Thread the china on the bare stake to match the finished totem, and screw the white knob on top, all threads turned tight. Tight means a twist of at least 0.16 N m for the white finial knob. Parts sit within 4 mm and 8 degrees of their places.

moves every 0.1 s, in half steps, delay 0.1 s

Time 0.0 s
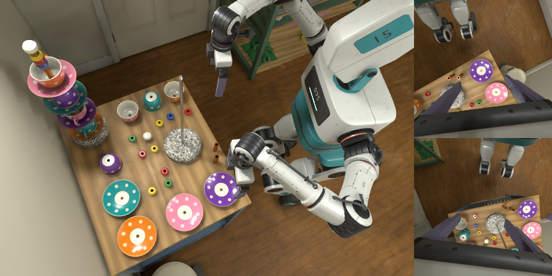C566 R522713402500600500512500401128e573659456 L538734317500600500512500401128e601678277

hold
R505508513500504496500 L502508498500496496500
R511522531499510488493 L506520497501488492495
R516538552498516480500 L509532495503480488500
R523550565497520473489 L513540495504474484496
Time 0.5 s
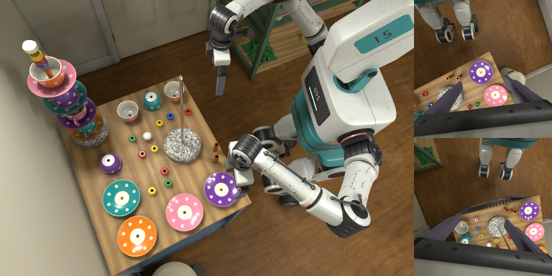C566 R524717408508600499505499400122e571661461 L540738317505600501520500402123e599679277

R526554571493522471500 L513546495504470480500
R524552571487522470496e496534576 L513548495506470481497
R523552569483522474500e503536581 L515546496508470483500
R523552565481522476496e509542585 L515546494508468483496
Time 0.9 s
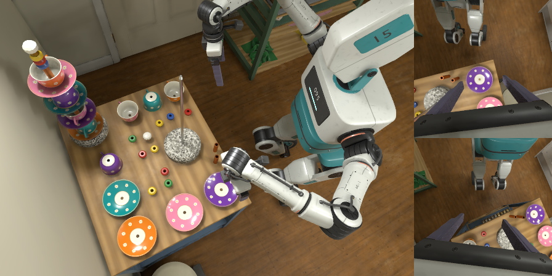C566 R530729423528595487488490401113e570669478 L542748316518598509542500409116e597684276

R523550565478524479500e516546588 L513546495510470483500
R519548562476524483496e524554591 L510546497510470483497
R518546560473522485500e530564590 L512546497512470483500
R516546558473522489496e537574589 L512546497514470485496
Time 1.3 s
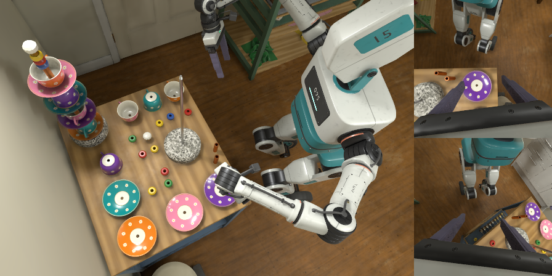C566 R534739437536586464468475408105e575681498 L545758315528594522562500421109e597691273

R514542556473524493500e545572583 L510544497514470485500
R512538554474526495496 L510540497513468487497
R511532549476528497500 L510536497513468489500
R510526541480530498496 L510532497513468489496
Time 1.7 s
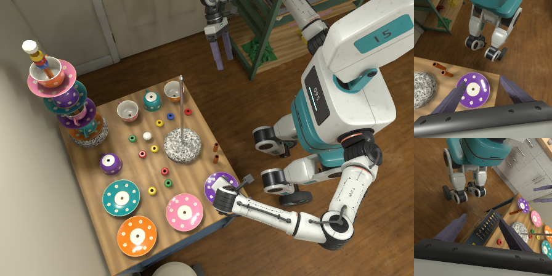C566 R537748449530576442450460423097e587695514 L547767314529588538579500438102e600697269

R508516535484534498500 L510524499513468489500
R507508529486536496496 L508518499513468491496e530512479
R508498523490536495500 L510508499513468495500
R506494517495536493496 L508502497513466495496
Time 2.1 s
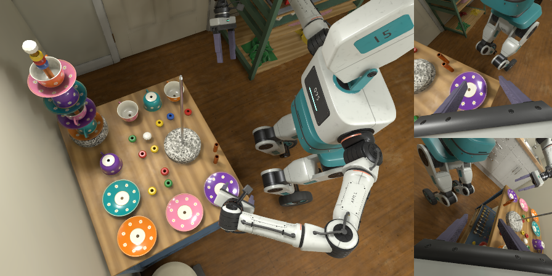C566 R539750455514568428431454444089e602704523 L550771314523582553591500460094e606701264

R505488513495536493500 L510496497513466495500
R505484509497536492497 L510490497510466497496
R506482505497536488500 L508480499510466499500
R506478503497536488496 L508476497508466499496
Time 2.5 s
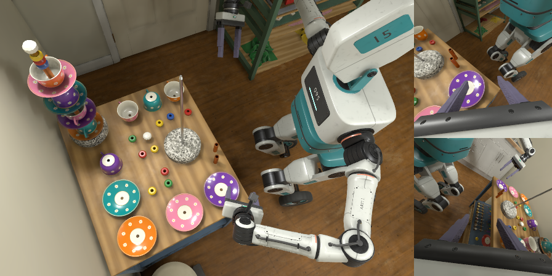C566 R540747457498566425416458466082e613712527 L552769313510576564599500485086e618704258

R504476500500536486500 L510468497508464499500
R504474498500534484497 L510460497506464501496
R505472494500534484500 L511456495504464500500
R505472494500534484496 L511450495504464500496
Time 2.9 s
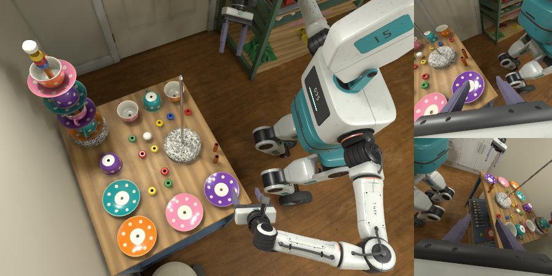C566 R540742457486566426407467487075e619716528 L554762313494573568600500509078e630706255

R505470494498534484500 L513444495504466500500
R505470492498534484497 L513438493502466500496
R505470492498536484500 L513436493502464500500
R505470494496536483497 L513436493502464500496
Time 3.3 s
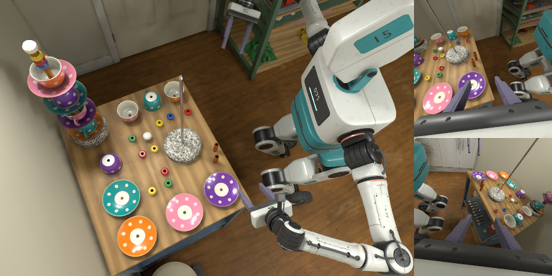C566 R542735455474568432403480516068e623718528 L556747311473572564592501539070e648712254

R507470495496534483500 L513436493502464500500
R505470494496534483497 L513436493502464498496
R505470494496534485500 L513436493502464498500
R505472494494534485500 L513438493502466500500
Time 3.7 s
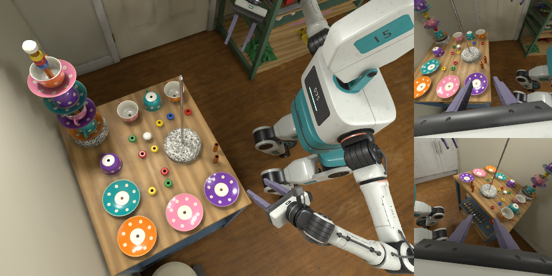C566 R543728454465570438409492542062e624718528 L559733310456571555578500562062e655716255

R505476494495530487500 L511448493502470500500e510514503
R504480496497522490500 L509458495502478500500
R502488498497514494500 L504474496500486500500
R500496498498506498497 L502492498500494500497
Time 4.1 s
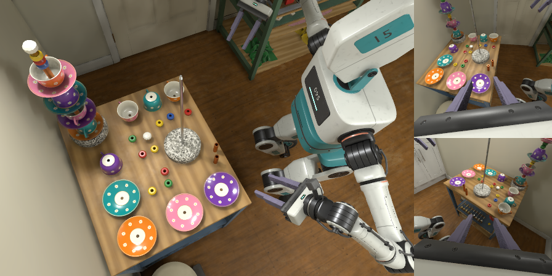C566 R544724454459571442418500557062e623717528 L561724308447571546566500575062e656718255

R500500500500500500497 L500500500500500500497
R500500500500498500497 L500500500500502500497
hold
L500500500500500500500
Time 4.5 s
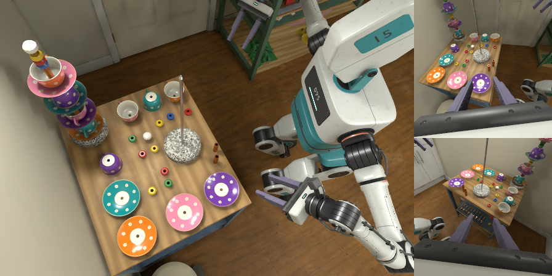C566 R544724454460571442418500557059e623717528 L561724308447571546566500575059e656717255

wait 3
L498500500500500502500
L492500497497500506500
L487498493495502510500
L479496490494504515500
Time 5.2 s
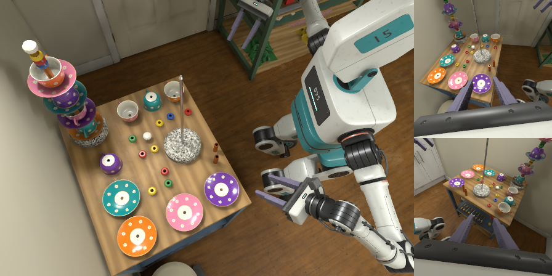C566 R544724454460571442418500557059e623717528 L560724308445570545566503575059e657718255

L471494485491504523500
L468492480485504529500
L464490476480504532500
L459486471478504536500
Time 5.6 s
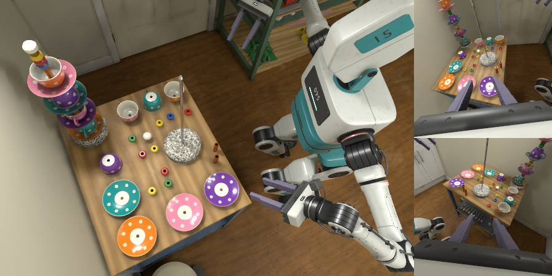C566 R544724454460571442418500557059e623717528 L554722304434563542566522572059e659720256

L458482465473506541500
L460478461465506544500e527514507
L463472456459504548500e531510509
L467464454452504551500e531510511
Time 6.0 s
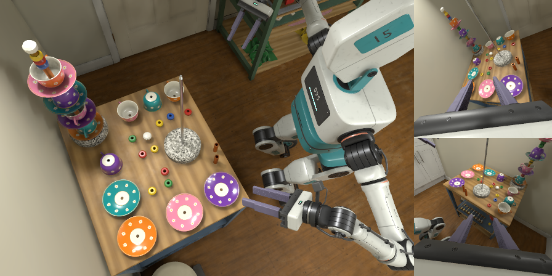C566 R544724454460571442418500557059e623717528 L545718297418548532557557560059e664723257

L473458453444504554500e533514514
L479450451436502555500e535512514
L487442454428500554500e537508514
L498434462417498555500e536504516
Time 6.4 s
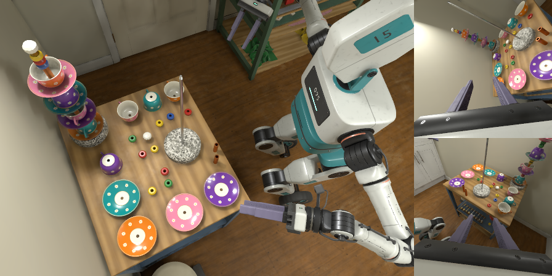C566 R544724454460571442418500557059e623717528 L539708286404523518527593524059e671725260

L507424471409496556500e534502516
L518414484399494557500e530498515
Re498508500 L526404503389492560500e531492511
L535398528378492563500
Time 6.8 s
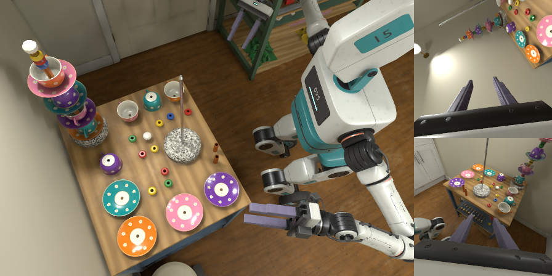C566 R544724454460571442418500557059e623717528 L542691281401489511486588454059e679724263

L538402553372492562500
L542414573374492563500
L542436591377494561500
L541458601381496559500
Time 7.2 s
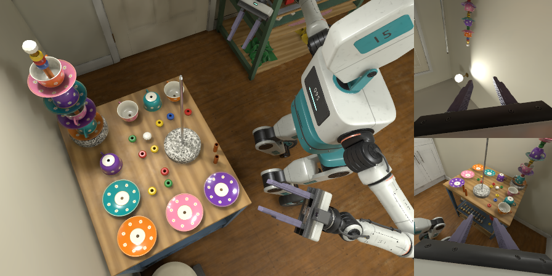C566 R544724454460571442418500557059e622718528 L550672294412463530467502406059e680720263

L539484605385500558500
L535508602387502556500
L532532594391506554500
L529554584396508553500
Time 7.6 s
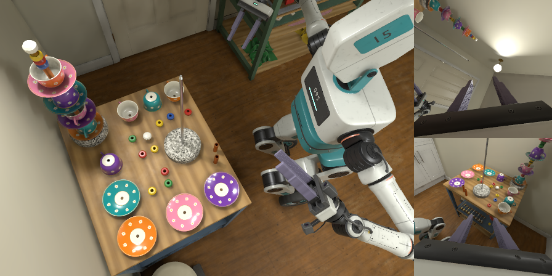C566 R544724454460571442418500557059e622718528 L558670316428469562486419443059e676715261

L525572567398510551500
L521582549402512548500
L515590530407514542500
L509592511411516539500e481482494
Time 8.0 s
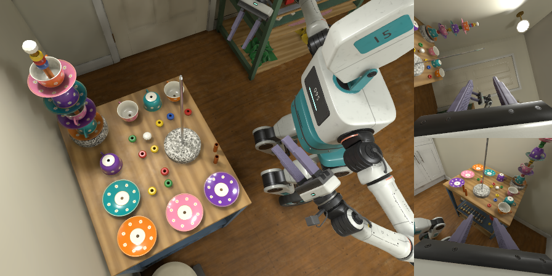C566 R544724454460571442418500557059e622718528 L564686330441500581520403515059e671713259

L505590494416516535500
L500586482422516532500
L497580470429516526500
L494572461433516521500
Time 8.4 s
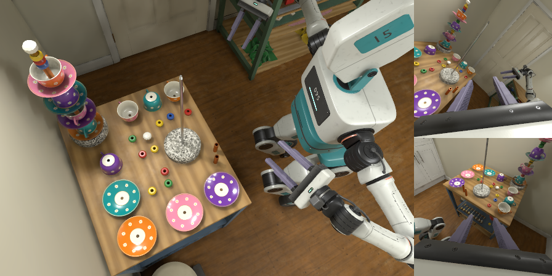C566 R544724454460571442418500557059e622718528 L564705328446535576547437562059e667710257

L493560455440514518500
L491550453446512516500
L493542455452510513500
L493534457461510510500
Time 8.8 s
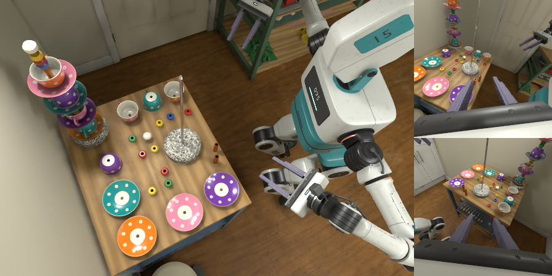C566 R544724454460571442418500557059e622718528 L563716319447556563559471575059e664710257

L494526461467508506500
L495520469473506505500
L496514477479504504500
L498510484488502501500
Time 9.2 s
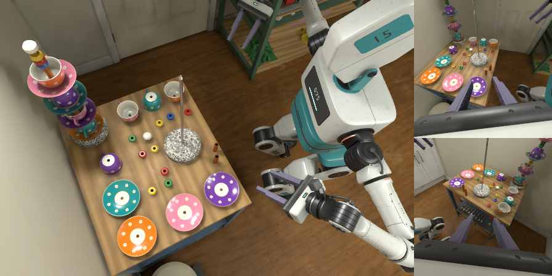C566 R544724454460571442418500557059e622718528 L562723310447569549565496576059e662710256

L499504492494500501500
hold
L500500500
hold
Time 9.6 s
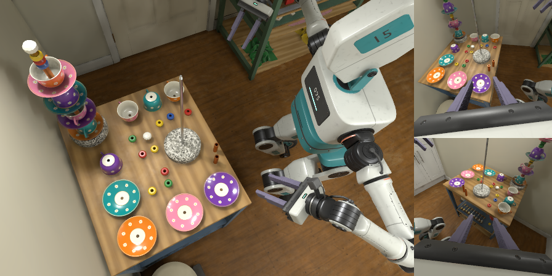C566 R544724454460571442418500557059e622718528 L561724309446570546566500576059e662710256

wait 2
R500502500
R500504498
R500508498498500500500
R500510498
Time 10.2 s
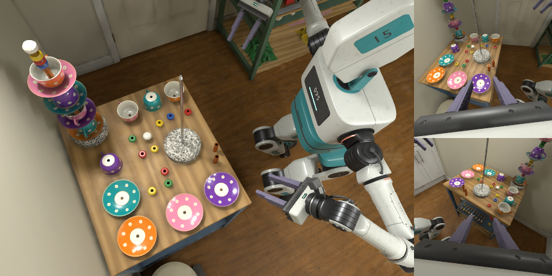C566 R544725453460571442418500557059e623718528 L561724309446570546565500576059e662710256

R498514498496500500500e514498502
R498516498e518494502
R500518500498500500500e520494502
R500518500e520494502
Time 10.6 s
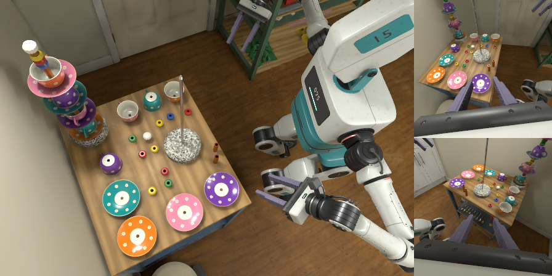C566 R543728453460570440418501557059e626717529 L561724309446570546565500576059e662710256

R500520500498502500500e518492500
R500520500e522490502
R500520502e520484502
R500520502e518484500 Le500496502
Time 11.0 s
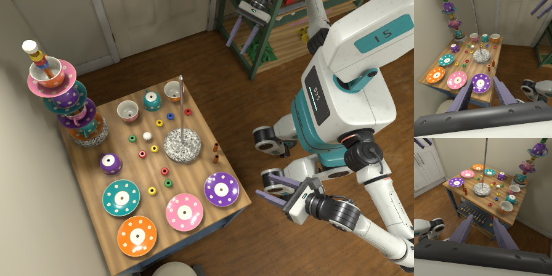C566 R543733453459569440418502558059e631715529 L561724309446570546565500576059e662710256

R500520502502500500500e516482500 Le502494502
R500518502e514480500 Le502498502
R502516502502500500500e510482497
R502514500502500500500e510482497
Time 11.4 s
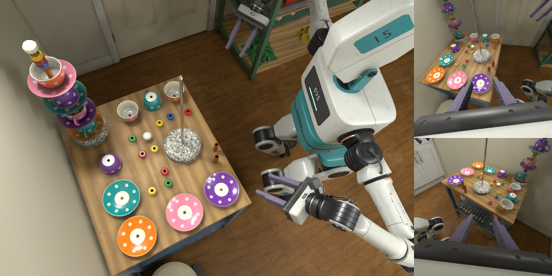C566 R543737454460570441418501558059e634711528 L561724309446571546566500576059e662709256

R500512500502500500500e506484499
R500510500502500500500e504488498
R500506500e502492498
R502504500502500500500e504498500
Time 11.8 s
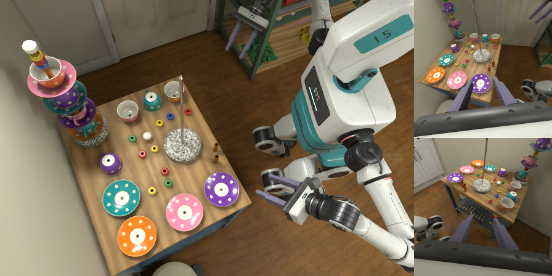C566 R544739453459570442418500558059e635708528 L561724309446570546565500576059e662709256

Re502498500
hold
hold
E500497
E502479
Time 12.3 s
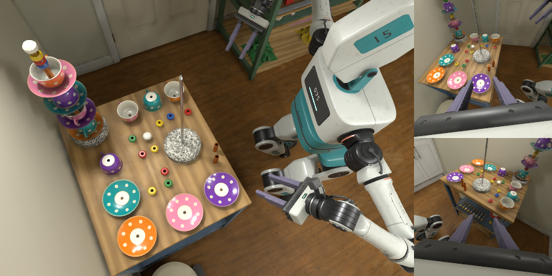C566 R544739453459571442418500558059e635708528 L561724309446570546565500576059e662709256

E506450
E509422
E510409
E509418
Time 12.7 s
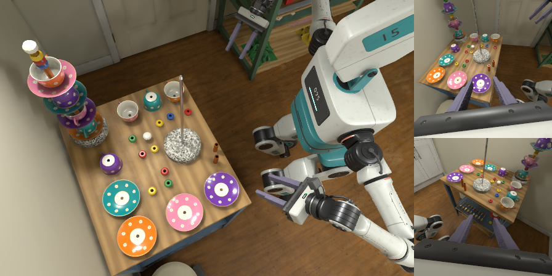C566 R544739453459571442418500558059e635708528 L561724309446570546565500576059e662709256

E506446
hold
hold
hold
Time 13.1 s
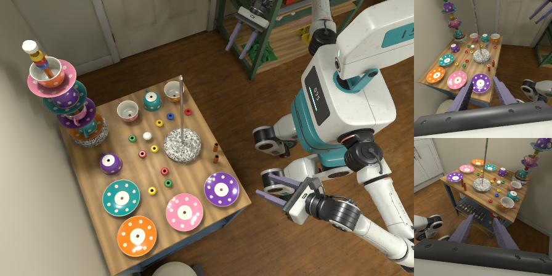C566 R544739453459571442418500558059e635708528 L561724309446570546565500576059e662709256

hold
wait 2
B501500500
B510500502
B525500505
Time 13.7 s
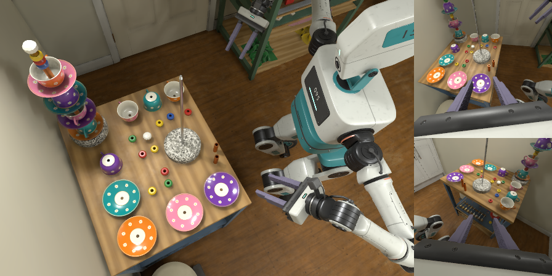C566 R543739453459571442418500557059e633708528 L561724308446570546565500576059e661709256

B539500508
B546500510
B543501509
B532501507
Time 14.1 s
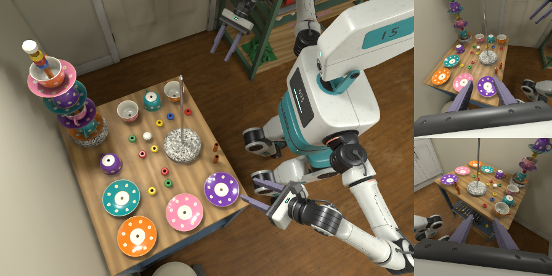C566 R523739448461571441417500555059e612708525 L544724304445571545563500577059e647709254

B515500504
B510500511
B520500526
R496502497 L499502496 B534501542
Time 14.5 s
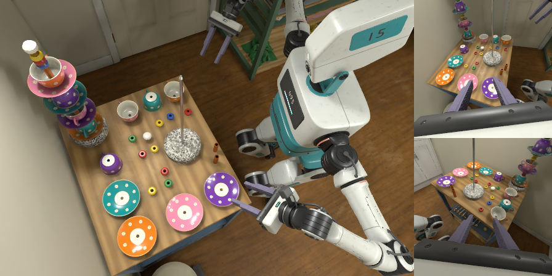C566 R514738442463570439414500552059e599708523 L541723299443570542560501580059e645709253

L495504497500500498500 B540502547
B535501540
B521500523
hold
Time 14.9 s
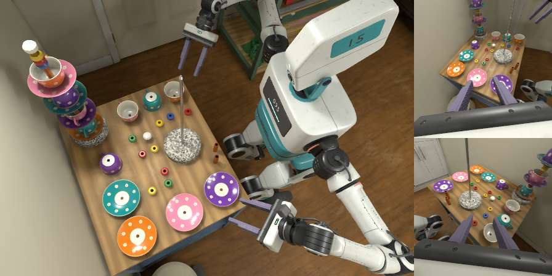C566 R494739426471571436409500542059e573708517 L537724287439571536551500586059e646709254

L503498503
hold
hold
hold
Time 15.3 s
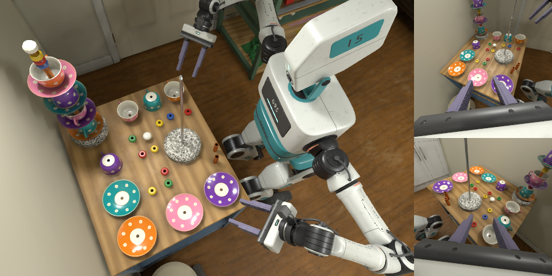C566 R494739426470571436409500542059e570708516 L538724287439571536551500586059e646709254

hold
R500494500 L500494500
R500480500e500482500 L500480500e500482500
R500464500e500466500 L500464500e500466500
R500456500e498460499 L500456500e496460499
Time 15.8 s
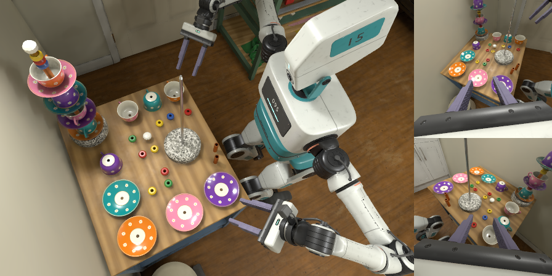C566 R494734426470571436409500542059e570704516 L538719287439571536551500586059e646705253

R500460500e498464499 L500460500e496464499
R500466500e498466499 L500464500e498468499
R500474500e502468501 L500474500e504468501
Re504474501 L500488500e508474503
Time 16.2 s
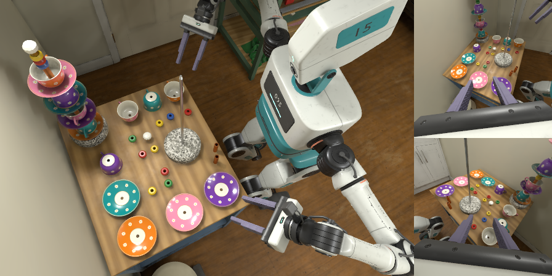C566 R494727426470571436409500542059e570697516 L538712287439571536551500586059e645698253

R500498500
R500500500
hold
hold
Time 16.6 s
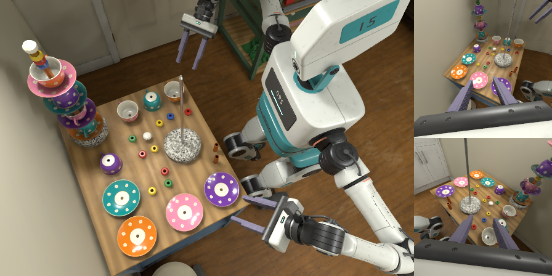C566 R494727426470571436409500542059e570695516 L538712287439571536551500586059e646696254

E497500
E483498
E464496
E454494
E462495
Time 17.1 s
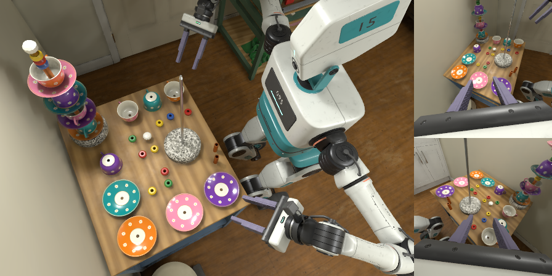C566 R494726426470571436409500542059e570695516 L538712287439571536551500586059e646696254

hold
hold
hold
hold
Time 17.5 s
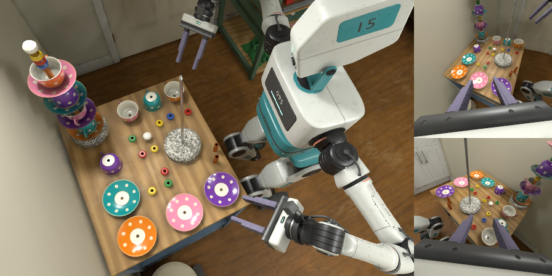C566 R494726426470571436409500542059e570695516 L538712287439571536551500586059e646696254

hold
hold
R492510501500500500503 L486512496506494499500
R484518500500500500506 L471528490515486496500
R480522499500502500500 L456540485521480493500
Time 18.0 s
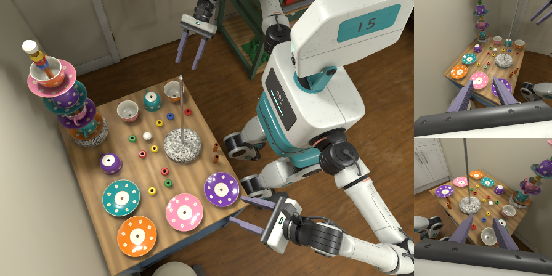C566 R492728426470571436409500542059e569695516 L535714286438570537546495588059e645696253

R480522499500502500509 L448546482525476494500
R476526498500502500500 L446550480527474494500
R470534499500502500504 L446552480528474492500
R468536499500502500500 L446552482528474492500
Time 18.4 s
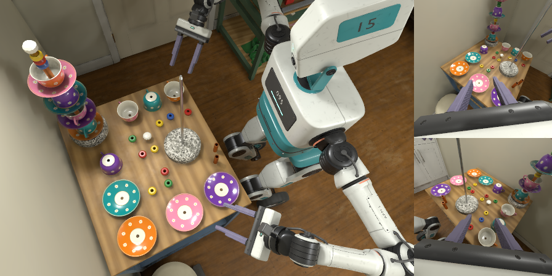C566 R487734426470571436410500543072e565696516 L523725282435566539529474592059e640697251

R468536499500502500504 L446552482528474492500
R468536499 L446550480527474494500
R466536499500502500504 L446550480528476492500
R466538499 L446552480528476492500
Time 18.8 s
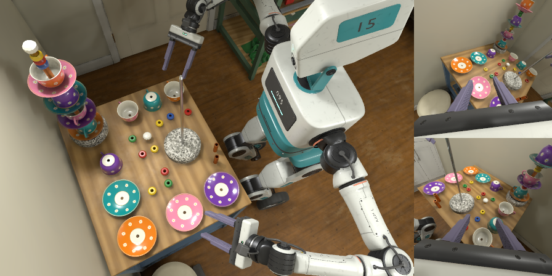C566 R481741426469571436410500544080e561696515 L513735278432562540512456589059e635699249

R466536499500504500504 L446550480529476492500
R468536499 L446550482529476492500
R468536499502502502504 L446550482529476492500
R466536499502502502500 L446552482529478492500
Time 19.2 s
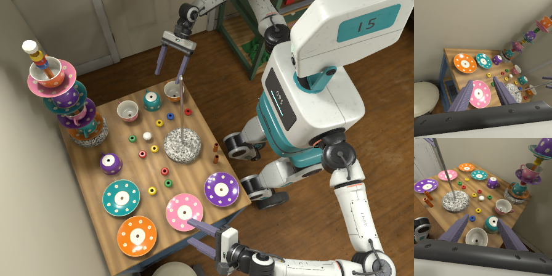C566 R472750425468571437411500545088e554699513 L499748274429557541491434575059e623704247

R468536499500504500504 L446550480529478492500
R468536499 L446550480530478490500
R468534499500502500503 L446552480530480490500
R468534499 L446552480529480492500
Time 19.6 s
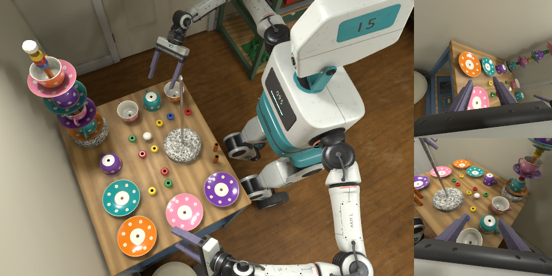C566 R465758425467571438412500547095e548701511 L488759269426552543476420555059e611712247

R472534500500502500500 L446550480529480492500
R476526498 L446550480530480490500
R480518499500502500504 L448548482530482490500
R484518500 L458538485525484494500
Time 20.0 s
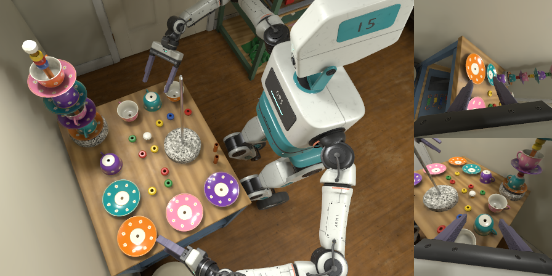C566 R460764425467571438412501548099e543704509 L476770265423547544464412531059e599720251

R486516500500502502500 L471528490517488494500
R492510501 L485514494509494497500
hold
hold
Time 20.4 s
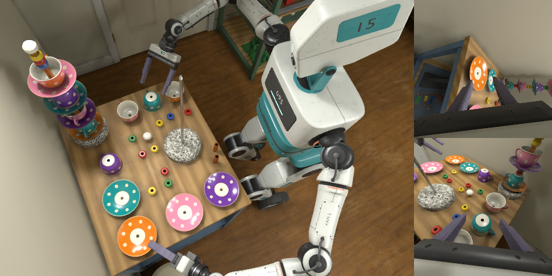C566 R458767425465570438413500549099e542705508 L472774264422545544461411522059e595724253

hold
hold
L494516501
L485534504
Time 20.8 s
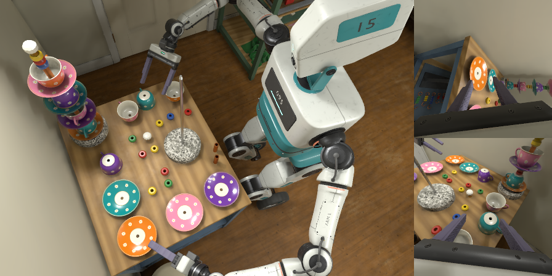C566 R458766425465570438413500549099e542705508 L472775264422545543461411522059e594724253

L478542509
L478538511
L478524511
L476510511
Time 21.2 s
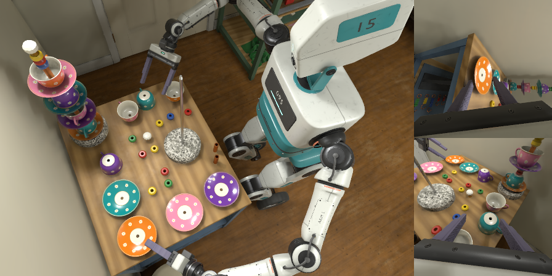C566 R458766425465570438413500549099e542705508 L467783266422545544461411522059e588729257

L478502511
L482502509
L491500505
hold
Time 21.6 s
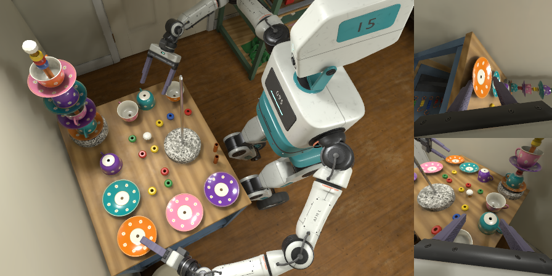C566 R458766425465570438413500549099e542705508 L463783268422545544460411522059e584730259

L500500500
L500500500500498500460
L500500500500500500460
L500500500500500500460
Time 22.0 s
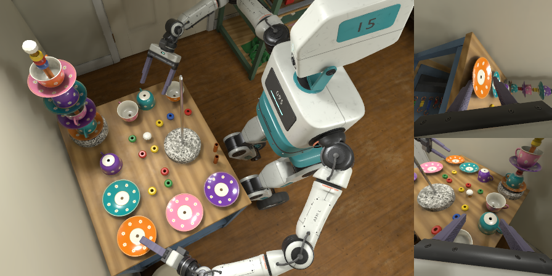C566 R458766425465570438413500549099e542705508 L463783268422545543460411522053e585730259

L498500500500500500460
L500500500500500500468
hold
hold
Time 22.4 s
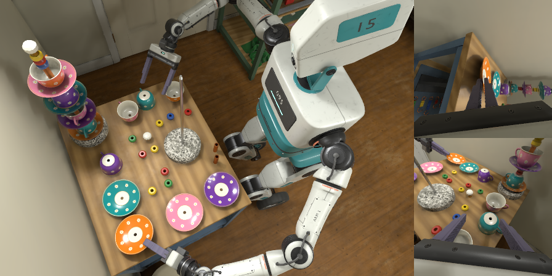C566 R458766425465570438413500549099e542705508 L463783268422545543460411522004e585730259

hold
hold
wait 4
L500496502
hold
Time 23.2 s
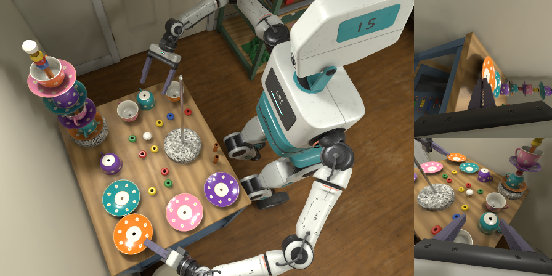C566 R458766425465570438413500549099e542705508 L463783268422546543460411522003e585729259

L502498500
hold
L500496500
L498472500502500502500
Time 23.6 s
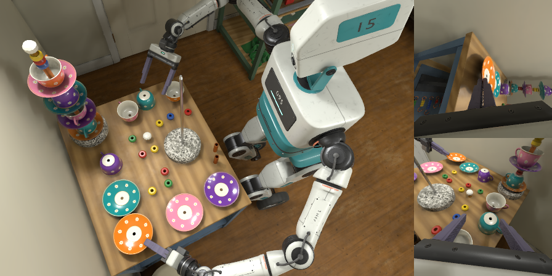C566 R458766425465570438413500549099e542705508 L463783268422546543460411522003e585729258

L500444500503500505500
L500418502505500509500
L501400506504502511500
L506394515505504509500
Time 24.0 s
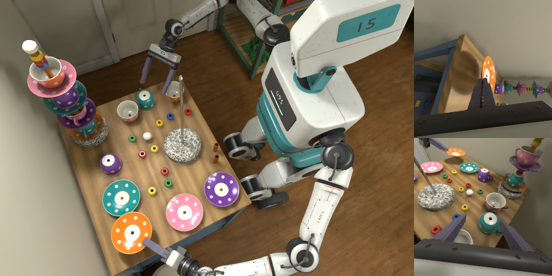C566 R458766425465570438413500549099e542705508 L463770268420542544464409520003e589724255

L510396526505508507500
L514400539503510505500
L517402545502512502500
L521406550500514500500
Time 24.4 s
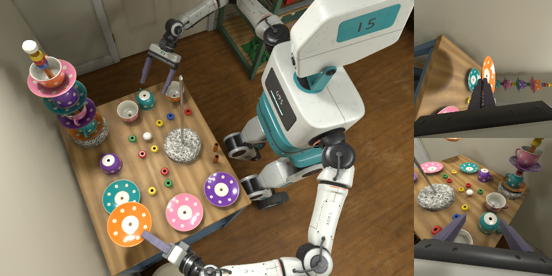C566 R458766425465570438413500549099e542705508 L466747275422538549468407520003e593715251

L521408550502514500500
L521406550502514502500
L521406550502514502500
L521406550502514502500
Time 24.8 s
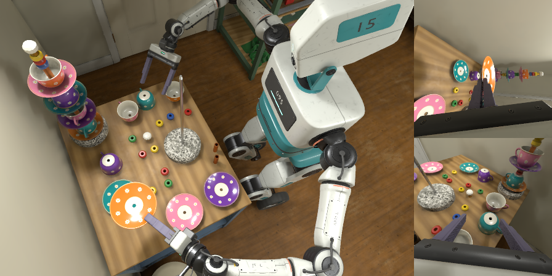C566 R458766425465570438413500549099e542705508 L470730284427538556470407523003e594709250

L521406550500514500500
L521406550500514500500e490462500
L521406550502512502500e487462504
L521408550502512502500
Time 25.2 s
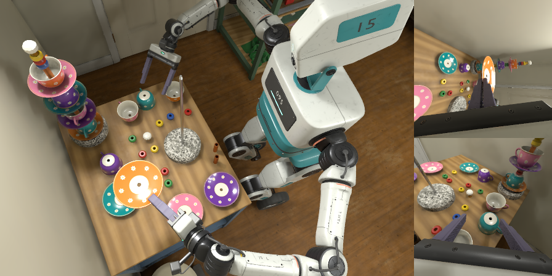C566 R458767425465570438413500549099e542705508 L475707296434538564472408527003e592699250

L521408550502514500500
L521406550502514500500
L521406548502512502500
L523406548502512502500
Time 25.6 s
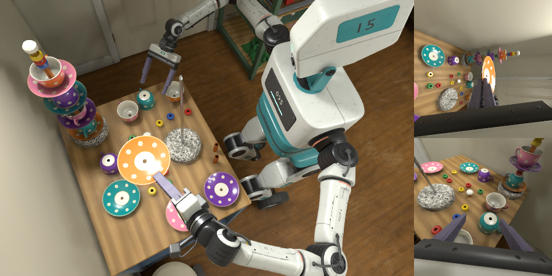C566 R458766425465570438413500549099e542705508 L480687307440538571475408529003e587692252

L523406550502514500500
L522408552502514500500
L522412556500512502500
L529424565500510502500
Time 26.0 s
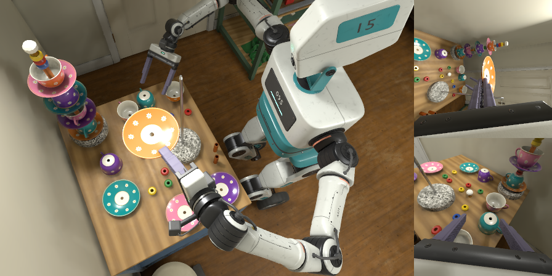C566 R458766425465570438413500549099e542705508 L485667318448538576478407531003e580683257

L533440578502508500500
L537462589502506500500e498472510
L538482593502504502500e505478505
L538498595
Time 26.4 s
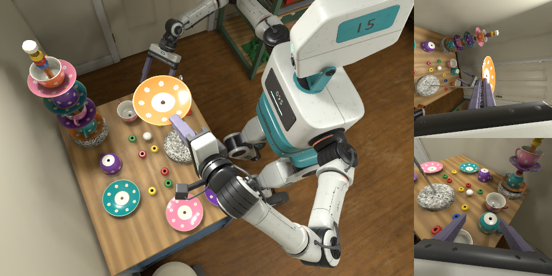C566 R458766425465570438413500549099e542705508 L492656336452538579480408533003e579676259

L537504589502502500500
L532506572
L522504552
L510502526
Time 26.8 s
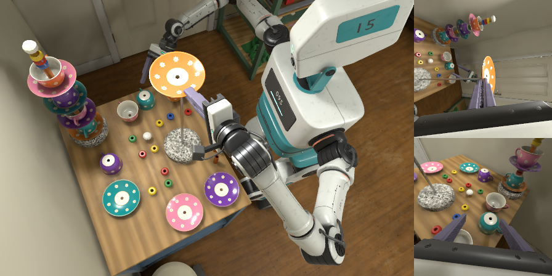C566 R458766425465570438413500549099e542705508 L499657353452538579481407532003e579674260

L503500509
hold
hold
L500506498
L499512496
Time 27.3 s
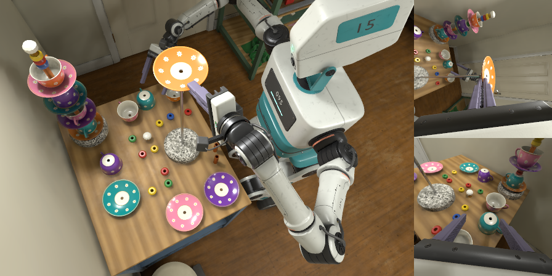C566 R458766425465570438413500549099e542705508 L500657355452538579481407532003e579674260

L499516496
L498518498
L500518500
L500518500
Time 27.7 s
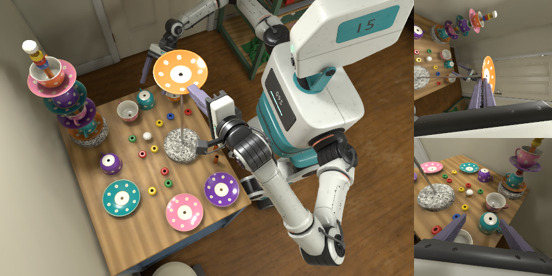C566 R458766425465570438413500549099e542705508 L500661355452538580481407532003e580676259

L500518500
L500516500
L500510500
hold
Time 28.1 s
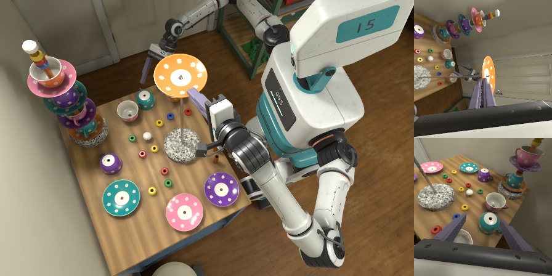C566 R458766425465570438413500549099e542705508 L500665355452538579481407532003e580677258

hold
hold
R494502501502492498500 L502524500
R490502502502486498500 L502554500
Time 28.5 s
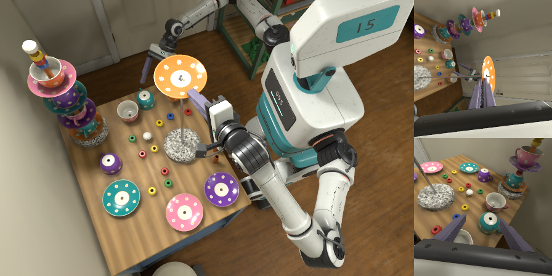C566 R457767425467571438412500547099e541706508 L500667355452538579481407532003e581678258

R486502502500482500500 L498580500
R484504502500478500500 L500594500
R481506503500476500500 L502604500
R481504503500478500500 L500604500
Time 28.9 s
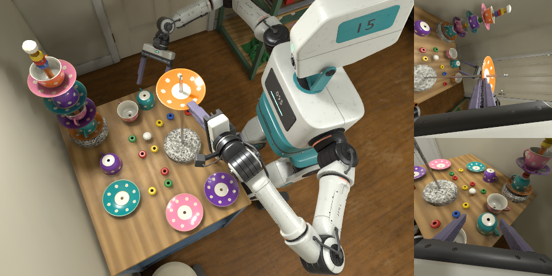C566 R454767425478571433405500532099e535709504 L500687355452537579481407532003e584688254

R481504503500478500500 L500604500
R482506501500476500500 L500606500e516534490
R482512497500478500500 L500606498e513538492
R483516491500482500500 L500604498e509542493
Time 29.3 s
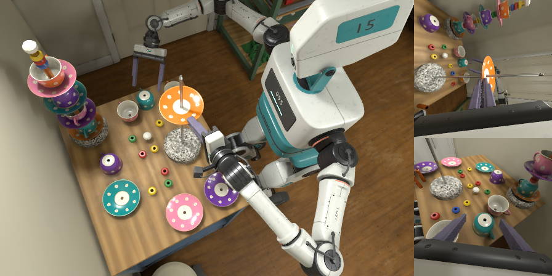C566 R450769425490571430401501515099e527712497 L500710355452537580481407532003e587697251

R489526482500488502500 L502604500
R493536477500494502500 L502604500
R497542477502498500500 L500604500
R497540481 L498604498
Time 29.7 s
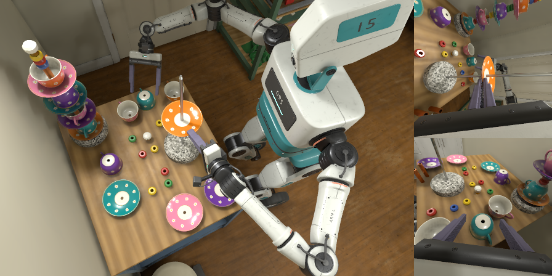C566 R448775422494570429400500509099e523715492 L500730355452537580481407532003e588704251

R498540488 L500604500
R499538494 L502604500
R501534496 L500604500
R500528500500500500460 L500604500
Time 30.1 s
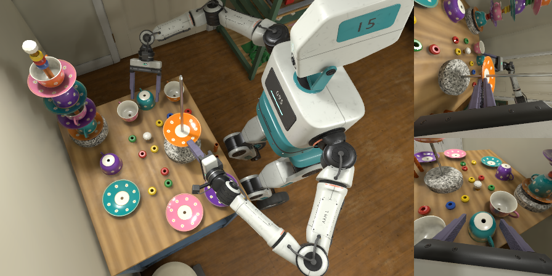C566 R448784419494571430400500509099e521719489 L500756355452537580481407532003e589719253

R498516500500500500460 L500598500
R500504498500500500460 L500590500
L500570500
R500500502500500500460 L502546500500500500510
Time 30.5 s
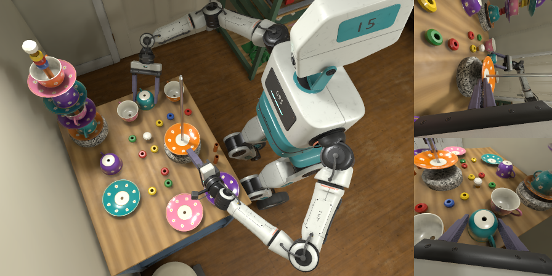C566 R448786419494571430400500509083e521720488 L500775355453537580481407532003e590732257

R500500502500500500490 L500520500500500500508
R500500500500500500490
R500500500500500500490 L500500498
hold
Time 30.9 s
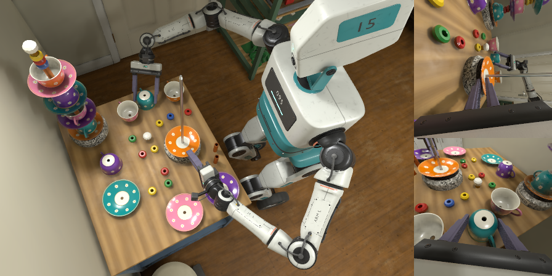C566 R448786419494571430400500509083e521720488 L500778355453537580481407532011e591734258

hold
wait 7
R500472500 L511492481
R500442500 L522482461498500502500
R500412498 L524478451493502505500
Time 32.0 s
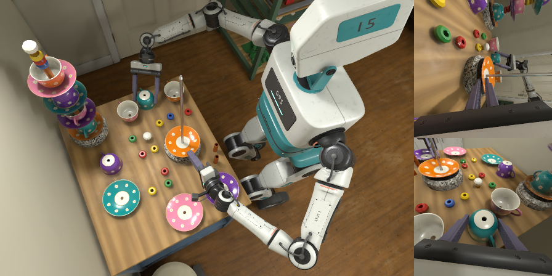C566 R448783419494571430400500509083e522718490 L501777352452538579481407532011e595732256

R505398497 L517480456488504510505
R516394490498502500500e514454526 L501488470483508518500
R527396484498504500500e522460530 L484496483479510521508
R538400477500506500500e522464528 L477500490474510522500
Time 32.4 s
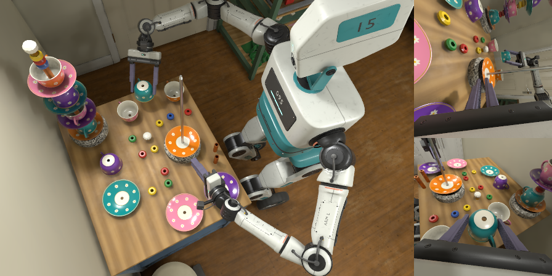C566 R450761418493571430401500510083e525709495 L503774344451541577491410542013e598728253

R542404474500506500500 L477502492472512524504
R547406471498506500500 L477502490474512522500
R547406471498506500500 L477500490475512520503
R547408471500506498500 L479500491473512520500
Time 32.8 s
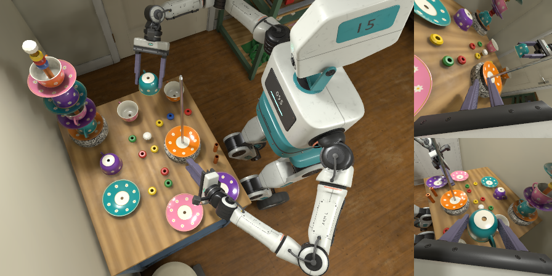C566 R459740412489571430401500515083e530703500 L498774342451547573511420559027e593726254

R547406471500506500500 L479500491472514522504
R547406473498506500500 L477500490475514520500
R547406473498506500500 L477502490475514520503
R547406471498504498500 L477502490473516520500
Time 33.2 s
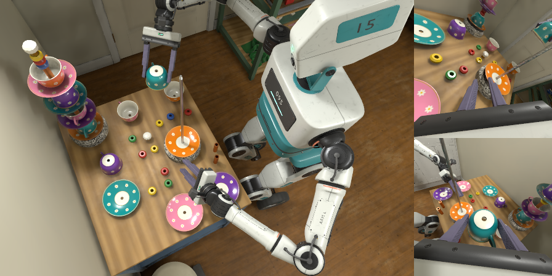C566 R470720406485571431402500521083e530698501 L493774340450554568529436572034e589724255

R547408469500504500500 L479500489473516518504
R547408471500506500500 L479500491473516518500e477480503
R547406471500508500500 L477500490473516518504e477484505
R547406471498506500500 L477500490473518516500
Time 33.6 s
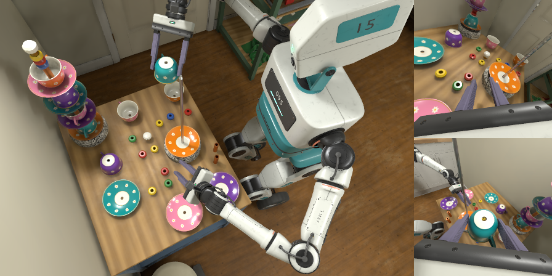C566 R480700399482571432403500525083e526692497 L489774338450560562546458578042e584721256

R545408470498506500500e482452473 L477500490473518516503
R545406472500506500500 L477500488473518516500
R547406473500506500500 L479500489476520514504
R547408471498506500500 L479500491476520514500
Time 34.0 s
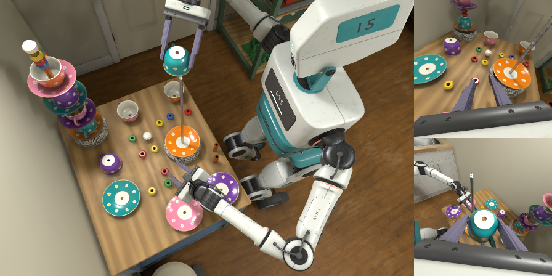C566 R490679393479571433405500530083e522681490 L484774336451566557561480577049e579719257

R545414472498506500500 L479500491476518514500
R536430479500504500500 L483500493480516511500
R525448484500504500500 L489500494485512508500
R511472492 L494500497
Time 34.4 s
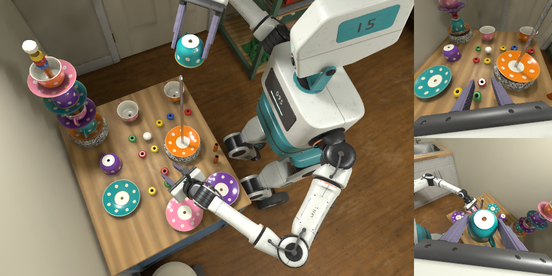C566 R499662388476571434406500534083e520670481 L480774334452570553572498569049e575718259

hold
R500500500
hold
R500496498
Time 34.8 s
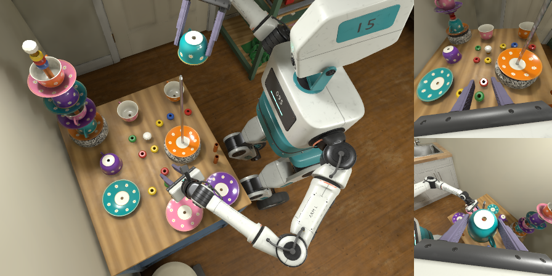C566 R500660387476571434406500535083e520669481 L479774334452571552573500568049e575718259

R494480485
R489464468
R482468447
R476480432e488470446
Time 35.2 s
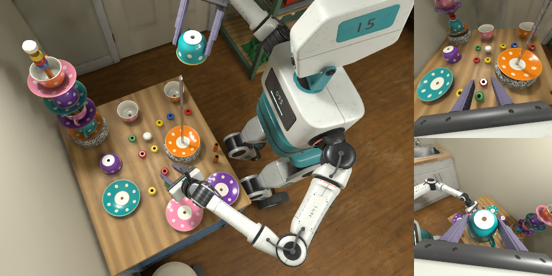C566 R498655382476571434406500534083e518664473 L479774334452571552573500568049e575718259

R471494425e488478448
R474510429
R482536449
R488554472
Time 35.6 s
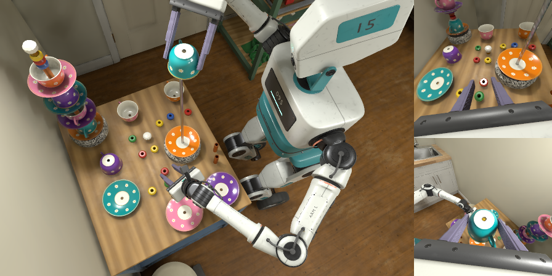C566 R493656367476571434406500534083e515662464 L479774334452571552573500568049e575718259

R496562489
R498558498
R500544500
R502530502
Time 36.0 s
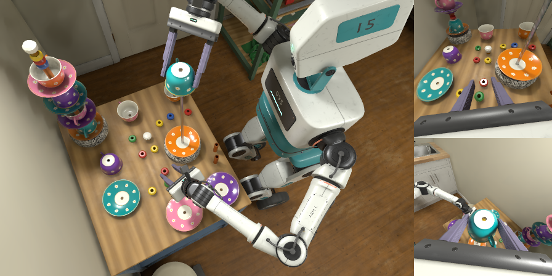C566 R491667364475571434406500535083e513668467 L479774334452571552573500568049e575718259

R502522500
R500520500
R500520500
R500518500
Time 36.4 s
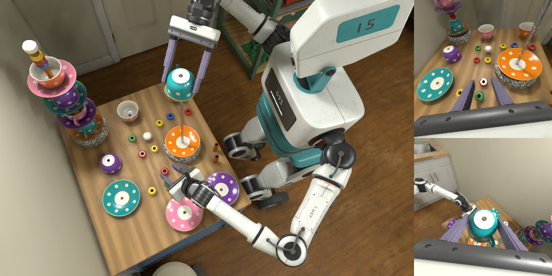C566 R491674364476571434406500535083e513671470 L479774334452571552573500568049e575718259

R502510500
hold
hold
R500524502 L493512507
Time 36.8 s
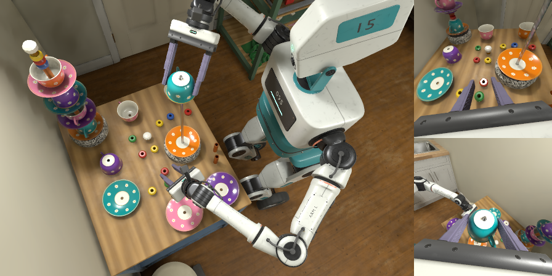C566 R492676364476571434406500535083e512672470 L479774334452571552573500568049e575718259

R500552502 L486524514
R498576502 L483530518
R500590500e501540531 L485528516
R500598500e503542531 L486530514
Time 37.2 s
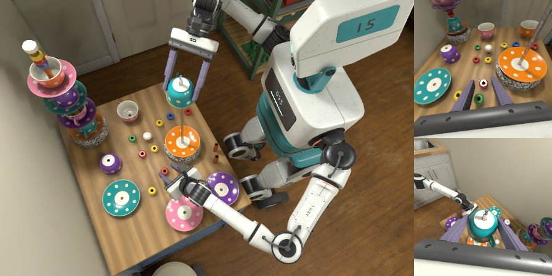C566 R491688365475571434406500535083e512679475 L476779336452571552573500568049e572721262

R500600500e504542527 L486532512
R500602500 L490530513
R502600500 L493526509
R502600500 L495524505
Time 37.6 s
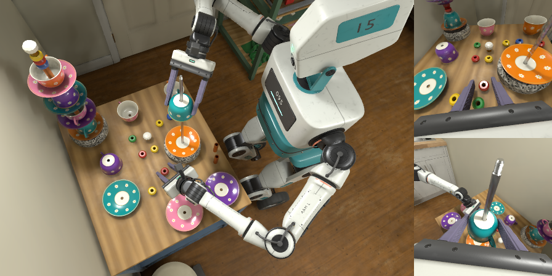C566 R491711364476571434406500535083e513689481 L474786339452571552573500568049e569724266

R500602502 L495520503500500500460
R500600502 L498512502500500500460
R502600500e504540511 L500504500500500500460
R502600500e504534511
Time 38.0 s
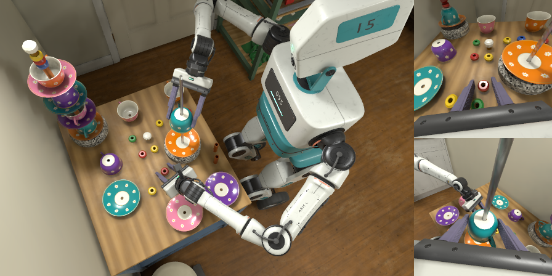C566 R491730365476571434406500535083e514697483 L473789340452571552573500568049e568726267

R500600500
R500600502 L500500500500500500467
R500600502
R500594502
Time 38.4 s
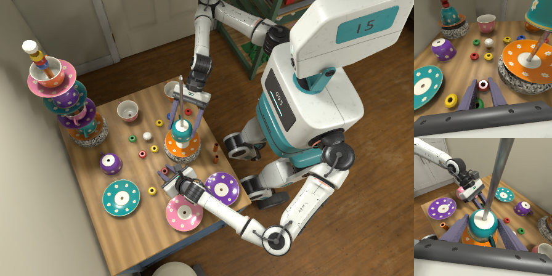C566 R491753365476571434406500534083e515705484 L473789340452571552573500568032e569726266

R500586500
R502566500
R502542500500500500512e501514494
R500520500
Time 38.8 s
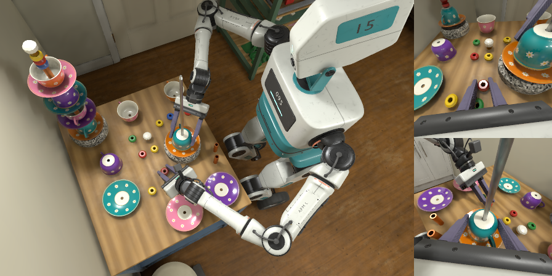C566 R491772365476571434406500535083e516715484 L473789340452571552573500568032e569726266

hold
hold
hold
hold
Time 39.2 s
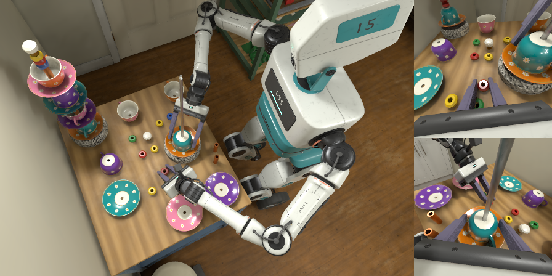C566 R491774365476571434406500534095e516715483 L473789340452571552573500568032e568726267

hold
hold
R502490510 L500470500
R507482519 L500440500
R509476522 L500412502
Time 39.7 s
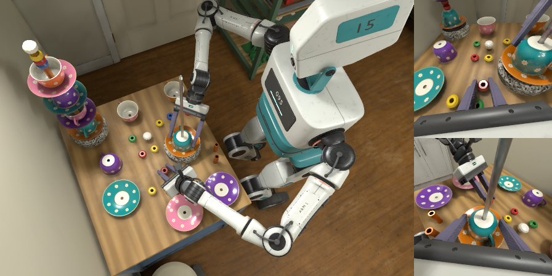C566 R492772367476571434406500535095e517714485 L473783340452571552573500568032e569723265

R509476524 L504398503e498450486
R509474524 L509390507500502500500e498444486
R510472526 L514390512e500446488
R510474530 L520392515500504500500
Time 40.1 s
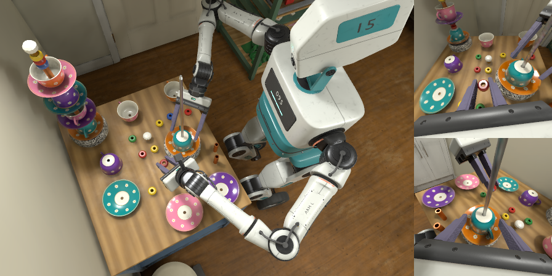C566 R494766372476571434406500535095e521710491 L475760341452571552573500568032e568712262

R511476534500500500496 L524392518
R510480538 L525394520500504500500
R508484540500500500490 L525392520500504500500
R508496544 L526394518500506498500
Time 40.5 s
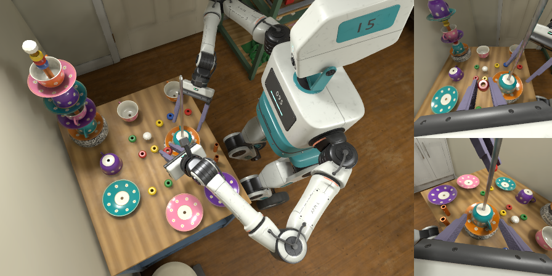C566 R496761380475571434406500535095e528707498 L480737345453571553575501566032e568702261

R507508550500502500483 L525394520
R506516554 L523394520500504500500
R504518553500502500493 L525392520500504500500e494444511
R504520553500502500500 L526392518502504500500e496446512
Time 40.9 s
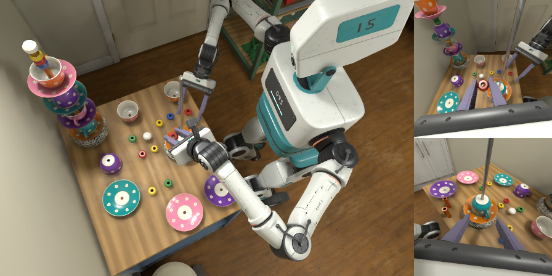C566 R497764391474570434407500536071e539705506 L486713349455571554577500564032e567690263

R506522554500502498494 L525394520502504500500e493446517
R504522553500502500500 L523394520500504500500
R504522551500502500493 L523394520500504500500
R504522551 L525394520500504500500
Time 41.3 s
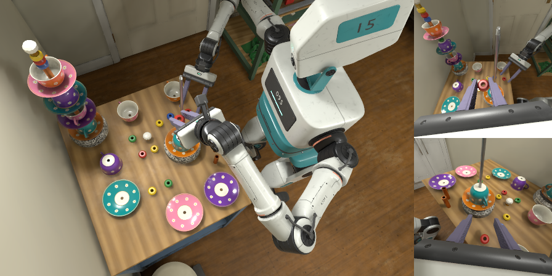C566 R499769403474570434407500537058e550702512 L491690353457571556579500561032e565679268

R503522549502502500496 L526394518500504500500
R502520543 L526394518500504500500
R503516535500502500497 L524400518
R501512531 L518420515500502502500
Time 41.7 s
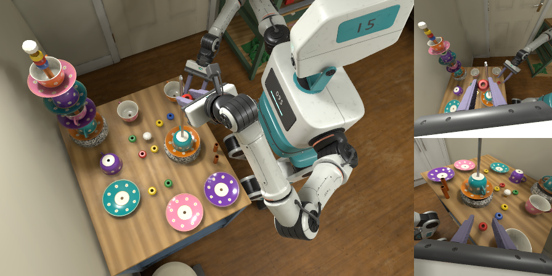C566 R499773412473571435408500538051e558700514 L497667357459571557581500559032e564666275

R502510525500502500500 L513442510
R500506514 L507468505502502500500
hold
L498500500500500500500
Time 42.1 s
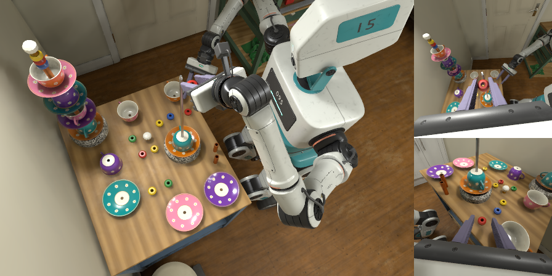C566 R499774416472570435408500539051e561698515 L499659359459571558582500558032e564662279

hold
R500502498 L497500504
R498512490 L487498518
R494524483 L475494535
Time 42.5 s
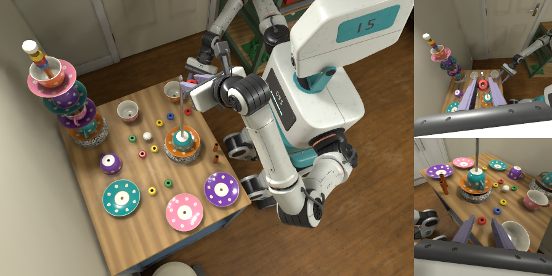C566 R499775415472571435408500539051e559699515 L498659360459571558581500558032e563661280

R491528480 L467492546
R491528480 L467492546
R491530480 L477504531
R493532483 L487514516
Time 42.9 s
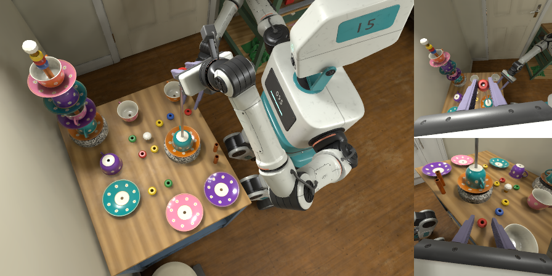C566 R497782410472571435408500539051e552702512 L492658369459571557581500558032e558659289

R494530485 L495520505
R496526489 L500520500
R497522493 L500522498
R499520496500500500460 L500522500
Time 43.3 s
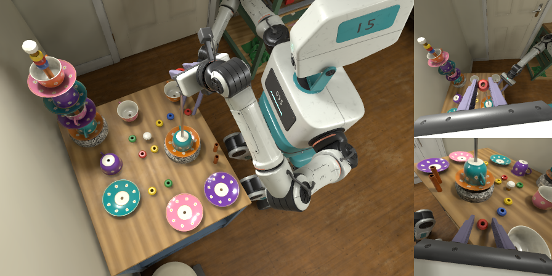C566 R496788408472571435408500539051e547705510 L491663370459571557581500558032e558661287

R498512498500500500460 L500528500
R500504500500500500460 L500540500
R500500500500500500460 L500560498e502528472
R500500500 L500582500e503538464
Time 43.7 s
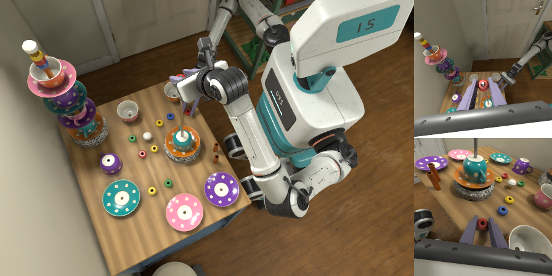C566 R496789408472570435408500539032e546706510 L491672370459571557581500558032e558666283

L500596500e501546464
L500604500
L500604500
L500604500
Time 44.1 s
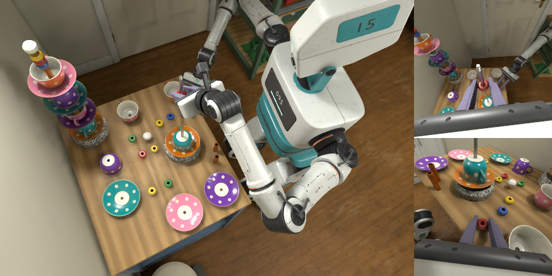C566 R496789407472570435408500539032e546706510 L491694370459571558581500558032e558677275

L500604498
L502604498
L500604500
L500604500
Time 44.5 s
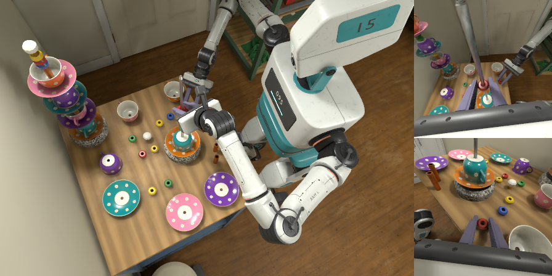C566 R496789408472570435408500539032e546706510 L491717370459571558581500558032e559688271

L500604500e506542487
L500604500
L500604500
L500604498
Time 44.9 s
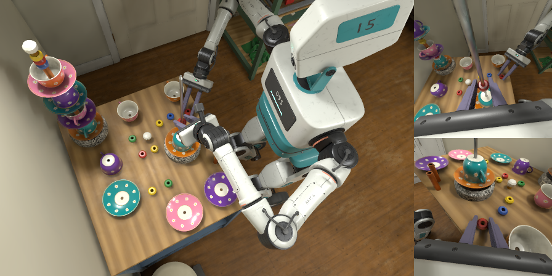C566 R496789408472570435408500539032e546706510 L491740370459571558581500558032e560699269

L500598498
L500590500
L500570500
L500546500500500500512
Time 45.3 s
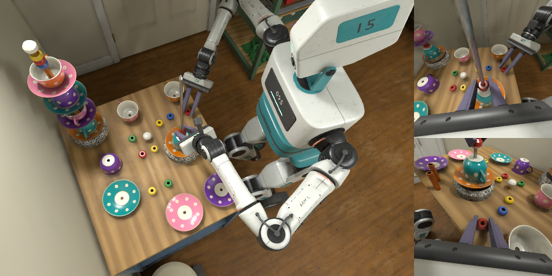C566 R496789407472570435408500539032e546706510 L491759370459571558581500558032e560709269

L500522500
hold
hold
hold
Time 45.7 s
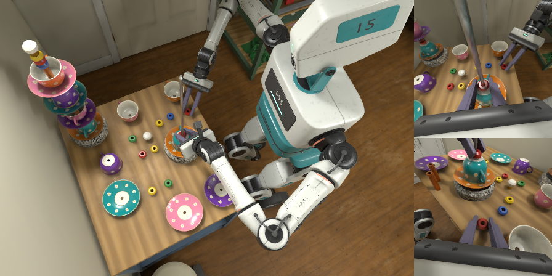C566 R496789407472570435408500539032e546706510 L491762370459571558581500558038e561710269

hold
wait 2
R500476500 L511480483
R500450500 L523462467
R500428498 L533452456502498498500e543470460
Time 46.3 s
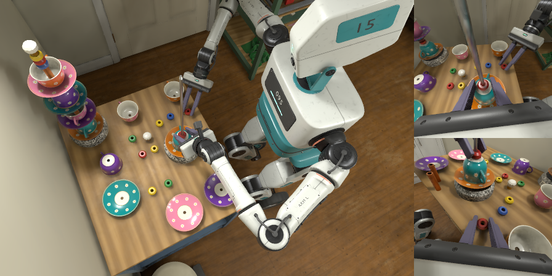C566 R496786408472570435408500539032e548704511 L492759368459571557581500558044e564708266

R501418496 L537454453505494497500
R499410494 L540476451509486491500
R500406488 L542500452516478486503
R500406484 L541514454521474483500
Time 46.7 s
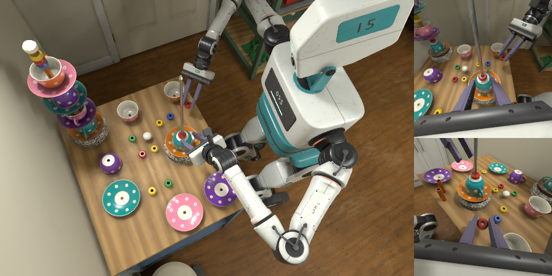C566 R496767407472571435408500539032e553701513 L501752357457569558576493564044e576706257

R501408480 L541518456521474483504
R500408476 L541520458521474483500
R500408474 L539520457523474483500
R500408474 L539520457523474483500
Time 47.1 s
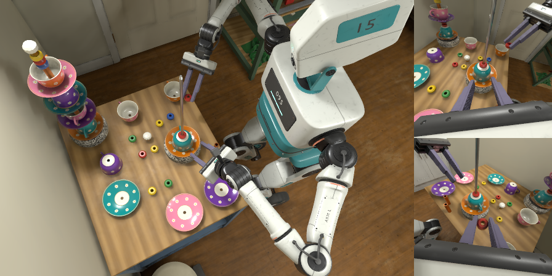C566 R496747402472571435408500539032e550700512 L510756348454565560560473575048e593709250

R500410474 L541520458523476481500
R500410474 L541520458523476481500
R500408474 L539520457523476483503
R500408474 L539518457523476483500
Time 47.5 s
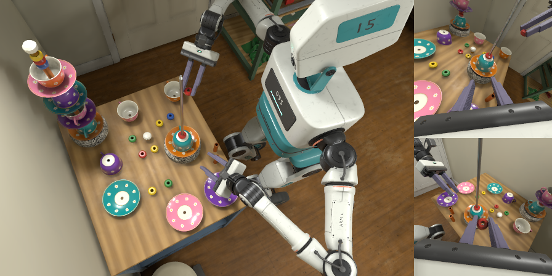C566 R496727397472571435408500539032e540699507 L519760338450561562540453578048e610709247

R500410474 L539518457523476481505
R500410474e458454467 L541520458523478481500
R500408474500500500500e463444466 L541520456523478481500
R500406476 L541520456523478481500
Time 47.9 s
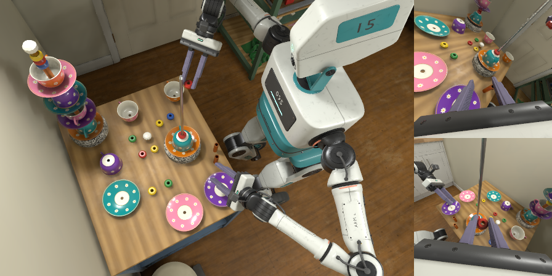C566 R496707391472571435408500539032e530690500 L527764329447557563519435574053e626705248

R500408474 L539520457525478482500
R500408474 L539518457525478482500
R502408474 L541518456525478482503
R502408476 L541520456525480482500
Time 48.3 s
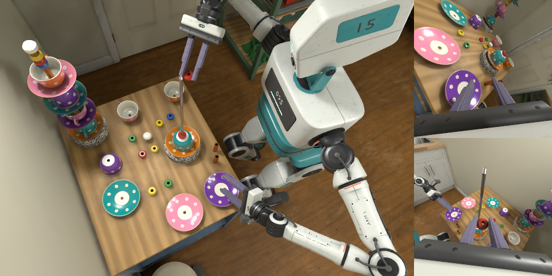C566 R497687385473571435408500539032e522680489 L536768319444552564497421562053e638700250

R500410476 L541518458525480482504
R500414476e489444452 L539518457527480482500
R500420476e494448457 L537516459525482484500e534494517
R501434480e498458463 L529514466520484487500
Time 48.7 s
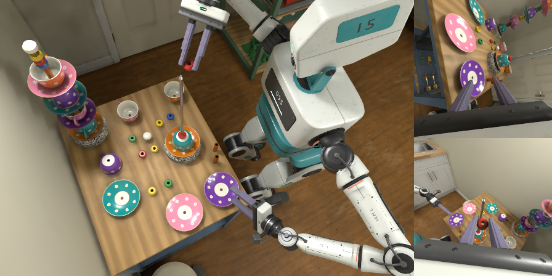C566 R497667380473571435408500539032e519669478 L545772309441548565477413543057e646697254

R500452486 L522510477516490490500
R499474494 L514508488507494493500
hold
hold
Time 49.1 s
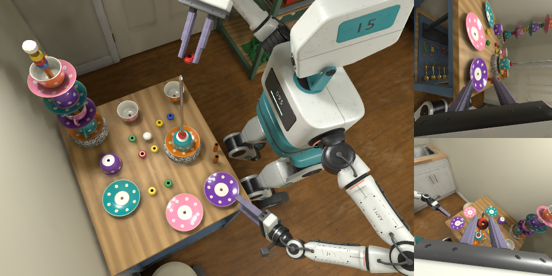C566 R497659378472571435408500539032e519664474 L549774305439545565469411533057e649696255

hold
R489496478 L495512505
R481492455 L491522509
R476492444 L489526508
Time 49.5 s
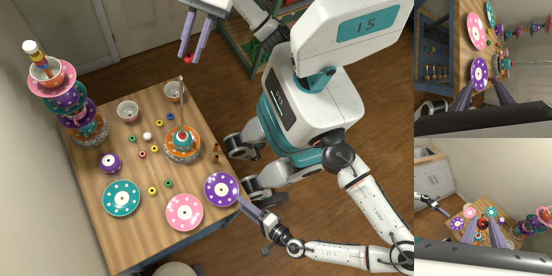C566 R495658375472571435408500539032e517663470 L548776306439546565469411533057e646698254

R478496448 L489526508
R485504465 L489524508500500500500
R493516483 L490522511
R497522495 L488516512
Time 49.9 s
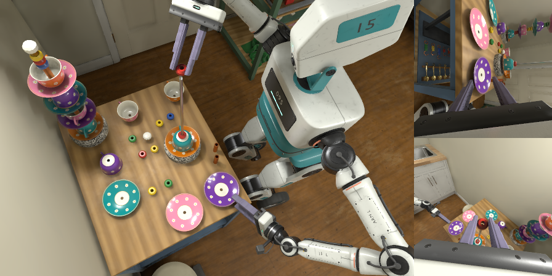C566 R492658366473571435408500539032e515661464 L546781307439545565469411533057e642700252

R500522502 L488508512
R500522502 L488502512
R502524500 L490500513
R500536500 L490500511
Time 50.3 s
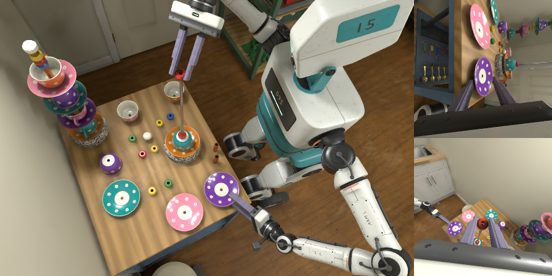C566 R491663365472571435408500539032e514665466 L543783310439546565469411533057e638702250

R500550500 L491500509500500500460
R500574500 L495500505500500500460
R500594500 L500500502500500500460
R500606502e499548536 L500500500500500500460
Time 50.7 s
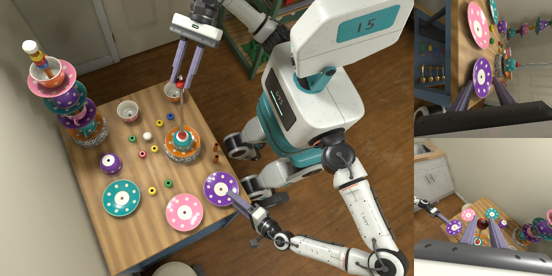C566 R491677365472571435408500539032e513673472 L542783312439546565469411533040e637703250

R500608502e502546537 L500500500500500500470
R502608500
R502610500
R500610500
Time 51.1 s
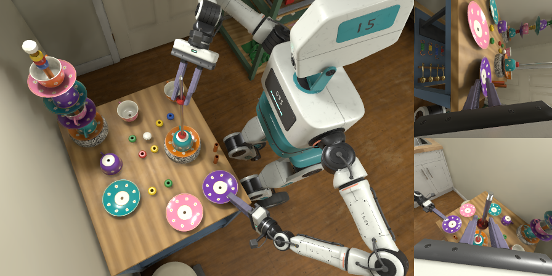C566 R491700365472571435408500539032e513683479 L542783312439546565469411533017e637703250

R500608500
R500608500
R500608502e506540517
R500608502e506538515
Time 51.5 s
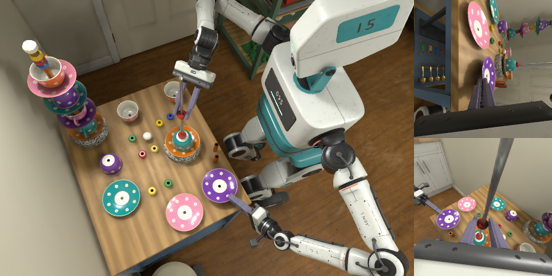C566 R491724365472571435408500539032e514694483 L542783312439546565469411533003e637703250

R502608502
R502606500
R500596500
R500574500
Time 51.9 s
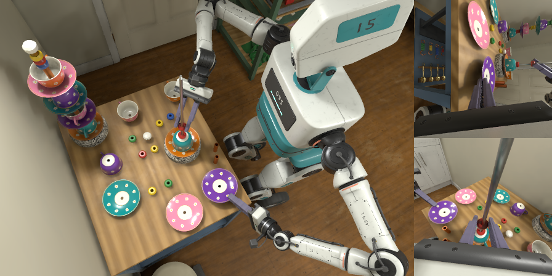C566 R492748365472571435408500539032e515704484 L542783312439546565469411534003e637703250

R500548502500500500512
R500522500
hold
R500500500
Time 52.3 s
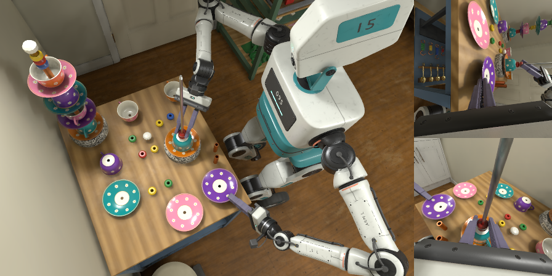C566 R491757365472570435408500539034e515707484 L542783312439546565469411534003e637703250

hold
hold
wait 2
R504490511 L500470500504500503500
R509478522 L500436500505500505500
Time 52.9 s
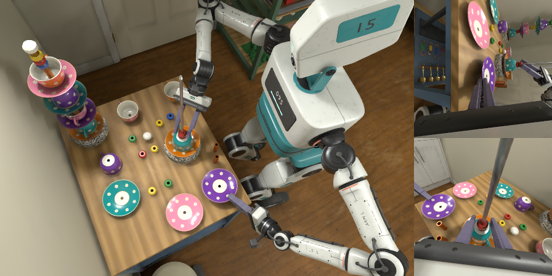C566 R492756366472571435408500539044e515706485 L542781312439545565469411533003e638702250

R510470528 L498408502507502507500
R508470529 L495392503509502507500
R507470531 L493386509507502507500
R503472535500498500507 L490386515505504505500
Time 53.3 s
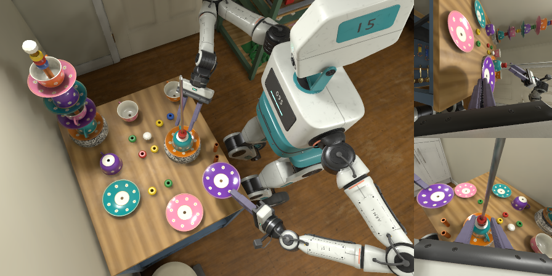C566 R493750372472571435408500539044e519704490 L541762312438540567473408530003e645698253

R482484536500496500500e526484528 L485388518504506503500e519490511
R461500532500494500512 L481390519504508503500
R451510531500492498500 L481390521504508503500
R447514532500492500506 L481390521504506501500
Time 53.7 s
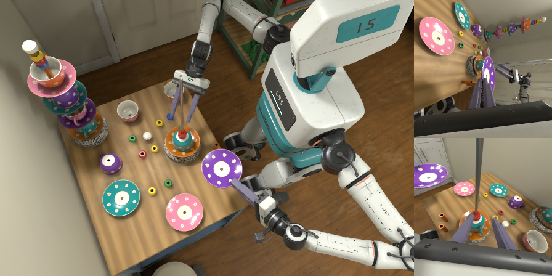C566 R487748380476571434406500535056e525702497 L538735317442538572476408530003e650694256

R445514530500492500500 L479390521502506500500
R443518530500492500506 L479390521502508502500
R441520529502492500500 L479388519504508503500
R443518530502492502505 L481388521504508503500
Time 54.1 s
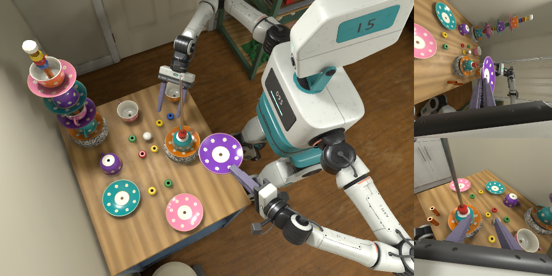C566 R474752386480571432404501529068e526703497 L534711321446539575477408531003e642696252

R443518528500492502500 L481390521502506500500
R443518528500492500506 L481390521502506500500
R443520528500492500500 L479390521504508503500e403508483
R443518530500492502506e489504490 L479390521504508503500e401492489
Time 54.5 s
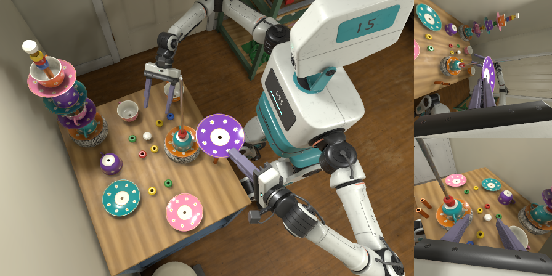C566 R462756393484571431403501523079e524705495 L530688326450538578479408533003e623699247

R443518530500492502500e479506479 L481390521502508500500
R441518529502492500505e478514474 L480392523502506500500
R443520528502492500500 L469400532502506502500
R443518528500494502506 L455412544502506502500
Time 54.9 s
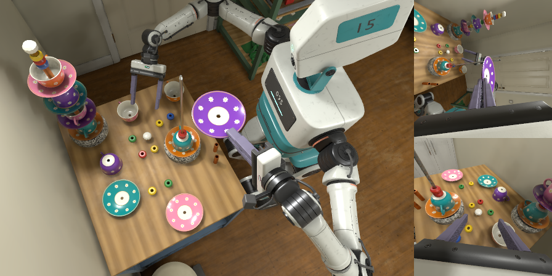C566 R450760399489571430401501517090e519708489 L524665331455539580481408534003e600692248

R443518528500494500500 L438438559
R445518528502494500504 L427466570504502501500
R452516525502494500500 L422488573
R458512522500494502500 L425502569
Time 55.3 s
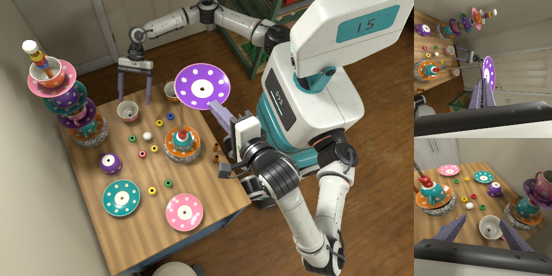C566 R439763404492571430401501512100e514710483 L512656343457538582481408534003e584685254

R465510517500496502500 L439506557
R472510514502498500500 L455506542
R483504507 L477502521
R493500503500500500503 L493500505
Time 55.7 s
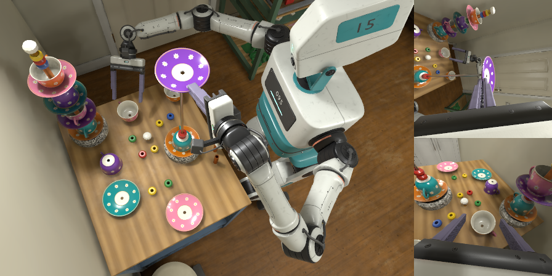C566 R432766408494571430400500509100e509712473 L499657355457538582482408533003e571682263

hold
hold
R500502500 L500500500
hold
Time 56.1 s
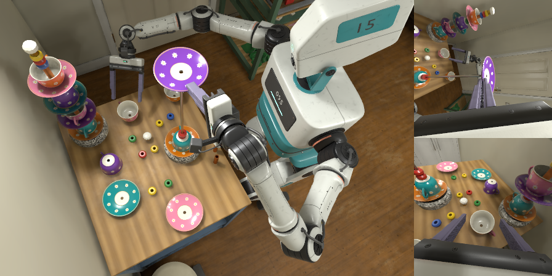C566 R432765408494571429400500509103e509712473 L499657355457538582482407533003e571682262

hold
hold
L500506498
L498512498
L498516498
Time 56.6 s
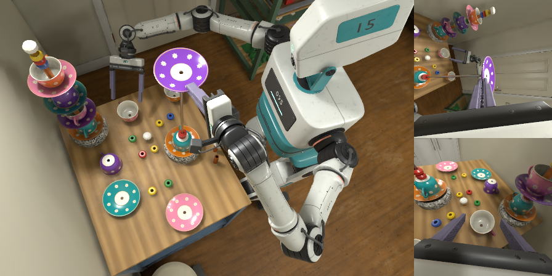C566 R432766408494571430400500509103e509712473 L499659355457538582482407533003e571683262

L500516500
L502518500
L500518498
L500518498
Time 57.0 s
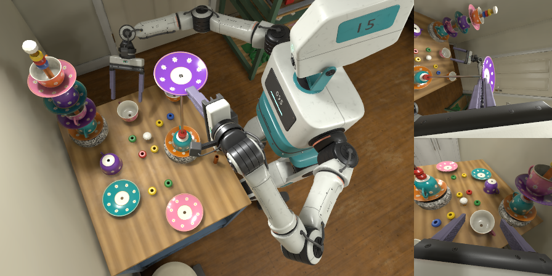C566 R432766408494571430400500509103e509712473 L499663354456538582482407533003e572685261

L500516500
hold
hold
hold
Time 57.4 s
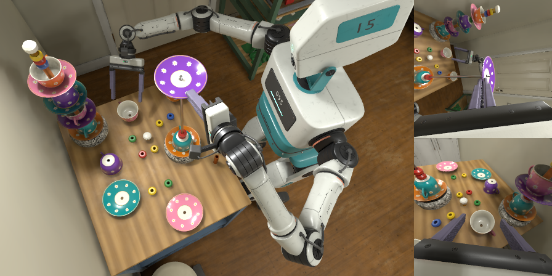C566 R432766408494571430400500509103e509712473 L499665354457538582482407533003e572687260

R500506488 L502524500
R497514477 L500552500
R496520475 L498578500
R497522479 L500592500
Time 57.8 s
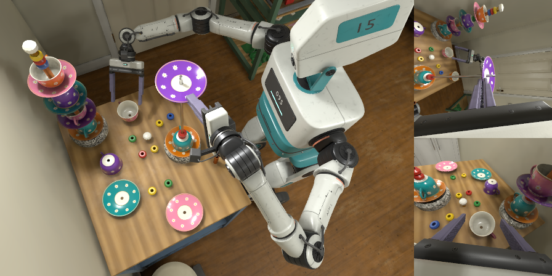C566 R432768404494571429400501509103e508713470 L499675354456538582482407533003e575692258

R499524482 L502598500e527544482
R498526486 L500600498
R498528490 L500600500
R499528496 L500600500
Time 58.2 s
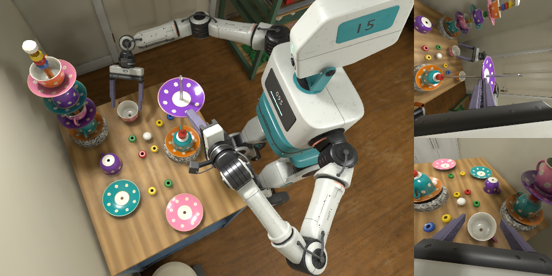C566 R431774401494571430400501509103e507716467 L499697355456537582482407533003e580702254

R500526498 L500600500
R500522498 L500602500
R500520498 L500602500
R500518500500500500460 L502600500
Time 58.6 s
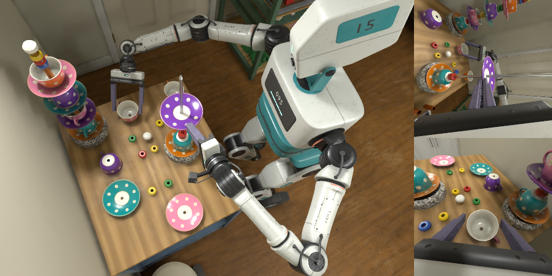C566 R431779400494571429400501509103e507718466 L499719355456537582482407533003e585713253

R500512500500500502460 L502600500
R500504500500500500460 L500600498
L500596498
R500500500502500500460 L500586500
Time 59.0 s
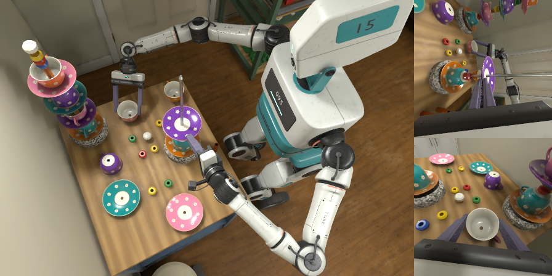C566 R431781400494571429400501509089e507719465 L499741354457537582482407533003e588722254

R500500500500500500490 L500566500
R500500500500500500490 L500544500500500502510
R500500500500500500490 L500520500500500502508
hold
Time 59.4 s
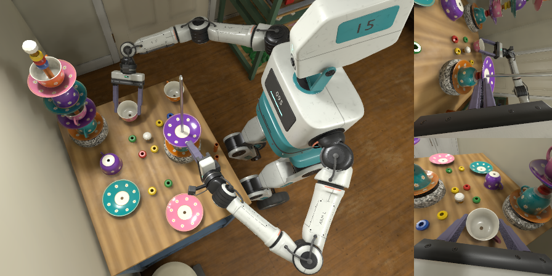C566 R431781400494571430400500509089e507719465 L499752355456537582483407533003e590727255

L500498500
hold
hold
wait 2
R500474500 L511492479
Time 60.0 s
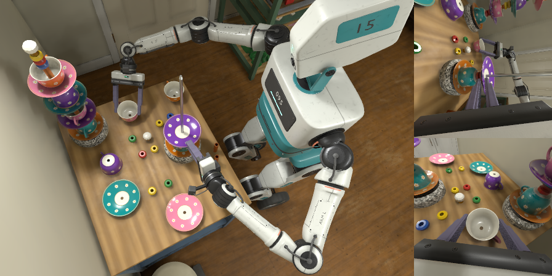C566 R431781400494571430400500509089e507719465 L499751355456537582483407533011e590727255

R500446500 L522482459
R502418498 L532480452495504505500
R509408497 L533486458488508510503
R521404497500502500500e515450545 L528498476483512516500
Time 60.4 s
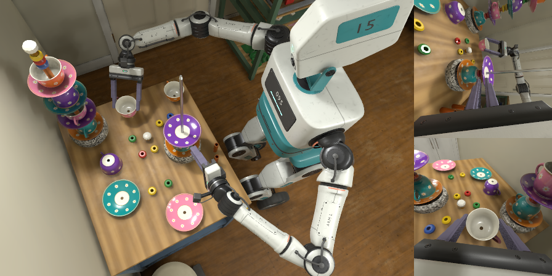C566 R432766400494571430400500509089e508712470 L505748345457539581487408537011e599723252

R533406495498504500500 L523510495481514521506
R546412493498504500500 L520514501478516525500
R552416490500504500500 L520516503478516523500
R554416490500506500500 L520514501478516523500
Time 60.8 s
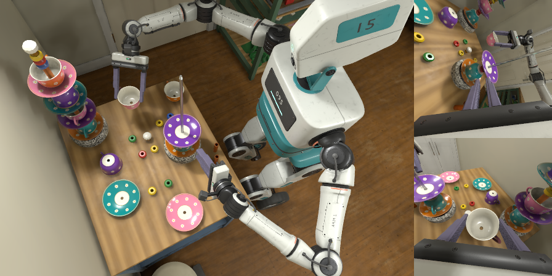C566 R441746399491571430401500513089e513703482 L510751345459544580508415552017e601722251

R556416490498506500500 L520514501478518523504
R558416491498504500500 L520514501478518523500
R558416489500504498500 L520514503478518523500
R556416488500504498500 L520514503479518521500
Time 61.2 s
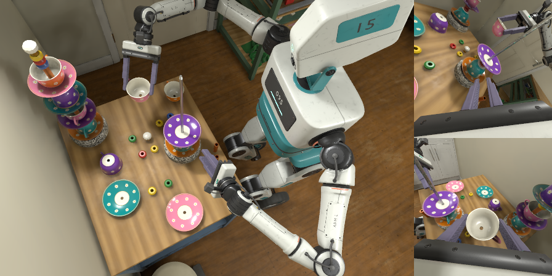C566 R453728397488571431402500517089e519697489 L514754345461550577529427562021e603722250

R556418490500506500500 L520514501479520521505
R556418490498506500500 L520514501479520521500
R556416488498504500500 L520514501479520521500
R556418490500504500500e511466506 L520514503481520521500
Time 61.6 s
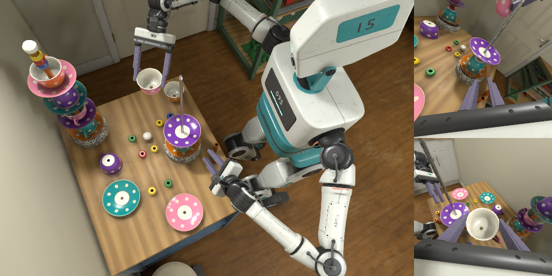C566 R464712395485571431402500522089e521693492 L518756345463556574547442567026e603721250

R556416490500506500500 L520514501481522521504
R556416490500506500500 L522514501479522521500
R556418488500506500500 L520514501479522521500
R556418488498504500500 L520514501481522519500
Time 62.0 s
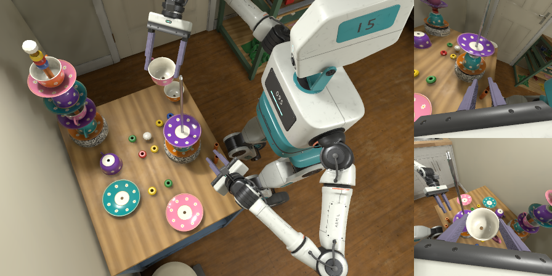C566 R476694393481571432403499526089e523686493 L522759346465561571566462565030e604721250

R556418490498504500500 L520514501481522519505
R556418490500506500500 L520514501481524519500e498492498
R556418490500506500500 L520514501481524519500
R554420490500506500500e505450481 L518514501483524520500
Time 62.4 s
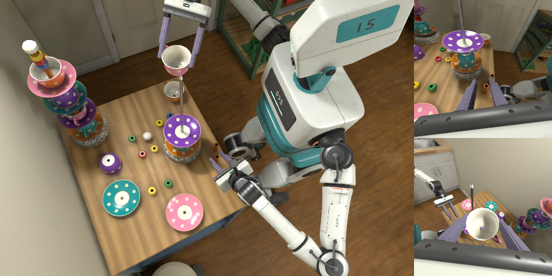C566 R490674390478571433405500531089e524676489 L527763346468567567582485555035e604719250

R550424489e507450479 L520512503483522518503
R542438492500504500500 L516510502486518514500
R531456495 L510508500491514509500
R517476496498502500500 L506504501495508503500
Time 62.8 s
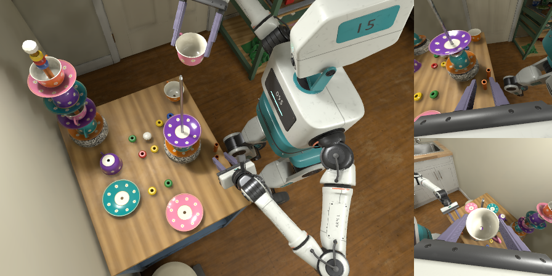C566 R499661389476571434406499534089e525667485 L531765346470570564590499543038e604719250

R504492499 L502500500498502502500
hold
hold
R496478489
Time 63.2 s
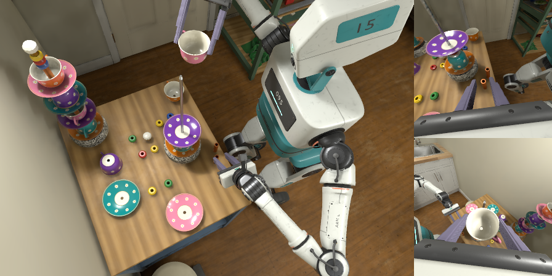C566 R500660388476571433406500534089e525666485 L531765346470571564591500542038e604719250

R491456476
R488448462
R483452453
R480468446
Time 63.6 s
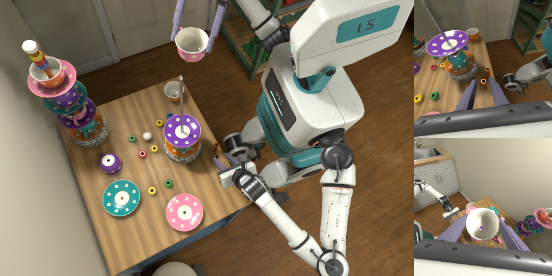C566 R497650381476571434406500534089e523658474 L531765346470571564591500542038e604719250

R478486442
R476496442
R478502446
R486508457
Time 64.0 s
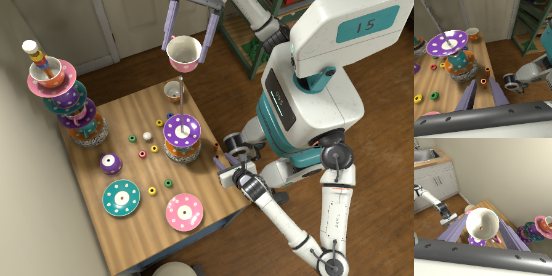C566 R493648369476571434406500534089e520655464 L531765346470571564591500542038e604719250

R490512472
R496516487
R499520496
R500520502
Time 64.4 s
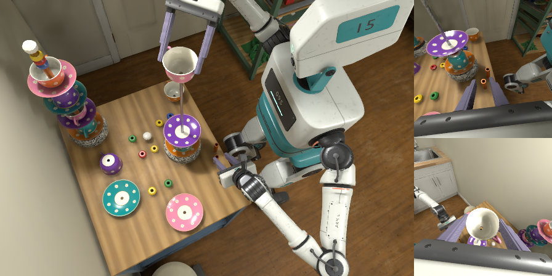C566 R491651365476571434406500534089e519655462 L531765346470571564591500542038e604719250

R500518502
R502518500
R502518500
R500510500e503500509
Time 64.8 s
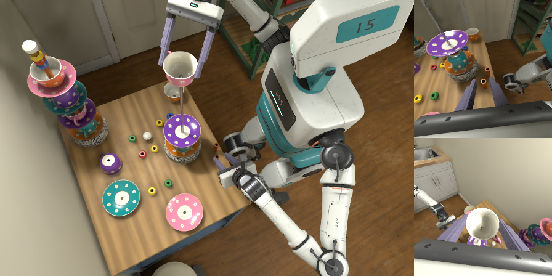C566 R491656365476571433406500534089e518658465 L531765346470571564591500542038e604719250

hold
hold
hold
R500524502 L497510510
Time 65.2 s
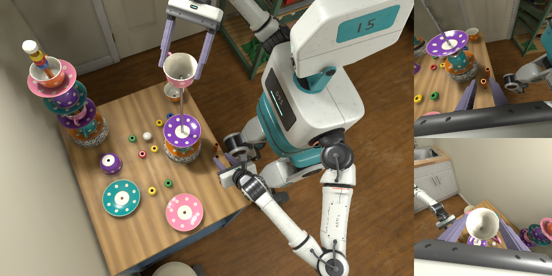C566 R491656365476571433406500534089e518658466 L531765346470571564591500542038e604719250

R500552502 L491520517
R498576500 L489524519
R500590500 L491524517
R502598500 L494526515
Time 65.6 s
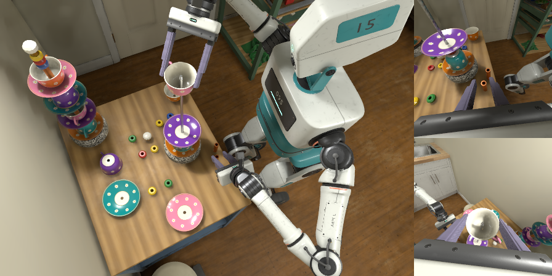C566 R491672365475570433406500534089e516666472 L529770350470571564591500542038e600723251

R502600500 L494526513
R500600502e498540528 L496524512
R500600502e500538526 L497522508
R502600500e500538524 L497520506
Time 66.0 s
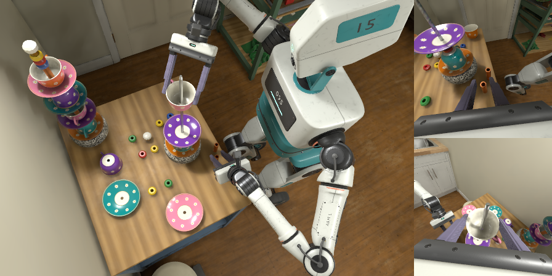C566 R491694365475570433406500534089e516675479 L528775353470571564591500542038e598726253

R502600500 L497518504500500500462
R500600502 L500510502
R500600502
R500600500 L500500500
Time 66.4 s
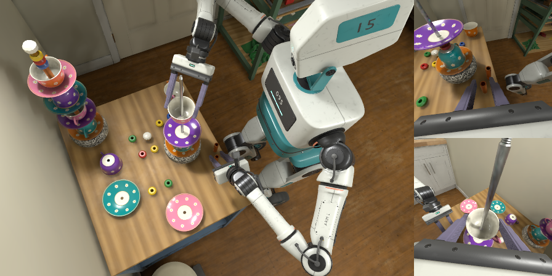C566 R491716365476570433406500534089e516685483 L528778353470571564591500542021e597727253

R500598500
R500592502e501530508
R502584502
R502564500
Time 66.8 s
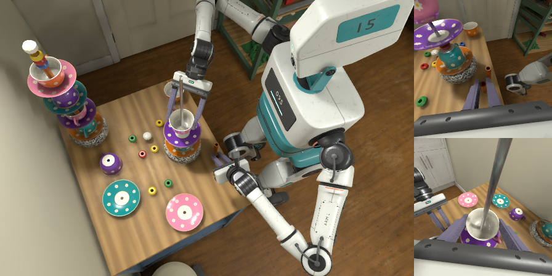C566 R491737365476570433406500534089e515692485 L528778353470571564591500542018e597727253

R500544500502500498510
R500520500
R500504500500500500500
hold
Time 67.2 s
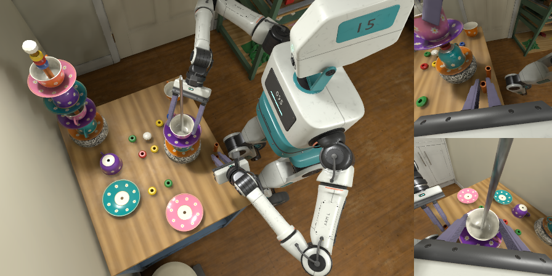C566 R491742365476571434406500534090e515695484 L528778353470571564591500542018e597727253

hold
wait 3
R504488513 L500476500
R509476524 L500448500
R512468530 L498420502
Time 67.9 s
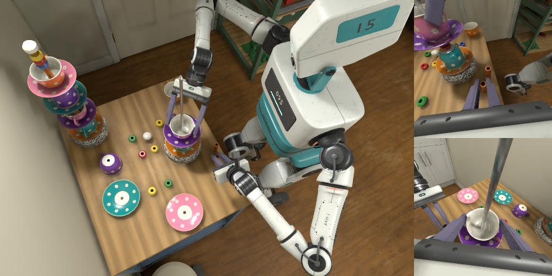C566 R492741366476571434406500534099e516694485 L528776353470571564591500542018e597727253

R511468534 L494406501
R508470538 L488400502500498500500
R502474541500498500496 L481398505e464460499
R493484547500496500500 L475398506502498500500
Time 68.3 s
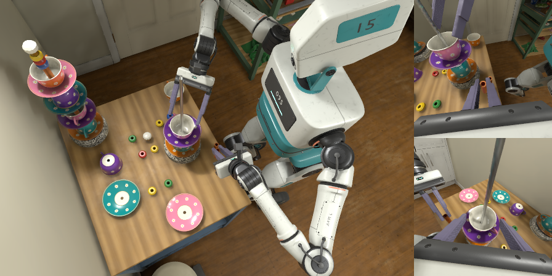C566 R494734374476571434406500534099e523693494 L526754353470571563590500543018e591718252

R486496554500496500491 L471400506502496500500
R475514557500494500500 L471402506500496500500
R465528555500492500495 L473402506500496500500
R460534553500492500500 L471402506500496500500
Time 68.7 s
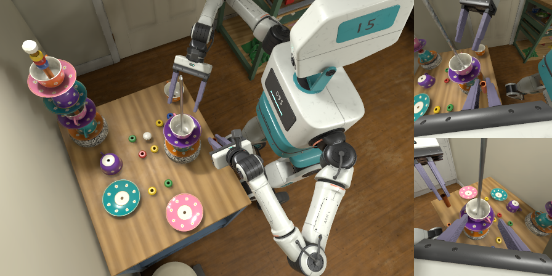C566 R491734384478571433405500531090e530696500 L521735354468571563589500545018e583712254

R462536551500494500494 L471402506
R462538549502494500500 L471400506502496502500
R463542547502492500493 L471400506502496502500
R461546541500492500500 L471400504500496500500e466438525
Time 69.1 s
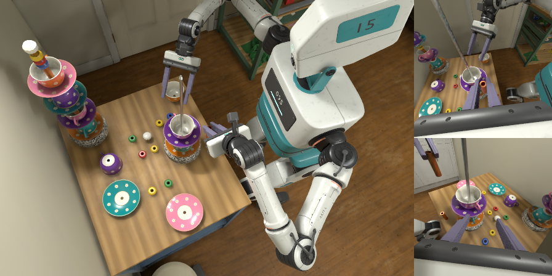C566 R482741396482571432403500526079e536699505 L514713355467571562588500547018e573702258

R463552533500492500493 L471402506500496500500
R467560519502490500500e483506491 L471402506500496502500
R469564505502490500494e474506484 L471402506500496502500
R472566498500490502500e471510479 L471400504502496500500
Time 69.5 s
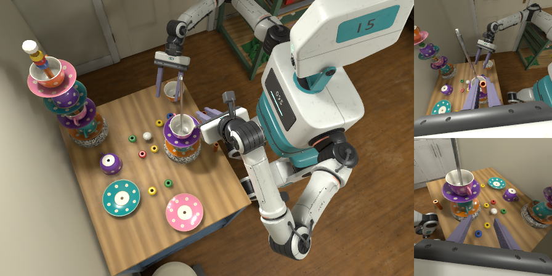C566 R474755403488571431402501518058e533701503 L507689357465571561587500550018e564685267

R475566494500492502495 L471400506502496500500
R477560492500492500500 L471402506500494502500
R481554491500494500497 L475410506
R485544492500494500500 L479426503
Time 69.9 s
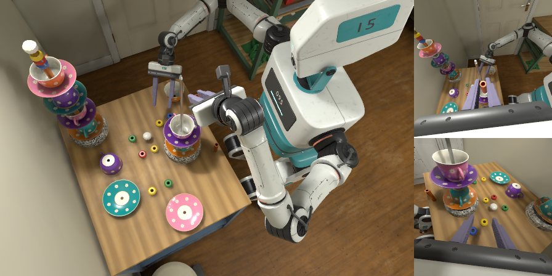C566 R468768401493571430401501511051e527705498 L501668358463571560585500552018e559671277

R487534492 L486448502502498500500
R492518497502498502500 L492472501
hold
R500498500 L500498500500498502500
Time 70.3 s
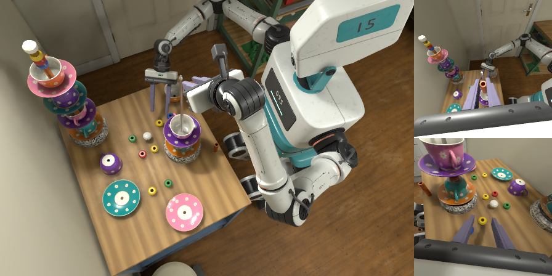C566 R466775400494571430400500508051e525707496 L499658358463571560585499553018e559666282

hold
hold
R500512490 L493476509
R497524481 L485450520
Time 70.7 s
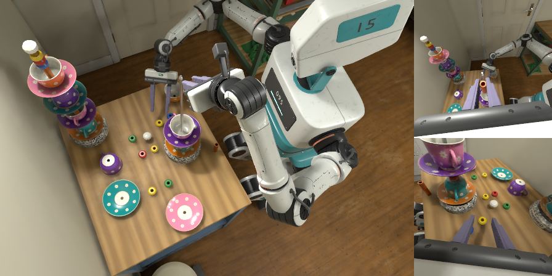C566 R466774400494571430400500509051e524708495 L499658358462571560584500554018e558665283

R497530479 L479440533
R497530479 L476446541
R497530479 L476470541
R497532479 L476498537
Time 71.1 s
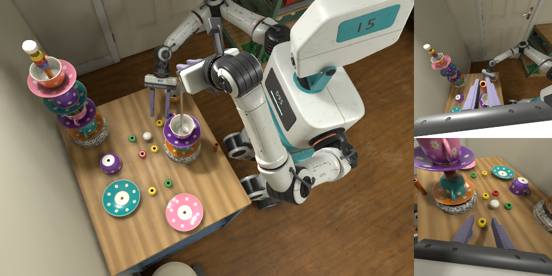C566 R466781395494571430400500508051e521710491 L494646366463571559584500553018e557655297

R498530484 L483514522
R500526488 L493520507
R501524492 L500520500
R501520494500500500460 L502522498
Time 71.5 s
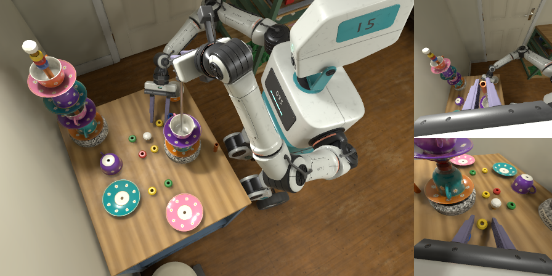C566 R465787392494571430400500508051e519713489 L491649370462571559584500554018e555657297

R498512498500500500460 L502524500
R498504500500500500460 L500528500
R500500500500500500460 L500546500
R500500500500500500467 L500568500
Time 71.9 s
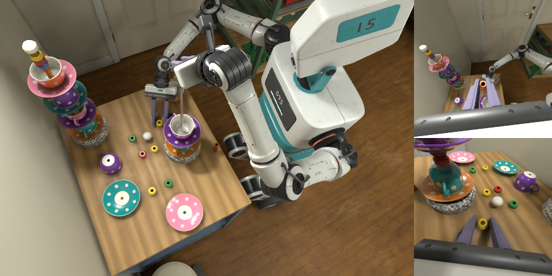C566 R465789391494571430400500508033e519714488 L491655370462571559584500554018e554662292

L500588498
L500602498
L500610500
L500610500
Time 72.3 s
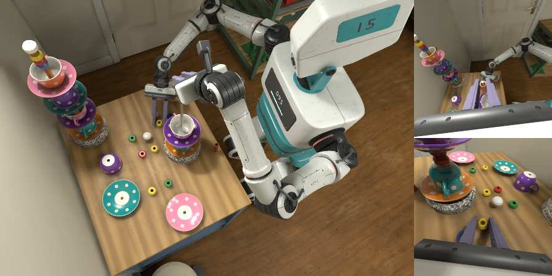C566 R465789391494571430400500508032e519714488 L491675370461571559584500554018e553676282

L500608500
L500608500
L500610500
L502610500
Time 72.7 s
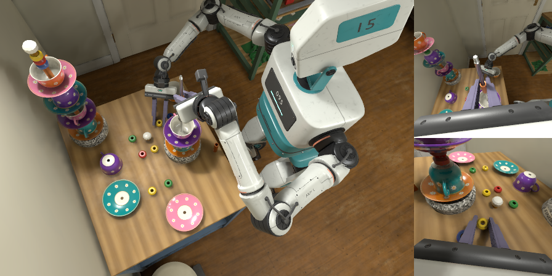C566 R465789391494571430400500508032e519714488 L491696370462571560584500554018e554687277

L502608498
L500608498
L500604500
L500596500
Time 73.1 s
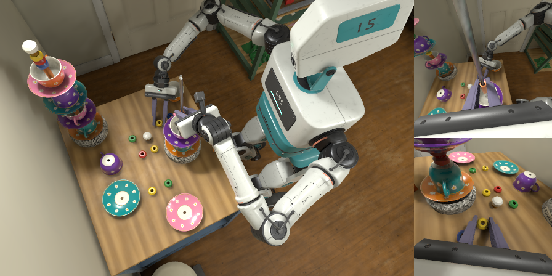C566 R465789391494571430400500508032e519714488 L491723370462571560584500554018e557703271

L500574500
L500550500500500500512
L500524498
hold
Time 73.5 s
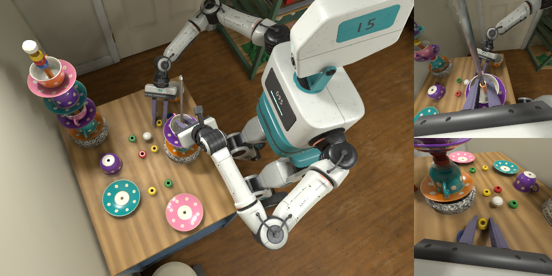C566 R465789391494571430400500508032e519714488 L491738370462571560584500554018e559710270

L500498500
hold
hold
hold
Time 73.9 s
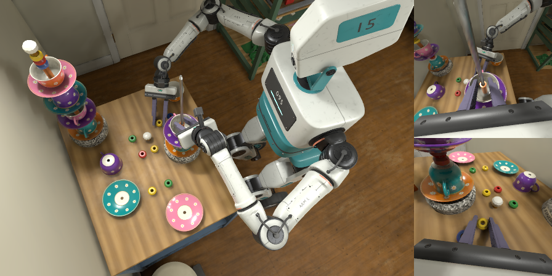C566 R465789391494571430400500508032e519714488 L491738370462571560584500554030e559710270

hold
R500478498 L510482485
R500452498 L519464468
R502432500 L523454453502498498500
R502422500e504462513 L520460446505494495503
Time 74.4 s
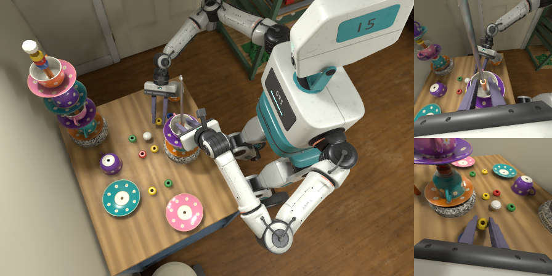C566 R465781391494571430400500509032e520711490 L494731364462570560584499555030e563707266

R504416499500502500500 L502484448509486491500
R509412495 L482512449514478486505
R515412494500502498500 L469528451517472484500e529514480
R517414493498504498500 L466534454519472485500
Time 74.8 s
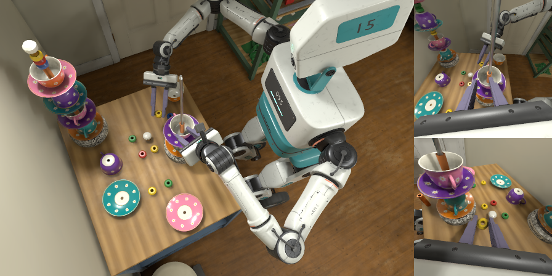C566 R467762391493571430401500510032e522703493 L492732353459568561574486566035e570709261

R522414491498506500500 L466536454519472485500
R522414489500506500500 L466536454519472483504
R524414487500504500500 L464534454521472485500
R524416487500504500500 L464534454521474485500
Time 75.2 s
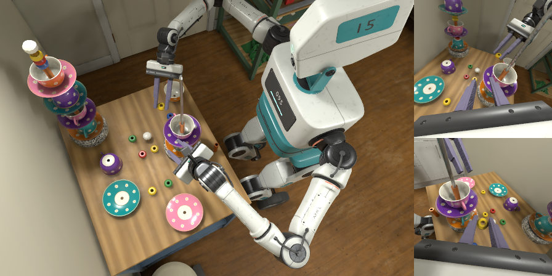C566 R472743388490571430401500515032e524697495 L484740343454564561556468576039e575714259

R526416490500506500500e506470503 L467534452521474485500
R524414489500506500500e504468501 L466534454521474485505
R524416489500506500500e502470498 L466536454521474485500
R524416489498504498500e501474496 L466536454521474483500
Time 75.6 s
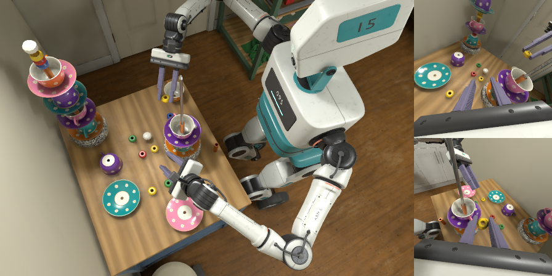C566 R477727386487571431402500519032e525692496 L478746334450561562539452578044e577717258

R524414489498504500500e499468492 L467532452521474485500
R526414488500506500500 L466534454521474485504
R526416488500506500500 L465534452522474485500
R524416489500506500500 L467536452522476485500
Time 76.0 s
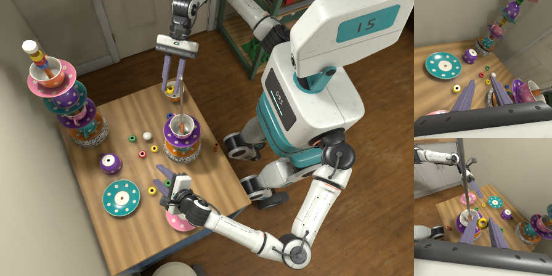C566 R483706384483571431403500524032e525684494 L470755322445556562514434573048e579723259

R524416489500506500500 L466534454522476485500
R524414489500506500500 L464534454522476485505
R524414489500504500500 L465534452523476483500
R524416489500504500500 L467534452525476484500
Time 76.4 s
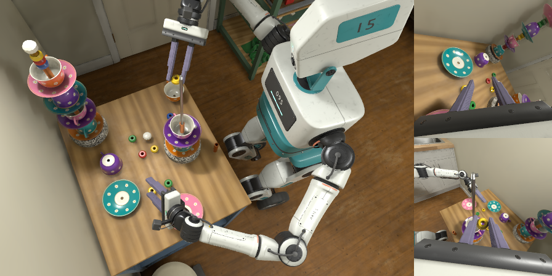C566 R488687382480571432404500528032e524676489 L462762312440552561493421561053e577727261

R524416489500506500500e504452476 L467536452524476486500
R524416487498506500500e506450475 L466536454524476486504
R524420489498506500500 L466534454524476486500
R520428491500506500500 L466532454522478487500
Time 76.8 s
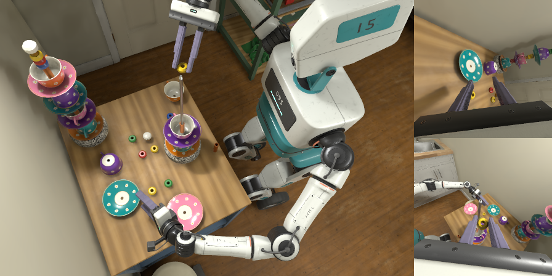C566 R493669379478571433405500532032e524665483 L455770302436548560474413542057e573731266

R517440493500504500500 L473526464518484491500
R513456494500502500500 L482518475513488492500
R507476497 L490510486507492495500
hold
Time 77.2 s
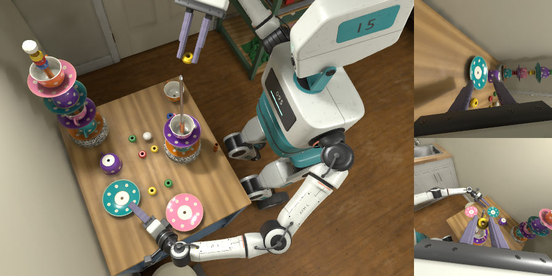C566 R496659378476571434406500534032e525660479 L451774296433545559466411530057e569733270

hold
L500500500
R498500498
R491496478
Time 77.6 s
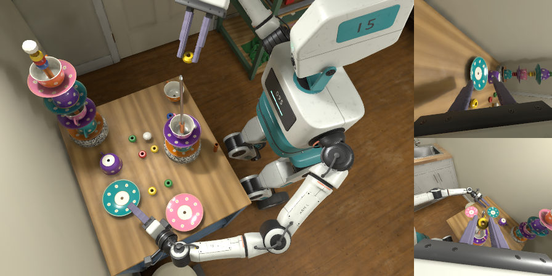C566 R496659378476571434406500534032e525660479 L451774296433546558465411530057e569733270

R482492457
R478492444
R480496446
R487504464
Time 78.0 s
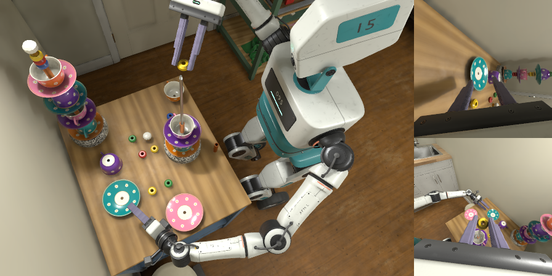C566 R492658367477571434406500534032e522656470 L450774296433546558465411530057e569733270

R494514483
R499522496
R500524500
R500522500e504506513
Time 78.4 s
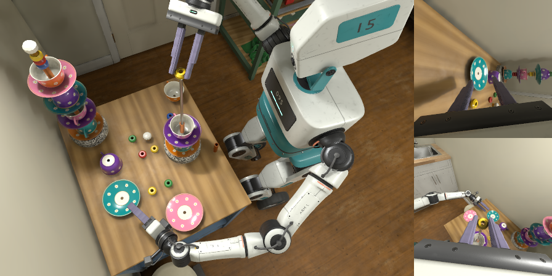C566 R491662365476571433406500534032e521658470 L450774296433546558466411530057e569733270

R500522502
R502532502
R500552500
R500576500
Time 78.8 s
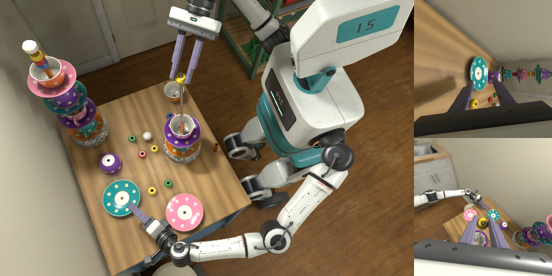C566 R491669365476571434406500534032e521661473 L451774296433546558466411530057e569733270

R500594500
R500604500
R500608500e497540532
R500610502
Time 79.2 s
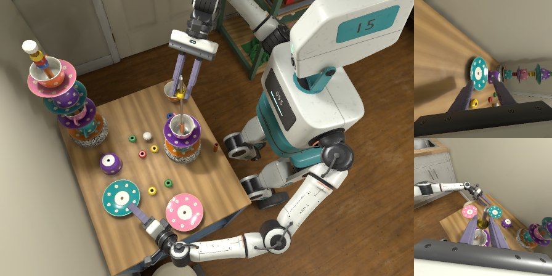C566 R491692365476571433406500534032e519670480 L450774296433546558466411530057e569733270

R502608502
R500610500
R500608500
R500604500e496534512
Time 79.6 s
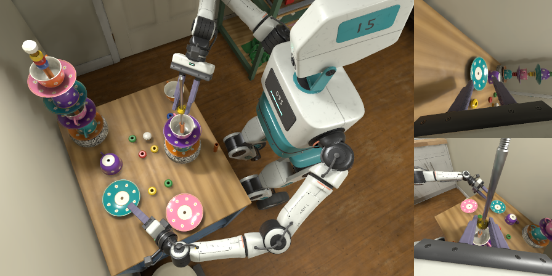C566 R491716365476571434406500534032e518679484 L451774296433546558465411530057e569733270

R500596500e497528510
R500574502
R502550500500502500512
R502524500
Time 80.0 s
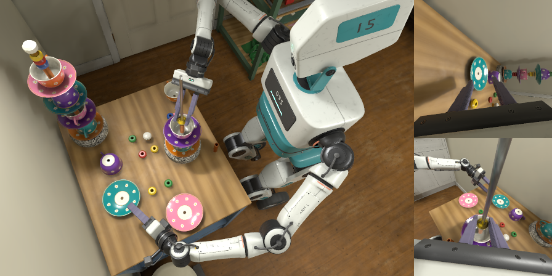C566 R492732365476571433406500534032e517684485 L450774296433546558466411530057e569733270

R500506500
hold
hold
hold
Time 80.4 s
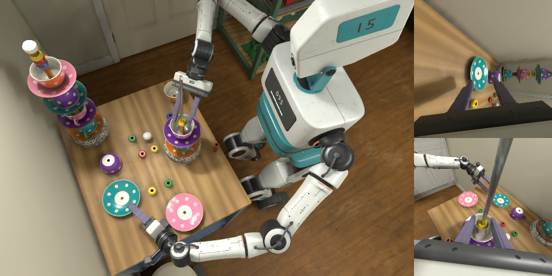C566 R492733365476571434406500535044e517685485 L451774296433546558466411530057e569733270

R500500500
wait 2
R506482517
R511464534
R509454548500496500500
R500460553500492500500
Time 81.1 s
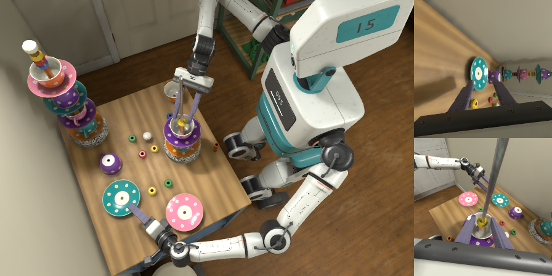C566 R493728370476571433406500534044e522685491 L451774296433546558466411530057e569733270

R465488543500484500500
R430518532500476500500
R411538525500472500500
R412546521502470500503
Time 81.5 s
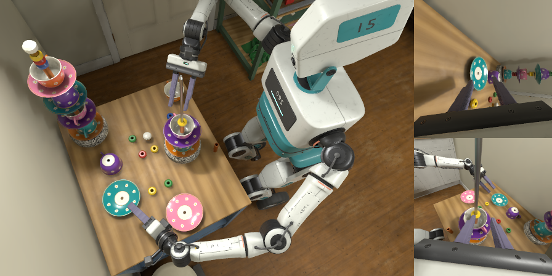C566 R483727379485570431402501521044e523690493 L451774296433546558465411530057e569733270

R417554514502468500500
R424564507500468502500
R436576494500466502500e454526440
R452586485500466502505e452532430
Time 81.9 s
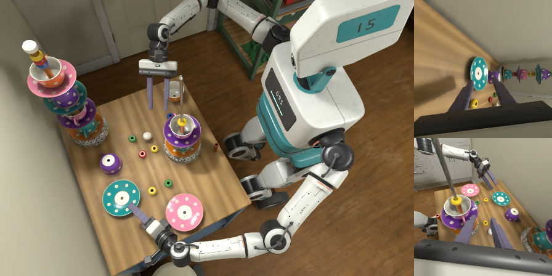C566 R466740381503570429400501497044e513696482 L450774296433546558465411530057e569733270

R468592471500468502500
R483596465502470502500
R492594460501470504500
R496588461500472502500
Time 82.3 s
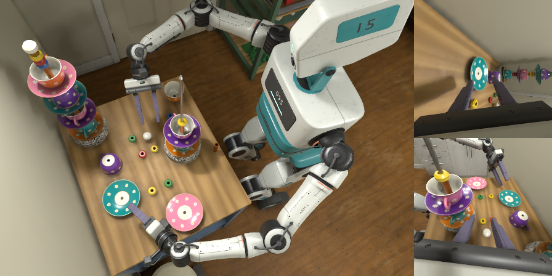C566 R461760375521571432404501472049e505707464 L450774296433546558465411530057e569733270

R497572469500480502500
R497552479500486502500
R498528490
hold
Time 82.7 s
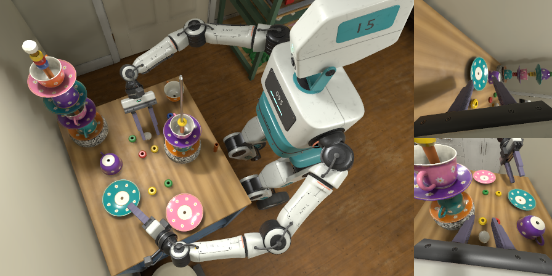C566 R460774369530570435409500458049e502713452 L450774296433546558465411530057e569733270

R498500500502500500500
hold
R500500500
R500504500
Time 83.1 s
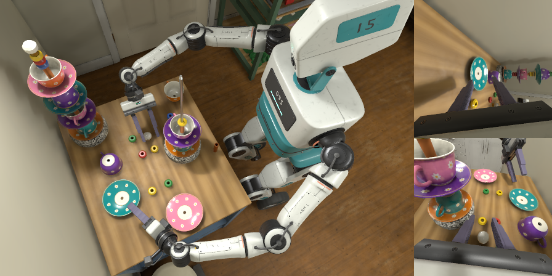C566 R460774368530571436409500458049e502713451 L450774296433546558466411530057e569733270

R506520487
R512538472
R513550466
R513552470
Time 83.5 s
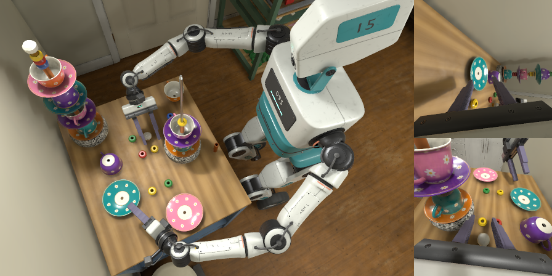C566 R462780364530571436409501458049e502717448 L451774296433546558465411530057e569733270

R509546479
R506536489
R501520494
hold
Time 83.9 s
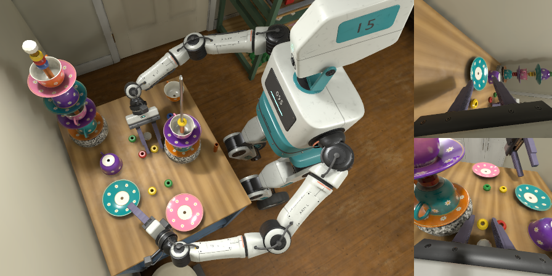C566 R464789360530571436409501458049e503721444 L450774296433546558465411530057e569733270

R500500500
R502500500500500502460
R500500500500500502460
R500500502500500500460
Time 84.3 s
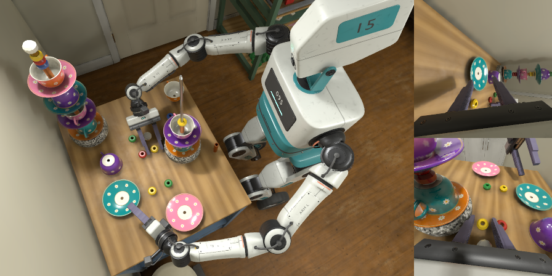C566 R464789360530571436409500458049e503721445 L451774296433546558466411530057e569733270

R500500500500500500460
R500500500500500500468
hold
hold
hold
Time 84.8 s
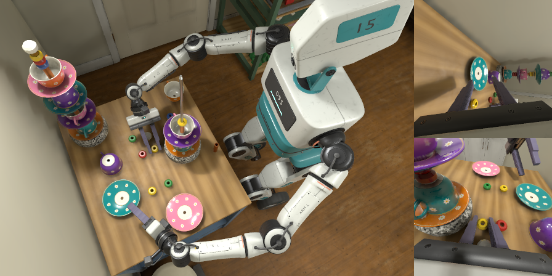C566 R464789360530571436409500458031e503721445 L451774296433546558466411530057e569733270

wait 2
R500472500
R500442500
R498414502e494452525
R499400506500502498500e494442529
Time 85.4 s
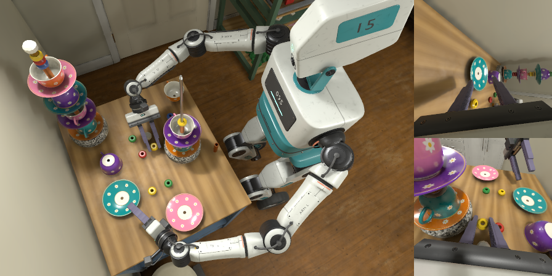C566 R463778360529571436409499458031e502715448 L450774296433546558466411530057e569733270

R498394516500504498500
R494396527500506500500
R490396539498508500500
R489400545498510498500
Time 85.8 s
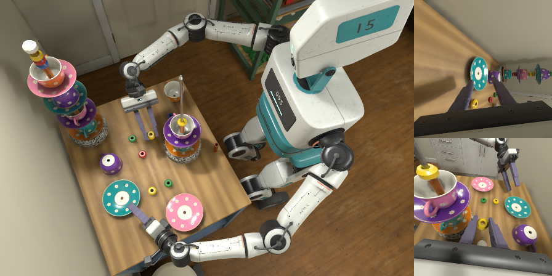C566 R462756366526571435407500462031e502703458 L451774296433546558466411530057e569733270

R489402547500512498500
R489404549500512500500
R489404549500512500500
R489404549500512500500
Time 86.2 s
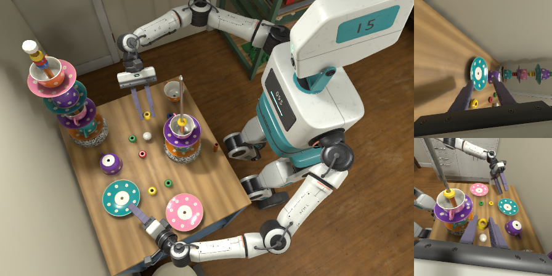C566 R459734377520571432404500472031e506695467 L451774296433546558466411530057e569733270

R489404549500512500500e518456529
R489404549500512500500e517456523
R493402545500512500500e517458519
R500400538500514500500
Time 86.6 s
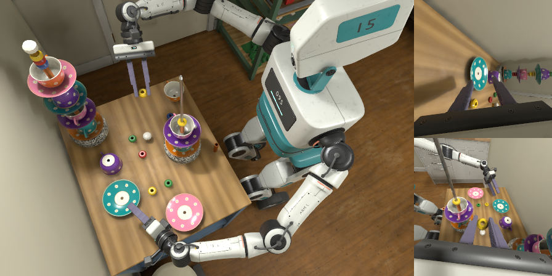C566 R457713387513571431402500481031e510685473 L451774296433546558466411530057e569733270

R512398530500516498500
R525398522500516500500
R539402508500518500500
R551408496500518500500
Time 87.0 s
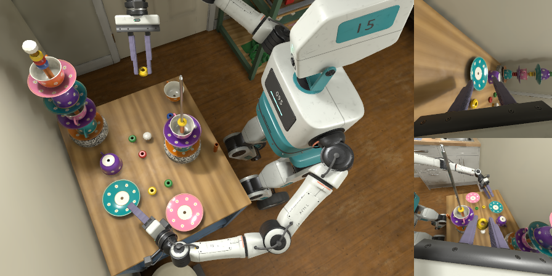C566 R462691392504571430400500494031e515677478 L450774296433546558466411530057e569733270

R561416483500518500500
R567424474500518500500e528462516
R574430467498518500500e528460512
R576434465498518498500
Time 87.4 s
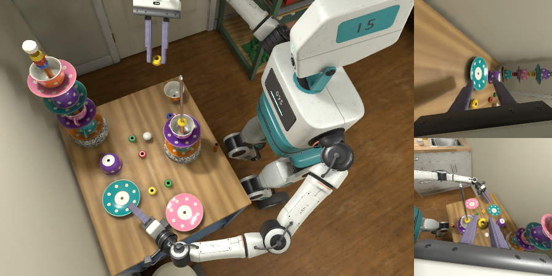C566 R477674387494571430400499508031e521669481 L450774296433546558466411530057e569733270

R574438465500516498500
R572440464500514500500
R559452471500512500500
R543464480498510500500
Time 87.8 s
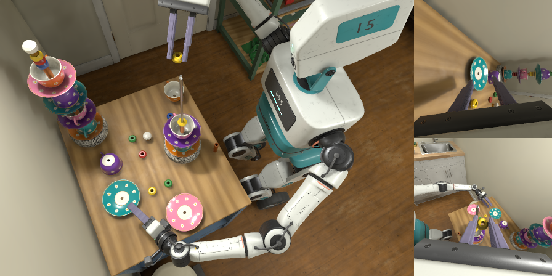C566 R492661380486571431402499519031e525661480 L451774296433546558466411530057e569733270

R522482489
hold
hold
hold
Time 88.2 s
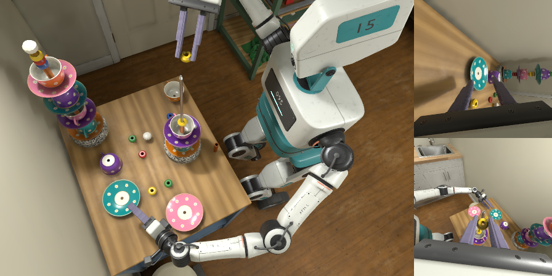C566 R495659378485571431402500521031e526659479 L450774296433546558466411530057e569733270

R495496479 L495512503
R489492456 L491522507
R487492441 L489528508
R486494443500502500500 L487526506
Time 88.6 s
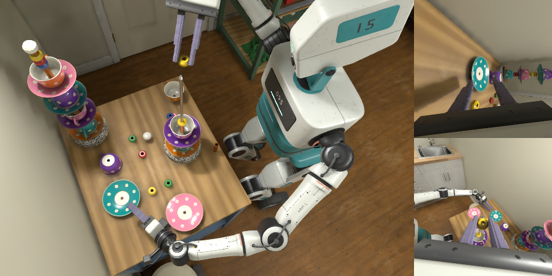C566 R493658371485571431402500521031e524656473 L449778297433546558465411530057e567734272

R492504460 L486524510
R495514479e499496494 L486522510
R499520494 L486516512
R500520500 L486506512
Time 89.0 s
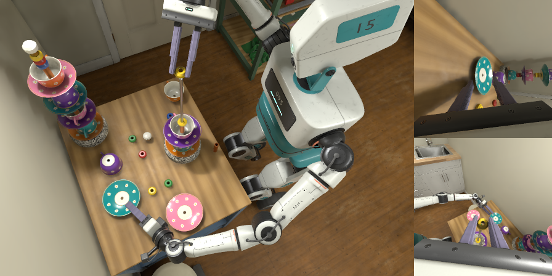C566 R492660365484571431402500522031e523655470 L446783299433545559466411530057e562735278

R500520502 L486502510
R500522500 L489502508
R500530500 L490502511
R500542500 L491502509500500500460
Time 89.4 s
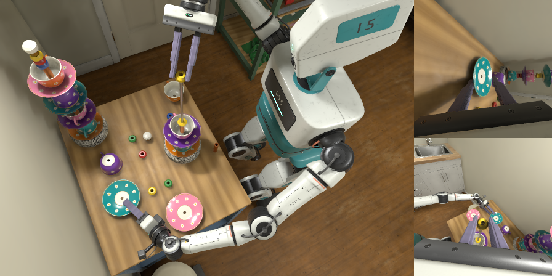C566 R492664365484571431402500522031e522657471 L444783301433545559466411530057e560734280

R500564500 L493500505500500500460
R500584502 L498500502500500500460
R500598502 L500500500500500500460
R500604500e497536530 L500500500500500500477
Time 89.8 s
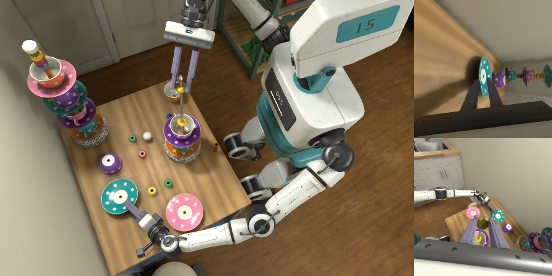C566 R492680365484570431403500522031e521663476 L443783302433546559466411530017e558734282

R500606500
R502606500
R502608502
R500604500
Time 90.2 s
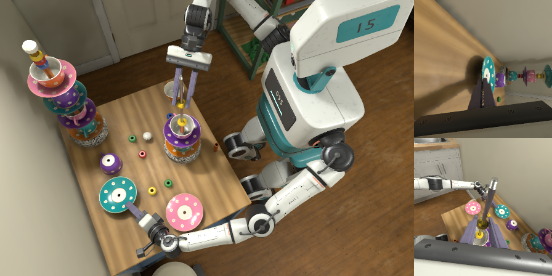C566 R492706365484571431402500522031e520674483 L443784302433546558465411530003e558734282

R500600500e495530509
R500592500e497522508
R500570502e497520506
R502546502500500500513
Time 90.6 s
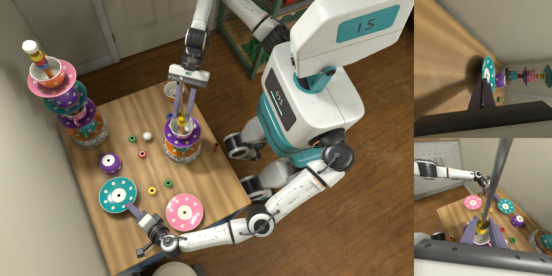C566 R492724365485571431402500522031e519678485 L443783302433546558465411530003e558734282

R502522500
R500506500
hold
hold
R500500500
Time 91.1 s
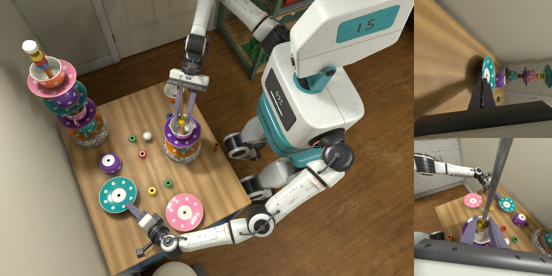C566 R492728365484571431402500522031e518681485 L443783302433546558465411530003e558734282

hold
hold
hold
hold
R502488510 L500470500503500505500
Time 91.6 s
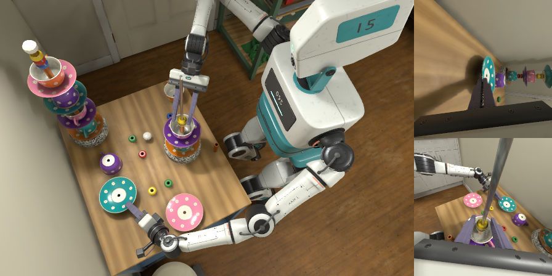C566 R492729365484571431402500522044e518681485 L443783302433546558465411530003e558734282

R505476523 L500440500505500507500
R505470531 L502412502505500507500
R505470533 L503398505507502507500
R502470537 L509392509507504507500
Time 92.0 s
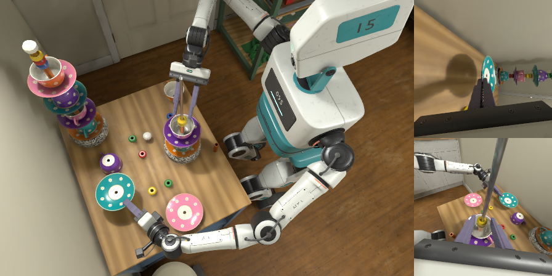C566 R493723371484570431402500522044e522681490 L443766302431541560469409527003e563731274

R498474538500498500500 L516392517505506505500
R480496537500496498500 L523394524504508503500
R460518534500496498500 L528396527502510502500
R450530533502496500500 L530400527502512502500
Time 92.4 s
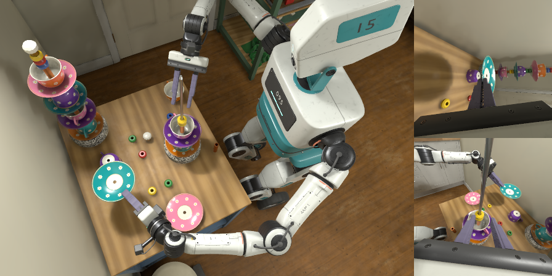C566 R488721379486571430402501520044e526685495 L447743307434538564473408527003e567723266

R451532531502494500500 L530398529502512502500
R449534531500494500500 L530398529502512500500
R447536528500496500500 L530400529502512500500
R449540527500496500500 L530400529502512500500
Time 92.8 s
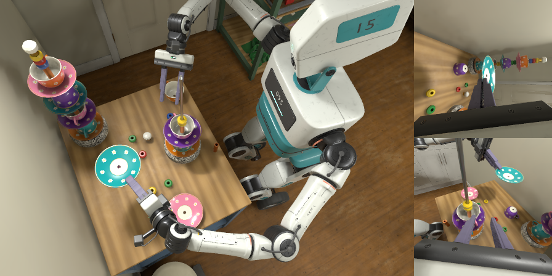C566 R477729386489571430401501516044e525689495 L454722313440538570475407529003e568714263

R450540523500496502503 L530398529500510502500
R449542518500494502500e486508488 L530398529500510502500
R449544515500494500500 L530398527502512500500
R450546511502496500500 L530398527502512500500
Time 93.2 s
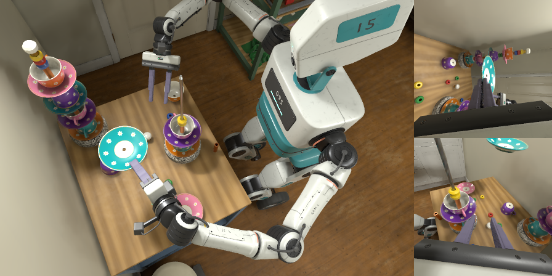C566 R466738390492570429401500511044e522692493 L461700319446538575478408531003e566704263

R452548507502496500500 L530398529502510500500
R453548501500496502500 L530398529502510500500
R455550493500496502500 L530400529502510502500
R457552487500494500500 L530400529502510502500
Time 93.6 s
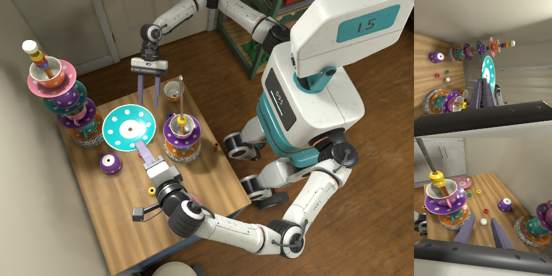C566 R456749390495571429400500507047e516696486 L467678325452538579480407532003e563692266

R458554485500494500500 L534402531502510500500
R460554482500496500500 L544412541500510500500
R463552480500496502503 L557428553500508502500
R463550478500496502500 L568452561502506500500
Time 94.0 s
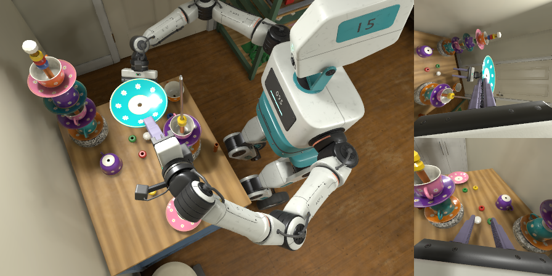C566 R447761386499570429400501503047e510702476 L477659335457538582483408534003e562682269

R465550478502496500500 L575476566502504500500
R469546479502496500500 L576494570
R472540482500498502500 L573504568
R478534487500498502500 L560508556
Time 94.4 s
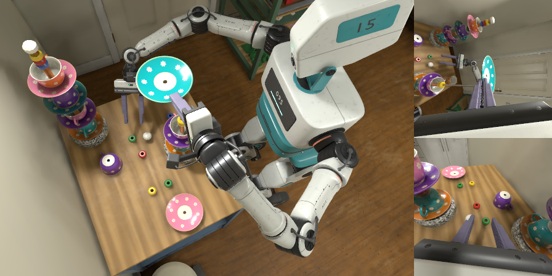C566 R441771382501571429400501499050e505709464 L493656349458538582483407534003e568682264

R481526489 L543506539
R489514494 L521502519
R496506499500500500500 L507500507
hold
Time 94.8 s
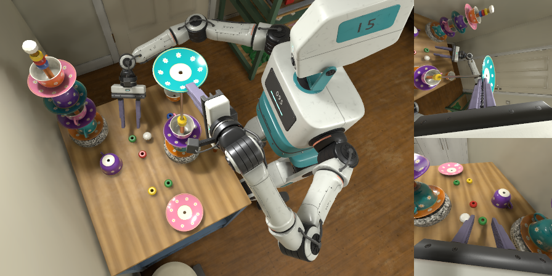C566 R438774380501571429400500498050e504711459 L499657355459538583483407534003e569683263

hold
hold
hold
L500506500
L502512500
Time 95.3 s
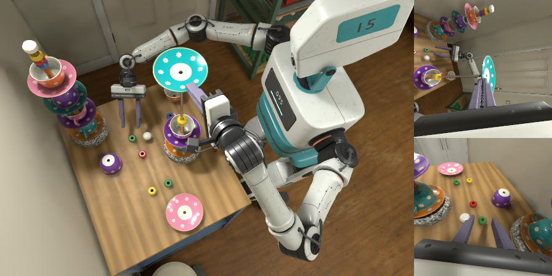C566 R438774380501571429400500498050e504711459 L499658355459538583483407534003e569683263

L502516500502500500500
L502518500
L500518500
L500518500
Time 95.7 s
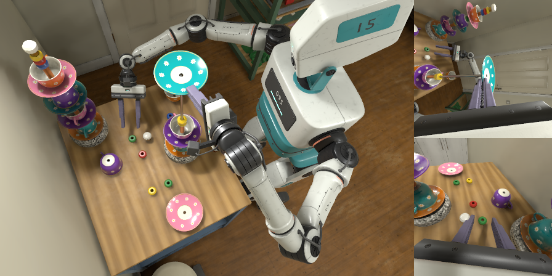C566 R438774380501571429400500498050e504711459 L499662355459537583483407533003e570685262

L500518500
L500516500
L500510500
hold
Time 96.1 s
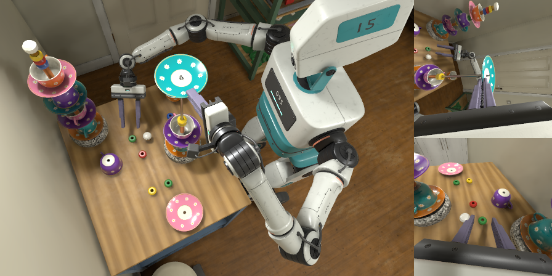C566 R438774380501571429400500498050e504711459 L499665355459537583483407533003e571687261

hold
hold
L500526500
L500556500
L500584498
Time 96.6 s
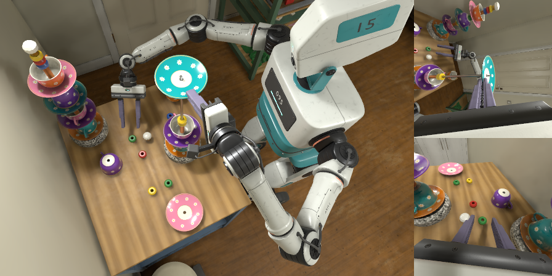C566 R438774380501571429400500498050e504711459 L499669355459538583483407534003e572691259

L500598498
L500606500
L502608502
L502610500
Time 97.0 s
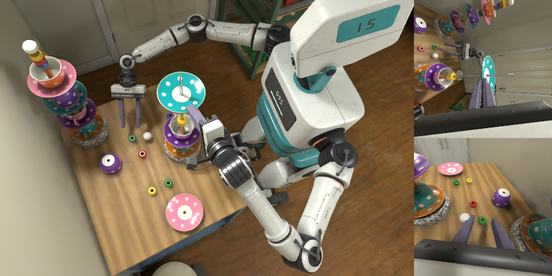C566 R438774380501571429400500498050e504711459 L499688355458537583483407533003e577700256

L500608500e528544490
L500604500
L500596500
L500572500
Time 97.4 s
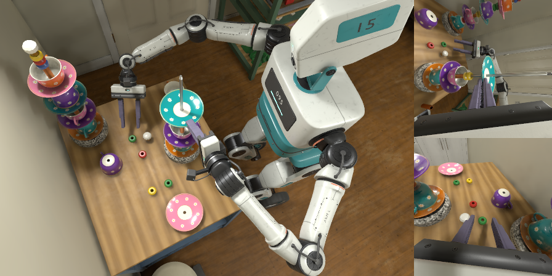C566 R438774380501571429400500498050e504711459 L499714355459537583483407533003e584713254

L500548498500500500510
L500524500498500500508
hold
hold
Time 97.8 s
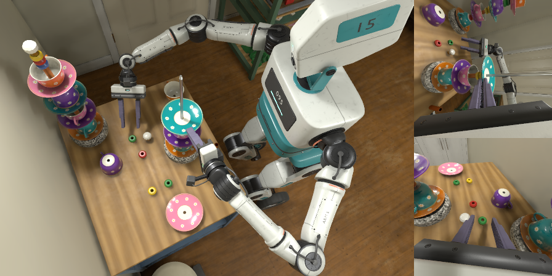C566 R438774380501571429400500498050e504711459 L499723355459538583483407534003e585715254

hold
hold
hold
hold
L512492477
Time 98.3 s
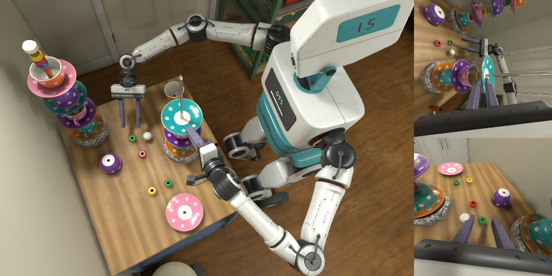C566 R438774380501571429400500498050e504711459 L499723355459538583483407534011e585715254

L518484458500500502504
L508488451495498507500
L488500458490496513512
L461520474483496520500
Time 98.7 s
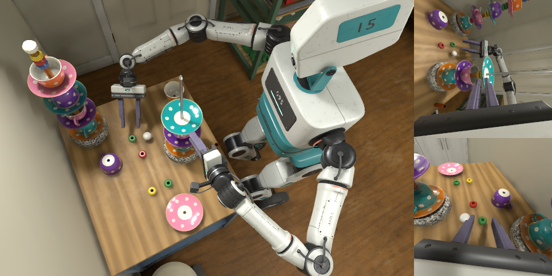C566 R438774380501571429400500498050e504711459 L501721347456538581486408536023e591714251

L439536491478494525509
L429542499476494525500
L429542501474494524508
L427544499472492524500
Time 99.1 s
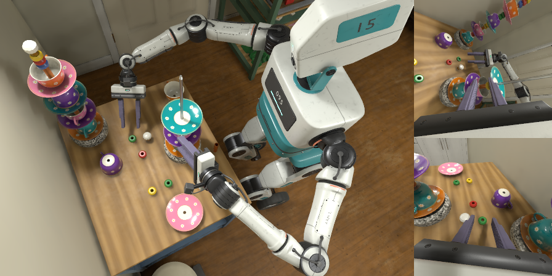C566 R438774380501571429400500498050e504711459 L488728344446542573500414550040e584716254

L427544499470492522509
L427544499468494521500
L427544499469494520509
L427546499469494518500e451500531
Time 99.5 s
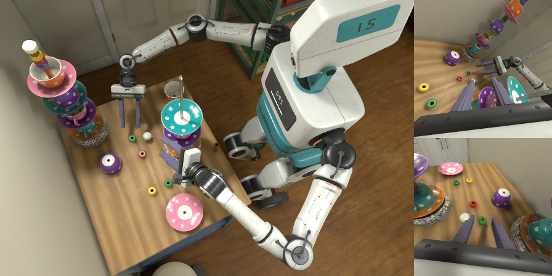C566 R438774380501571429400500499050e504711459 L472738344436548560511428569058e574717260

L428546497467496517509e450502535
L426544497467496517500e450502539
L426546497465496515509
L425548499466496513500
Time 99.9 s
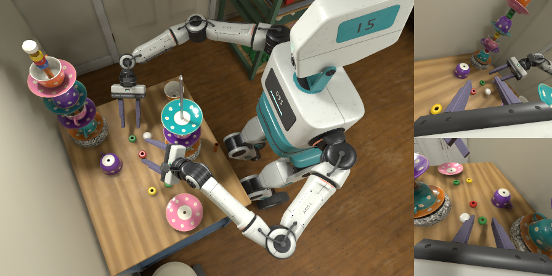C566 R438774380501571429400500498050e504711459 L456748344428552546517449584076e563717268

L425548499464496511509
L424548496464498509500
L424546496465498507509
L426548497465498505500
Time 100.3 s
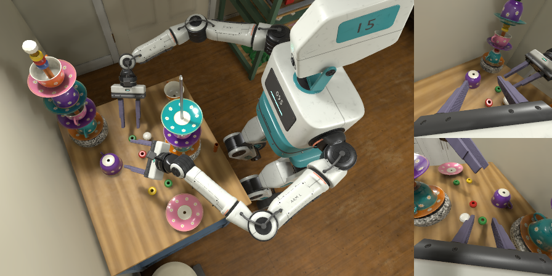C566 R438774380501571429400500499050e504711459 L440759344424557531519474595094e551718282

L429546499465498503505
L441536499471500502500
L458526498480500501500
L478514497
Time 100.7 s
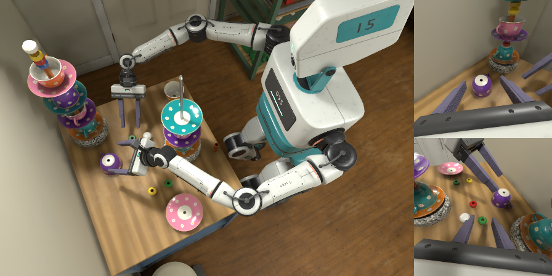C566 R438774380501571429400500499050e504711459 L426767344423561517520497598099e543717297

L494504499496498499500
hold
L500500500500500500500
hold
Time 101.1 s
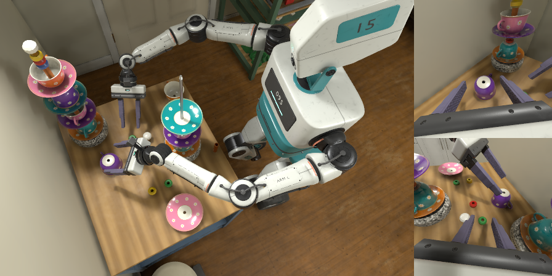C566 R438774380501571429400500498050e504711459 L424768343423562515519500598099e542717299

hold
L485516504
L469532507
L467542507
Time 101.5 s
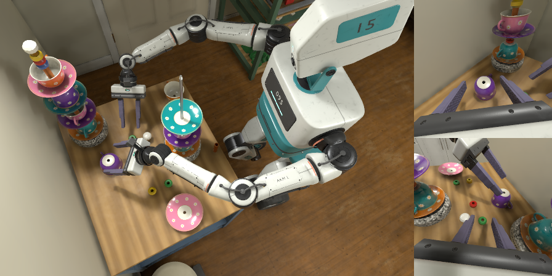C566 R438774380501571429400500498050e504711459 L422771344423562515519500598099e541719304

L473546504
L486548502
L492544501
L494538499
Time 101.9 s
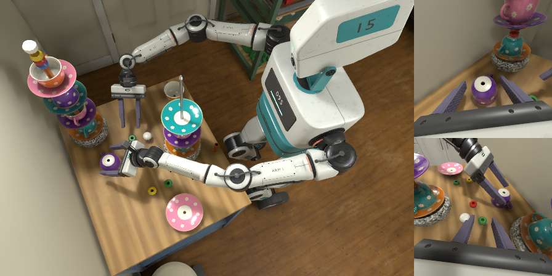C566 R438774380501571429400500498050e504711459 L417781345423562515519500598099e540723316

L496530501
L498518500
L500506500
hold
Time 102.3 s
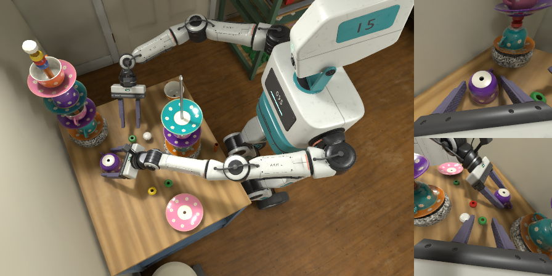C566 R438774380501571429400500498050e504711459 L417786345423562515519500598099e540724322

L500500500500500500460
L500500498500500500460
L500500500500500500460
hold
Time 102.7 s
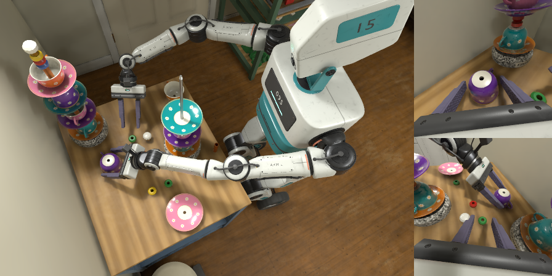C566 R438774380501571429400500498050e504711459 L417786345423562515519500598099e540724322

L500500502500500500460
L500500500500500500490
L500500500500500500490
L500500500500500500490
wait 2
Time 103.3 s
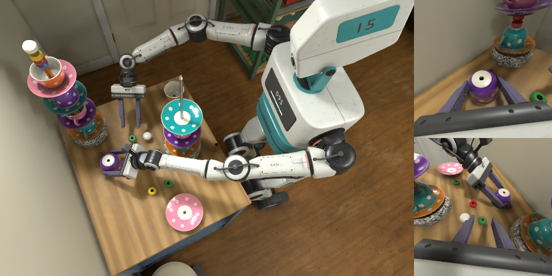C566 R438774380501571429400500498050e504711459 L417786345423562515519500598083e540724322

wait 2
L500474500
L500444500
L502416498
L508404499500502500500
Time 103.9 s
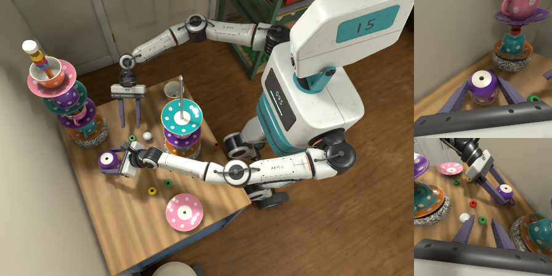C566 R438774380501571429400500498050e504711459 L417776345423562515519500598083e540720313

L521400495500504500500
L536404491500508500500
L553410486500510500500e524454409
L563416483502512500500e532456408
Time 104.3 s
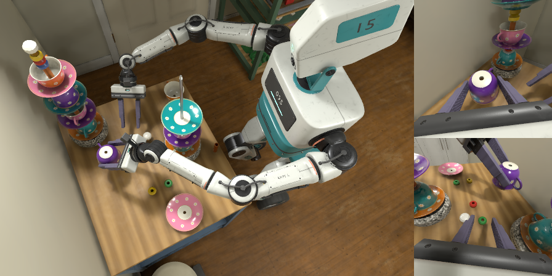C566 R438774380501571429400500498050e504711459 L424755343423562518523501597083e542710296

L567422484502514500500e537458415
Re498494500 L567424484500514498500e539464427
L567422484500514498500e542464434
L567420484500514500500
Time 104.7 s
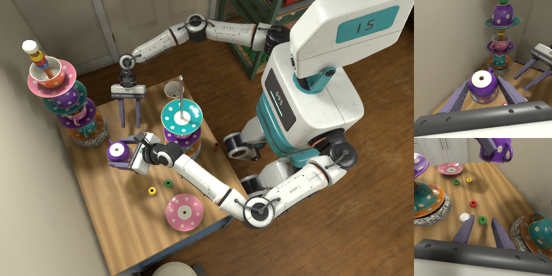C566 R438774380501571429400500498050e503710459 L439738339425562526533500595083e551701279

L569420484500514500500
L569420486500514498500
L568420490500516500500
L568420494500516500500
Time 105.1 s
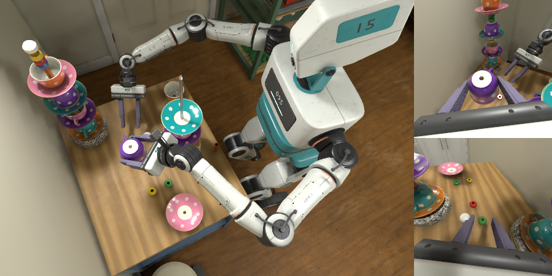C566 R438774380501571429400500498050e503710459 L454721336428562533542501591083e560695268

L569418498502516500500
L568416504502516500500
L568418508500516500500
L567418514500516498500
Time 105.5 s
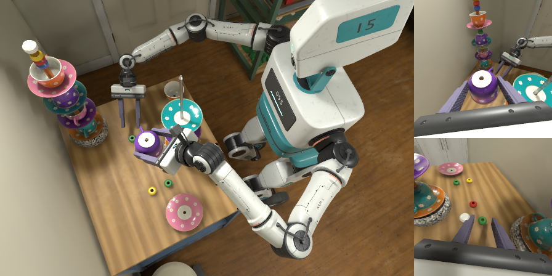C566 R438774380501571429400500498050e503710459 L469704336432561541552501585083e568689263

L568418520500516498500
L567418524502516500500
L566420528502516500500e516464498
L566420530500516500500
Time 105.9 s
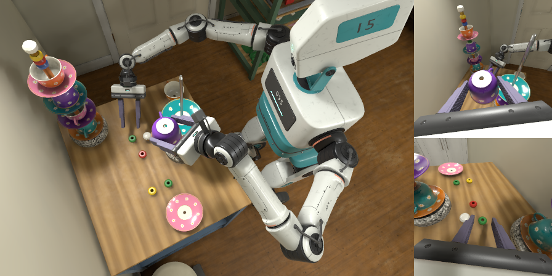C566 R438774380501571429400500498050e503710459 L484687341438562548561500579083e572682262

L566420532500516500500
L566422534500516500500
L564424532500516500500
L560428531500516500500
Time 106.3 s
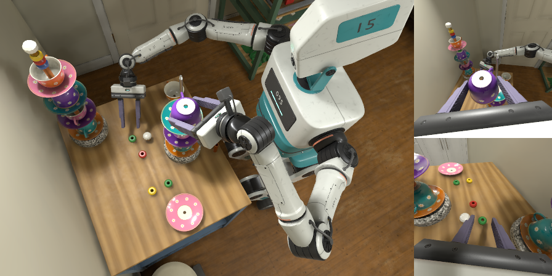C566 R438774380501571429400500498050e503710459 L498670348444562555570500571083e573674264

L549442526502512500500
L535458520502508500500
L519478509500504500500
L506492503
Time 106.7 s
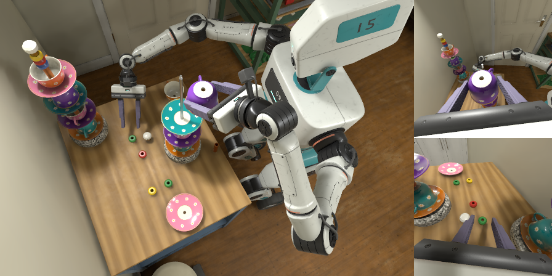C566 R438774380501571429400500498050e503710459 L507660352448562559575500566083e573669266

hold
hold
hold
L488480512
L476462527
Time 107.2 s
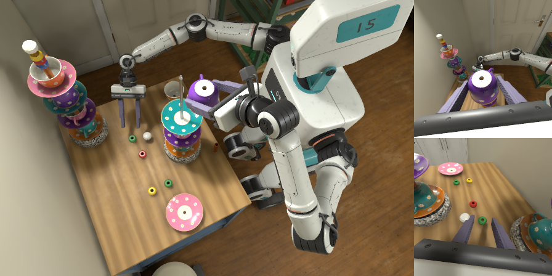C566 R438774380501571429400500498050e503710459 L506659353448562559575500566083e572668267

L463466545
L453478554
L449496557
L449512555
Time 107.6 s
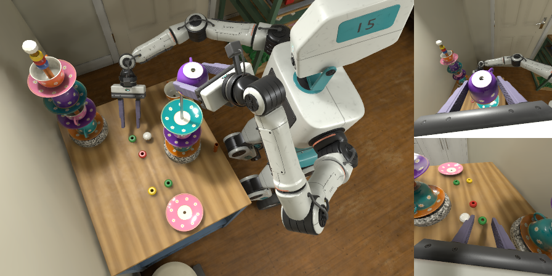C566 R438774380501571429400500499050e503710459 L496654364448562559575500566083e564662279

L463534541
L480554523
L493562509
L498558502
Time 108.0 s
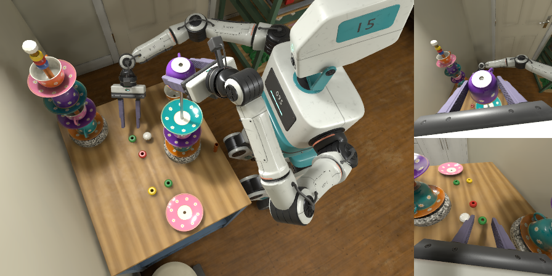C566 R438774380501571429400500498050e503710459 L491663370448562559575500566083e560664281

L500544500e505520481
L502530500e506510487
L502522498
L500520500
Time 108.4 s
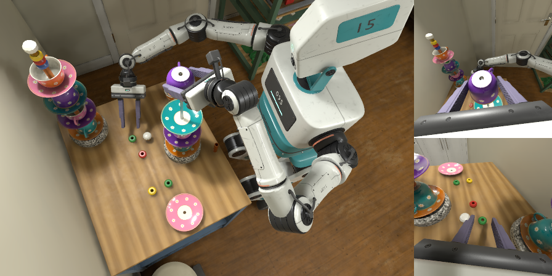C566 R438774380501571429400500498050e503710459 L491672370448562559575500566083e561670276

L500520500
L500518500
hold
L500502500
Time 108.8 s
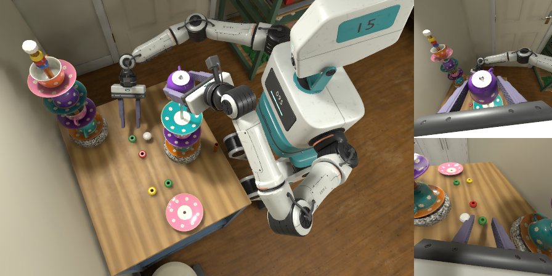C566 R438774380501571429400500498050e503710459 L491676370448562559575500566083e561671275

hold
hold
R500514488 L500524500
R498530475 L500552500
R499538469 L500578498
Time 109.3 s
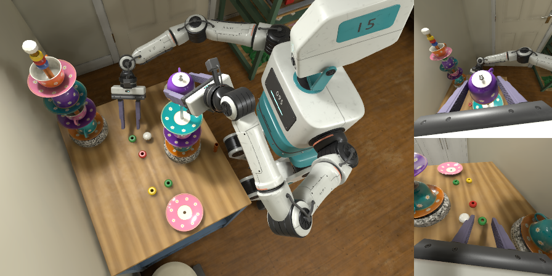C566 R438777378501571429400500498050e503712456 L491681370448562559575500566083e561674274

R500538472 L500592500
R499538478 L500600502
R499538482 L500600500
R500532486 L502596498
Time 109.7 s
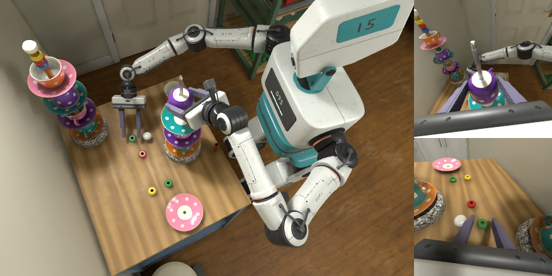C566 R438786372501571429400500498050e503717450 L490702370448561559575500566083e562685269

R499526492500500500460 L502588498e506540485
R498516498500500500460 L502566500e506528489
R500506498500500500460 L500544500500500500511e503518494
L500522500
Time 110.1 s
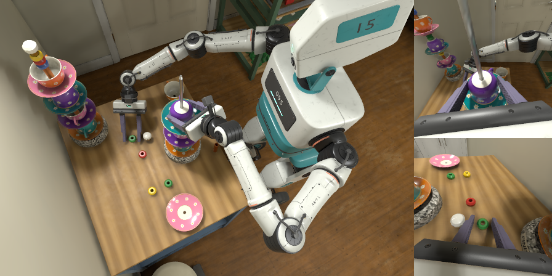C566 R438790371502570429400501498040e503719447 L491718370448561559575500566083e563692266

R500498500502500502460
hold
R500500502500500500500
hold
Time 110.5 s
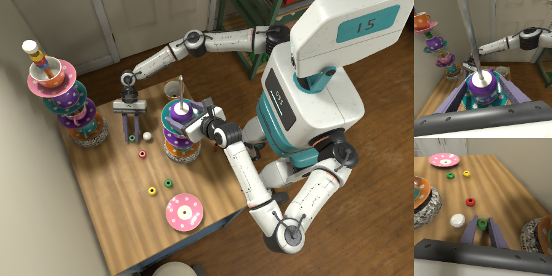C566 R438789371501571430400500498032e503719447 L491718370448561559575500566094e563692266

hold
hold
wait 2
R500472500 L510488489
R500440500 L522476477
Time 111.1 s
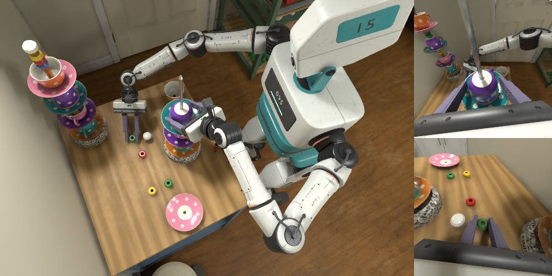C566 R438787371501571429400500498032e503718448 L491718369448562559575500566094e564692266

R502412500 L529466468
R508400501 L529468466
R518394503500502500500 L526474460
R530394503500504500500 L525480455498500498496
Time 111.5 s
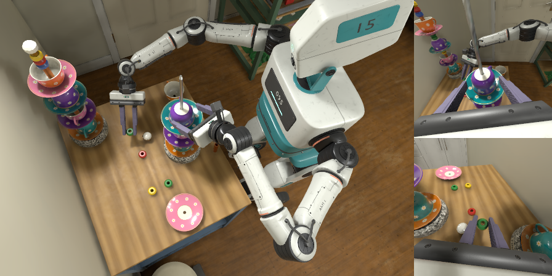C566 R439767372500571430400499499032e503706458 L497711362447561559575500566094e571690260

R542398504498504498500 L522494447
R547402507498506498500e522438558 L515508440498500498492
R552404506500506498500 L506530436
R554402504500506500500 L498546435498500498491
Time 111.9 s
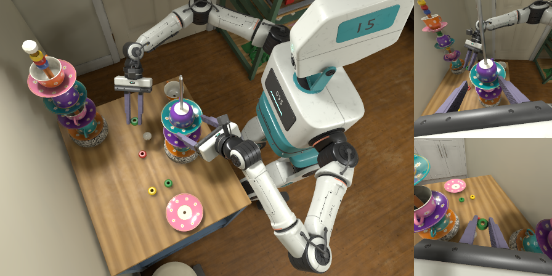C566 R449745373497571429400500504032e507693471 L501712349448563558575500567086e581693254

R552406506500504500500 L494556436496500497500
R552404506500504498500 L491558438496500497495
R552404506500506498500 L489560440496498497500
R552404506500506500500 L488562444498498498495e532518489
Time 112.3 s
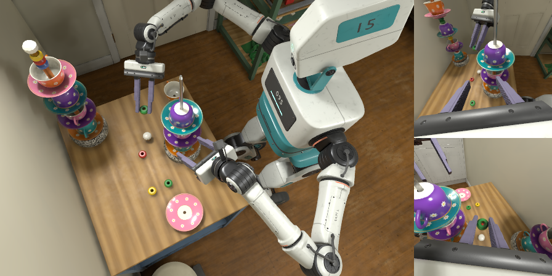C566 R461724374493571430400500509032e513683479 L499725335449565557574500567076e589700250

R552404506498506500500 L487566450496498497500
R552404506500506498500e528458518 L485568453496498497495
R552404506500506498500e526456512 L479574462496500497500
R552402506500506500500e525460510 L476576470496500497495
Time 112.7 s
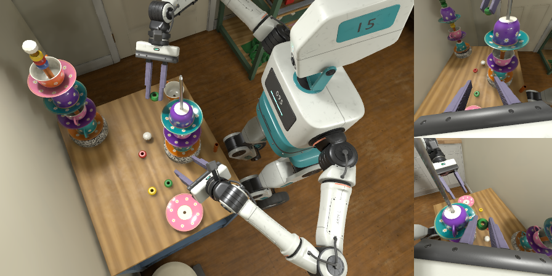C566 R472703375490571430401500514032e519674483 L495740325450567555574500567066e593704250

R550404506500506500500e523462506 L477578480496498497500
R552404506500506500500e522462501 L475578488496498497495
R552404506500506500500e523460497 L473578492
R550404506500506500500e523458495 L471576494498498498496
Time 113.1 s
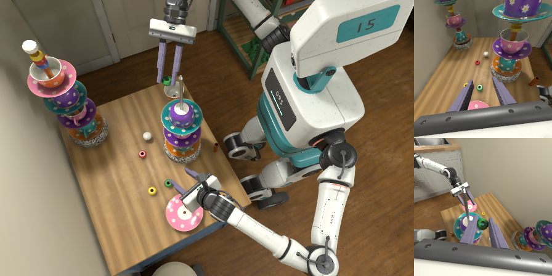C566 R483681377486571431402499519032e524666484 L490757322451569554574500567056e590710251

R550406506500506498500e522458491 L474572496496498497500
R548410505500504498500e522460487 L478566497
R540426504500504500500 L480554497
R528446502 L486540498498500500500
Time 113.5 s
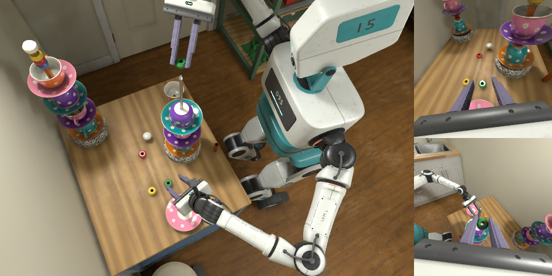C566 R492664378484571431403500523032e528659482 L485770321452570553574500568052e586714253

R514472502498502500500 L492522499
L496506499498498500497
L500500500
L500498500500500500500
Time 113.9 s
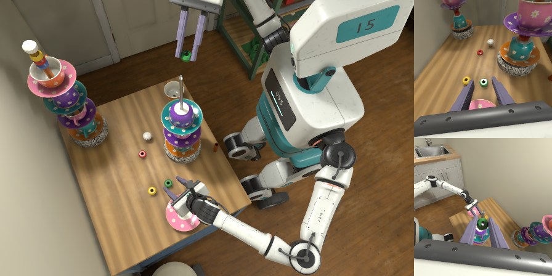C566 R495659378483571431403500524032e530656481 L484774321452571551573500568052e584717255

hold
R500500500 L500500500
hold
hold
R493496477 L493512507
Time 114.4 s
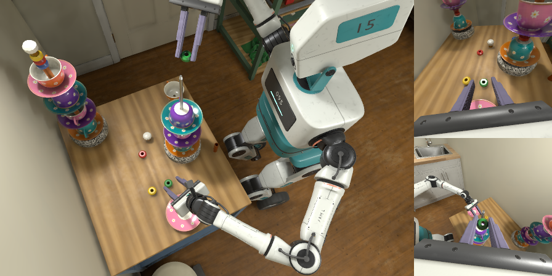C566 R495659378483571431403500524032e530656481 L484774321452571552573500568049e584717255

R489492454 L486524514
R485492441 L483530516
R486494443 L486530514
R492504460 L485530516
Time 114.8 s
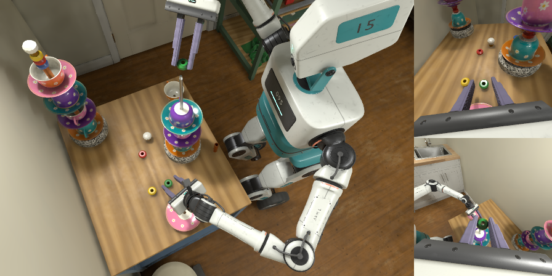C566 R492658367483571431403500524032e527652472 L481780324452571552573500568049e580720257

R495514481 L488532514
R497520493 L490530511
R500522500 L493526507
R500522500 L493522505
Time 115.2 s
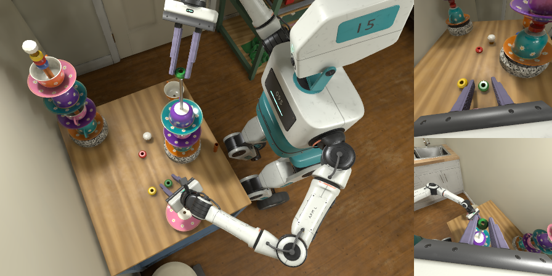C566 R492661365483570431403500524032e526653471 L478786327452571552573500568049e577723260

R500522502 L495520503500500500460
R500530500 L498512502500500500460
R502542500e500510516 L500504502500500500460
R500566500e498518524
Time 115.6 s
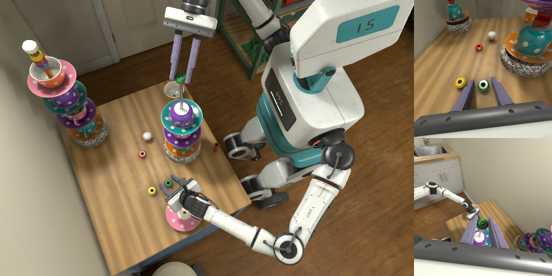C566 R492668365483571431403500524032e525655474 L478789327452571552573500568049e576724261

R500588502
R500602502 L500500500500500500465
R500604500
R500602500
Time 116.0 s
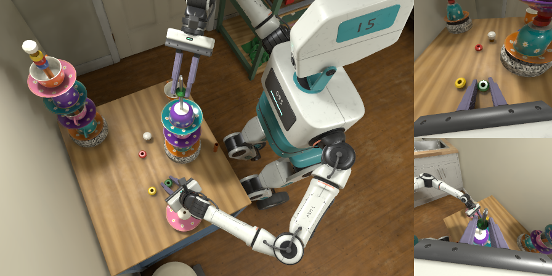C566 R492689365483570431403500524032e523663480 L478789327452571552573500568033e576724261

R500594500e496526516
R502572500
R502546500502500500513
R500524502
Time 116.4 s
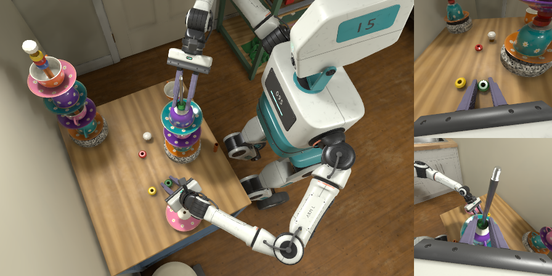C566 R492705365483571431403500524032e523668483 L478789327452571552573500568033e576724261

hold
R500500500
hold
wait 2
R504486515 L500474500
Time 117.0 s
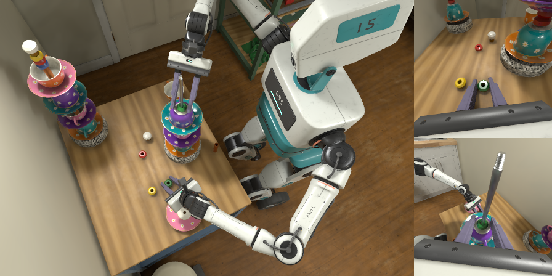C566 R492706365483571432403500524045e522668483 L478789327452571552573500568033e576724261

R508470529 L500444500
R510462540 L500416500
R509468546500498500504 L504404501
R502488551500496500500 L508396499e504448484
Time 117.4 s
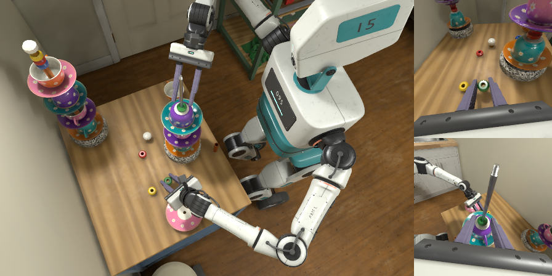C566 R493700371483571431403500524045e526670489 L478776327452571552573500568033e577717258

R498514554500492500509 L514394500500502500500
R493538558500490500500 L520396499500504500500
R489552557500488500506 L524396500
R487562557500488500500 L527396498502504498500
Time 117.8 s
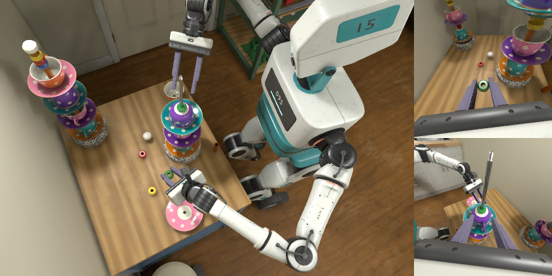C566 R493704384487571430402500518060e531680498 L481753327452571552574501567033e580707255

R486566554500488500506 L529398498500504498500
R486566554502488498500 L526398502500504500500
R486566554502488498506 L526396504500504500500
R486566554500488500500 L525396510500504500500
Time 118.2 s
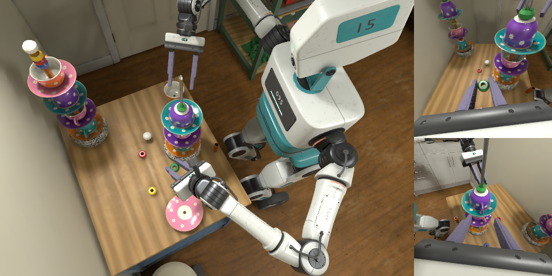C566 R490718396494571430400500509072e536689504 L487730327454571553576500565033e581699254

R488568555500488500506 L524398516500504500500e495452505
R486568554502488500500 L521400523500504500500
R486566554502488500505 L518400529500504500500
R486566554502488500500 L517402537502504500500
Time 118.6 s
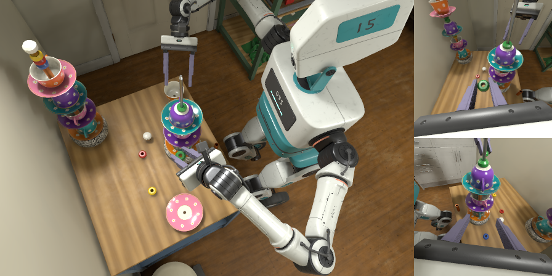C566 R487733407501571429400500500083e541695507 L492708331455571554578501563033e579689256

R488566555500488500506 L516402543502504500500
R486566554500488500500 L513404548500504500500
R485566556502488500506 L512408554
R486566554502488502500 L510412556500502500500
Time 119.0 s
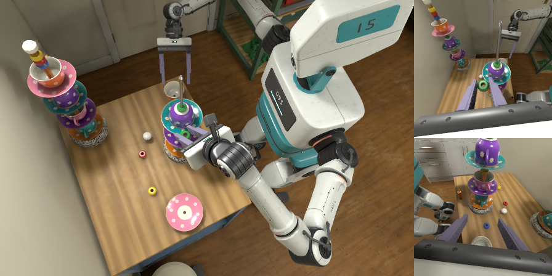C566 R484746418506570429400500491089e542698508 L495689339457571556579500561033e574681261

R486564552500488502505e491500495 L509412558500504500500
R488562551500488500500 L509412558
R489556547502490500500 L508418556502502500500
R490548539502492500500 L507434546502504500500
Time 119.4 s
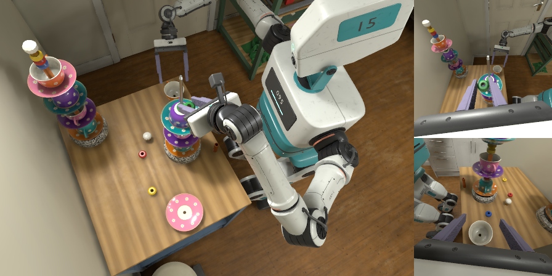C566 R481761431513570430402500481100e539699507 L498668353458571557581500559033e566665274

R492534529502494500500 L505452531
R496518516 L502474514
R499506504500500500503 L501492504
hold
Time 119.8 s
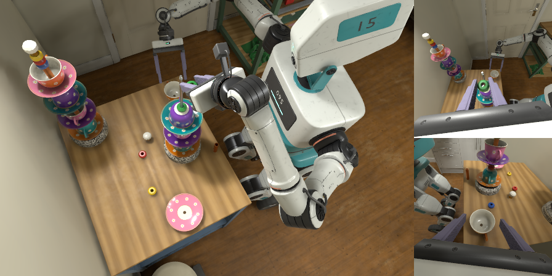C566 R479767436516571431403500478100e537699506 L499659359459571558581500558033e565661278

hold
hold
hold
L487496518
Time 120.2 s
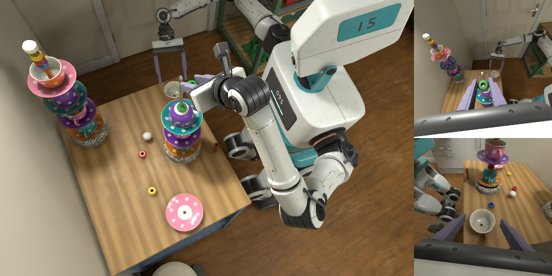C566 R480768436516571431402500478103e537699506 L499659359459571558582500558033e565661278

L472492536
L466492547
L469494546
L477502531
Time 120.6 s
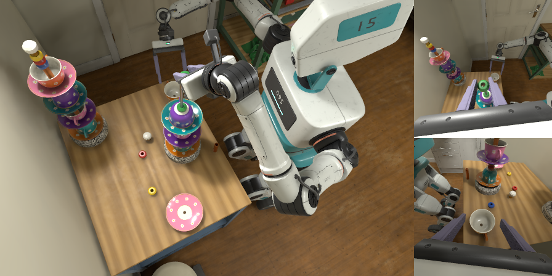C566 R480768436516571431402500478103e538699506 L493658368460571558582499558033e560658287

L487512516
L495518505
L500520500
L500520500
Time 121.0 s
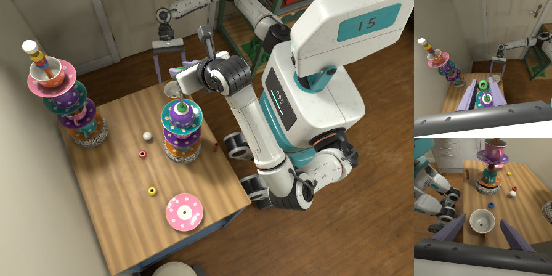C566 R480767436516571431402500478103e538699506 L491661370459571558581500558033e559659287

L500522500e505508491
Re498496500 L500526500e505502495
L500532500e502516484
L500554498
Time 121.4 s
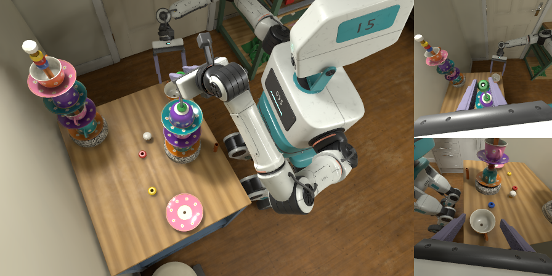C566 R479767436516570431402500478103e537699506 L491667370459571558581500558033e559662285

L500576498
L500592500
L500598500
L500598500
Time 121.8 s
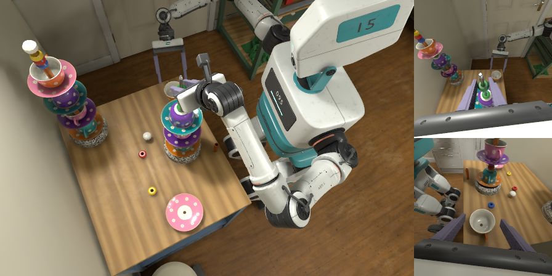C566 R480768436516571431402500478103e537699505 L491686370459571558581500558033e559671277

L500590500
L500566500
L502544500500500500511
L502522500
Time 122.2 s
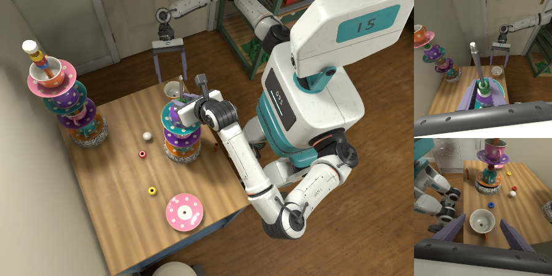C566 R480768436516571431402500478103e537699505 L491701370459570558581500558033e559679273

hold
hold
hold
hold
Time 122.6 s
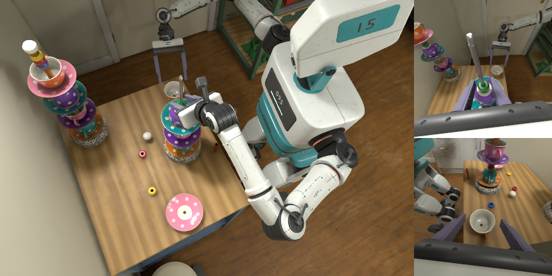C566 R480768436516571431402500478103e537699505 L491702370459570558581500558044e559679273

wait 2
L510482485
L521462467
L530456452500498498500
L532466446505494497500
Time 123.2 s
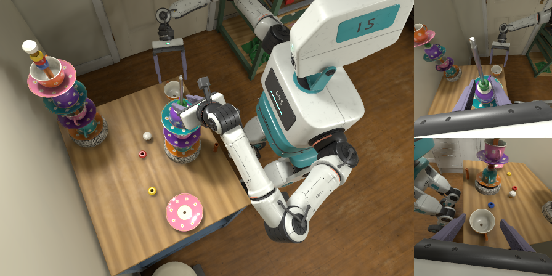C566 R480767436516570431402500478103e537699505 L494696365459570558581500558044e564678270

L525502441511486492500
L518540436516478486503e556532448
L512560435521474483500
L512564437521474481504
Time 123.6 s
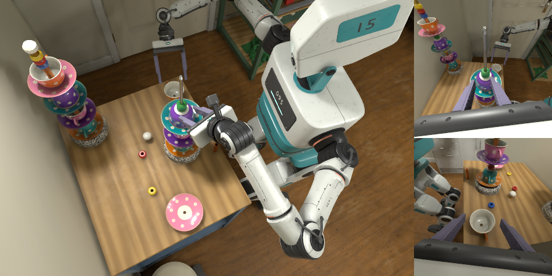C566 R480768436516570431402500478103e537699505 L499699352456568559573488568044e576684259

L511566439521474483500
L511568439521474483505
L512566437521474483500
L511566439521476481507
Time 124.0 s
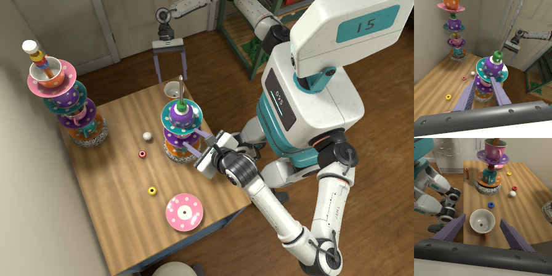C566 R480767436516570431402500478103e537699506 L501712340453564561558470576044e586692252

L511566439523476481500
L509566439523476483500
L512566437523476483500
L512566437523476481500
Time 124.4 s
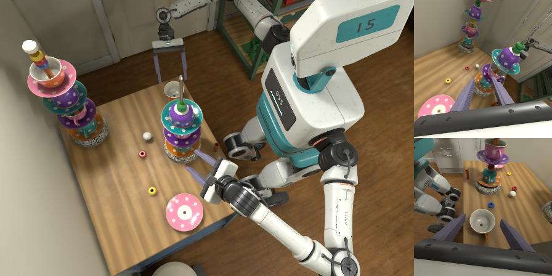C566 R480767436516570431402500478103e537699506 L504728325450560563535448578051e605702247

L512566437523476481500
L509566439523476481503
L510566437523478481500
L512566437523478481504
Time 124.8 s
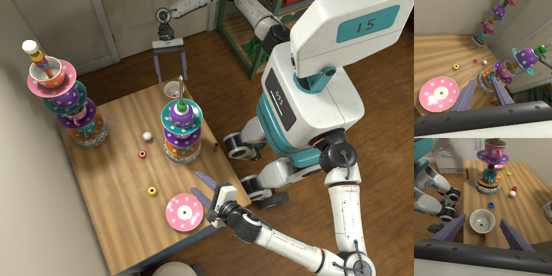C566 R480767436516570431402500478103e537699506 L506743311447555564513431571051e615705247

L512566437523478481500
L511566439525478484500
L512566437525478482500
L512566437525480482503
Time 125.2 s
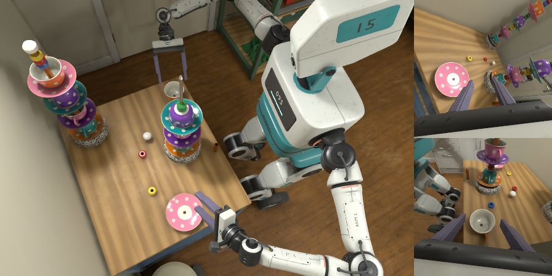C566 R480768436516571431402500478103e537699506 L509757298443551565492418557055e621707247

L511564439525480482500
L509562441523480483500
L507550453518484487500
L505538466514490490500
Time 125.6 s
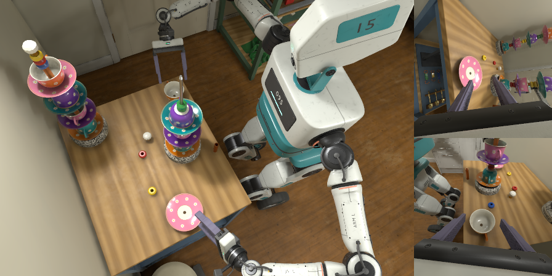C566 R480768436516571431402500478103e537699506 L511771284440546565474412538058e621710247

L503520482507494493500
hold
hold
hold
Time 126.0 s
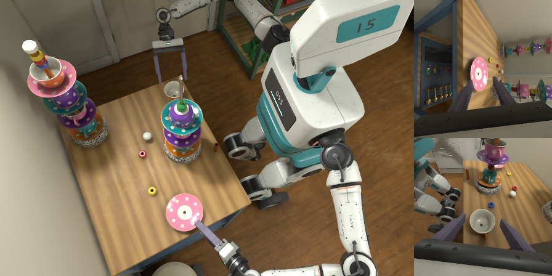C566 R480768436516571431402500478103e537699506 L512774281439545565469411533058e620711248

L495518505e488504500
L488534512e478512501
L483538516e474514500
L483534518e475520502
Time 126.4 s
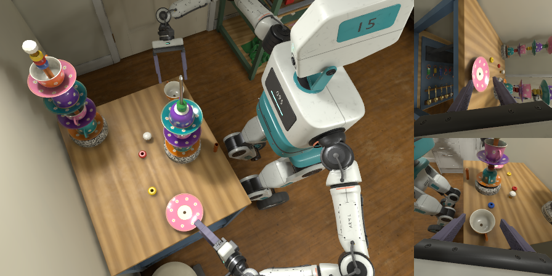C566 R480768436516571431402500478103e537699505 L510779283439545565469411533058e616713248

L481522517e479516503
L483512518500500500500
L483504518
L486502514
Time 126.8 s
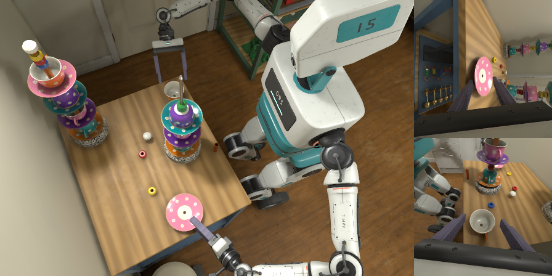C566 R480768436516571431402500478103e537699505 L507783286439545565469411533058e613716248

L493500509
hold
hold
L500498500500500500460
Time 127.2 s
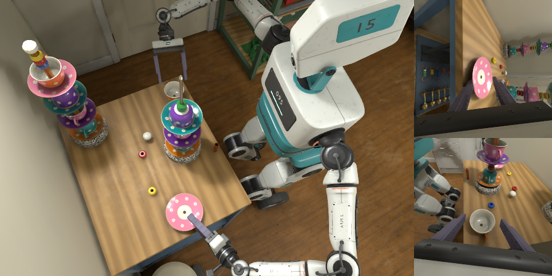C566 R480768436516571431402500478103e537699505 L505783288439545565469411533058e611716248

L500500500500500500460
L500500500500500500460
hold
L500500500500500500460
L500500500500500500476
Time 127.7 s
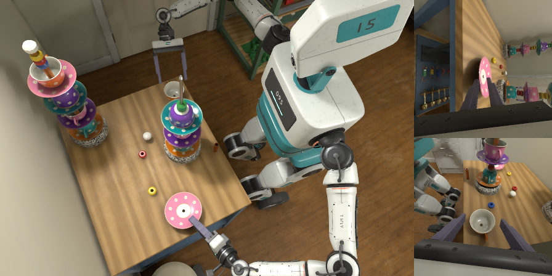C566 R480768436516571431402500478103e537699505 L505783288439545565469411533018e611716248

hold
hold
hold
hold
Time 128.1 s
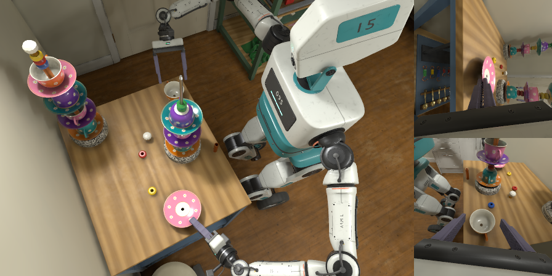C566 R480768436516571431402500478103e537699505 L505783288439546565469411533003e611716248

L500472500502500502500
L500442500505500505500
L500414500507500507500
L499400504509502507500
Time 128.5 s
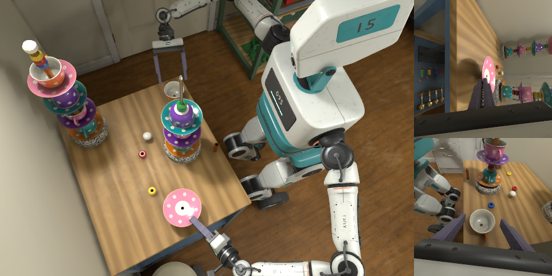C566 R480768436516571431402500478103e537699505 L505773288438542566471409531003e615713248

L498392510507504507500
L497392518505504505500
L498396526504504503500
L497396530502506502500
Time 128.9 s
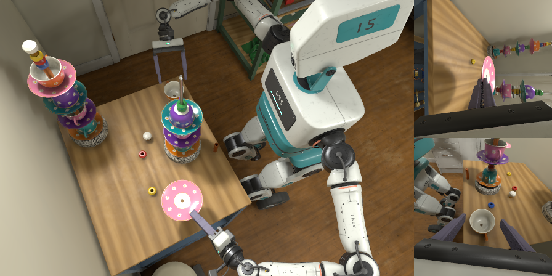C566 R480768436516571431402500478103e537699505 L504752291438539569474408529003e618708247

L499398530502508502500
L497398532502508500500
L497398532502508500500
L497398532502508502500
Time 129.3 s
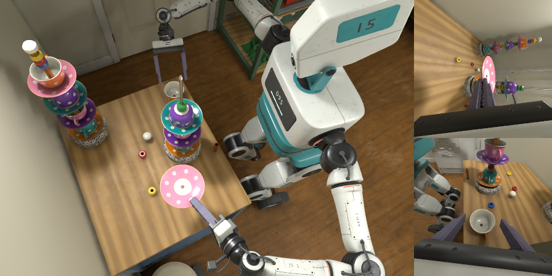C566 R480768436516571431402500478103e537699505 L504727299443539572476408530003e618704247

L499398532502508502500e478480497
L499398532502506500500e474478498
L499398532502506500500e469478501
L497398532502508502500e463476502
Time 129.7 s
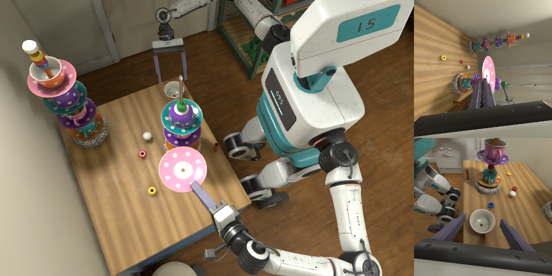C566 R480768436516571431402500478103e537699505 L504705306447538575478408531003e612699247

L497398532502508502500
L497398532502506500500
L497398532502506500500
L499398532502508502500
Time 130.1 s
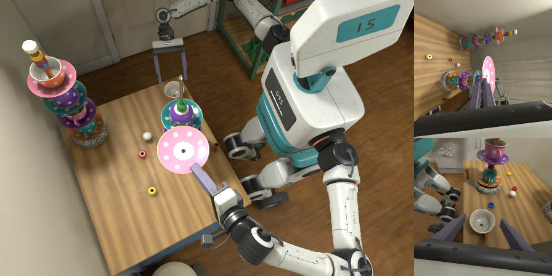C566 R480768436516571431402500478103e537699505 L503683312451538578479408532003e602692248

L499400534502508502500
L498402538502506500500
L496412554502506500500
L493426572502504502500e458452526
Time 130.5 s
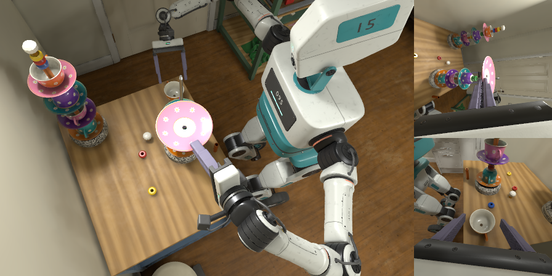C566 R480768436516571431402500478103e537699505 L503662322456538581481408533003e590683252

L491452588502502502500e464458525
L489476597502502502500
L489496599
L490506596
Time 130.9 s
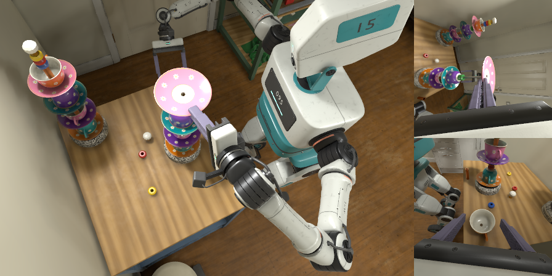C566 R480768436516571431402500478103e537699506 L501656342457538582482407534003e582676258

L494506578
L496504556
L498502528
L499500508
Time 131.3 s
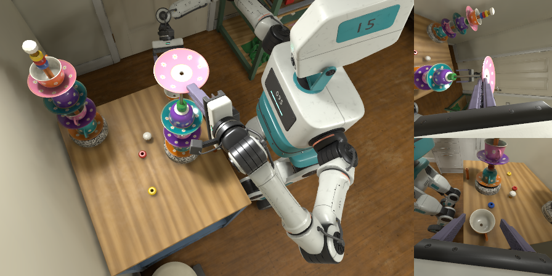C566 R480768436516571431402500478103e537699506 L499657355457538582483407533003e578673261

hold
hold
L498506500
L496512499
L498516498
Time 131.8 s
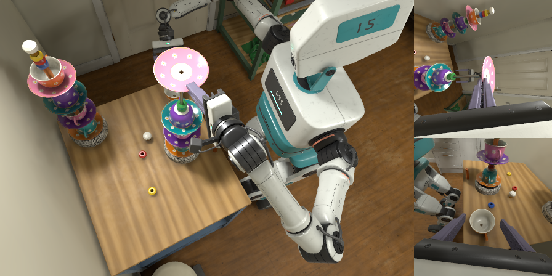C566 R480768436516571431402500478103e537699506 L499658355457538582483407533003e578674261

L500516500
L500518500
L500520500
L500518498
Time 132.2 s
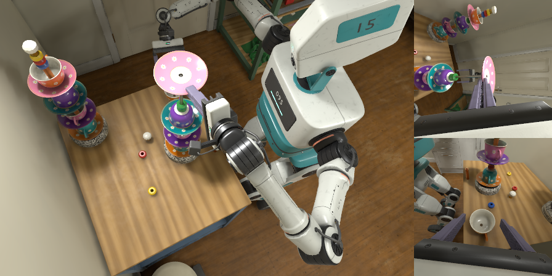C566 R480768436516571431402500478103e537699506 L499662355456538582483407533003e579676259

L500516500
hold
hold
hold
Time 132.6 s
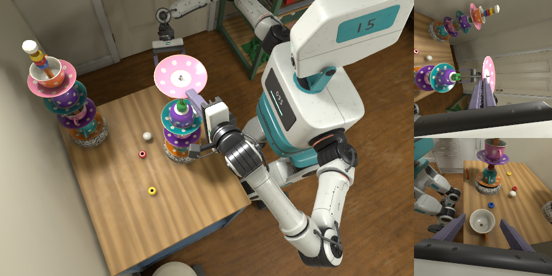C566 R480768436516571431402500478103e537699506 L499665355457537582483407533003e579677259

R502510484 L500524500
R507522469 L500552500
R507534467 L500578498
R506538475 L502592498
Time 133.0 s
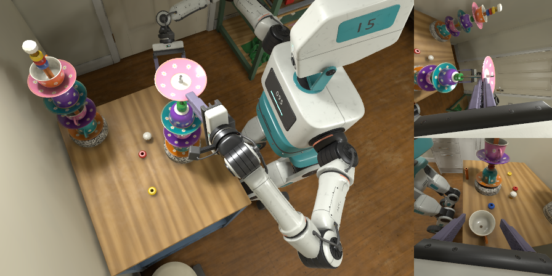C566 R480771432516571431403500478103e536699504 L499673355456537582483407533003e581682256

R502542486 L500594500e517536484
R501540494 L500586500
R500536498 L500566500
R500528498 L500544500
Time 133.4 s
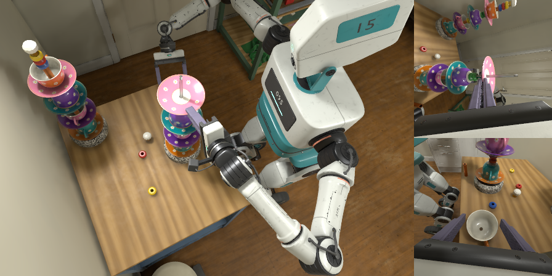C566 R481779429516570431403500478103e533701503 L499690355456537582483407533003e583688254

R500516498 L500520500
L500506500
hold
R500500502502500500460 L502500500500500500510
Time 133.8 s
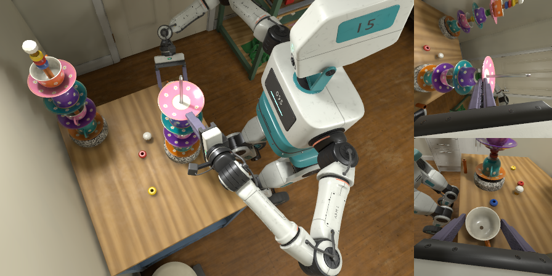C566 R481783429516570431402500478103e532702502 L499697355457538582483407533003e584691253

R500500502500500500460 L500498500500500500508
R500500500500500500460 L500498500
hold
hold
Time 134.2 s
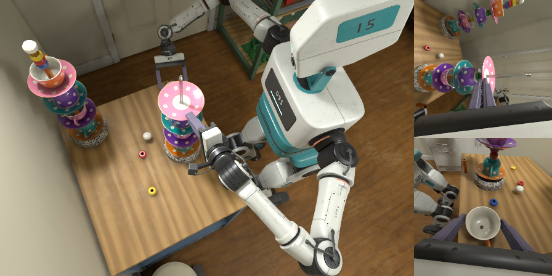C566 R481783429516571431402500478099e532702502 L499696355457538582482407534011e584691253

R500500500500500500460
R500500500500500500490
R500500500500500500490
R500500500500500500490
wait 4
R500474500 L512490477
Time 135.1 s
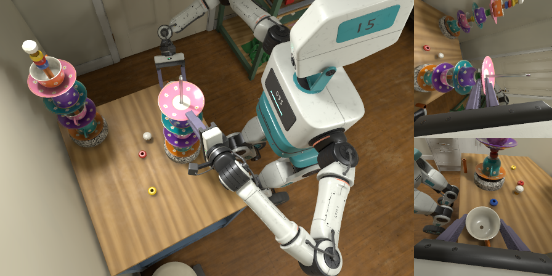C566 R481783429516571431402500478090e532702502 L499696355457538582483407533011e584691253

R500446500 L523482457
R501422496 L533492454495504507500
R503410494 L535512467488508512504
R506404489498504500500 L530536486481510519500
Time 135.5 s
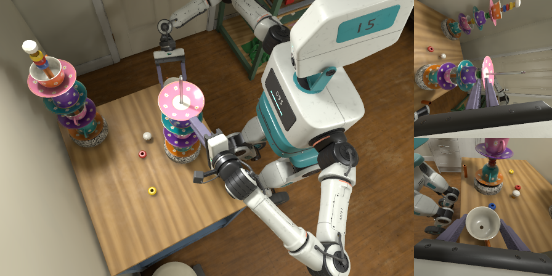C566 R481770428516571431402500478090e536699505 L504695347457538582487408536011e592693250

R509402483498506500500 L524552504476512523506
R512404474500508500500 L523562512476514525500
R513406468500512500500 L520562513476516525500
R516408464498514500500 L522560513476516525500
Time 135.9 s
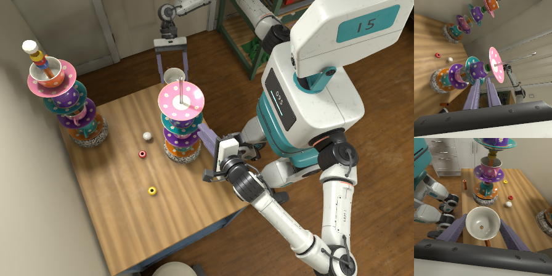C566 R483749424511571431401500484090e541698508 L510706348457544579506415552017e595696249

R518408464498512500500 L522560513476516525505
R518408462498512498500e502484498 L523562512474518522500
R516410462500514498500e498480498 L523560512474518522500
R516410462500514500500e495478495 L522560513476518523500
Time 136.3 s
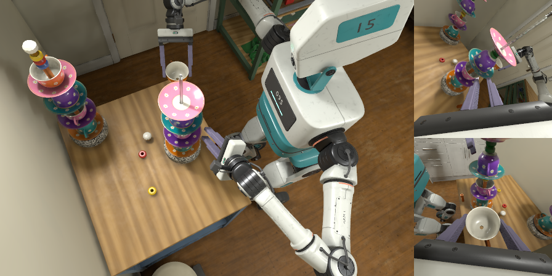C566 R486732417505571430400500492090e543696508 L514718350458550576526427563022e596698249

R516408462498514500500e491476493 L522562513476518523505
R516408462498514500500 L522560513476520523500
R516410464498512500500 L522560513477520521500
R518410464500512500500 L523560512477520521500e491504503
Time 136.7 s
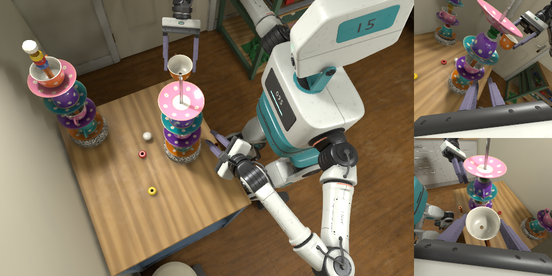C566 R490710408497571430400500505090e540689506 L519733353459557572549448570027e596701249

R516408462500514500500 L523562512477520521505
R516408462498514500500 L523560512477522521500
R516408464498514500500 L523560512477522519500
R516408464498514500500e490442472 L523560512477522519500
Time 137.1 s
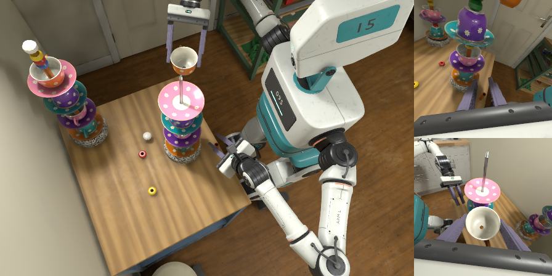C566 R494690400490571430401500515090e535679500 L524746356461563567567469568032e593703249

R518410464500514500500e495436469 L522560513477524519504
R515412466500512502500e495440465 L523560512479524519500
R513418468500512502500e496444463 L523558512479522517500
R512434472498510500500e499454469 L519546509484518514500
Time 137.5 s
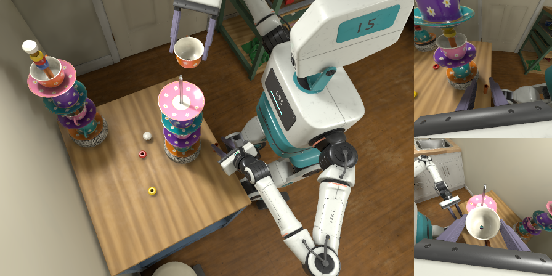C566 R497673393483571432403500524090e534668495 L528758359463568564580488559036e590706250

R511450479498508500500 L511532506488514510500
R505474491 L506518503493506505500
R500492498
hold
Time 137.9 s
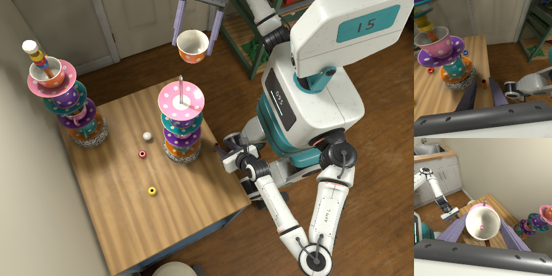C566 R499662389479571433404500529090e534660489 L531765360464570561586500552036e588709252

hold
hold
L500500500
Re501496504 Le498492502
R500500500e501492506 L500502500e498488502
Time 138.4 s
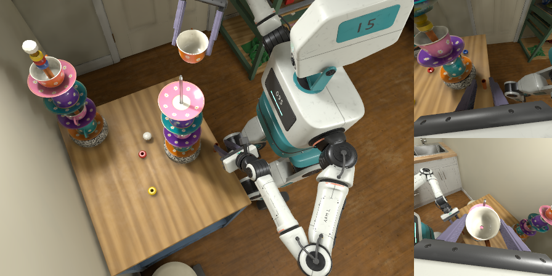C566 R499662389480571432404500529090e534660490 L531765360464571561586500552036e588708252

Re501488508 Le498490502
Re500488510 Le500490502
R500502500e500486512 Le499486504
Re500482514 Le499484504
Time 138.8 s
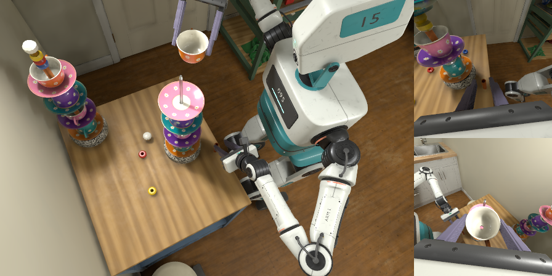C566 R499662389479571432404500529090e534657492 L531765360464571561586500552036e588706252

Re500480514 Le499484504
Re502480514 Le499484504
Re502480512 Le499484504
Re500480512 Le501484504
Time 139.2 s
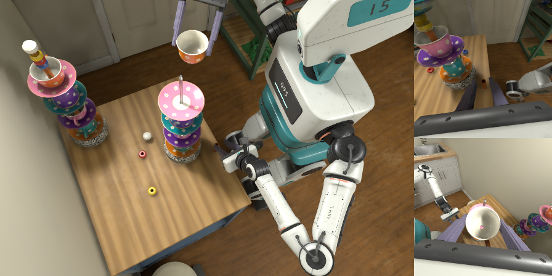C566 R499662389479571432404500529090e535653495 L531766360464571561586500552036e588702253

Re500480512 Le501482506
Re502478512 Le499480506
Re502478510 Le499482506
R500498500e502478510 L500500500e501482506
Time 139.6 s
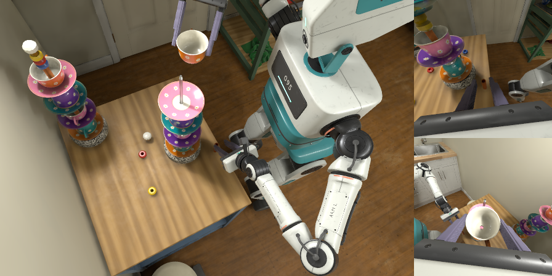C566 R499662389479571432404500529090e535648497 L531766360464571561586500552036e588698254

Re503480509 Le501484506
Re503484507 Le499486504
Re501488506 Le499490504
R500496500 L500498500
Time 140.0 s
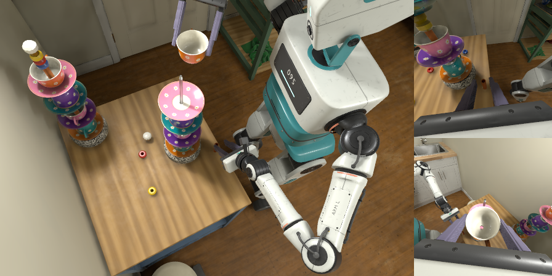C566 R499662389480571432404500529090e535645499 L531766360464571561586500552036e588695255

Re500494502 L500496500e500494502
Le500496502
hold
L500500500
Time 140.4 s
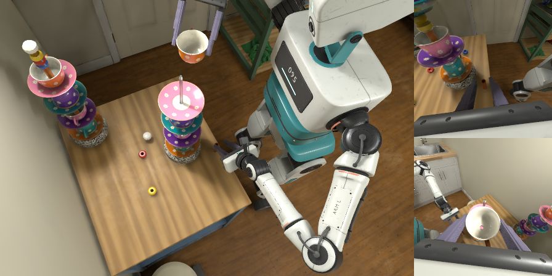C566 R499662389479571432404500529090e535644499 L531765360464571561586500552036e588694255

hold
hold
R498476490
R493454479
R489446464
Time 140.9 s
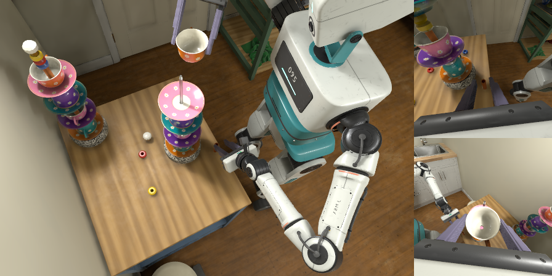C566 R498657387480571432404500529090e534641497 L531765360464571561586500552036e588694255

R487450453
R484468445500500502500
R483486441
R481496440
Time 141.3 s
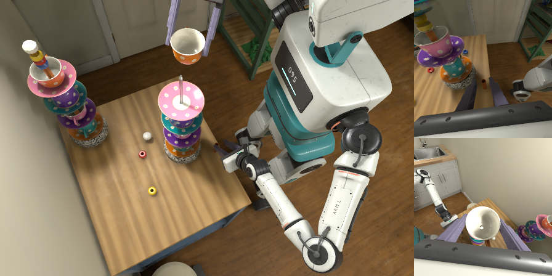C566 R495650375479571433404500529090e528632486 L531765360463571561586500552036e588694255

R482500445e484474459
R486506457
R492510472
R496518487
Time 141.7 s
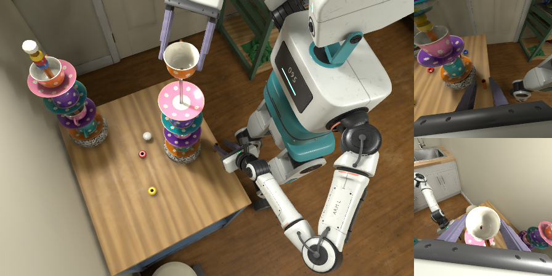C566 R492651365479571433404500529090e525628479 L531765360464571561586500552036e588694255

R498520498
R502520502
R502518502
R500518500
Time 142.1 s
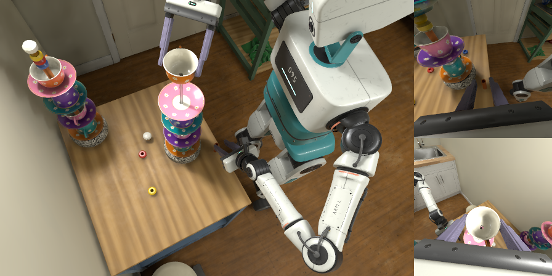C566 R492656365479571432404500529090e525630480 L531765360464571561586500552036e588694255

R500516500
R500510500
hold
hold
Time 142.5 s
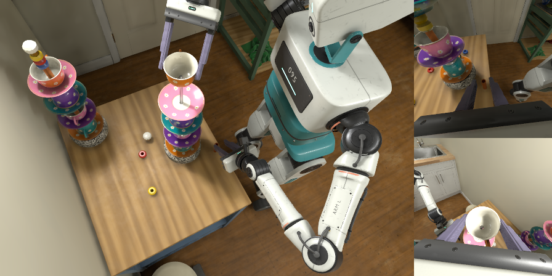C566 R492658365479571432404500529090e524631480 L531765360464571561586500552036e588694255

hold
R500524500 L492516513
R500552500 L484532526498502500500
R500576502 L484542528
R500588502e496524514 L487542522500500502500
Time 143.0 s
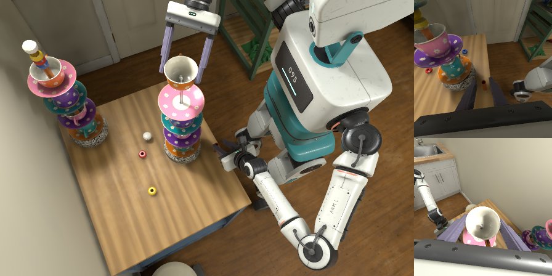C566 R491666365479571432404499529090e523634482 L529770364464571561586500551036e584699259

R502592500e494524511 L492538515
R502584500e493522507 L495530507500500500464
R500566500 L496518501
R500544502500500498510
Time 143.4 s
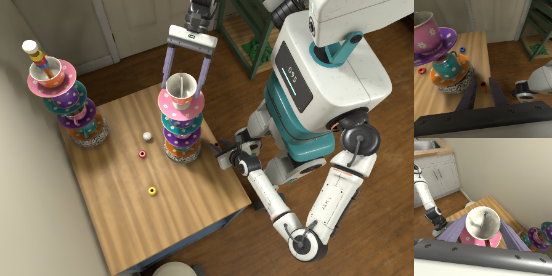C566 R492685365479571432404500529090e522639484 L527777366464571561586500551036e582703262

R502520502500500500509
R500504500
hold
hold
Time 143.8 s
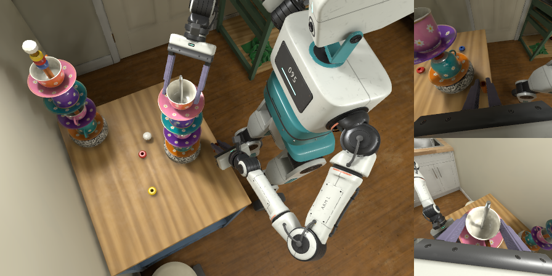C566 R491689365479570432404500529099e522640484 L527778366464571561586500551018e582703262

hold
hold
hold
R506482517 L500476500
R511464536 L500448500
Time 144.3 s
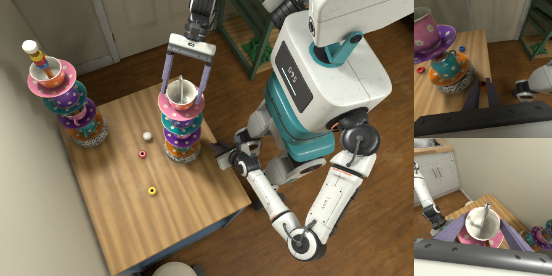C566 R492687366479571432404500529099e522640485 L527776366464571561586500551018e582703262

R515454549 L500426498
R514456557500500498497 L499414496500498500500e497454479
R502482569500498498500 L494408487e497442477
R488514579500494500500 L491406478e504436476
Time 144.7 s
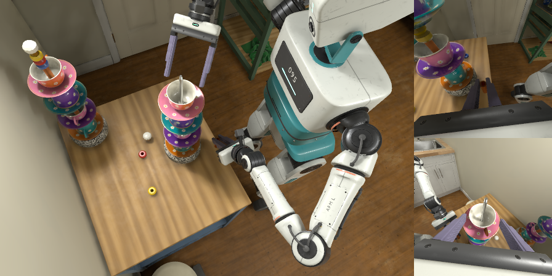C566 R494680379480570432404500529096e530645495 L527758365463571560585500552018e582693258

R476542581500492500495 L487406476502498500500e510436477
R470558580502494498491 L486408472e515436478
R468564580502494500500 L487410468500498500500e519440483
R470564578502492500495 L487410468500496500500e523442483
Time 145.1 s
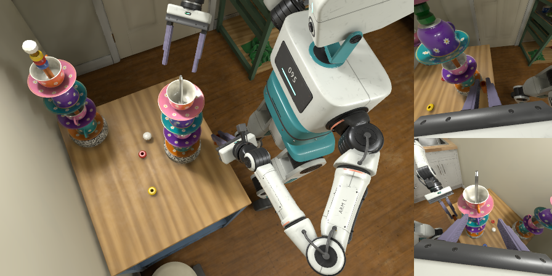C566 R488691396483570431403500524087e539658505 L524738358462571560585500553018e585679253

R470566578500492500500 L484410469e522446487
R468570576500492500495 L484408471500496500500e520452491
R469578568502492500500 L482408475
R475584559502492500495 L481408481500498500500
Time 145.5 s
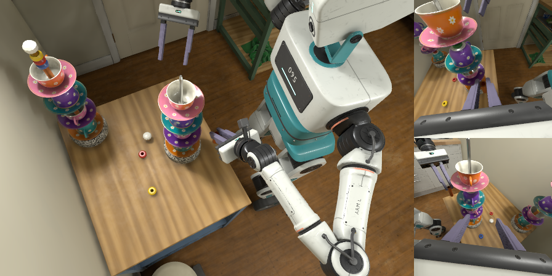C566 R481706413488570430402500517077e545666510 L521718352461571558583500555018e590668250

R477592545502492500500 L478406487500496500500
R481598533502492500495 L475406494
R485604518502492500500 L472408500502496500500e482458511
R490606502500492500495 L469408505502496500500
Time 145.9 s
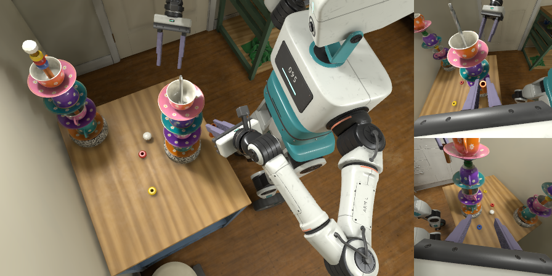C566 R477727420493571430401501511067e544668509 L515697350459571558582500558018e587660252

R496606489500492502500 L468408511500496502500
R499604482502492502495 L465410515500496502500
R502604476502492500500 L464412521500496500500
R502602472500492500496 L464414523502496500500
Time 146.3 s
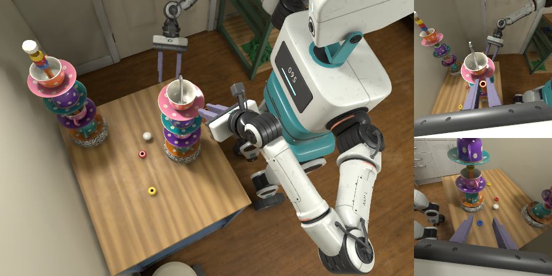C566 R477750417497571429400500504057e534670503 L508678353458571556580500560018e579651257

R503600470500494500500 L464416523e466452535
R502594472500494502497 L468420523500496502500
R501578478502494502500 L475436518
R500556486 L482454513
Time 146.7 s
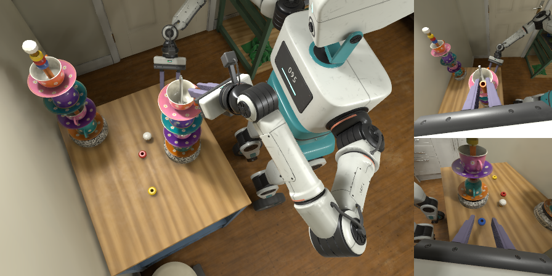C566 R477771411501571429400500499050e525678495 L501661358456571555579501562018e572641265

R499528492500500500500 L489474506502498500500
R501508496500500500500
hold
hold
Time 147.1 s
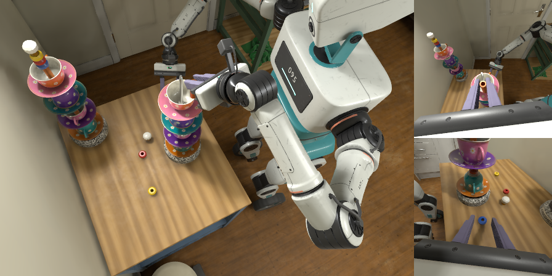C566 R478774409501571429400500498050e523680493 L500658359456571555578500562018e571640267

hold
R500500502
L495488503
L488464512
L478444525
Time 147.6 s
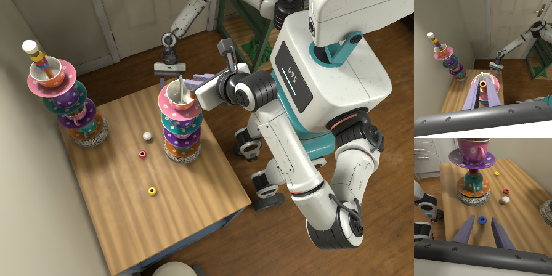C566 R477774410501571429400500499050e523680493 L499656360456571555578500562018e570638269

R500500500 L473438534
L470456538
L470486536
L478510527
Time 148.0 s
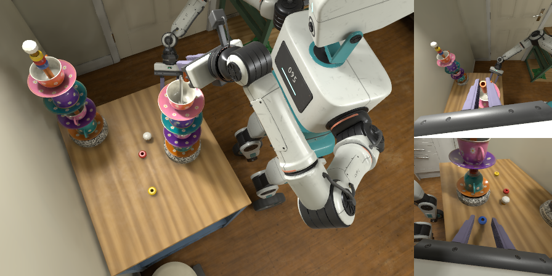C566 R477774410501571429400500499050e523680493 L493646367456571555578500562018e563632278

L488518512
L497520504
L500522500
L500522500
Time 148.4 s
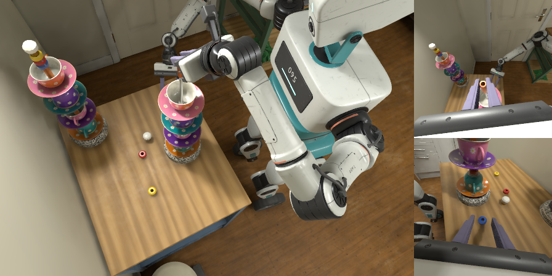C566 R477774410501571429400500499050e523680493 L491650370456571555578500562018e562634278

L500522498
L502516500
hold
hold
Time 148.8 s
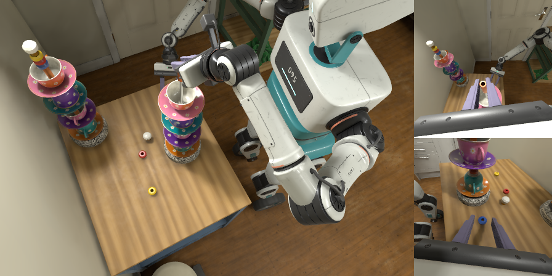C566 R477774410501571429400500499050e523680493 L491654370456571555578500562018e562636277

L500500500
hold
R499510492 L500512498
R498528475e481512477 L500534498
R499544465 L498560498
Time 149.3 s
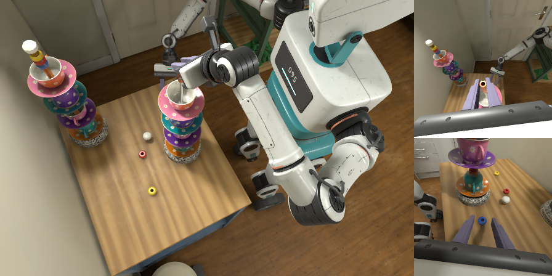C566 R477776408501571429400500499050e523680493 L491656370456571555578500562018e562636277

R499554465 L498580500
R498552471 L500588502e501534480
R499542482 L502586500e503530482
R499528492500500502460 L502572498
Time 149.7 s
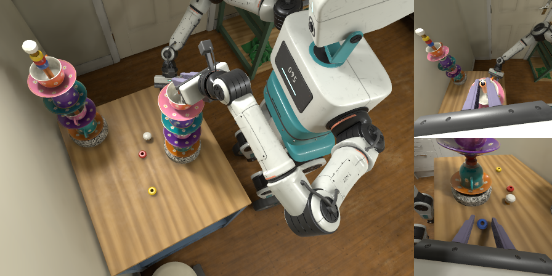C566 R477788401501571429400500498050e518688484 L491675370456571555578500562018e562644272

R500514498500500500460 L500550498
R500502500500500500460 L500528500500500500512
R500498500500500500460 L500512502
R500498500500500500490
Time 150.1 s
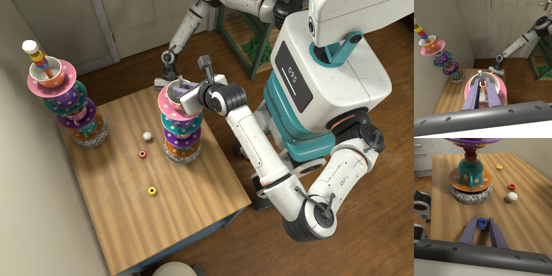C566 R477789401501571429400500498033e518690484 L491683370456570555578500562018e562648271

R500500500500500500490
R500500500500500500490
hold
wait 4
R500474500 L512482486
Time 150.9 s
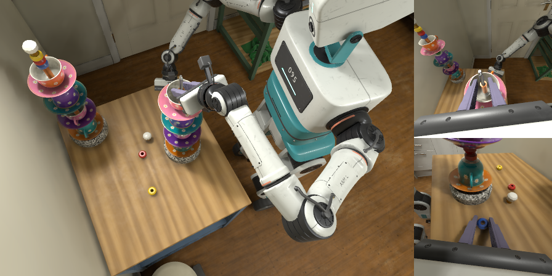C566 R477789401501571429400500498033e518690484 L491683370456571555578500562030e562647271

R502444500 L523466471
R502418500 L529456456
R502404500500500500500e508432528 L528466448500500500503
R502396502500502500500e516432531 L513504439
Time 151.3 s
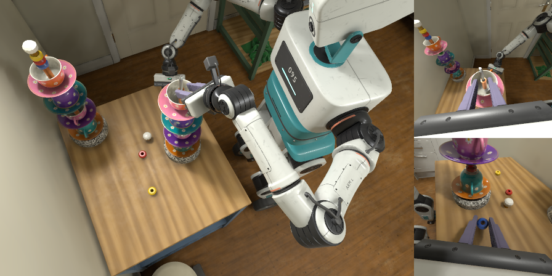C566 R477776401501571429400500499033e519678489 L496675363455570555578500562030e569646265

R503394505500504500500 L498546431500500498504
R507396507500508498500 L487570429
R507396507498508498500e542466541 L484578431500498500500
R507396507498508500500e548484542 L484580433
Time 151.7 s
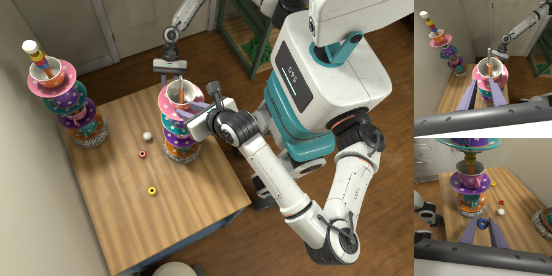C566 R478753402497571430400500503033e527667498 L495685348456570556578500563034e577656257

R509396509500510500500 L484580433498498500504
R509396507500510498500 L480580434
R510394502498510498500 L479584438500496500500e520534489
R511396496498510500500 L476586444
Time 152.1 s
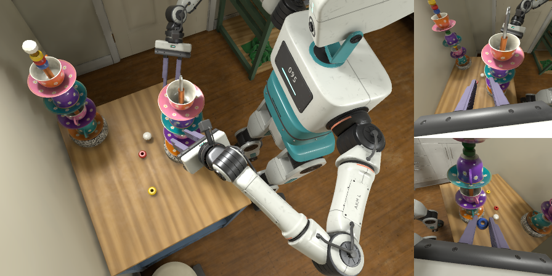C566 R480730404492571430401500511033e536664505 L491703334455571555577500564038e583665253

R513398492500510500500 L478588448500498500504
R517398484500510498500 L475592454498498500500
R517398478500510498500 L472592459
R520402473500510500500 L471594467500496500500
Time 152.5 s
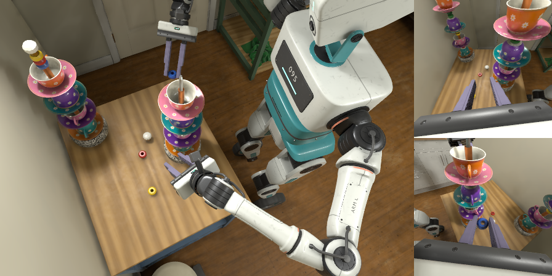C566 R483707401487571431402500519033e539661506 L486723323454571554576500565042e584674253

R523404467498510500500 L468596471500496500503
R524406459498510500500 L467596477
R525410453500510500500e479450477 L466596483e471540520
R526412451500510500500e480438469 L466596487500496502500
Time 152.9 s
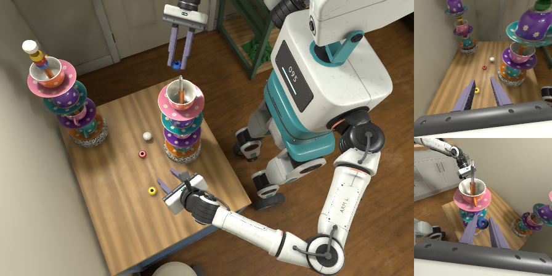C566 R488689395482571432403500526033e537656504 L480741317454571553575500566045e581682255

R526412451498508500500 L464596486500496502504
R526412449498508500500 L466594487500496500500
R525418453500510500500 L467590489
R522434463500508500500 L473574490
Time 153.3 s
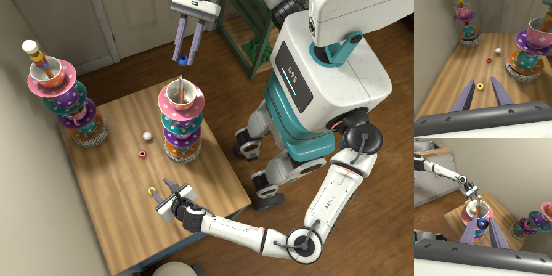C566 R493670384477571433405500533033e533643497 L472762315453570553574499567049e574692262

R514452472498504500500 L481552493
R506476485498502500500 L490526497
R503492496 L496508499498498500500
hold
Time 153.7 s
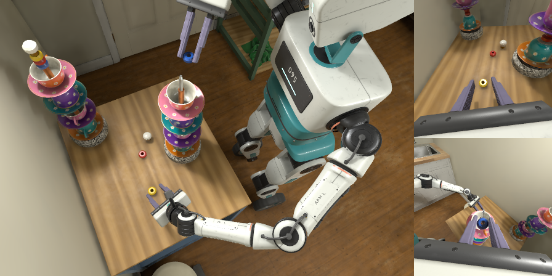C566 R497659378474571435407500537033e532635492 L468774313452570553574499568049e570700268

hold
R491498480
R482494459
R478492446e481466455
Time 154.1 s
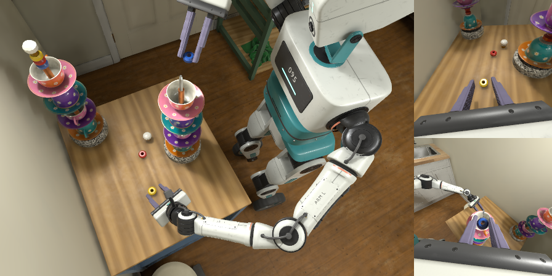C566 R496658376474571434407500537033e530633488 L468774313452571552573500568049e570700268

R480494448
R487502464
R493512481
R495516493
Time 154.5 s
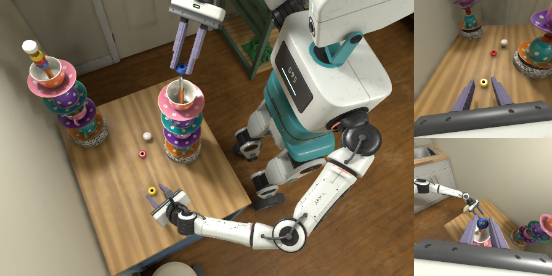C566 R492658366474571435407500537033e527628481 L468774313452571552573500568049e570700268

R498520498
R500520500
R500520502
R500524502
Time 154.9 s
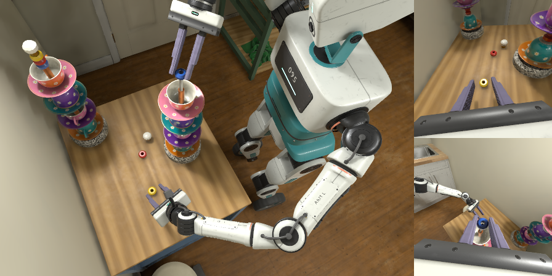C566 R492662365474571434407500537033e526630482 L468774313452571552573500568049e570700268

R502530500
R500544500
R500556500
R500552500e497510506
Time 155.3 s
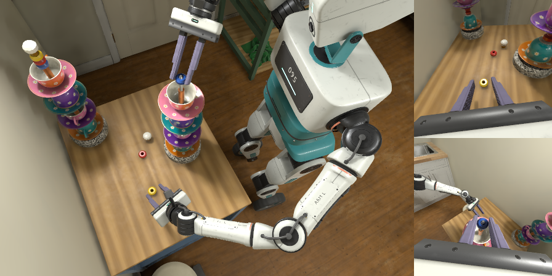C566 R492669366474571434407500537033e525632483 L468774313452571552573500568049e570700268

R500540500500500500511
R500520500
R500508500
hold
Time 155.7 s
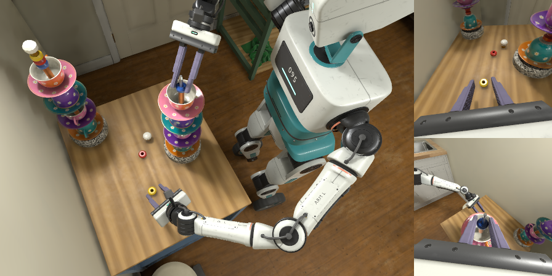C566 R491678365474571434407500537044e524634483 L468774313452571552573500568049e570700268

hold
hold
R507480517
R513462534
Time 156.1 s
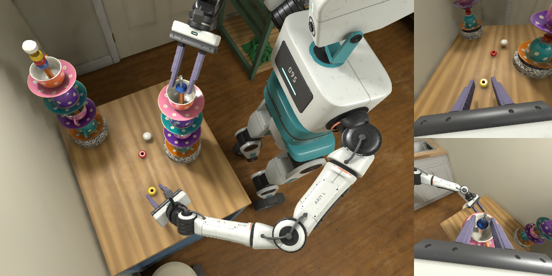C566 R492676367474571434407500537044e525634485 L468774313452571552573500568049e570700268

R511456550
R499464557500498500500
R468498552500496500500
R437534545500494498500
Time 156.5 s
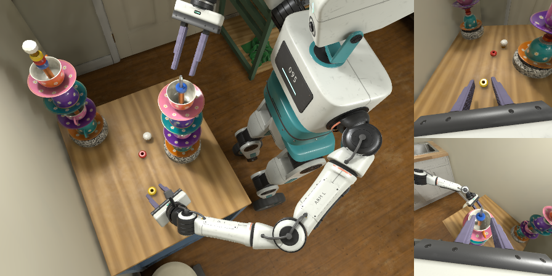C566 R491670378474570434407499535044e530639493 L468774313452571552573500568049e570700268

R421554541500492498500
R417558540500492500503e493532507
R419560538502494500500
R420562534502494502500
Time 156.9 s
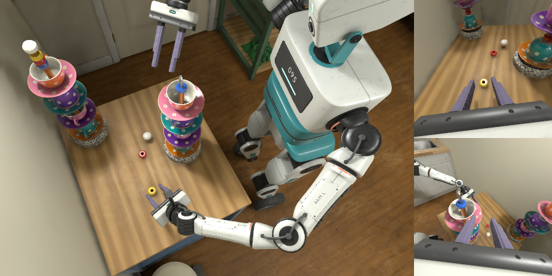C566 R473682387479571433405501530044e528647494 L468774313452571552573500568049e570700268

R423568529500494502500
R428574523500494500500
R437582515500492500500
R445588504500492502500
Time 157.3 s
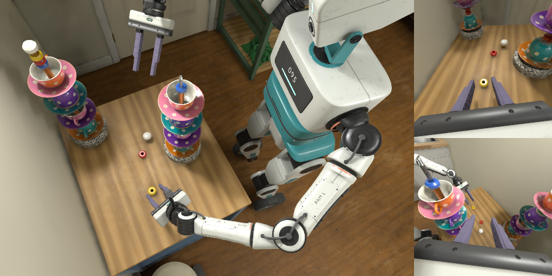C566 R458699392484571431403501524047e522654491 L468774313452571552573500568049e570700268

R455594491500494502500
R467598481502494502500e467530467
R478600472502494502500e469528465
R487598466500494500503e471530463
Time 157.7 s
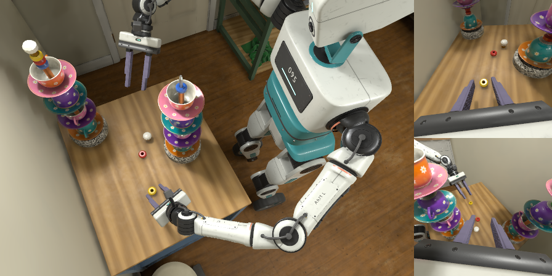C566 R450720388487571431402500519047e515661484 L468774313452571552573500568049e570699268

R496598459500496500500e473538464
R501598456500496500500
R503596454500496502500
R503596452500496502500
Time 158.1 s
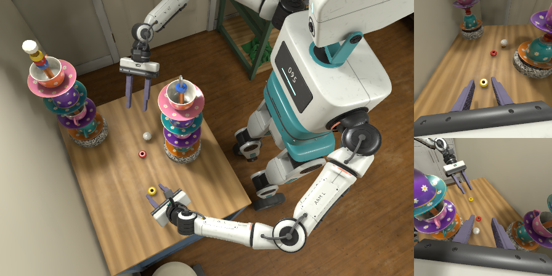C566 R450739380490571430401501515050e510668477 L468774313452571552573500568049e570700268

R505596452500496500500
R505596454500494500500
R503594456
R502590458500496502500
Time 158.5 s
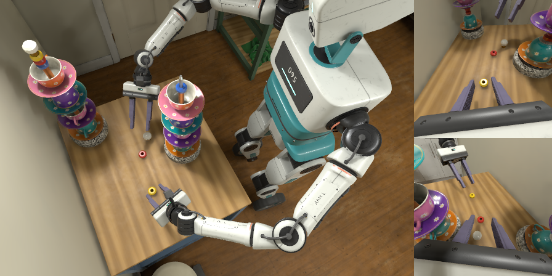C566 R451762368493571430401501511050e505684463 L468774313452571552573500568049e570700268

R501572466
R502552474500498500500
R500526486
hold
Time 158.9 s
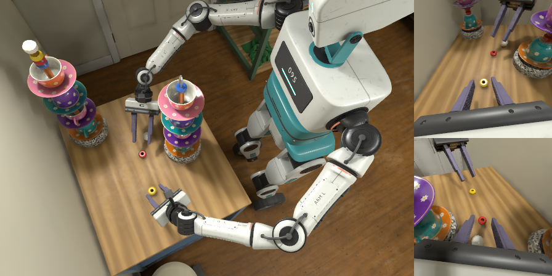C566 R451774362494570429400501509050e506693455 L468774313452571552573500568049e570700268

hold
hold
hold
R498520484
R495540467
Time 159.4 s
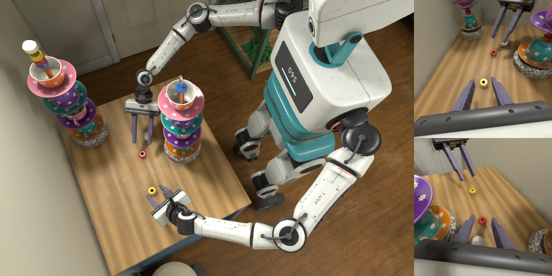C566 R451775362494570429400500509050e506693455 L468774313452571552573500568049e570700268

R496552461
R495552467
R497546477
R498538488
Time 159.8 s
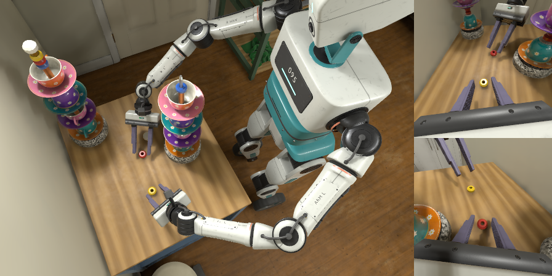C566 R450787354494570429400501509050e508703440 L468774313452571552573500568049e570700268

R499522496
hold
hold
R500498500502500500460
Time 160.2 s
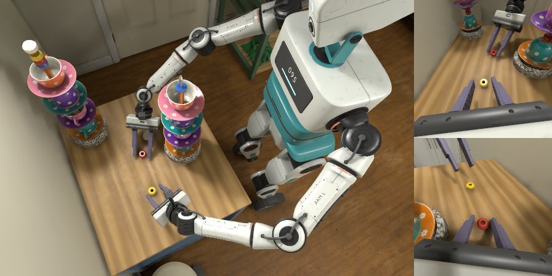C566 R450789354494570429400500509050e509705437 L468774313452571552573500568049e570700268

R500500500502500500460
R500500500500500500460
R500500500500500500463
hold
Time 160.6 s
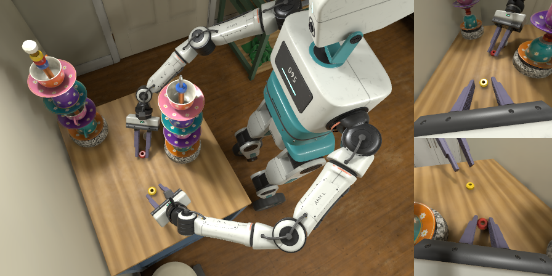C566 R450789354494571430400500509032e509705437 L468774313452571552573500568049e570700268

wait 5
R500472498
R498442500e480454537
R499416504e476434549
R505402509e479426556
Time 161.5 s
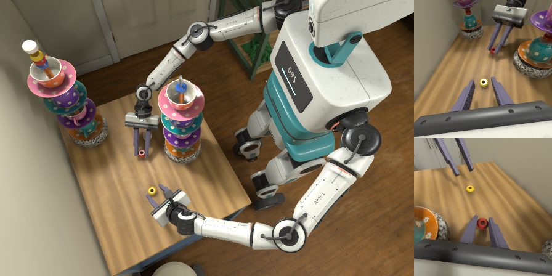C566 R450781354493571430400500509032e505696444 L468774313452571552573500568049e570700268

R507396521e484422562
R511398536498502500500e491424570
R515404551498504500500
R517408559500504498500
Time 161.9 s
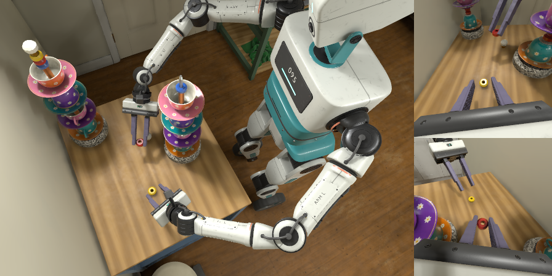C566 R451759359492571430401499511032e504679460 L468774313452571552573500568049e570700268

R519412562500504498500
R519414562
R517414561500504500500
R517412563500504498500
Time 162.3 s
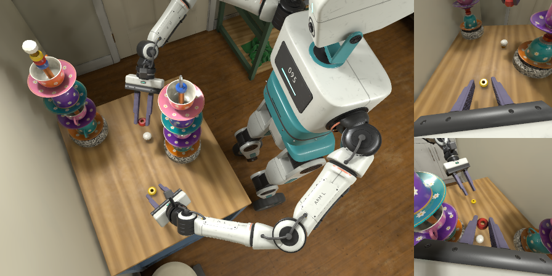C566 R455740373489571430401500515032e510666476 L468774313452571552573500568049e570700268

R519412562500504498500
R519412560500504500500
R524408552500504500500e545466551
R530406545500504498500e546466545
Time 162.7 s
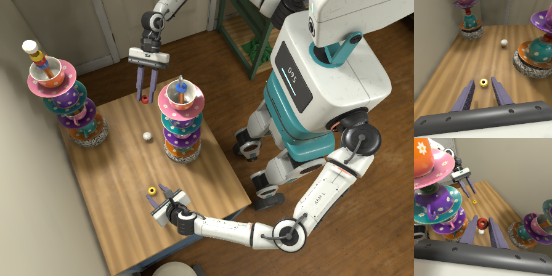C566 R459720386486571430402499519032e520658489 L468774313452571552573500568049e570700268

R536404532500506498500
R541404520500506500500
R547404507500506500500
R551406496500506500500
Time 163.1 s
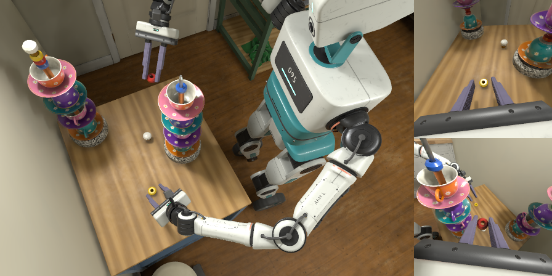C566 R468699393483570431403500524032e528653497 L468774313452571552573500568049e570700268

R555410482500506498500
R559414473500506498500e512462498
R562418467500506500500e509456491
R562418463500506500500e506454487
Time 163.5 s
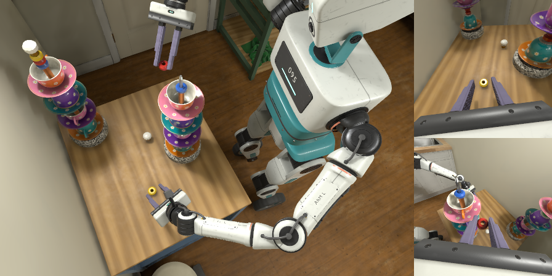C566 R480680388480571432404500529032e532646497 L468774313452571552573500568049e570700268

R561422461500506500500e503452480
R556426462500506500500e505452479
R547438471
R536456479498502498500
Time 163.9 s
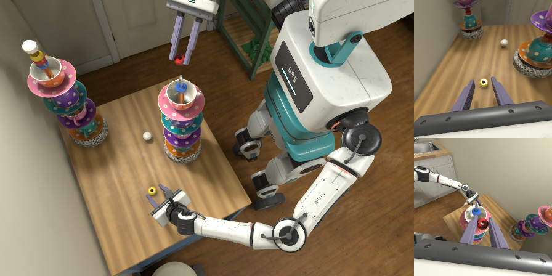C566 R493663380476571434406499533032e533636493 L468774313452571552573500568049e570700268

R518476489498502498500 L500500500
hold
hold
hold
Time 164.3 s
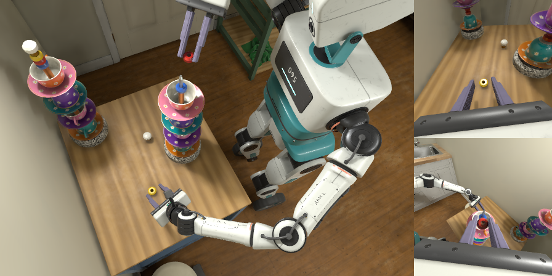C566 R497659378476571434406500534032e533634492 L468774313452571552573500568049e570700268

hold
R491496478 L493512505
R483494455 L486524512
R478494444 L483530518
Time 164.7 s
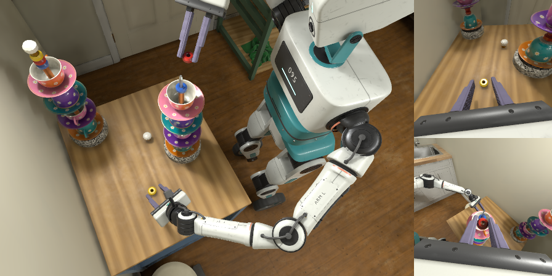C566 R496658377476571433406500534032e532633490 L467775313452571552573500568049e569700269

R480494446 L485530516
R487502464 L485530516
R495512481 L486530514
R499520496 L488530512
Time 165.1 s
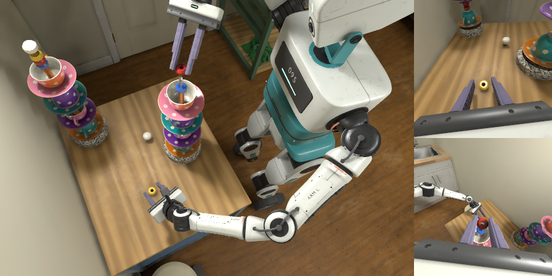C566 R492658366476571434406500534032e527628481 L464782317452571552573500568049e565704275

R500522500e501500504 L491526509
R500522500 L493524505
R500522500 L497522504500500502460
R500532502 L500514502500500500460
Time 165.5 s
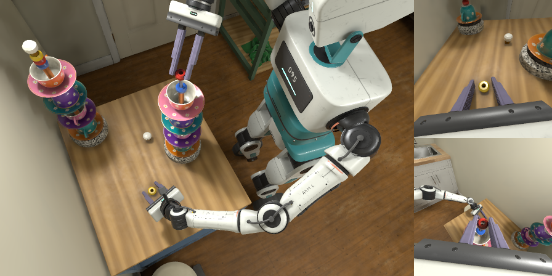C566 R492663365476571434406500534032e527628482 L462788319452571552573500568049e562709282

R500538500 L498502500500500500460
R500542500 L498498500500500500460
R500538500500500500512 L500500500500500500490
R500524500 L500500500500500500490
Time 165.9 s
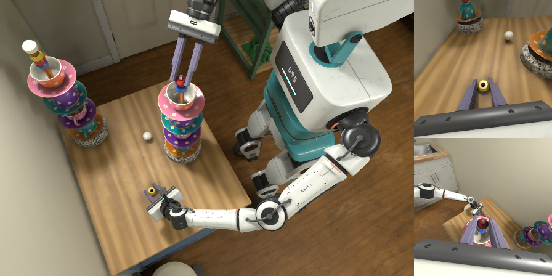C566 R492671365476571434406500534032e526631483 L462789319452571552573500568032e562709283

L500500500500500500490
hold
hold
hold
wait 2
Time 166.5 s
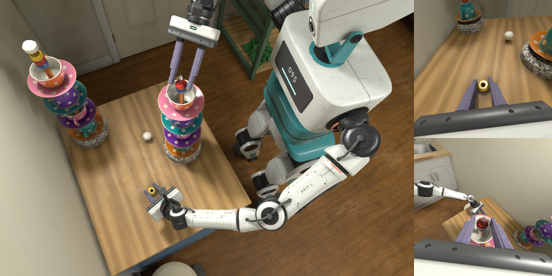C566 R492673365476571434406500534044e526632483 L462789319452571552573500568032e562709283

R507482517 L500474500
R513464536 L502444500
R513454550502498500500 L504418501
R501462557504496499500 L506408501
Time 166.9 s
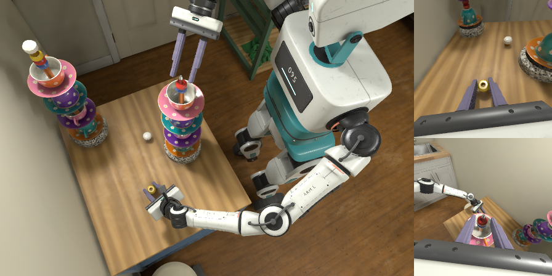C566 R493668370476571434406500534044e528632486 L462782319452571552573500568032e563706279

R471498556510490498500e507518519 L510402502
R443538554515484494503e490520502 L520402503500502500500
R428560550519480495500 L528402504500504500500
R424564547519480495504 L534402505e527436458
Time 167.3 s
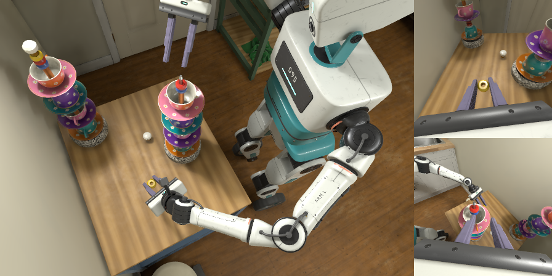C566 R483672384485578439403500523044e527638489 L466757320452571552574501568032e568690265

R426562547519482497500 L536404505502504498500
R426564547520482499500 L538404506
R429570542520480499500 L537404508500504500500
R432576536522480499500 L537404510500504500500
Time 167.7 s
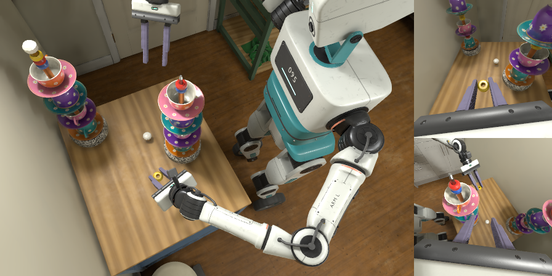C566 R467686394496586449400501509048e520641483 L474736321453571553575501566032e575678258

R439586527522480501500 L536404514500506498500
R447592518522480501504e462514446 L536406518
R457598506522480503500e464516444 L535406524502504500500
R468600495520480503500e466522444 L534406529502504500500
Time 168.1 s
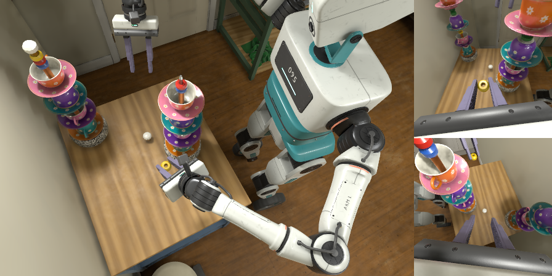C566 R456706398503593464400501493048e511645471 L482716325454571554577500564032e580669254

R480604485520482503500 L531408533500504500500
R487604476517484505505 L528410539500504500500
R495600467516484504500 L528412545500504500500
R501598464516486504500 L527414551500504498500
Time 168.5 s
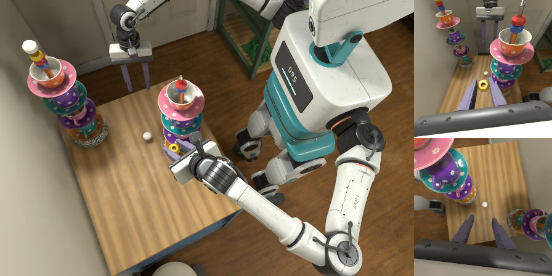C566 R453726394505597476402501481053e506650461 L488698331456571555578500563032e581663254

R503598464515486506500 L526416555500504500500e483456516
R504600462513486506500 L524418556500504500500e485450518
R502598462513486506503 L521418560502504500500
R502598462513486506500 L521420560
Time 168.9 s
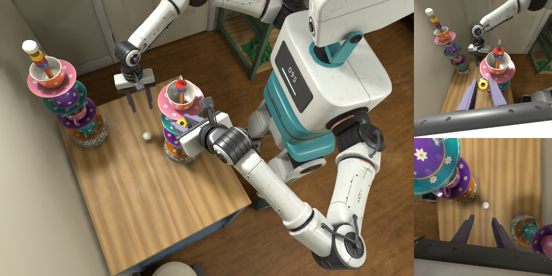C566 R454750385504599489405500469056e501662444 L494678345457571556580500560032e576650259

R502596462513486506500 L522422558500504500500
R503592466513486506500 L520426556500504500500
R502574472509488505500 L515438547
R501552480507492505500 L511456534
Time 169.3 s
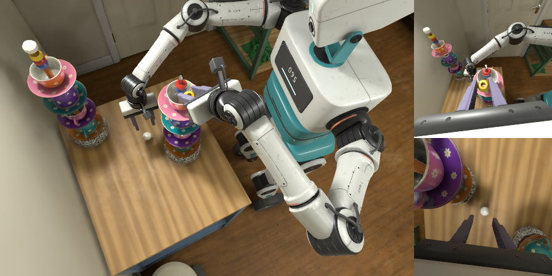C566 R454770378501600498409501459056e501673429 L498662357459571557581500559032e572641265

R500526488 L507476517
hold
R498500500 L500500500502502500500
hold
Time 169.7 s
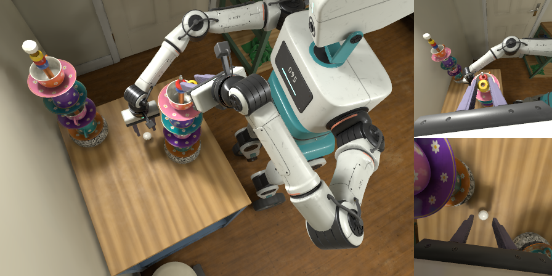C566 R454773376500600500409500458056e502676426 L499659359459571558581500558032e571640267

L500500500500500500500
L500500500
R500502500 L498500502
R500514500 L487498516
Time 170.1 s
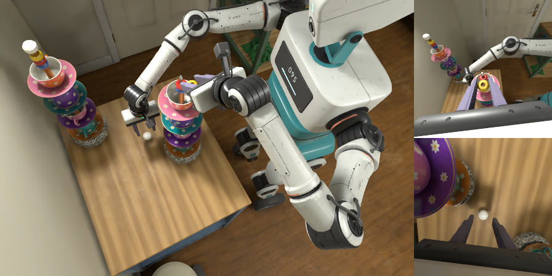C566 R454773376500600500409500458056e502676426 L499659359459571558581500558032e571640267

R500526500 L477494533
R500532500 L469492544
R498530500 L469494544
R500532500 L475500533
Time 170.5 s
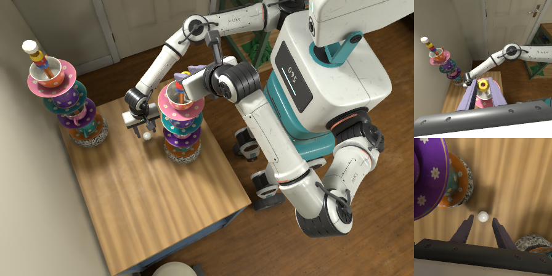C566 R454779376500600500409500458056e503680424 L493658368460571558582500558032e564637274

R500532500500498500500 L485508518
R500528498 L495516507
R498524498 L500518502e503502496
R498522500 L500520500
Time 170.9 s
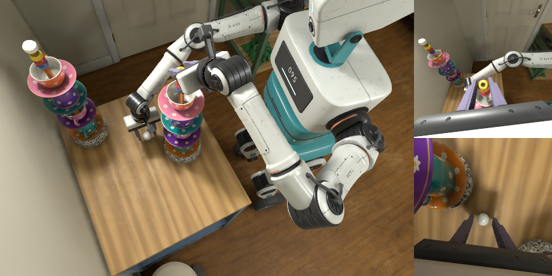C566 R454786376500600500410500457056e504686421 L491661370459571558581500558032e563638275

R500518500500500500460 L500520500
R500510500500500500460 L500520500
R500502500500500500460 L500522500
L500526500
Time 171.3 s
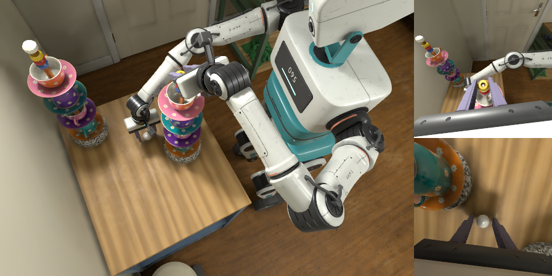C566 R454788376500600500410500457056e505688420 L491665370459571558581500558032e563639274

R500500500 L500526500500500500512
R500500500500502500464 L500516498
hold
L500500500
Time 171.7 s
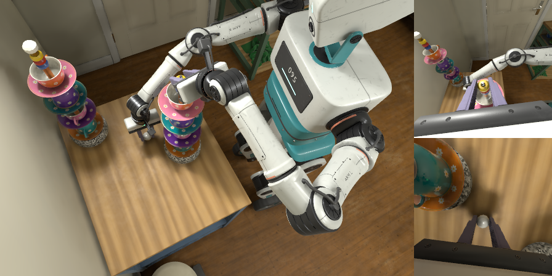C566 R454788376500600500409500458036e505688420 L491669370459571558581500558044e563641273

hold
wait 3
R498472502 L507488491
R493442503e485450518 L513476482
R474418508 L520470475
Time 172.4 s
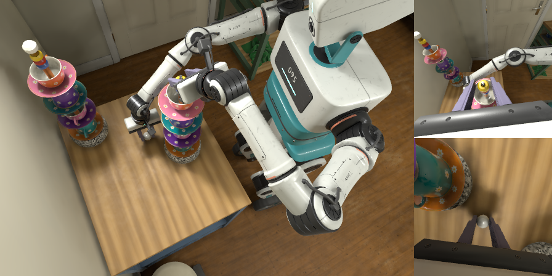C566 R454786376500600500409500458036e504686421 L491668369459571558581500558044e563641273

R460410512500498500500 L521470471
R453402519500496500500 L521472467
R460400522500492500500 L524476463500498500500
R475398529500484500500 L529494456500496500500
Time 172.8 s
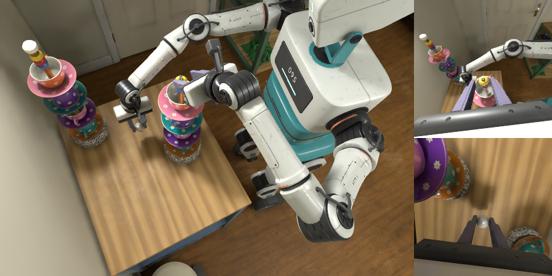C566 R445764379500600500410500456036e502673424 L496661362459571558581500558044e569640268

R491398533502476500500 L530512450500494500503
R506400539502468500500 L530526446498492500500
R516404539500464498500 L531530444498490500500e554516462
R522406540500462498500 L530534446500492498500e556520462
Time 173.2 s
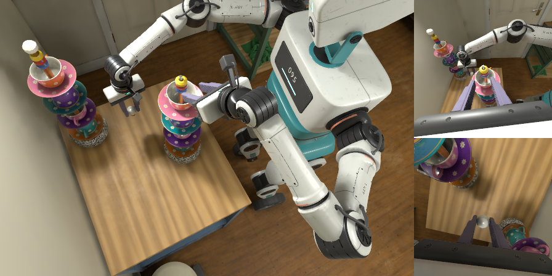C566 R444742387499600500421499439036e501658436 L503664351455571555578501563047e580644259

R522406540500462498500 L528534446500492498500
R522406542500462498500 L529538444500492498500
R522406542500462498500 L531538444500492500503
R523406538500462500500e518452539 L530536446498490500500
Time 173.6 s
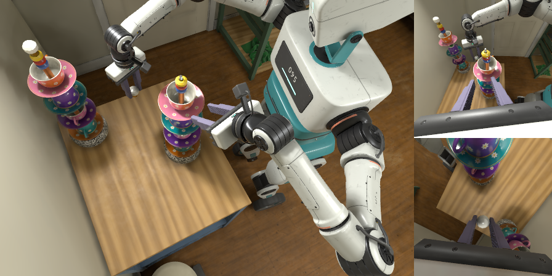C566 R449722396500600500442500419036e504647449 L509672339452570553574500567050e593650252

R523404534500462500500e520454531 L530534446498490500500
R524404530502462498500e521458523 L529536444500492498500
R525402522502462498500 L529536444500492498503
R529400510500462500500 L531536444498492500500
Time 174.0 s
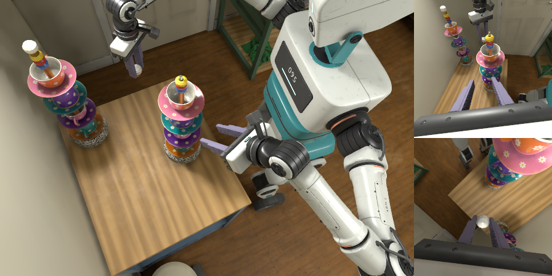C566 R454701403500600500468500405036e509638455 L516679327449570549569500572053e607657248

R532400505500464500500 L530536446498490500500
R535398497500464498500 L530536446500490500500
R534398489502462498500 L529536444500492498500
R538404477502462500500 L529536444500492498500
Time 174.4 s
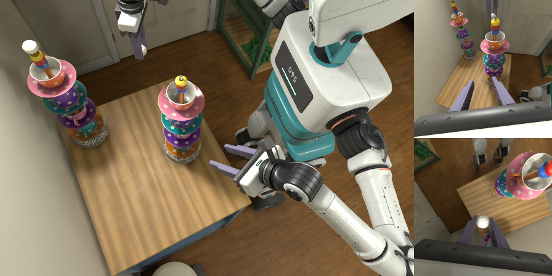C566 R461678403500600500495500400036e512630454 L522687315445570545564500577053e622664247

R544412466500462500500e521460467 L530536446500490500504
R550426451500462500500e518462458 L530536446498490500500
R555442433500464500500e516470450 L531536444498492500505
R555464417500466500500e512478445 L529536444500492498500
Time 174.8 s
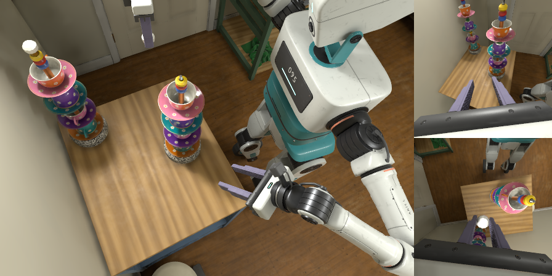C566 R471660394500600500524500403036e516622445 L529695303442570541558500581055e638669250

R556482409500470500500 L528534446500492498500
R555492407500472500500 L525530453500492500500
R552498411498474500500 L522526459500492500500
R543502428498480500500 L520522465498494500500e532514517
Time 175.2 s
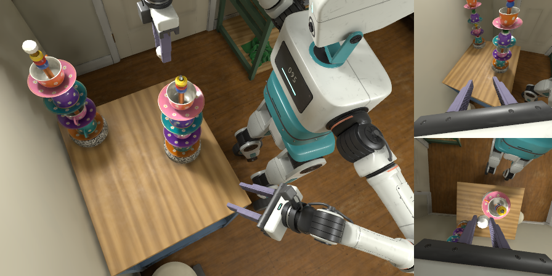C566 R483656375500600501546501411036e518620432 L535702292440570538553500585058e649671255

R530502448500486500500 L514518472498496498500
R516500472500492498500 L508510485
L503504496500498500500
R500500502498500500500
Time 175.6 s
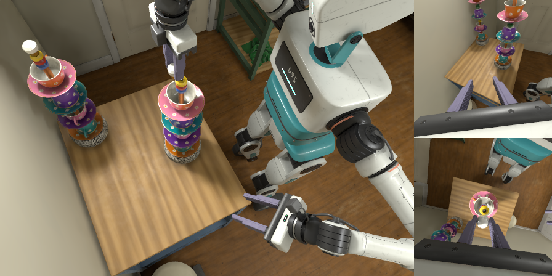C566 R489657365500600501554501416036e519620426 L538705287439571536551500586058e652673257

L500500502500500500500
L500500500
hold
hold
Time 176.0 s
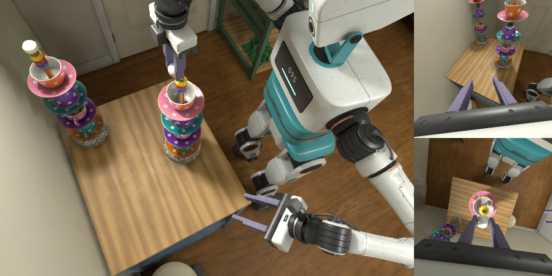C566 R489657365500600500554500416036e519620427 L538705287439571536551500586058e652673257

R511500508
R522502515
R520506513
R513512508
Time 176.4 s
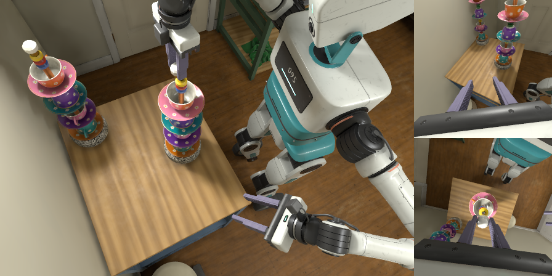C566 R492657367500600500554500416036e519619432 L538705287439571536551500586058e652673257

R504516501e498498512
R500516500
R500512500
R500510500
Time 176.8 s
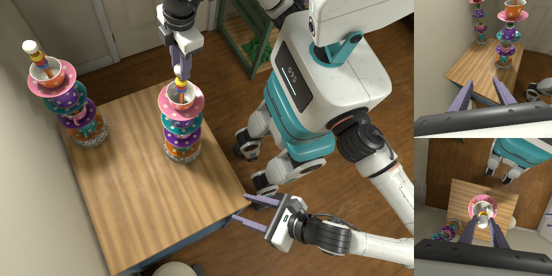C566 R493660368500600500554500416036e518619434 L538705287439571536551500586058e652673257

hold
hold
R500502500500524500504
R502502500500554500500
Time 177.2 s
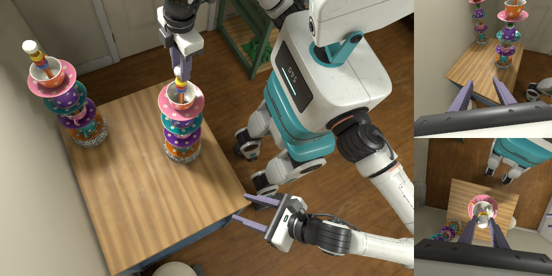C566 R493661368500600500552500415036e518619434 L538705287439571536551500586058e652673257

R502502500500580500500
R500502500500598500500e516482500
R500502500500608500500
R500502500500610500500
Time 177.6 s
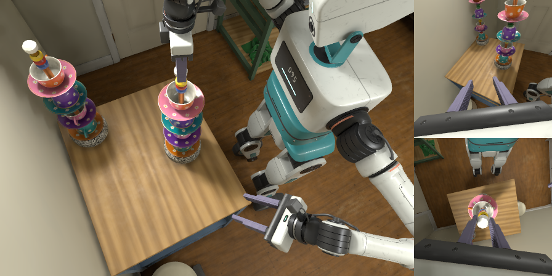C566 R493661368500600500491500400036e521616434 L538705287439571536551500586058e652673257

R500502498500608500500e519482497
R500502498500608500500
R500502498500610500500
R500502500500610500500e523482495
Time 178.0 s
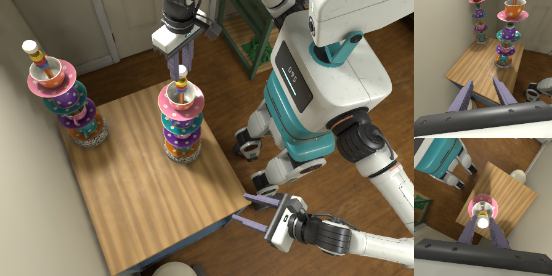C566 R493661368500600500421500439036e525613433 L538705287439571536551500586058e652673257

R500502500500608500500
R500502500500608500500
R500502500500610500500e524480491
R500502500500610500500
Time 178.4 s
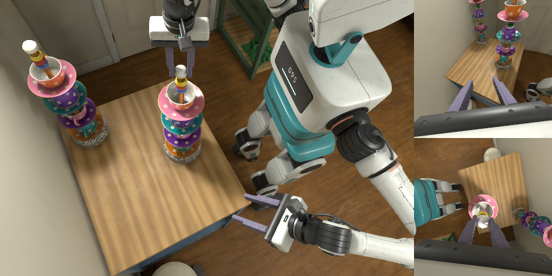C566 R492661368500600500401500516036e530609431 L538705287439571536551500586058e652673257

R500502500500608500500e513490494
R500502500500608500500
R500502500500610500500e502498498
R500502500500610500500e493504503
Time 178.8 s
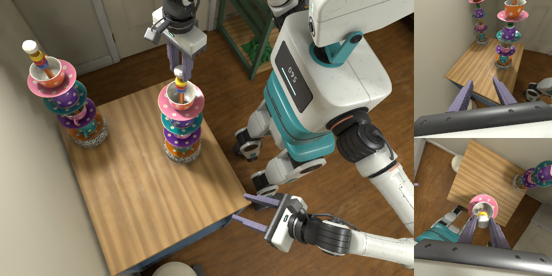C566 R492661368500600500444500583036e532607430 L538705287439571536551500586058e652673257

R500502500500608500500e498502502
R500502500500608500500e500500500
R500502500500610500500e496502501
R500502500500610500500
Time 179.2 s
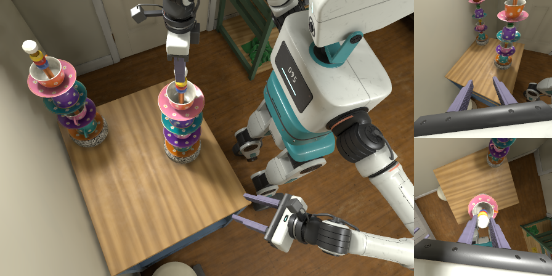C566 R492661368500600500523500597036e532607430 L538705287439571536551500586058e652673257

R500502500500610500500e500498500
R500502500500610500500e493504505
R500502500500608500500
R500502500500604500500e502500500
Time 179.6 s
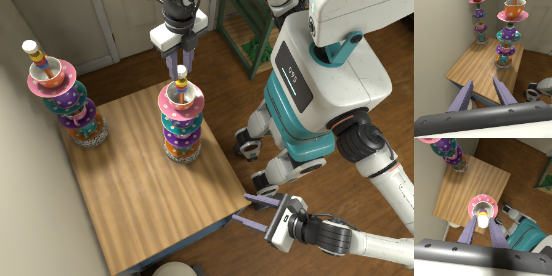C566 R492661368500600500581500558036e532607431 L538705287439571536551500586058e652673257

R500502500500588500500
R500502500500568500510
R500502500500538500509
hold
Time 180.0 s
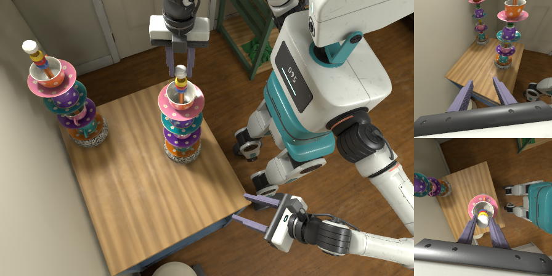C566 R493661368500600500600500493037e534606430 L538705287439571536551500586058e652673257

hold
hold
hold
hold
hold
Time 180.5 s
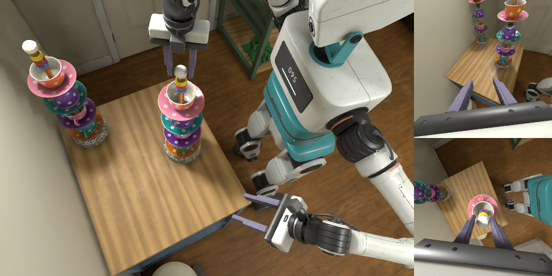C566 R493662368500600500600500491045e534606430 L538705287439571536551500586058e652673257

R500500500500476500500
R500500500500446500500
R500500500500420500500
R500500500500400500500
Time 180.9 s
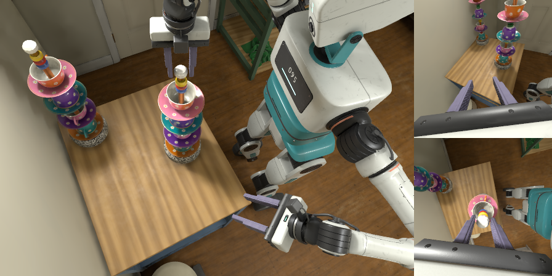C566 R492662368500600500596500527045e531608431 L538705287439571536551500586058e652673257

R500500500500392500500
R500502500500390500500
R500502500500390500500
R500500500500390500500e483514504
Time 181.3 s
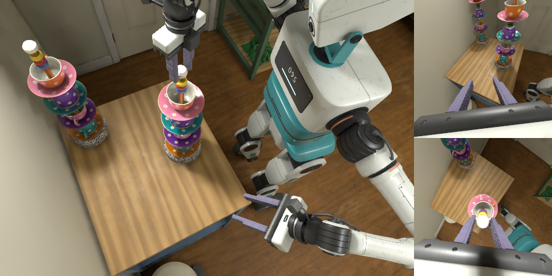C566 R492662368500600500546500589045e525612433 L538705287439571536551500586058e652673257

R500500500500390500500
R500500498500390500500
R500500500500390500500
R500500500500390500500
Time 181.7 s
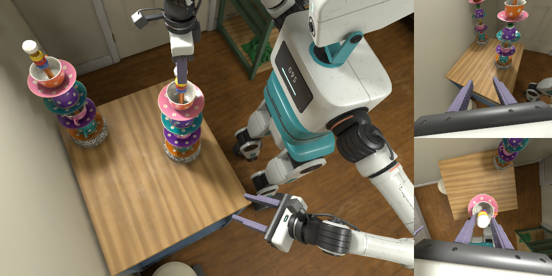C566 R493662368500600500466500594045e522616434 L538705287439571536551500586058e652673257

R500500500500390500500
R500500500500390500500e488514500
R500500500500390500500
R500500500500390500500e494506499
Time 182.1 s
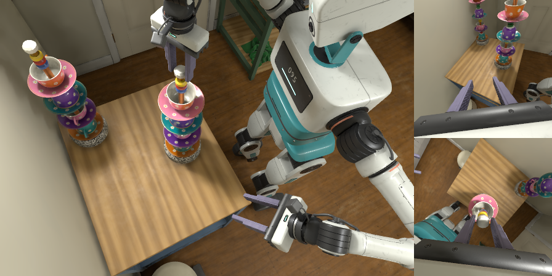C566 R493662368500600500408500538045e518620434 L538705287439571536551500586058e652673257

R500502500500390500500e498502500
R500500500500390500500e502498500
R500500500500390500500e500500500
R500498500500390500500
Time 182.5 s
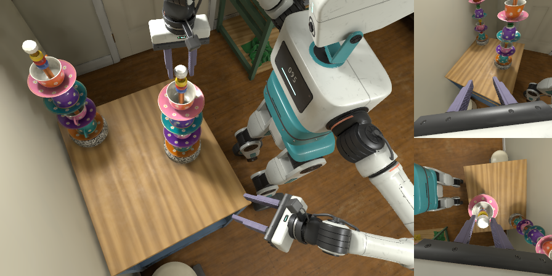C566 R492662368500600500409500458045e518620434 L538705287439571536551500586058e652673257

R500500500500390500500e500500500
R500502500500390500500e502496500
R500500500500390500500e502496498
R500500500500392500500
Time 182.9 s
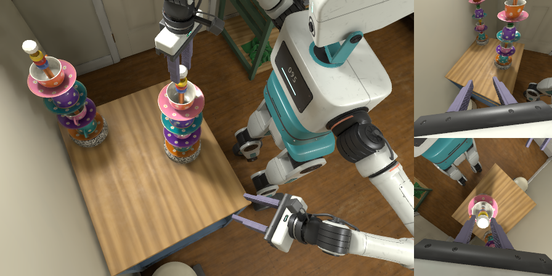C566 R493662368500600500470500405045e518620434 L538705287439571536551500586058e652673257

R500500500500410500500e504496499
R500500500500434500500
R500498500500464500500
R500500500500488500500
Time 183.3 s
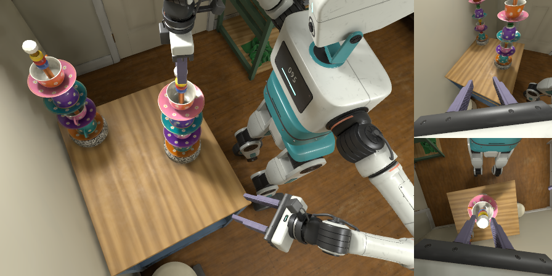C566 R493662368500600500520500402045e518620434 L538705287439571536551500586058e652673257

hold
R500500500500500500495
hold
hold
hold
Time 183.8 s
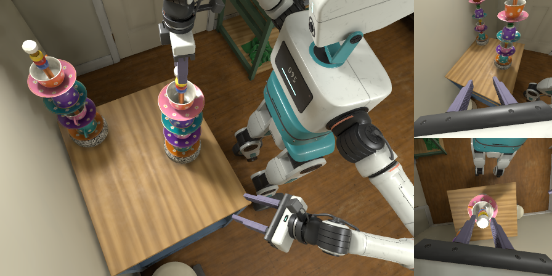C566 R493662368500600500521500402041e518620434 L538705287439571536551500586058e652673257

R500500500500500500495
hold
R500500500500500500495
hold
R500500500500504500495
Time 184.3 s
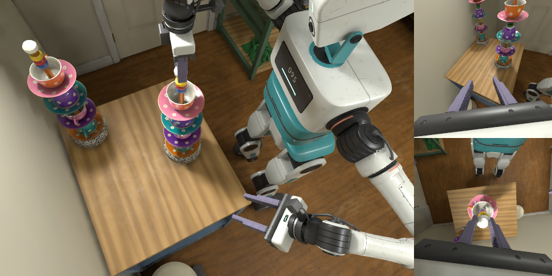C566 R492662368500600500521500402036e518620434 L538705287439571536551500586058e652673257

R500500500500526500500
R500500500500552500500
R500500500502578500500e516482500
R500500500502598500504
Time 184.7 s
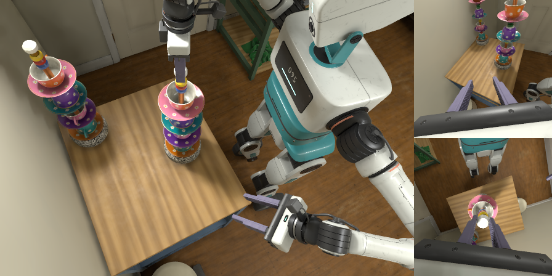C566 R492662368500600500485500401036e520618434 L537705287439571536551500586058e652673257

R500500500500608500500
R500500500500610500500
R500500500502610500500e521480495
R500500500500610500500
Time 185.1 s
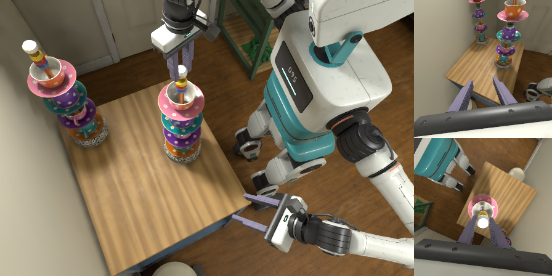C566 R492662368500600500418500443036e523614434 L538705287439571536551500586058e652673257

R500500500500610500500
R500500500500610500500e524480491
R500500500500610500500
R500500500500610500500
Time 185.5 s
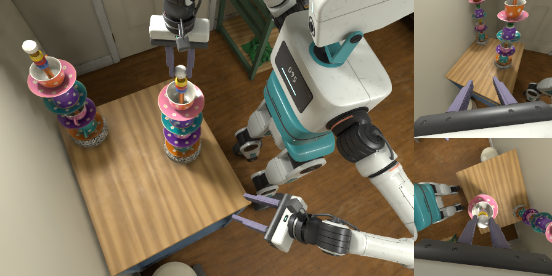C566 R492662368500600500403500522036e528610432 L538705287439571536551500586058e652673257

R500500500500608500500e524482489
R500500500500608500500
R500500500500610500500e513490494
R500500500500610500500e502498498
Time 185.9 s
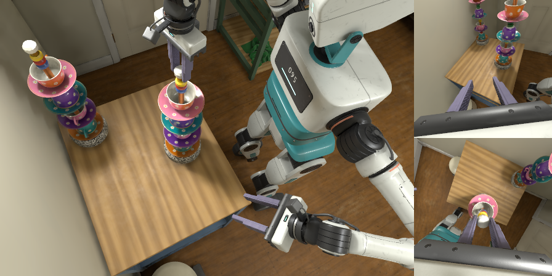C566 R492662368500600500450500587036e532607430 L538705287439571536551500586058e652673257

R500500500500610500500
R500500500500610500500e500500500
R500500500500610500500e493504505
R500500500498610500500e495502503
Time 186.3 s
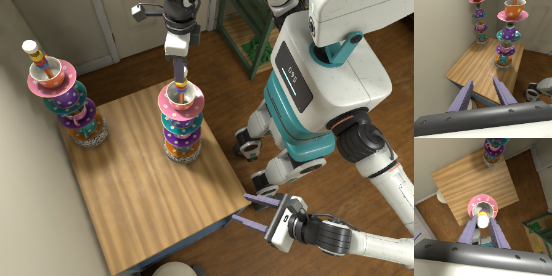C566 R492662368500600500520500598036e532607430 L538705287439571536551500586058e652673257

R500500500500610500500e500500502
R500500500500610500500e500500502
R500500500500610500500
R500500500500606500500e502500500
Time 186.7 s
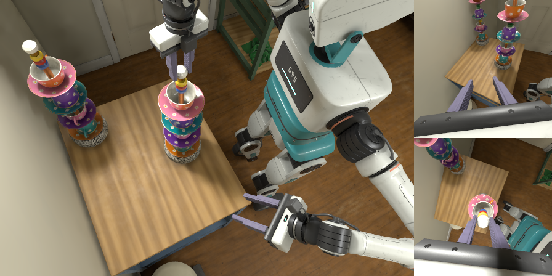C566 R492662368500600500590500543036e532607430 L538705287439571536551500586058e652673257

R500500500500590500500
R500500500500566500510
R500500500500536502509
R500500500500512500500
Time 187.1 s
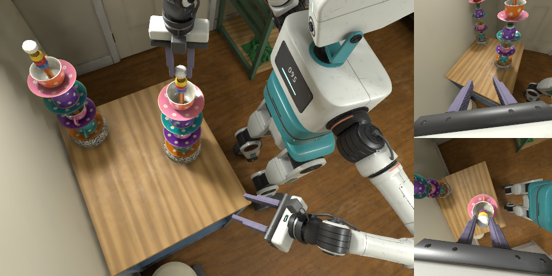C566 R493662368500600500600500496036e533606430 L538705287439571536551500586058e652673257

R500500500500502500500
hold
hold
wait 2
R500500500500476500500
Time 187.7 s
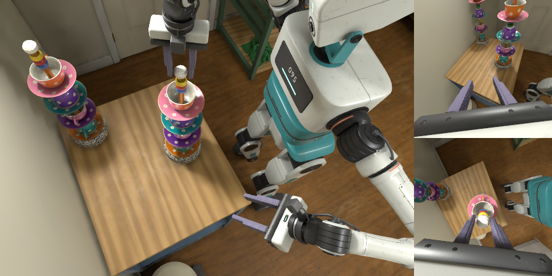C566 R492662368500600500600500493045e533606430 L538705287439571536551500586058e652673257

R500500500500448500500
R500502500500422500500
R500502500500404500500
R500500500500396500500
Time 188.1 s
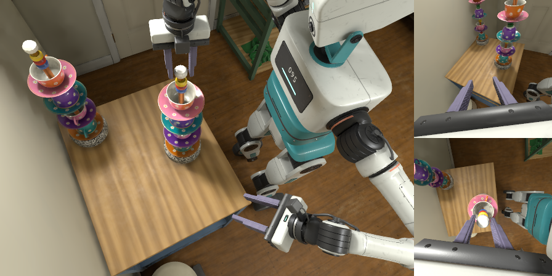C566 R493662368500600500593500537045e530609432 L538705287439571536551500586058e652673257

R500500500500394500500
R500500500500394500500
R500500500500394500500
R500500500500394500500
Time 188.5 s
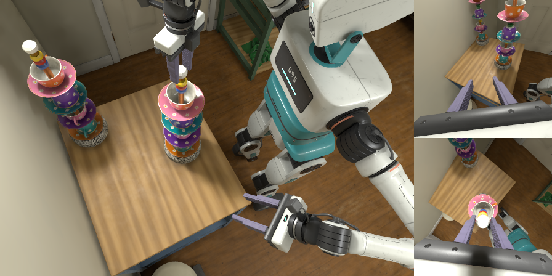C566 R493662368500600500539500592045e524613433 L538705287439571536551500586058e652673257

R500500500500394500500e486514502
R500500500500394500500
R500500500500394500500
R500500500500394500500
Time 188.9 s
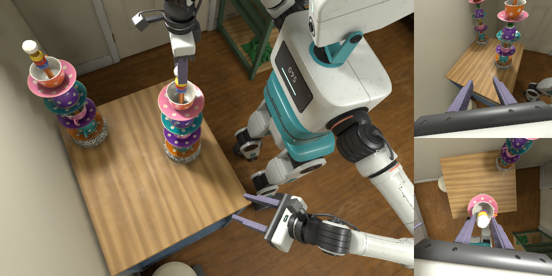C566 R493662368500600500461500592045e521617434 L538705287439571536551500586058e652673257

R500500500500394500500
R500500500500394500500
R500500500500394500500e492510499
R500502500500394500500e502498498
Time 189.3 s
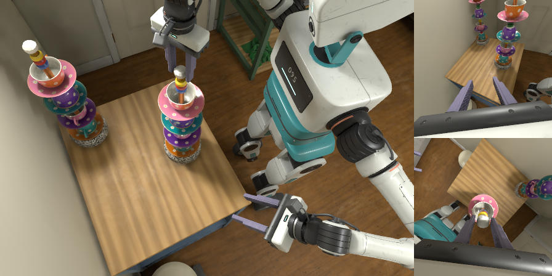C566 R493662368500600500407500536045e518620434 L538705287439571536551500586058e652673257

R500500500500394500500
R500500500500394500500e500498498
R500500500500394500500
R502500500500394500500e502496498
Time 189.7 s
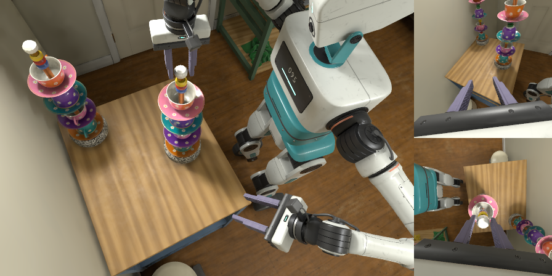C566 R492662368500600500409500459045e518620434 L537705287439571536551500586058e652673257

R500500500502394500500
R500500500500394500500e500498498
R500500500500394500500e500498500
R500500502500394500500e498500500
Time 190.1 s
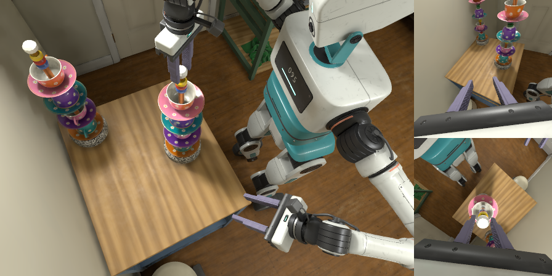C566 R493662368500600500466500406045e518620434 L538705287439571536551500586058e652673257

R500500500500396500500e500498500
R498500500500414500500
R500500500500436500500
R500502500500464500500
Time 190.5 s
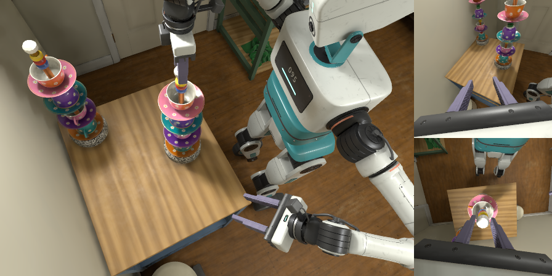C566 R492662368500600500534500406045e517621434 L538705287439571536551500586058e652673257

R500500500
hold
R500498500500500500495
R500500500
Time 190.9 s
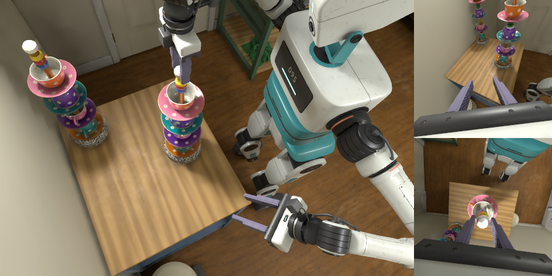C566 R492662368500600500544500410045e517621434 L538705287439571536551500586058e652673257

hold
hold
R500500500500500500495
hold
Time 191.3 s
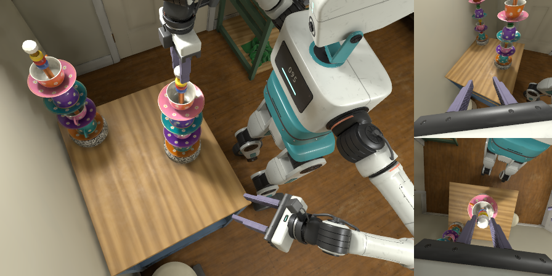C566 R493662368500600500544500410036e517621434 L538705287439571536551500586058e652673257

R500500500500500500495
hold
R500500500500504500495
R500500500500526500500
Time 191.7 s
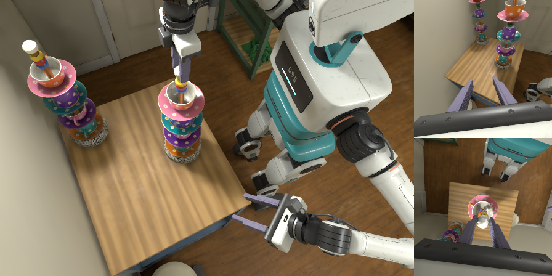C566 R493662368500600500544500410036e517621434 L538705287439571536551500586058e652673257

R500500500500550500504e510488500
R500500500500576500500
R500500500500596500500
R500500500500604500500
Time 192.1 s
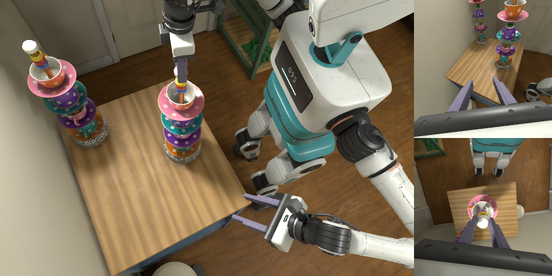C566 R493662368500600500501500400036e519619434 L538705287439571536551500586058e652673257

R500500500500606500500e518480499
R500500500500606500500
R500500500500606500500
R500500500500606500500e519480495
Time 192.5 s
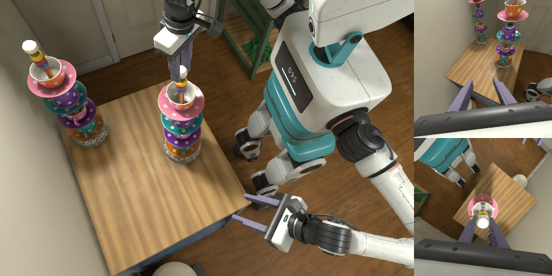C566 R493662368500600500429500429036e522615434 L538705287439571536551500586058e652673257

R500500500500606500500
R500500500500606500500
R500500500500606500500e521480493
R500500500500606500500
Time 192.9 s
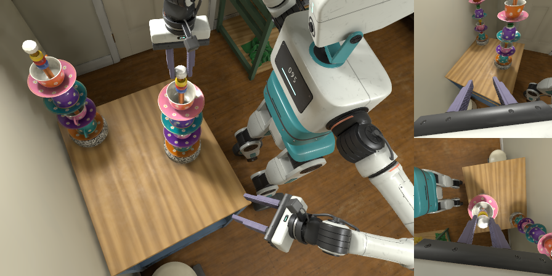C566 R492662368500600500400500501036e527611433 L538705287439571536551500586058e652673257

R500500500500606500500
R500500500500606500500e524482489
R500500500500606500500
R500500500500606500500e511494496
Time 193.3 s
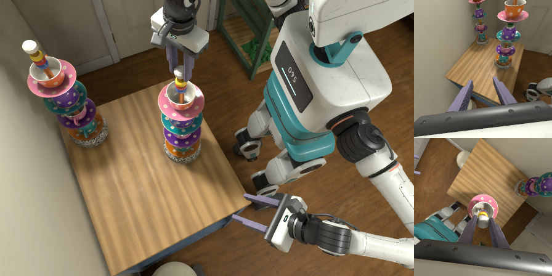C566 R492662368500600500431500572036e532607431 L538705287439571536551500586058e652673257

R500500500500606500500e498502502
R500500500500606500500
R500500500500608500500e502498500
R500500500500608500500e497502504
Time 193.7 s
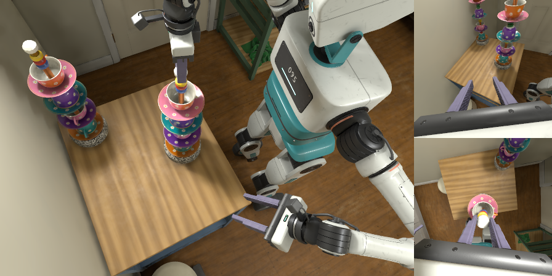C566 R492662368500600500504500600036e532607430 L538705287439571536551500586058e652673257

R500500500500606500500e498502502
R500500500500606500500e500502502
R500500500500606500500e500500502
R500500500500606500500e504498499
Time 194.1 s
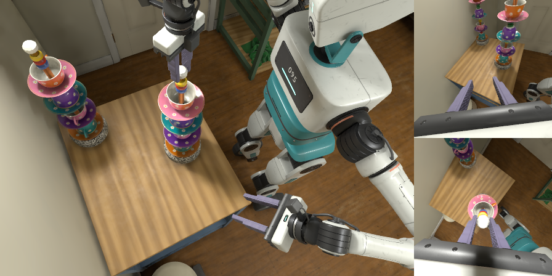C566 R492662368500600500567500574036e532607431 L538705287439571536551500586058e652673257

R500500500500604500500e502500500
R500500500500586500500
R500500500500564500510
R500500500500536500500
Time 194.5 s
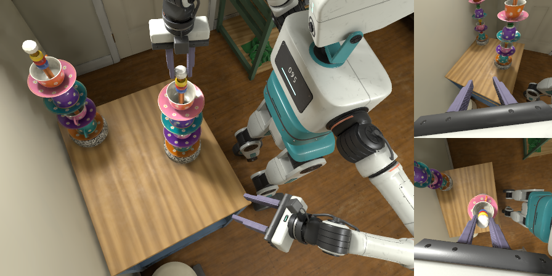C566 R492662368500600500600500510036e532607430 L538705287439571536551500586058e652673257

hold
hold
hold
hold
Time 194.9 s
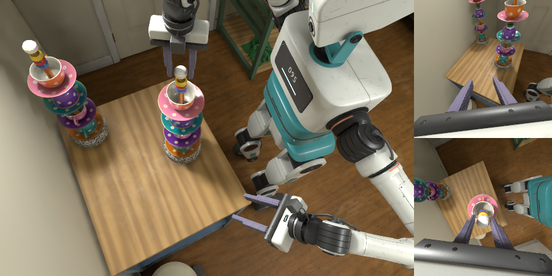C566 R492662368500600500600500494046e533606430 L538705287439571536551500586058e652673257

R500500500500476500500
R500500500500448500500
R500500500500422500500
R500500500500404500500
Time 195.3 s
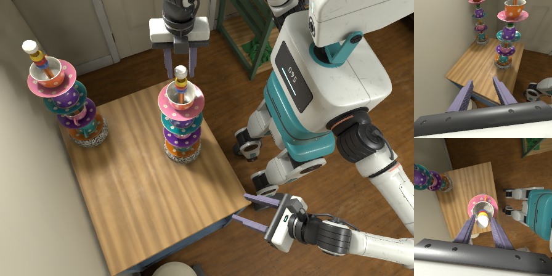C566 R493662368500600500596500529046e531608431 L538705287439571536551500586058e652673257

R500500500500396500500
R500502500500394500500
R500502500500394500500
R500500500500394500500
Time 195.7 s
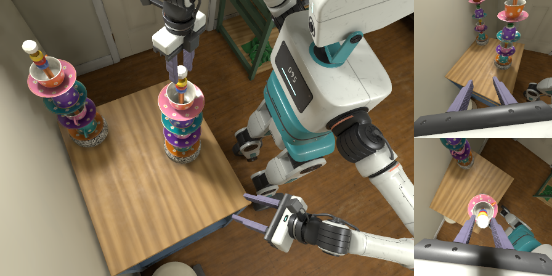C566 R493662368500600500547500588046e526612433 L538705287439571536551500586058e652673257

R500500500500394500500
R500500500500394500500e485514504
R500500500500394500500
R500500500500392500500
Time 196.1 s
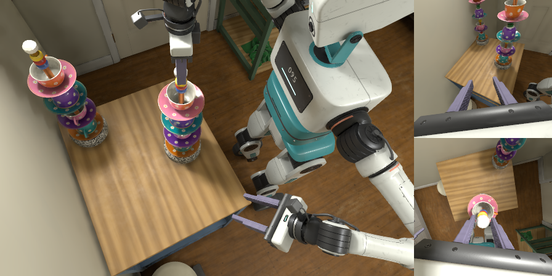C566 R493662368500600500470500595046e522616434 L538705287439571536551500586058e652673257

R500500500500392500500
R500500500500394500500
R500500500500394500500
R500500500500394500500e492510499
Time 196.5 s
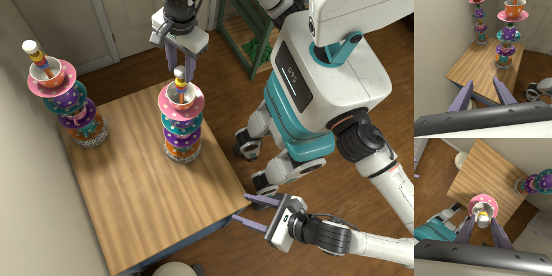C566 R493662368500600500410500544046e518620434 L538705287439571536551500586058e652673257

R500500500500394500500e502498498
R500500500500394500500
R500500500500394500500e500498498
R500502500500394500500
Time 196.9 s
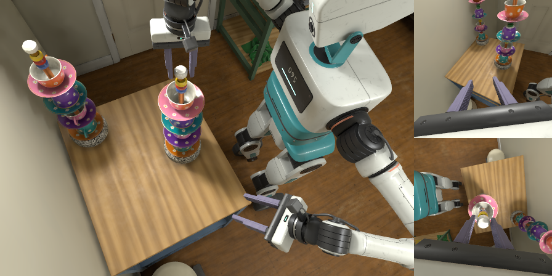C566 R492662368500600500406500466046e518620434 L538705287439571536551500586058e652673257

R500500500500394500500e502496498
R500500500502394500500
R500498500500394500500e500498498
R500500500500392500500e500498500
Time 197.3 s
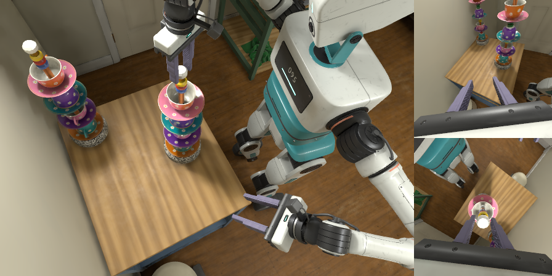C566 R493662368500600500458500409046e518621434 L538705287439571536551500586058e652673257

R500500500500394500500e502496500
R500502500502398500500e502498498
R500500500500414500500
R500500500500434500500
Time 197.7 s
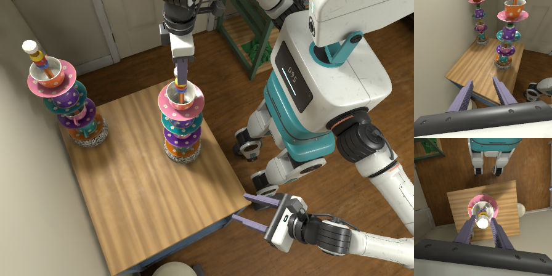C566 R493662368500600500530500405046e517621434 L538705287439571536551500586058e652673257

R500500502500464500500
R500500500
hold
R500500500500500500495
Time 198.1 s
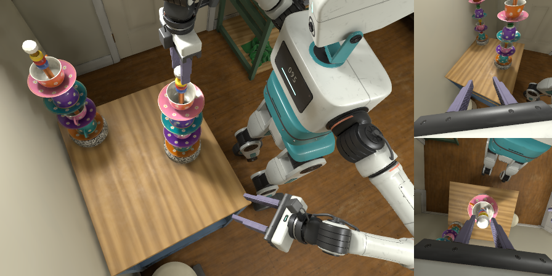C566 R493662368500600500546500411046e517622434 L538705287439571536551500586058e652673257

hold
hold
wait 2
R500500500500500500495
hold
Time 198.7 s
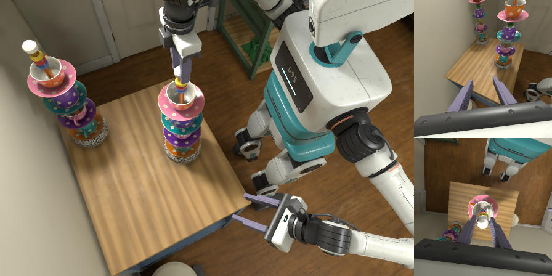C566 R493662368500600500546500411037e517622434 L538705287439571536551500586058e652673257

R500500500500500500495
hold
R500500500500500500495
R500500500500504500500
R500500500500524500504
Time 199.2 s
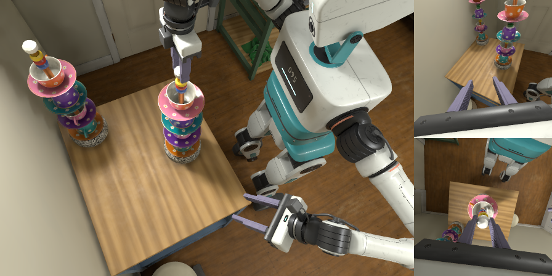C566 R493662368500600500545500411036e517622434 L538705287439571536551500586058e652673257

R500500500500550500500
R500500500500578500500e514482500
R500500500500596500500
R500500500500604500500
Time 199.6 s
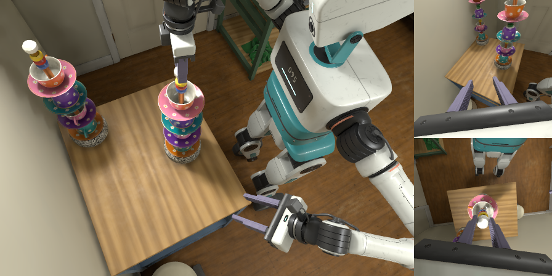C566 R493662368500600500502500400036e519619434 L538705287439571536551500586058e652673257

R500500500500606500500
R500500500500606500500e519480497
R500500500500606500500
R500500500500608500500
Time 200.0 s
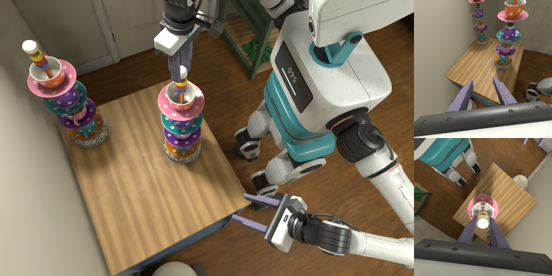C566 R493662368500600500430500428036e523615434 L538705287439571536551500586058e652673257

R500500500500608500500e519480495
R500500502500606500500
R500500502500606500500
R500500500500606500500e524480491
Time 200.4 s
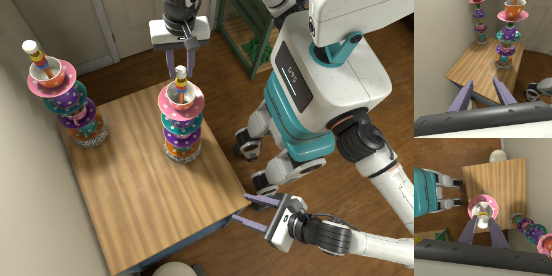C566 R492662368500600500400500500036e526611433 L538705287439571536551500586058e652673257

R500500500500606500500
R500500500500606500500
R500500500500606500500
R502500500500608500500e513492496
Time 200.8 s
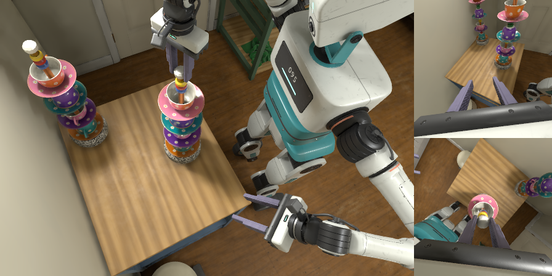C566 R492662368500600500430500572036e531607431 L538705287439571536551500586058e652673257

R502500500500608500500e502500500
R502500500500606500500
R502500500500606500500e502498500
R502500500500606500500e497500504
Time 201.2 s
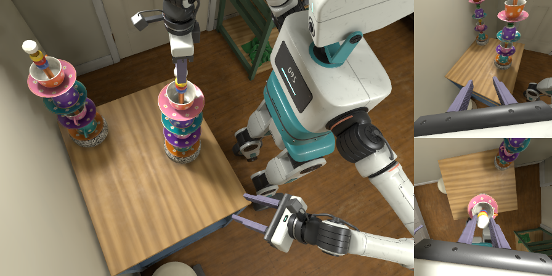C566 R492663368500600500504500600036e532607431 L537705287439571536551500586058e652673257

R502500500500606500500e498502502
R502500500500606500500e500502500
R500500500500606500500e500500500
R500500500500608500500e502496498
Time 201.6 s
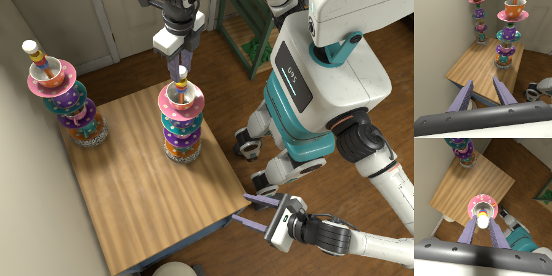C566 R492663368500600500574500567036e532607431 L538705287439571536551500586058e652673257

R500500500500604500500e500500500
R500500500500586500500
R500500500500564500510
R500500500500536500509
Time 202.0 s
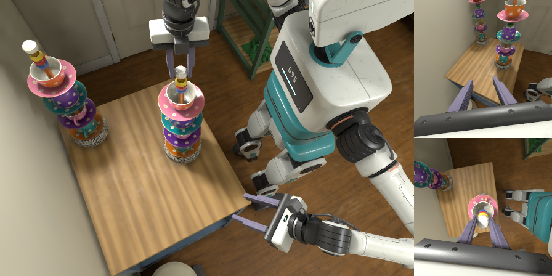C566 R492663368500600500600500504036e533606430 L538705287439571536551500586058e652673257

hold
R500500500500502500500
hold
hold
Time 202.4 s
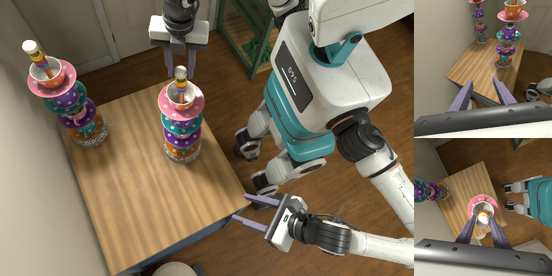C566 R493663368500600500600500493045e533606430 L538705287439571536551500586058e652673257

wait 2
R500500500500476500500
R500500500500448500500
R500500500500422500500
R500500500500404500500
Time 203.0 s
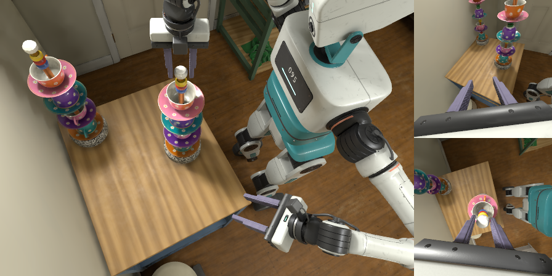C566 R493663368500600500598500519045e531608431 L538705287439571536551500586058e652673257

R500500500500396500500
R500500500500394500500
R500500500500394500500
R500500500500394500500
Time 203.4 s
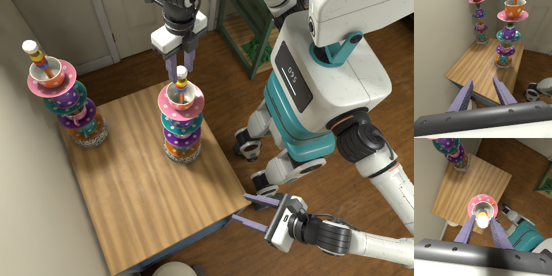C566 R493662368500600500556500583045e526612433 L538705287439571536551500586058e652673257

R500500500500394500500
R500502500500394500500e483514504
R500502500500394500500
R500500500500394500500
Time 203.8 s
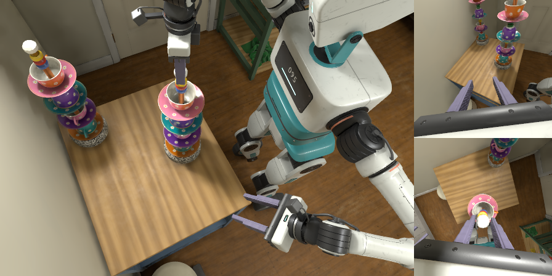C566 R493663368500600500480500598045e522616434 L538705287439571536551500586058e652673257

R500500498500394500500
R500500500500394500500
R500500500500394500500e488514498
R500500500500394500500
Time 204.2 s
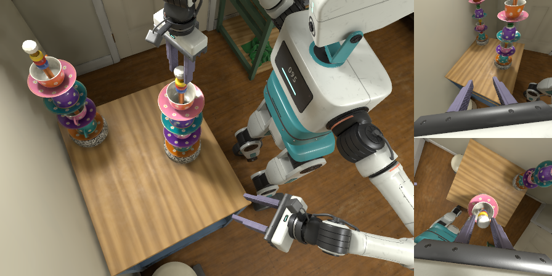C566 R493663368500600500416500554045e518620434 L538705287439571536551500586058e652673257

R500500500500394500500e496504497
R498500500500394500500e500500498
R500500500500394500500e502496498
R500500500500394500500
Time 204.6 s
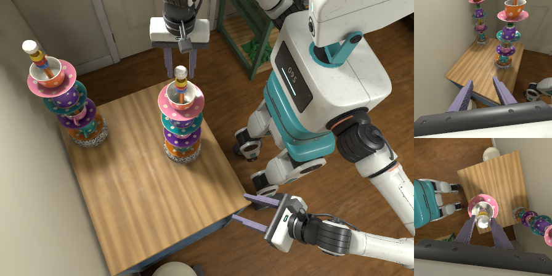C566 R492663368500600500403500477045e518620434 L538705287439571536551500586058e652673257

R500500500500394500500e498500498
R500500500500394500500e502496498
R502498500500394500500e504494499
R500500500502394500500e502498498
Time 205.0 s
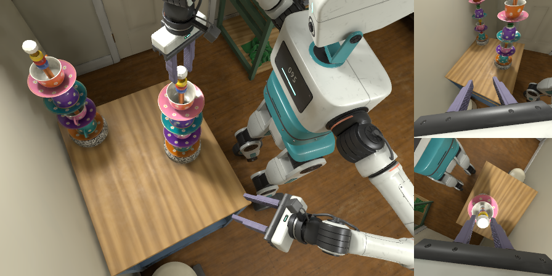C566 R493662368500600500448500414045e518620434 L538705287439571536551500586058e652673257

R498500500500394500500
R500500500500396500500e500500500
R500502502500414500500
R502500500500436500500
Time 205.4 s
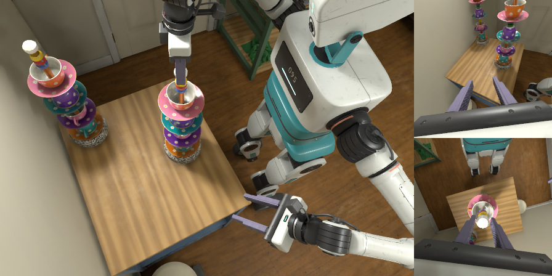C566 R492663368500600500523500403045e517621434 L537705287439571536551500586058e652673257

R500500500500464500500
hold
R500500500
R500500500500500500495
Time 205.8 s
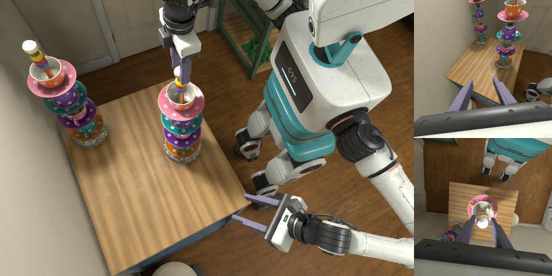C566 R493663368500600500544500410045e517622434 L538705287439571536551500586058e652673257

hold
hold
hold
hold
R500500500500502500495
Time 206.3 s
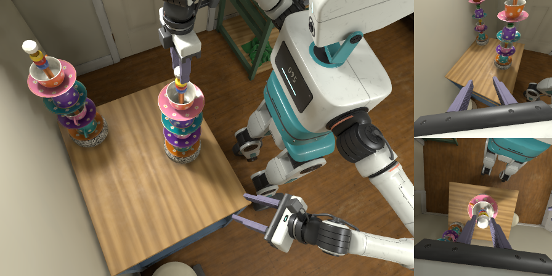C566 R492663368500600500544500410040e517622434 L538705287439571536551500586058e652673257

hold
R500500500500500500495
hold
R500500500500500500495
R500500500500504500500
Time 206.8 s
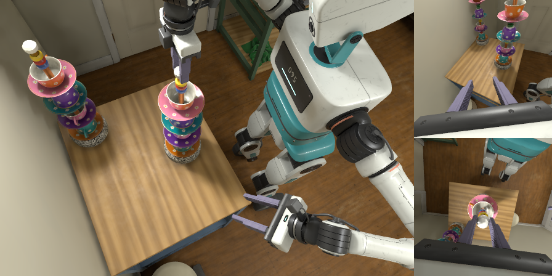C566 R493663368500600500544500410036e517622434 L538705287439571536551500586058e652673257

R500500500500524500500
R500500500500550500500e510486500
R500500500500578500500
R500500500500598500500
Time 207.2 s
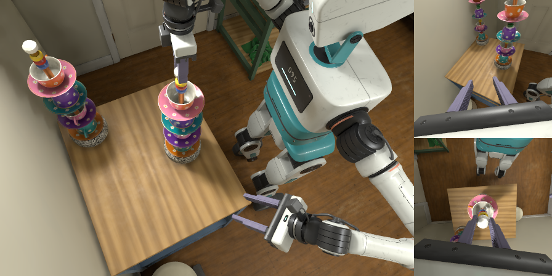C566 R493663368500600500510500400036e518620434 L538705287439571536551500586058e652673257

R500500500500606500500
R500500500500606500500e518480499
R500500500500606500500
R500500500500608500500
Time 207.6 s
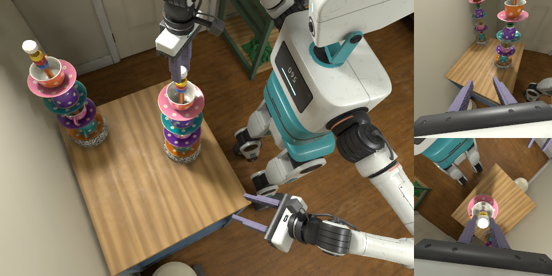C566 R493663368500600500444500417036e521617434 L538705287439571536551500586058e652673257

R500500500500608500500e519480495
R500500500500608500500
R500500500500608500500
R500500500500608500500e521482493
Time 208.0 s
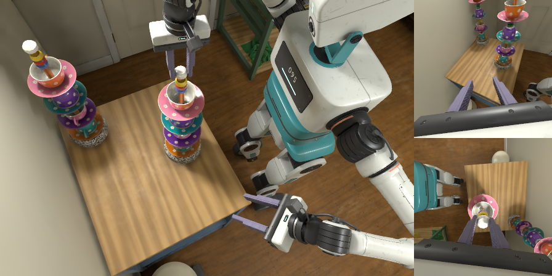C566 R492663368500600500400500494036e526612433 L538705287439571536551500586058e652673257

R500500500500606500500
R500500500500606500500
R500500500500608500500e526480490
R500500500500608500500e519484493
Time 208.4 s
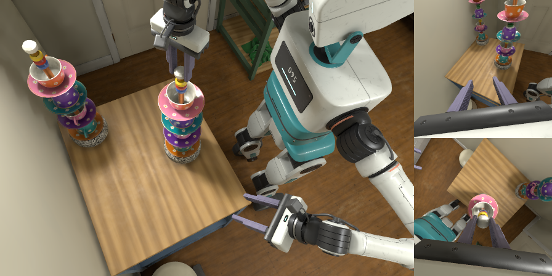C566 R492663368500600500427500568036e531608431 L538705287439571536551500586058e652673257

R500500500500608500500
R500500500500608500500e502500500
R500500500500608500500e495506503
R500500500500606500500
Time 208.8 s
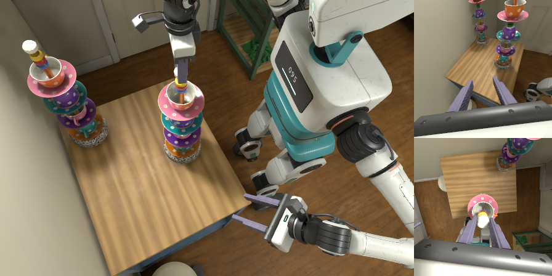C566 R492663368500600500499500600036e532607431 L538705287439571536551500586058e652673257

R500500500500606500500e502498502
R500500500500604500500e495504505
R500500500500588500500e495504503
R500500500500568500500
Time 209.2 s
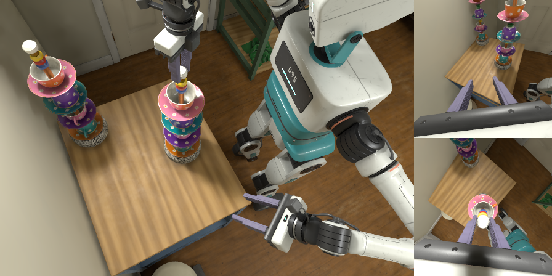C566 R492663368500600500566500575036e531607431 L538705287439571536551500586058e652673257

R500500500500540500500
hold
hold
R500500500500504500524
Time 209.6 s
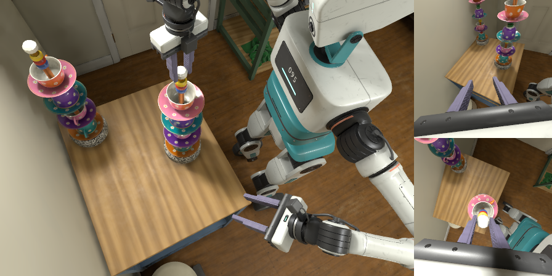C566 R493663368500600500577500564036e532607431 L538705287439571536551500586058e652673257

hold
hold
hold
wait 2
R500496500
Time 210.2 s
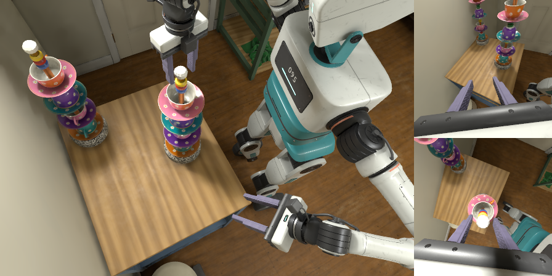C566 R492663368500600500578500563060e532607431 L538705287439571536551500586058e652673257

R500476500
R502456502500498500500
R502452514500492500500
R501460533500484500500
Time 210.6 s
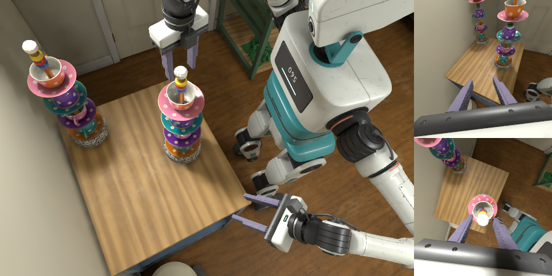C566 R493656368500600500577500564060e533606430 L538705287439571536551500586058e652673257

R502478553500474500500
R504492565500466500500
R504498569500462500500
R504500569500462500500
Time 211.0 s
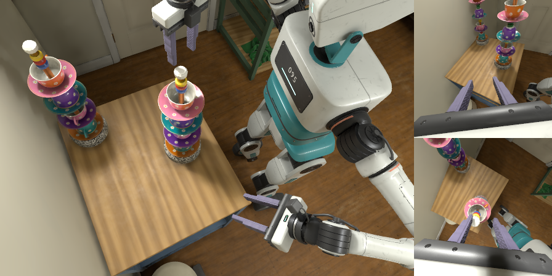C566 R493652378500600500565500576060e533605438 L538705287439571536551500586058e652673257

R506500568500464500500
R504500567502464500500
R504500567502464500500e505510557
R505500563500466498500e508510556
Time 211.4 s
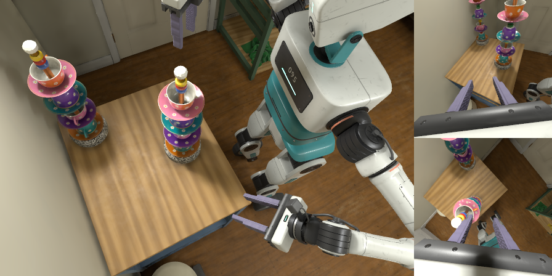C566 R494652395499600500537500593060e534607457 L538705287439571536551500586058e652673257

R504500553500472498500
R502500537502480500500
R501500518502490500500
hold
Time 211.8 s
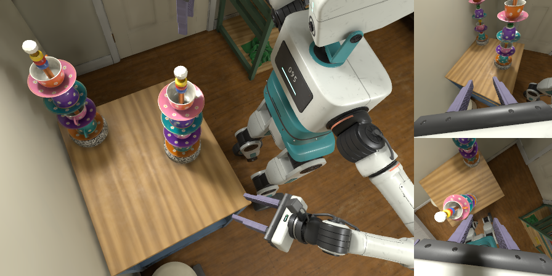C566 R495652405500600500519500598060e535609464 L538705287439571536551500586058e652673257

hold
hold
hold
hold
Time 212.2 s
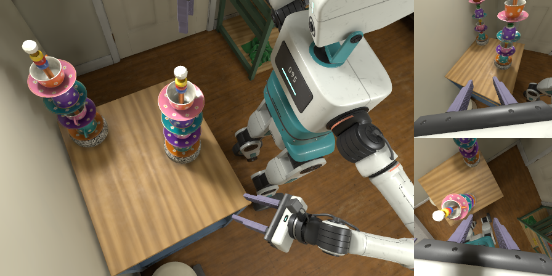C566 R495652405500600500519500598060e535609464 L538705287439571536551500586058e652673257

hold
hold
hold
hold
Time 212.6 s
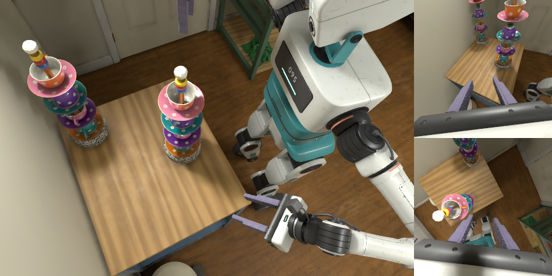C566 R495652405500600500519500598060e535609464 L538705287439571536551500586058e652673257

done
